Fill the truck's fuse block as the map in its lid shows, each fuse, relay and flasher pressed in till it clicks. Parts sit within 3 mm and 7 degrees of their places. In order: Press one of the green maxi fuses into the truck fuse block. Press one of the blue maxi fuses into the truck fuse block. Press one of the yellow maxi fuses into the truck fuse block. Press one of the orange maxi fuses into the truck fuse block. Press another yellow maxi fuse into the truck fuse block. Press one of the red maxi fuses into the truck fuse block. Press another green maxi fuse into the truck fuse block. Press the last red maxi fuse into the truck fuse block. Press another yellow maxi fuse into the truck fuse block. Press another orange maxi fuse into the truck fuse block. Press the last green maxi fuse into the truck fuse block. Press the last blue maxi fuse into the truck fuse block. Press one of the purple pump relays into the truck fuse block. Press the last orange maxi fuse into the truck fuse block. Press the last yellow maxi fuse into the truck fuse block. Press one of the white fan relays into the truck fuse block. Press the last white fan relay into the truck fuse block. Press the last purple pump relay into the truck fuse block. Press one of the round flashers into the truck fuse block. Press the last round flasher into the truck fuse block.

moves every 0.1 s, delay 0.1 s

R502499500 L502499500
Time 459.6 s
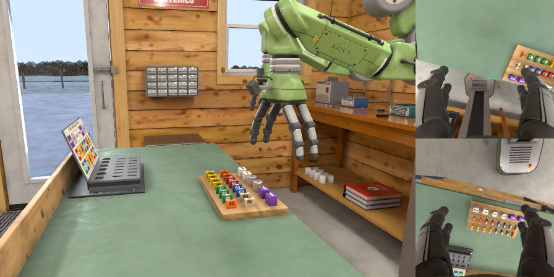C512 R553529515500600500546500411126t518426647i518574647m482574647r482426647e625494504 L540536414500600500454500589127t518574647i518426647m482426647r482574647e615494414

R497499498500504501500t500506500i500494500m500494500r500506500 L502495498
R490499497499510502500t500512500i500489500m500489500r500511500 L504488495
R481499495499516503500t500511500i500489500m500489500r500511500 L506483490
R475498494499522504500t500509499i500489499m500489499r500510499 L509483485
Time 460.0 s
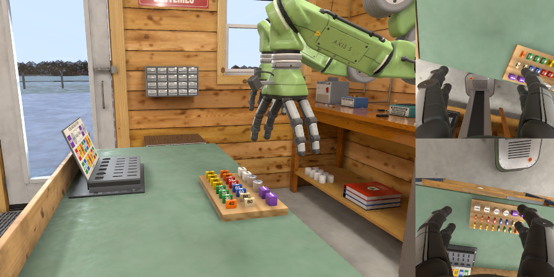C512 R549529514498600499534500406111t518437647i518563647m482563647r482437647e621496504 L541532412500600500454500589127t518574647i518426647m482426647r482574647e615493413

R471498492499526505500t500506500i500489500m500489500r500511500e478506501 L511485479e501499495
R469498492499529506500t500505500i500489500m500489500r500511500 L514487474
R468498491500530507500t500506500i500488500m500488500r500512500 L516490470
R468497491500530507500t500507500i500489500m500489500r500511500 L518494467
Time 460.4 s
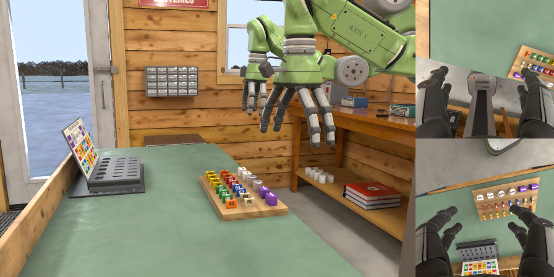C512 R537529511492600500499500400093t518443647i518552647m482552647r482448647e613498504 L545527404500600500454500589127t518574647i518426647m482426647r482574647e617493410

R469497490501530507500t500508500i500489500m500489500r500511500 L518497466
R469497491502530506500t500508500i500488500m500488500r500512500 L518499466
R468498490502531506500t500508500i500488500m500488500r500512500 L518500466
R469498490503530506500t500509500i500488500m500488500r500512500 L517499467
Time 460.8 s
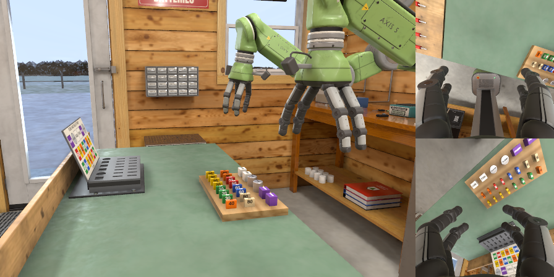C512 R520528507485598509451500413066t518454647i518537647m482537647r482463647e598503502 L553527388500600500454500589127t518574647i518426647m482426647r482574647e624492402

R471499490504529506500t500509500i500488500m500488500r500512500 L516499469
R473501490504528505500t500511500i500488500m500488500r500512500 L515499472
R478506491503524504500t500512500i500487500m500487500r500513500 L514500476
R484512493502517503500t500512500i500493500m500493500r500511500 L511499480
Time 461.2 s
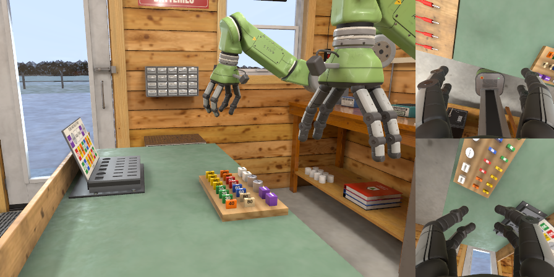C512 R508529503485597521421500439039t518467647i518523647m482523647r482477647e587502497 L559527376500600500454500589127t518574647i518426647m482426647r482574647e628492397

R492512496501510502500t500512500i500494500m500494500r500506500 L508499487
R498506499t500513500i500496500m500496500r500504500
Rt500505498i500491497m500491497r500509497
Rt500516493i500474488m500474488r500525488
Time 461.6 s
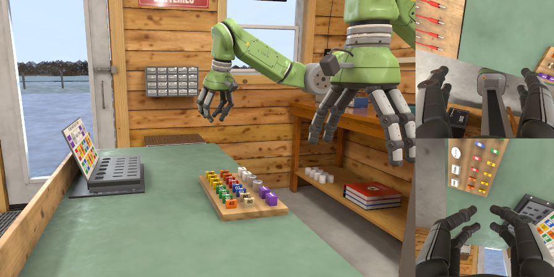C512 R505533502485596523416500447020t518481647i518517647m482517647r482484647e585503496 L560527372500600500454500589127t518574647i518426647m482426647r482574647e629492396

Rt500502500i500498500m500498500r500501500 L502499500
Rt500510497i500489495m500489495r500510495
Rt500495504i500513506m500509504r500490504e505483500 Le506482502
R503498499t500497503i500510504m500508503r500492503 L503499499
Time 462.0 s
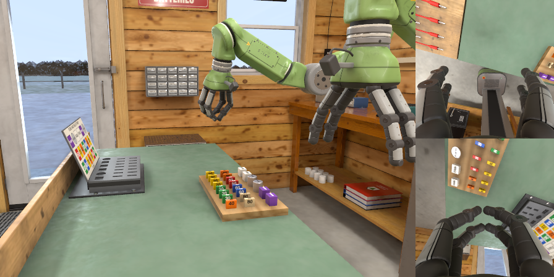C512 R505533502485596523416500446000t518489644i518504642m482506643r482494643e586503496 L560526372500600500454500589127t518574647i518426647m482426647r482574647e629492396

R504497500t500495503i500511504
hold
hold
hold
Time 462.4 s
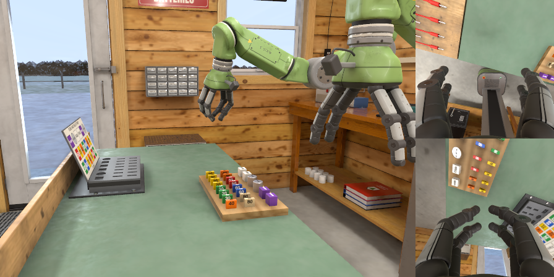C512 R506532502485596523416499446015t518484647i518515647m482515647r482485647e588499496 L561526372500600500454500589127t518574647i518426647m482426647r482574647e629492396

hold
B498497503
B495492509
B491486516
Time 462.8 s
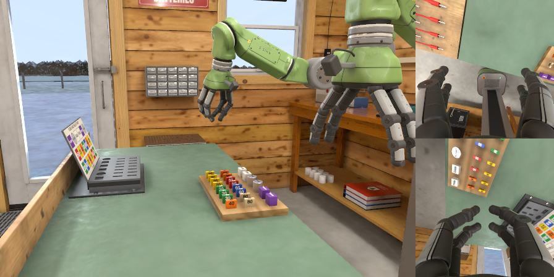C512 R506533502485596523416500446015t518484647i518515647m482515647r482485647e587499497 L561527372500600500453500588127t518574647i518426647m482426647r482574647e629492396

R502499502500500500500 B487481521
B484476526
B481471532
B478467538
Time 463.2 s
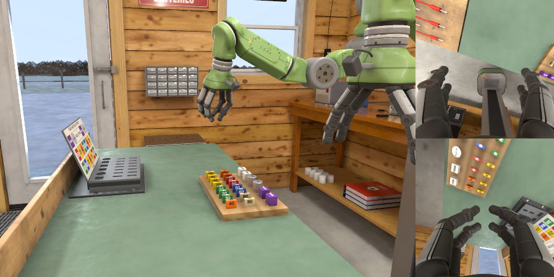C512 R505532500483596522420500440015t518484647i518515647m482515647r482485647e587499500 L569526375500600500448500585127t518574647i518426647m482426647r482574647e635492403

B475462543
B473457548
B471453552
B469450556
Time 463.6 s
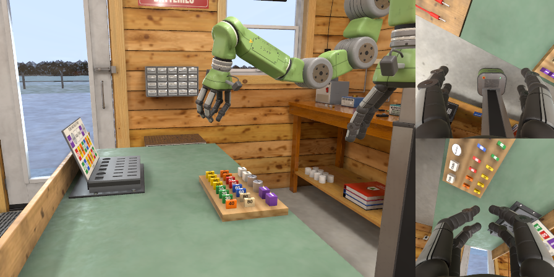C512 R504532497481596520428500430015t518484647i518515647m482515647r482485647e585499507 L584527381500600500437500578127t518574647i518426647m482426647r482574647e644492417

B467446559
B465443562
B464440565
B463439568
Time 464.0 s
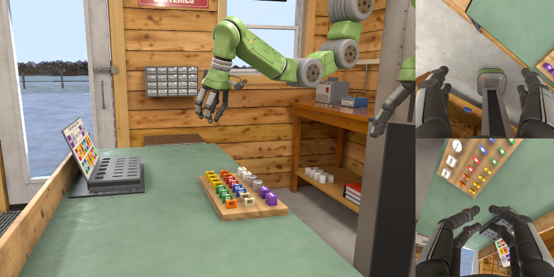C512 R502532493477596516442500419015t518484647i518515647m482515647r482485647e580499517 L601526393500600500424500565127t518574647i518426647m482426647r482574647e654492438

B462437569
R500500501 B461436570
B461435571
B461435572
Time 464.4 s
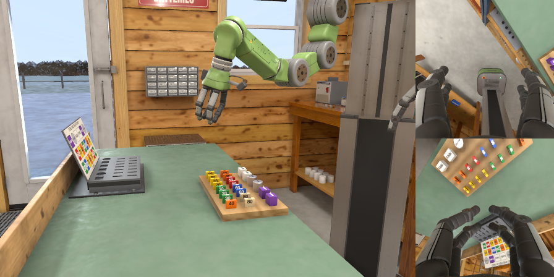C512 R501532489475596511460500408015t518484647i518515647m482515647r482485647e573499528 L619526411500600500412500548127t518574647i518426647m482426647r482574647e662492465

B461436571
B462437569
B463438568
B464440566
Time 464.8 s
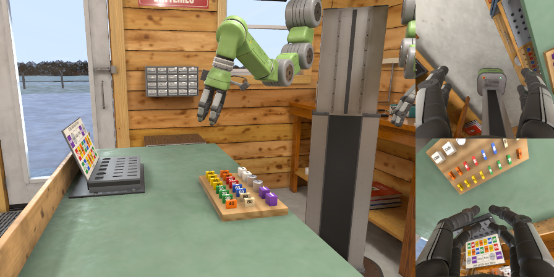C512 R501532484473596505480500402015t518484647i518515647m482515647r482485647e563499536 L632526432500600500404500529127t518574647i518426647m482426647r482574647e663492494

B465442564
B466445561
B468449557
B470452553
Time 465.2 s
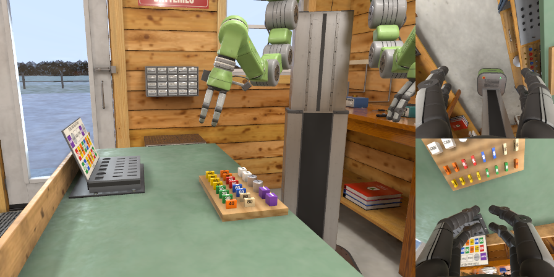C512 R502533479473596500498500400015t518484647i518515647m482515647r482485647e553499542 L640526452500600500401500511127t518574647i518426647m482426647r482574647e659492519

B472455549
B474460545
B477465539
B480470534
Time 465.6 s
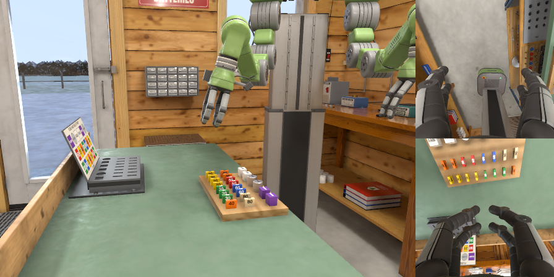C512 R503533476473596496512500401015t518484647i518515647m482515647r482485647e545499546 L644526469500600500400500497127t518574647i518426647m482426647r482574647e653492539

B484474529
B487480523
B490485517
B493490511
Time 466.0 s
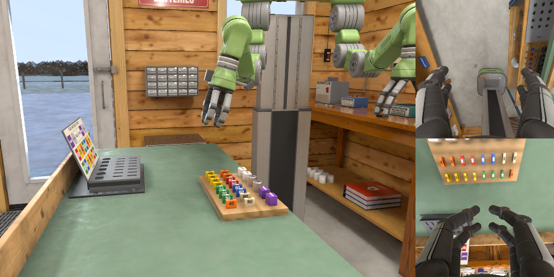C512 R504533474473596494520500402015t518484647i518515647m482515647r482485647e539499548 L645526479500600500401500488127t518574647i518426647m482426647r482574647e648492551

B497495506
hold
hold
hold
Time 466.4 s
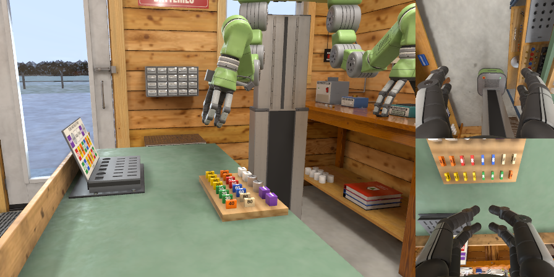C512 R505533473473596494522500402015t518484647i518515647m482515647r482485647e538499548 L646526480500600500401500487127t518574647i518426647m482426647r482574647e647492552

hold
hold
hold
R500502502e500502498 L500502502e500503498
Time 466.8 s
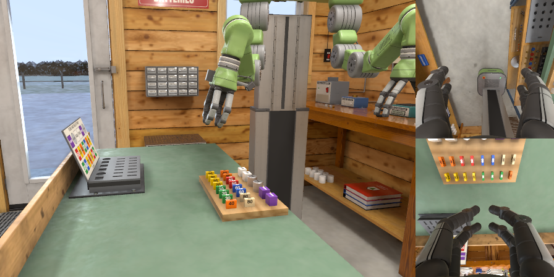C512 R505532473473596494522500402015t518484647i518515647m482515647r482485647e538499548 L646526480500600500401500487127t518574647i518426647m482426647r482574647e647492552

R501508501e500509498 L501508501e500509498
R502516501e500517498 L502516501e500517498
R501522500e500522499 L501523501e500523498
R501527501e500525499 L501528501e500527499
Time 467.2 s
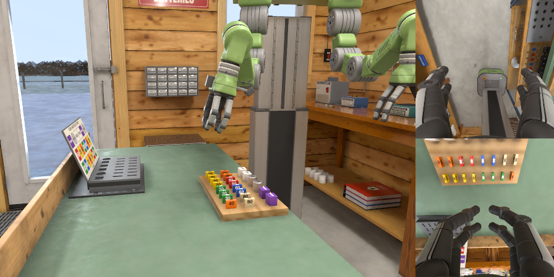C512 R505539473473596494522500402015t518484647i518515647m482515647r482485647e538506548 L646533480500600500401500487127t518574647i518426647m482426647r482574647e647498552

R500527501e500525500 L500527501e500527499
R500524502e500524499 L501524502e500525499
R501522502e500523499 L500521502e500523498
R501521502e500523498 L501521502e500522498
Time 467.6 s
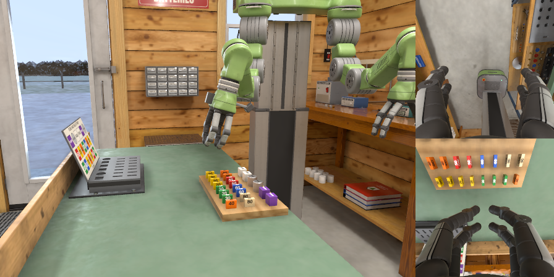C512 R505549473473596494522500402015t518484647i518515647m482515647r482485647e538514548 L646543480500600500401500487127t518574647i518426647m482426647r482574647e647507552

R501522501e500522498 L501522501e500523498
R500522501e500522498 L501523501e500523498
R501519501e500521498 L501519501e500520498
R501511501e500516497 L500511502e500514498
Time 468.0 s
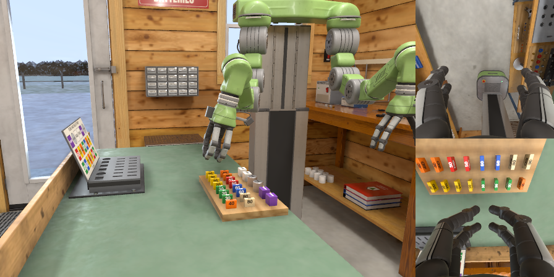C512 R505559473473596494522500402015t518484647i518515647m482515647r482485647e538523548 L646553480500600500401500487127t518574647i518426647m482426647r482574647e647517552

L500504502
hold
L501499502
hold
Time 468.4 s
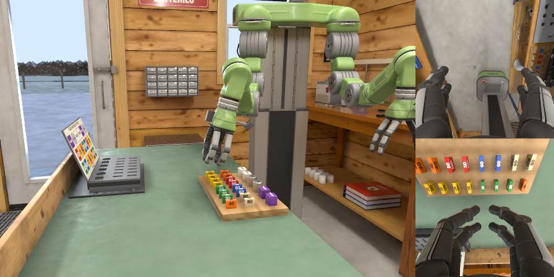C512 R505561473473596494522500402015t518484647i518515647m482515647r482485647e538528548 L645555480500600500401500487127t518574647i518426647m482426647r482574647e647520552

hold
R504507503
R507515505
R506523505
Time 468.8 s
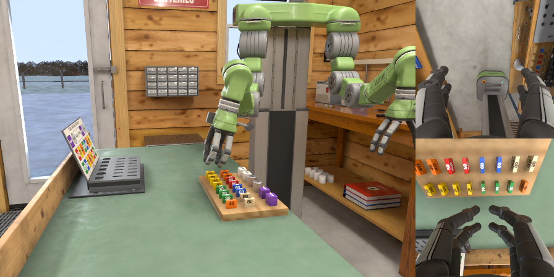C512 R506563474473596494521500402015t518484647i518515647m482515647r482485647e539528548 L646555480500600500401500487127t518574647i518426647m482426647r482574647e647520552

R504527503
R502524502
R501516501
R501508501
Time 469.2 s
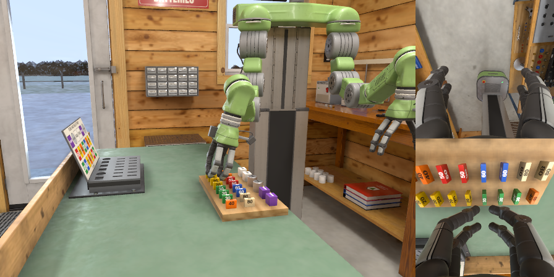C512 R507574474473596494521500402015t518484647i518515647m482515647r482485647e540534551 L646555480500600500401500487127t518574647i518426647m482426647r482574647e647520552

hold
hold
hold
R499509502
R499518502500501500500
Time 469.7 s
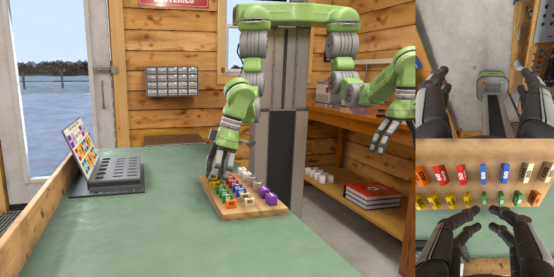C512 R507574475473596494522500402015t518484647i518515647m482515647r482485647e540534551 L646555480500600500401500487127t518574647i518426647m482426647r482574647e647520552

R499517502
R500510501
hold
R501500501
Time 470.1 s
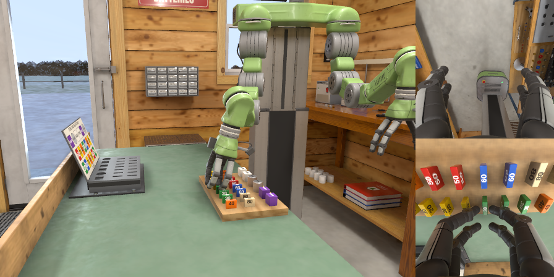C512 R506581475473596494521500402015t518484647i518515647m482515647r482485647e540536552 L646555480500600500401500487127t518574647i518426647m482426647r482574647e647520552

R501499501
hold
Rt500504500i500497500m500497500r500503500
Rt500506500i500495500m500495500r500505500
Rt500506500i500495500m500495500r500505500
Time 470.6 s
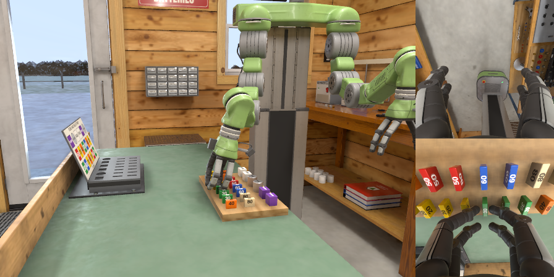C512 R506581475473596494521500402014t518485647i518515647m482515647r482485647e540536553 L646555480500600500401500487127t518574647i518426647m482426647r482574647e647520552

Rt500506500i500495500m500495500r500505500
Rt500501500i500499500m500495500r500505500
Rt500500499m500494500r500505500
Rt500509496i500488495m500491496r500509496
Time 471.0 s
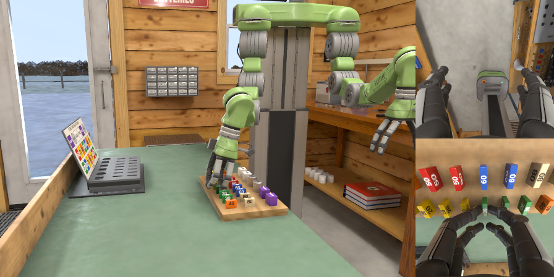C512 R506581475473596494521500402007t518490648i518512648m482508647r482492647e540536553 L646555480500600500401500487127t518574647i518426647m482426647r482574647e647520552

Rt500523488i500470484m500474484r500526484
Rt500533479i500457469m500461469r500539469
Rt500534477i500454464m500459465r500541465
R500497501m500460466
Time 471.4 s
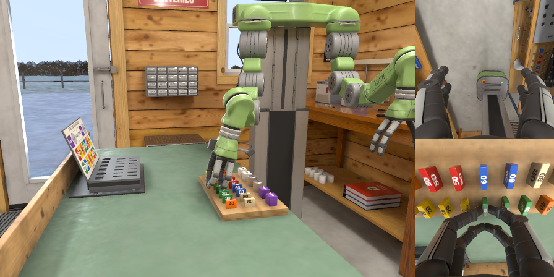C512 R506581475473596494521500402002t518493646i518511647m482504645r482495645e540536553 L646555480500600500401500487127t518574647i518426647m482426647r482574647e647520552

R501488501i500454464r500540467
R500477501t500532478m500460467
R499465502
R494459504
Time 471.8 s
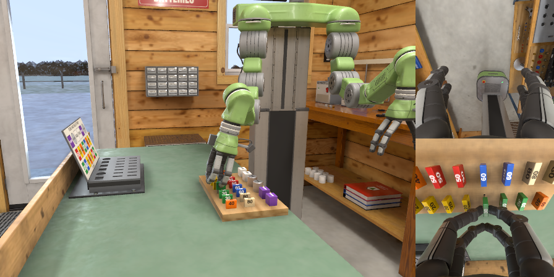C512 R506577475473596494521500402002t518493646i518511647m482504645r482495645e540535552 L646555480500600500401500487127t518574647i518426647m482426647r482574647e647520552

R481460508
R466468513
R456481516
R451491518
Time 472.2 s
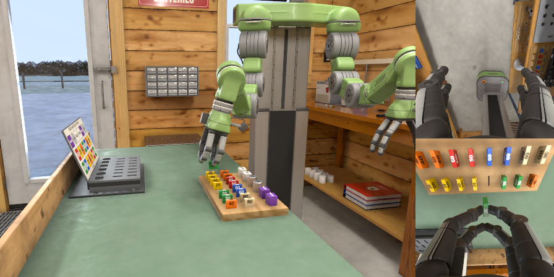C512 R496560478473596494521500402002t518493646i518511647m482504645r482495645e534529551 L646555480500600500401500487127t518574647i518426647m482426647r482574647e647520552

R449497519
R449499519
R450499519
R451498518
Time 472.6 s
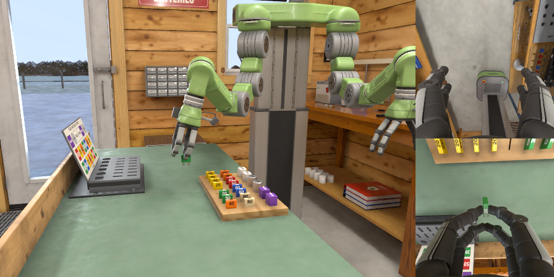C512 R474560486474596494521500402002t518493646i518511647m482504645r482495645e524528552 L645555480500600500401500487127t518574647i518426647m482426647r482574647e647520552

R451499518
R450498518
R450499519
R451499519
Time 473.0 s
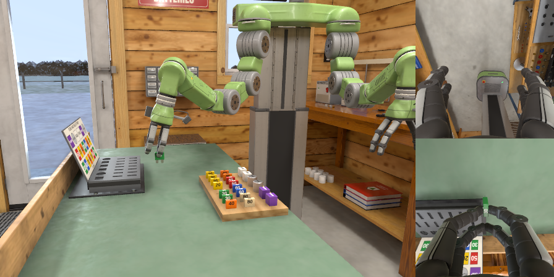C512 R455560492474596494521500402002t518493646i518511647m482504645r482495645e516526553 L646555480500600500401500487127t518574647i518426647m482426647r482574647e647520552

R457501517
R466504513
R480508508
R492510504i500453463
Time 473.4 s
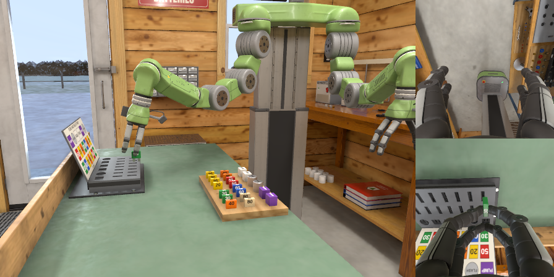C512 R435561499474596494521500402002t518493646i518511647m482504645r482495645e505522554 L645555480500600500401500487127t518574647i518426647m482426647r482574647e647520552

R499506502
hold
hold
R501499501
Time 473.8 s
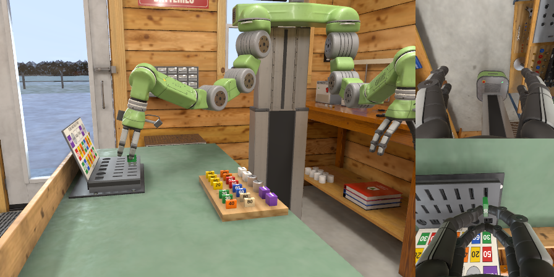C512 R434564499473596494521500402002t518493646i518511647m482504645r482495645e505522554 L646555480500600500401500487127t518574647i518426647m482426647r482574647e647520552

R500501501
R500507501498499500500
R499514500496499500500
R500517500
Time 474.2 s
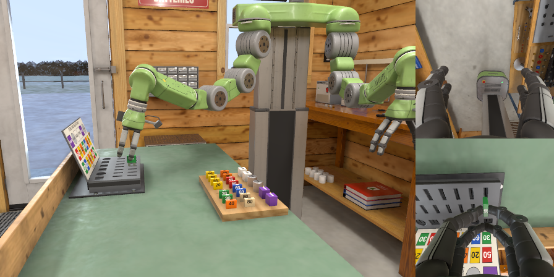C512 R434565499473596493521499402002t518493646i518511647m482504645r482495645e506523555 L646555480500600500401500487127t518574647i518426647m482426647r482574647e647520552

R500516501
R501514501
R501511501
R502509501
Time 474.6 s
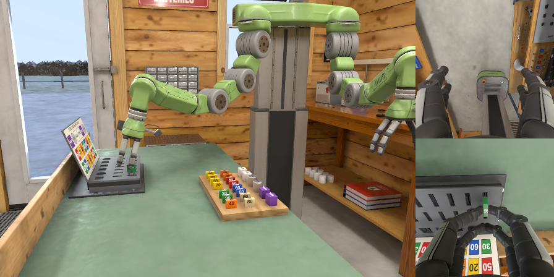C512 R434573499473596491522497402002t518493646i518511647m482504645r482495645e506526556 L645555480500600500401500487127t518574647i518426647m482426647r482574647e647520552

R501508502
R501509502
R501514502
R501516501
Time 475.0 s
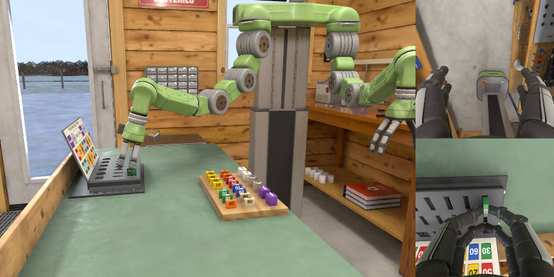C512 R434576499473596490522496402002t518493646i518511646m482504645r482495645e507527556 L646555480500600500401500487127t518574647i518426647m482426647r482574647e647520552

R501519502t500532478i500454465
R500519501
R500516501
R500507501
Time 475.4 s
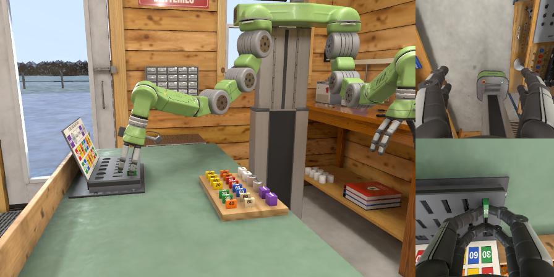C512 R434577499473596490522496402001t518493645i518511646m482504645r482495645e506527556 L646555481500600500401500487127t518574647i518426647m482426647r482574647e647520552

R500501501
R500500501
hold
hold
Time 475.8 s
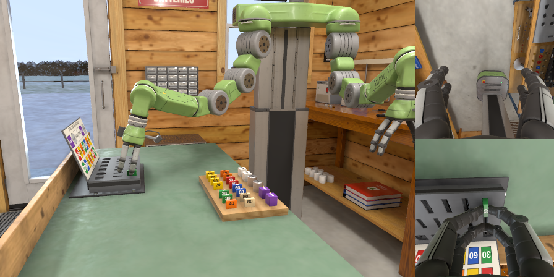C512 R434577499474596491522497402002t518493646i518511646m482504645r482495645e506527556 L646555480500600500401500487127t518574647i518426647m482426647r482574647e647520552

R501500502t500525484i500463476m500468477r500532477
R500499501t500509496i500486494m500488494r500512494
R500498501t500499500i500499500m500500501r500500501
R501497501t500499500i500501500m500501500r500499500
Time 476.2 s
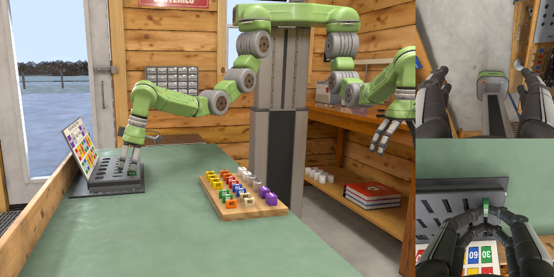C512 R434577499474596491522497402003t519492646i518512647m482505645r482495645e507527556 L646555480500600500401500487127t518574647i518426647m482426647r482574647e647520552

R501491501t500499500i500501500m500501500r500499500
R501483501t500499500i500501500m500501499r500499499
R504473501500500500500t500496499i500504499m500506499r500495499
R511468499500500499500t500495500m500507500r500494500
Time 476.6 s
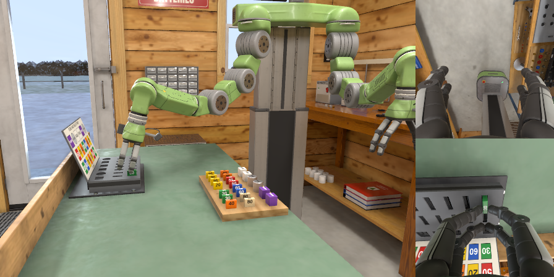C512 R434574499473596491522497402007t519490646i518513647m482507646r482492646e507526556 L645555480500600500401500487127t518574647i518426647m482426647r482574647e647520552

R528475494501500497500i500502500r500494501
R544485490502500496500m500504501r500496501
R552494488502500495500i500499500r500497501
R554498487502500495500i500499500m500502501
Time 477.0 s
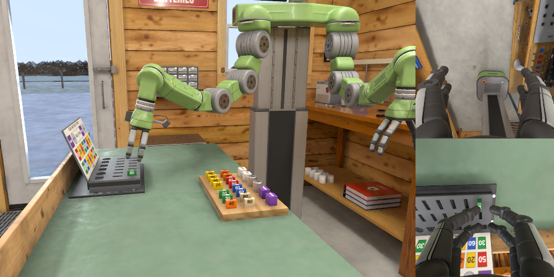C512 R444564496476597492521497402015t519486646i518516647m482514646r482486646e510526555 L646555480500600500401500487127t518574647i518426647m482426647r482574647e647520552

R554500487502500494500
R554500487502500494500t500499500
R554501487502500494500
R555501487502500495500
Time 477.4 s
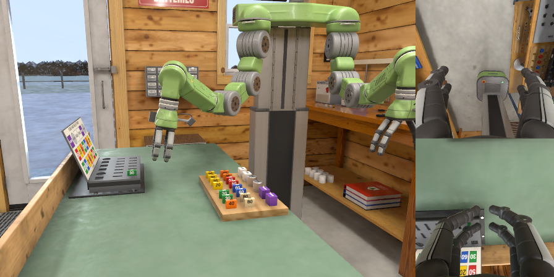C512 R469564490484599494521498402015t519485646i518516647m482515647r482485646e522528553 L646555480500600500401500487127t518574647i518426647m482426647r482574647e647520552

R554500487502500495500
R554500487502500494500
R554500488502500494500
R553501488501500495500
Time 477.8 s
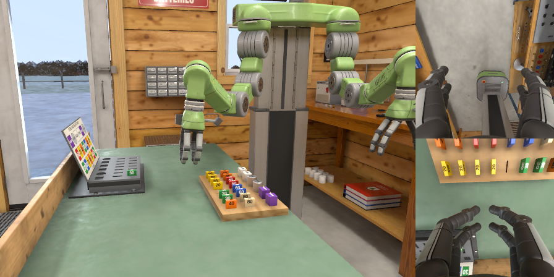C512 R490564485490599497521499402015t519484646i518516647m482515647r482485646e528528552 L646555480500600500401500487127t518574647i518426647m482426647r482574647e647520552

R552507488501501495500
R549515489502501495500
R538521491501500496500
R526525494500499497500
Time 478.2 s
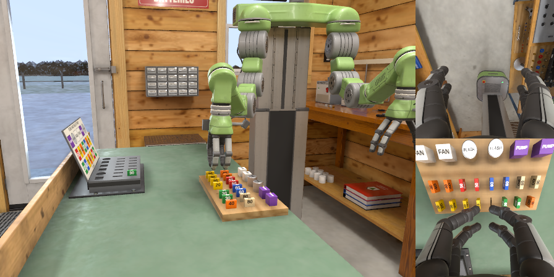C512 R514569479498600500520500402015t519484646i518516647m482515647r482485646e536531549 L646555480500600500401500487127t518574647i518426647m482426647r482574647e647520552

R514523498500500498500
R505517500
R501508501
hold
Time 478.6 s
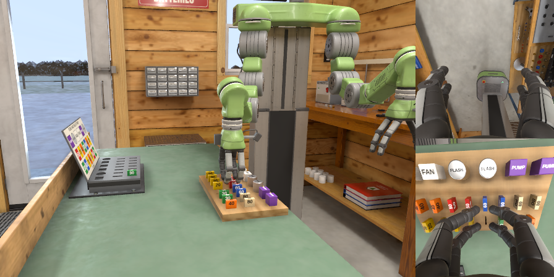C512 R519578477500600500520500402015t519484646i518516647m482515647r482485646e538534550 L646555480500600500401500487127t518574647i518426647m482426647r482574647e647520552

hold
R501505501
R501511501
R501512501
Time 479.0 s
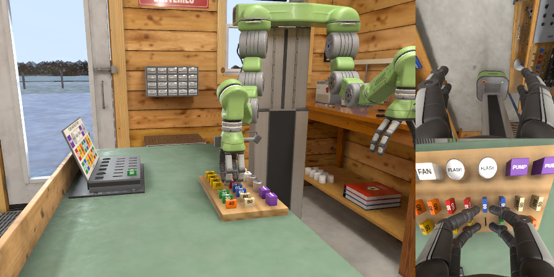C512 R519579477500600500520500402015t519484646i518516647m482515647r482485646e538535550 L646555480500600500401500487127t518574647i518426647m482426647r482574647e647520552

R500508501
Re501497502
R500500502
hold
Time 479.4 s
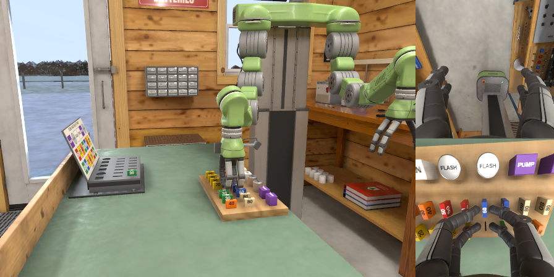C512 R519583477500600500520500402015t519484646i518516647m482515647r482485646e538536551 L646555480500600500401500487127t518574647i518426647m482426647r482574647e647520552

R501499501
hold
hold
hold
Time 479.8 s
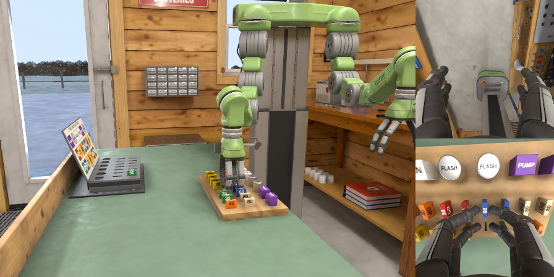C512 R519583477500600500520500402015t519484646i518516647m482515647r482485646e538536551 L646555480500600500401500487127t518574647i518426647m482426647r482574647e647520552

Rt500504500i500495500m500495500r500505500
hold
Rt500504500i500495500m500495500r500505500
Rt500504500i500495500m500495500r500505500
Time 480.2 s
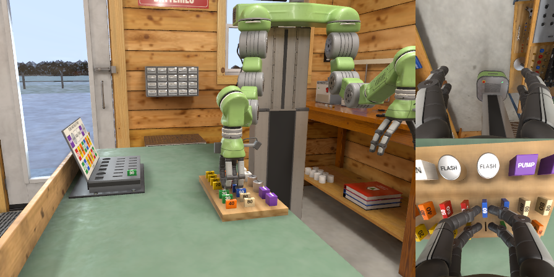C512 R519583477500600500520500402008t519488646i518512647m482512647r482489647e538536551 L646555480500600500401500487127t518574647i518426647m482426647r482574647e647520552

Rt500499500i500499500m500495500r500505500
Rt500499500m500495500r500505500
Rt500507497i500490496m500492496r500508496
Rt500521490i500471484m500475484r500525484
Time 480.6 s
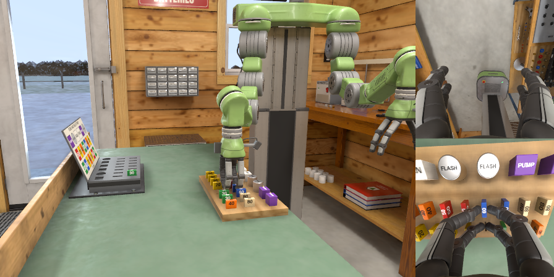C512 R519583477500600500520500402008t519487647i518511647m482507647r482493647e538536551 L646555480500600500401500487127t518574647i518426647m482426647r482574647e647520552

Rt500531482i500458470m500461470r500538470
Rt500533478i500455464m500459465r500541466
R501493501m500459466
R501482501
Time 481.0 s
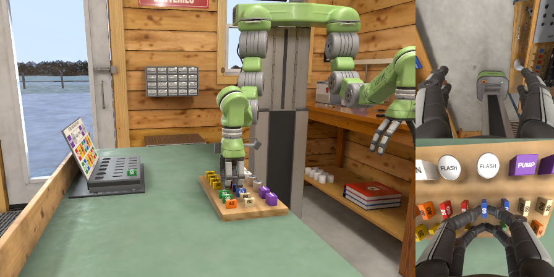C512 R519583477500600500520500402002t519491646i518509646m482505645r482496645e538536551 L646555480500600500401500487127t518574647i518426647m482426647r482574647e647520552

R499469502t500531479m500460467
R496459503
R485458507
R469465512
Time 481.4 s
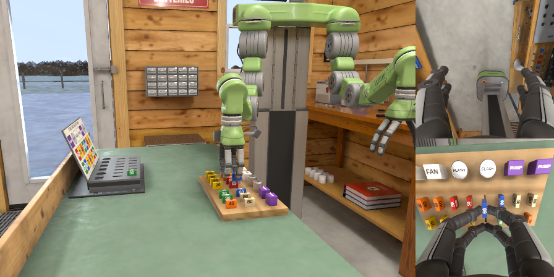C512 R517569478500600499520500402002t519491645i518509646m482505645r482496645e536529549 L646555480500600500401500487127t518574647i518426647m482426647r482574647e647520552

R456477516
R449488519
R447496520
R447499520
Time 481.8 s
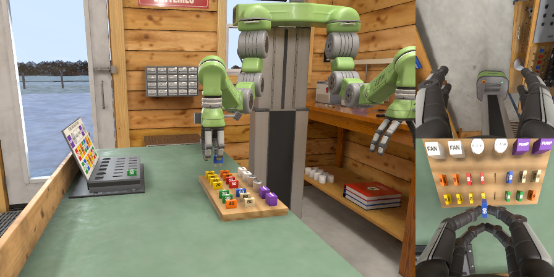C512 R498561485500600500520500402002t519491645i518509646m482505645r482496645e528524551 L646555480500600500401500487127t518574647i518426647m482426647r482574647e647520552

R447499519
R447499519
R447499520
R448499520
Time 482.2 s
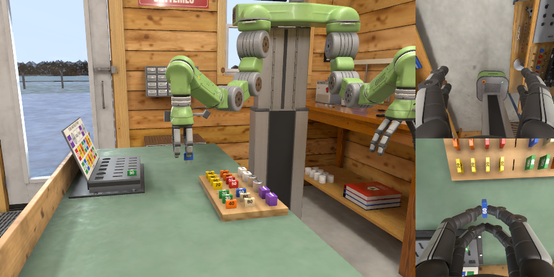C512 R478561491501600500520500402002t519491645i518509646m482505645r482496645e519523552 L646555480500600500401500487127t518574647i518426647m482426647r482574647e647520552

R448498520
R447498520499501501500
R447499520
R447500520
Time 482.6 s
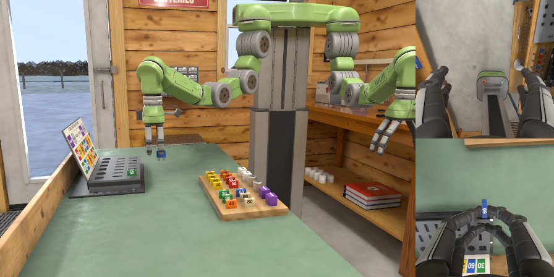C512 R455561499501600500520500402002t519491645i518509646m482505645r482496645e507519553 L645555480500600500401500487127t518574647i518426647m482426647r482574647e647520552

R453503518
R462511515
R475516510
R488516505500501501500
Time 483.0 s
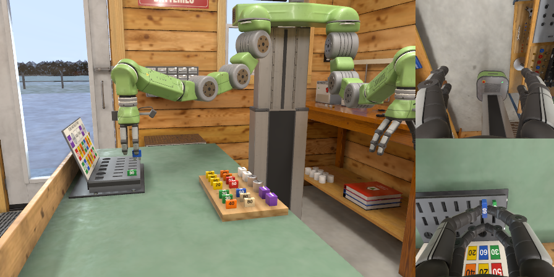C512 R435564506501600500520500402002t519491645i518509646m482505645r482496645e495513554 L645555480500600500401500487127t518574647i518426647m482426647r482574647e647520552

R497511502
R501504501
hold
hold
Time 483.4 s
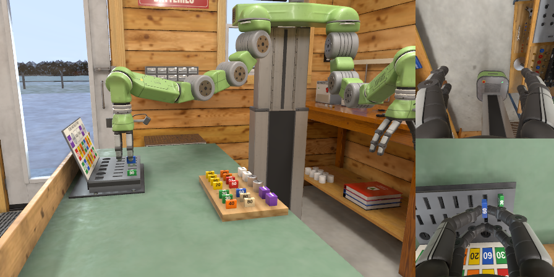C512 R431569507500600500519500402002t519491645i518509646m482505645r482496645e493513554 L646555480500600500401500487127t518574647i518426647m482426647r482574647e647520552

R501499501
R501503500499499500500
R502509500498498500500
R503513500
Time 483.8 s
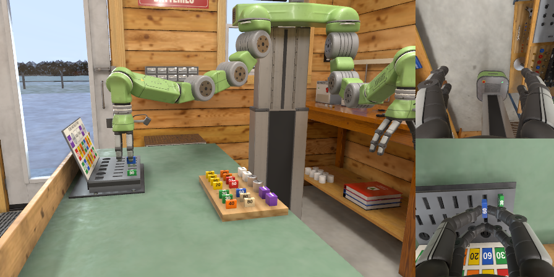C512 R432570507500600499520499402002t519491645i518509646m482505645r482496645e493514554 L645555480500600500401500487127t518574647i518426647m482426647r482574647e647520552

R502512501
R501510501
R501508501
R501508501
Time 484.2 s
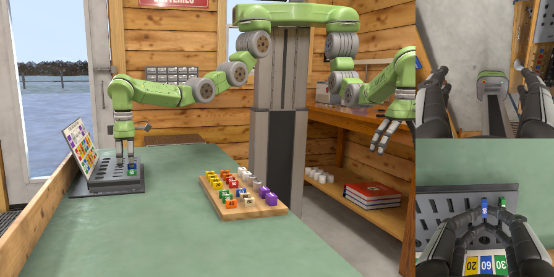C512 R432575507500600498520498402002t519491645i518509646m482505645r482496645e494515554 L646555480500600500401500487127t518574647i518426647m482426647r482574647e647520552

R502511502
R502514502t500530481i500455464
R502517502
R501518501t500531480i500455465
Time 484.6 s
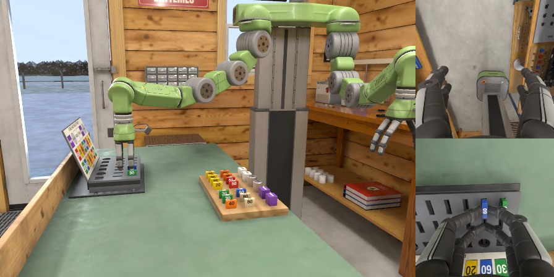C512 R432577507500600498520498402001t519492645i518509646m482505645r482496645e493515554 L646555480500600500401500487127t518574647i518426647m482426647r482574647e647520552

R501514501
R501510501
R501503501
R501500501
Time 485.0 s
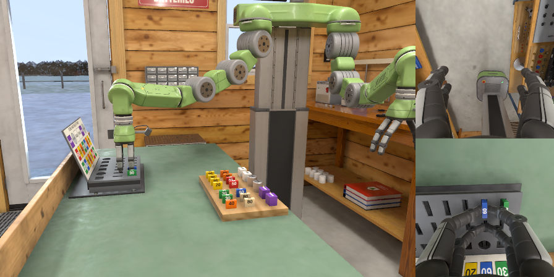C512 R432578507500600498521498402001t519491645i518509646m482505645r482496645e493515554 L646555481500600500401500487127t518574647i518426647m482426647r482574647e647520552

R501500501
hold
hold
R501499501t500517491i500474486m500477486r500523486
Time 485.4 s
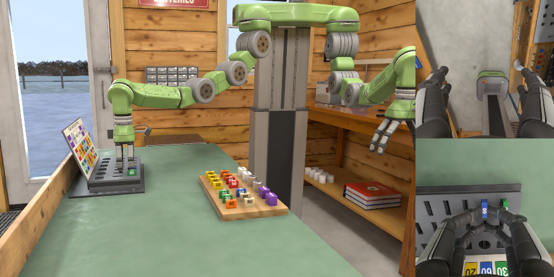C512 R432578507501600498521498402002t519491645i518509646m482505645r482496645e493516554 L645555480500600500401500487127t518574647i518426647m482426647r482574647e647520552

Rt501500500i500499500m500499500r500501500
R501498501t500499500i500501500m500501500r500499500
R501497501t500499500i500501500m500501500r500499500
R501491501t500499499i500501499m500501499r500499499
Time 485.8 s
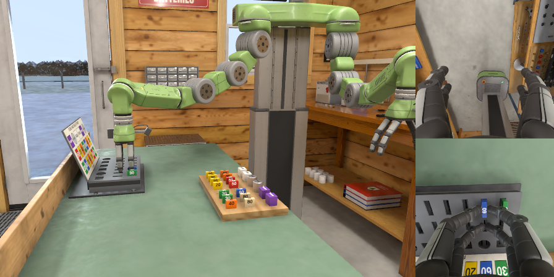C512 R432578507500600498520498402006t519489646i518511647m482507646r482493645e494516554 L646555480500600500401500487127t518574647i518426647m482426647r482574647e647520552

R502484501t500498499i500502499m500502499r500498499
R504475501t500498499i500502499
R510470501t500498500i500503500m500505500r500495500
R524473500t500499501m500506501r500494501
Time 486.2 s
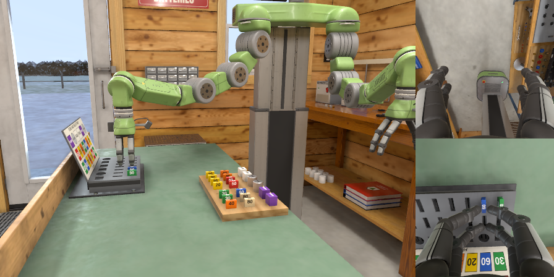C512 R433569507500600498520498402011t519486645i518513646m482509645r482491644e495515554 L645555480500600500401500487127t518574647i518426647m482426647r482574647e647520552

R540483498i500502501m500505502r500494502
R550492497t499499501m500503501
R552497497m500502501
R553500497
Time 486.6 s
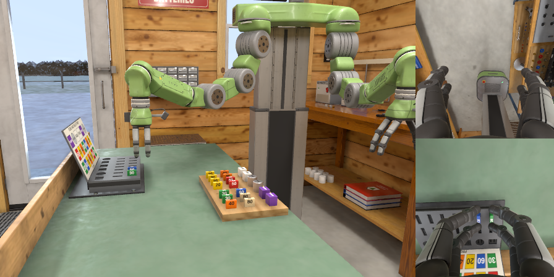C512 R449564506499600498520498402014t519485646i518515647m482514646r482486646e503521556 L646555480500600500401500487127t518574647i518426647m482426647r482574647e647520552

R553500496501499499500
R553500496r500499500
R552500496501500499500
R552501497
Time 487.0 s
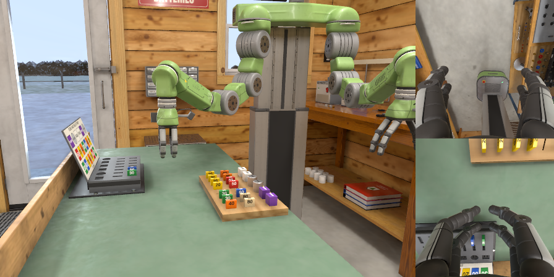C512 R473564503499600498521498402014t518485646i518515647m482515647r482485646e520528560 L646555480500600500401500487127t518574647i518426647m482426647r482574647e647520552

R552502497501500499500
R551509497
R547516497501500499500
R536523498
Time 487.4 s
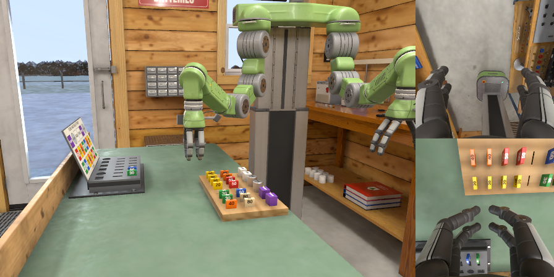C512 R492567502499600499521499402014t518485646i518515647m482515647r482484646e529531563 L646555480500600500401500487127t518574647i518426647m482426647r482574647e647520552

R524525499
R513523500
R505516500
R501508501
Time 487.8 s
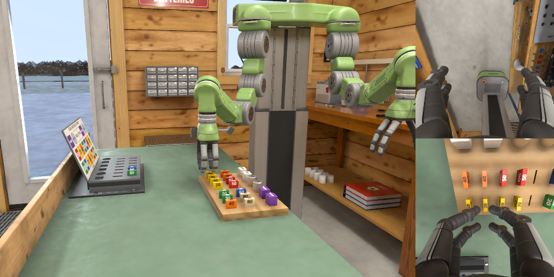C512 R501577501500600500521500402014t518485646i518515647m482515647r482484646e534540566 L646555480500600500401500487127t518574647i518426647m482426647r482574647e647520552

hold
hold
hold
R500504500
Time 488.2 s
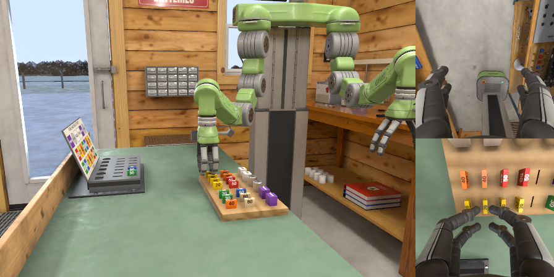C512 R501578501500600500521500402014t518485646i518515647m482515647r482484646e534540567 L646555480500600500401500487127t518574647i518426647m482426647r482574647e647520552

R500509499
R500510500
R500508501
R500504501
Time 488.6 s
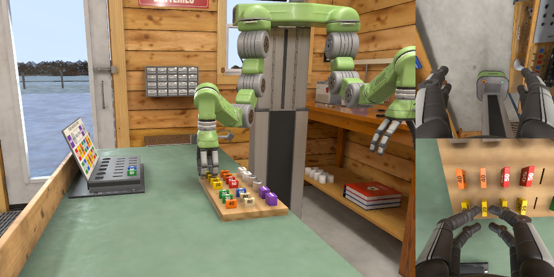C512 R500582501500600500521500402014t518485646i518515647m482515647r482484646e535542567 L646555480500600500401500487127t518574647i518426647m482426647r482574647e647520552

hold
hold
Rt500502500i500497500m500497500r500502500
Rt500504500i500495500m500495500r500505500
Ri500495500
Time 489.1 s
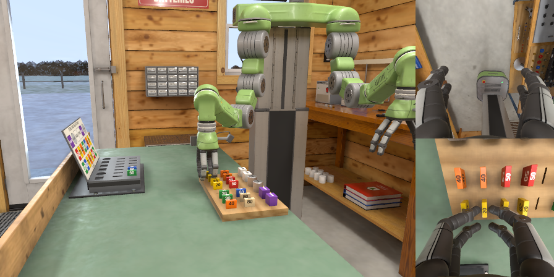C512 R500583501500600500521500402012t518486646i518514647m482514647r482485646e535542567 L646555480500600500401500487127t518574647i518426647m482426647r482574647e647520552

Rt500504500i500494500m500495500r500505500
Rt500499500i500499500m500495500r500505500
Rt500499500m500495500r500505500
Rm500495500r500505500
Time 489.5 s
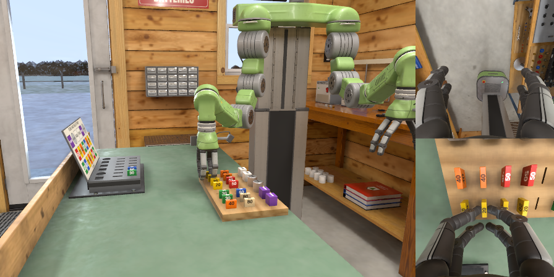C512 R500582501500600500521500402007t518488647i518511647m482508647r482491647e534542567 L646555480500600500401500487127t518574647i518426647m482426647r482574647e647520552

Rt500506497i500489495m500492496r500508496
Rt500520490i500471484m500474484r500525484
Rt500530482i500458470m500461469r500539470
R501497501t500533479i500456466m500458465r500541466
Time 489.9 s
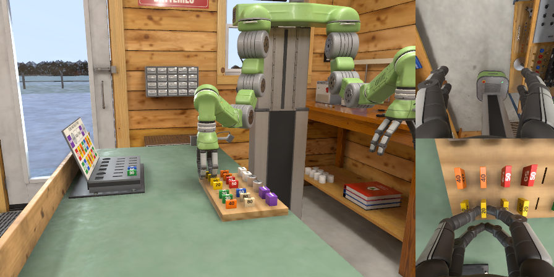C512 R500583501500600500521500402003t518489646i518508646m482505646r482495645e535542567 L646555480500600500401500487127t518574647i518426647m482426647r482574647e647520552

R501488501
R500478501m500459466
R499466502
R495460503
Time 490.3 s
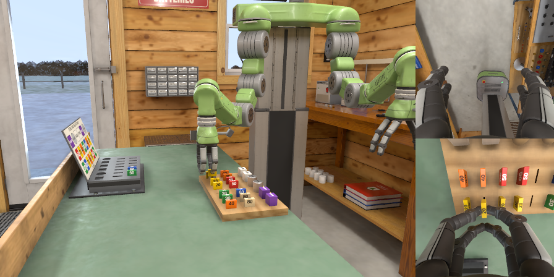C512 R500574501500600499521499402002t518490645i518508646m482504645r482495645e534538566 L646555480500600500401500487127t518574647i518426647m482426647r482574647e647520552

R482461505
R467468509
R456480511
R451491512
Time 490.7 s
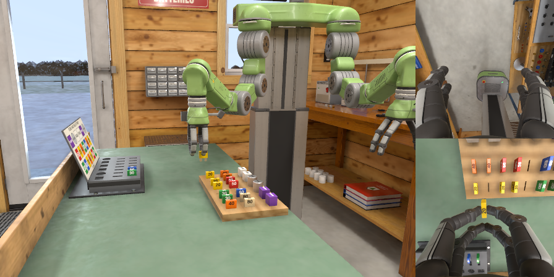C512 R488561504500600499521499402002t518490645i518508646m482504645r482495645e528527564 L646555480500600500401500487127t518574647i518426647m482426647r482574647e647520552

R449497512
R450499512
R450498512500501501500
R450498513
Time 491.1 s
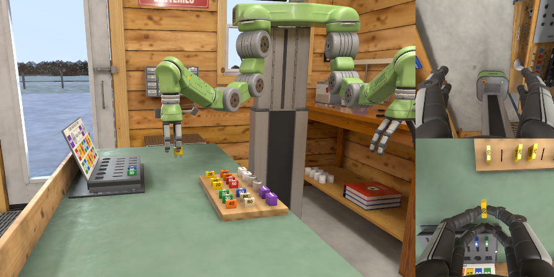C512 R466561508501600500520500402002t518490645i518508646m482504645r482495645e516524561 L645555480500600500401500487127t518574647i518426647m482426647r482574647e647520552

R450498513
R450499513
R450500512
R452502511
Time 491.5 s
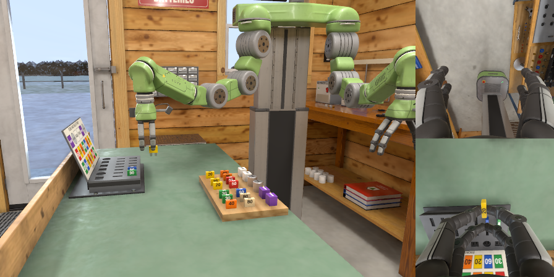C512 R447561513501600500520500402002t518490645i518508646m482504645r482495645e506521559 L646555480500600500401500487127t518574647i518426647m482426647r482574647e647520552

R459508510
R469514508
R484516505
R494514502
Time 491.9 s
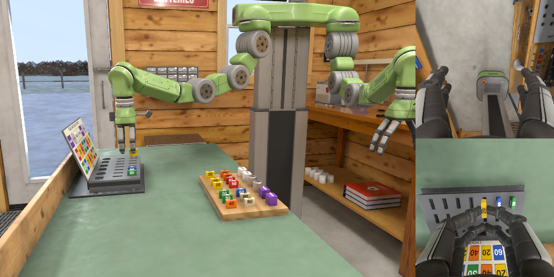C512 R431566516501600500520500402002t518490645i518508646m482504645r482495645e494516559 L645555480500600500401500487127t518574647i518426647m482426647r482574647e647520552

R500508501
hold
hold
hold
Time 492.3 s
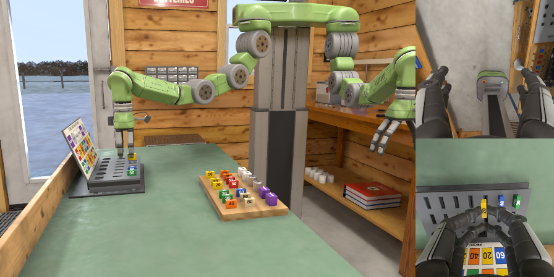C512 R430569516500600500520500402002t518490645i518508646m482504645r482495645e494517559 L646555480500600500401500487127t518574647i518426647m482426647r482574647e647520552

hold
R501507499500501500500
R502514498
R502515499499501500500
R501511500
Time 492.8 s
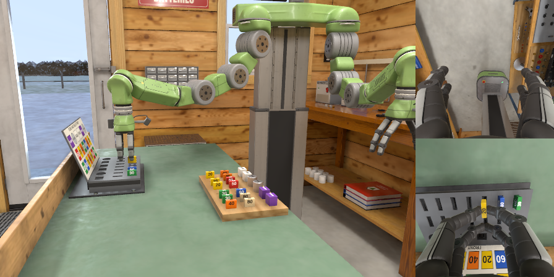C512 R430572516500600500519500402002t518490645i518508646m482504645r482495645e494518559 L646555480500600500401500487127t518574647i518426647m482426647r482574647e647520552

R501509501
R501507501
R501509501
R501513501
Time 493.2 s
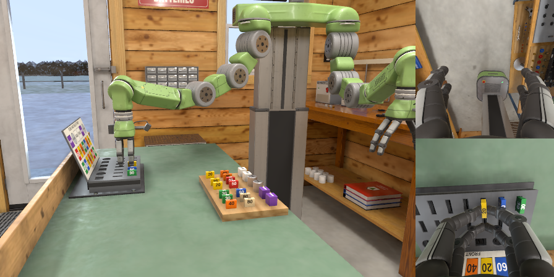C512 R430576515500600499518499402002t518490645i518508646m482504645r482495645e494519559 L646555480500600500401500487127t518574647i518426647m482426647r482574647e647520552

R502516501
R501519502
R501519501
R501513501
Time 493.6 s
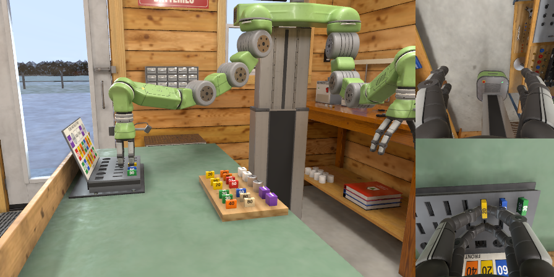C512 R430578516500600499519499402001t518491645i518508645m482504645r482495645e493519559 L646555481500600500401500487127t518574647i518426647m482426647r482574647e647520552

R501507501
R501501501
R501500501
hold
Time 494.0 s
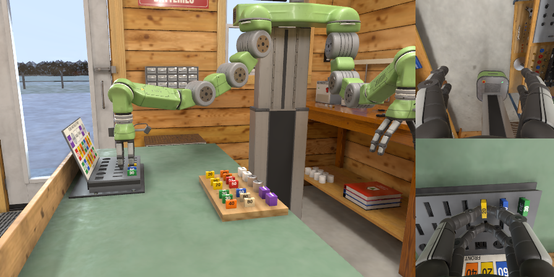C512 R430578516501600499519499402002t518490645i518508645m482504645r482495645e493519559 L646555480500600500401500487127t518574647i518426647m482426647r482574647e647520552

hold
R501499501t500524486i500465476m500467476r500533477
Rt500509496i500486494m500487494r500512494
R501498501t500499500i500499500m500500501r500500501
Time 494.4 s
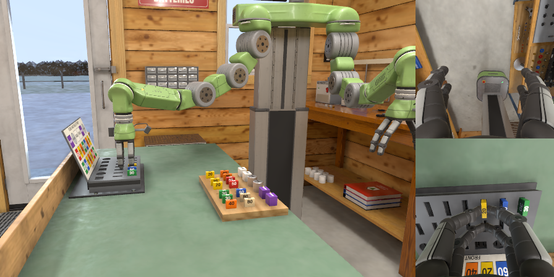C512 R430578516501600499519499402002t518490645i518508646m482504645r482495645e494519559 L646555480500600500401500487127t518574647i518426647m482426647r482574647e647520552

R501497501t500499500i500501500m500501500r500499500
R501491501t500499499i500501499m500501499r500499499
R502483501t500499500i500502500m500501499r500499499
R505474501t500498499i500502499m500502499r500498499
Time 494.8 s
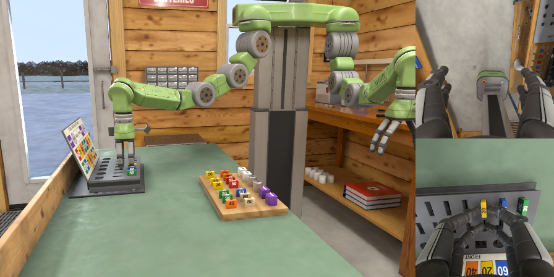C512 R430577515500600499519499402007t518487646i518510646m482507646r482492646e494519559 L645555480500600500401500487127t518574647i518426647m482426647r482574647e647520552

R510469500t500498500i500504500m500505500r500495500
R526475498t500499501m500507501r500494501
R543484495i500503501
R552493493501499499500t500500501m500504501r500497501
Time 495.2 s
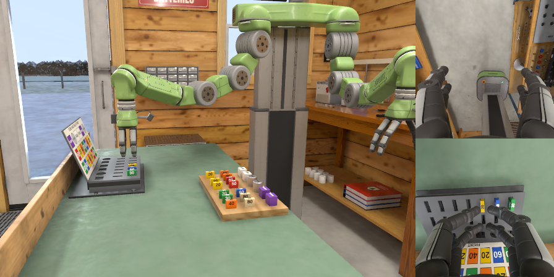C512 R437566515500600499518499402012t518485646i518514646m482512646r482487646e500521560 L645555480500600500401500487127t518574647i518426647m482426647r482574647e647520552

R554497493t500499501r500498501
R554499493m500502500
R555500493
R554500493
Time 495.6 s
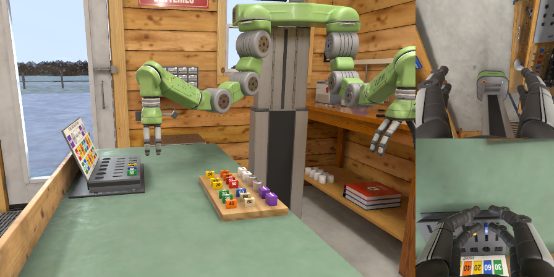C512 R457564512500600499519499402014t518485647i518515646m482514646r482485647e511526561 L646555480500600500401500487127t518574647i518426647m482426647r482574647e647520552

R554500494
R554500493500499499500
R554500493
R554501493
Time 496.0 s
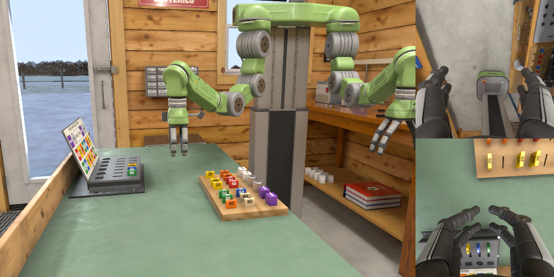C512 R479564509500600499520499402014t518484647i518515646m482515646r482485647e524530565 L646555480500600500401500487127t518574647i518426647m482426647r482574647e647520552

R554502494
R553508494
R549515494501499500500
R538522495
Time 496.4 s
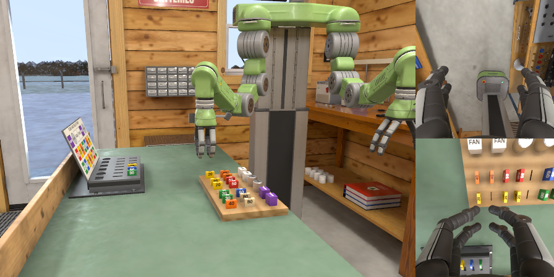C512 R501566505500600499520499402014t518484647i518515646m482515646r482485647e535531569 L646555480500600500401500487127t518574647i518426647m482426647r482574647e647520552

R525526497
R513523499
R505517500
R501508501
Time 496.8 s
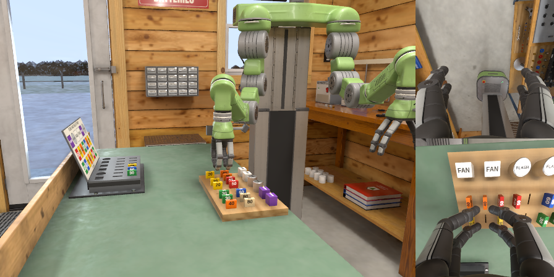C512 R513576504499600500521500402014t518484647i518515646m482515646r482485647e540539571 L646555480500600500401500487127t518574647i518426647m482426647r482574647e647520552

hold
hold
hold
R501505501
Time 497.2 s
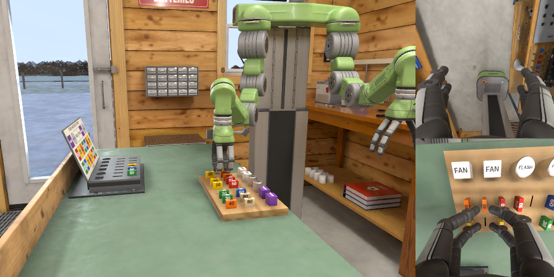C512 R513578504500600500521500402014t518484647i518515646m482515646r482485647e540541571 L646555480500600500401500487127t518574647i518426647m482426647r482574647e647520552

R501511501
R501511501
R500508501e501502501
R500504501e500499501
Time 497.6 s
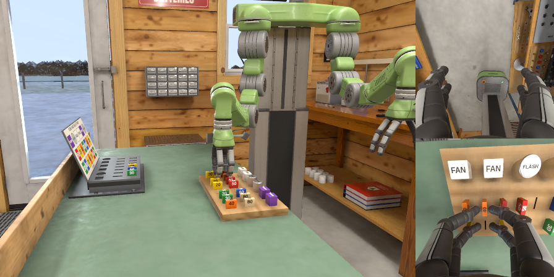C512 R513581504500600500521500402014t518484647i518515646m482515646r482485647e540543572 L646555480500600500401500487127t518574647i518426647m482426647r482574647e647520552

Re500499500
hold
hold
hold
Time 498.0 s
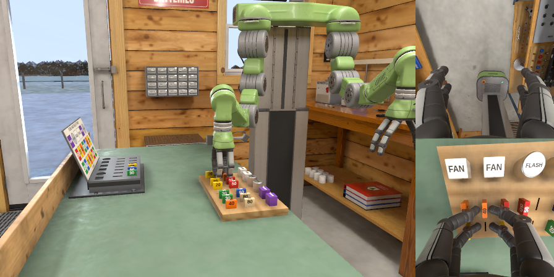C512 R513583504500600500521500402014t518484647i518515646m482515646r482485647e541543572 L646555480500600500401500487127t518574647i518426647m482426647r482574647e647520552

Rt500506500i500495500m500496500r500505500
hold
Rt500506500i500495500m500496500r500505500
Rt500501500i500499500m500495500r500505500
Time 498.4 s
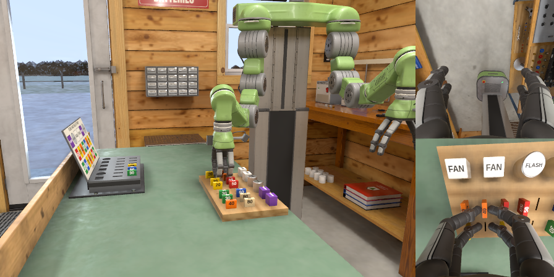C512 R513583504500600500521500402007t518489647i518512647m482513646r482488647e541543572 L646555480500600500401500487127t518574647i518426647m482426647r482574647e647520552

Rr500505500
Rm500495500r500505500
Rm500495500
Rt500503499i500497499m500499500r500502499
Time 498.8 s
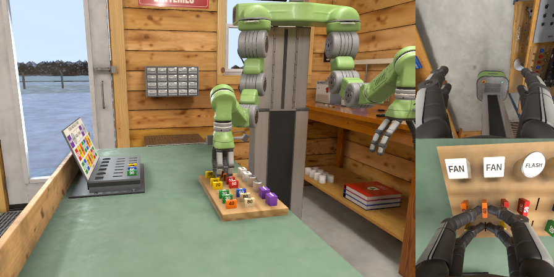C512 R513583504500600500521500402007t518489647i518512647m482508647r482494647e540543572 L646555480500600500401500487127t518574647i518426647m482426647r482574647e647520552

Rt500515493i500479490m500482490r500519489
Rt500527484i500463477m500466476r500535475
Rt500534477i500455464m500457464r500543463
Ri500456465m500459466
R501493501t501532478r500541465
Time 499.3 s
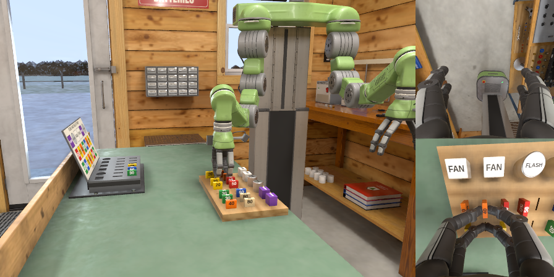C512 R513583504500600500521500402002t518492646i518510646m482505645r482496645e541543572 L646555480500600500401500487127t518574647i518426647m482426647r482574647e647520552

R501483501
R499471502
R497461503
R487458505
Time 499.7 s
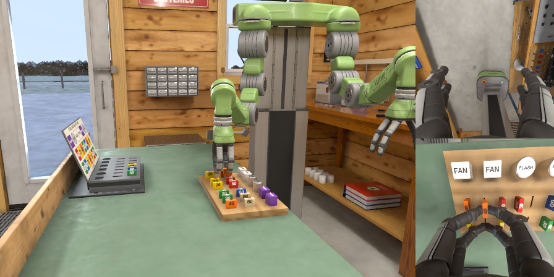C512 R513574504500600500521500402002t519492646i518510646m482505645r482496645e540537571 L646555480500600500401500487127t518574647i518426647m482426647r482574647e647520552

R471464508
R457475512
R450487513
R448496514500500500500
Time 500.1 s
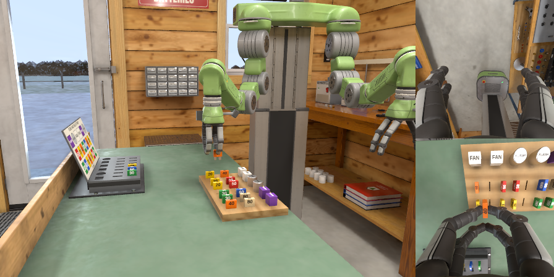C512 R502562507500600500521500402002t519492646i518510646m482505645r482496645e536527570 L646555480500600500401500487127t518574647i518426647m482426647r482574647e647520552

R447499514
R448499514
R448499515
R448498515
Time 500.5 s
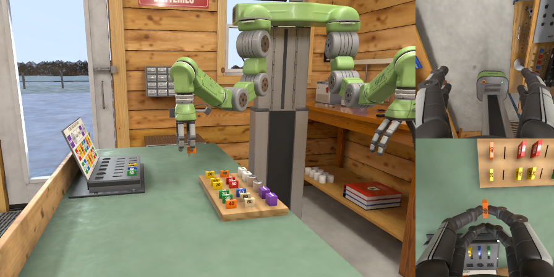C512 R480561512501600500521500402002t519492646i518510646m482505645r482496645e526525568 L645555480500600500401500487127t518574647i518426647m482426647r482574647e647520552

R447498515500501501500
R448499514
R448499514
R448499514
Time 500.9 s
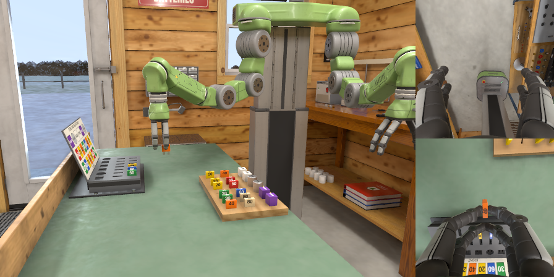C512 R457561518501600500520500402002t519492646i518510646m482505645r482496645e513522565 L646555480500600500401500487127t518574647i518426647m482426647r482574647e647520552

R448499514
R453504513
R462511511t499531479i501455465
R476516507
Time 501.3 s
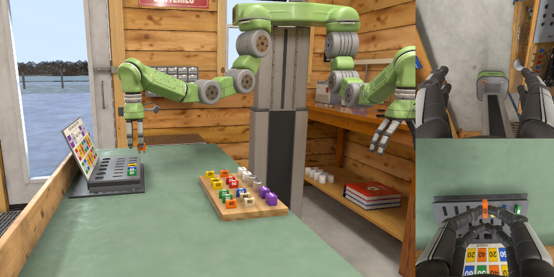C512 R435562523501600501520500402002t519492646i518510646m482505645r482496645e498517563 L645555480500600500401500487127t518574647i518426647m482426647r482574647e647520552

R489516503
R498512501
hold
R501500501499501501500
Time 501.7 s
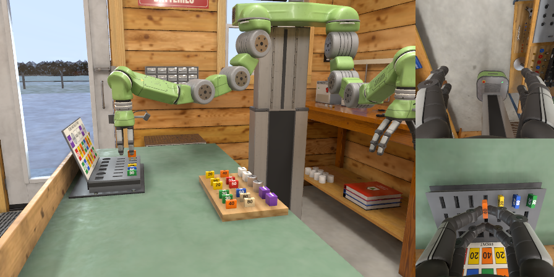C512 R428569525501600500520500402002t518492646i518510646m482505645r482496645e494517564 L646555480500600500401500487127t518574647i518426647m482426647r482574647e647520552

hold
R501499501
R501503501
R502510501499501500500
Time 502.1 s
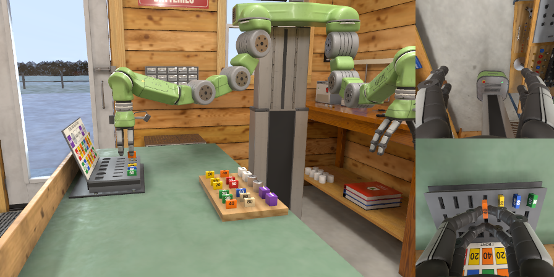C512 R428569525500600500519500402002t518492646i518510646m482505645r482496645e494518564 L646555480500600500401500487127t518574647i518426647m482426647r482574647e647520552

R502515501498502499500
R501514501
R501510501
R501508501
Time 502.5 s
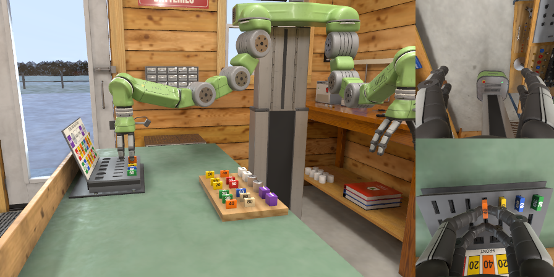C512 R428575525501600498517498402002t518492646i518510646m482505645r482496645e494520564 L646555480500600500401500487127t518574647i518426647m482426647r482574647e647520552

R501508501
R502511501
R502515501
R501518501
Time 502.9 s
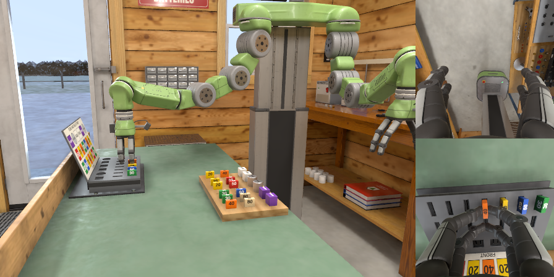C512 R428577525501600498517498402002t518492645i518510646m482505645r482496645e494520564 L646555480500600500401500487127t518574647i518426647m482426647r482574647e647520552

R501519501t501531479i500456467
R501519501
R500512501
R501504501
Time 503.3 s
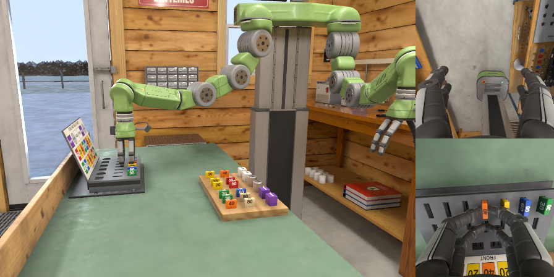C512 R428579525501600497518497402001t518492645i518510645m482505645r482496645e494520564 L646555481500600500401500487127t518574647i518426647m482426647r482574647e647520552

R501500501
hold
hold
hold
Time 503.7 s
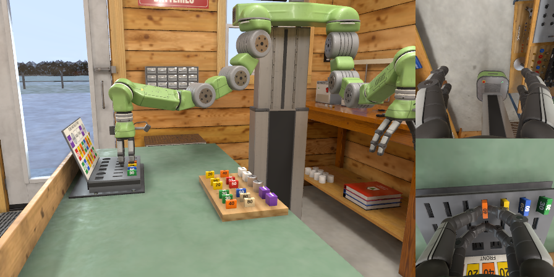C512 R428578525502600498518498402002t518492645i518510645m482505645r482496645e494521564 L645555480500600500401500487127t518574647i518426647m482426647r482574647e647520552

R501500501
Rt500517491i500475486m500476486r500524485
R501499501t501500500i500499500m500499500r500501500
Rt500499500i500501500m500501500r500499500
R501498501t500499500i500501500m500501500r500499500
R501495501t500499499i500501499m500501499r500499499
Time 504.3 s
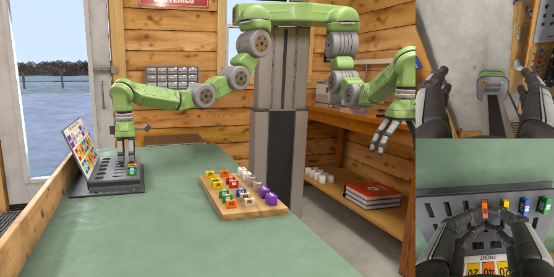C512 R428578525501600498518498402006t519490646i518512646m482508646r482494646e494521565 L646555480500600500401500487127t518574647i518426647m482426647r482574647e647520552

R501488501t500498499i500502499m500502499r500498499
R502479501t500497500i500503500
R505471500t500498500i500502500m500502500r500498500
R515471495t500499501i500501501m500505501r500493501
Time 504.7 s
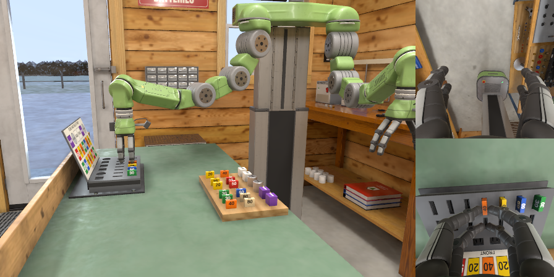C512 R428572525501600498518498402011t518487645i518514646m482509645r482492645e495519564 L645555480500600500401500487127t518574647i518426647m482426647r482574647e647520552

R530477488t500499501m500505501
R543487482501499500500t500498501r500494501
R548494480m500503501
R549498480i500501500
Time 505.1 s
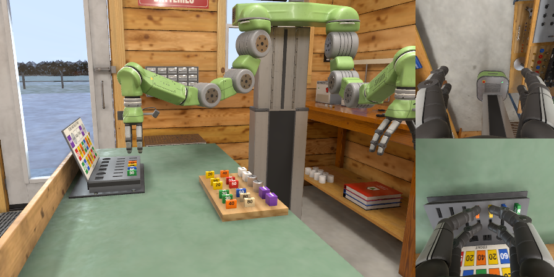C512 R439565520500600498518498402013t518486646i518515646m482514646r482486646e501521563 L645555480500600500401500487127t518574647i518426647m482426647r482574647e647520552

R549500480500499499500
R548500479
R548500479
R549500480501499500500
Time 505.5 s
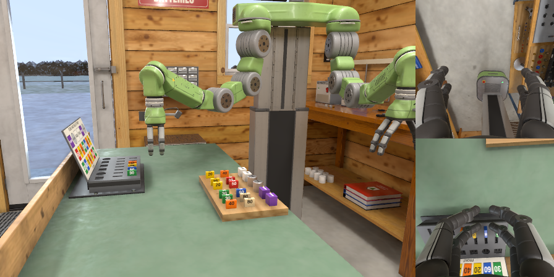C512 R459564511500600498519498402015t518485646i518516646m482515647r482485646e513526562 L646555480500600500401500487127t518574647i518426647m482426647r482574647e647520552

R549499480
R548499480
R547500480500499499500
R547505480
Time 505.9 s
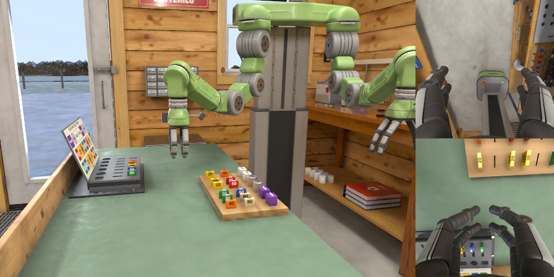C512 R482564501499600499520499402015t518485646i518516646m482515647r482485646e526528560 L646555480500600500401500487127t518574647i518426647m482426647r482574647e647520552

R546511481
R539518484
R528524489
R517524494500499500500
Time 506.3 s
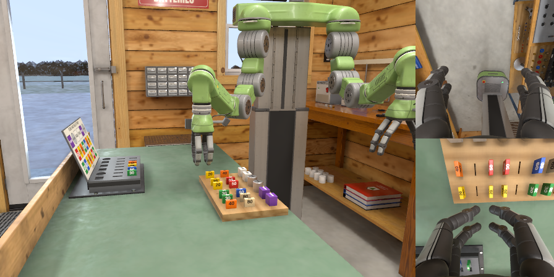C512 R498569494500600500521500402015t518485646i518516646m482515647r482485646e531532559 L646555480500600500401500487127t518574647i518426647m482426647r482574647e647520552

R508520498
R502511500
R500504502
hold
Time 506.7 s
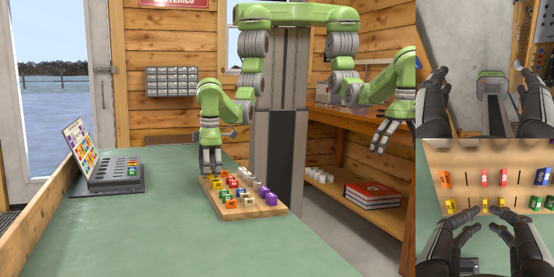C512 R502578492500600500522500402015t518485646i518516646m482515647r482485646e533537560 L646555480500600500401500487127t518574647i518426647m482426647r482574647e647520552

hold
hold
R501505500
R501510500
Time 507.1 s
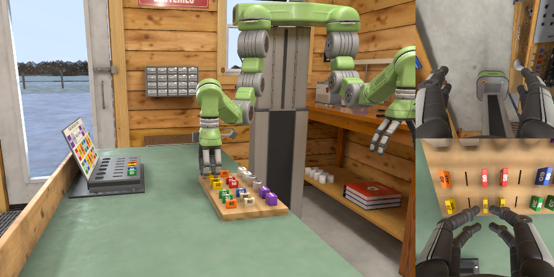C512 R502578492500600500521500402015t518485646i518516646m482515647r482485646e533538560 L646555480500600500401500487127t518574647i518426647m482426647r482574647e647520552

R501511500
R500508501
hold
hold
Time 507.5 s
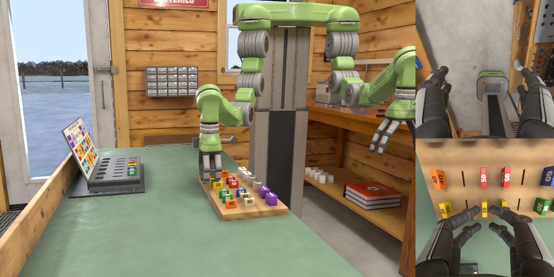C512 R502582492500600500522500402015t518485646i518516646m482515647r482485646e533539560 L646555480500600500401500487127t518574647i518426647m482426647r482574647e647520552

hold
hold
Rt500502500i500498500m500497500r500502500
Rt500505500i500495500m500495500r500504500
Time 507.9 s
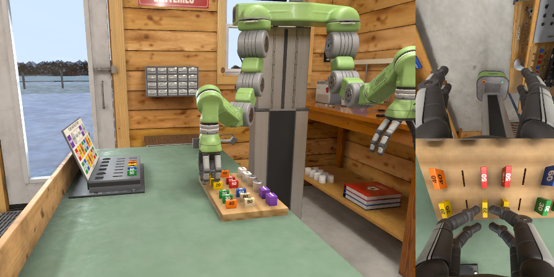C512 R502583492500600500522500402014t518485646i518516646m482515647r482485646e533539560 L646555480500600500401500487127t518574647i518426647m482426647r482574647e647520552

hold
Rt500505500i500495500m500495500r500504500
Rt500505500i500495500m500495500r500504500
Rt500499500i500500499m500495500r500504500
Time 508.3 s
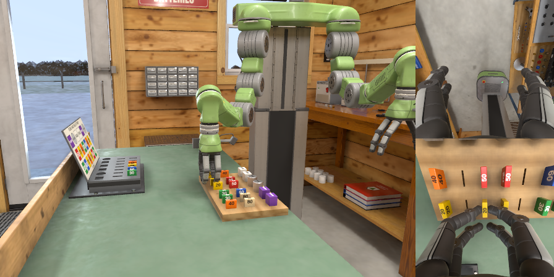C512 R502582492500600500522500402006t518490647i518512647m482509647r482490646e533539560 L646555480500600500401500487127t518574647i518426647m482426647r482574647e647520552

Ri500500499m500495500r500504500
Rt500499499r500505500
Rt500509497i500489496m500491496r500509496
Rt500522490i500471485m500473483r500526484
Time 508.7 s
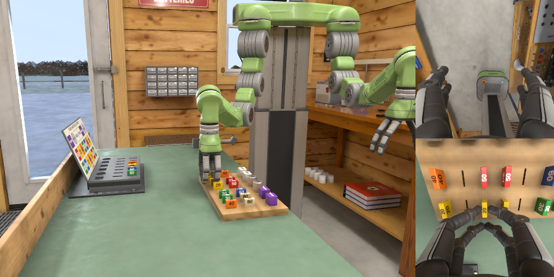C512 R502583492500600500522500402008t518488647i518512646m482506647r482493647e533539560 L646555480500600500401500487127t518574647i518426647m482426647r482574647e647520552

Rt500531481i500458471m500460468r500539469
Rt500533477i500455465m500458463r500541465
R501497501t500532478m500458464r500541466
R501488501r500540467
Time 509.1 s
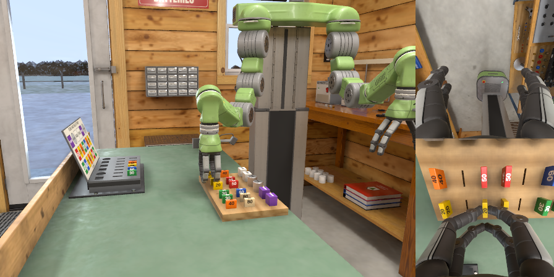C512 R502583492500600500522500402002t518492646i518510646m482504645r482495645e533539560 L646555480500600500401500487127t518574647i518426647m482426647r482574647e647520552

R500477501m500459465
R498465502
R495459504
R482461512
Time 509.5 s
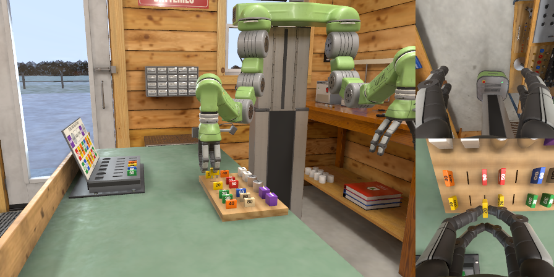C512 R501570493500600499522499402002t518492646i518510646m482504645r482495645e532533559 L646555480500600500401500487127t518574647i518426647m482426647r482574647e647520552

R468469519
R458481525
R454492527501501500500
R453498527
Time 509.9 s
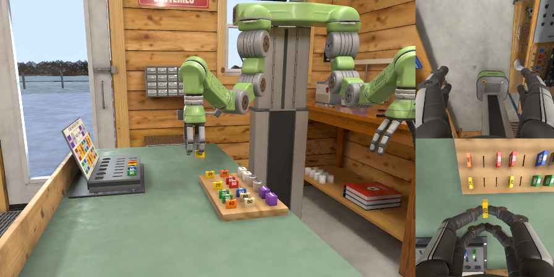C512 R485561502500600500521500402002t518492646i518510646m482504645r482495645e526526561 L646555480500600500401500487127t518574647i518426647m482426647r482574647e647520552

R454499527
R454499527
R454499527
R454499527
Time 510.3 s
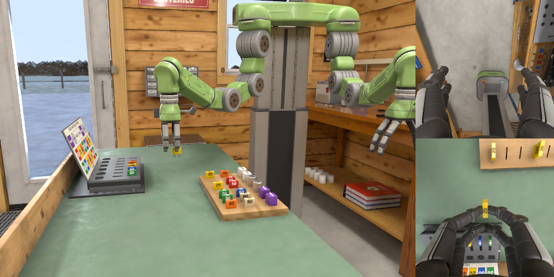C512 R467561511501600500521500402002t518492646i518510646m482504645r482495645e519525563 L645555480500600500401500487127t518574647i518426647m482426647r482574647e647520552

R454499528500501501500
R454498528
R454498527
R454499527
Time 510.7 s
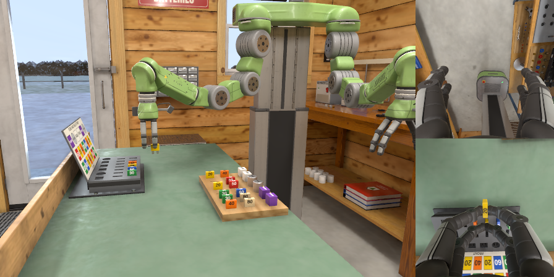C512 R447561522501600500520500402002t518492646i518510646m482504645r482495645e508523565 L645555480500600500401500487127t518574647i518426647m482426647r482574647e647520552

R456502526
R462508523
R472514517
R484516510
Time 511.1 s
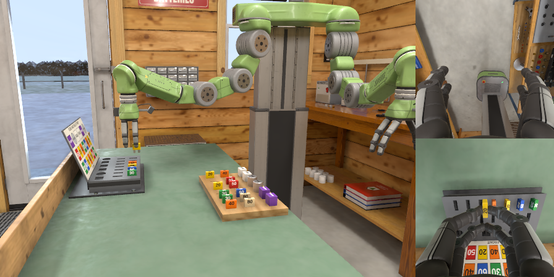C512 R429564532501600500520500402002t518492646i518510646m482504645r482495645e496519567 L645555480500600500401500487127t518574647i518426647m482426647r482574647e647520552

R495514504
R500508501
hold
hold
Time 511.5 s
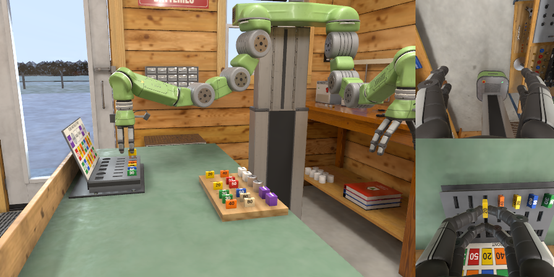C512 R426569534500600500520500402002t518492646i518510646m482504645r482495645e494521568 L646555480500600500401500487127t518574647i518426647m482426647r482574647e647520552

hold
R501506501499500500500
R501513501
R501514501499500500500
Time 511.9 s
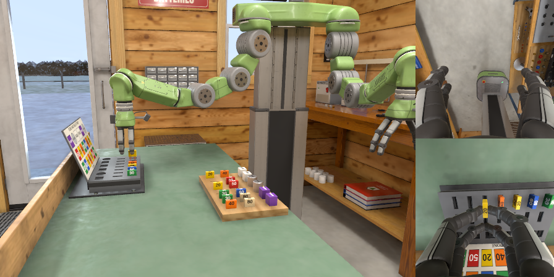C512 R426571534500600500520500402002t518492646i518510646m482504645r482495645e494521568 L646555480500600500401500487127t518574647i518426647m482426647r482574647e647520552

R501511501
R502509501
R502508501
R501510501
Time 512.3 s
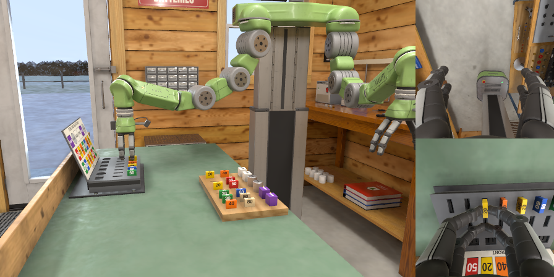C512 R426576534500600499520499402002t518492645i518510646m482504645r482495645e495523569 L646555480500600500401500487127t518574647i518426647m482426647r482574647e647520552

R501513502
R502516501
R502519501
R502518501
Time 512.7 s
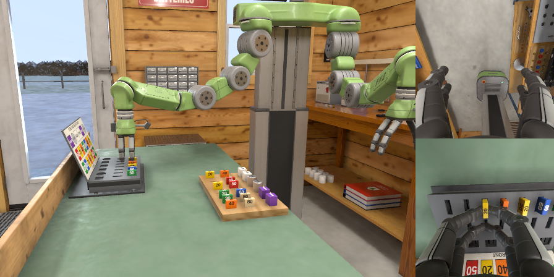C512 R426578534500600499520499402001t518493645i518510645m482504645r482495645e494523569 L646555481500600500401500487127t518574647i518426647m482426647r482574647e647520552

R501513501i500456467
R501507501
R501501501
R501500501
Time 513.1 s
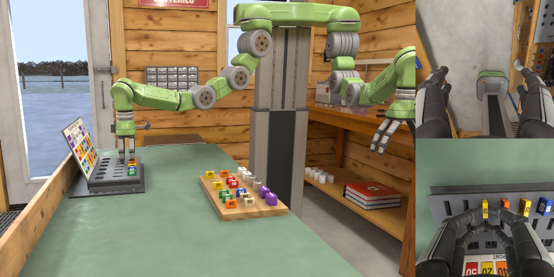C512 R426578534501600499520499402002t518492645i518510645m482504645r482495645e494524568 L646555480500600500401500487127t518574647i518426647m482426647r482574647e647520552

hold
hold
hold
R501499501t500525485i500464477m500466476r500532477
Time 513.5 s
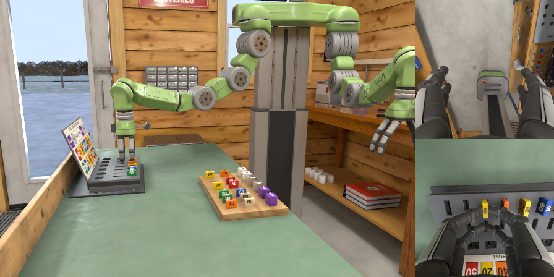C512 R426578534500600499520499402002t518492645i518510645m482504645r482495645e495524569 L646555480500600500401500487127t518574647i518426647m482426647r482574647e647520552

Rt500509496i500486494m500487494r500512494
R501498501t500499500i500500501m500501500r500500501
R501497501t500499500i500501500r500499500
R501491501t500499499i500501499m500501499r500499499
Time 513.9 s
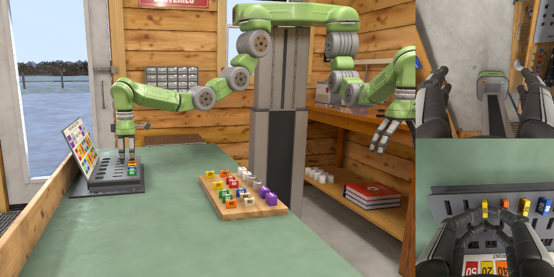C512 R426578534500600499520499402005t519490646i518512647m482506646r482493646e495524569 L645555480500600500401500487127t518574647i518426647m482426647r482574647e647520552

R502483501t500499499i500502499m500501499r500498499
R505474500t500497499i500503499m500503499r500497499
R510470498t500497500i500503500m500506500r500495500
R524474491t500497501i500501501m500507501r500494501
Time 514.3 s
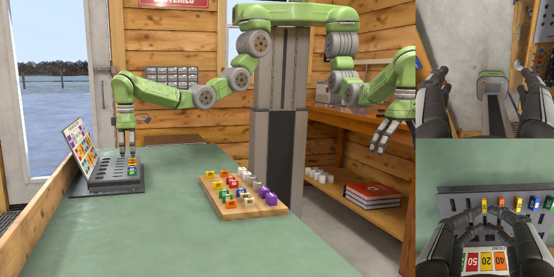C512 R428568533500600499520499402011t519487645i518515645m482509645r482490645e496522568 L645555480500600500401500487127t518574647i518426647m482426647r482574647e647520552

R540484483i500500501
R549493479t500498501i500500501r500497501
R551497479m500502501r500498501
R551499479
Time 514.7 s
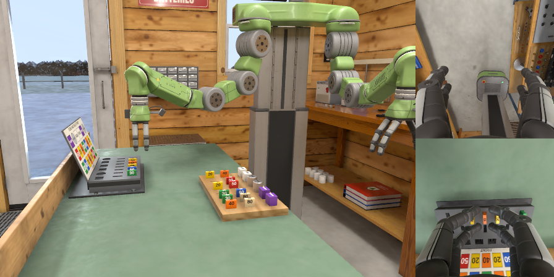C512 R444564526499600499520499402014t519485646i518515647m482514646r482486646e504525567 L646555480500600500401500487127t518574647i518426647m482426647r482574647e647520552

R550500479501499499500
R551500479
R551500479
R551500479
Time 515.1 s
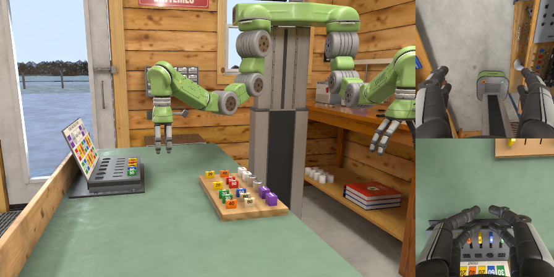C512 R465564517499600500521500402014t519485646i518515647m482515647r482485646e517528566 L646555480500600500401500487127t518574647i518426647m482426647r482574647e647520552

R551500479
R550499479
R550499479
R550500479
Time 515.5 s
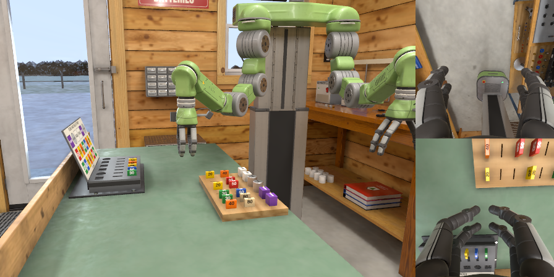C512 R488564506499600500521500402014t519485646i518515647m482515647r482485646e529530566 L646555480500600500401500487127t518574647i518426647m482426647r482574647e647520552

R549501480
R548507480
R546514482
R536521486
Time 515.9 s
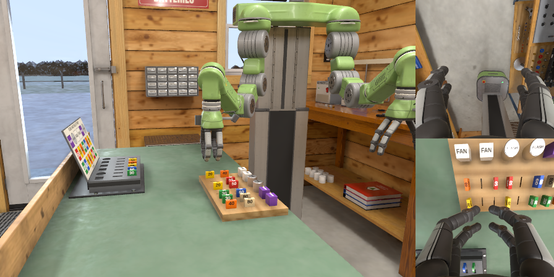C512 R506567499499600500521500402014t519485646i518515647m482515647r482485646e535531565 L646555480500600500401500487127t518574647i518426647m482426647r482574647e647520552

R524525490
R512523495
R505517499
R501508502
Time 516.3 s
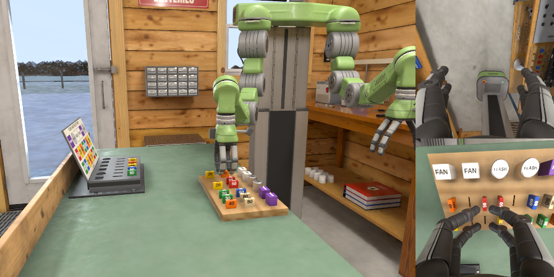C512 R515576495500600500521500402014t519485646i518515647m482515647r482485646e539539564 L646555480500600500401500487127t518574647i518426647m482426647r482574647e647520552

hold
Re501479504
Re501479503
hold
hold
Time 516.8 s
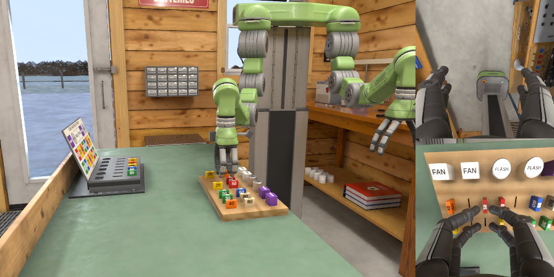C512 R515578495500600500521500402014t519485646i518515647m482515647r482485646e539540564 L646555480500600500401500487127t518574647i518426647m482426647r482574647e647520552

R500506500
R499511500
R499511501
R500508501
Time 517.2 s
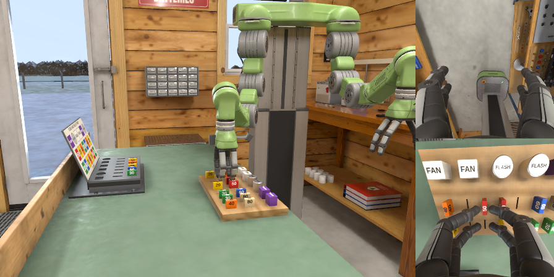C512 R515581495500600500521500402014t519485646i518515647m482515647r482485646e539542565 L646555480500600500401500487127t518574647i518426647m482426647r482574647e647520552

hold
hold
hold
hold
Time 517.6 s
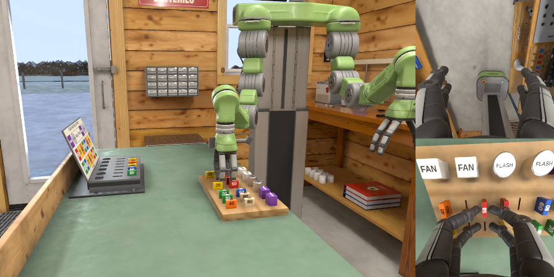C512 R515583495500600500521500402014t519485646i518515647m482515647r482485646e539542565 L646555480500600500401500487127t518574647i518426647m482426647r482574647e647520552

hold
hold
Rt500504500i500495500m500494500r500505500
hold
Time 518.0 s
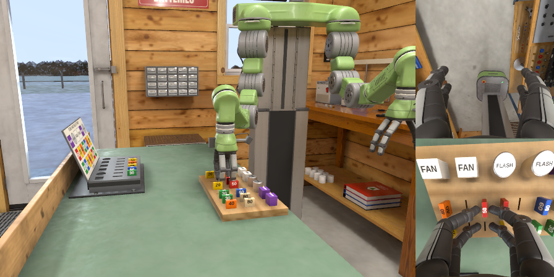C512 R515583495500600500521500402013t519485646i518514647m482514647r482486647e539542565 L646555480500600500401500487127t518574647i518426647m482426647r482574647e647520552

Ri500495500m500494500r500505500
Rt500504501i500494500m500494500r500505500
Rt500499500i500499499m500494499r500505500
Ri500500499r500505500
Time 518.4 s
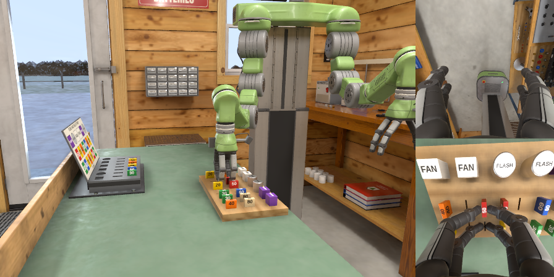C512 R515582495500600500521500402006t519488647i518511648m482507647r482492647e539542565 L646555480500600500401500487127t518574647i518426647m482426647r482574647e647520552

Rt500508497i500489495m500491496r500508496
R500500501t500522490i500471485m500473484r500526484
Rt500532481i500457469m500460468r500539469
Rt500533478i500454464m500457464r500542465
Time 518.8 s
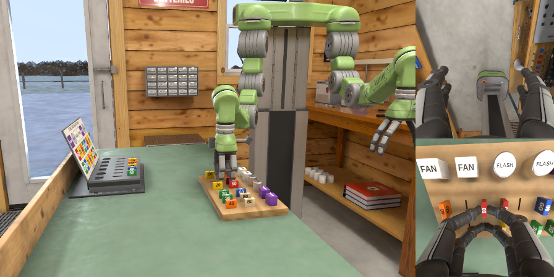C512 R515583495500600500521500402003t519490646i518509646m482505646r482494646e539542565 L646555480500600500401500487127t518574647i518426647m482426647r482574647e647520552

R501493501r500541466
R501482501
R500470502m500459465
R497460503
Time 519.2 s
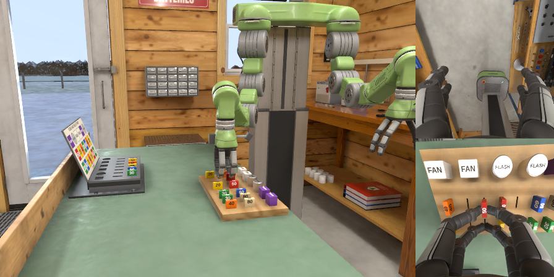C512 R515578495500600499521499402002t519491646i518509646m482504645r482495645e539541564 L646555480500600500401500487127t518574647i518426647m482426647r482574647e647520552

R487458508
R472464516
R460476523
R454487526
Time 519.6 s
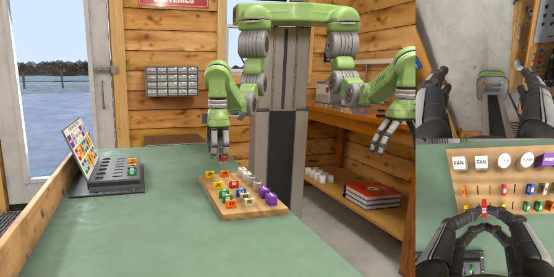C512 R504562501500600499521499402002t519491646i518509646m482504645r482495645e535528566 L646555480500600500401500487127t518574647i518426647m482426647r482574647e647520552

R451495527
R451499527
R451499527
R451499527
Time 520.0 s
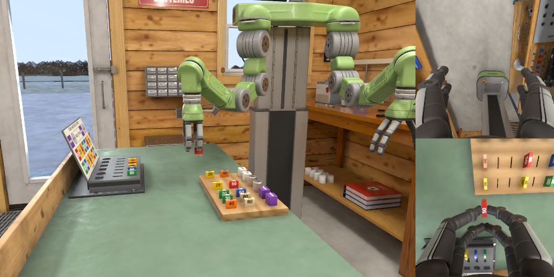C512 R486561510501600499521499402002t519491646i518509646m482504645r482495645e530526568 L645555480500600500401500487127t518574647i518426647m482426647r482574647e647520552

R452498527
R452499528
R451499528
R451499527
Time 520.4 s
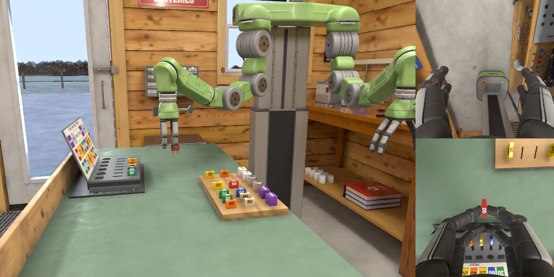C512 R462561523501600500521499402002t519491646i518509646m482504645r482495645e518524570 L646555480500600500401500487127t518574647i518426647m482426647r482574647e647520552

R452499527500501501500
R452499527
R452498527
R452499527
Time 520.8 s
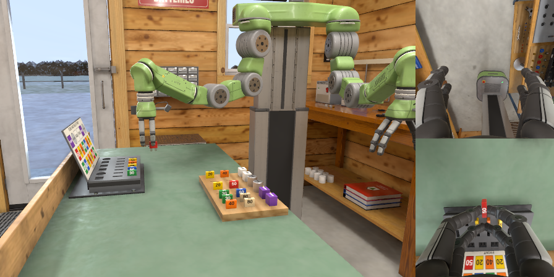C512 R441561534501600500520499402002t519491646i518509646m482504645r482495645e505521571 L645555480500600500401500487127t518574647i518426647m482426647r482574647e647520552

R457504525
R465511521
R476516514
R489516507
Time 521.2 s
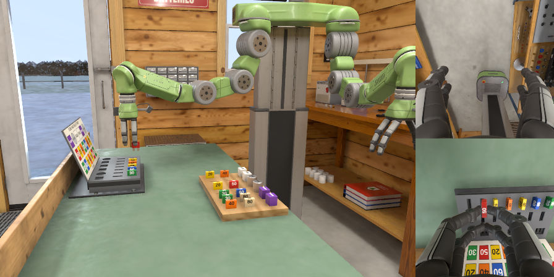C512 R425566543501600500520499402002t519491646i518509646m482504645r482495645e494518572 L645555480500600500401500487127t518574647i518426647m482426647r482574647e647520552

R498511501
R501505500
hold
hold
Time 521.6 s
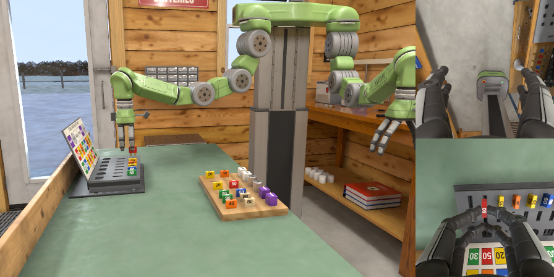C512 R424569543500600500520500402002t519491646i518509646m482504645r482495645e494520573 L646555480500600500401500487127t518574647i518426647m482426647r482574647e647520552

hold
R501506500501499500500
R501513500
R501514500
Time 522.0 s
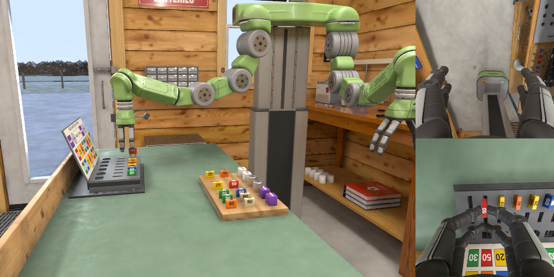C512 R424571542501600501521500402002t519491646i518509646m482504645r482495645e494520572 L646555480500600500401500487127t518574647i518426647m482426647r482574647e647520552

R501511500
R501509500
R502508501
R501508501
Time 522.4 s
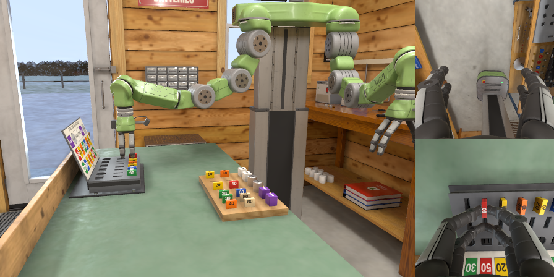C512 R424576542500600501521501402002t519491646i518509646m482504645r482495645e495522572 L646555480500600500401500487127t518574647i518426647m482426647r482574647e647520552

R501512501
R501514501
R502516502
R502514502
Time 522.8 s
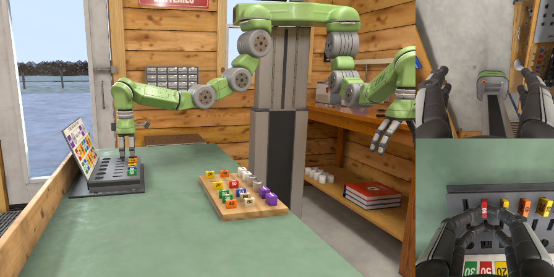C512 R424578542500600500521500402001t519491645i518509646m482504645r482495645e494523572 L646555480500600500401500487127t518574647i518426647m482426647r482574647e647520552

R502513501
R501507501
R502501501
R501500501
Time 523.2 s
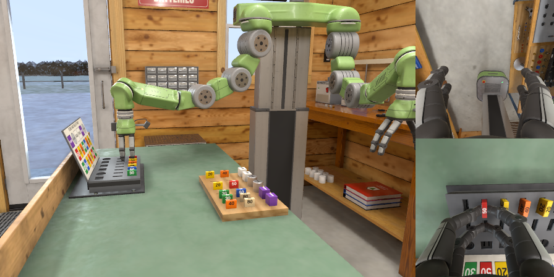C512 R424578542501600500521500402002t519491645i518509646m482504645r482495645e494523572 L646555480500600500401500487127t518574647i518426647m482426647r482574647e647520552

hold
R502500502
hold
hold
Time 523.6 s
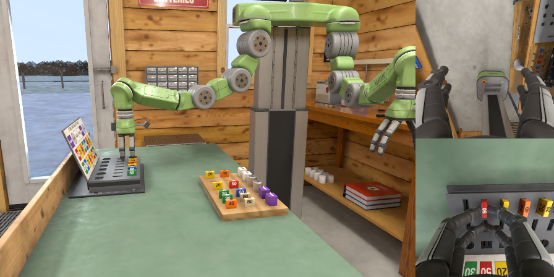C512 R424578542500600501521500402002t519491645i518509646m482504645r482495645e495523572 L646555480500600500401500487127t518574647i518426647m482426647r482574647e647520552

R501499501t500525485i500463476m500466476r500533477
Rt500509496i500486494m500487494r500513494
R501498501t500499500i500500501m500501500r500500501
R501496501t500499500i500501500r500499500
R501491501t500499499i500501499m500501499r500499499
R502483501t500499499i500501499m500501499r500498499
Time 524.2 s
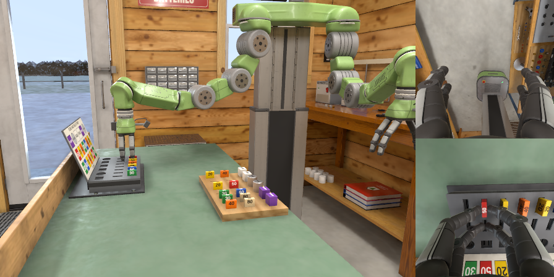C512 R424577542500600501521500402007t519488646i518511647m482507646r482493646e495523572 L645555480500600500401500487127t518574647i518426647m482426647r482574647e647520552

R504473499t500497499i500503499m500503499r500497499
R509468494t500497500i500504500m500506500r500495500
R522474481t500498501m500507501r500494501
R535485470m500506501
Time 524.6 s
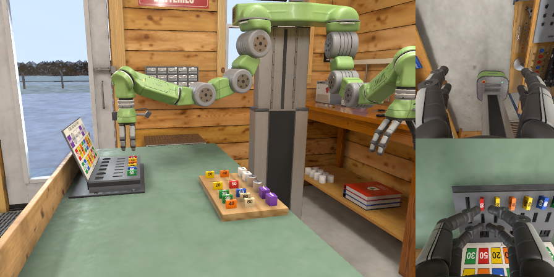C512 R429566538500600500521500402013t519485645i518514646m482512646r482488645e497520571 L646555480500600500401500487127t518574647i518426647m482426647r482574647e647520552

R541494464r500497501
R542498463t500499501
R542499463
R542499464r500499500
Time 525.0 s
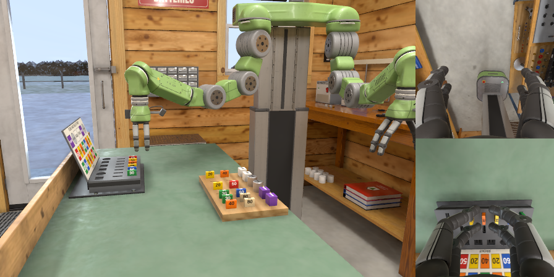C512 R446564522500600501521501402014t519484647i518515646m482515646r482485646e507523565 L646555480500600500401500487127t518574647i518426647m482426647r482574647e647520552

R541499464
R542500464
R542499463
R542499463
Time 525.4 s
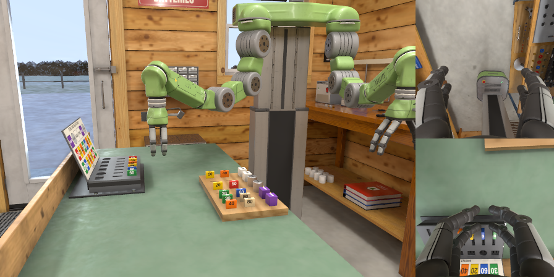C512 R464564507500600501521501402015t519484647i518515646m482515646r482485646e515525559 L646555480500600500401500487127t518574647i518426647m482426647r482574647e647520552

R542498463
R542499464
R542499463
R541499463
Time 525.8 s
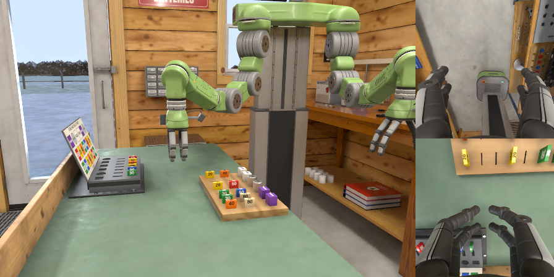C512 R481564490500600501521501402015t519484647i518515646m482515646r482485646e521525552 L646555480500600500401500487127t518574647i518426647m482426647r482574647e647520552

R542498463
R542500464
R541506465
R538513467
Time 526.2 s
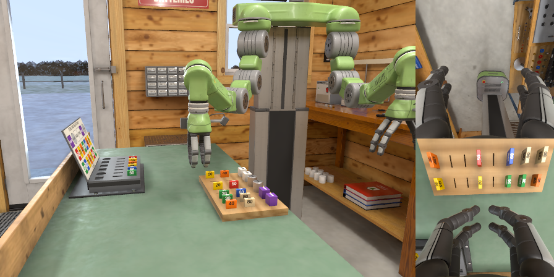C512 R499566474500600501521501402015t519484647i518515646m482515646r482485646e527524542 L646555480500600500401500487127t518574647i518426647m482426647r482574647e647520552

R530520474
R521525483
R511523493498500500500
R504517499
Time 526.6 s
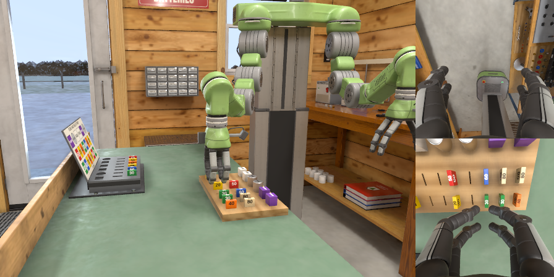C512 R508574466500600501521501402015t519484647i518515646m482515646r482485646e531525538 L646555480500600500401500487127t518574647i518426647m482426647r482574647e647520552

R501509501
hold
hold
hold
R499505502
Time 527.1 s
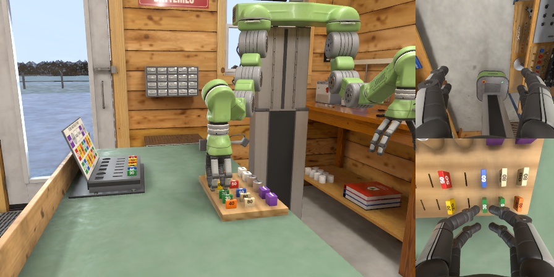C512 R508578466500600500521500402015t519484647i518515646m482515646r482485646e532527539 L646555480500600500401500487127t518574647i518426647m482426647r482574647e647520552

R499510502
R500511502
R501508501
R501504501
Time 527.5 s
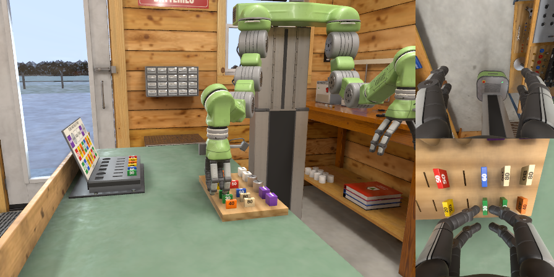C512 R508582466500600500521500402015t519484647i518515646m482515646r482485646e532528539 L646555480500600500401500487127t518574647i518426647m482426647r482574647e647520552

hold
hold
hold
Rt500504499i500498500m500498500r500502500
Rt500506499i500496500m500496500r500504500
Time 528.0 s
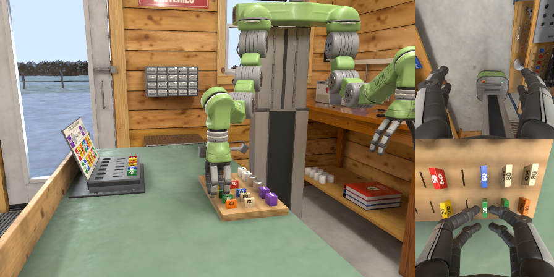C512 R508583466500600500521500402015t519484647i518515646m482515646r482485646e532528539 L646555480500600500401500487127t518574647i518426647m482426647r482574647e647520552

hold
Rt500504500i500496500m500496500r500504500
Rt500499500i500501500m500496500r500504500
Ri500501500m500496500r500504500
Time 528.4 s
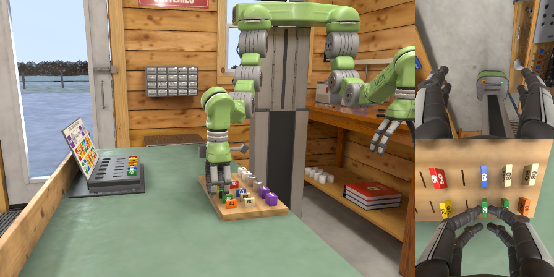C512 R508583466500600500521500402007t519490647i518512647m482511646r482489646e532528539 L646555480500600500401500487127t518574647i518426647m482426647r482574647e647520552

Rt500499500m500496500r500504500
Rm500495500r500505500
Rt500505498i500492497m500493497r500507497
Rt500519491i500473486m500475485r500525485
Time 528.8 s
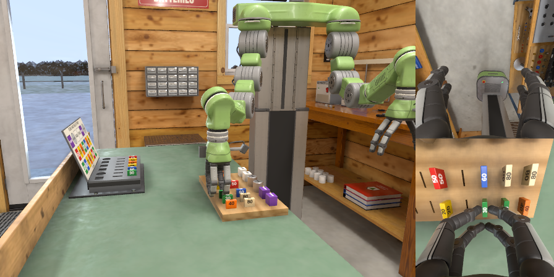C512 R508583466500600500521500402009t519488646i518513647m482507647r482493647e532528539 L646555480500600500401500487127t518574647i518426647m482426647r482574647e647520552

Rt500501500i500499500m500498499r500502499
Rt500512495i500482492m500480490r500520490
Rt500524486i500466479m500465476r500535476
Rt500532478i500457467m500456464r500544464
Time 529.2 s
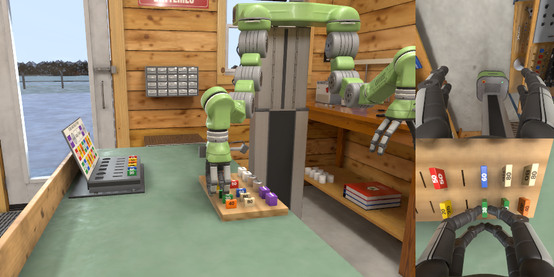C512 R508583466500600500521500402004t519490646i518510646m482505646r482495646e532528539 L646555480500600500401500487127t518574647i518426647m482426647r482574647e647520552

R501497501m500457464r500543464
R501488501
R500476502t500530480
R499464503
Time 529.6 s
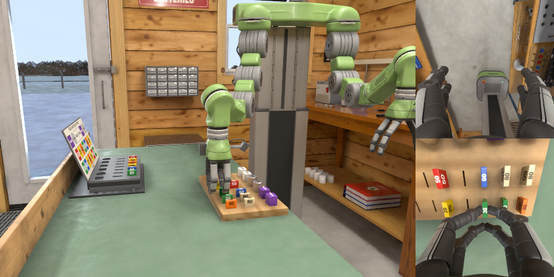C512 R508578466500600500521500402002t519492645i518510645m482504645r482495645e531527539 L646555480500600500401500487127t518574647i518426647m482426647r482574647e647520552

R496458506
R486461516
R475468528
R467481536
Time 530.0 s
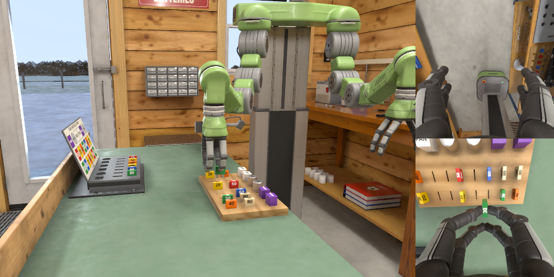C512 R504564470500600499521499402002t519492645i518510645m482504645r482495645e530524539 L646555480500600500401500487127t518574647i518426647m482426647r482574647e647520552

R463491539
R461498541
R462499540
R463499540
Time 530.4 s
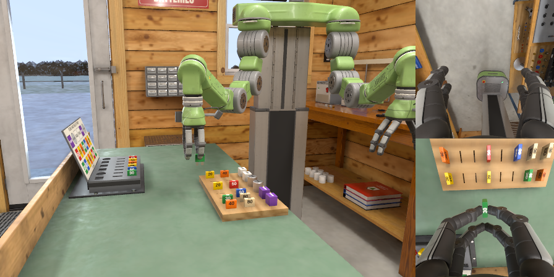C512 R486561488500600499521499402002t519492645i518510645m482504645r482495645e523525551 L645555480500600500401500487127t518574647i518426647m482426647r482574647e647520552

R463499540
R463500540
R463499539
R463499539
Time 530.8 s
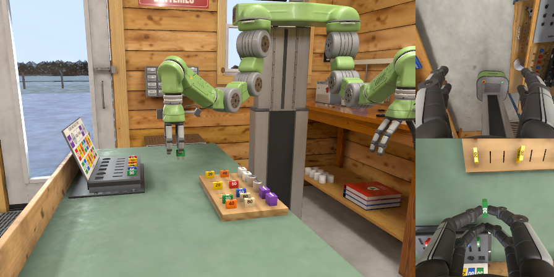C512 R472561502500600499521499402002t519492645i518510645m482504645r482495645e519525557 L646555480500600500401500487127t518574647i518426647m482426647r482574647e647520552

R463499540
R463499540
R463499539
R463499539
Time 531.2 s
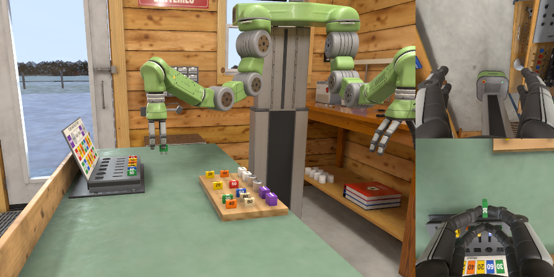C512 R455561518500600499521499402002t519492645i518510645m482504645r482495645e513524564 L646555480500600500401500487127t518574647i518426647m482426647r482574647e647520552

R463499539
R463499540
R463499539500501501500
R463499539
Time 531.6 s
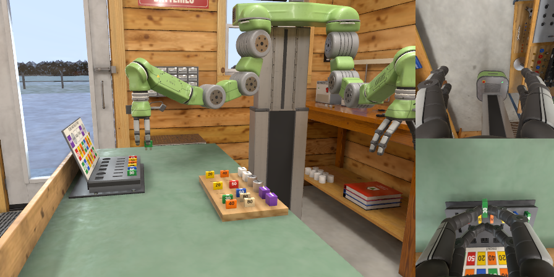C512 R437561537501600500520499402002t519492645i518510645m482504645r482495645e502522571 L645555480500600500401500487127t518574647i518426647m482426647r482574647e647520552

R464501538
R471508533
R478515525
R488516514
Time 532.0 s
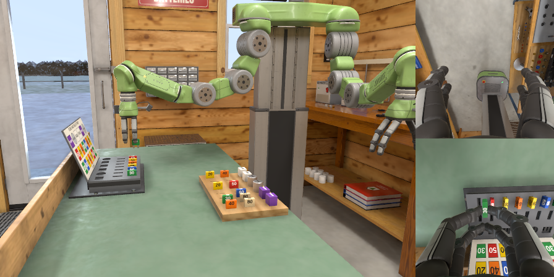C512 R425564549501600500520499402002t519492645i518510645m482504645r482495645e495520575 L645555480500600500401500487127t518574647i518426647m482426647r482574647e647520552

R495513506
R500508502
hold
Re502483500
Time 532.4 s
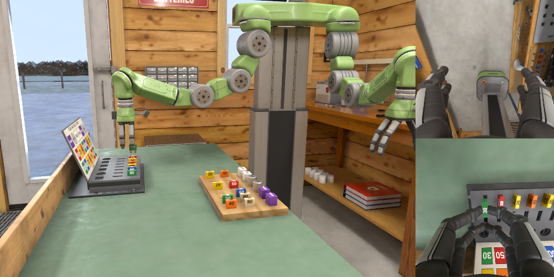C512 R423569551500600500520500402002t519492645i518510645m482504645r482495645e494522577 L646555480500600500401500487127t518574647i518426647m482426647r482574647e647520552

Re501482500
hold
hold
R501506500
R500513500499499500500
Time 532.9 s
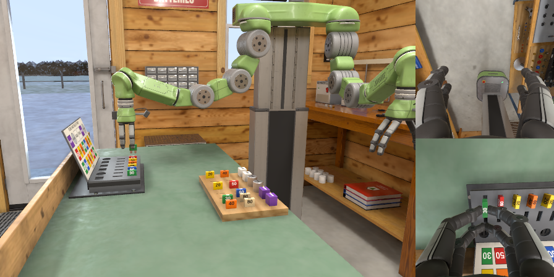C512 R423569551500600500520500402002t519492645i518510645m482504645r482495645e494522577 L645555480500600500401500487127t518574647i518426647m482426647r482574647e647520552

R500514500
R501511501
R501509501
R501508501
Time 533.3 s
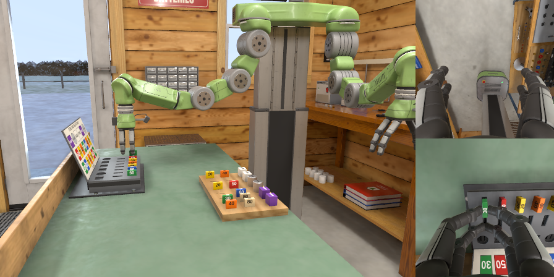C512 R422576551500600499521499402002t519492645i518510645m482504645r482495645e495525577 L645555480500600500401500487127t518574647i518426647m482426647r482574647e647520552

R501509501
R502512501
R501515501
R502517501
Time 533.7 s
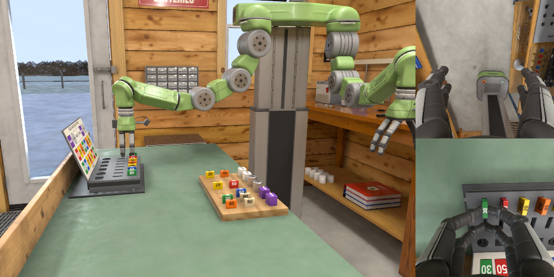C512 R422577551500600499521499402002t519492645i518510645m482504645r482495645e494525577 L646555480500600500401500487127t518574647i518426647m482426647r482574647e647520552

R502516501
hold
R502506501
R502500501
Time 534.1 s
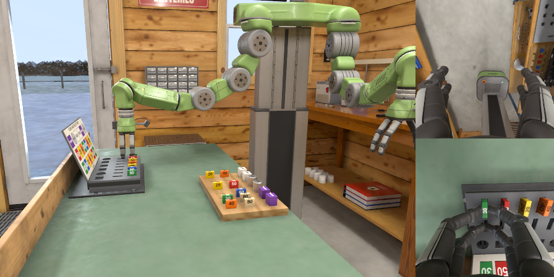C512 R422578551500600498521498402002t519492645i518510645m482504645r482495645e494525577 L646555480500600500401500487127t518574647i518426647m482426647r482574647e647520552

R501499501
hold
hold
R501498501t500523486i500466478m500465475r500535475
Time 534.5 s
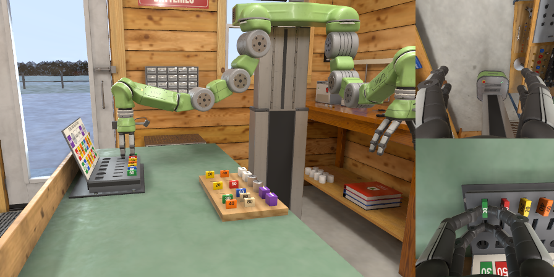C512 R422578551500600499521499402002t519492645i518510645m482504645r482495645e494526577 L645555480500600500401500487127t518574647i518426647m482426647r482574647e647520552

Rt500508497i500487495m500487494r500513494
R501497501t500499500i500500501m500500501r500500501
R501495501t500499500i500501500m500501500r500499500
R501490501t500499499i500501499m500501499r500499499
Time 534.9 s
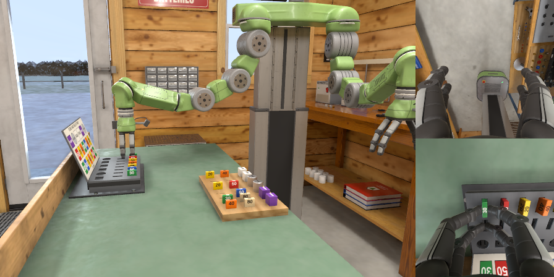C512 R422578551500600499521499402006t519489646i518512646m482507647r482493647e495526577 L645555480500600500401500487127t518574647i518426647m482426647r482574647e647520552

R502482501t500499499i500501499m500501499r500499499
R505473498t500498499i500502499m500502499r500498499
R510468494500500501500t500497500i500503500m500507500r500494500
R523474483499500504500t500498501r500493500
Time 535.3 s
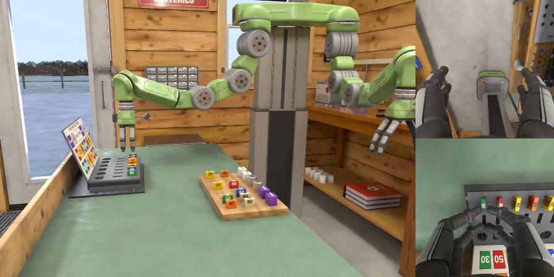C512 R423570550499600499521499402009t519488645i518513645m482508646r482492646e495524577 L646555480500600500401500487127t518574647i518426647m482426647r482574647e647520552

R537484471499500506500t500498502i500501501m500506501r500494501
R545493465499500506500
R546497462499500507500t500499501i500501501
R545499462498500507500m500501500
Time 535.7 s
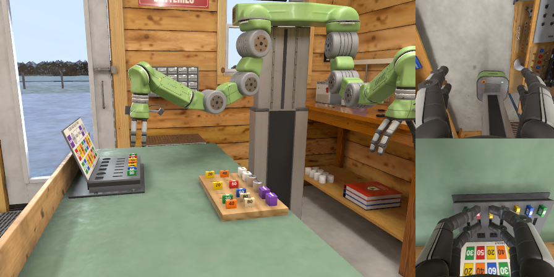C512 R438563538490599497521499402013t519485647i518515646m482514646r482485646e506528574 L646555480500600500401500487127t518574647i518426647m482426647r482574647e647520552

R545499463498500507500
R545499464498500507500
R545499464498500507500
R546498465498500506500
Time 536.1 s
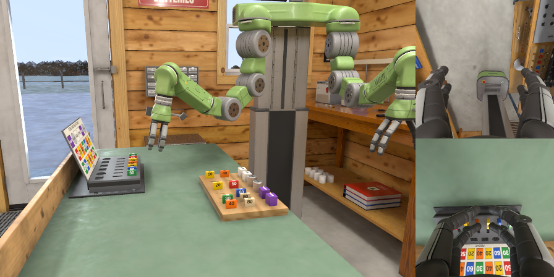C512 R459563520477597495521499402014t519485647i518515646m482515646r482485646e523536571 L645555480500600500401500487127t518574647i518426647m482426647r482574647e647520552

R547498465499500506500
R548499467499500507500
R548499468498500507500
R549498470498500507500
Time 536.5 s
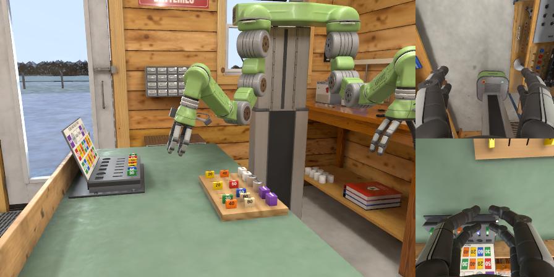C512 R476563507469595494521500402014t519485647i518515646m482515646r482485646e531539569 L646555480500600500401500487127t518574647i518426647m482426647r482574647e647520552

R550498471498500507500
R552499473498499507500
R553500475498499507500
R553506479498500507500
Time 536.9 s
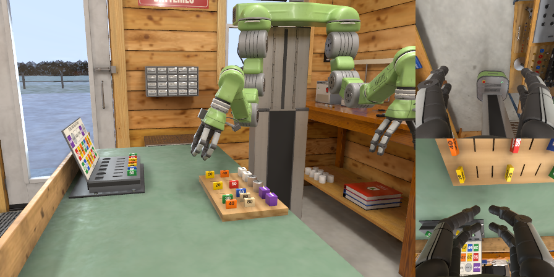C512 R497562494458590491521500402014t519485647i518515646m482515646r482485646e541541567 L646555480500600500401500487127t518574647i518426647m482426647r482574647e647520552

R550513482499500506500
R540520487499500505500
R528525492499500503500
R515524497499500501500
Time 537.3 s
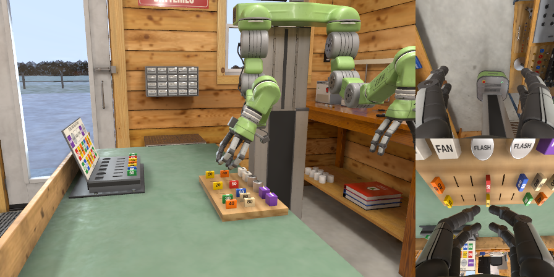C512 R517570487450586490521501402014t519485647i518515646m482515646r482485646e549543566 L646555480500600500401500487127t518574647i518426647m482426647r482574647e647520552

R505518499
R501509501
hold
hold
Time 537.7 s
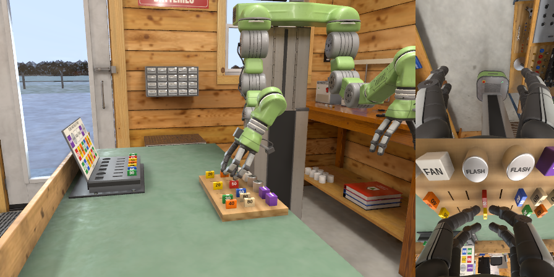C512 R519575486450586490521500402014t519485647i518515646m482515646r482485646e550545567 L646555480500600500401500487127t518574647i518426647m482426647r482574647e647520552

hold
R499506501500499500500
R499512500
R499512501
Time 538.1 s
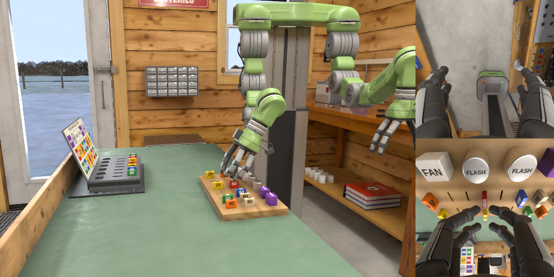C512 R518578486450586489521500402014t519485647i518515646m482515646r482485646e550545567 L646555480500600500401500487127t518574647i518426647m482426647r482574647e647520552

R500508501
R500504501
hold
hold
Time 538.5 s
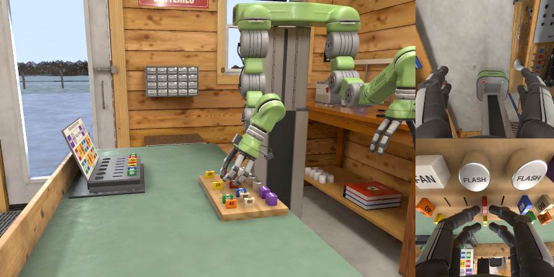C512 R518580486450586489521500402014t519485647i518515646m482515646r482485646e550546568 L646555480500600500401500487127t518574647i518426647m482426647r482574647e647520552

hold
Rt500505500i500495500m500495500r500505500
hold
Rt500505500r500505500
Rt500505500i500495500m500495500r500505500
Rt500500499i500500499m500495500r500505500
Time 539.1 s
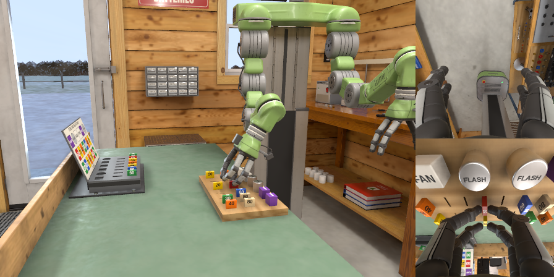C512 R518580486450586489521500402007t519489647i518512647m482511646r482490647e550546568 L646555480500600500401500487127t518574647i518426647m482426647r482574647e647520552

Ri500500499m500495500r500505500
Rt500503499i500497499m500499499r500501499
Rt500516494i500479491m500482490r500518490
Rt500528485i500463477m500466476r500534476
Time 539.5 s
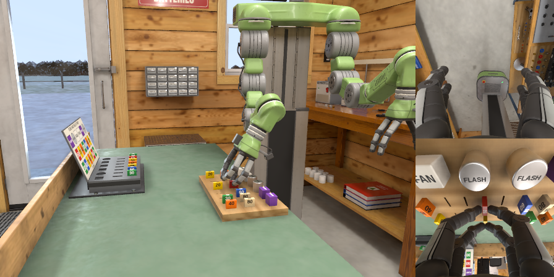C512 R518580486450586489521500402006t519490647i518512647m482507646r482493646e550546568 L646555480500600500401500487127t518574647i518426647m482426647r482574647e647520552

Rt500534477i500454464m500458465r500542465
R501493501m500459467
R501483501
R499471501r500540467
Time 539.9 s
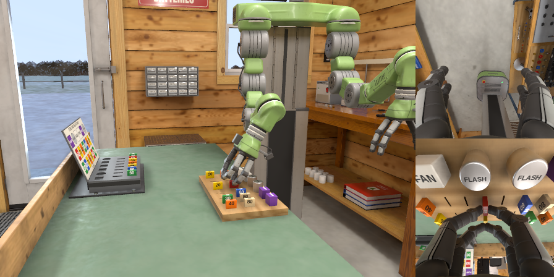C512 R518579486450586489521500402002t519493646i518511646m482505645r482496645e550546568 L646555480500600500401500487127t518574647i518426647m482426647r482574647e647520552

R497462501
R488460502
R473465504
R458475506
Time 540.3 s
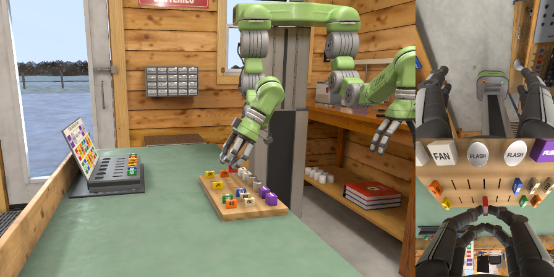C512 R516565486450586489522500402002t519493646i518511646m482505645r482496645e549542564 L646555480500600500401500487127t518574647i518426647m482426647r482574647e647520552

R451487507
R448495507
R448498507
R448498507
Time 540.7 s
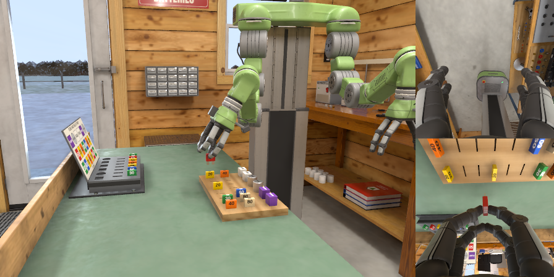C512 R497559489450586489522500402002t519493646i518511646m482505645r482496645e542540562 L646555480500600500401500487127t518574647i518426647m482426647r482574647e647520552

R449499507
R448499507499501501500
R448499507
R449499507
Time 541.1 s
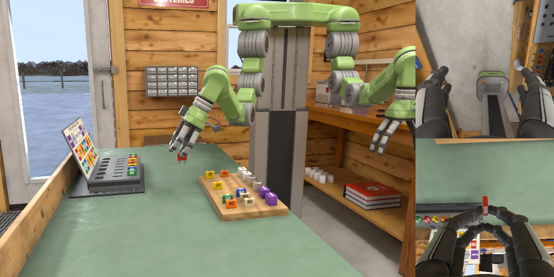C512 R471559491450586489521500402002t519493646i518511646m482505645r482496645e531539560 L646555480500600500401500487127t518574647i518426647m482426647r482574647e647520552

R449499507
R448498506
R449499507
R449499507
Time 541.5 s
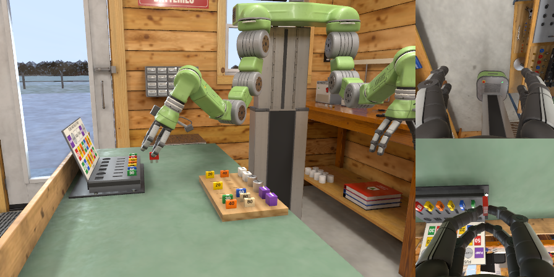C512 R452559493450586489521500402002t519493646i518511646m482505645r482496645e523536558 L645555480500600500401500487127t518574647i518426647m482426647r482574647e647520552

R449500507
R455504506
R464512505500501501500
R476516503
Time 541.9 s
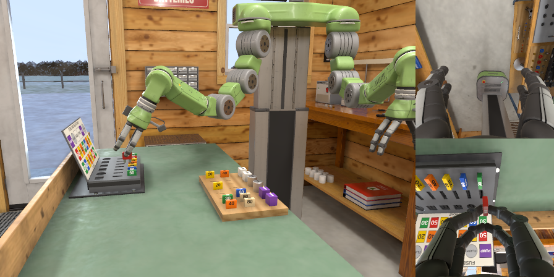C512 R430560496450586490521500402002t519493646i518511646m482505645r482496645e512530556 L645555480500600500401500487127t518574647i518426647m482426647r482574647e647520552

R489515501
R498511500
hold
hold
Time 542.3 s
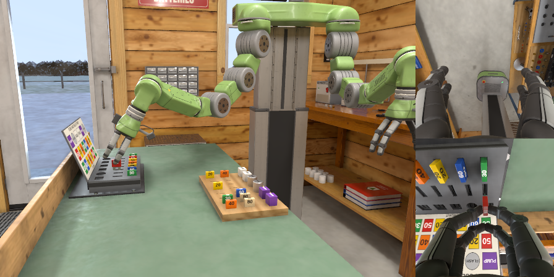C512 R423566496450586490520500402002t519493646i518511646m482505645r482496645e509529556 L645555480500600500401500487127t518574647i518426647m482426647r482574647e647520552

hold
hold
R502506502499498500500
R503512502498497500500
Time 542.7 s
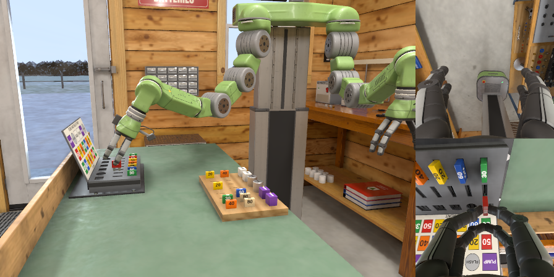C512 R423567496449586490520500402002t519493646i518511646m482505645r482496645e509529556 L646555480500600500401500487127t518574647i518426647m482426647r482574647e647520552

R503513502
R501510501499499500500
R501509501
R501508501t500531478i500454464
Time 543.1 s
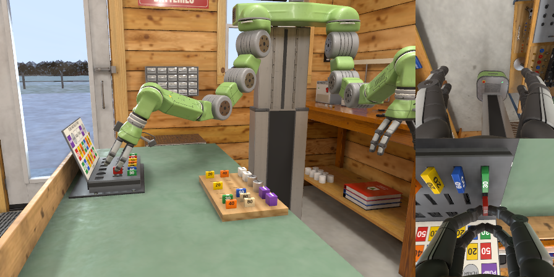C512 R424573496450586487523498403002t519493646i518511646m482505645r482496645e510532558 L646555480500600500401500487127t518574647i518426647m482426647r482574647e647520552

R501508501
R501511501
R501514501
R502517502500500500500
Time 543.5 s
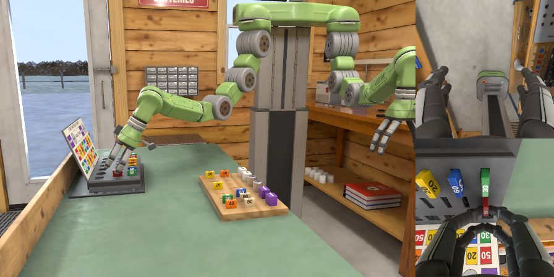C512 R423575496450585486523498403002t519493645i518511646m482505645r482496645e510532558 L646555480500600500401500487127t518574647i518426647m482426647r482574647e647520552

R502513501t500531480i500454465
R502512501
R502506501t500532479
R502500501
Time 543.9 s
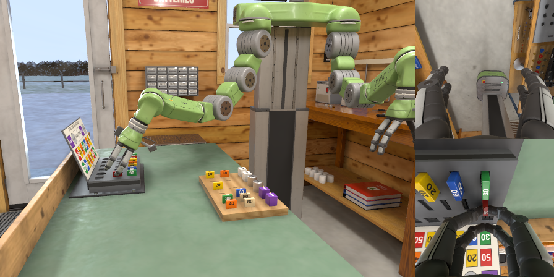C512 R424576496449585486523498403002t518493645i518511646m482505645r482496645e510533558 L646555480500600500401500487127t518574647i518426647m482426647r482574647e647520552

R501499501
hold
R502499502
hold
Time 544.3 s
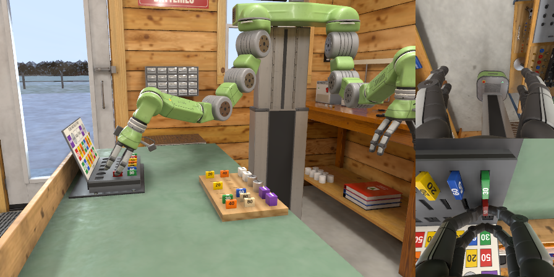C512 R424576496450585487523498403002t519493646i518511646m482505645r482496645e510533558 L645555480500600500401500487127t518574647i518426647m482426647r482574647e647520552

Rt500525485i500463477m500468478r500533477
R502498501t500509496i500486494m500488494r500513494
Rt500499500i500500501m500500501r500499500
R501497501t500499500i500501500m500501500
R501496501t500499499i500501499m500501499r500499499
R501490501t500499499i500502499m500502499r500499499
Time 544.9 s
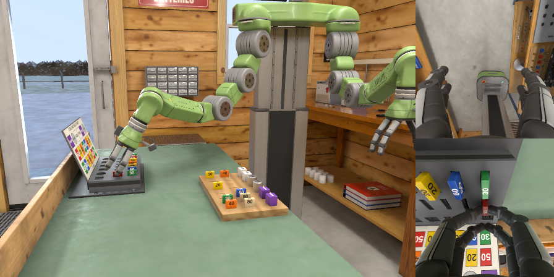C512 R424575496450585487523498403006t518490646i518512647m482507646r482493646e510533558 L646555480500600500401500487127t518574647i518426647m482426647r482574647e647520552

R501483501t500496499i500504499m500505500r500495500
R504474501t500495500i500504500m500506501r500493501
R509470500500500499500t500496501i500502500m500506501
R525474497501500497500m500504501r500496501
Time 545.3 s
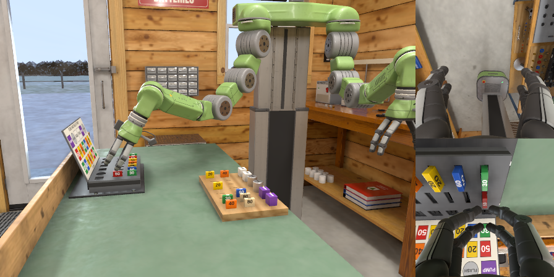C512 R425567496450585486523498403015t518486646i518516646m482512646r482488646e510531557 L646555480500600500401500487127t518574647i518426647m482426647r482574647e647520552

R540483494502500496500m500503501
R549492492502500496500i500499500
R552497492501500495500r500499500
R553500492501500495500
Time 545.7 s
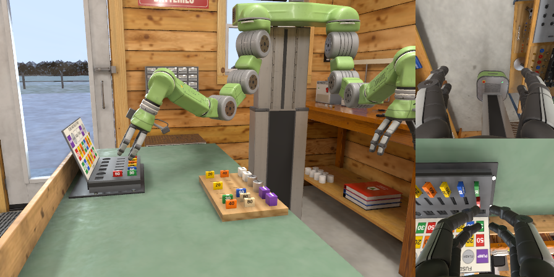C512 R438562494453588488523499403016t518485646i518516646m482515647r482486646e516533557 L646555480500600500401500487127t518574647i518426647m482426647r482574647e647520552

R553500492502501495500
R553500492502501494500
R552500492502500494500
R552500492502500495500
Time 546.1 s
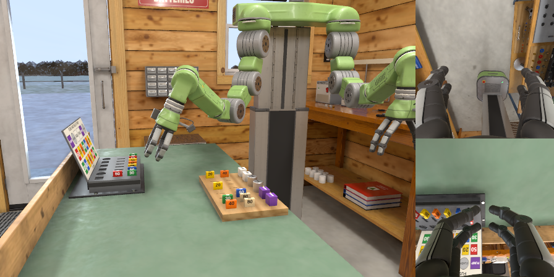C512 R461562490460591490522499402015t518485646i518515646m482515647r482485646e524535557 L646555480500600500401500487127t518574647i518426647m482426647r482574647e647520552

R553501492502500495500
R553501493501500495500
R552502492501500494500
R550508492502500494500
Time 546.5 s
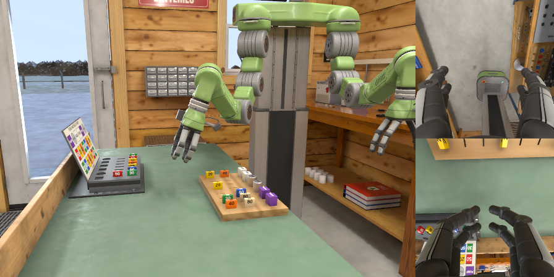C512 R485562487467594492522499402015t518485646i518515646m482515647r482485646e534536556 L646555480500600500401500487127t518574647i518426647m482426647r482574647e647520552

R547516493502500495500
R537522495
R525526497500500497500
R513522499500500498500
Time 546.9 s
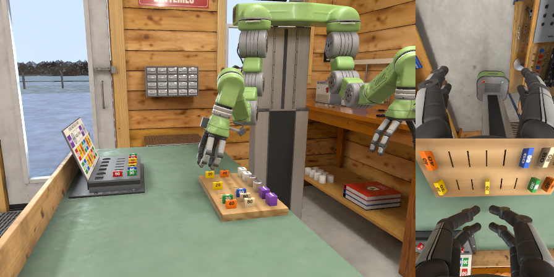C512 R502568484471596494522500402015t518485646i518515646m482515647r482485646e539538557 L646555480500600500401500487127t518574647i518426647m482426647r482574647e647520552

R505516501
R501508501
hold
R500499501
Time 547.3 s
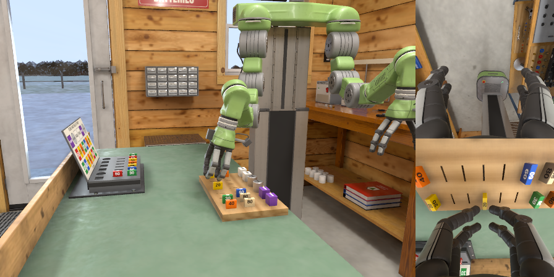C512 R505576483473596494522500402015t518485646i518515646m482515647r482485646e540540558 L646555480500600500401500487127t518574647i518426647m482426647r482574647e647520552

hold
R501500501
R500506501
R500511501500501500500
R500512501
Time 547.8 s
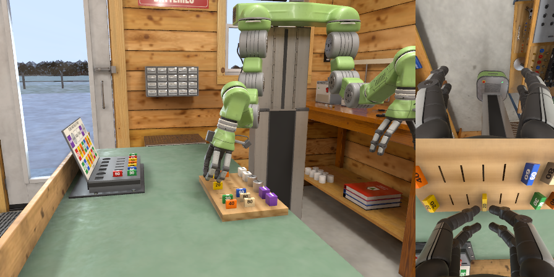C512 R505578483473596494522500402015t518485646i518515646m482515647r482485646e540541558 L646555480500600500401500487127t518574647i518426647m482426647r482574647e647520552

R501509501
hold
hold
hold
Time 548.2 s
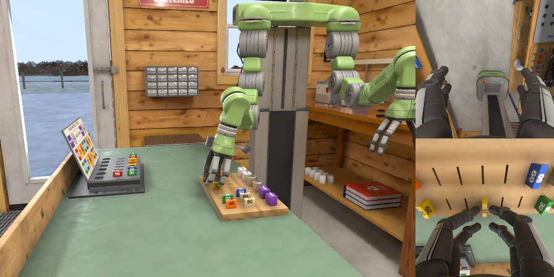C512 R505581483473596494521500402015t518485646i518515646m482515647r482485646e540542559 L646555480500600500401500487127t518574647i518426647m482426647r482574647e647520552

Rt500505500i500496500m500495500r500504500
hold
Rt500505500i500496500m500495500r500504500
Rt500505500i500496500m500495500r500504500
Rt500499500i500501500m500495500r500504500
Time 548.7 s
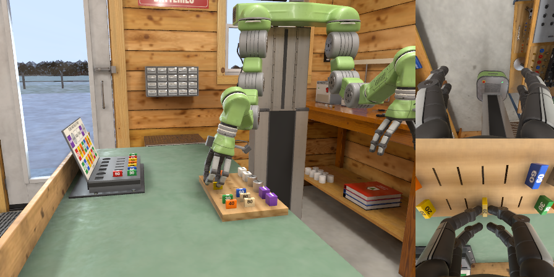C512 R505581483473596494521500402007t519490647i518512647m482510647r482489646e540542559 L646555480500600500401500487127t518574647i518426647m482426647r482574647e647520552

Rt500499500m500495500r500504500
Rm500496500r500505500
Rt500502500i500499500m500499500r500501500
Rt500514493i500480491m500481489r500518490
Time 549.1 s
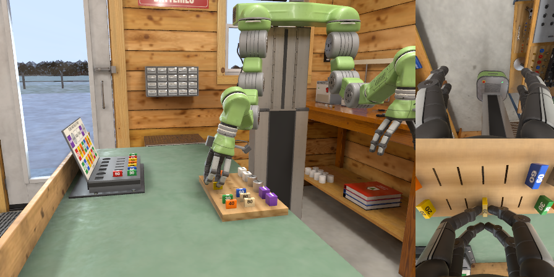C512 R505581483473596494521500402009t519489647i518513646m482506647r482492647e540542559 L646555480500600500401500487127t518574647i518426647m482426647r482574647e647520552

Rt500503500i500498500m500498499r500503500
Rt500508497i500490496m500488494r500512495
Rt500520489i500473485m500471482r500529483
Rt500531479i500458469m500457465r500542466
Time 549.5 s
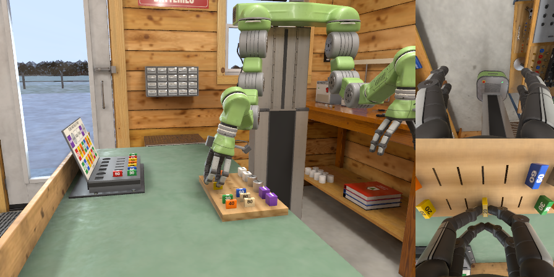C512 R505581483473596494521500402004t518492646i518511646m482505646r482494646e540542559 L646555480500600500401500487127t518574647i518426647m482426647r482574647e647520552

Rt500532477i500456466m500456462r500543463
R500493501t500531479i500457467
R500483501m500457463r500543464
R499471501
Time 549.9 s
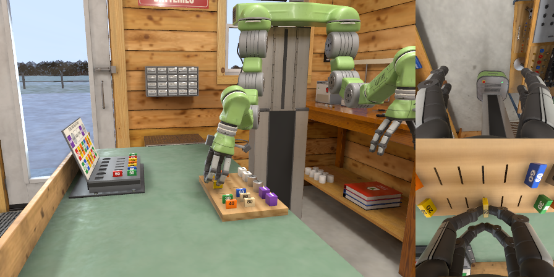C512 R505580483473596494521500402002t519493645i518511645m482504646r482495646e540542559 L646555480500600500401500487127t518574647i518426647m482426647r482574647e647520552

R498461502t500530480
R488458505
R472464509
R458475512
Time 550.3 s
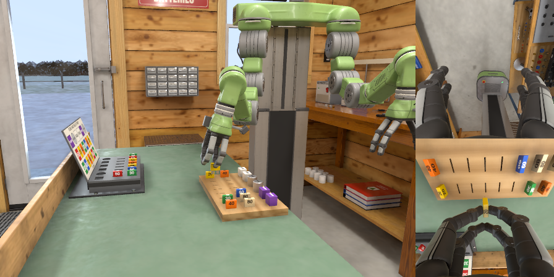C512 R501564484473596494521500402002t519493645i518511645m482504646r482495646e539537556 L646555480500600500401500487127t518574647i518426647m482426647r482574647e647520552

R451486514
R448494515e478492499
R448498514e478493500
R449499514
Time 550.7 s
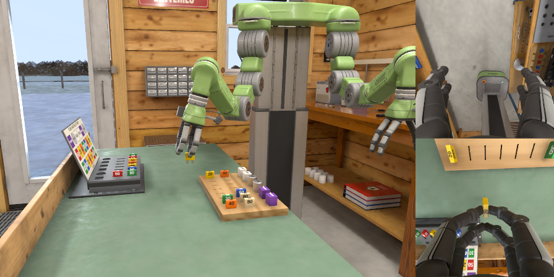C512 R480559490474596494521500402002t519493645i518511645m482504646r482495646e530533555 L645555480500600500401500487127t518574647i518426647m482426647r482574647e647520552

R449499515
R449498515
R449499516
R449499515
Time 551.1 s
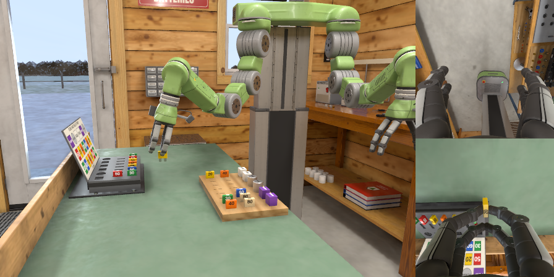C512 R458560495474596494521500402002t519493645i518511645m482504646r482495646e519530555 L646555480500600500401500487127t518574647i518426647m482426647r482574647e647520552

R449498515
R449498515500501501500
R449499515
R455504513
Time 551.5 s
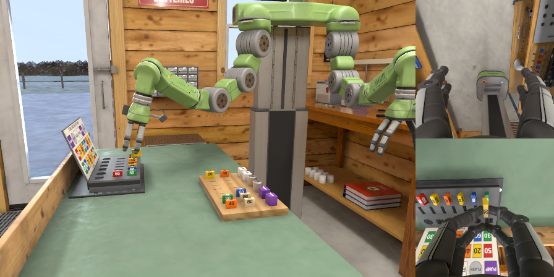C512 R435560501474596495520500402002t519493645i518511645m482504646r482495646e507525555 L645555480500600500401500487127t518574647i518426647m482426647r482574647e647520552

R463512511499500501500
R476516508
R489516504
R498511501
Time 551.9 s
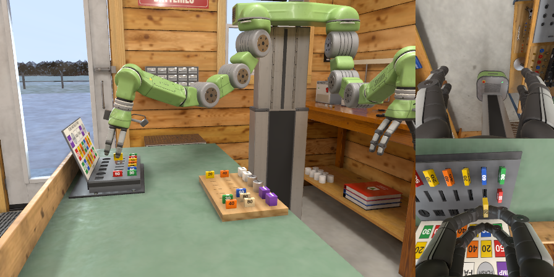C512 R421566505474596495520500402002t519493645i518511645m482504646r482495646e498520555 L645555480500600500401500487127t518574647i518426647m482426647r482574647e647520552

hold
R502500501
hold
hold
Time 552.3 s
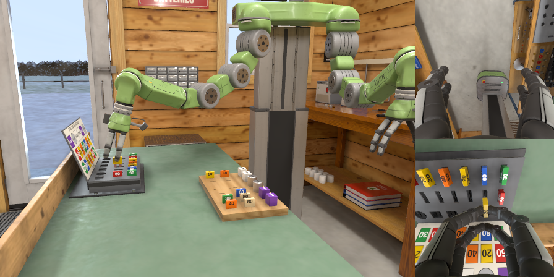C512 R421567505473596494520500402002t519493645i518511645m482504646r482495646e498520556 L646555480500600500401500487127t518574647i518426647m482426647r482574647e647520552

R501506502497500500500
R501514502496500499500
R501516502497499499500t500529480i500456466
R501511501
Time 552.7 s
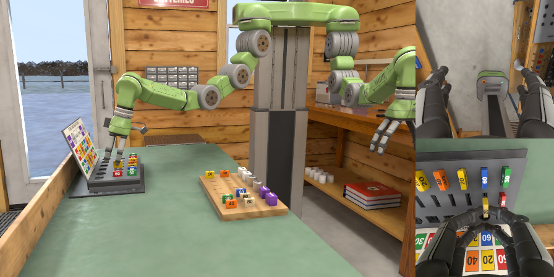C512 R421571505474596491520496402002t519493645i518511645m482504646r482495646e498522557 L646555480500600500401500487127t518574647i518426647m482426647r482574647e647520552

R501509501
R501507501
R501509502
R501513502
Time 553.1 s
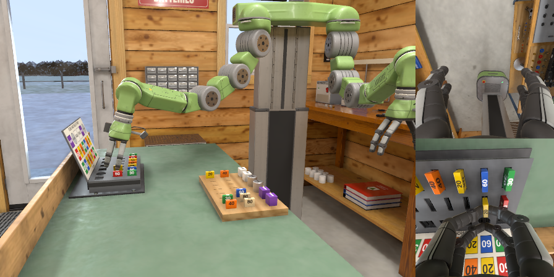C512 R421575505474596490521496402002t518493645i518511645m482504646r482495646e499523558 L646555480500600500401500487127t518574647i518426647m482426647r482574647e647520552

R501515501
R501518502
R501517502
R501512502t500530480i500457469
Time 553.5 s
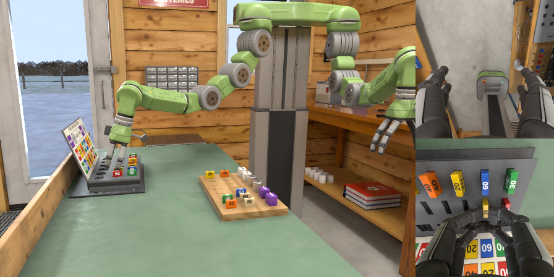C512 R421577505474596490521495402002t518493645i518511645m482504646r482495646e498523558 L646555481500600500401500487127t518574647i518426647m482426647r482574647e647520552

R501506502
R501500502
R501499501
hold
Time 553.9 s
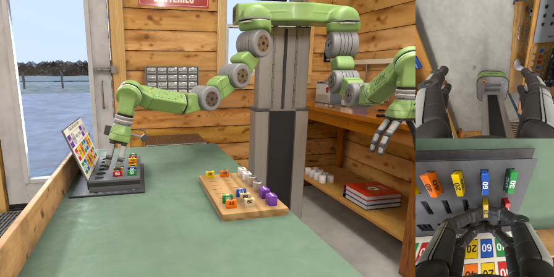C512 R421577505475596490521496402002t518493645i518511645m482504646r482495646e498523558 L645555480500600500401500487127t518574647i518426647m482426647r482574647e647520552

hold
hold
R501499502t500524486i500465479m500465475r500535476
Rt500509496i500487495m500486494r500513494
R501498501t500499500i500500501m500501500r500500501
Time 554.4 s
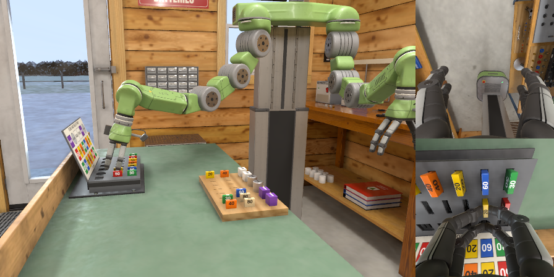C512 R421577505474596490521496402003t518492645i518511646m482504646r482495646e499523558 L646555480500600500401500487127t518574647i518426647m482426647r482574647e647520552

R501496502t500499500i500501500r500499500
R501491502t500499499i500501499m500501499r500499499
R501483501t500499499i500501499m500501499r500498499
R504473499t500496499i500502499m500503499r500497499
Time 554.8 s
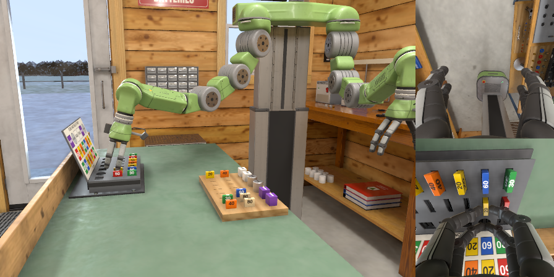C512 R421575505474596490521496402007t518491645i518514646m482507646r482492646e499523558 L645555480500600500401500487127t518574647i518426647m482426647r482574647e647520552

R509469496t500496501m500506500r500494500
R523475487m500508500r500494500
R537484478t500498502i500500501m500506501
R545492473501500500500t500498501
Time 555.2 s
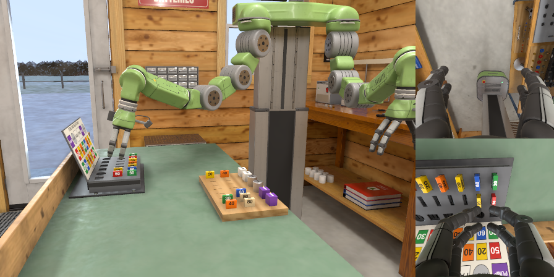C512 R430564500474596490521496402013t518486646i518516646m482514646r482486646e503523555 L646555480500600500401500487127t518574647i518426647m482426647r482574647e647520552

R546497472r500498501
R546499472m500501500
R546500473
R546498473501500500500
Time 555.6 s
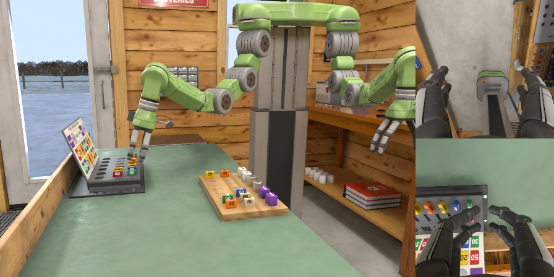C512 R449563488473596491521497402014t518485646i518515646m482515646r482484647e513526551 L646555480500600500401500487127t518574647i518426647m482426647r482574647e647520552

R546499473
R546499473
R546499473
R546498472
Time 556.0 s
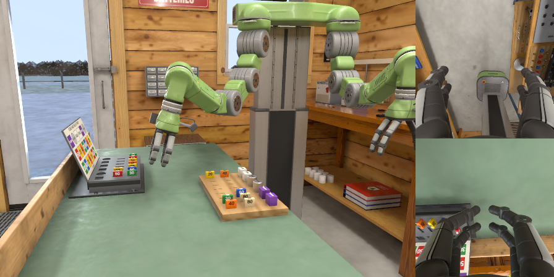C512 R466563477473596492521498402014t518485646i518515646m482515646r482484647e519526546 L646555480500600500401500487127t518574647i518426647m482426647r482574647e647520552

R546499472501500499500
R546499473
R546499473
R546499473500500500500
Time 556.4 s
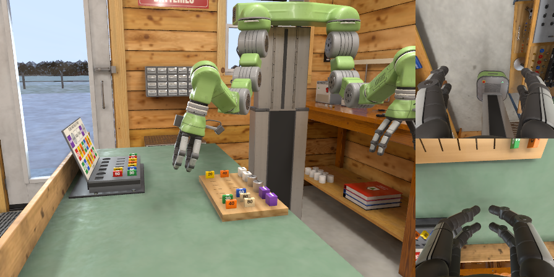C512 R485563465474596493521499402014t518485646i518515646m482515646r482484647e527524540 L646555480500600500401500487127t518574647i518426647m482426647r482574647e647520552

R546500473
R545505473500499500500
R542513476
R533521481500500500500
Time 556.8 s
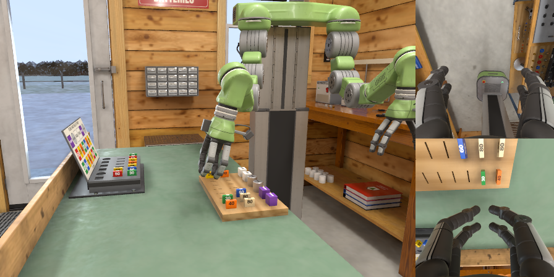C512 R504565453473596494521500402014t518485646i518515646m482515646r482484647e535520532 L646555480500600500401500487127t518574647i518426647m482426647r482574647e647520552

R523525488
R512522495
R504516499
R500508501
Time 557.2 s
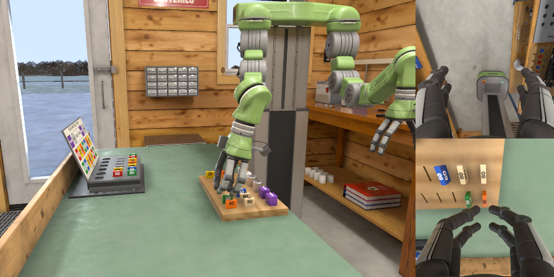C512 R513576448473596495521500402014t518485646i518515646m482515646r482484647e540519528 L646555480500600500401500487127t518574647i518426647m482426647r482574647e647520552

hold
R500499502
hold
R501500502
R501505502
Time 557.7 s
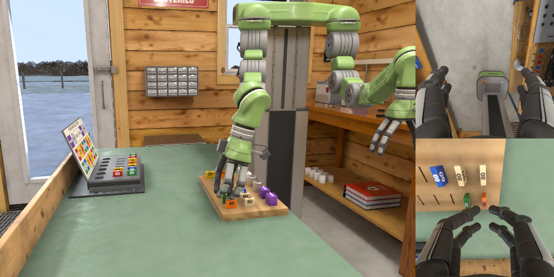C512 R513576448473596494521500402014t518485646i518515646m482515646r482484647e540519529 L646555480500600500401500487127t518574647i518426647m482426647r482574647e647520552

R500511502
R500511501
R500508501
R501503501
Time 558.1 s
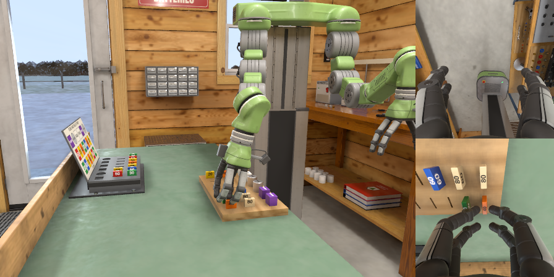C512 R512581448473596494521500402014t518485646i518515646m482515646r482484647e540519529 L646555480500600500401500487127t518574647i518426647m482426647r482574647e647520552

hold
hold
hold
Rt500505500i500495500m500495500r500506500
hold
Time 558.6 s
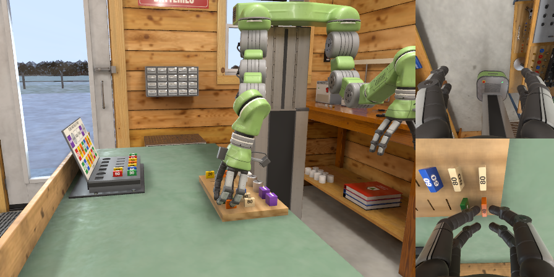C512 R513581448473596494521500402013t518486646i518514646m482515646r482485647e540520529 L646555480500600500401500487127t518574647i518426647m482426647r482574647e647520552

Rt500505500r500506499
Rt500505500i500495500m500495500r500506499
Rt500499500i500500499m500495500r500506500
Rt500499500m500495500
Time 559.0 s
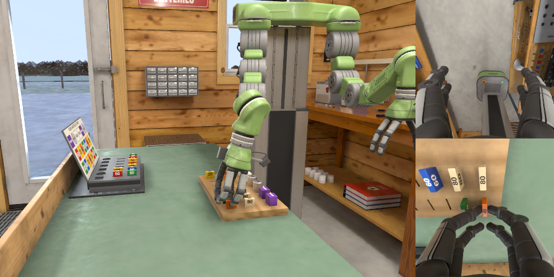C512 R513581448473596494521500402006t518490647i518512647m482510647r482492646e540520529 L646555480500600500401500487127t518574647i518426647m482426647r482574647e647520552

Rt500502499i500497499m500499500r500501500
Rt500516493i500479491m500482490r500517490
Rt500528485i500463478m500466477r500533476
Rt500534477i500454464m500457464r500542464
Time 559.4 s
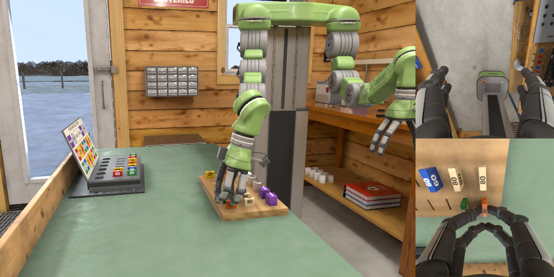C512 R513581448473596494521500402003t518491647i518510646m482506646r482495646e540520529 L646555480500600500401500487127t518574647i518426647m482426647r482574647e647520552

R501493502i500455465m500459466r500541466
R501482502
R499469502t500532478r500540467
R497459504
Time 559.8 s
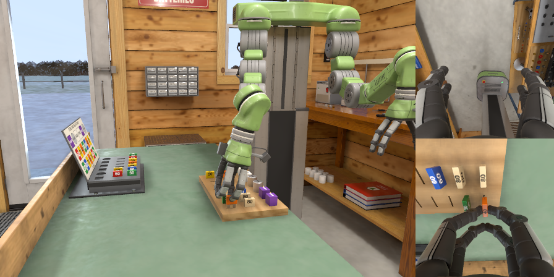C512 R513577448473596494521500402002t518492646i518510646m482505645r482496645e540520529 L646555480500600500401500487127t518574647i518426647m482426647r482574647e647520552

R488458511
R474464520
R463476528
R456488533
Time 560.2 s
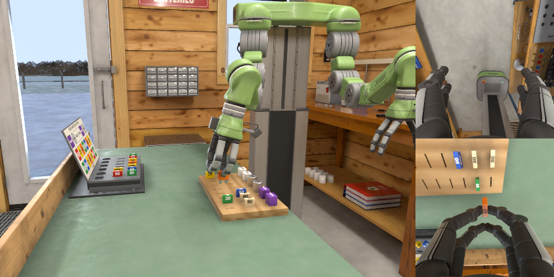C512 R505561453473596493521499402002t518492646i518510646m482505645r482496645e538519531 L646555480500600500401500487127t518574647i518426647m482426647r482574647e647520552

R454496535
R454499534
R455499534
R455499534
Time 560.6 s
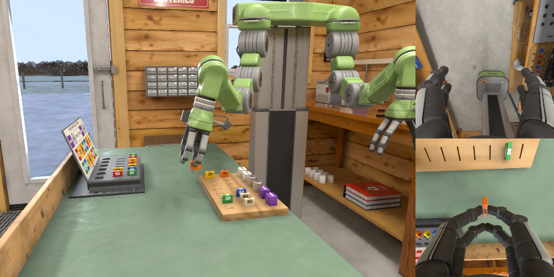C512 R486560467474596494521499402002t518492646i518510646m482505645r482496645e529524539 L645555480500600500401500487127t518574647i518426647m482426647r482574647e647520552

R455499534
R455499533
R455499533
R456500534
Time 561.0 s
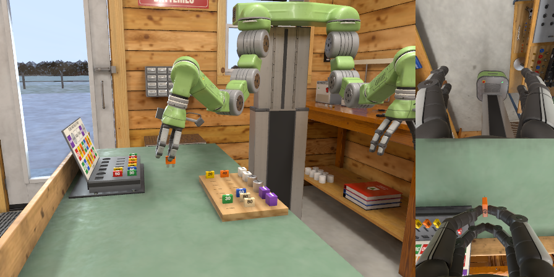C512 R464560483474596494521499402002t518492646i518510646m482505645r482496645e519526548 L646555480500600500401500487127t518574647i518426647m482426647r482574647e647520552

R456499534500501501500
R456498533
R455498533
R455499533
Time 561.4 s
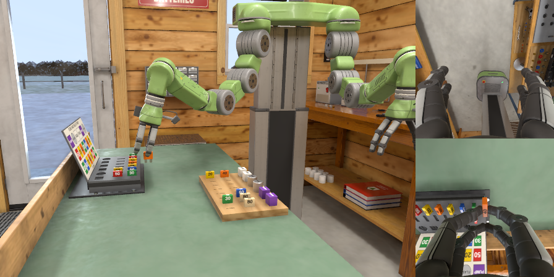C512 R444560496473596494520500402002t518492646i518510646m482505645r482496645e510526553 L646555480500600500401500487127t518574647i518426647m482426647r482574647e647520552

R455500534
R455499534
R460504531
R468511525
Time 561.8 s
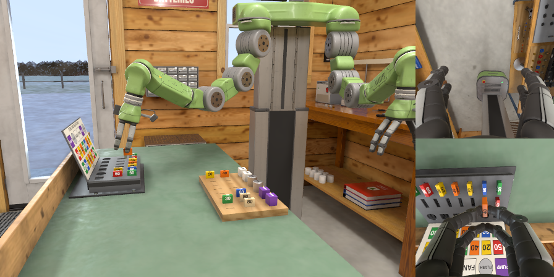C512 R425561510473596494520500402002t518492646i518510646m482505645r482496645e501523558 L645555480500600500401500487127t518574647i518426647m482426647r482574647e647520552

R480516517
R490515509t500531479i500455464
R497511504
R501504501
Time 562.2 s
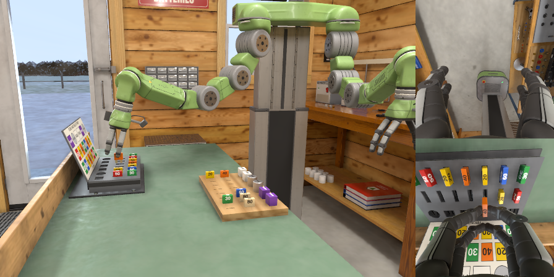C512 R419567514473596494520500402002t518492646i518510646m482505645r482496645e498523560 L645555480500600500401500487127t518574647i518426647m482426647r482574647e647520552

hold
hold
hold
R501506500
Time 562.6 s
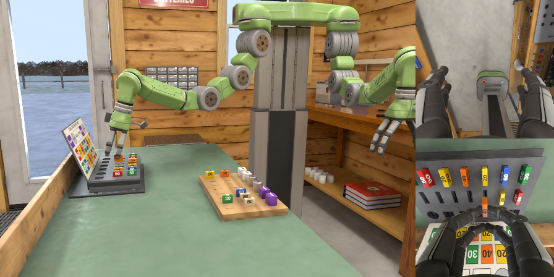C512 R419568514473596494520500402002t518492646i518510646m482505645r482496645e498524561 L646555480500600500401500487127t518574647i518426647m482426647r482574647e647520552

R501512500
R501514500
R500511500
R501509501
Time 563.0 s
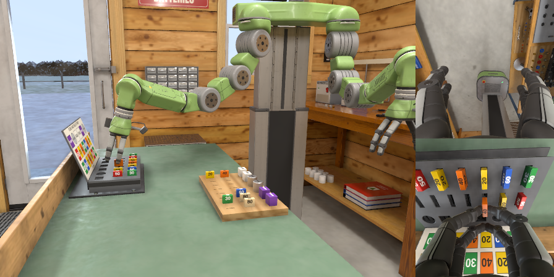C512 R419573514473596494520500402002t518492646i518510646m482505645r482496645e499525561 L645555480500600500401500487127t518574647i518426647m482426647r482574647e647520552

R501507501
R501509501
R502512502
R502515502
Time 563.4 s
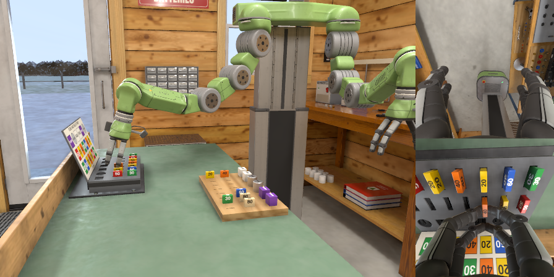C512 R419576514473596494520500402002t518492646i518510646m482505645r482496645e499525561 L646555480500600500401500487127t518574647i518426647m482426647r482574647e647520552

R501518501
R501518501t500532479i500456467
R501512501
R501506502
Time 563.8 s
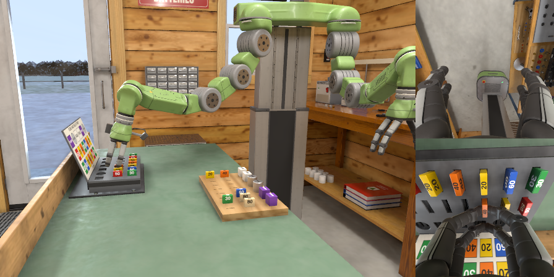C512 R419577514473596493520499402001t518492646i518509645m482505645r482496645e499525561 L646555481500600500401500487127t518574647i518426647m482426647r482574647e647520552

R501500501
R501499501
hold
hold
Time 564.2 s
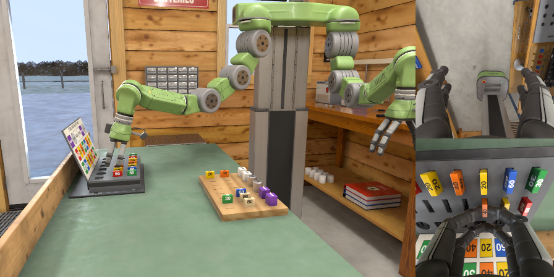C512 R419577514473596494520500402002t519492646i518509645m482505645r482496645e499525561 L645555480500600500401500487127t518574647i518426647m482426647r482574647e647520552

hold
R501499501t500525485i500464477m500467477r500532477
R501498501t500509496i500486494m500487494r500512494
R501497501t500499500i500500501m500500501r500500501
R501496501t500499500i500501500m500501500r500499500
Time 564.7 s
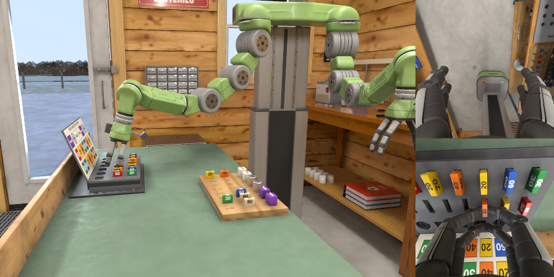C512 R419577513473596494520500402004t518490646i518510646m482506646r482495646e499525561 L645555480500600500401500487127t518574647i518426647m482426647r482574647e647520552

R501490502t500499499i500501499m500501499r500499499
R501483501t500499499i500502499m500501499r500499499
R504474500t500497499i500503499m500503499r500497499
R509469496t500497500i500503500m500505500r500494500
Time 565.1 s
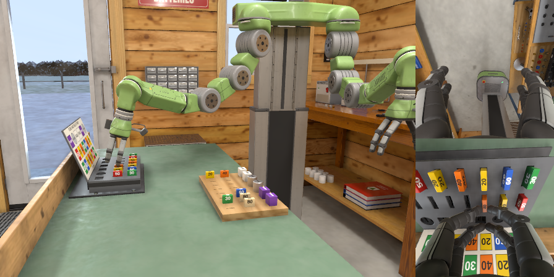C512 R419572513473596494520500402008t518489646i518512646m482508645r482493645e499525561 L645555480500600500401500487127t518574647i518426647m482426647r482574647e647520552

R523474487t500497501m500506501r500493501
R537484479i500501501m500505501
R545492473
R546497472m500502501r500498501
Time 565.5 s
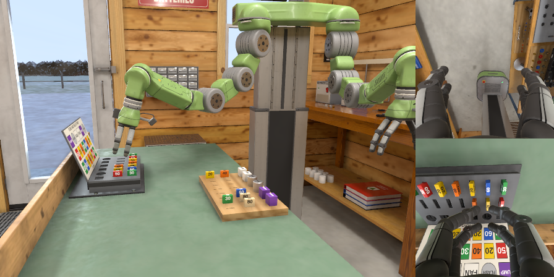C512 R430563507473596494520500402014t518485646i518515646m482514646r482486646e503525559 L646555480500600500401500487127t518574647i518426647m482426647r482574647e647520552

R546499472
R546499473500499499500
R546499473
R546499473
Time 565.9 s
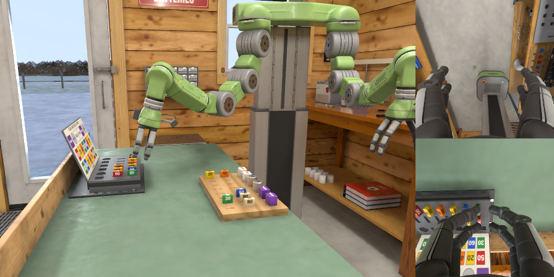C512 R450563495473596494521500402014t518485646i518515647m482515647r482485647e513528554 L646555480500600500401500487127t518574647i518426647m482426647r482574647e647520552

R547499473
R547499473
R546499473
R546499473
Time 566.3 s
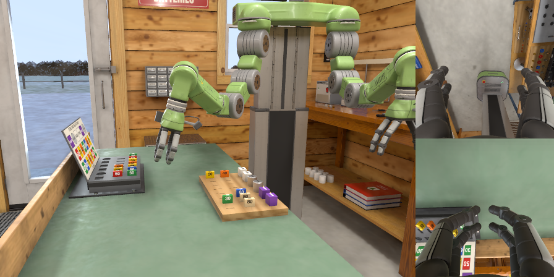C512 R469563483473596494521500402014t518485646i518515647m482515647r482485647e521529550 L646555480500600500401500487127t518574647i518426647m482426647r482574647e647520552

R546499473
R546499473
R546499472
R547501473
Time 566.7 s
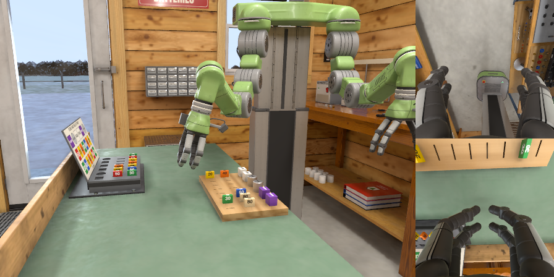C512 R488563471473596494521500402014t518485646i518515647m482515647r482485647e529528544 L646555480500600500401500487127t518574647i518426647m482426647r482574647e647520552

R545506474
R542514476
R533521481
R522525488
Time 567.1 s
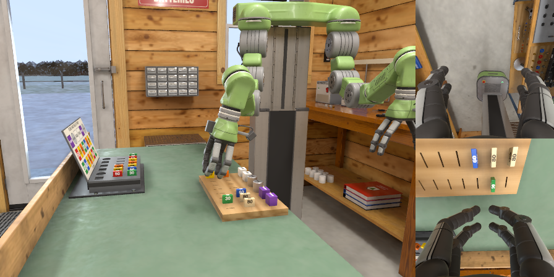C512 R508569459473596495521500402014t518485646i518515647m482515647r482485647e539526536 L646555480500600500401500487127t518574647i518426647m482426647r482574647e647520552

R511523495
R504517499
R501508501
hold
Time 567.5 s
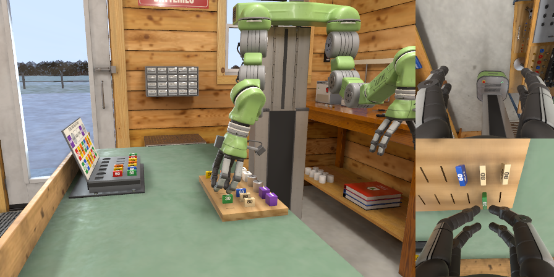C512 R511576457473596494521500402014t518485646i518515647m482515647r482485647e540527536 L646555480500600500401500487127t518574647i518426647m482426647r482574647e647520552

hold
R500505501
R499511501
R500511501
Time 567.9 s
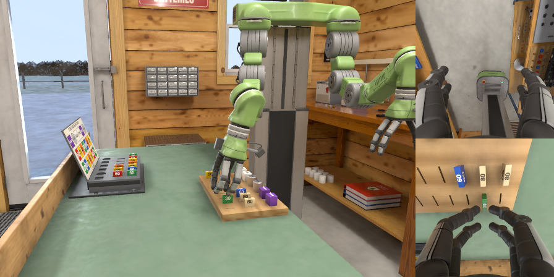C512 R511579457473596494521500402014t518485646i518515647m482515647r482485647e540527537 L646555480500600500401500487127t518574647i518426647m482426647r482574647e647520552

R500508501
hold
R501500502
R501499502
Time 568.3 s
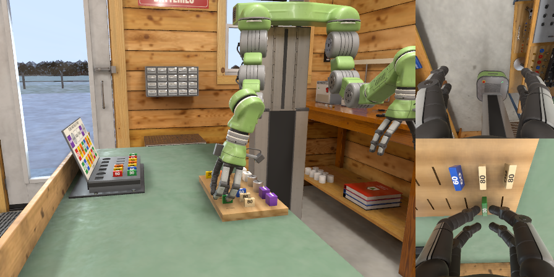C512 R510581457473596494521500402014t518485646i518515647m482515647r482485647e540528537 L646555480500600500401500487127t518574647i518426647m482426647r482574647e647520552

hold
Rt500502500i500497500m500497500r500503500
Rt500505500i500495500m500494500r500505500
Ri500495500r500505500
Rt500505500i500495500m500494500r500505500
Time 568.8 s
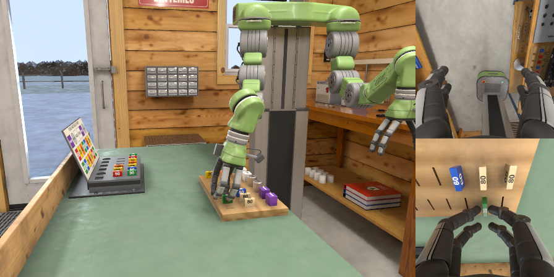C512 R510581457473596494521500402008t518488646i518512647m482512647r482488647e540528537 L646555480500600500401500487127t518574647i518426647m482426647r482574647e647520552

Rt500499500i500499500m500494500r500505500
Rt500499500m500494500r500505500
Rt500507497i500489496m500491496r500509496
Rt500521490i500472485m500474484r500526485
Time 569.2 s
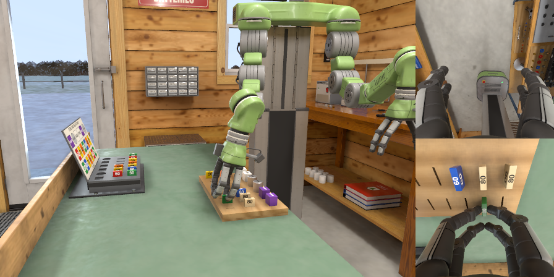C512 R511581457473596494521500402008t518488647i518511647m482507647r482492647e540528537 L646555480500600500401500487127t518574647i518426647m482426647r482574647e647520552

Rt500531481i500458470m500461469r500539470
Rt500533478i500455464m500459464r500542465
R501497501t500533478m500459465
R501487501t500532479i500455464
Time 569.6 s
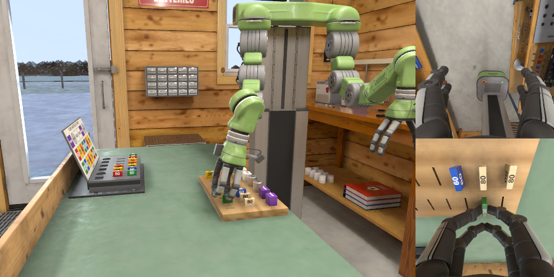C512 R510581457473596494521500402002t518491646i518509646m482504645r482495645e540528537 L646555480500600500401500487127t518574647i518426647m482426647r482574647e647520552

R500475501
R498464503
R494458507
R481461515
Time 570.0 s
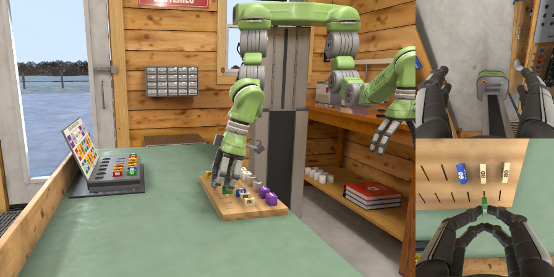C512 R510572457473596493521499402002t518492646i518509646m482504645r482495645e540526536 L646555480500600500401500487127t518574647i518426647m482426647r482574647e647520552

R468469524
R459483531
R455492533
R454498534
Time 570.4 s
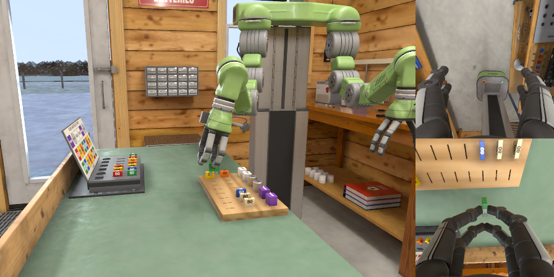C512 R496560467474596493521499402002t518492646i518509646m482504645r482495645e532527542 L646555480500600500401500487127t518574647i518426647m482426647r482574647e647520552

R455499534
R455499534
R455499534
R455499533
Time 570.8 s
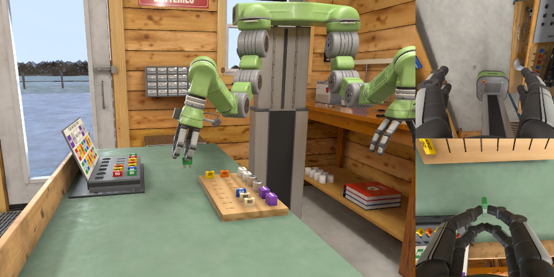C512 R476560481474596494521499402002t518492646i518509646m482504645r482495645e524529549 L645555480500600500401500487127t518574647i518426647m482426647r482574647e647520552

R456499534
R456499533
R455499534500501501500
R456499533
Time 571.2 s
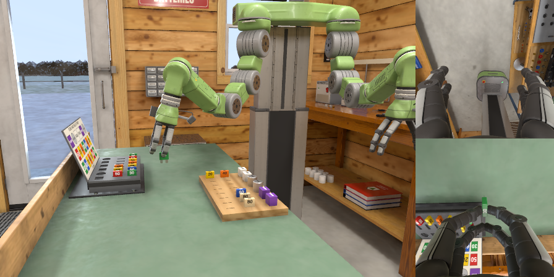C512 R459560493474596494521499402002t518492646i518509646m482504645r482495645e518530554 L645555480500600500401500487127t518574647i518426647m482426647r482574647e647520552

R455498533
R455498534
R455499534
R456500534
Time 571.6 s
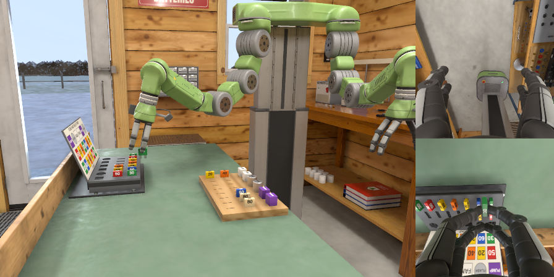C512 R440560507474596494520499402002t518492646i518509646m482504645r482495645e509528559 L646555480500600500401500487127t518574647i518426647m482426647r482574647e647520552

R457500532
R464507527
R473514522
R485516513500501501500
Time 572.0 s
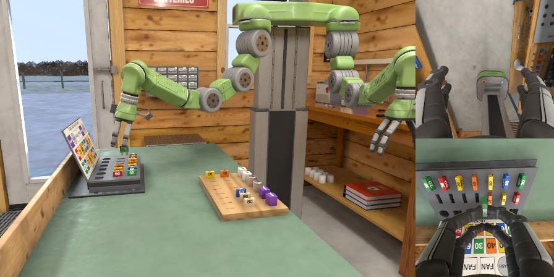C512 R422561519474596494520499402002t518492646i518509646m482504645r482495645e500525563 L645555480500600500401500487127t518574647i518426647m482426647r482574647e647520552

R494514506
R500508502
hold
hold
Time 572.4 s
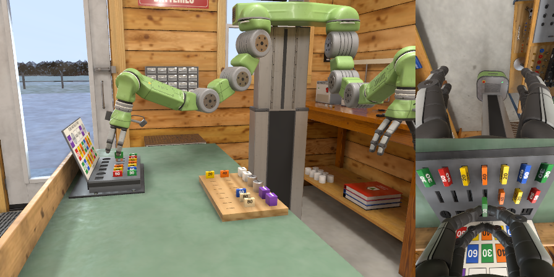C512 R417568523473596494520500402002t518492646i518509646m482504645r482495645e498526565 L646555480500600500401500487127t518574647i518426647m482426647r482574647e647520552

hold
R500506500499498500500
R500512500498497500500
R501514501
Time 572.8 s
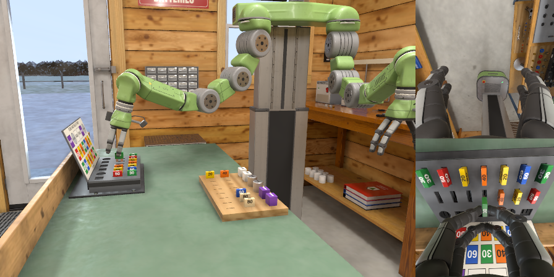C512 R417569522473596493521499402002t518492646i518509646m482504645r482495645e498526565 L646555480500600500401500487127t518574647i518426647m482426647r482574647e647520552

R501511501
R501509501
R501507501
R501509501
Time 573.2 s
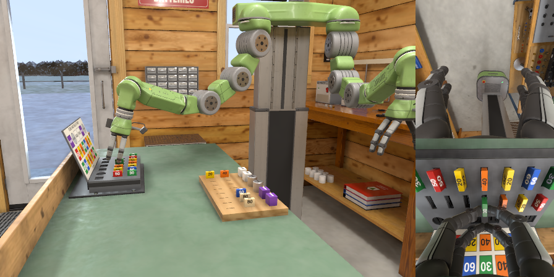C512 R417574522473596492522498403002t519492646i518509646m482504645r482495645e499528566 L645555480500600500401500487127t518574647i518426647m482426647r482574647e647520552

R501512501
R501514501
R501518501
R501514501
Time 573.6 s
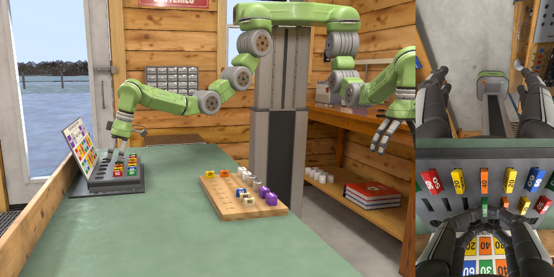C512 R417577522473596492522498403002t518492646i518509646m482504645r482495645e499528566 L646555480500600500401500487127t518574647i518426647m482426647r482574647e647520552

R501512501
R501506501
R501500501
R501499501
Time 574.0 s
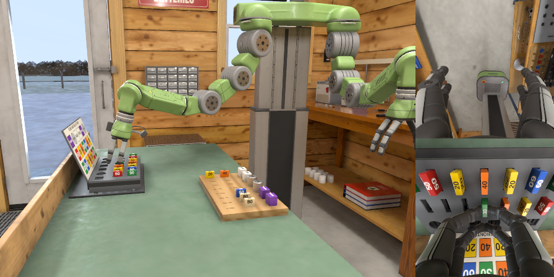C512 R417577522473596492522498403002t518492645i518509646m482504645r482495645e499528566 L646555480500600500401500487127t518574647i518426647m482426647r482574647e647520552

hold
hold
R501499501t500525485i500463476m500467476r500533476
R501498501t500509496i500486494m500487494r500513494
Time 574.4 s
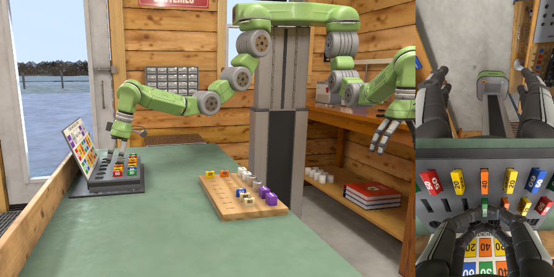C512 R417577522473596492522498403002t519492646i518509646m482504645r482495645e499528566 L646555480500600500401500487127t518574647i518426647m482426647r482574647e647520552

Rt500499500i500500501m500500501r500500501
R501496501t500499500i500501500m500501500r500499500
R501490501t500499499i500501499m500501499r500499499
R501483501t500499500i500501499m500501499r500499499
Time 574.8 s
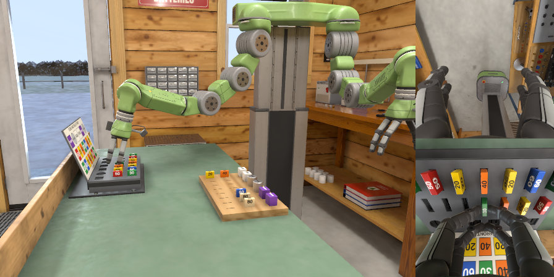C512 R417576522473596492522498403007t519489646i518512647m482506646r482492646e500528566 L645555480500600500401500487127t518574647i518426647m482426647r482574647e647520552

R504474500t500496499i500503499m500505499r500495499
R509469497t500496500m500507500r500494500
R523474489t500497501m500507501r500494501
R538484482t500499501m500505501
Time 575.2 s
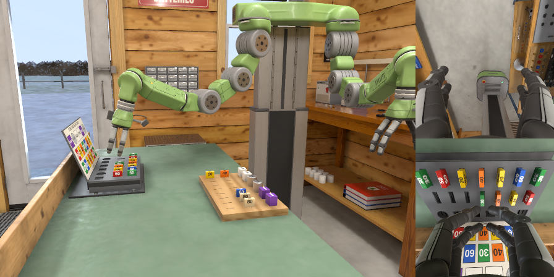C512 R420565521473596492522498403013t519485646i518514646m482511645r482488645e499527566 L645555480500600500401500487127t518574647i518426647m482426647r482574647e647520552

R546493478m500503501
R548497476r500499500
R548499476r500499500
R548500476501500499500
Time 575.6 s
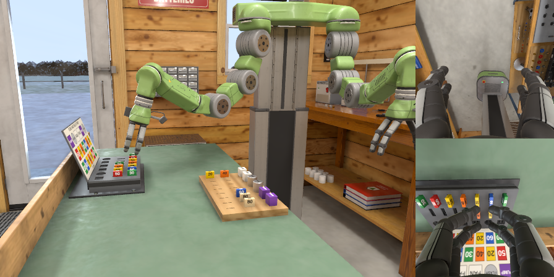C512 R441563510473596492522498403014t519485647i518515646m482515647r482485646e512532562 L646555480500600500401500487127t518574647i518426647m482426647r482574647e647520552

R548500477
R548499476
R548499476
R548499477
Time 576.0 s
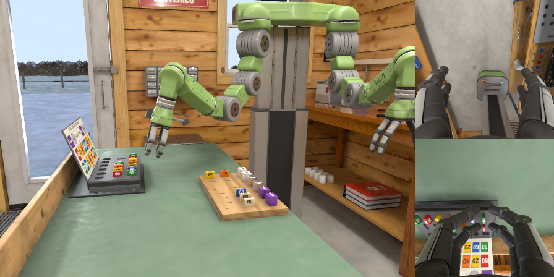C512 R459563501473596493522499402014t519485647i518515646m482515647r482485646e519534560 L645555480500600500401500487127t518574647i518426647m482426647r482574647e647520552

R548499477
R547499477
R547500477
R548499476
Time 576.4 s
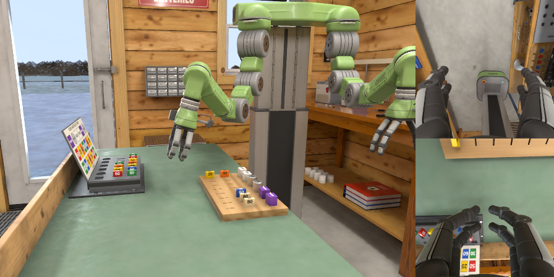C512 R479563491473596493522499402014t519485647i518515646m482515647r482485646e528535557 L646555480500600500401500487127t518574647i518426647m482426647r482574647e647520552

R547499476
R547499477501501500500
R548500477
R547500477
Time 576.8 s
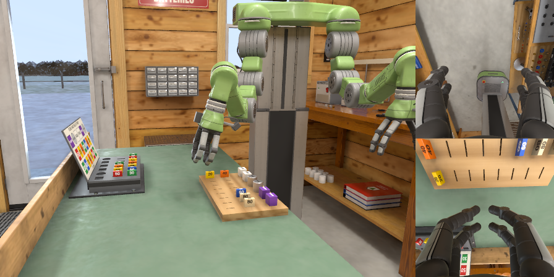C512 R499563480473596494521500402014t519485647i518515646m482515647r482485646e535534553 L646555480500600500401500487127t518574647i518426647m482426647r482574647e647520552

R546507478
R543514479
R534522484
R523525490
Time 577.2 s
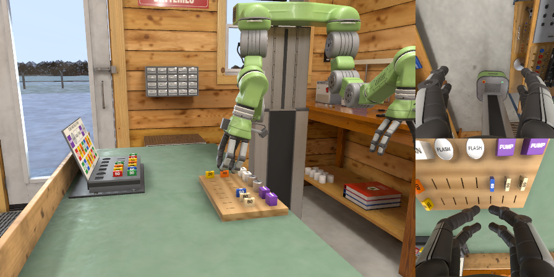C512 R519569470472596495521500402014t519485647i518515646m482515647r482485646e544533546 L646555480500600500401500487127t518574647i518426647m482426647r482574647e647520552

R511523496i500501500
R504516499
R501508501
hold
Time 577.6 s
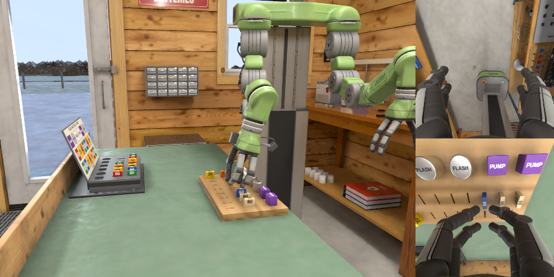C512 R522576468473596494521500402015t519485647i518516646m482515647r482485646e545535547 L646555480500600500401500487127t518574647i518426647m482426647r482574647e647520552

hold
hold
R499505501
R499511501
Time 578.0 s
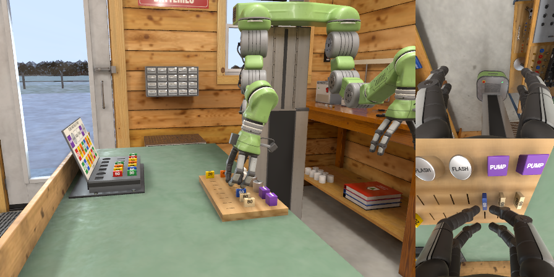C512 R521577468473596494521500402015t519485647i518516646m482515647r482485646e545536547 L646555480500600500401500487127t518574647i518426647m482426647r482574647e647520552

R499512502
R500508502
R501504501
hold
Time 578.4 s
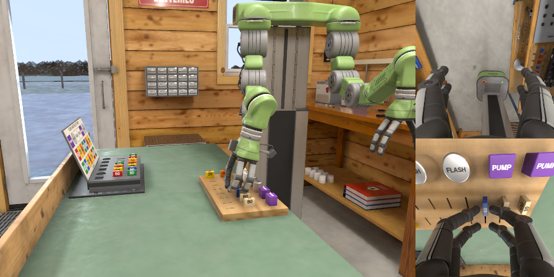C512 R521581469473596494521500402015t519485647i518516646m482515647r482485646e545537548 L646555480500600500401500487127t518574647i518426647m482426647r482574647e647520552

hold
hold
hold
Rt500505500i500496500m500495500r500504500
hold
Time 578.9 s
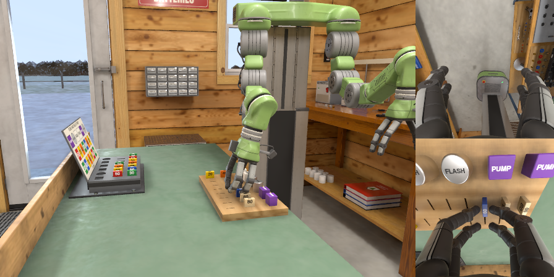C512 R521581468473596494521500402015t519485647i518516646m482515647r482485646e545537548 L646555480500600500401500487127t518574647i518426647m482426647r482574647e647520552

Rt500505500m500495500r500505500
Rt500505500i500496500m500495500r500505500
Rt499500500i500501500m500495500r500505500
Rt500499500m500495500r500505500
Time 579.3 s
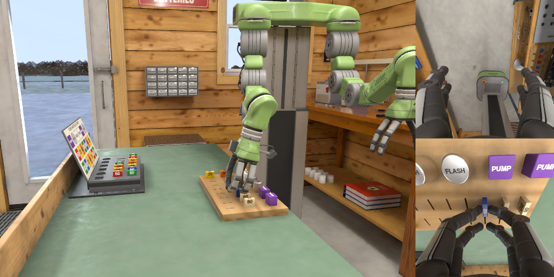C512 R521581469473596494521500402007t518490647i518513647m482508647r482491647e545537548 L646555480500600500401500487127t518574647i518426647m482426647r482574647e647520552

Rm500496500r500505500
R500499501t500515494i500481492m500483491r500517491
Rt500527485i500464479m500467476r500533477
Rt500534477i500455466m500457462r500542463
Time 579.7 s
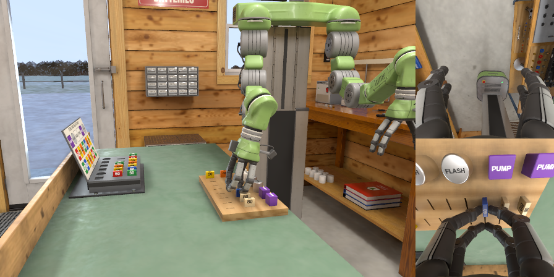C512 R521581468473596494521500402003t518492646i518511646m482505646r482495646e545537548 L646555480500600500401500487127t518574647i518426647m482426647r482574647e647520552

R500493501i500456467m500458465r500541466
R501482501t500532478
R500470502
R497460503
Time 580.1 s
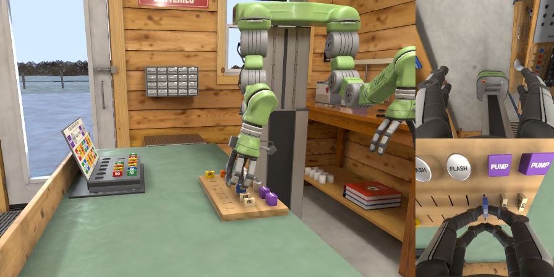C512 R521575469473596494521500402002t518493646i518511645m482504645r482495645e545535547 L646555480500600500401500487127t518574647i518426647m482426647r482574647e647520552

R488459509
R474464517
R462475524
R456487528
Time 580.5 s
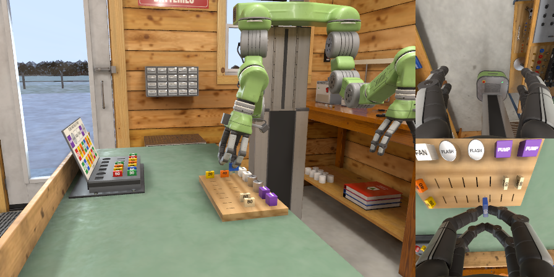C512 R514561473473596493521499402002t518493646i518511645m482504645r482495645e543532547 L646555480500600500401500487127t518574647i518426647m482426647r482574647e647520552

R453495529
R452498529
R453499529e483500514 Le500501498
R454500530
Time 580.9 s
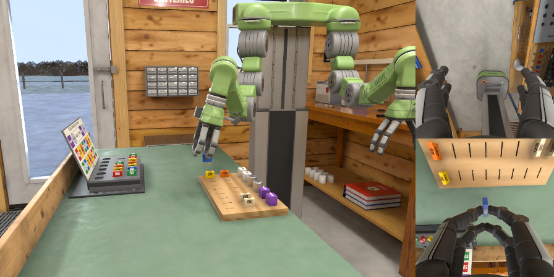C512 R491559486473596494521500402002t518493646i518511645m482504645r482495645e533533555 L646555480500600500401500487127t518574647i518426647m482426647r482574647e647520552

R454499529
R454499529
R454499529
R454499530500501500500
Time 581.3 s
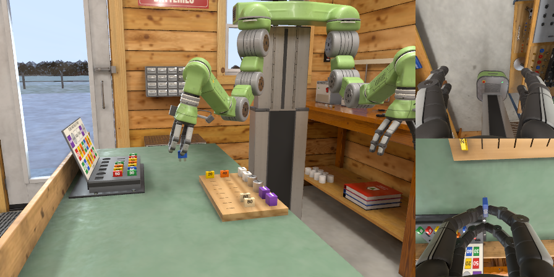C512 R471560498473596494521500402002t518493646i518511645m482504645r482495645e526534560 L646555480500600500401500487127t518574647i518426647m482426647r482574647e647520552

R454499529
R454499529
R454499529
R454498530
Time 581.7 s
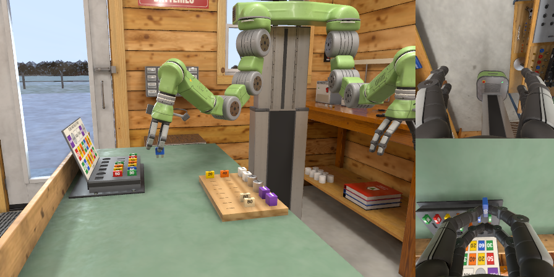C512 R451560510474596494520499402002t518493646i518511645m482504645r482495645e517532563 L646555480500600500401500487127t518574647i518426647m482426647r482574647e647520552

R454498530
R454499529
R454499529
R454499529
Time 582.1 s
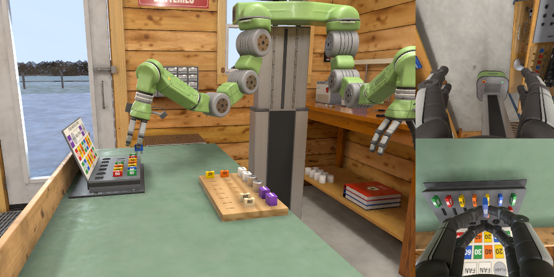C512 R431560522474596494521499402002t518493646i518511645m482504645r482495645e506529566 L646555480500600500401500487127t518574647i518426647m482426647r482574647e647520552

R459504527
R467512522500501501500
R479516514
R491515507
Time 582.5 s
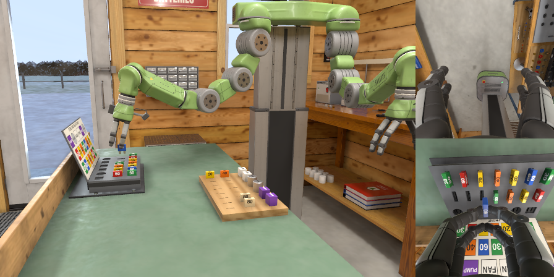C512 R417563531474596494520500402002t518493646i518511645m482504645r482495645e499526569 L645555480500600500401500487127t518574647i518426647m482426647r482574647e647520552

R498511503
R501505501
hold
hold
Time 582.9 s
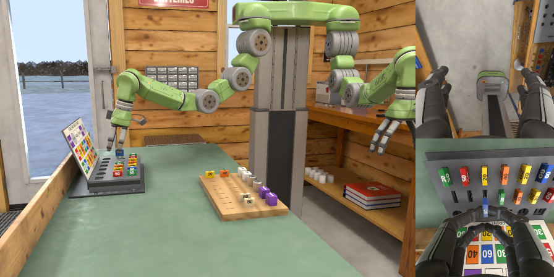C512 R415568532474596494520500402002t518493646i518511645m482504645r482495645e498527570 L646555480500600500401500487127t518574647i518426647m482426647r482574647e647520552

hold
R501506501499500500500
R501513501498499500500
R502514501498499500500
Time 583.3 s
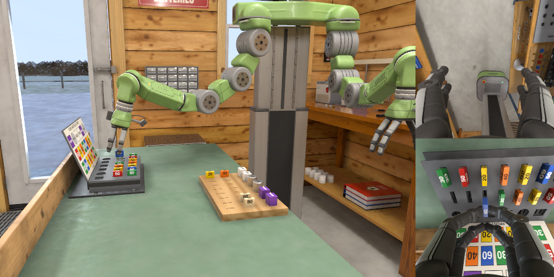C512 R415570531474596493520499402002t518493646i518511645m482504645r482495645e499528570 L646555480500600500401500487127t518574647i518426647m482426647r482574647e647520552

R502511501
R501509501
R501508501
R501509501
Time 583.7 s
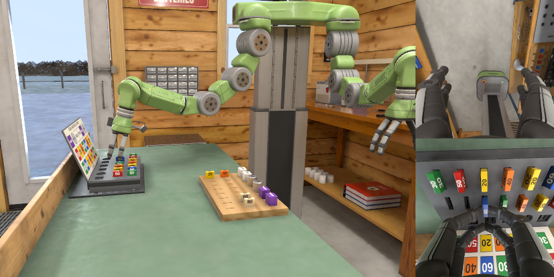C512 R415574531473596492521498402002t518493646i518511645m482504645r482495645e500529571 L646555480500600500401500487127t518574647i518426647m482426647r482574647e647520552

R501512501
R501514501
R502516501t500530480i500456467
R501515501
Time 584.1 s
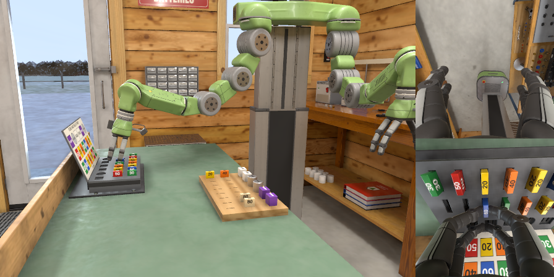C512 R415577532473596492521497402002t518493645i518511645m482504645r482495645e500530571 L646555480500600500401500487127t518574647i518426647m482426647r482574647e647520552

R501512501t500531478
R501506501
R501500501
R501498501
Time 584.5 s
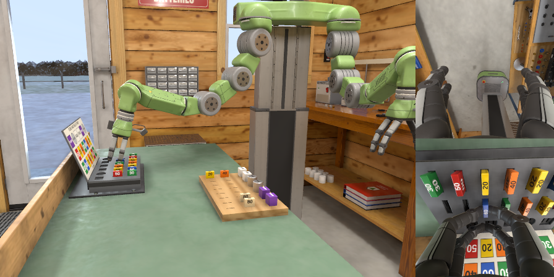C512 R415577532474596492521497402002t518493645i518511645m482504645r482495645e500530571 L646555480500600500401500487127t518574647i518426647m482426647r482574647e647520552

hold
hold
R501498501t500525485i500465478m500466476r500533477
R501497501t500509496i500486495m500487494r500513494
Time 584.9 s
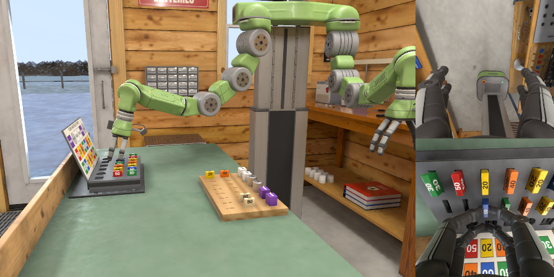C512 R415577532474596492521498402002t518493645i518511645m482504645r482495645e500530571 L646555480500600500401500487127t518574647i518426647m482426647r482574647e647520552

Rt500499500i500500501m500500501r500500501
R501495501t500499500i500501500m500501500r500499500
R501490501t500499499i500501499m500501499r500499499
R501482501t500499499i500501499m500501499r500499499
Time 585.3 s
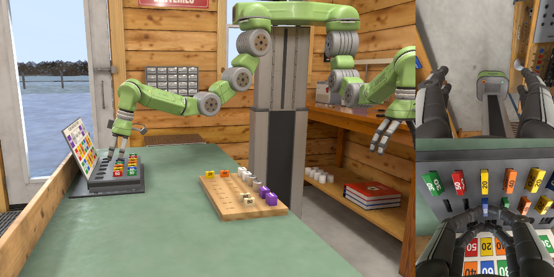C512 R415575531473596492521498402007t518490646i518513646m482507646r482493646e500530571 L645555480500600500401500487127t518574647i518426647m482426647r482574647e647520552

R505473499t500496499i500504499m500505499r500495499
R508469497t500496500i500504500m500507500r500493500
R506479498t500496501i500502501m500507501r500494501
R503492500i500500501m500505501r500496501
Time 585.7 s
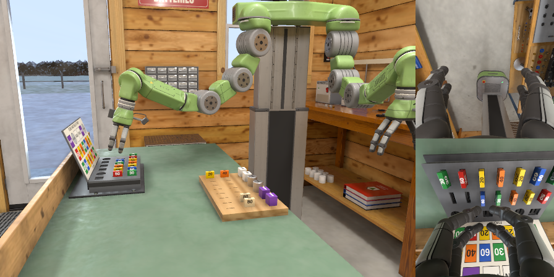C512 R417565530473596492521498402014t518486645i518516646m482513646r482487646e500528570 L646555480500600500401500487127t518574647i518426647m482426647r482574647e647520552

R501498501500500500500r500498501
R500499501
R502499501t500496500i500502500m500504500r500496500
R510496497t500491500i500508500m500509500r500491500
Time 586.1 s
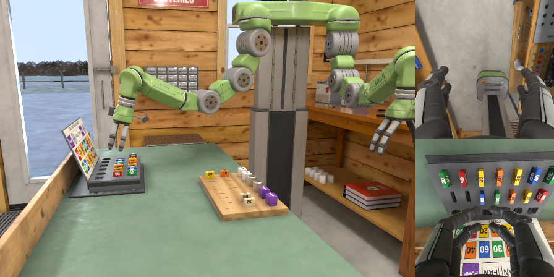C512 R417565530473596492521498402016t518484646i518516646m482516647r482485647e500528570 L645555480500600500401500487127t518574647i518426647m482426647r482574647e647520552

R519492492500500501500r500491500
R530493486500500502500
R539497481500500503500
R545499477500500503500
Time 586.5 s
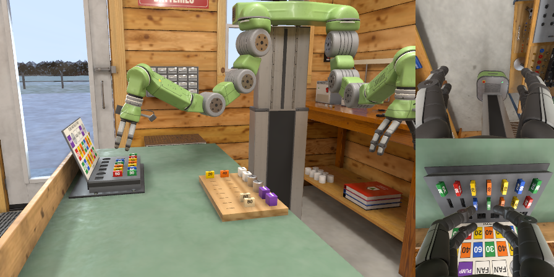C512 R427563526471595492521498402031t518476646i518523646m482523647r482477647e504530569 L646555480500600500401500487127t518574647i518426647m482426647r482574647e647520552

R548499475499500502500
R549499475499500502500
R550499476500500503500
R550499476500500503500
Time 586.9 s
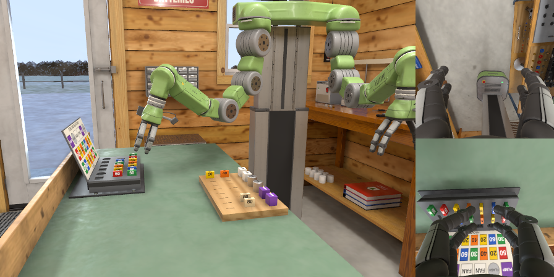C512 R449562514466594492521499402031t518476646i518524646m482524647r482476647e520537568 L646555480500600500401500487127t518574647i518426647m482426647r482574647e647520552

R550499475499500502500
R550499475499500502500
R549499475500500502500
R549499475500500502500
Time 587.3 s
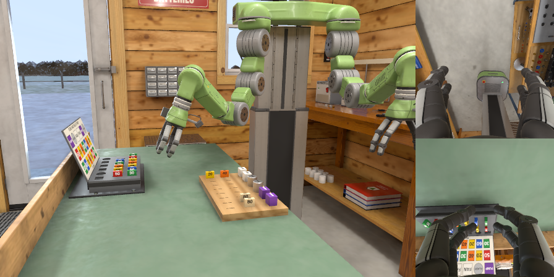C512 R468562504463592491521499402031t518476646i518524646m482524647r482476647e529539567 L646555480500600500401500487127t518574647i518426647m482426647r482574647e647520552

R549499475499500503500
R550499476499500503500
R550499476500499502500
R550499476500499502500
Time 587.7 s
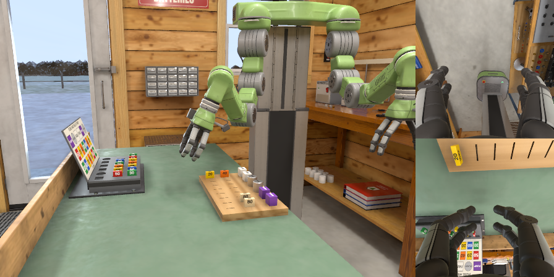C512 R488562493458590490521499402031t518476646i518524646m482524647r482476647e537540565 L646555480500600500401500487127t518574647i518426647m482426647r482574647e647520552

R549499475499500502500
R549499475499500502500
R549498475499500503500
R550499476499500503500
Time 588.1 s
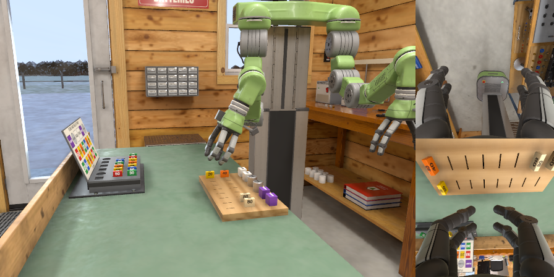C512 R512562481454588490521500402031t518476646i518524646m482524647r482476647e546538558 L646555480500600500401500487127t518574647i518426647m482426647r482574647e647520552

R550500476499500503500
R548504476
R546510477500499502500
R536518482
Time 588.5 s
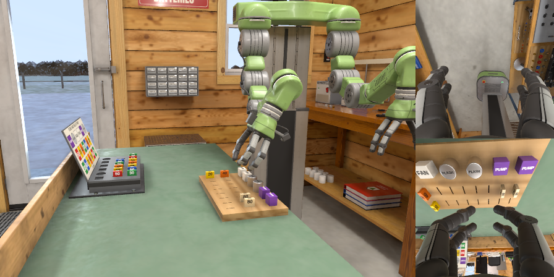C512 R532564471451586490521500402031t518476646i518524646m482524647r482476647e555535550 L646555480500600500401500487127t518574647i518426647m482426647r482574647e647520552

R525524488499500501500
R513522495
R505516499
R500509501
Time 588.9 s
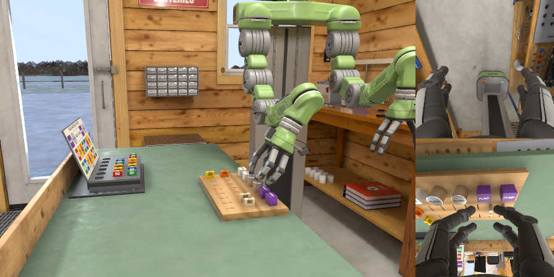C512 R539572467449586489520500402031t518476646i518524646m482524647r482476647e558535548 L646555480500600500401500487127t518574647i518426647m482426647r482574647e647520552

hold
hold
hold
hold
R500505502
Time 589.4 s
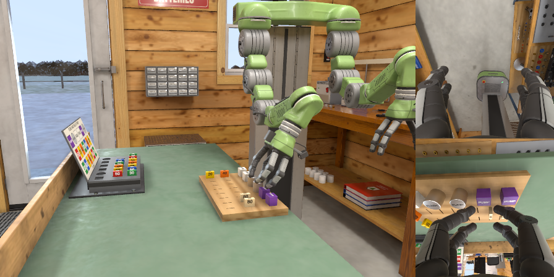C512 R539574467450586489521500402031t518476646i518524646m482524647r482476647e558536548 L646555480500600500401500487127t518574647i518426647m482426647r482574647e647520552

R499511502
R499512502
R500508501
R500504501
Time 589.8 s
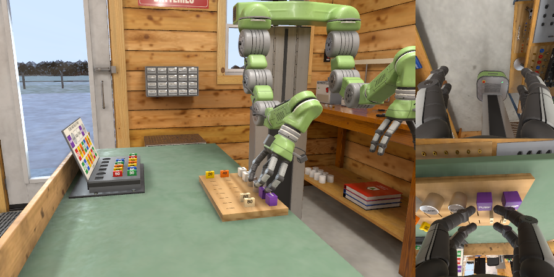C512 R539578467450586489521500402031t518476646i518524646m482524647r482476647e558537549 L646555480500600500401500487127t518574647i518426647m482426647r482574647e647520552

hold
hold
R500500501t500504500i500495500m500494500r500506500
Rt500510500i500490500m500489500r500511500
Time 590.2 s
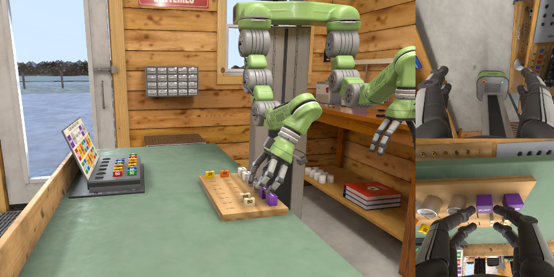C512 R539579467450586489521500402031t518476646i518523646m482524647r482476647e558537549 L646555480500600500401500487127t518574647i518426647m482426647r482574647e647520552

Rt500504500i500498500m500497500r500503500
Rt500509497i500486495m500487495r500513495
Rt500521489i500467483m500471484r500528484
Rt500532481i500454469m500459471r500541471
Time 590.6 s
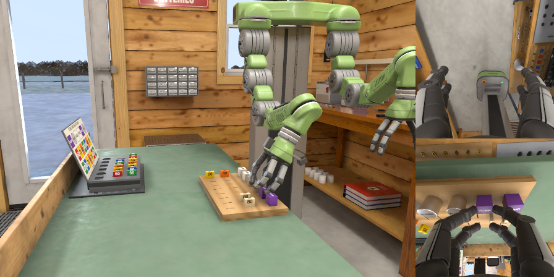C512 R539579467450586489521500402022t518481646i518519646m482507642r482493642e558537549 L646555480500600500401500487127t518574647i518426647m482426647r482574647e647520552

R500493501i500455470m500469478r500531478
R500482501t500533482i500453469m500469479r500531480
R499469502r500530480
R495459502m500470479
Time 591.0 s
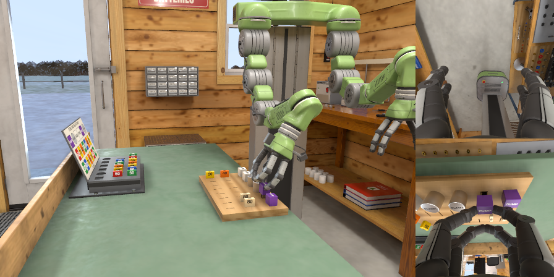C512 R539574467450586489521500402021t518483645i518519646m482505641r482495641e558537549 L646555480500600500401500487127t518574647i518426647m482426647r482574647e647520552

R483459504
R465468508
R452482511
R445492511
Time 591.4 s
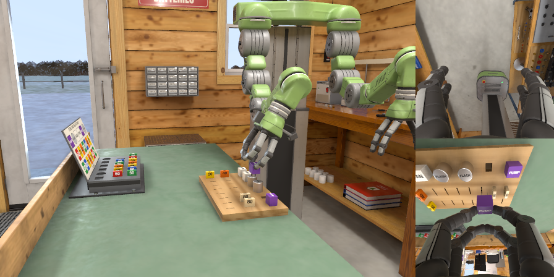C512 R526559470450586489521499402021t518483645i518519646m482505641r482495641e553534549 L646555480500600500401500487127t518574647i518426647m482426647r482574647e647520552

R443497512
R444499512
R445499512
R445499512
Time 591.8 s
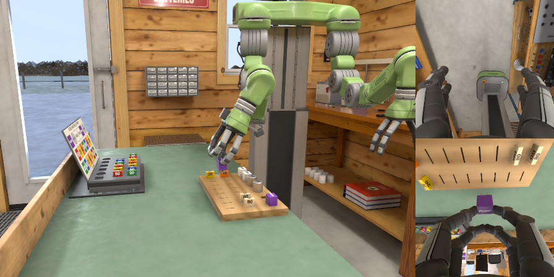C512 R505559474450586489521500402021t518483645i518519646m482505641r482495641e546535551 L646555480500600500401500487127t518574647i518426647m482426647r482574647e647520552

R445499512
R445499512
R444498512
R445499513
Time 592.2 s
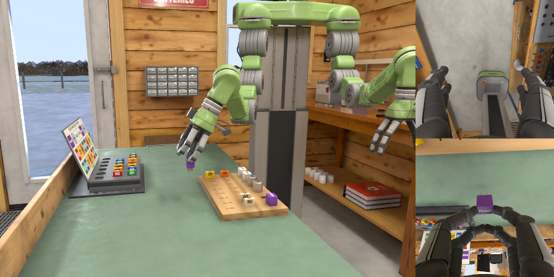C512 R478559479450586489521500402021t518483645i518519646m482505641r482495641e534535552 L646555480500600500401500487127t518574647i518426647m482426647r482574647e647520552

R445499512
R445498512
R445498512
R445498512
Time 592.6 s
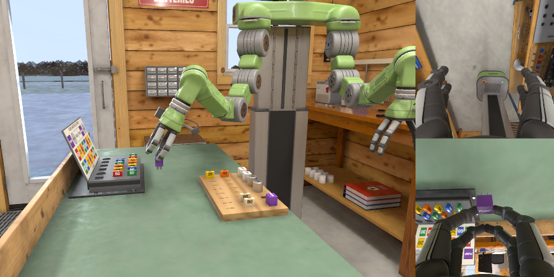C512 R454559483450586489521500402021t518483645i518519646m482505641r482495641e523532552 L645555480500600500401500487127t518574647i518426647m482426647r482574647e647520552

R445499512
R446498512
R445498512
R446498512500501501500
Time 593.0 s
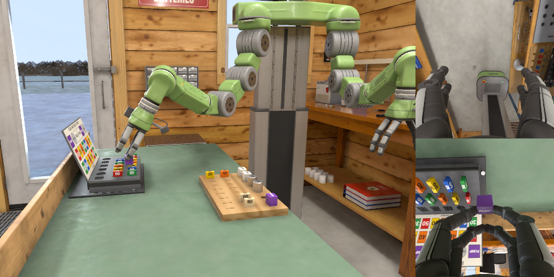C512 R430559488450586490521500402021t518483645i518519646m482505641r482495641e510526551 L645555480500600500401500487127t518574647i518426647m482426647r482574647e647520552

R450500512
R457503510
R470507507
R485510504
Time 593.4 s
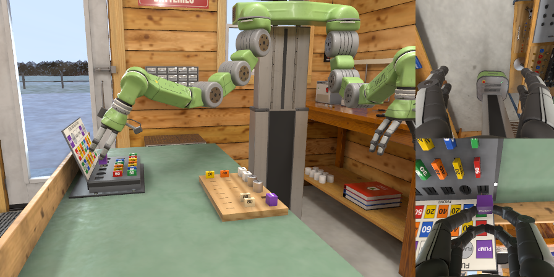C512 R412561492450586490520500402021t518483645i518519646m482505641r482495641e501519550 L645555480500600500401500487127t518574647i518426647m482426647r482574647e647520552

R496509502
R501504500
hold
R502499501
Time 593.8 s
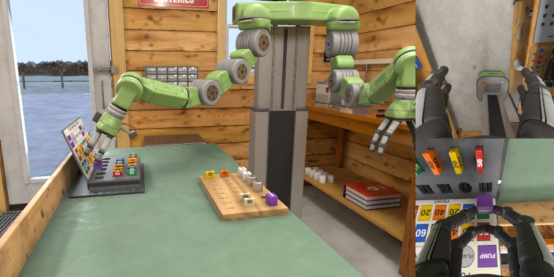C512 R410564492450586490520500402021t518483645i518519646m482505641r482495641e498517550 L646555480500600500401500487127t518574647i518426647m482426647r482574647e647520552

hold
R501503502499500500500
R502512501498499500500
R503516501
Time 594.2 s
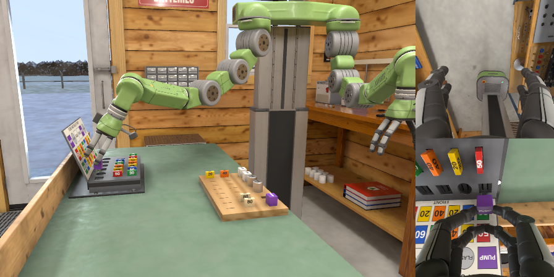C512 R410567492450586489520499402021t518483645i518519646m482505641r482495641e499518551 L645555480500600500401500487127t518574647i518426647m482426647r482574647e647520552

R502514501
R501510501
R501508501
R501507501
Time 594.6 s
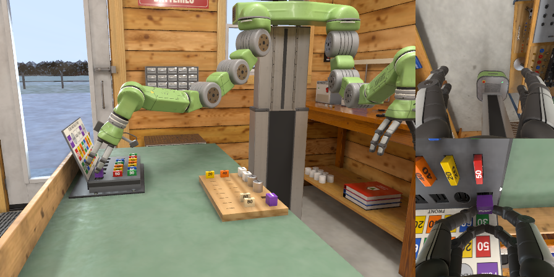C512 R410572492450586488521499402021t518483645i518519646m482505641r482495641e499519551 L646555480500600500401500487127t518574647i518426647m482426647r482574647e647520552

R502510502
R502514502
R502517502
R502519502
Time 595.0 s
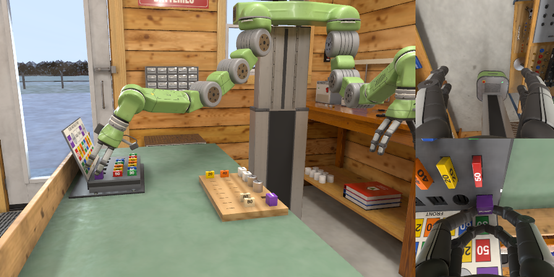C512 R410573491449585488521498402021t518483645i518519646m482505641r482495641e499518551 L646555480500600500401500487127t518574647i518426647m482426647r482574647e647520552

R503523502
R503524502
R503521502
R502515502
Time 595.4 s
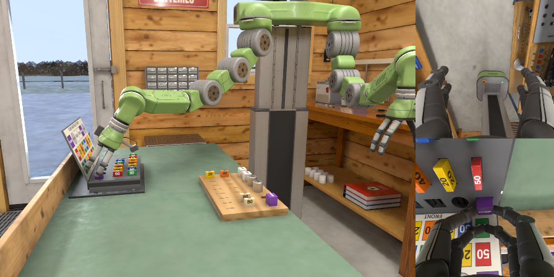C512 R410575491449585487521498402020t518483645i518519645m482505641r482495641e498518550 L646555481500600500401500487127t518574647i518426647m482426647r482574647e647520552

R502505502501500499500
R501500502
R502500502
R502500502
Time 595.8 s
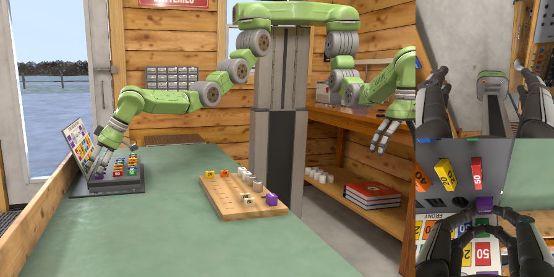C512 R410574491450586488521499402021t518482645i518519645m482505641r482495641e499519551 L645555480500600500401500487127t518574647i518426647m482426647r482574647e647520552

hold
hold
R502500502t500518493i500473489m500483491r500517491
R502499502t500499500i500499500m500499500r500501500
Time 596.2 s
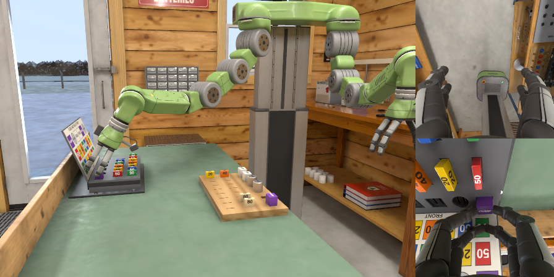C512 R410574491450585488521499402021t518482645i518519646m482505641r482495641e499519551 L646555480500600500401500487127t518574647i518426647m482426647r482574647e647520552

Ri500501500m500501500r500499500
R501498502t500499500
Rt500499499i500501499m500501499r500499499
R501496501t500498500i500501500m500502500r500498500
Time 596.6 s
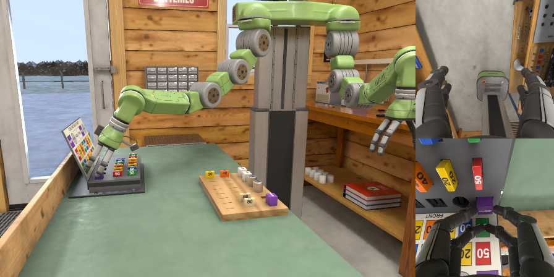C512 R410574492450586488521499402026t518480646i518522646m482507642r482493642e499519551 L646555480500600500401500487127t518574647i518426647m482426647r482574647e647520552

R501489501t500497500i500502500m500502500r500498500
R502481501t500499500i500501500
R507473500t500501500m500503501r500497501
R517471498t500500501i500499500m500510503r500490503
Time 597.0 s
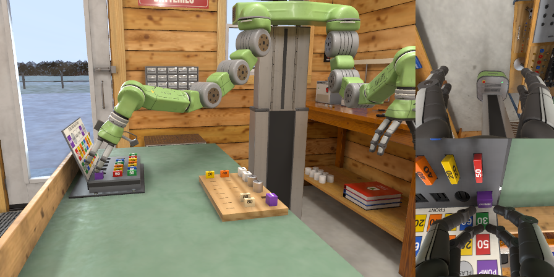C512 R411568491450586488521498402029t518478645i518524646m482509642r482491642e500520551 L645555480500600500401500487127t518574647i518426647m482426647r482574647e647520552

R532476495t500499501i500500501m500512504r500488504
R547486492t500498501m500511503r500489503
R555494490m500507502r500493502
R556498490501500500500m500504501
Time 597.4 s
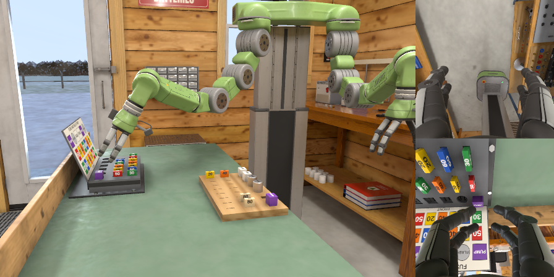C512 R425561489449585488521498402031t518477646i518524647m482520646r482479645e507524551 L646555480500600500401500487127t518574647i518426647m482426647r482574647e647520552

R557500490r500498501
R556500490
R556500490t500499500m500501500
R556499490
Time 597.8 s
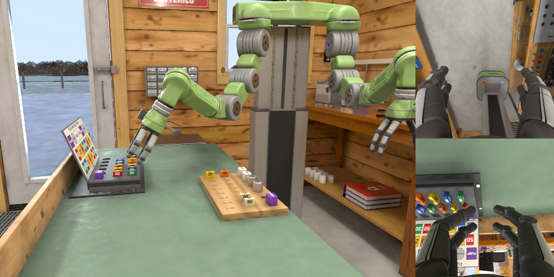C512 R448561484449585488521499402031t518477647i518524647m482523646r482476646e519532553 L646555480500600500401500487127t518574647i518426647m482426647r482574647e647520552

R556499490
R553500490
R544500492501500499500
R533500494
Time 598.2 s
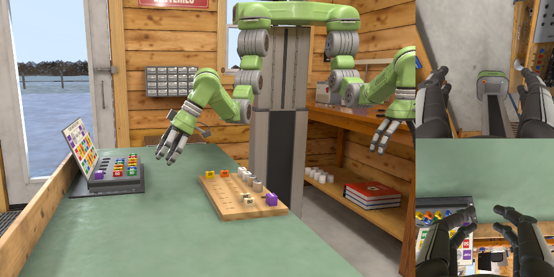C512 R471561480449585488521499402032t518476647i518524647m482524646r482476646e530535553 L646555480500600500401500487127t518574647i518426647m482426647r482574647e647520552

R519499497
hold
R501499501500500500500
hold
B499500500
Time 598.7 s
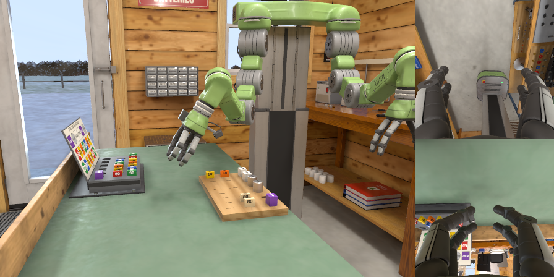C512 R477561479450586489521500402032t518476647i518524647m482524646r482476647e534536553 L646555480500600500401500487127t518574647i518426647m482426647r482574647e647520552

B491500500
B476500500
B460500500
B451500500
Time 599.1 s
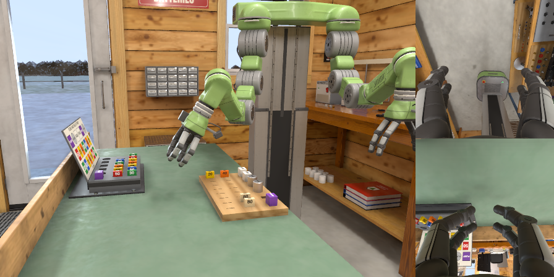C512 R477562481450586490521501402032t518476647i518524647m482524646r482476646e533536557 L645556482500600501401500487127t518574647i518426647m482426647r482574647e646520557

B451500501
B459500501
B475500500
hold
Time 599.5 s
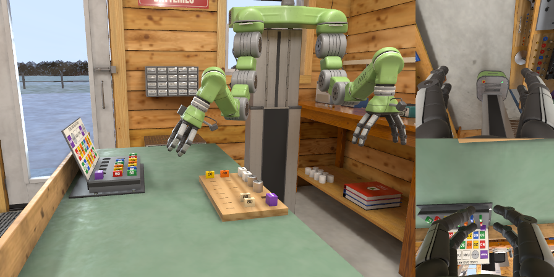C512 R474560506450586488521499402032t518476647i518524647m482524646r482476647e531536579 L642553508500600499401500487127t518574647i518426647m482426647r482574647e644520578

hold
hold
hold
hold
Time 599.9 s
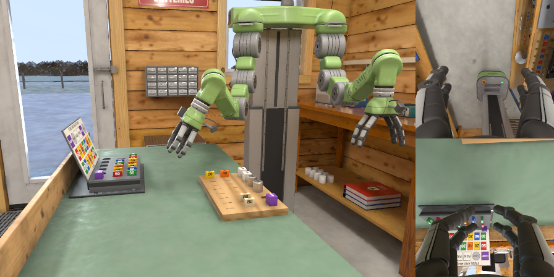C512 R474562502450586490521501402032t518476647i518524647m482524646r482476647e531536578 L643556504500600501401500487127t518574647i518426647m482426647r482574647e644520577

hold
hold
hold
hold
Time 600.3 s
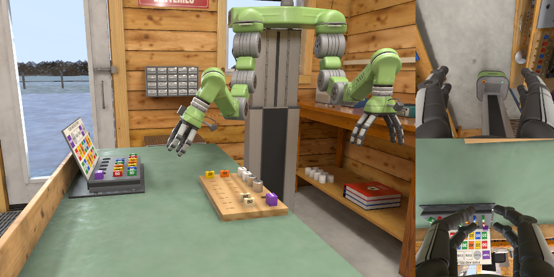C512 R474560505450586489521499402032t518476647i518524647m482524646r482476647e531536579 L642554507500600500401500487127t518574647i518426647m482426647r482574647e644520578

hold
R511499503t500502500i500497499m500499500r500501500
R522498508t500505500i500494499m500496500r500505500
R533498510i500494500
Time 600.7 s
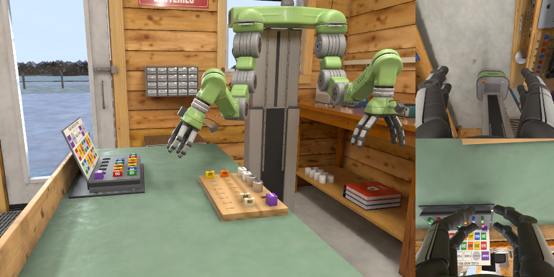C512 R477561504450586489521500402030t518477647i518523647m482523646r482477646e533537580 L642555505500600500401500487127t518574647i518426647m482426647r482574647e644520578

R540498510t500505500i500495500m500496500r500505500
R546501510t500505500i500496500m500496500r500505500
R549503510m500496500
R548510510t500504498i500494498m500494498r500506498
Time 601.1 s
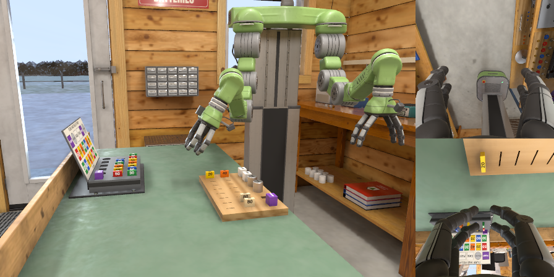C512 R494561509449585489521499402017t518484647i518517646m482518646r482483647e540540585 L642555506500600500401500487127t518574647i518426647m482426647r482574647e644520578

R545517510t500511496i500483494m500484494r500516494
R535524509t500499500i500500501m500499500r500500501
R523526506i500505502m500503502r500496502
R511523503r500492503
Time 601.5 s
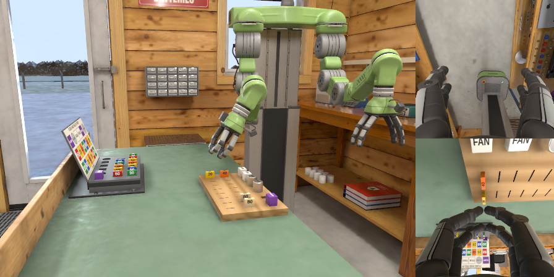C512 R511569512449585489521500402004t518489645i518509645m482510644r482491645e546544592 L643555506500600500401500487127t518574647i518426647m482426647r482574647e644520578

R504517501
R501508501
hold
R500499501
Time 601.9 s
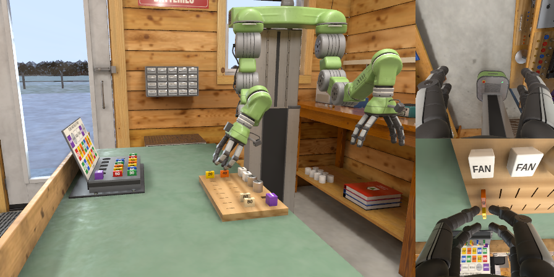C512 R513575512449586489521500402015t518484646i518515646m482515646r482485646e546545593 L642555506500600500401500487127t518574647i518426647m482426647r482574647e644520578

hold
R500500501
R499505501
R499511501
R499511501500499500500
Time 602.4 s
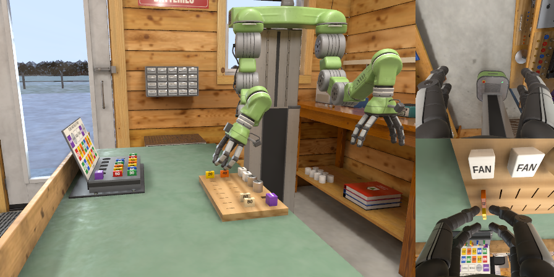C512 R512576512450586489521500402015t518484646i518515647m482515646r482485647e546545593 L643555506500600500401500487127t518574647i518426647m482426647r482574647e644520578

R500509502
hold
hold
hold
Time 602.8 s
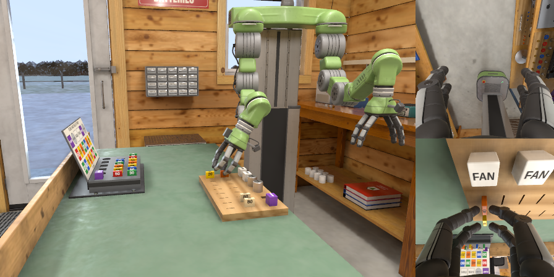C512 R512580513450586489522500402015t518484646i518515647m482515646r482485647e546546594 L643555506500600500401500487127t518574647i518426647m482426647r482574647e644520578

Rt500504500i500495500m500496500r500505500
hold
Rt500504500i500495500m500496500r500505500
Rt500504500i500495500m500496500r500505500
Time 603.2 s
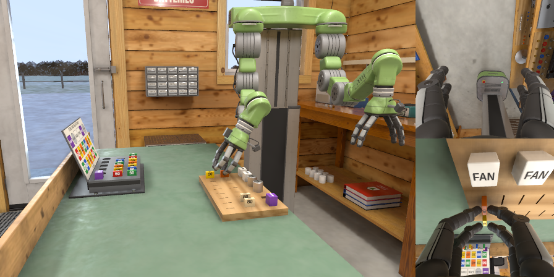C512 R512580513450586489522500402008t518488646i518512647m482512646r482489647e546546594 L643555506500600500401500487127t518574647i518426647m482426647r482574647e644520578

Rt500499500i500499500m500496500r500505500
Rm500496500r500505500
Rm500495500r500504500
Rt500501500i500498499m500499500r500501499
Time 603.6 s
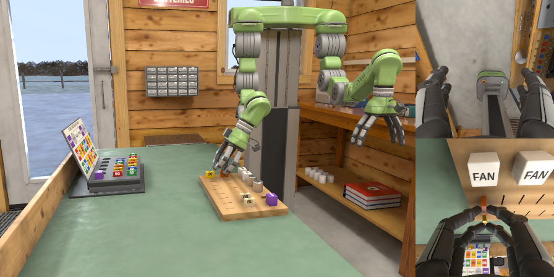C512 R512580513450586489522500402008t518487646i518511647m482508647r482493647e546546594 L643555506500600500401500487127t518574647i518426647m482426647r482574647e644520578

Rt500514494i500480490m500482490r500519489
Rt500526486i500464476m500466476r500535475
Rt501533479i500456465m500458465r500543464
hold
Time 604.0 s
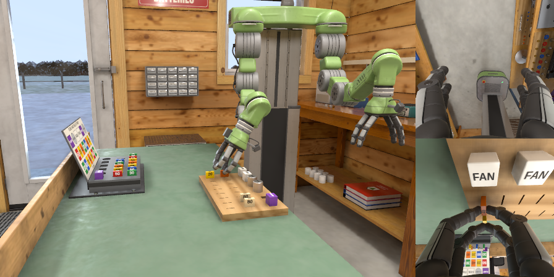C512 R512580513450586489522500402002t518490646i518508645m482506645r482496645e546546594 L643555506500600500401500487127t518574647i518426647m482426647r482574647e644520578

R500493501t500531480
R500483501i500457466m500459467r500541466
R499470501
R497460502
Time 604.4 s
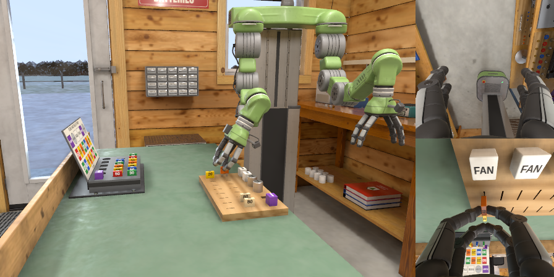C512 R512576513450586489522500402002t518490645i518508645m482506645r482497645e546546594 L642555506500600500401500487127t518574647i518426647m482426647r482574647e644520578

R486458505
R470465509
R456477513500501500500
R449488516
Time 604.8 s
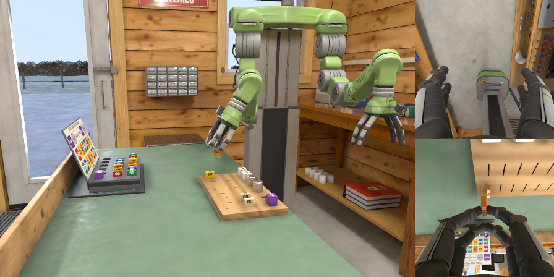C512 R503560515450586488522499402002t518490645i518508645m482506645r482497645e544542591 L643555506500600500401500487127t518574647i518426647m482426647r482574647e644520578

R447496517
R447499517
R447499516
R447499516
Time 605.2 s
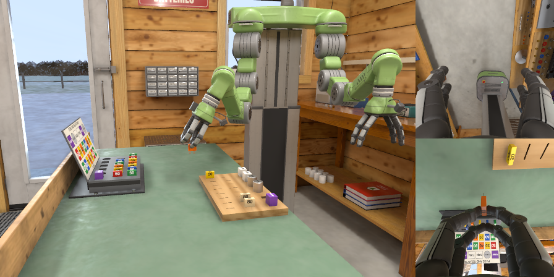C512 R481559521450586489521499402002t518490645i518508645m482506645r482497645e537542592 L642555506500600500401500487127t518574647i518426647m482426647r482574647e644520578

R448499516
R447498517500501501500
R448499517
R448499516
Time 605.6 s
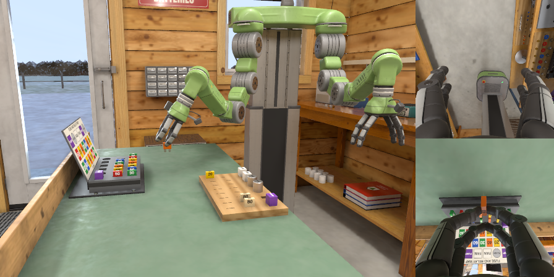C512 R455559529450586489520500402002t518490645i518508645m482506645r482497645e526540592 L642555506500600500401500487127t518574647i518426647m482426647r482574647e644520578

R448499516
R448498516
R448499517
R448500517
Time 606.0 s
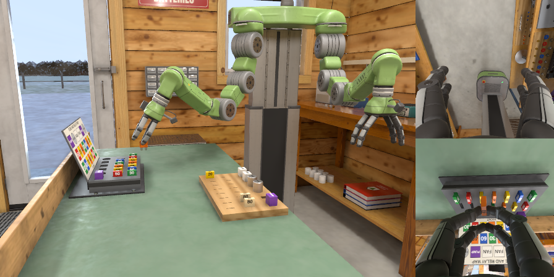C512 R435559534450586490520500402002t518490645i518508645m482506645r482497645e517538591 L642555506500600500401500487127t518574647i518426647m482426647r482574647e644520578

R453505515
R462511512
R475516508
R489516504
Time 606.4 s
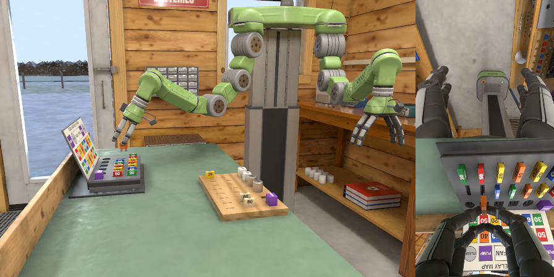C512 R415563540450586490520500402002t518490645i518508645m482506645r482497645e505533591 L642555506500600500401500487127t518574647i518426647m482426647r482574647e644520578

R498512501
hold
hold
hold
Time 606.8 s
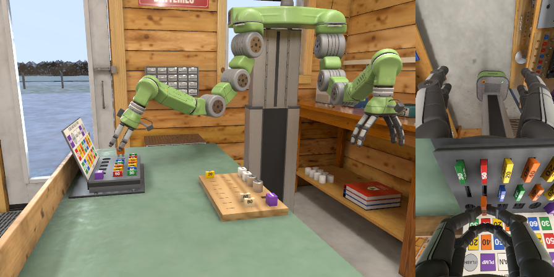C512 R414567540450586489520500402002t518490645i518508645m482506645r482497645e506534591 L642555506500600500401500487127t518574647i518426647m482426647r482574647e644520578

R501499501500501500500
hold
hold
R502505500500500501500
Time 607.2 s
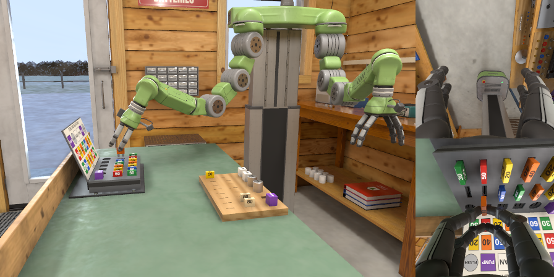C512 R414567540450586490520500402002t518490645i518508645m482506645r482497645e506534591 L642555506500600500401500487127t518574647i518426647m482426647r482574647e644520578

R502510499
R502512500500500501500
R501511501
R501510501
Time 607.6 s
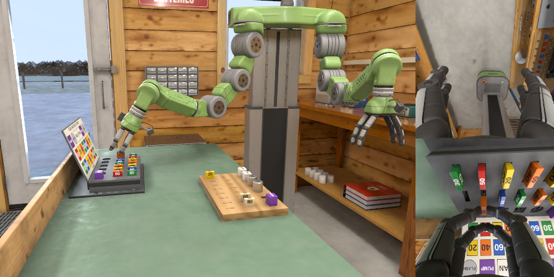C512 R415571540449585490520500402002t518490645i518508645m482506645r482497645e507535591 L642555506500600500401500487127t518574647i518426647m482426647r482574647e644520578

R501508501
R501508501
R502512501
R501515501
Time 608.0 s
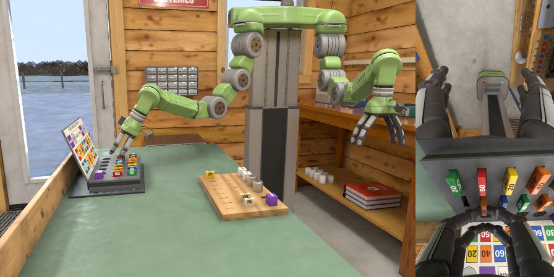C512 R415574540448585490520500402002t518490645i518508645m482506645r482497645e507536592 L643555506500600500401500487127t518574647i518426647m482426647r482574647e644520578

R502517501
R503517501
R502513501
R502507501
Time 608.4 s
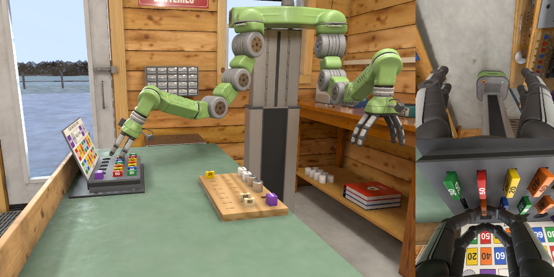C512 R414575540448585489520499402002t518490645i518508645m482506645r482497645e507536592 L643555506500600500401500487127t518574647i518426647m482426647r482574647e644520578

R502501501
R502499501
hold
hold
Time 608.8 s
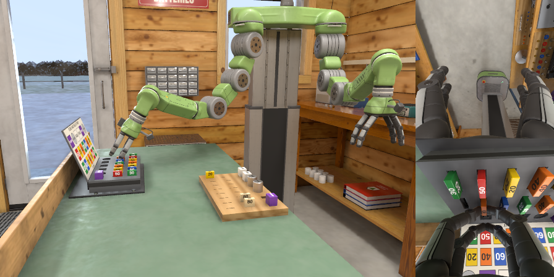C512 R414575540449585490520500402002t518490645i518508645m482506645r482497645e507536592 L642555506500600500401500487127t518574647i518426647m482426647r482574647e644520578

Rt501524486i500465477m500467477r500533476
R502498501t500508496i500487494m500487494r500513494
Rt500499500i500500501m500500501r500500501
R502496501t500499500i500501500m500501500r500499500
R502490501t500499499i500501499m500501499r500499499
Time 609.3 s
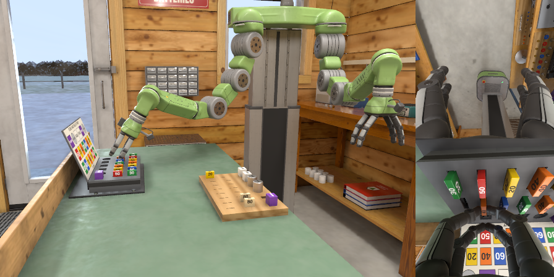C512 R414575540449585490520500402006t518488646i518510646m482507646r482495646e507536592 L642555506500600500401500487127t518574647i518426647m482426647r482574647e644520578

R502482501t500499499i500502499m500501499r500499499
R505473500t500498499i500502499m500502499r500498499
R512469497501499499500t500498500i500504500m500505500r500494500
R528476491501499497500t500499501i500503501m500506501r500492501
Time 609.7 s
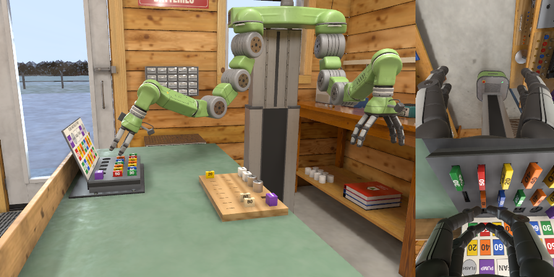C512 R416567539449585490520500402009t518486645i518512645m482509645r482493645e507534591 L642555506500600500401500487127t518574647i518426647m482426647r482574647e644520578

R543486485501500496500i500503501
R551494482501500495500t500499501
R553497481501500495500
R554499481501500495500m500501500r500498500
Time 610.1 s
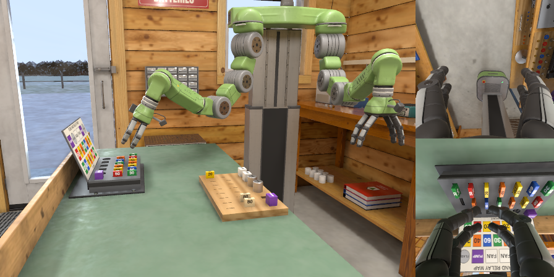C512 R431562534453588491520501402013t518485646i518514646m482514646r482486646e513536589 L642555506500600500401500487127t518574647i518426647m482426647r482574647e644520578

R554500482501500495500r500499500
R553501482501500494500
R554500482501500494500
R554500481501500494500
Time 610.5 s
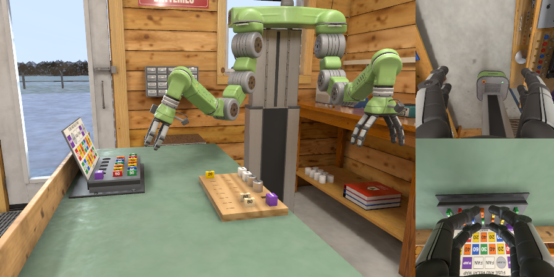C512 R456562525460591492520500402014t518485646i518515646m482515646r482485646e523537587 L642555506500600500401500487127t518574647i518426647m482426647r482574647e644520578

R554500481501499494500
R553500481501499495500
R553501482501500495500
R552507483501500494500
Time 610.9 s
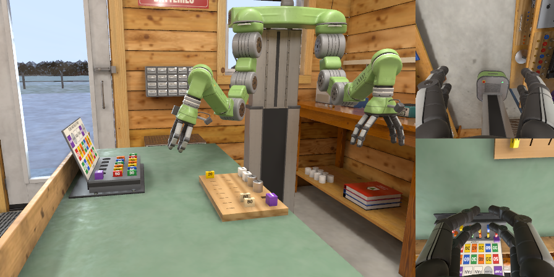C512 R476562518466594493521500402014t518485646i518515646m482515646r482485646e528537585 L642555506500600500401500487127t518574647i518426647m482426647r482574647e644520578

R549514484501500494500
R538522487
R526526491500499497500
R514524496
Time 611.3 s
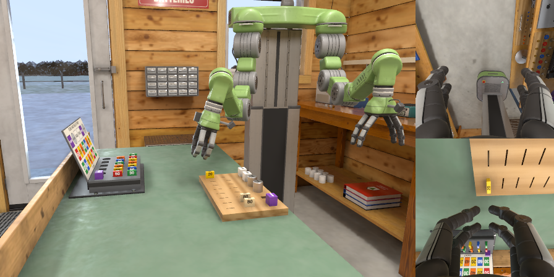C512 R497570510472596494521501402014t518485646i518515646m482515646r482485646e535539583 L643555506500600500401500487127t518574647i518426647m482426647r482574647e644520578

R506517500
R501508501
hold
R500499501
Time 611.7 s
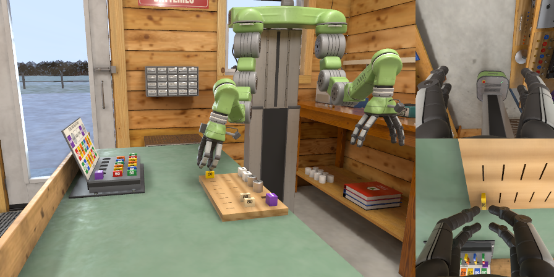C512 R499576509473596494522500402014t518485646i518515646m482515646r482485646e536540584 L642555506500600500401500487127t518574647i518426647m482426647r482574647e644520578

hold
R501500501
R500506502500501500500
R499512502
R499512502
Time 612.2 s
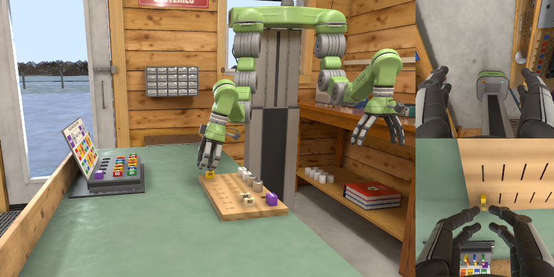C512 R499577510473596494521500402014t518485646i518515646m482515646r482485646e536541584 L642555506500600500401500487127t518574647i518426647m482426647r482574647e644520578

R501508501
R501504501
hold
hold
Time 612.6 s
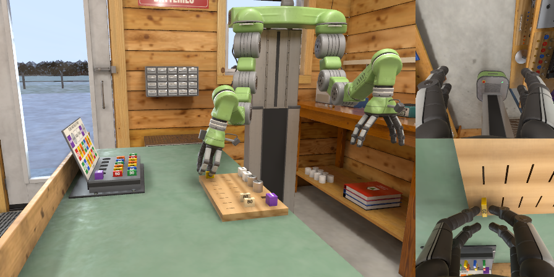C512 R499582510473596494521500402014t518485646i518515646m482515646r482485646e536542585 L642555506500600500401500487127t518574647i518426647m482426647r482574647e644520578

hold
Rt501504500i500496500m500496500r500504500
hold
Ri500496500m500496500r500504500
Rt500504500i500496500m500496500r500504500
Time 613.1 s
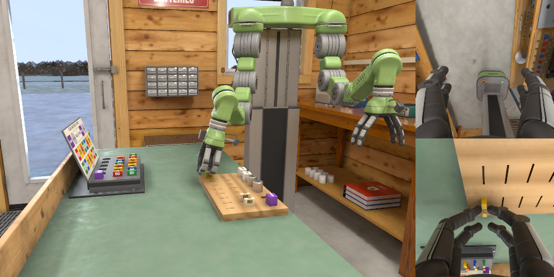C512 R499582510473596494521500402008t519488646i518512646m482512646r482488646e536542585 L642555506500600500401500487127t518574647i518426647m482426647r482574647e644520578

Ri500495500m500496500r500504500
Rt500499500i500501500m500496500r500504500
Rm500495500r500505500
Rm500495500
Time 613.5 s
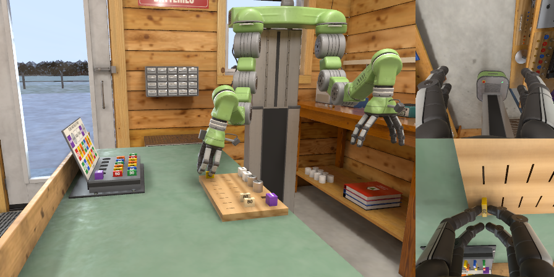C512 R499581510473596494521500402007t519488647i518512647m482508646r482492646e536542585 L642555506500600500401500487127t518574647i518426647m482426647r482574647e644520578

Rt500514494i500480491m500484491r500517491
Rt500526486i500463477m500468477r500532477
Rt500533479i500455465m500458464r500542464
Ri500456466m500460466r500541466
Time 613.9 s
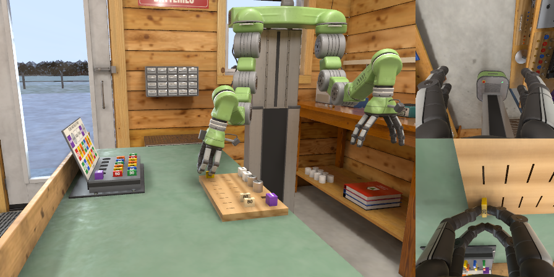C512 R499582510473596494521500402002t519491645i518509646m482505645r482495645e536542585 L642555506500600500401500487127t518574647i518426647m482426647r482574647e644520578

R501493501m500460467r500540467
R501483501
R500471502
R498461503
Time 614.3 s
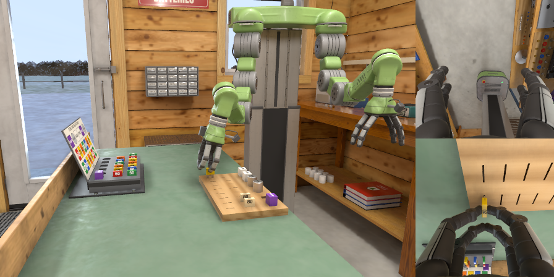C512 R499575510473596494521500402002t519491645i518509646m482504645r482495645e536540584 L642555506500600500401500487127t518574647i518426647m482426647r482574647e644520578

R489459506
R475464512
R463474518
R456485521
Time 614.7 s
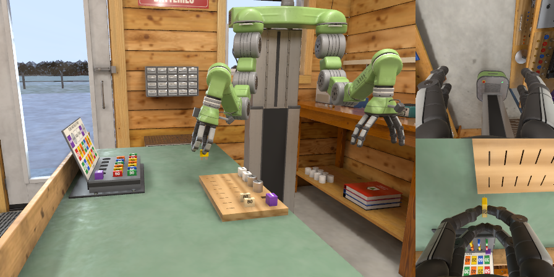C512 R492562513473596494521500402002t519491645i518509646m482504645r482495645e533536582 L643555506500600500401500487127t518574647i518426647m482426647r482574647e644520578

R452494523
R452498523
R452499523500501501500
R453499523
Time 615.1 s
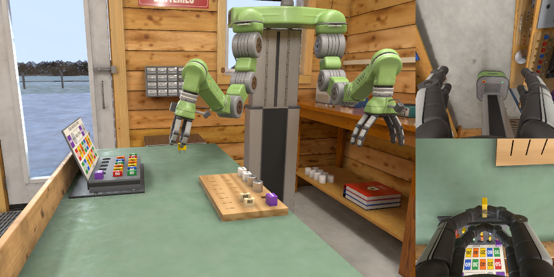C512 R469559523474596494521500402002t519491645i518509646m482504645r482495645e523534585 L642555506500600500401500487127t518574647i518426647m482426647r482574647e644520578

R453499523
R453499523
R453499523
R453499524
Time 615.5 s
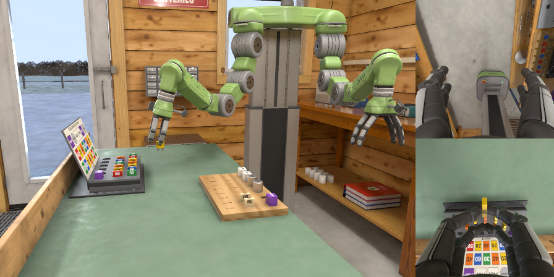C512 R451560531474596494520500402002t519491645i518509646m482504645r482495645e516533586 L642555506500600500401500487127t518574647i518426647m482426647r482574647e644520578

R453498524
R453498523
R453499523
R453500523
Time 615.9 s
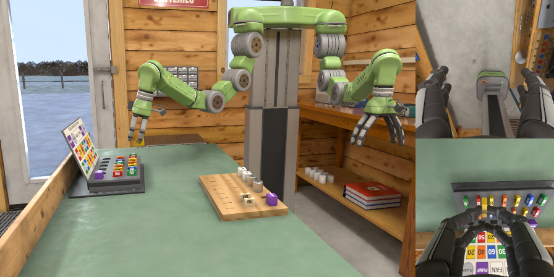C512 R430560541474596495520500402002t519491645i518509646m482504645r482495645e505529588 L642555506500600500401500487127t518574647i518426647m482426647r482574647e644520578

R458504521
R467511517
R478516511500501501500
R490516506
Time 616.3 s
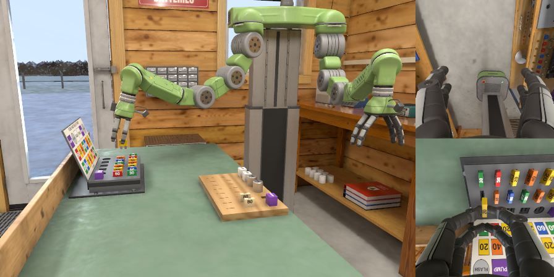C512 R412564549474596495520500402002t519491645i518509646m482504645r482495645e493524590 L642555506500600500401500487127t518574647i518426647m482426647r482574647e644520578

R498511502
hold
hold
hold
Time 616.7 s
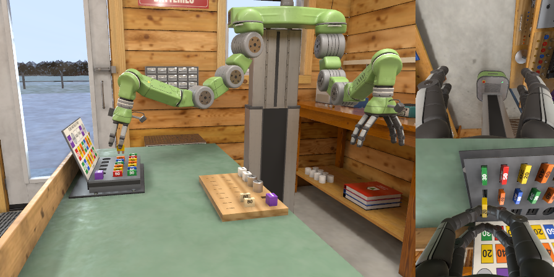C512 R412567549473596495519500402002t519491645i518509646m482504645r482495645e493524591 L642555506500600500401500487127t518574647i518426647m482426647r482574647e644520578

R502507500499498500500
R502514499499496500500
R502515499
R501511500
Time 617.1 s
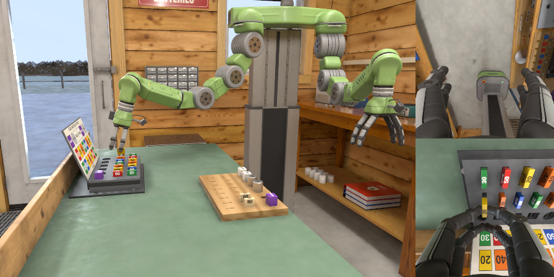C512 R412572548473596493523500403002t519491645i518509646m482504645r482495645e494526591 L642555506500600500401500487127t518574647i518426647m482426647r482574647e644520578

R502509501
R502508502
R502509501
R501512501
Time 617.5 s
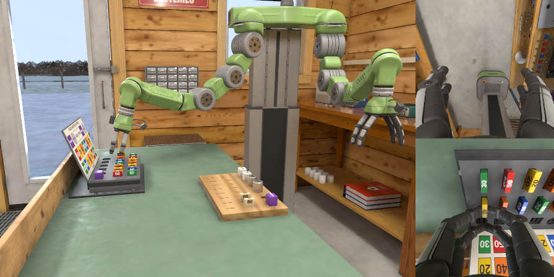C512 R412576549473596493523500403002t519491645i518509645m482504645r482495645e495527591 L643555506500600500401500487127t518574647i518426647m482426647r482574647e644520578

R501514501
R502517501
hold
L499500500
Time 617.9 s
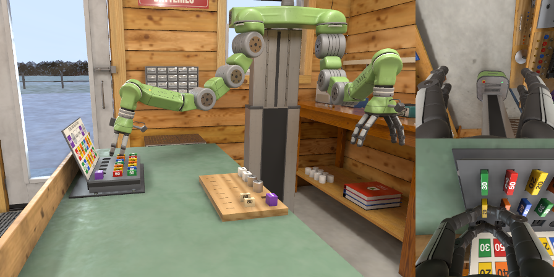C512 R412577549473596492523499403002t519491645i518509645m482504645r482495645e495527592 L643555506500600500401500487127t518574647i518426647m482426647r482574647e644520578

R502507500
R502500500
R502499500
hold
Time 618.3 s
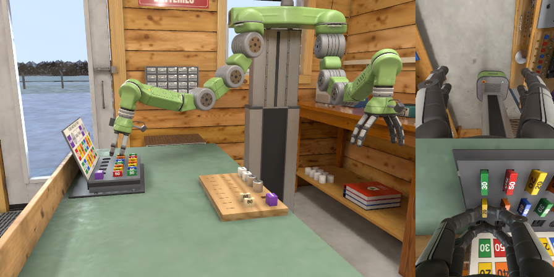C512 R412577549474596493523499403002t519491645i518509645m482504645r482495645e494527591 L642555506500600500401500487127t518574647i518426647m482426647r482574647e644520578

hold
R502499501t500524486i500464477m500468477r500532477
R502498501t500509496i500486494m500488494r500512494
Rt500499500i500500501m500500501r500500501
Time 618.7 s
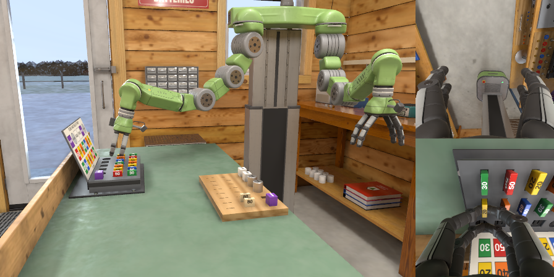C512 R412577549473596493523499403003t519491645i518509646m482505645r482495645e495527592 L642555506500600500401500487127t518574647i518426647m482426647r482574647e644520578

R501496500t500499500i500501500m500501500r500499500
R501490501t500499499i500502499m500501499r500499499
R502483501t500499499i500502499m500501499r500499499
R504473500t500498499i500503499m500502499r500498499
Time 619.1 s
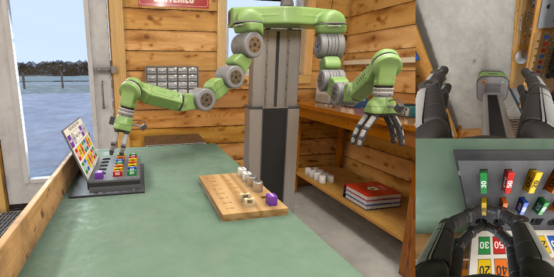C512 R412574548473596493523499403007t519488646i518511646m482507645r482493645e495527591 L642555506500600500401500487127t518574647i518426647m482426647r482574647e644520578

R507470499t500498500i500503500m500506500r500494500
R505478499t500499501i500503501m500506501r500494501
Rt500499501m500506501r500494501
Rm500504501
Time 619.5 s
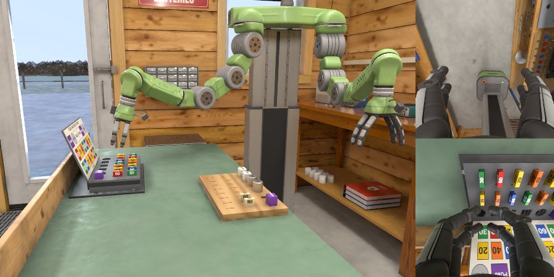C512 R414565548473596493523499403012t519486646i518514646m482512645r482488646e495525591 L643555506500600500401500487127t518574647i518426647m482426647r482574647e644520578

Rt500499501r500498501
R501499501
hold
R506496500t499494500i500506500m500506500r500494500
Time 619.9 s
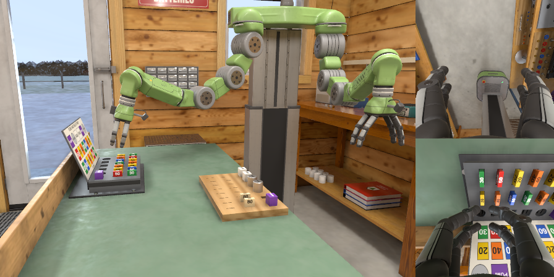C512 R414565548473596493523499403014t519485647i518515646m482515646r482485647e495525591 L642555506500600500401500487127t518574647i518426647m482426647r482574647e644520578

R513491498500500501500t499491500i500509500m500509501r500491500
R524491494500500502500t500492500r500492500
R535494490499500503500
R544498486499500503500m500502500
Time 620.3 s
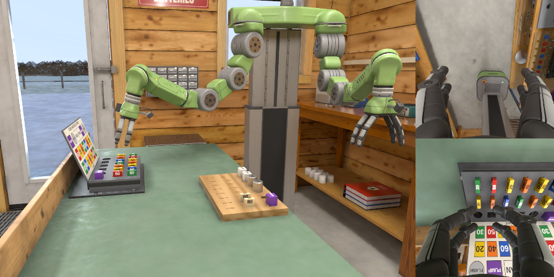C512 R421563546471596493523500403030t518476647i518523646m482523647r482477647e498527591 L642555506500600500401500487127t518574647i518426647m482426647r482574647e644520578

R548499484500500503500
R550499482500500502500
R551499481499500502500
R550499481499501503500
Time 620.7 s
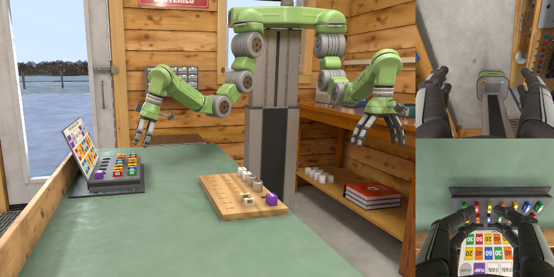C512 R441562538467594492523500403032t519476647i518524647m482524647r482476647e511535591 L643555506500600500401500487127t518574647i518426647m482426647r482574647e644520578

R550499481499501503500
R550499482500500502500
R550499482500500502500
R551499482499500503500
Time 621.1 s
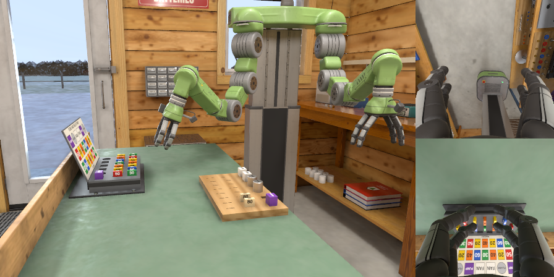C512 R462562530463592491522500403032t519476647i518524647m482524647r482476647e524539591 L642555506500600500401500487127t518574647i518426647m482426647r482574647e644520578

R551499482499500503500
R551499483499501503500
R550499485499501503500
R551499487499500502500
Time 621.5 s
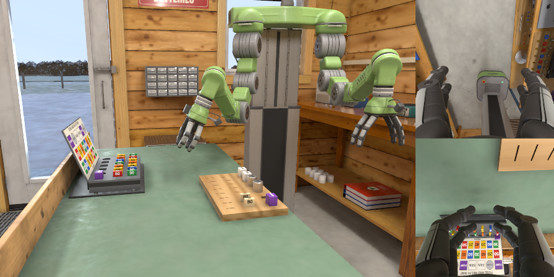C512 R486562522457590490521500402032t519476647i518524647m482524647r482476647e536542592 L642555506500600500401500487127t518574647i518426647m482426647r482574647e644520578

R552499488500500502500
R552499490500500503500
R553499491499500503500
R553503494499500503500
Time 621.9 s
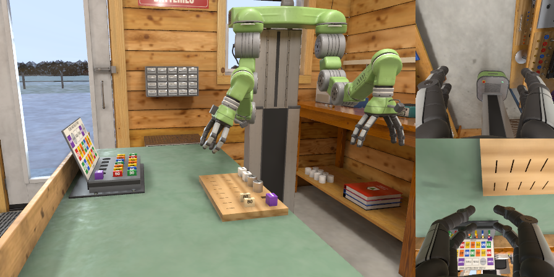C512 R505561517453588490521500402032t519476647i518524647m482524647r482476647e542542592 L642555506500600500401500487127t518574647i518426647m482426647r482574647e644520578

R551509497
R544516499500500502500
R533522500
R521523501499500501500
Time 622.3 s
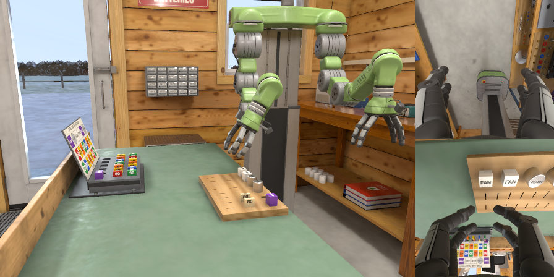C512 R526568516450586490521500402032t519476647i518524647m482524647r482476647e550543593 L643555506500600500401500487127t518574647i518426647m482426647r482574647e644520578

R509519501
R502512501
R500505501500500499500
hold
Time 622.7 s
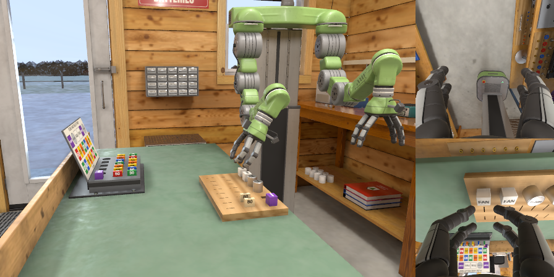C512 R529574516450586489521500402032t519476647i518524647m482524647r482476647e550545595 L643555506500600500401500487127t518574647i518426647m482426647r482574647e644520578

hold
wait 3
R499499502
hold
hold
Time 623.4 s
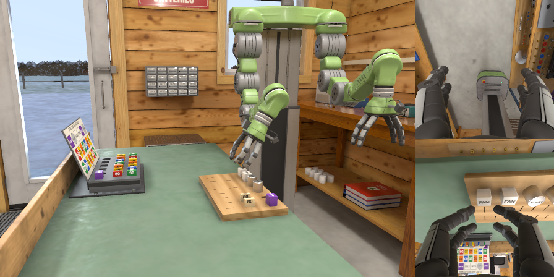C512 R528574516450586489521500402032t519476647i518524647m482524647r482476647e550545595 L643555506500600500401500487127t518574647i518426647m482426647r482574647e644520578

hold
R500506500
R500512500
R500513501
R500509501
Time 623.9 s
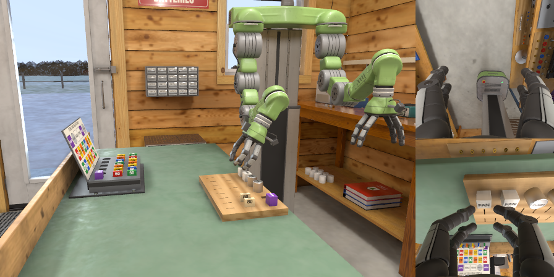C512 R528576516450586489521500402032t519476647i518524647m482524647r482476647e550546595 L643555506500600500401500487127t518574647i518426647m482426647r482574647e644520578

R500504502
hold
hold
R500500500
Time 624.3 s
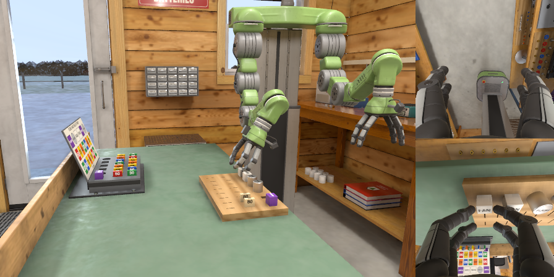C512 R528579516450586489521500402031t519476647i518523646m482524647r482476647e550547596 L643555506500600500401500487127t518574647i518426647m482426647r482574647e644520578

Rt500503500i500498501m500497500r500503500
Rt500509500i500493501m500491500r500509500
Rt500504500i500498500m500497500r500503500
Rt500510497i500486495m500486495r500514495
Rt500519491i500472486m500475487r500525487
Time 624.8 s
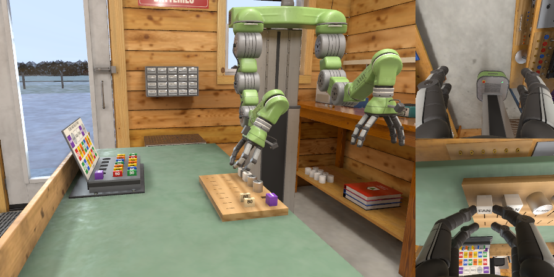C512 R528579516450586489521500402025t519480647i518521647m482519647r482481647e550547596 L643555506500600500401500487127t518574647i518426647m482426647r482574647e644520578

Rt500527486i500462478m500465480r500535480
R500497501i500462478m500475485r500525485
R500488501t500529485i500459477m500476486r500524486
R500476501i500458476m500475485r500525485
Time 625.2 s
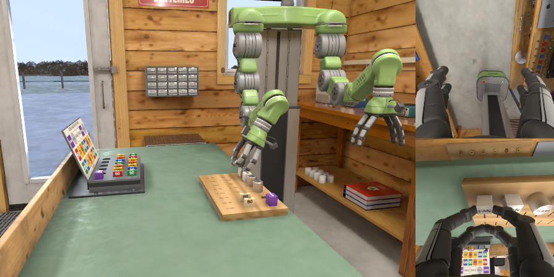C512 R528579516450586489521500402021t519482646i518519646m482505640r482495640e550547596 L643555506500600500401500487127t518574647i518426647m482426647r482574647e644520578

R498465501t500529485
R492459501t500531483i500456473m500472482r500528482
R476464500t500534481i500453469m500469478r500531478
R459474499
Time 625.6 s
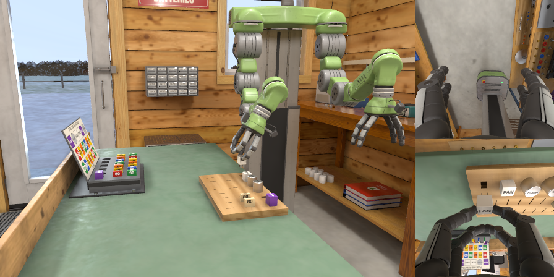C512 R527566516450586489521499402021t519482646i518519646m482505641r482495641e550543593 L643555506500600500401500487127t518574647i518426647m482426647r482574647e644520578

R449486500
R446494501
R445499503
R445499505
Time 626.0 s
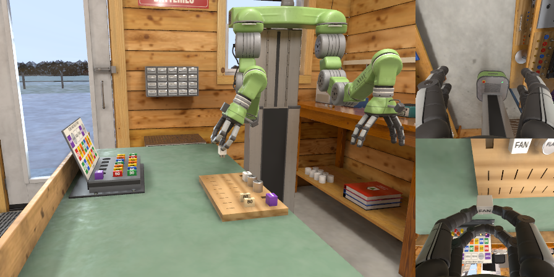C512 R504559515450586489521500402021t519482646i518519646m482505641r482495641e542541590 L642555506500600500401500487127t518574647i518426647m482426647r482574647e644520578

R446499506
R446499506
R446499507
R446499508
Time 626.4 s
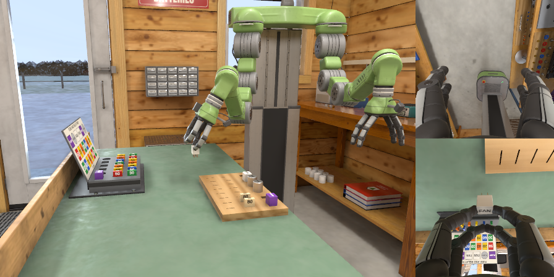C512 R483559517450586489521500402021t519482646i518519646m482505641r482495641e536541588 L643555506500600500401500487127t518574647i518426647m482426647r482574647e644520578

R446499508
R446499509
R447499509
R447499509
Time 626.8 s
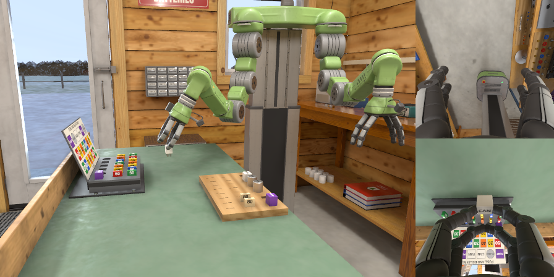C512 R457559520450586490521500402021t519482646i518519646m482505641r482495641e523538586 L642555506500600500401500487127t518574647i518426647m482426647r482574647e644520578

R447498508
R447498508
R447499507
R446499506
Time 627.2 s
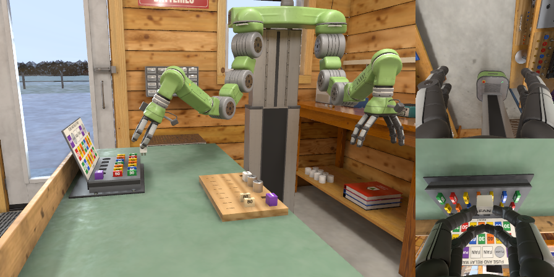C512 R434559524450586490521500402021t519482646i518519646m482505641r482495641e511533583 L642555506500600500401500487127t518574647i518426647m482426647r482574647e644520578

R446498505499501501500
R448499504
R455502503
R464506502
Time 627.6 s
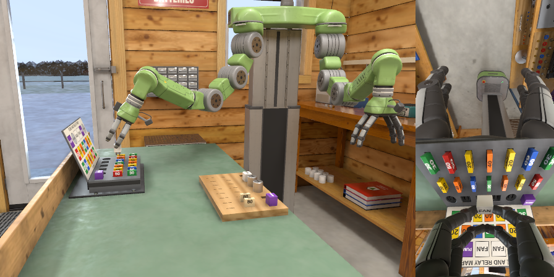C512 R411560525450586490520500402021t519482646i518519646m482505641r482495641e498523581 L642555506500600500401500487127t518574647i518426647m482426647r482574647e644520578

R478509501
R492511500
R500508500
R501501500
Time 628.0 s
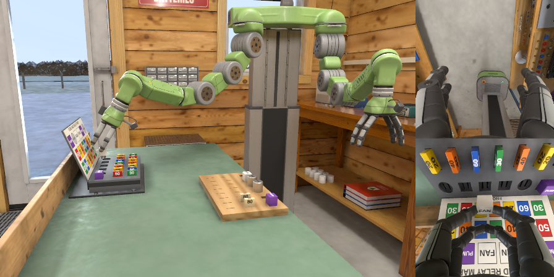C512 R403564525450586490520500402021t519482646i518519646m482505641r482495641e494520580 L642555506500600500401500487127t518574647i518426647m482426647r482574647e644520578

hold
hold
hold
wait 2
R502498501
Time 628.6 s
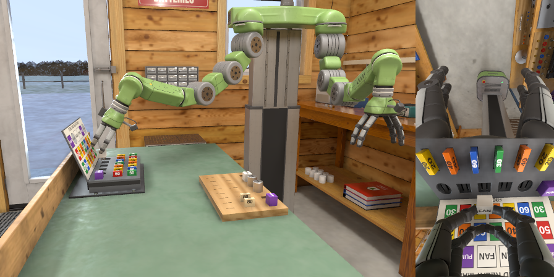C512 R402564525450586489520500402021t519482646i518519646m482505641r482495641e494520580 L642555506500600500401500487127t518574647i518426647m482426647r482574647e644520578

hold
hold
hold
R502508502501499500500
R502516501501498500500
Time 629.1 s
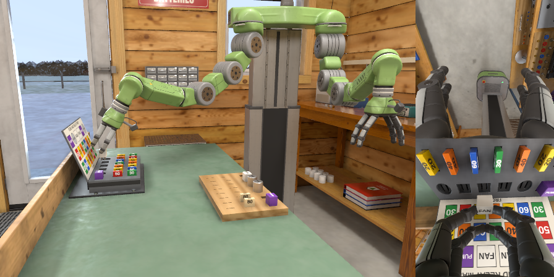C512 R403564525450586489520500402021t519482646i518519646m482505641r482495641e494520580 L642555506500600500401500487127t518574647i518426647m482426647r482574647e644520578

R502517501
R501511501
R501509502
R501508502
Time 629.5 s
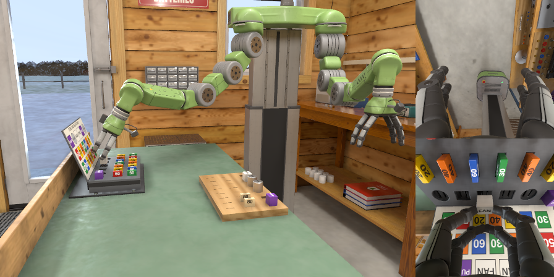C512 R403571525450586489522501402021t519482646i518519646m482505641r482495641e495521580 L642555506500600500401500487127t518574647i518426647m482426647r482574647e644520578

R501508501
R502512501
R502516501
R502519501
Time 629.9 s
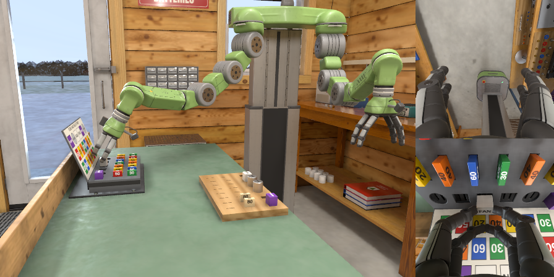C512 R403573525449586489522500402021t519482646i518519646m482505641r482495641e495521580 L643555506500600500401500487127t518574647i518426647m482426647r482574647e644520578

R503522502t499533481i501453470
R503524502
R503524502
R502519502
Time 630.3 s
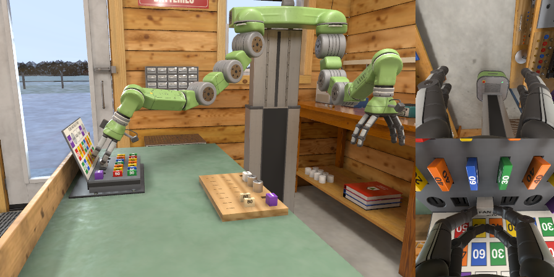C512 R403575525449585489522500402020t518483645i518519645m482505641r482495641e494521580 L643555506500600500401500487127t518574647i518426647m482426647r482574647e644520578

R501510502
R501501502
R501500501
hold
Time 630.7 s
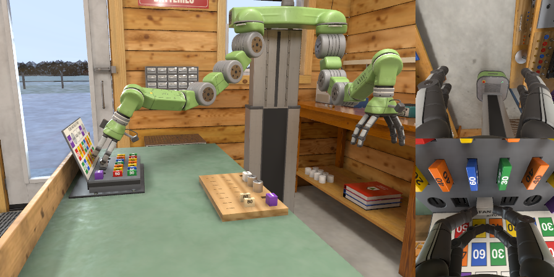C512 R403574525450586489521500402021t518482645i518519645m482505641r482495641e495521580 L642555506500600500401500487127t518574647i518426647m482426647r482574647e644520578

R502500502
hold
hold
R501500501t500526488i500462480m500476485r500524485
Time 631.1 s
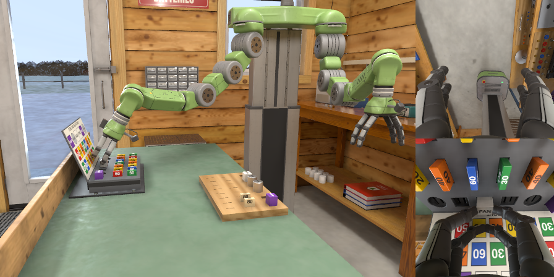C512 R403574525450586489521500402021t518483645i518519646m482505641r482495641e495521580 L642555506500600500401500487127t518574647i518426647m482426647r482574647e644520578

R501499501t500509497i500486496m500491496r500509496
R501498501t500499500i500500501m500500501r500500501
R501498501i500501500m500501500r500499500
R501498501t500499499i500501499m500501499r500499499
R501496501t500499499i500502499m500501499r500499499
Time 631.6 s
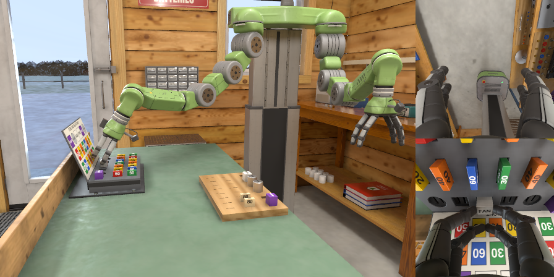C512 R403574525450586489522500402025t518480646i518521647m482507643r482493643e495521580 L642555506500600500401500487127t518574647i518426647m482426647r482574647e644520578

R501489501t500497500i500503500m500502500r500498500
R502482501t500497500m500502500r500498500
R508474500t500498500i500501500m500506501r500494501
R518472499t500500501m500511503r500489503
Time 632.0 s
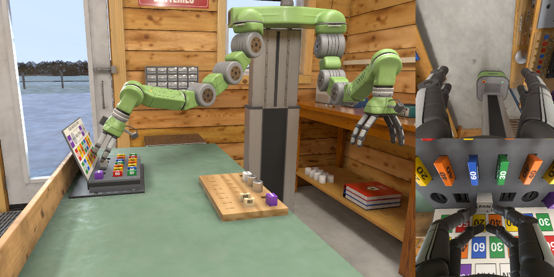C512 R403569525450586489522500402031t518477646i518524646m482509642r482491642e496522580 L642555506500600500401500487127t518574647i518426647m482426647r482574647e644520578

R534479496t500500501m500512504r500488504
R549489493m500510503r500490503
R556496491i500500501m500506502r500494502
R558498490t500499500
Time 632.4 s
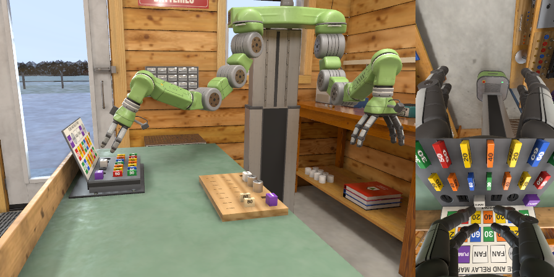C512 R416562523450586489522500402031t518477646i518524646m482520646r482480646e503527581 L642555506500600500401500487127t518574647i518426647m482426647r482574647e644520578

R558500491
R557500491m500501500r500499500
R557500491
R557499491
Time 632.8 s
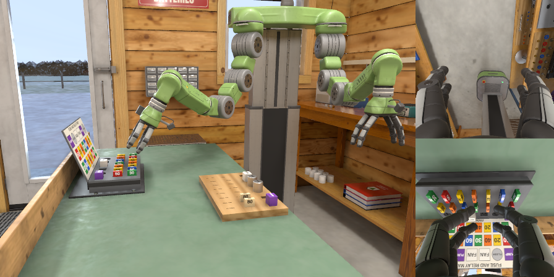C512 R442562519449586489522500402032t518476646i518524647m482523646r482477646e519536584 L642555506500600500401500487127t518574647i518426647m482426647r482574647e644520578

R558500491
R558500491
R558500491
R557499491
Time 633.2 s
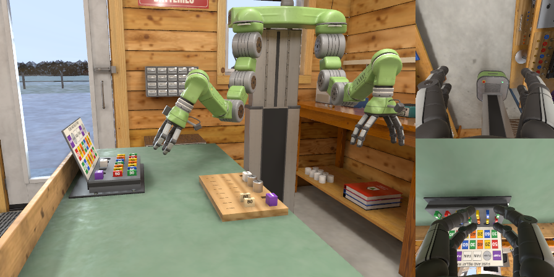C512 R463562515449586489522500402032t518476646i518524647m482524646r482477646e528539585 L642555506500600500401500487127t518574647i518426647m482426647r482574647e644520578

R557500491
R558500491
R558500491
R557500491
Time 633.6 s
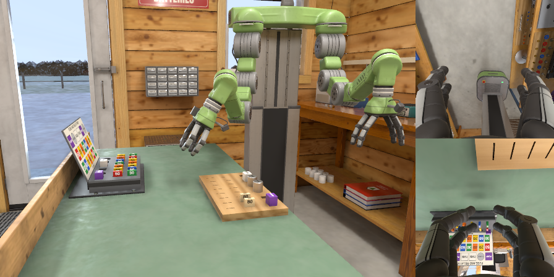C512 R487562511449586489522500402032t518476646i518524647m482524646r482476646e537540586 L642555506500600500401500487127t518574647i518426647m482426647r482574647e644520578

R557499491
R556500491
R556504492
R552509492
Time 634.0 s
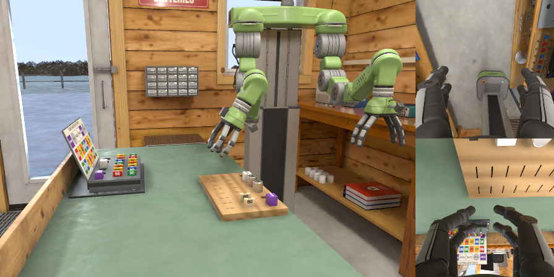C512 R511562507449586489522500402032t518476646i518524647m482524646r482476646e545540584 L643555506500600500401500487127t518574647i518426647m482426647r482574647e644520578

R542517494
R530524496499500499500
R516522498
R506517500
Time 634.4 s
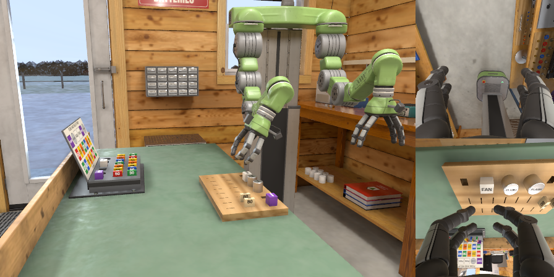C512 R531570504449586489521500402032t518476646i518524647m482524646r482476646e552541584 L643555506500600500401500487127t518574647i518426647m482426647r482574647e644520578

R500509501
R499503501500500500500
R500499501
hold
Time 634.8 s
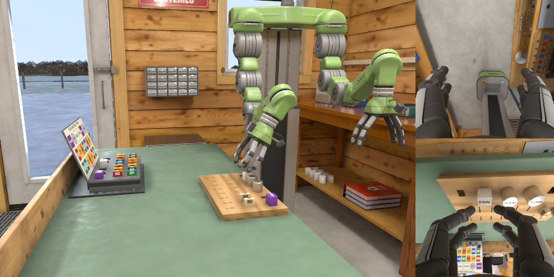C512 R531574504450586489521500402032t518476646i518524647m482524646r482476646e552542584 L643555506500600500401500487127t518574647i518426647m482426647r482574647e644520578

R500500501
R500505501
R500510502
R500511502
R500508501
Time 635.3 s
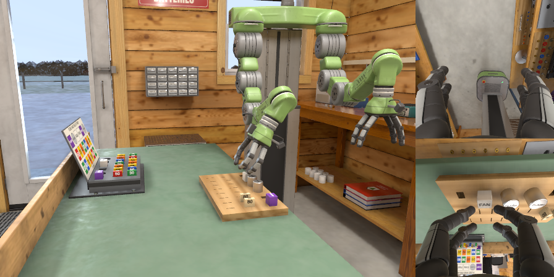C512 R531577504450586489521500402032t518476646i518524647m482524646r482476646e552542585 L643555506500600500401500487127t518574647i518426647m482426647r482574647e644520578

R500504501
Ri500501500
hold
Ri500502500
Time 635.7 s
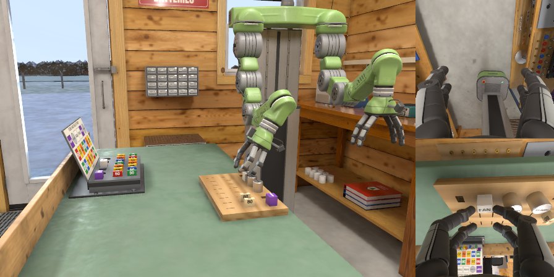C512 R531578504450586489521500402030t518476646i518522646m482524646r482476646e552543585 L643555506500600500401500487127t518574647i518426647m482426647r482574647e644520578

hold
Ri500503500
hold
Ri500504500
Ri500504501
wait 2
Ri500504501
Rt500505500i500497501m500495500r500505500
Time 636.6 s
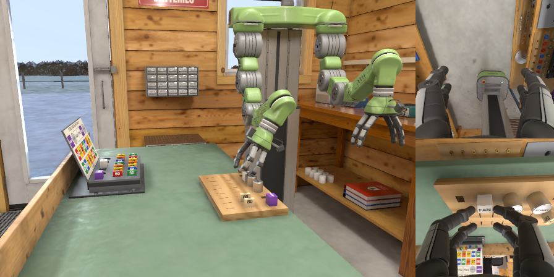C512 R531578504450586489521500402031t518476646i518523646m482524646r482476646e552543585 L643555506500600500401500487127t518574647i518426647m482426647r482574647e644520578

Rt500511500i500490500m500489500r500511500
Rt500504499i500495499m500494499r500506499
Rt500513494i500479491m500481492r500519492
Rt500524487i500464480m500469482r500531482
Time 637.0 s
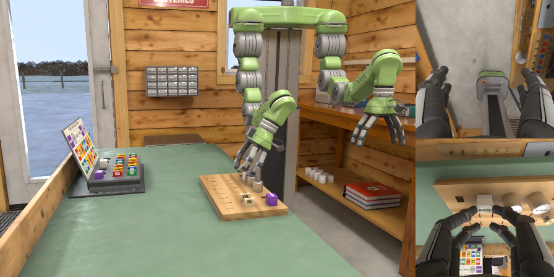C512 R531578504450586489521500402024t518480647i518520647m482516646r482484646e552543585 L643555506500600500401500487127t518574647i518426647m482426647r482574647e644520578

Rt500532481i500456471m500463474r500537474
R500493501m500471480r500529480
R500482501t501533481i500454470m500470479r500530479
R498470501t501532483m500470480r500530480
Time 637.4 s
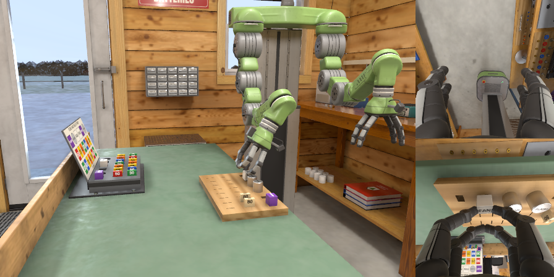C512 R531575504450586489521500402021t518482645i518519646m482505640r482495640e552542585 L643555506500600500401500487127t518574647i518426647m482426647r482574647e644520578

R496460501
R484461502
R467469504
R453481506
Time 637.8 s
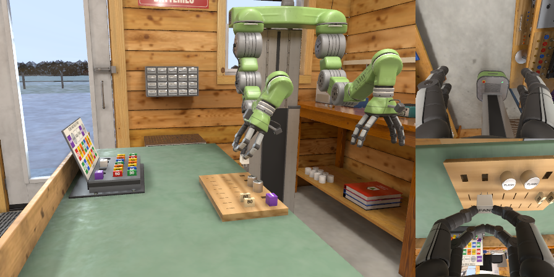C512 R526562504450586489522500402021t519482645i518519646m482505641r482495641e551539582 L643555506500600500401500487127t518574647i518426647m482426647r482574647e644520578

R447491506
R445498506
R445499505
R446499505
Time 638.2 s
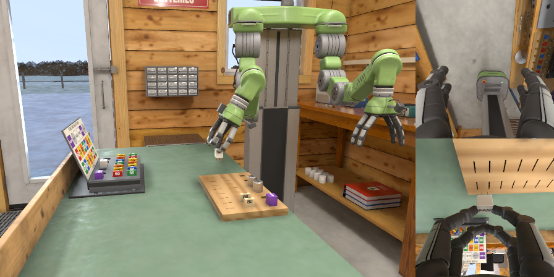C512 R504559506450586489521500402021t519482645i518519646m482505641r482495641e543538582 L642555506500600500401500487127t518574647i518426647m482426647r482574647e644520578

R447499506
R446499506
R446498506
R446499506
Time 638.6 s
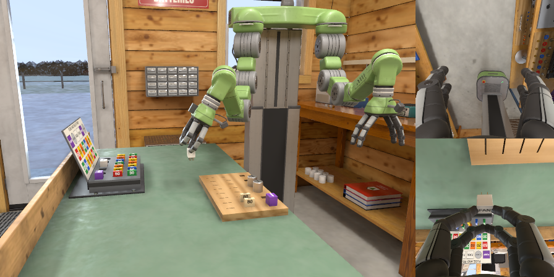C512 R480559508450586489521500402021t519482645i518519646m482505641r482495641e534538581 L643555506500600500401500487127t518574647i518426647m482426647r482574647e644520578

R446499506
R446498506
R447498506
R447498506499501501500
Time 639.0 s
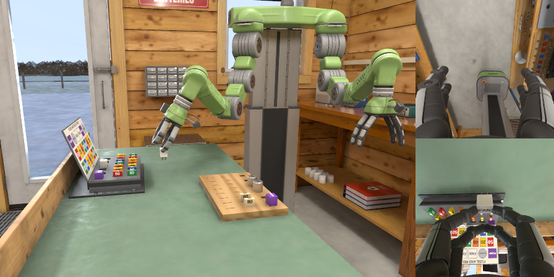C512 R454559510450586489521500402021t519482645i518519646m482505641r482495641e521534579 L642555506500600500401500487127t518574647i518426647m482426647r482574647e644520578

R446499506
R446499505
R446498505
R447498505
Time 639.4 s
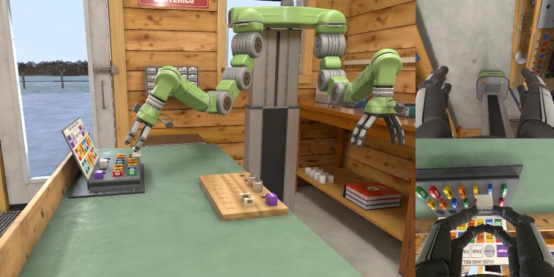C512 R430559512450586490520500402021t519482645i518519646m482505641r482495641e509527576 L642555506500600500401500487127t518574647i518426647m482426647r482574647e644520578

R447498506i501453470m500470479r500530479
R451500505t499532483i501453470
R458502504i501453470
R472506503i501453470
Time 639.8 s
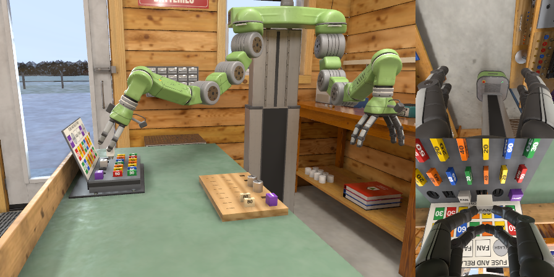C512 R411560514450586490520500402021t518482645i518519646m482505641r482495641e499519574 L642555506500600500401500487127t518574647i518426647m482426647r482574647e644520578

R485509502i501454470
R496509501i501454470
R501504501i501454470
Ri501454470
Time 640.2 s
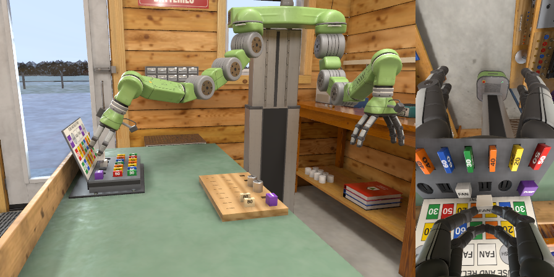C512 R405564514450586489520500402021t518482645i518519646m482505641r482495641e494514573 L642555506500600500401500487127t518574647i518426647m482426647r482574647e644520578

Ri501454470
Ri501454470
R501504501i501453470
R502513500499500499500i501453470
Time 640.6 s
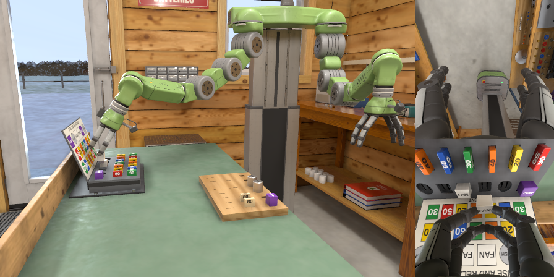C512 R405564514449586489520500402021t518482645i518519646m482505641r482495641e494514573 L642555506500600500401500487127t518574647i518426647m482426647r482574647e644520578

R503517500i501453470
R502514501499500500500i501453470
R501510501i501454469
R502509502
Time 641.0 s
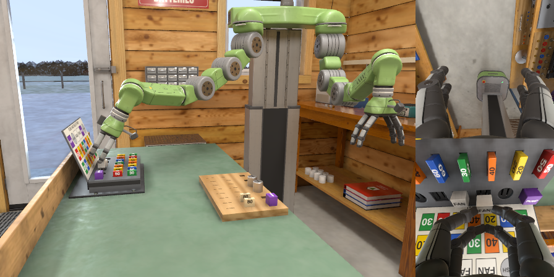C512 R405570514450586488520498402021t518482645i518519646m482505641r482495641e494514573 L642555506500600500401500487127t518574647i518426647m482426647r482574647e644520578

R502508502
R502511501
R502514501
R502517501
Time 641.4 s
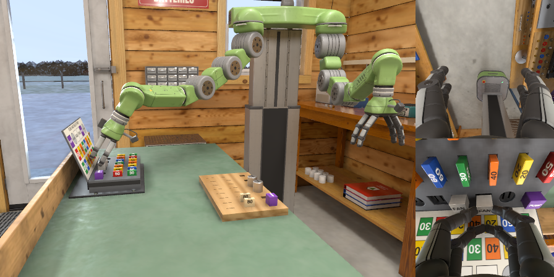C512 R405573514449585488520498402021t517482645i518519645m482505641r482495641e493513573 L643555506500600500401500487127t518574647i518426647m482426647r482574647e644520578

R502520501
R502525502t501533482i500454471
R502527502
hold
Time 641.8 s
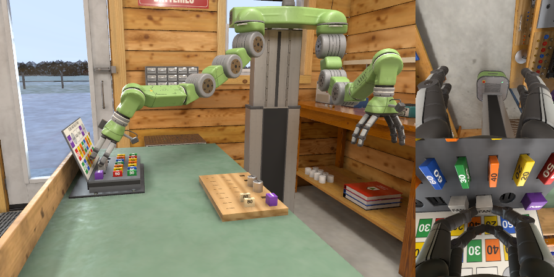C512 R405574514449585488520498402020t517482645i518518645m482505641r482495641e493512572 L643555507500600500401500487127t518574647i518426647m482426647r482574647e644520578

R501516501
R501506501
R501501501
R501501501
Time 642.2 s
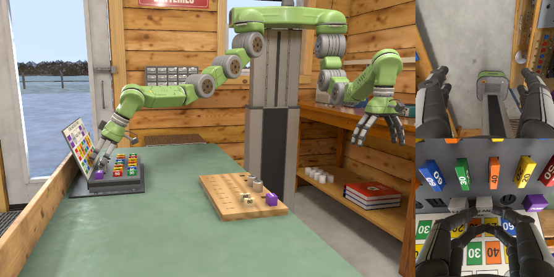C512 R405574514450586488520498402021t518482645i518518645m482505641r482495641e493513573 L643555506500600500401500487127t518574647i518426647m482426647r482574647e644520578

hold
hold
hold
R501501501t500518493i500474489m500483491r500517491
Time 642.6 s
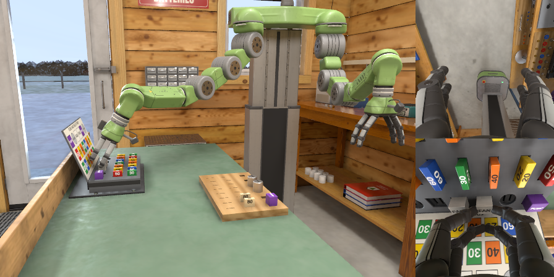C512 R405574514450586488520498402021t518482645i518519645m482505641r482495641e493514573 L643555506500600500401500487127t518574647i518426647m482426647r482574647e644520578

R501500501t500499500i500499500m500499500r500501500
Ri500501500m500501500r500499500
R501499501t500499500i500501500
R501498501t500499499i500501499m500501499r500499499
R501496501t500498500i500502500m500502500r500498500
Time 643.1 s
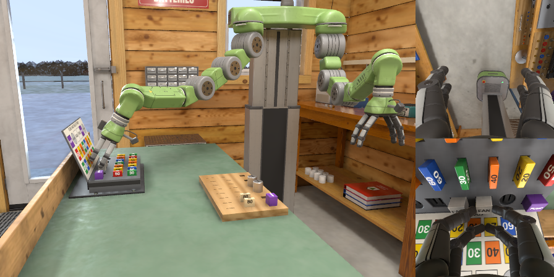C512 R405574514450586488520498402025t518479645i518521646m482507642r482493642e494514573 L642555506500600500401500487127t518574647i518426647m482426647r482574647e644520578

R501490501i500502500
R503483501t500499500m500501500r500499500
R507475499m500507502r500493502
R514472495t500500501m500511504r500489504
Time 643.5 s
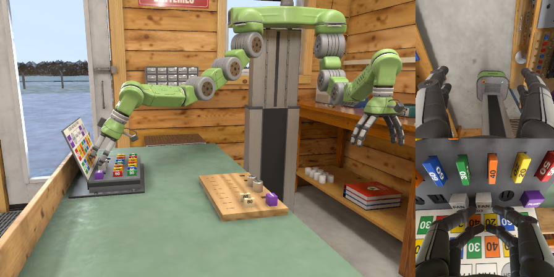C512 R406569514450586488520498402029t518477645i518522646m482509642r482491642e494515574 L642555506500600500401500487127t518574647i518426647m482426647r482574647e644520578

R528476487i500501501m500512504r500488504
R541485479t501500501m500509503r500491503
R547493476t501499500m500506501r500494501
R548497475
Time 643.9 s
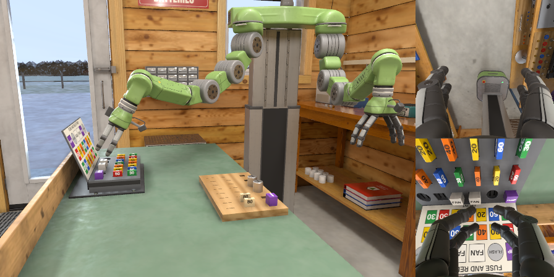C512 R416561508450586488520498402030t518477646i518523646m482520646r482480646e500518572 L642555506500600500401500487127t518574647i518426647m482426647r482574647e644520578

R548499475501500500500t500499500
R548499475
R548500476
R548499476
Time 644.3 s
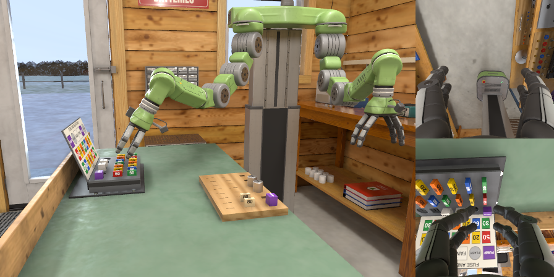C512 R439561496450586489520499402031t519476646i518524647m482524646r482477646e513522567 L642555506500600500401500487127t518574647i518426647m482426647r482574647e644520578

R548498476
R548499476
R548499475
R548499475
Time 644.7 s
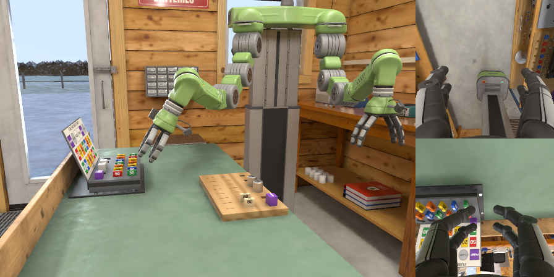C512 R456561486450586489520499402031t519476646i518524647m482524646r482477646e520522563 L642555506500600500401500487127t518574647i518426647m482426647r482574647e644520578

R547498476
R544498478501499500500
R537499482
R528499487
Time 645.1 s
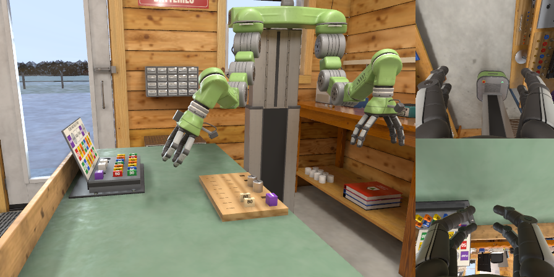C512 R476561476450586489521500402031t519476646i518524647m482524646r482477646e528518557 L642555506500600500401500487127t518574647i518426647m482426647r482574647e644520578

R516498493
hold
R501499502
hold
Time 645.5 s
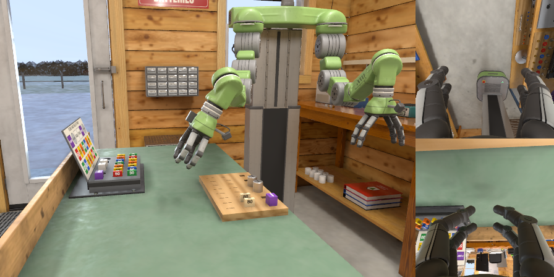C512 R483561472450586489521500402031t519476646i518524647m482524646r482477646e531516554 L642555506500600500401500487127t518574647i518426647m482426647r482574647e644520578

hold
B507500500
B518501500
B529502500
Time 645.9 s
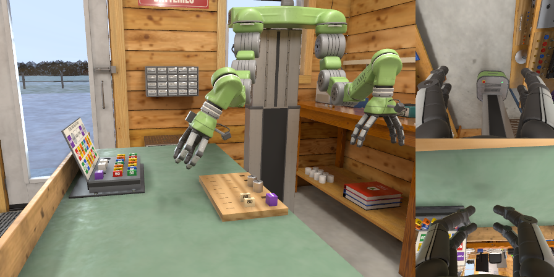C512 R483560471450586489521500402031t519476646i518524647m482524646r482477646e532516551 L643554505500600500401500487127t518574647i518426647m482426647r482574647e644520575

B533503501
B530502501
B520501500
R500495506
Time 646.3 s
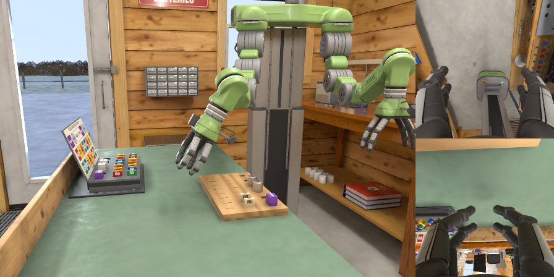C512 R486562458450586490521501402031t519476646i518524647m482524646r482477646e534516540 L646556492500600501401500487127t518574647i518426647m482426647r482574647e646520565

hold
hold
hold
hold
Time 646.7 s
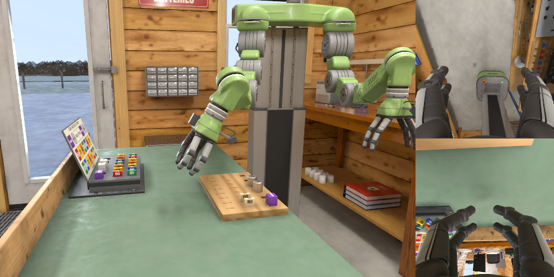C512 R486560459450586489521499402031t519476646i518524647m482524646r482477646e534517540 L645554493500600499401500487127t518574647i518426647m482426647r482574647e646520564

hold
hold
hold
hold
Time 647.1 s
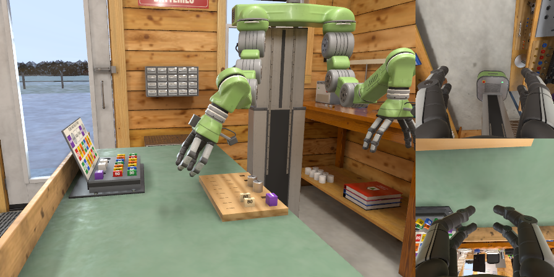C512 R486561456450586490521500402031t519476646i518524647m482524646r482477646e534516539 L646556490500600501401500487127t518574647i518426647m482426647r482574647e647520563

hold
R512498502
R525500500
R537500499
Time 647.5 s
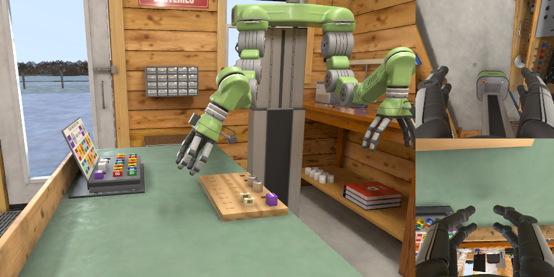C512 R488561457450586489521500402031t519476646i518524647m482524646r482477646e535517539 L645555491500600500401500487127t518574647i518426647m482426647r482574647e647520563

R545499499
R550498500
R553499501
R555498500
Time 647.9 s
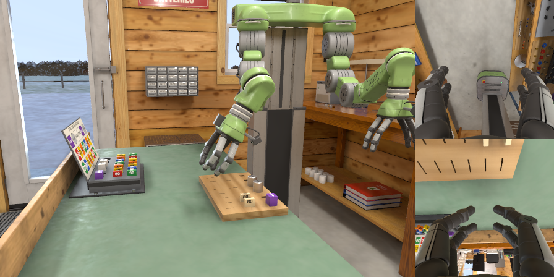C512 R506561456450586489521500402031t519476646i518524647m482524646r482477646e544519540 L646555491500600500401500487127t518574647i518426647m482426647r482574647e647520563

R555499500500499500500
R554505500
R551512500
R541519500
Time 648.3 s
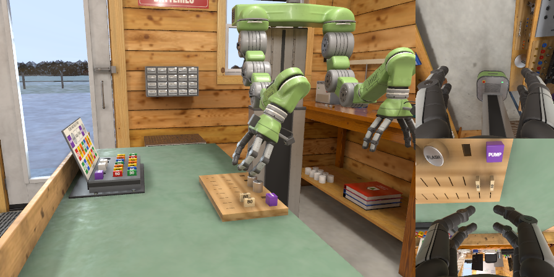C512 R531563456449586489522500402031t519476646i518524647m482524646r482477646e557518540 L646555491500600500401500487127t518574647i518426647m482426647r482574647e647520563

R528524501
R514522501
R505516501
R500508501
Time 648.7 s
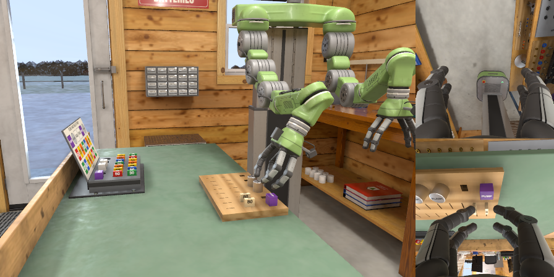C512 R542572456449585489522500402031t519476646i518524647m482524646r482477646e561518539 L646555491500600500401500487127t518574647i518426647m482426647r482574647e647520563

hold
hold
hold
hold
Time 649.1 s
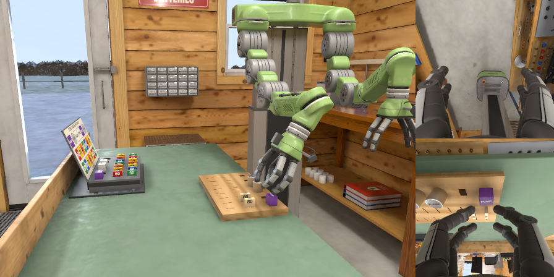C512 R542573456450586489522500402031t519476646i518524647m482524646r482477646e561518539 L646555491500600500401500487127t518574647i518426647m482426647r482574647e647520563

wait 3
R499505500
R500511499
R500512499
R500508500
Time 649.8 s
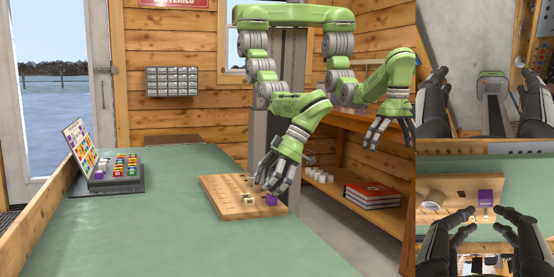C512 R542577455450586489522500402031t519476646i518524647m482524646r482477646e561517538 L646555491500600500401500487127t518574647i518426647m482426647r482574647e647520563

R500504502
hold
hold
hold
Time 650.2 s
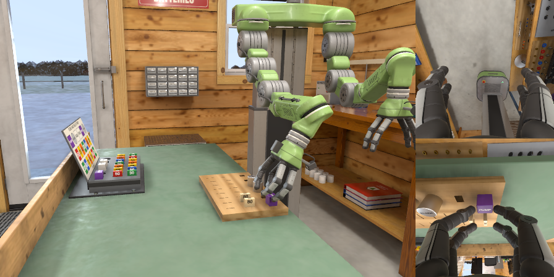C512 R542579455450586489522500402031t519476646i518524647m482524646r482477646e561517538 L646555491500600500401500487127t518574647i518426647m482426647r482574647e647520563

Rt500502500i500497500m500498500r500502500
Rt500507500i500492500m500493500r500507500
Rt500511500i500489500m500489500r500511500
Rt500507498i500488496m500489497r500511497
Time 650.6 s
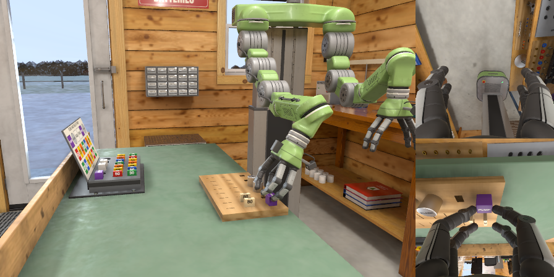C512 R542579455450586489522500402025t519479647i518520647m482520646r482480646e561517538 L646555491500600500401500487127t518574647i518426647m482426647r482574647e647520563

Rt500519491i500471485m500475487r500525487
Rt500530482i500456470m500464475r500536475
R500497501t500533480i500455469m500468477r500532477
R500487501t500535480i500454469m500470480r500530480
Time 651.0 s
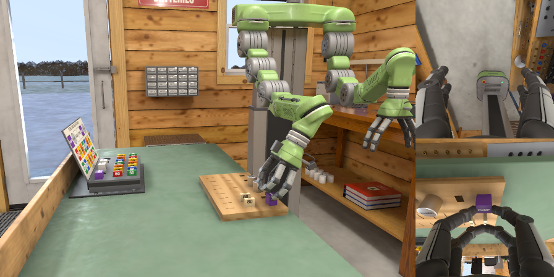C512 R542579455450586489522500402021t519481646i518518646m482505640r482495640e561518538 L646555491500600500401500487127t518574647i518426647m482426647r482574647e647520563

R500476502
R497464504t500534481
R492458507
R478463514
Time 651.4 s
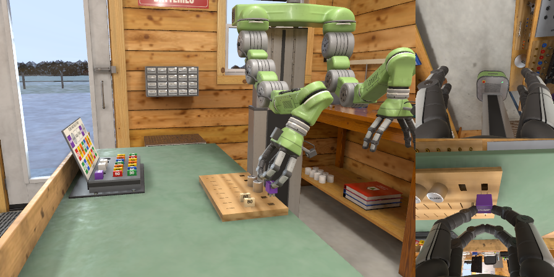C512 R541567455450586488522500403021t519481645i518518646m482505641r482495641e560518539 L646555491500600500401500487127t518574647i518426647m482426647r482574647e647520563

R464474522
R454486527
R452495529
R451499530
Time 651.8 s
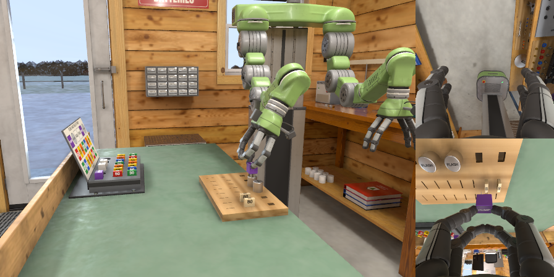C512 R523558465450586488522499403021t519481645i518518646m482505641r482495641e552526547 L645555491500600500401500487127t518574647i518426647m482426647r482574647e647520563

R451500530
R452499529
R452499529
R452499529
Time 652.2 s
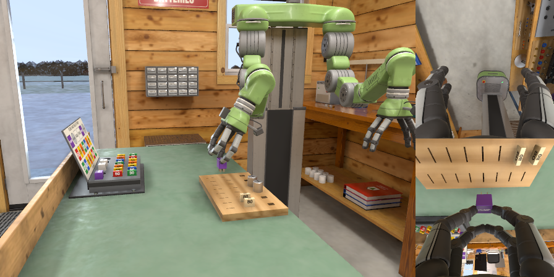C512 R502558477450586488522499403021t519481645i518518646m482505641r482495641e543532556 L645555491500600500401500487127t518574647i518426647m482426647r482574647e647520563

R452500529
R453499528500501501500
R452499529
R453499529
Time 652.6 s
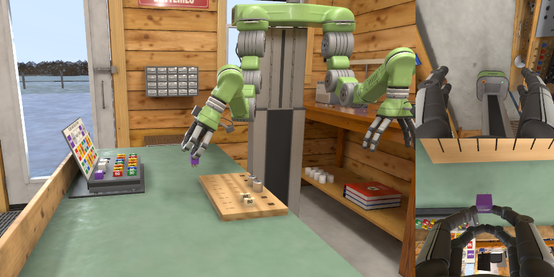C512 R484558487450586488522500402021t519481645i518518646m482505641r482495641e537535562 L645555491500600500401500487127t518574647i518426647m482426647r482574647e647520563

R453499529
R453498529
R453499529
R453499529
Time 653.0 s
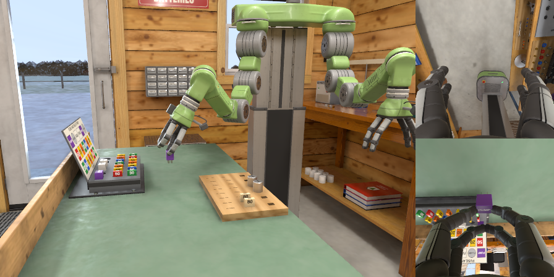C512 R464558499450586489522500402021t519481645i518518646m482505641r482495641e530537568 L645555491500600500401500487127t518574647i518426647m482426647r482574647e647520563

R453498529
R453498529
R453498529
R453498528
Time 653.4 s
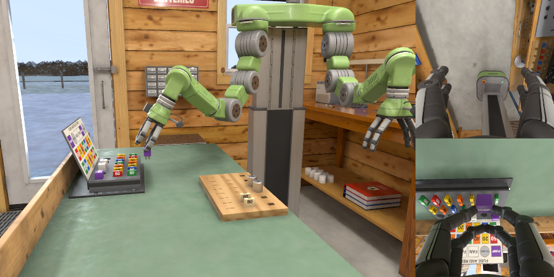C512 R443559511450586489522500402021t519481645i518518646m482505641r482495641e521536572 L645555491500600500401500487127t518574647i518426647m482426647r482574647e647520563

R454499529500501500500
R453498529 L501499501
R453498529
R453498529
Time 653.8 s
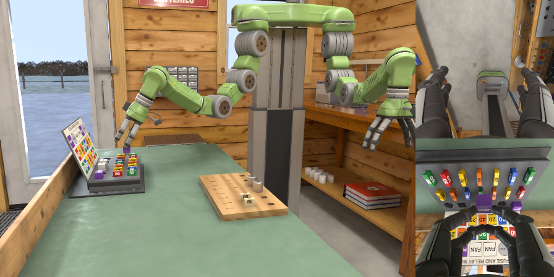C512 R420559524450586489521500402021t519481645i518518646m482505641r482495641e508532575 L645555491500600500401500487127t518574647i518426647m482426647r482574647e647520563

R454499528
R460501525
R468504521
R481508513500500501500
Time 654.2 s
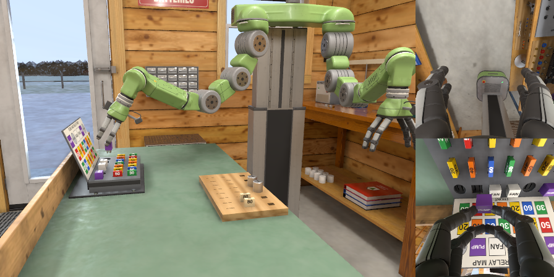C512 R402560535450586489521500402021t519481645i518518646m482505641r482495641e498527578 L645555491500600500401500487127t518574647i518426647m482426647r482574647e647520563

R492510506
R499507502
hold
hold
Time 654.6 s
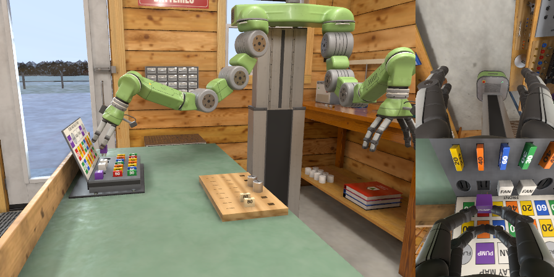C512 R400563536450586489521500402021t519481645i518518646m482505641r482495641e497527579 L645555491500600500401500487127t518574647i518426647m482426647r482574647e647520563

hold
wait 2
R502499500
hold
hold
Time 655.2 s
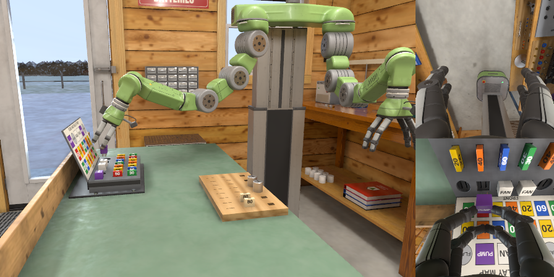C512 R400563536450586489521500402021t519481645i518518646m482505641r482495641e498527579 L645555491500600500401500487127t518574647i518426647m482426647r482574647e647520563

hold
R503508502501500501500
R504517503502500502500
R503518502
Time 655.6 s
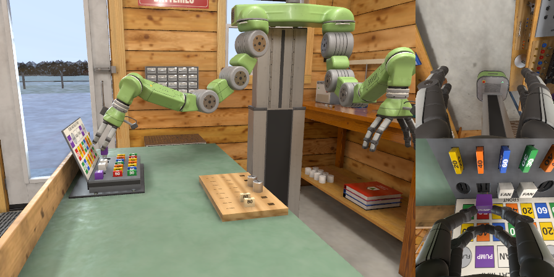C512 R401566536449586490521501402021t519481645i518518646m482505641r482495641e498528579 L645555491500600500401500487127t518574647i518426647m482426647r482574647e647520563

R501511501
R501509501
R501508501
R501508501
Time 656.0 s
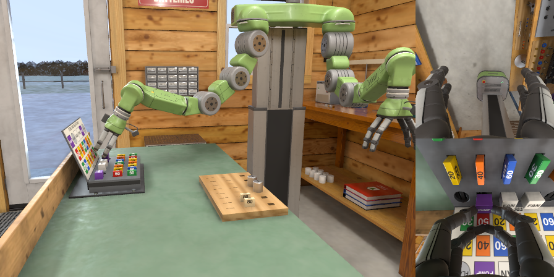C512 R401571536448585491521502402021t519481645i518518646m482505641r482495641e500530579 L645555491500600500401500487127t518574647i518426647m482426647r482574647e647520563

R502511501
R502514501
R502516501
R502520502
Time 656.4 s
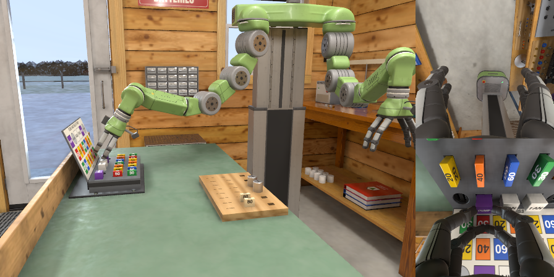C512 R400573536447584491521502402021t518481645i518518646m482505641r482495641e500530579 L646555491500600500401500487127t518574647i518426647m482426647r482574647e647520563

R503523502
R503524502
R503522501
R503513501
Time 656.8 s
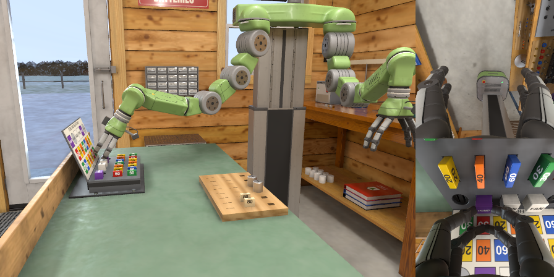C512 R400573536447584489521501402020t519481646i518518646m482505641r482495641e500530579 L646555492500600500401500487127t518574647i518426647m482426647r482574647e647520563

R503504501
R503502501
R503502501
hold
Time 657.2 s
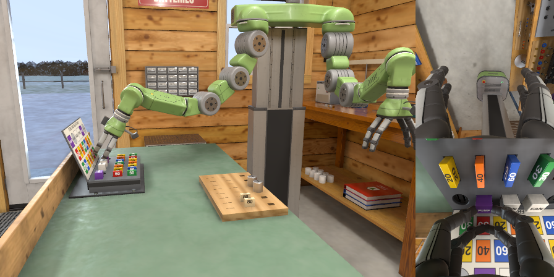C512 R400573536448585491521502402021t519481646i518518646m482505641r482495641e500530579 L645555491500600500401500487127t518574647i518426647m482426647r482574647e647520563

hold
R502500501t500527487i500463479m500476485r500524485
R501498501t500510497i500486495m500491496r500509496
R501497501t500499500i500500501m500500501r500500501
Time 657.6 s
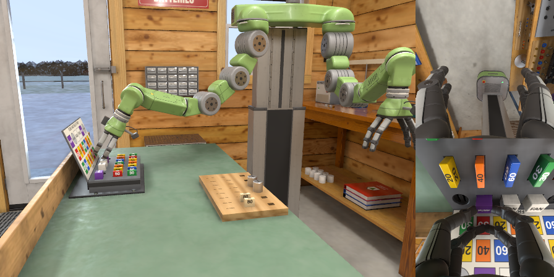C512 R400573536448585491521502402021t519481646i518518646m482505641r482495641e500530579 L645555491500600500401500487127t518574647i518426647m482426647r482574647e647520563

R501496501t500499500i500501500m500501500r500499500
R501496501t500499499i500501499m500501499r500499499
R501495501t500499499i500502499m500501499r500499499
R501491501t500498499i500502499m500502499r500498499
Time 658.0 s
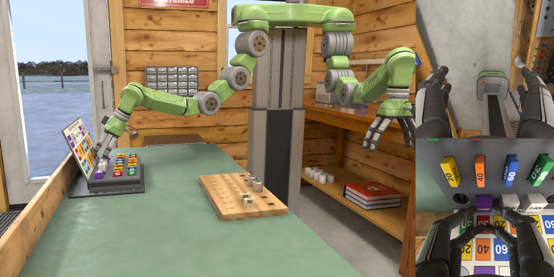C512 R400572536448585491521502402027t519478646i518521646m482508641r482493641e500530579 L645555491500600500401500487127t518574647i518426647m482426647r482574647e647520563

R502486502t500498500i500502500
R502484502m500509503r500491503
R502485502t500500501i500502501m500512504r500488504
R501491501m500512505r500488505
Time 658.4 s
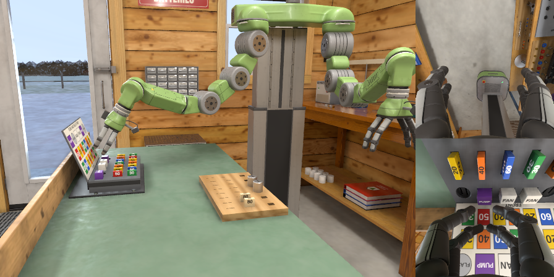C512 R401567536448585491521502402030t519476646i518522646m482512643r482488643e500529579 L645555491500600500401500487127t518574647i518426647m482426647r482574647e647520563

Rm500508503r500492503
Rr500495501
Rm500503500
Rt500502500i500497500m500498500r500502500
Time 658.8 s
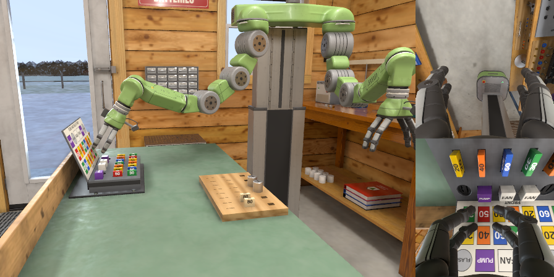C512 R401566536448585491521502402031t519477646i518524647m482522646r482477646e499529579 L645555491500600500401500487127t518574647i518426647m482426647r482574647e647520563

Rt500504500i500495500m500496500r500504501
Rt500504500
Rt500504500i500495500m500496500r500504500
Rt500504500i500495500m500496500r500505500
Rt500504500i500495500m500496500r500505500
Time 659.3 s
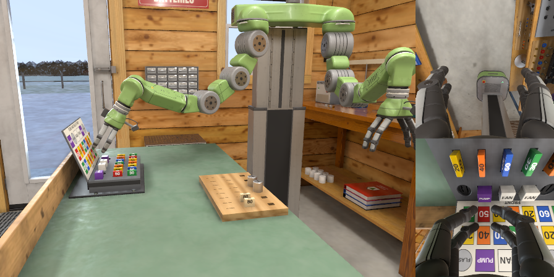C512 R401566536448585491521502402020t519482646i518518647m482518646r482482647e499529579 L645555491500600500401500487127t518574647i518426647m482426647r482574647e647520563

Rt500504500i500495500m500496500r500505500
Rt500504500i500495500m500496500r500505500
Rt500504500i500495500m500496500r500505500
Rt500504500i500495500m500496500r500505500
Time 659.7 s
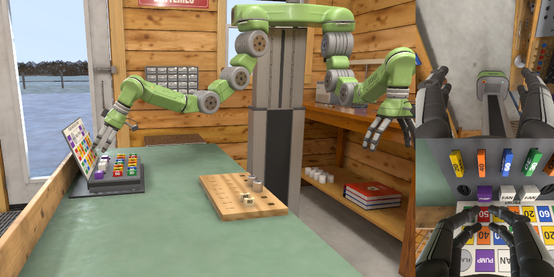C512 R401566536448585491521502402011t519486646i518513647m482514646r482487647e499529579 L645555491500600500401500487127t518574647i518426647m482426647r482574647e647520563

Rt500504500i500495500m500496500r500505500
Rt500504500i500495500m500496500r500505500
Rt500504500i500495500m500496500r500505500
Rt500504500m500496500
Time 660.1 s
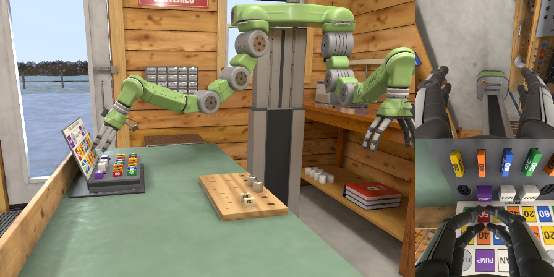C512 R401566536448585491521502402000t519492646i518507647m482509646r482493647e499529579 L645555491500600500401500487127t518574647i518426647m482426647r482574647e647520563

Rt500504500m500495500
R501500501499500499500t500509496i500486493m500487494r500514493
R500501502498500498500t500504498i500492497m500494497r500507497
Rt500504498r500507497
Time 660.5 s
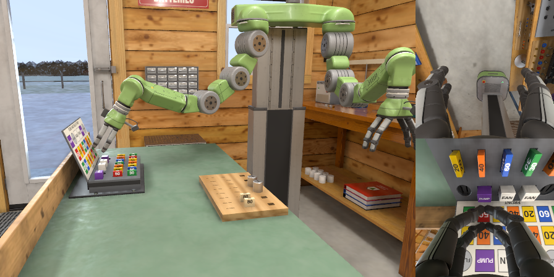C512 R401566536449585491521502402000t519494647i518506647m482507647r482494647e499529579 L645555491500600500401500487127t518574647i518426647m482426647r482574647e647520563

R501499501499500500500m500495498
Rt500504498i500494497r500506497
Rt500503498m500495498
R500499501
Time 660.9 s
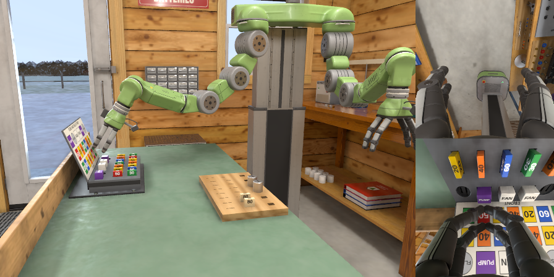C512 R401567536450586489521500402000t519493647i518505647m482507647r482495647e499529579 L645555491500600500401500487127t518574647i518426647m482426647r482574647e647520563

R500503501
R500506502r500505498
R501508502i500495498
R501508501
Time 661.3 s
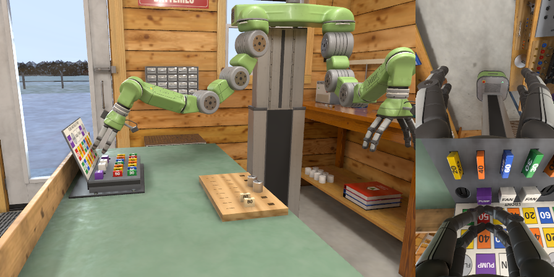C512 R400568536450586489521500402000t519493646i518505647m482507647r482495647e499529579 L645555491500600500401500487127t518574647i518426647m482426647r482574647e647520563

R501510501m500496498
R501511501t500503499
R502516501t500516492i500477487m500477487r500523486
R502520501t500529481i500462470m500461471r500539469
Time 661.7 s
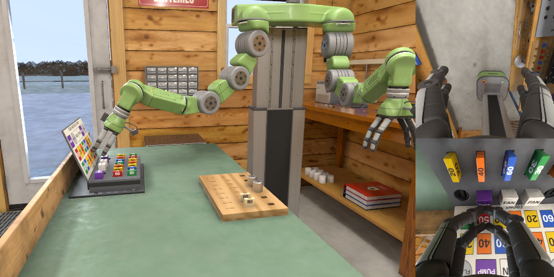C512 R400570536449585489521500402000t519493646i518505646m482507646r482495647e499529580 L646555491500600500401500487127t518574647i518426647m482426647r482574647e647520563

R502524502t500535474i500454458m500454459r500546457
R502527503m500455460r500545458
R502528503i500455460m500455461r500545459
R502525503t501534476
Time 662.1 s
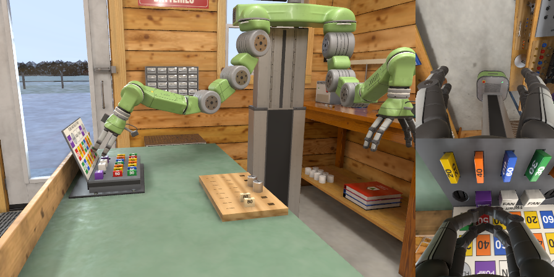C512 R400571536448584489521500402000t518495645i518503645m482505645r482497645e499529579 L646555491500600500401500487127t518574647i518426647m482426647r482574647e647520563

R502513503
R501500503
R501489503
R502481503
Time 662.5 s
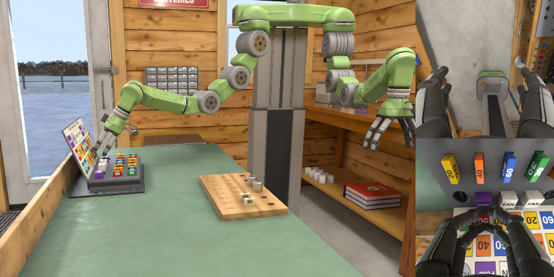C512 R400571536450586489521500402000t518495645i518504645m482505645r482497645e499529579 L646555491500600500401500487127t518574647i518426647m482426647r482574647e647520563

R503481502m500455461r500546459
Ri500454459
hold
hold
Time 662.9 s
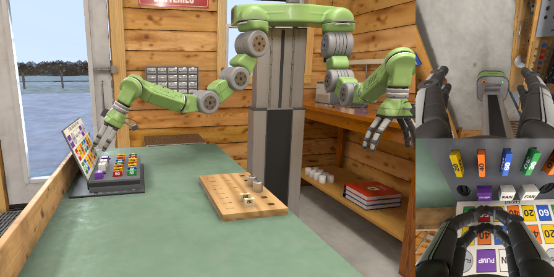C512 R401566537449586489521500402000t519495645i518504645m482505645r482497645e499529579 L646555491500600500401500487127t518574647i518426647m482426647r482574647e647520563

hold
hold
R500499501t500528480i500459467m500460469r500540467
Rt500523486i500466476m500467477r500533476
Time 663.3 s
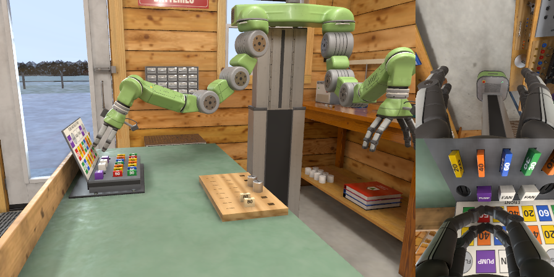C512 R400566536450586489521500402000t519495645i518504645m482505645r482497645e499528579 L645555491500600500401500487127t518574647i518426647m482426647r482574647e647520563

Rt500516491i500475484m500476485r500525484
Rt500509495i500484491m500485492r500516491
R500499501t500502498i500494497m500495497r500506496
Rt500499499i500499499m500499499r500501499
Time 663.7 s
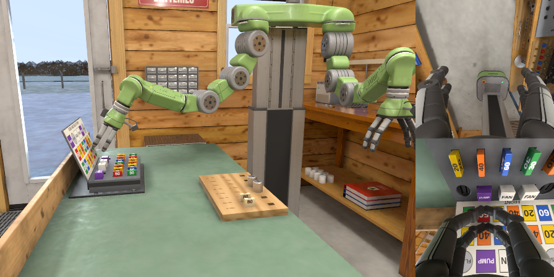C512 R400566536450586489521500402000t519493645i518504646m482507645r482496646e498528579 L645555491500600500401500487127t518574647i518426647m482426647r482574647e647520563

R504495500t500498499i500502500m500501499r500499499
R512487498t500490501i500511502m500510501r500490501
R524485494t500482501i500521502m500518501r500480501
R537491489t500482501i500522501m500519501r500478501
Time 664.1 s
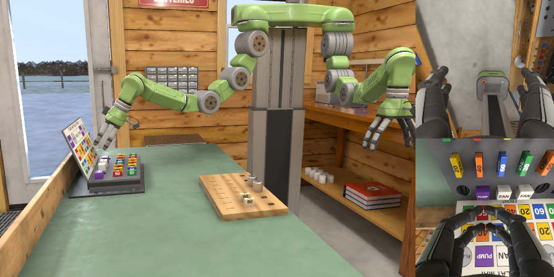C512 R405562535449586489521500402015t519483646i518514647m482515646r482487646e501530579 L645555491500600500401500487127t518574647i518426647m482426647r482574647e647520563

R546497485i500514500r500485501
R551499482t500497500m500506500r500494500
R554499482i500501500m500501500
R554500482
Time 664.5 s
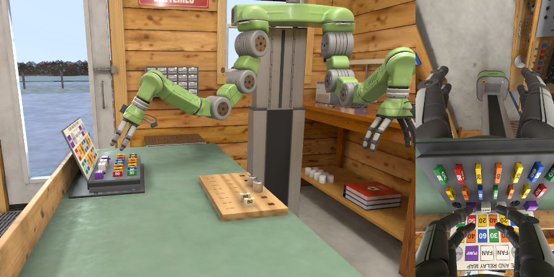C512 R425562528449585489521500402039t519472646i518527647m482528646r482473647e514536579 L645555491500600500401500487127t518574647i518426647m482426647r482574647e647520563

R555500482t500501500m500499500
R555500481t500501500i500499499r500501500
R555499481m500499500
R555500481t500501500
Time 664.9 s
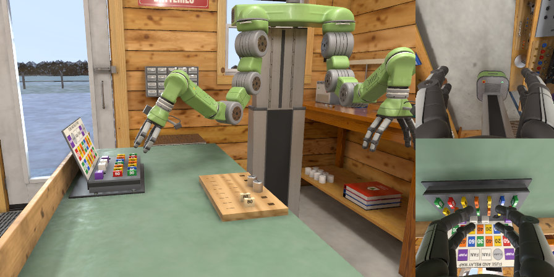C512 R448562520449585489521500402037t519473646i518526646m482527646r482473647e526541580 L645555491500600500401500487127t518574647i518426647m482426647r482574647e647520563

R555500481t500501500i500499500m500498500r500501500
R554500482m500499500
R554499482500499499500
R555500482
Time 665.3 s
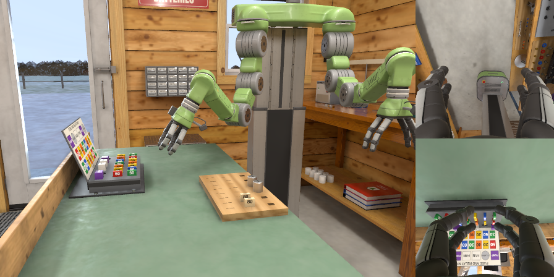C512 R471562512449585489521500402035t519474646i518525646m482525646r482474647e535542580 L645555491500600500401500487127t518574647i518426647m482426647r482574647e647520563

R555500482
R555500482
R555500483
R555499483
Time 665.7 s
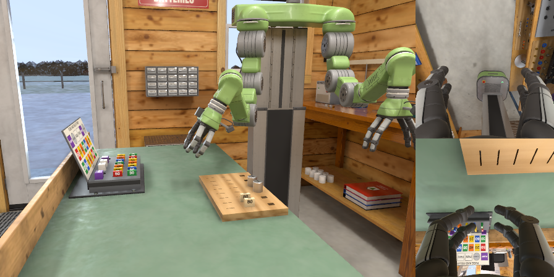C512 R494562504449586489521500402035t519474646i518525646m482525646r482474647e542542578 L645555491500600500401500487127t518574647i518426647m482426647r482574647e647520563

R554499484
R554499484
R554501485
R554504485
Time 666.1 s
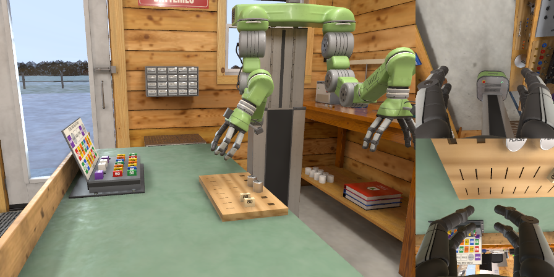C512 R514562498449585489521500402035t519474646i518525646m482525646r482474647e548541575 L645555491500600500401500487127t518574647i518426647m482426647r482574647e647520563

R547512488
R537520491
R523523495
R510519498
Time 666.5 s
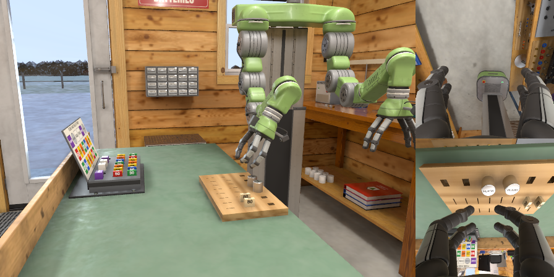C512 R533568493449585489521500402035t519474646i518525646m482525646r482474647e554540572 L646555491500600500401500487127t518574647i518426647m482426647r482574647e647520563

R503512500
hold
hold
R500499501
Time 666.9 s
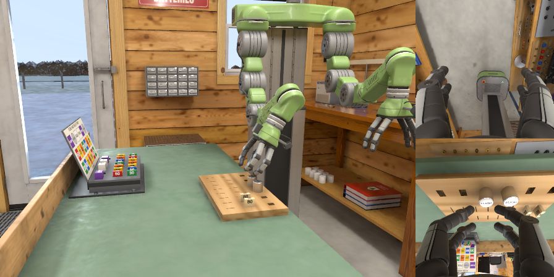C512 R534573492450586489521500402035t519474646i518525646m482525646r482474647e555542572 L646555491500600500401500487127t518574647i518426647m482426647r482574647e647520563

hold
R499503500
R499508499
R499511499
R499510500
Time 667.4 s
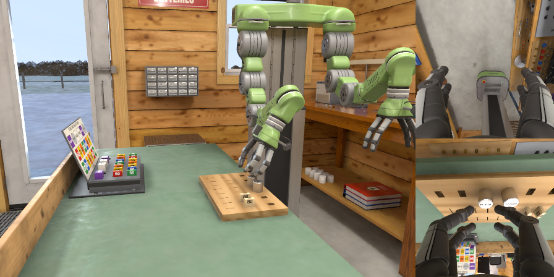C512 R534575492450586489522500402035t519474646i518525646m482525646r482474647e554543572 L646555491500600500401500487127t518574647i518426647m482426647r482574647e647520563

R499506501
R500502501
hold
hold
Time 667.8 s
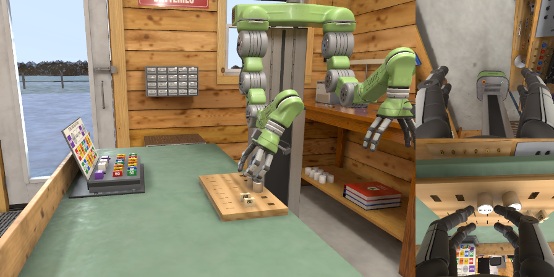C512 R534578492450586489522500402034t519474646i518525646m482525646r482474647e554543573 L646555491500600500401500487127t518574647i518426647m482426647r482574647e647520563

hold
Rt500505500i500495500m500495500r500506500
Rt500510500i500490500m500490500r500511500
Rt500511500i500489500m500489500r500512500
Rt500504498i500492497m500492497r500508497
Rt500517492i500473487m500477489r500523488
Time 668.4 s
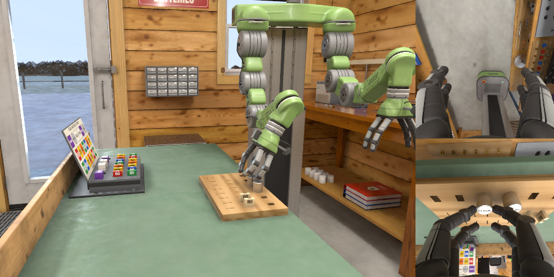C512 R534578491450586489522500402026t519480647i518521648m482516646r482484647e554543573 L646555491500600500401500487127t518574647i518426647m482426647r482574647e647520563

Rt500529484i500457473m500465477r500535476
R500493501t500533481i500456471m500467477r500533476
R500483501t499536480i500454470m500470479r500530479
R499471501t499535481m500470480
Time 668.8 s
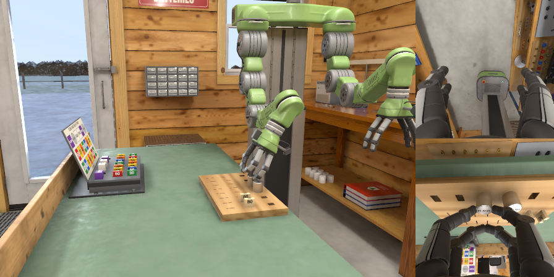C512 R534576491450586489522500402022t519480645i518519646m482505640r482496640e554542572 L646555491500600500401500487127t518574647i518426647m482426647r482574647e647520563

R496460501t500529486i500459477m500476486r500524486
R484461503t500523490i500467484m500484492r500516492
R466471504t500525489i500464482m500481490r500519490
R452483505t500528487i500460478m500477486r500523486
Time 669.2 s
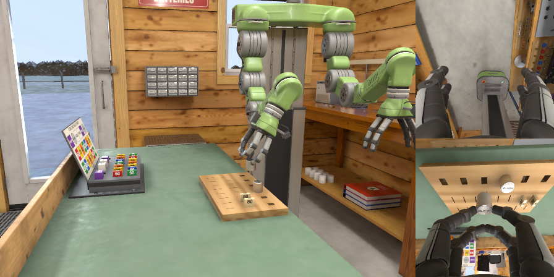C512 R529561492450586488522500402023t518480646i518519646m482505641r482495641e552538570 L646555491500600500401500487127t518574647i518426647m482426647r482574647e647520563

R446492505t500523490i500467484m500484491r500517491
R445498506t500519493i500473489m500489495r500511495
R446499506t500522491i500469485m500485492r500515492
R446499506t500526488i500464481m500480488r500520488
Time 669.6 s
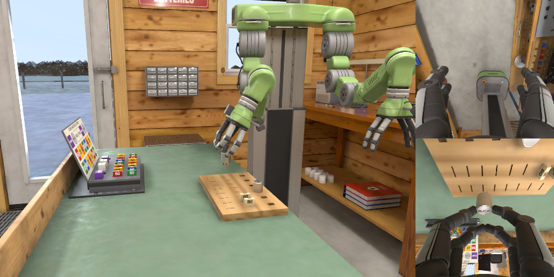C512 R509559493450586489522500402023t518480646i518519646m482506641r482495642e546539570 L645555491500600500401500487127t518574647i518426647m482426647r482574647e647520563

R446499506t500529486i500460477m500476485r500524484
R446499506t500532483i500456473m500473481r500527481
R446499506t500534481i500453469m500469478r500531478
R447499506r500530478
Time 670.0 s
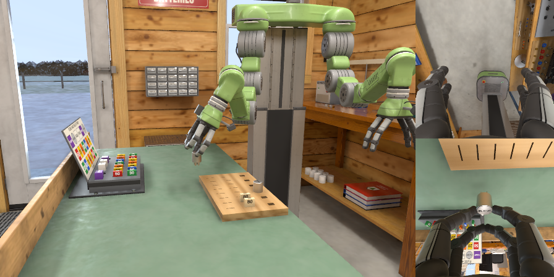C512 R486559495450586489521500402023t518481646i518519646m482505641r482496641e538538569 L646555491500600500401500487127t518574647i518426647m482426647r482574647e647520563

R446499506
R446498506i499453469
R447498506
R447498506
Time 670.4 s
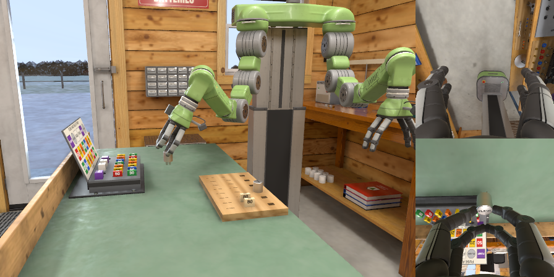C512 R462559497450586489521500402022t518481646i518519646m482505641r482496641e527536566 L645555491500600500401500487127t518574647i518426647m482426647r482574647e647520563

R447498505
R447499505
R447498506
R447498506
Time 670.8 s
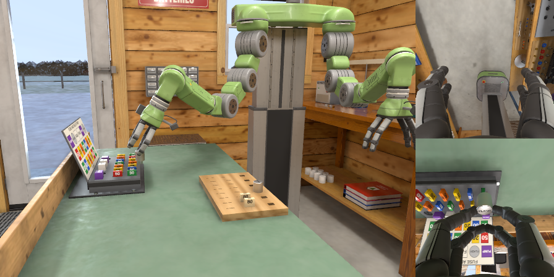C512 R436559500450586489521500402022t518481646i518519646m482505641r482496641e512528563 L645555491500600500401500487127t518574647i518426647m482426647r482574647e647520563

R447498505
R451499505500501501500
R458500504
R470504503499500501500i499453469
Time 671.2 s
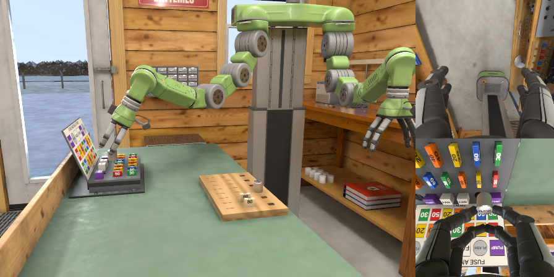C512 R416559501450586490521501402022t518481646i518519646m482505641r482496641e502520561 L645555491500600500401500487127t518574647i518426647m482426647r482574647e647520563

R485508502i499453469
R496509501i499453469
Rt501531483i498455472m500473481r500527481
Rt501526488i498462480m500480488r500520488
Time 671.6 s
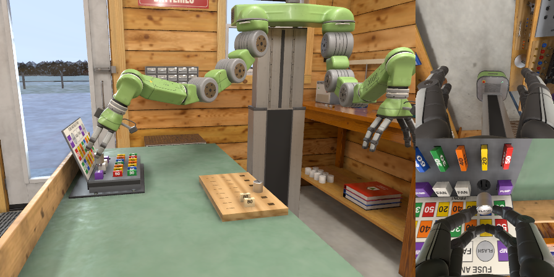C512 R407562502450586490521500402022t518481646i518519646m482505641r482496641e497515560 L645555491500600500401500487127t518574647i518426647m482426647r482574647e647520563

Rt501519493i498470487m500487494r500513494
R501499501t500516494i498475489m500492496r500508496
R501504502i498475490
R501513503i498475490
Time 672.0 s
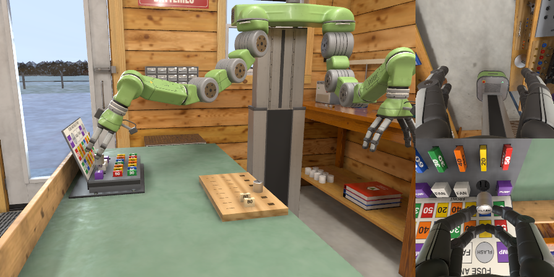C512 R407563502449586489521500402023t519480646i518520646m482506642r482495642e497515560 L645555491500600500401500487127t518574647i518426647m482426647r482574647e647520563

R502518503500499500500i498475490
R502515502i498475490
R502511502i498475490
R501508501i498475490
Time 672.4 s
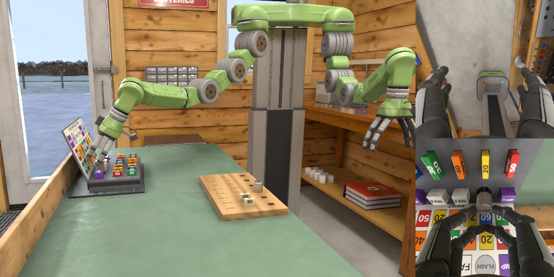C512 R407569502450586489522500402024t519480646i518520646m482506642r482495642e497517561 L645555491500600500401500487127t518574647i518426647m482426647r482574647e647520563

R501507501i498475490
R501508502i498475490
R502511502t500519493i498473488m500488494r500512494
R501515502t500522491i498468485m500484491r500516491
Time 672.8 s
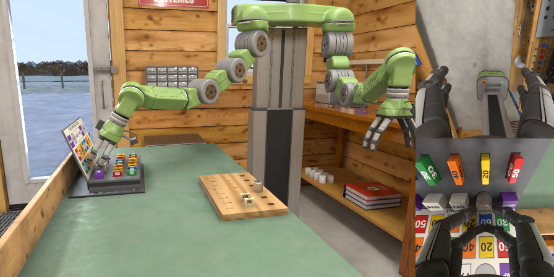C512 R408572502449585489522500402023t519480646i518519646m482506642r482495642e497517561 L646555491500600500401500487127t518574647i518426647m482426647r482574647e647520563

R500517501t500526488i498464481m500480488r500520488
R501520501t500529486i498460478m500476485r500524485
R502522502t500532483i500457474m500473481r500527481
R502522502t500534481i500454470m500469478r500530477
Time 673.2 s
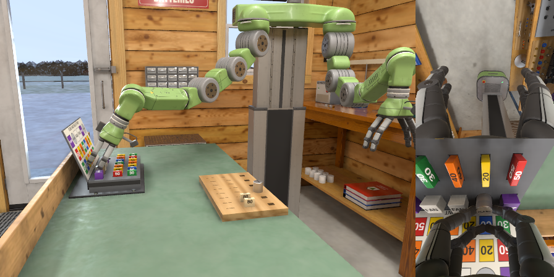C512 R407573502449585488522500402022t519480646i518519645m482506641r482496641e496515560 L646555491500600500401500487127t518574647i518426647m482426647r482574647e647520563

R502516502
R502506502r500530478
R501501502
R501501502
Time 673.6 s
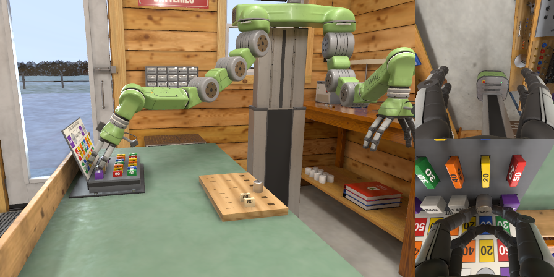C512 R408573502449585489522500402022t518481645i518519645m482505641r482496641e497516560 L646555491500600500401500487127t518574647i518426647m482426647r482574647e647520563

hold
hold
hold
R501505501
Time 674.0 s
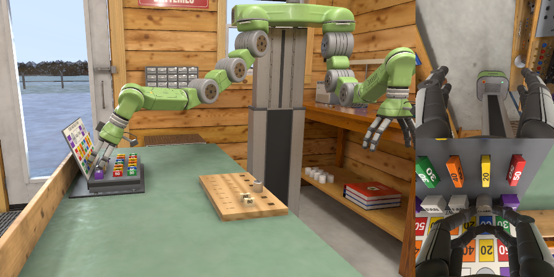C512 R407573502450586489522500402022t518481645i518519645m482505641r482496641e497517561 L645555491500600500401500487127t518574647i518426647m482426647r482574647e647520563

R501508501
R502512502
R501515502
R501519502
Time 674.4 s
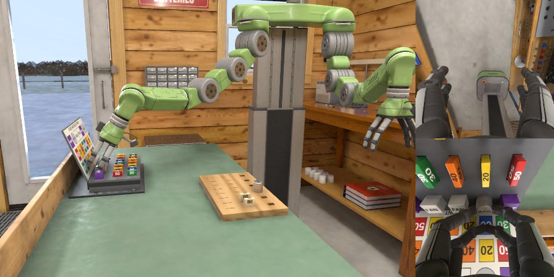C512 R407573502449585488522500402022t518481645i518519645m482505641r482496641e497516560 L646555491500600500401500487127t518574647i518426647m482426647r482574647e647520563

R501522502
R502526502
R502529502
R502529502
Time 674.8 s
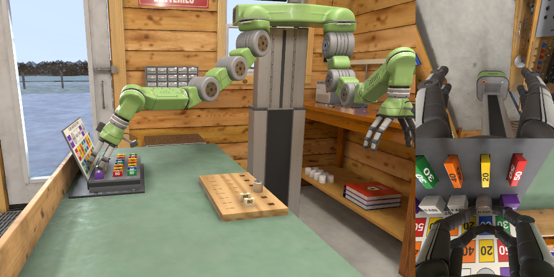C512 R407574502448585487522499402022t518480645i518518644m482505641r482496641e496515560 L647555492500600500401500487127t518574647i518426647m482426647r482574647e647520563

R502527503
R502515503
R502504503
R501502502
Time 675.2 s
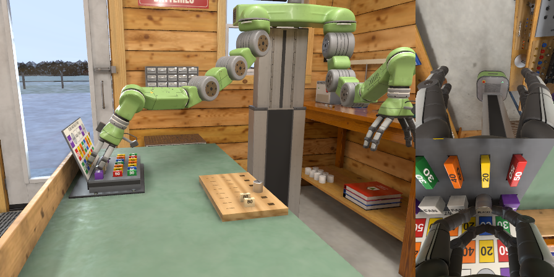C512 R407573502449585488522499402022t518480645i518518645m482505641r482496641e496516560 L646555491500600500401500487127t518574647i518426647m482426647r482574647e647520563

R501502502
hold
hold
R501506502
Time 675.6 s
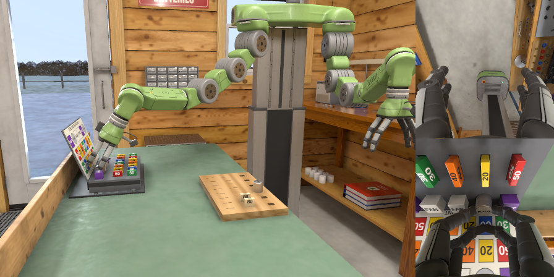C512 R407573502450586489522500402022t518480645i518518645m482505641r482496641e497516560 L646555491500600500401500487127t518574647i518426647m482426647r482574647e647520563

R501509502
R502514502
R502519502
R502523502
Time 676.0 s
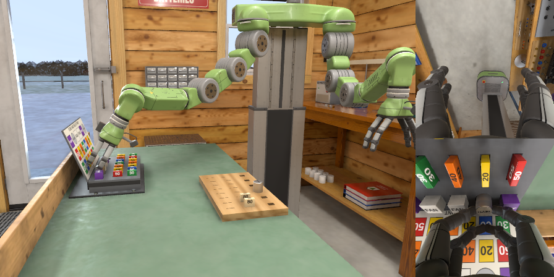C512 R407573502449585488522500402022t518480645i518518645m482505641r482496641e497516560 L646555491500600500401500487127t518574647i518426647m482426647r482574647e647520563

R502528502
R502533503
R502537503
R502537503
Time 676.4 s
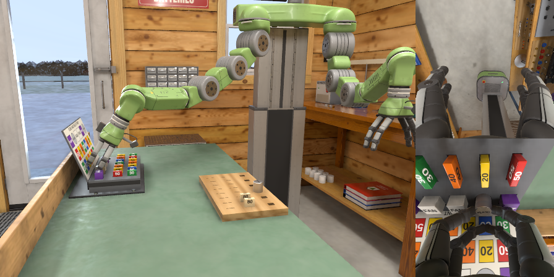C512 R407574502448585487522499402022t518480645i518517644m482505641r482496641e496515560 L647555492500600500401499487127t518574647i518426647m482426647r482574647e647520563

R502534503i500456473
R502520504503501498500
R502505504
R502502503
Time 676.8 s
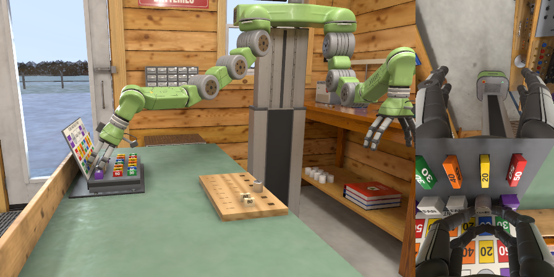C512 R407574502450586488522499402022t518479645i518517644m482505641r482496641e496515560 L646555492500600500401500487127t518574647i518426647m482426647r482574647e646520563

hold
hold
R502503503
Rt500527488i500464481m500476485r500524485
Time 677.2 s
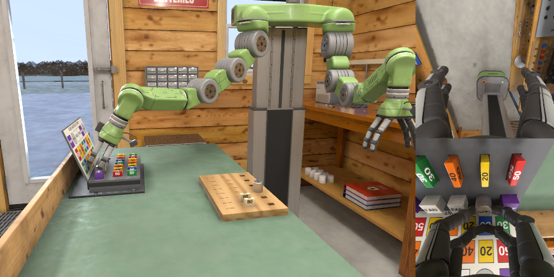C512 R407573502450586489522500402022t518480645i518518645m482505641r482496641e497516560 L645555491500600500401500487127t518574647i518426647m482426647r482574647e647520563

R501501501t500509497i500486496m500491496r500509496
R501498500t500499500i500499500m500500501r500500501
R500497500t500499500i500501500m500501500r500499500
R500497501t500499499m500501499r500499499
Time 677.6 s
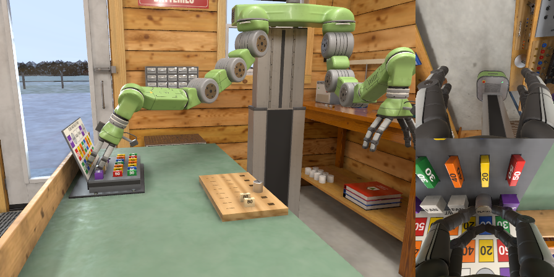C512 R407573502450586489521500402026t518477646i518519646m482507643r482494643e497516560 L645555491500600500401500487127t518574647i518426647m482426647r482574647e647520563

Rt500499500i500502500m500501499r500499499
R501496502t500498500i500502500m500502500r500498500
R502490502t500498500i500502499m500502500r500498500
R503484503i500501500m500506501r500494501
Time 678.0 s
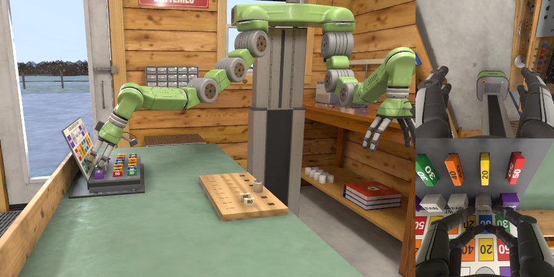C512 R407572502450586489521500402030t518476646i518521645m482509642r482492642e497516560 L645555491500600500401500487127t518574647i518426647m482426647r482574647e647520563

R503482503i500502501m500511503r500487503
R502483503t500501501i500502502m500512504r500486504
R501488502t500501501i500502501m500510503r500489503
Rt500500501m500507502r500493502
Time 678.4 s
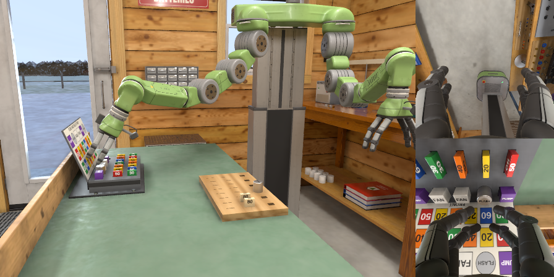C512 R408566503450586489522500402033t518475646i518523646m482518645r482482645e497516561 L645555491500600500401500487127t518574647i518426647m482426647r482574647e647520563

Ri500501500
hold
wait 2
R502498501
R502498502
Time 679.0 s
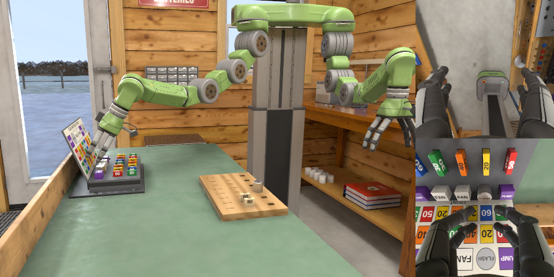C512 R408565503450586489521500402034t518475647i518525647m482525647r482475646e497516561 L645555491500600500401500487127t518574647i518426647m482426647r482574647e647520563

hold
hold
hold
Rt500505500i500495500m500495500r500505500
hold
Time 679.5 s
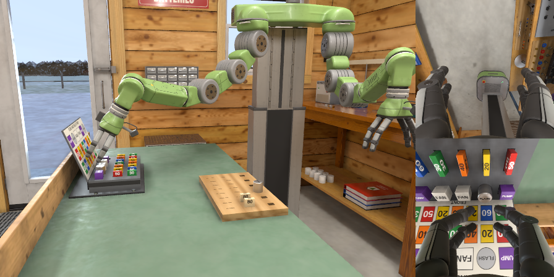C512 R408565503450586489521500402034t518475647i518525647m482525647r482476646e497516561 L645555491500600500401500487127t518574647i518426647m482426647r482574647e647520563

Rt500505500i500495500m500495500r500505500
Rt500505500i500495500m500495500r500505500
Rt500505500i500495500m500495500r500505500
Rt500505500i500495500m500495500r500505500
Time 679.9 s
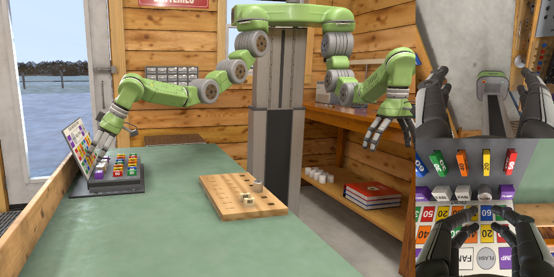C512 R408565503450586489521500402020t518482647i518518647m482518647r482482647e497516561 L645555491500600500401500487127t518574647i518426647m482426647r482574647e647520563

Rt500505500i500495500m500495500r500505500
Rt500505500i500495500m500495500r500505500
Rt500505500i500495500m500495500r500505500
Rt500505500i500495500m500495500r500505500
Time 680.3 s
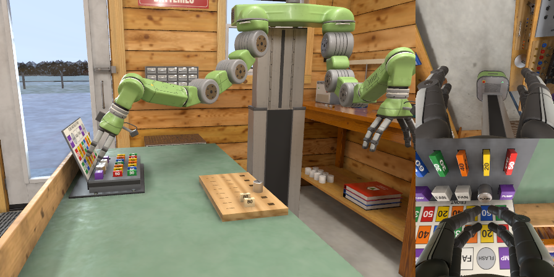C512 R408565503450586489521500402008t518488647i518513647m482513647r482487647e497516561 L645555491500600500401500487127t518574647i518426647m482426647r482574647e647520563

Rt500505500i500495500m500495500r500505500
Rt500505500i500495500m500495500r500505500
R501499501i500495500m500495500r500505500
R501500500500501500500t500509496i500486494m500486494r500513494
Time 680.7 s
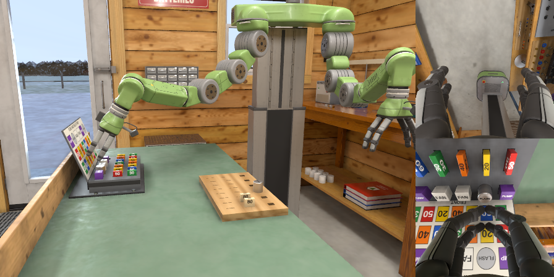C512 R408565503450586489521500402000t518494647i518508647m482507647r482493647e497516561 L645555491500600500401500487127t518574647i518426647m482426647r482574647e647520563

R501501500t500522487i500468480m500469480r500531480
Rt500518491i500475486m500476486r500525486
Rt500510495i500486493m500487493r500514493
Rt500502499i500496498m500497498r500503498
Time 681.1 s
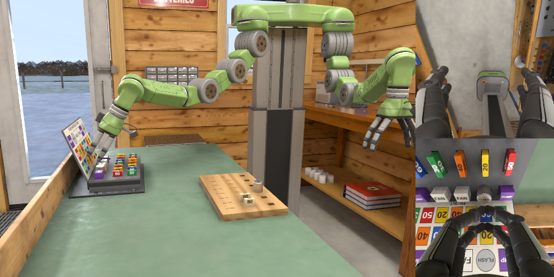C512 R408566503450586490521500402000t518495646i518506647m482506646r482495646e497516561 L645555491500600500401500487127t518574647i518426647m482426647r482574647e647520563

Ri500496498
R501501501t500502498i500496498r500503498
R501504501m500496498
R501507502
R500508502i500496498
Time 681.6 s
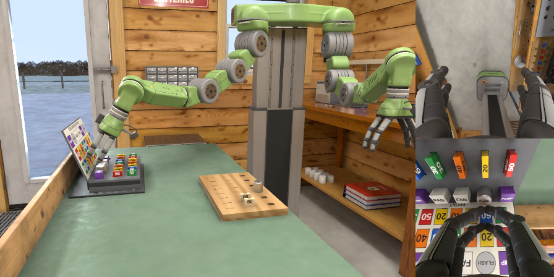C512 R408568503450586490521500402000t518494646i518507646m482506646r482494646e497516561 L645555491500600500401500487127t518574647i518426647m482426647r482574647e647520563

R500508501
R501508501
R502510502t500503499
R502514502t501516492i500479488m500478488r500522488
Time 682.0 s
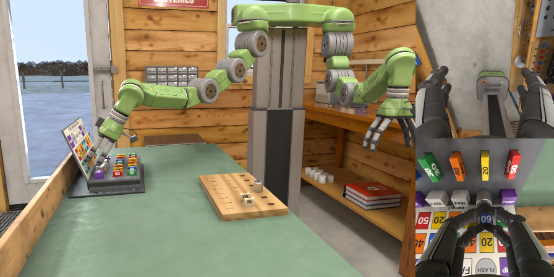C512 R407570502449585489521500402000t518494646i518506646m482506646r482494646e497516560 L646555491500600500401500487127t518574647i518426647m482426647r482574647e647520563

R502519502t501528481i500462472m500462471r500538471
R502523502t501534474i500455460m500455459r500545459
R503527502t501533475i500455461m500455460r500545460
R503530503t501533476i500455462m500456461r500544461
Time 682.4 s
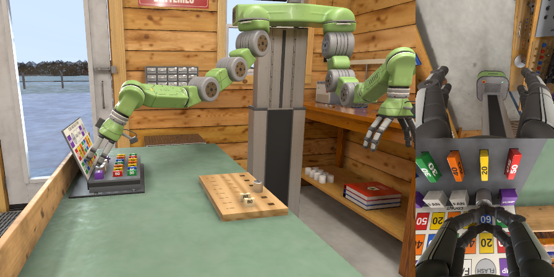C512 R407570502448585489521500402000t518496644i518505644m482504645r482496645e496515560 L646555492500600500401500487127t518574647i518426647m482426647r482574647e647520563

R503534504
R502538503i500455463
R502541503m500455461r500545461
hold
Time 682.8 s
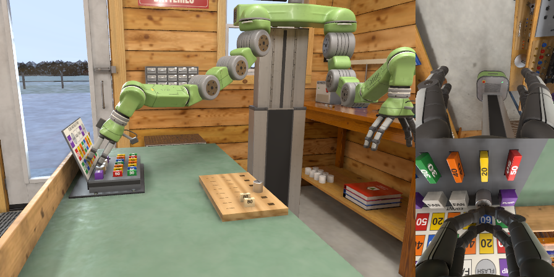C512 R407570502448584488521499402000t517496644i518505644m482504645r482496645e496513559 L647555492499600500401499487127t518574647i518426647m482426647r482574647e646520563

R502530503t501533477
R502510503
R502494503
R502484503
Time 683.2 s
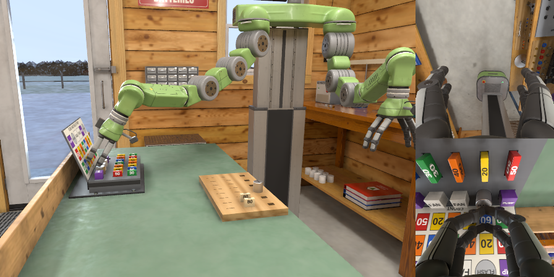C512 R407570502450586489521500402000t517497644i518505644m482505645r482496645e496514560 L645555491500600500401500487127t518574647i518426647m482426647r482574647e646520563

R503480503i500454462
R504484504i500454461
Rt501533475
hold
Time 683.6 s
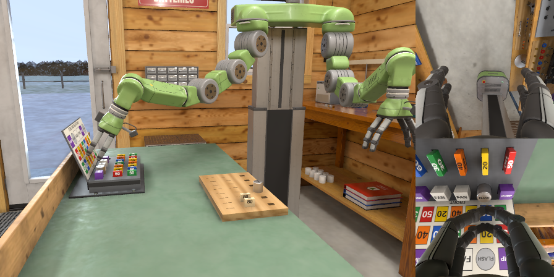C512 R408564503450586490521500402000t518497645i518505645m482505645r482496645e497516561 L646555491500600500401500487127t518574647i518426647m482426647r482574647e647520563

hold
hold
Rt500531478i500457464m500458465r500542465
R500499501t500525483i500463473m500464473r500536473
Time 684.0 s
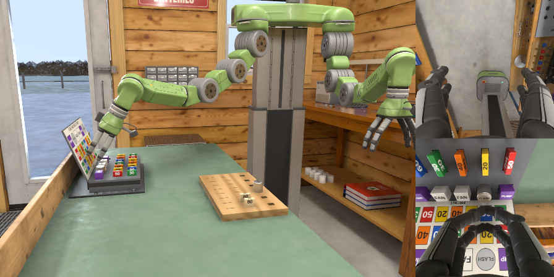C512 R407565502450586490521500402000t518497645i518505645m482505645r482496645e497516560 L645555491500600500401500487127t518574647i518426647m482426647r482574647e647520563

Rt500519488i500471481m500472481r500528481
Rt500512492i500480488m500480488r500519488
Rt500506497i500489495m500490495r500510495
Rt500499500i500499500m500500499r500500499
Ri500500499
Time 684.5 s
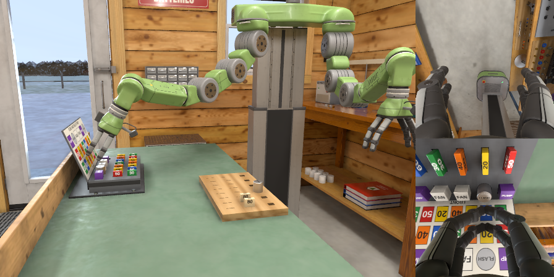C512 R407565502450586490521500402000t518495645i518505645m482506645r482494645e497515560 L645555491500600500401500487127t518574647i518426647m482426647r482574647e647520563

R507493500500495500500t501495499i500505500m500505500r500495500
R516487498500490500500t501486500i500515501m500514501r500486501
R527489496499483500500t500479501i500521502m500521502r500479502
R535495494499477500500i500518501m500518501r500482501
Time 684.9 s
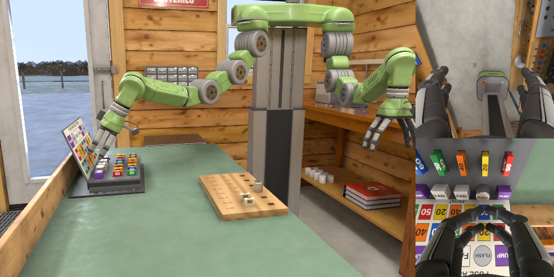C512 R410563502451586486527500404006t519488645i518511646m482511645r482489645e499518562 L645555491500600500401500487127t518574647i518426647m482426647r482574647e647520563

R541499493500472500500i500510500
R544499492500470500500t500498500i500503500m500503500r500497500
R545500492500469500500t500501500
R546500492500469500500i500499500m500499500
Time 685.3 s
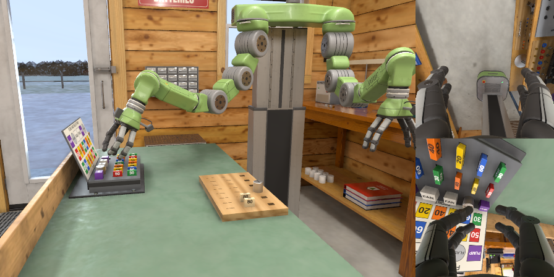C512 R427562498459586469561500421040t518472646i518528647m482528646r482472646e507528568 L645555491500600500401500487127t518574647i518426647m482426647r482574647e647520563

R546500492500468499500m500499500r500501500
R547499492500468499500t500501500m500499500r500501500
R547499492500468500500i500499500m500499500r500501500
R547500492500468500500m500499500r500501500
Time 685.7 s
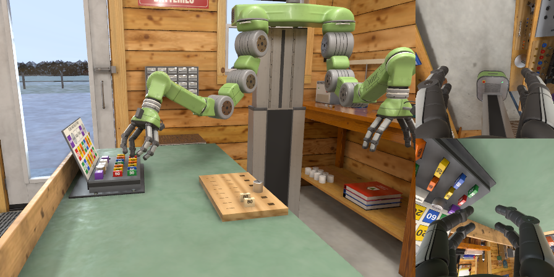C512 R446562494477586454590500456038t518473646i518527647m482527647r482473646e514534573 L645555491500600500401500487127t518574647i518426647m482426647r482574647e647520563

R546499492500469499500t500501500i500498500m500498500r500501500
R547499493500469499500r500501500
R547499493500468499500i500499500m500499500
R547500494500468499500
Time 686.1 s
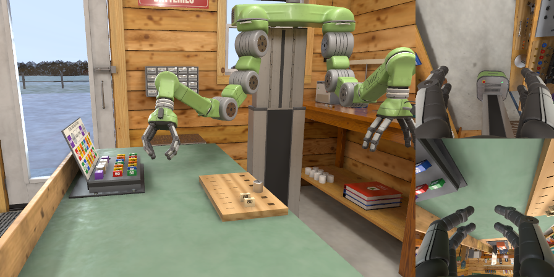C512 R466562490499586449600501500035t518474646i518525647m482525646r482474646e517535574 L645555491500600500401500487127t518574647i518426647m482426647r482574647e647520563

R546499494500469499500
R546499493500469499500e503498490
R546499494500469500500e503497488
R546499494500469500500e504495486
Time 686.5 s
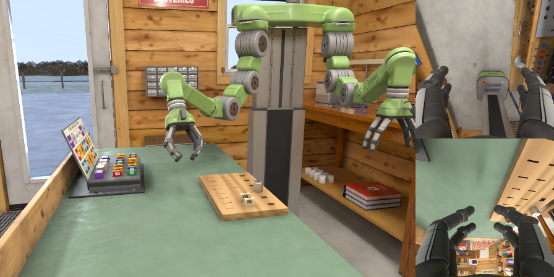C512 R489562487525586455587500549035t518474646i518525647m482525646r482474646e520534570 L645555491500600500401500487127t518574647i518426647m482426647r482574647e647520563

R546499494500469499500
R546499495500469499500
R546498495500468500500
R545499495500468500500
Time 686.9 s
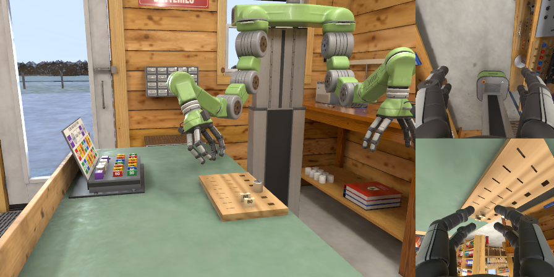C512 R509562485542586471557500582035t518474646i518525647m482525646r482474646e523531564 L645555491500600500401500487127t518574647i518426647m482426647r482574647e647520563

R545499495499469500500
R545499495499469500500
R545502495500469500500
R543506495500470500500
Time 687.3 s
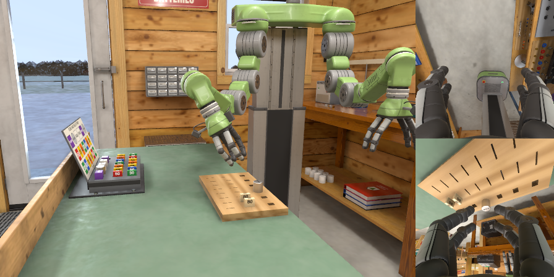C512 R528562483551586493514500599035t518474646i518525647m482525646r482474646e528524555 L645555491500600500401500487127t518574647i518426647m482426647r482574647e647520563

R537514497500474500500
R528520498499480500500
R517521499499489500500
R507516500500496500500
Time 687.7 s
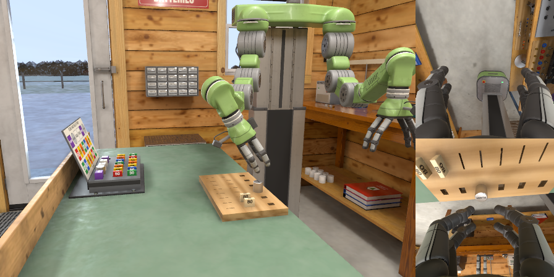C512 R542569481550586511479500598035t518474646i518525647m482525646r482474646e533522549 L646555491500600500401500487127t518574647i518426647m482426647r482574647e647520563

R501508502
R500502502
hold
R501499501499500500500
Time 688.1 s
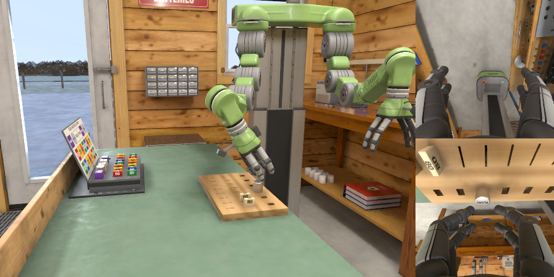C512 R543573481550586512478499598035t518474646i518525647m482525646r482474646e533522548 L645555491500600500401500487127t518574647i518426647m482426647r482574647e647520563

hold
hold
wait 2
R501498502
R501497503
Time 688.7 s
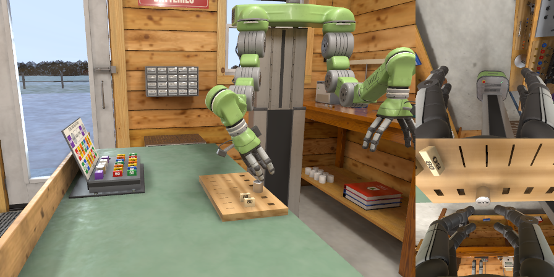C512 R543573481550586511478500598035t518474646i518525647m482525646r482474646e533522549 L645555491500600500401500487127t518574647i518426647m482426647r482574647e647520563

hold
hold
hold
R502506500
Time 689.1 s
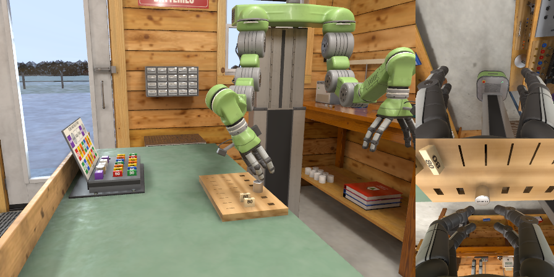C512 R543572482550586511478500598035t518474646i518525647m482525646r482474646e533523549 L645555491500600500401500487127t518574647i518426647m482426647r482574647e647520563

R503513499
R502513500
R501508501
R500504502
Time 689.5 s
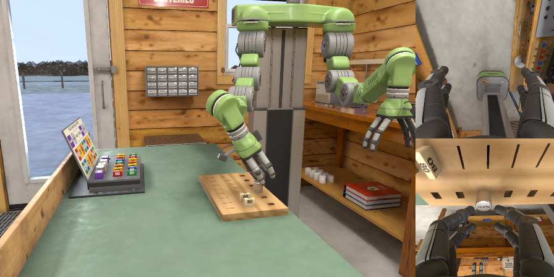C512 R544577481550586512478500598035t518474646i518525647m482525646r482474646e533524549 L645555491500600500401500487127t518574647i518426647m482426647r482574647e647520563

hold
hold
hold
Rt500505500i500494500m500495500r500505500
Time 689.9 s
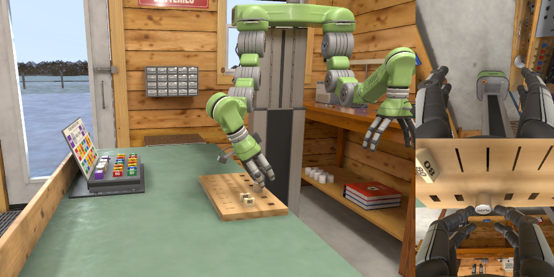C512 R543578481550586511478500598035t518474646i518525647m482525646r482474646e533524549 L645555491500600500401500487127t518574647i518426647m482426647r482574647e647520563

Rt500511500i500488500m500489500r500511500
Rt500511500m500489500r500512500
Rt500508497i500487495m500488496r500512496
Rt500520490i500468483m500474486r500526486
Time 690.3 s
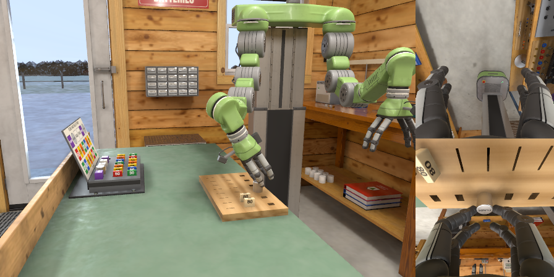C512 R543578481550586511478500598025t518480648i518521648m482516647r482484646e533524549 L645555491500600500401500487127t518574647i518426647m482426647r482574647e647520563

Rt500531481i500454468m500463473r500537473
R501492501t500533481i500455469m500469478r500530478
R501482501t500536480i500453469m500469479r500530480
R499470502500501500500m500470480
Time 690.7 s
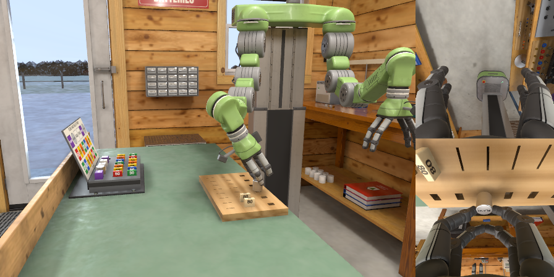C512 R543576481550586511478500598022t518481646i518519646m482505640r482495640e533524549 L645555491500600500401500487127t518574647i518426647m482426647r482574647e647520563

R497460504500503500500
R486460508500510500500t501535481m500470479r500530479
R470469515500520500500
R457482521501527500500
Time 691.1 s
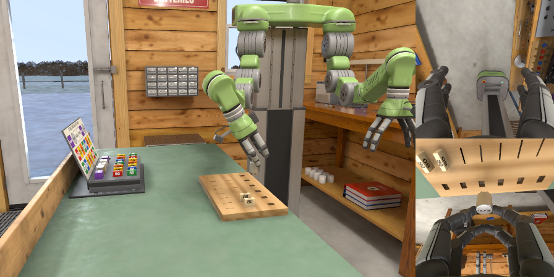C512 R537560484551586503494501600022t519481646i518519646m482505641r482495641e530521554 L646555491500600500401500487127t518574647i518426647m482426647r482574647e647520563

R451492524501531499500
R451498524500532499500e487519531
R452500523500531500500e489517530
R452499523501531500500
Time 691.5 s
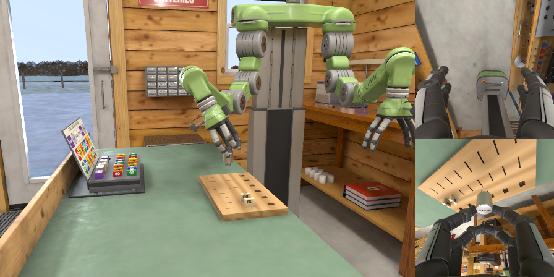C512 R516558492548586479539501592022t519481646i518519646m482505641r482495641e525529568 L645555491500600500401500487127t518574647i518426647m482426647r482574647e647520563

R452499523501531500500
R451499523500532500500
R451500523500532500500
R452500524501531500500
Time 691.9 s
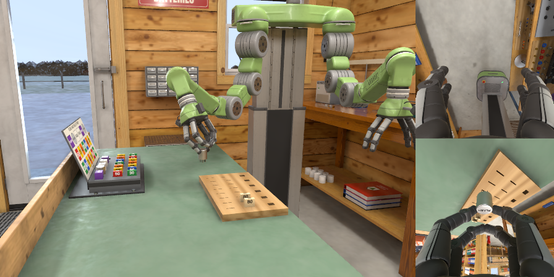C512 R497558500536585462572500569022t519481646i518519646m482505641r482495641e522534575 L645555491500600500401500487127t518574647i518426647m482426647r482574647e647520563

R452499523501531501500
R452499523500531501500
R453499523500531500500
R453499523500530500500
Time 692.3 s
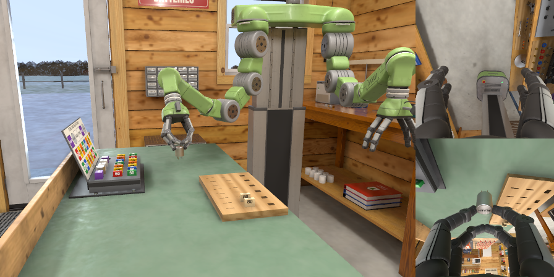C512 R476558509516585451595500530022t519481646i518519646m482505641r482495641e520538583 L645555491500600500401500487127t518574647i518426647m482426647r482574647e647520563

R453499523500530501500
R453499524501530501500
R454499524501530500500
R454499524500531500500
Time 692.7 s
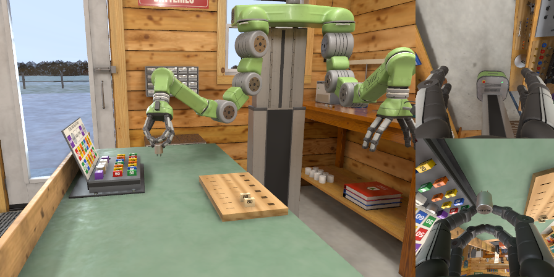C512 R455558519494586449599500487022t519481646i518519646m482504641r482495641e518539587 L645555491500600500401500487127t518574647i518426647m482426647r482574647e647520563

R454499523500531501500
R454498524500530501500
R454499524500530501500
R454499524501530500500
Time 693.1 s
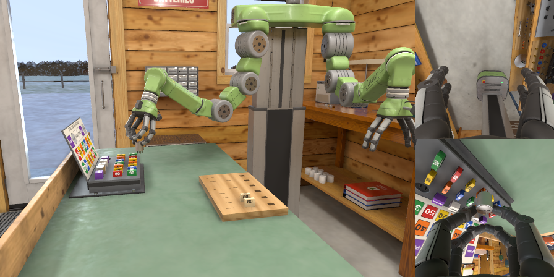C512 R431558530470586458581499441022t519481646i518519646m482504641r482495641e512538588 L645555491500600500401500487127t518574647i518426647m482426647r482574647e647520563

R454499524501530500500
R454499525500530501500
R454499525500531501500t499535481i501453469
R457499523501529501500i501453469
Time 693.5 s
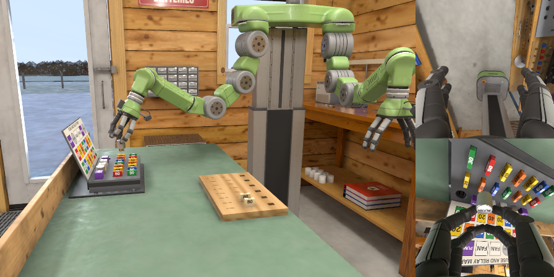C512 R411559540455586475548499412022t519481646i518519646m482504641r482495641e504534586 L645555491500600500401500487127t518574647i518426647m482426647r482574647e647520563

R463500520501525500500i501453469
R474504515500518500500i501453469
R486509509500510501500i501453469
R496509504501505501500i501453469
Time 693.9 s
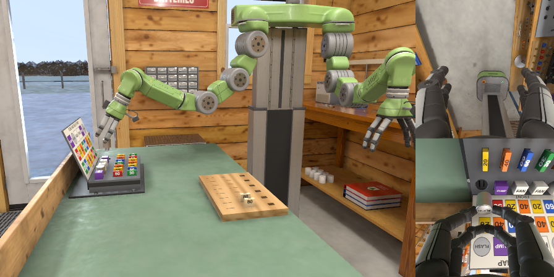C512 R399560547450586488523499403022t518481646i518519646m482504641r482495641e498529584 L645555491500600500401500487127t518574647i518426647m482426647r482574647e647520563

R500504501i501453469
Ri501453469
Ri501453469
hold
hold
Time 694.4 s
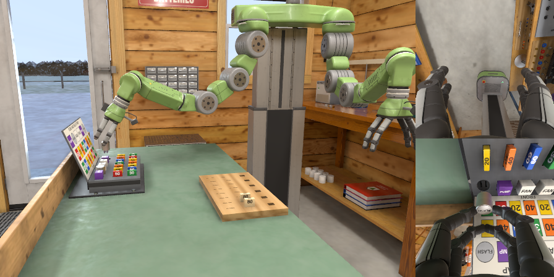C512 R398562547449586490520500402022t518481646i518519646m482505641r482495641e498529584 L645555491500600500401500487127t518574647i518426647m482426647r482574647e647520563

R501509502499499500500
R502518502499498500500
R502519502
R501514502
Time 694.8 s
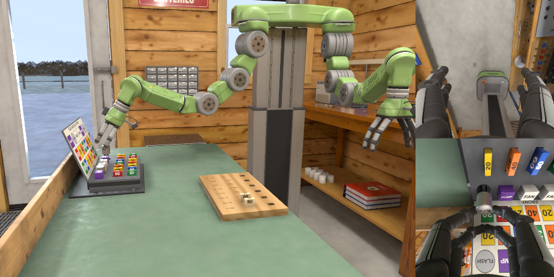C512 R398567547450586488522500402022t518481646i518519646m482505641r482495641e498531585 L645555491500600500401500487127t518574647i518426647m482426647r482574647e647520563

R501510501
R501508501
R501509501
R501510501
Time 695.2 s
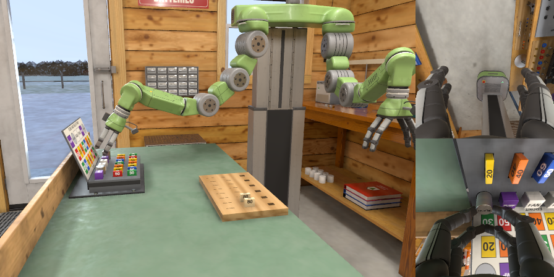C512 R398573547450586488522500402022t518481646i518519646m482505641r482495641e499532585 L645555491500600500401500487127t518574647i518426647m482426647r482574647e647520563

R501511501
R502515501
R502520501
R502525501
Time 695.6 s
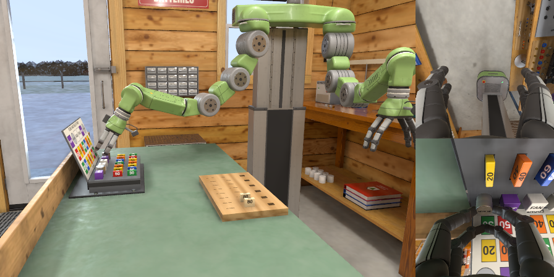C512 R398573547448585488522499402021t517481646i518518646m482505641r482495641e499532585 L646555491500600500401500487127t518574647i518426647m482426647r482574647e647520563

R502530501
R502534501
R502535501
R502532501
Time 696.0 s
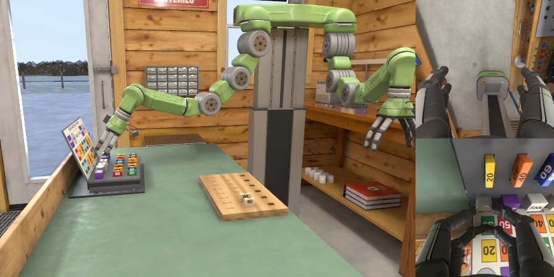C512 R398574547448584487522498403021t517481646i518518645m482505641r482495641e499532585 L647555492499600500401499487127t518574647i518426647m482426647r482574647e647520563

R502518501
R502503501
R502500501
R502500501
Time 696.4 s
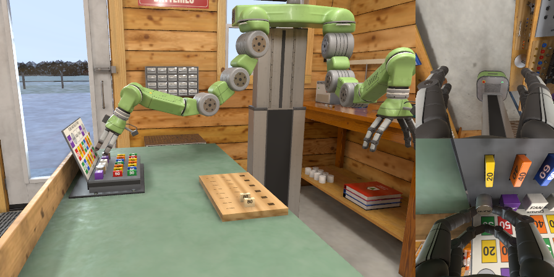C512 R398573547450586488522499402021t517481646i518519646m482505641r482495641e499532585 L645555491500600500401500487127t518574647i518426647m482426647r482574647e647520563

hold
hold
R502500501t501527487i500462479m500476485r500524485
R502499501t500510497i500485495m500491496r500509496
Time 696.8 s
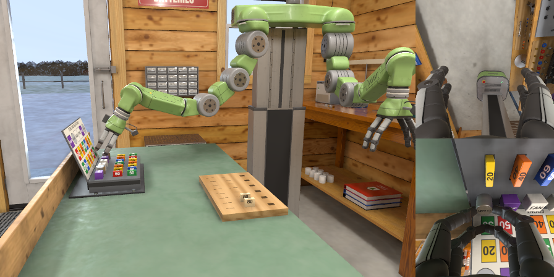C512 R398573547450586488522500402022t517481646i518519646m482505641r482495641e499532585 L645555491500600500401500487127t518574647i518426647m482426647r482574647e647520563

Rt500499500i500500501m500500501r500500501
R502498501t500499500i500501500m500501500r500499500
Rt500499499i500501499m500501499r500499499
R501497501t500499499i500502499m500501499r500499499
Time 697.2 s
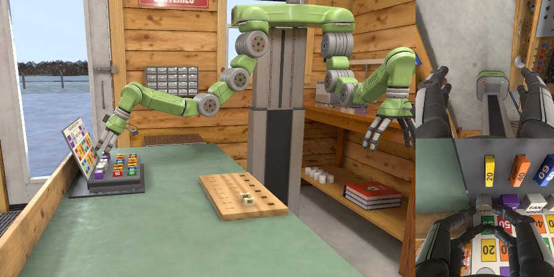C512 R398573547450586488522500402026t517478646i518521647m482507642r482493642e499532585 L645555491500600500401500487127t518574647i518426647m482426647r482574647e647520563

R501491501t500496500i500504500m500507501r500493501
R501484501t501495500i500505500m500513503r500488503
R502476500t501496501i500503500m500514504r500486504
R503469499t501500500m500511503r500489503
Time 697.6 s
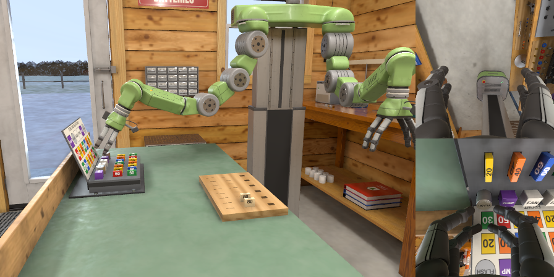C512 R398569547450586488522500402035t518474646i518525646m482515644r482485643e499532585 L645555491500600500401500487127t518574647i518426647m482426647r482574647e647520563

R508463495m500507502r500493502
R514460491t500501500
R522462485r500498501
R528469481
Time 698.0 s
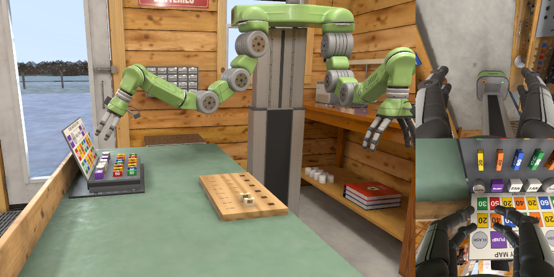C512 R402554544449585488522500402035t519475646i518525646m482524646r482476646e499529583 L645555491500600500401500487127t518574647i518426647m482426647r482574647e647520563

R533481476m500501500
R535490473500501500500r500499500
R535497474
R532499478
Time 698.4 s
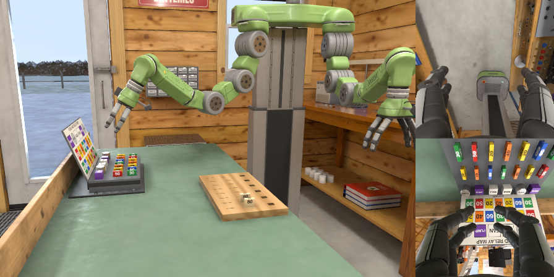C512 R418547532449585489521500402035t518474646i518525646m482525646r482475646e506530577 L645555491500600500401500487127t518574647i518426647m482426647r482574647e647520563

R525499483
R517499488
R510499494500500499500
hold
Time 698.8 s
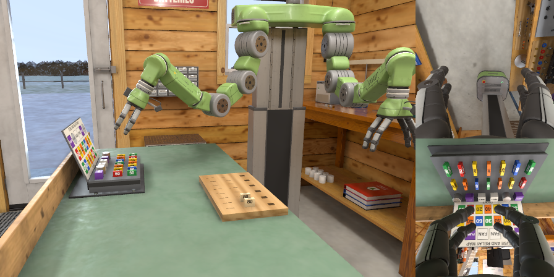C512 R425547527449585489521500402035t518474646i518525646m482525646r482475646e509531576 L645555491500600500401500487127t518574647i518426647m482426647r482574647e647520563

hold
hold
hold
hold
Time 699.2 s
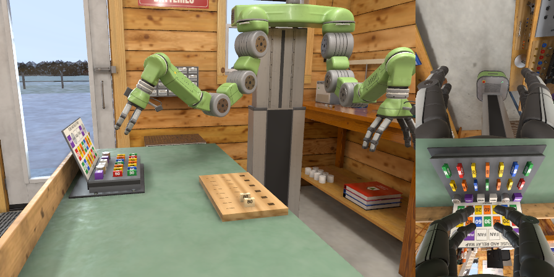C512 R426547526450586489521500402035t518474646i518525646m482525646r482475646e510531575 L645555491500600500401500487127t518574647i518426647m482426647r482574647e647520563

hold
hold
hold
hold
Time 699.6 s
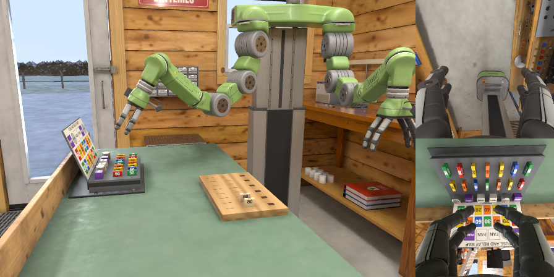C512 R426547526450586489521500402035t518474646i518525646m482525646r482475646e510531575 L645555491500600500401500487127t518574647i518426647m482426647r482574647e647520563

hold
hold
hold
hold
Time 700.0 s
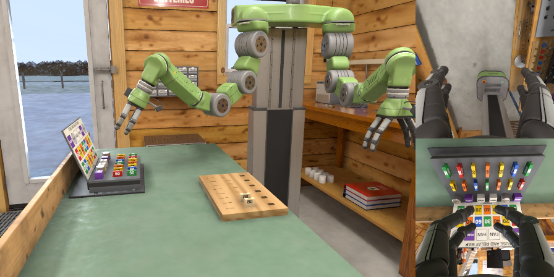C512 R426547526450586489521500402035t518474646i518525646m482525646r482475646e510531575 L645555491500600500401500487127t518574647i518426647m482426647r482574647e647520563

done
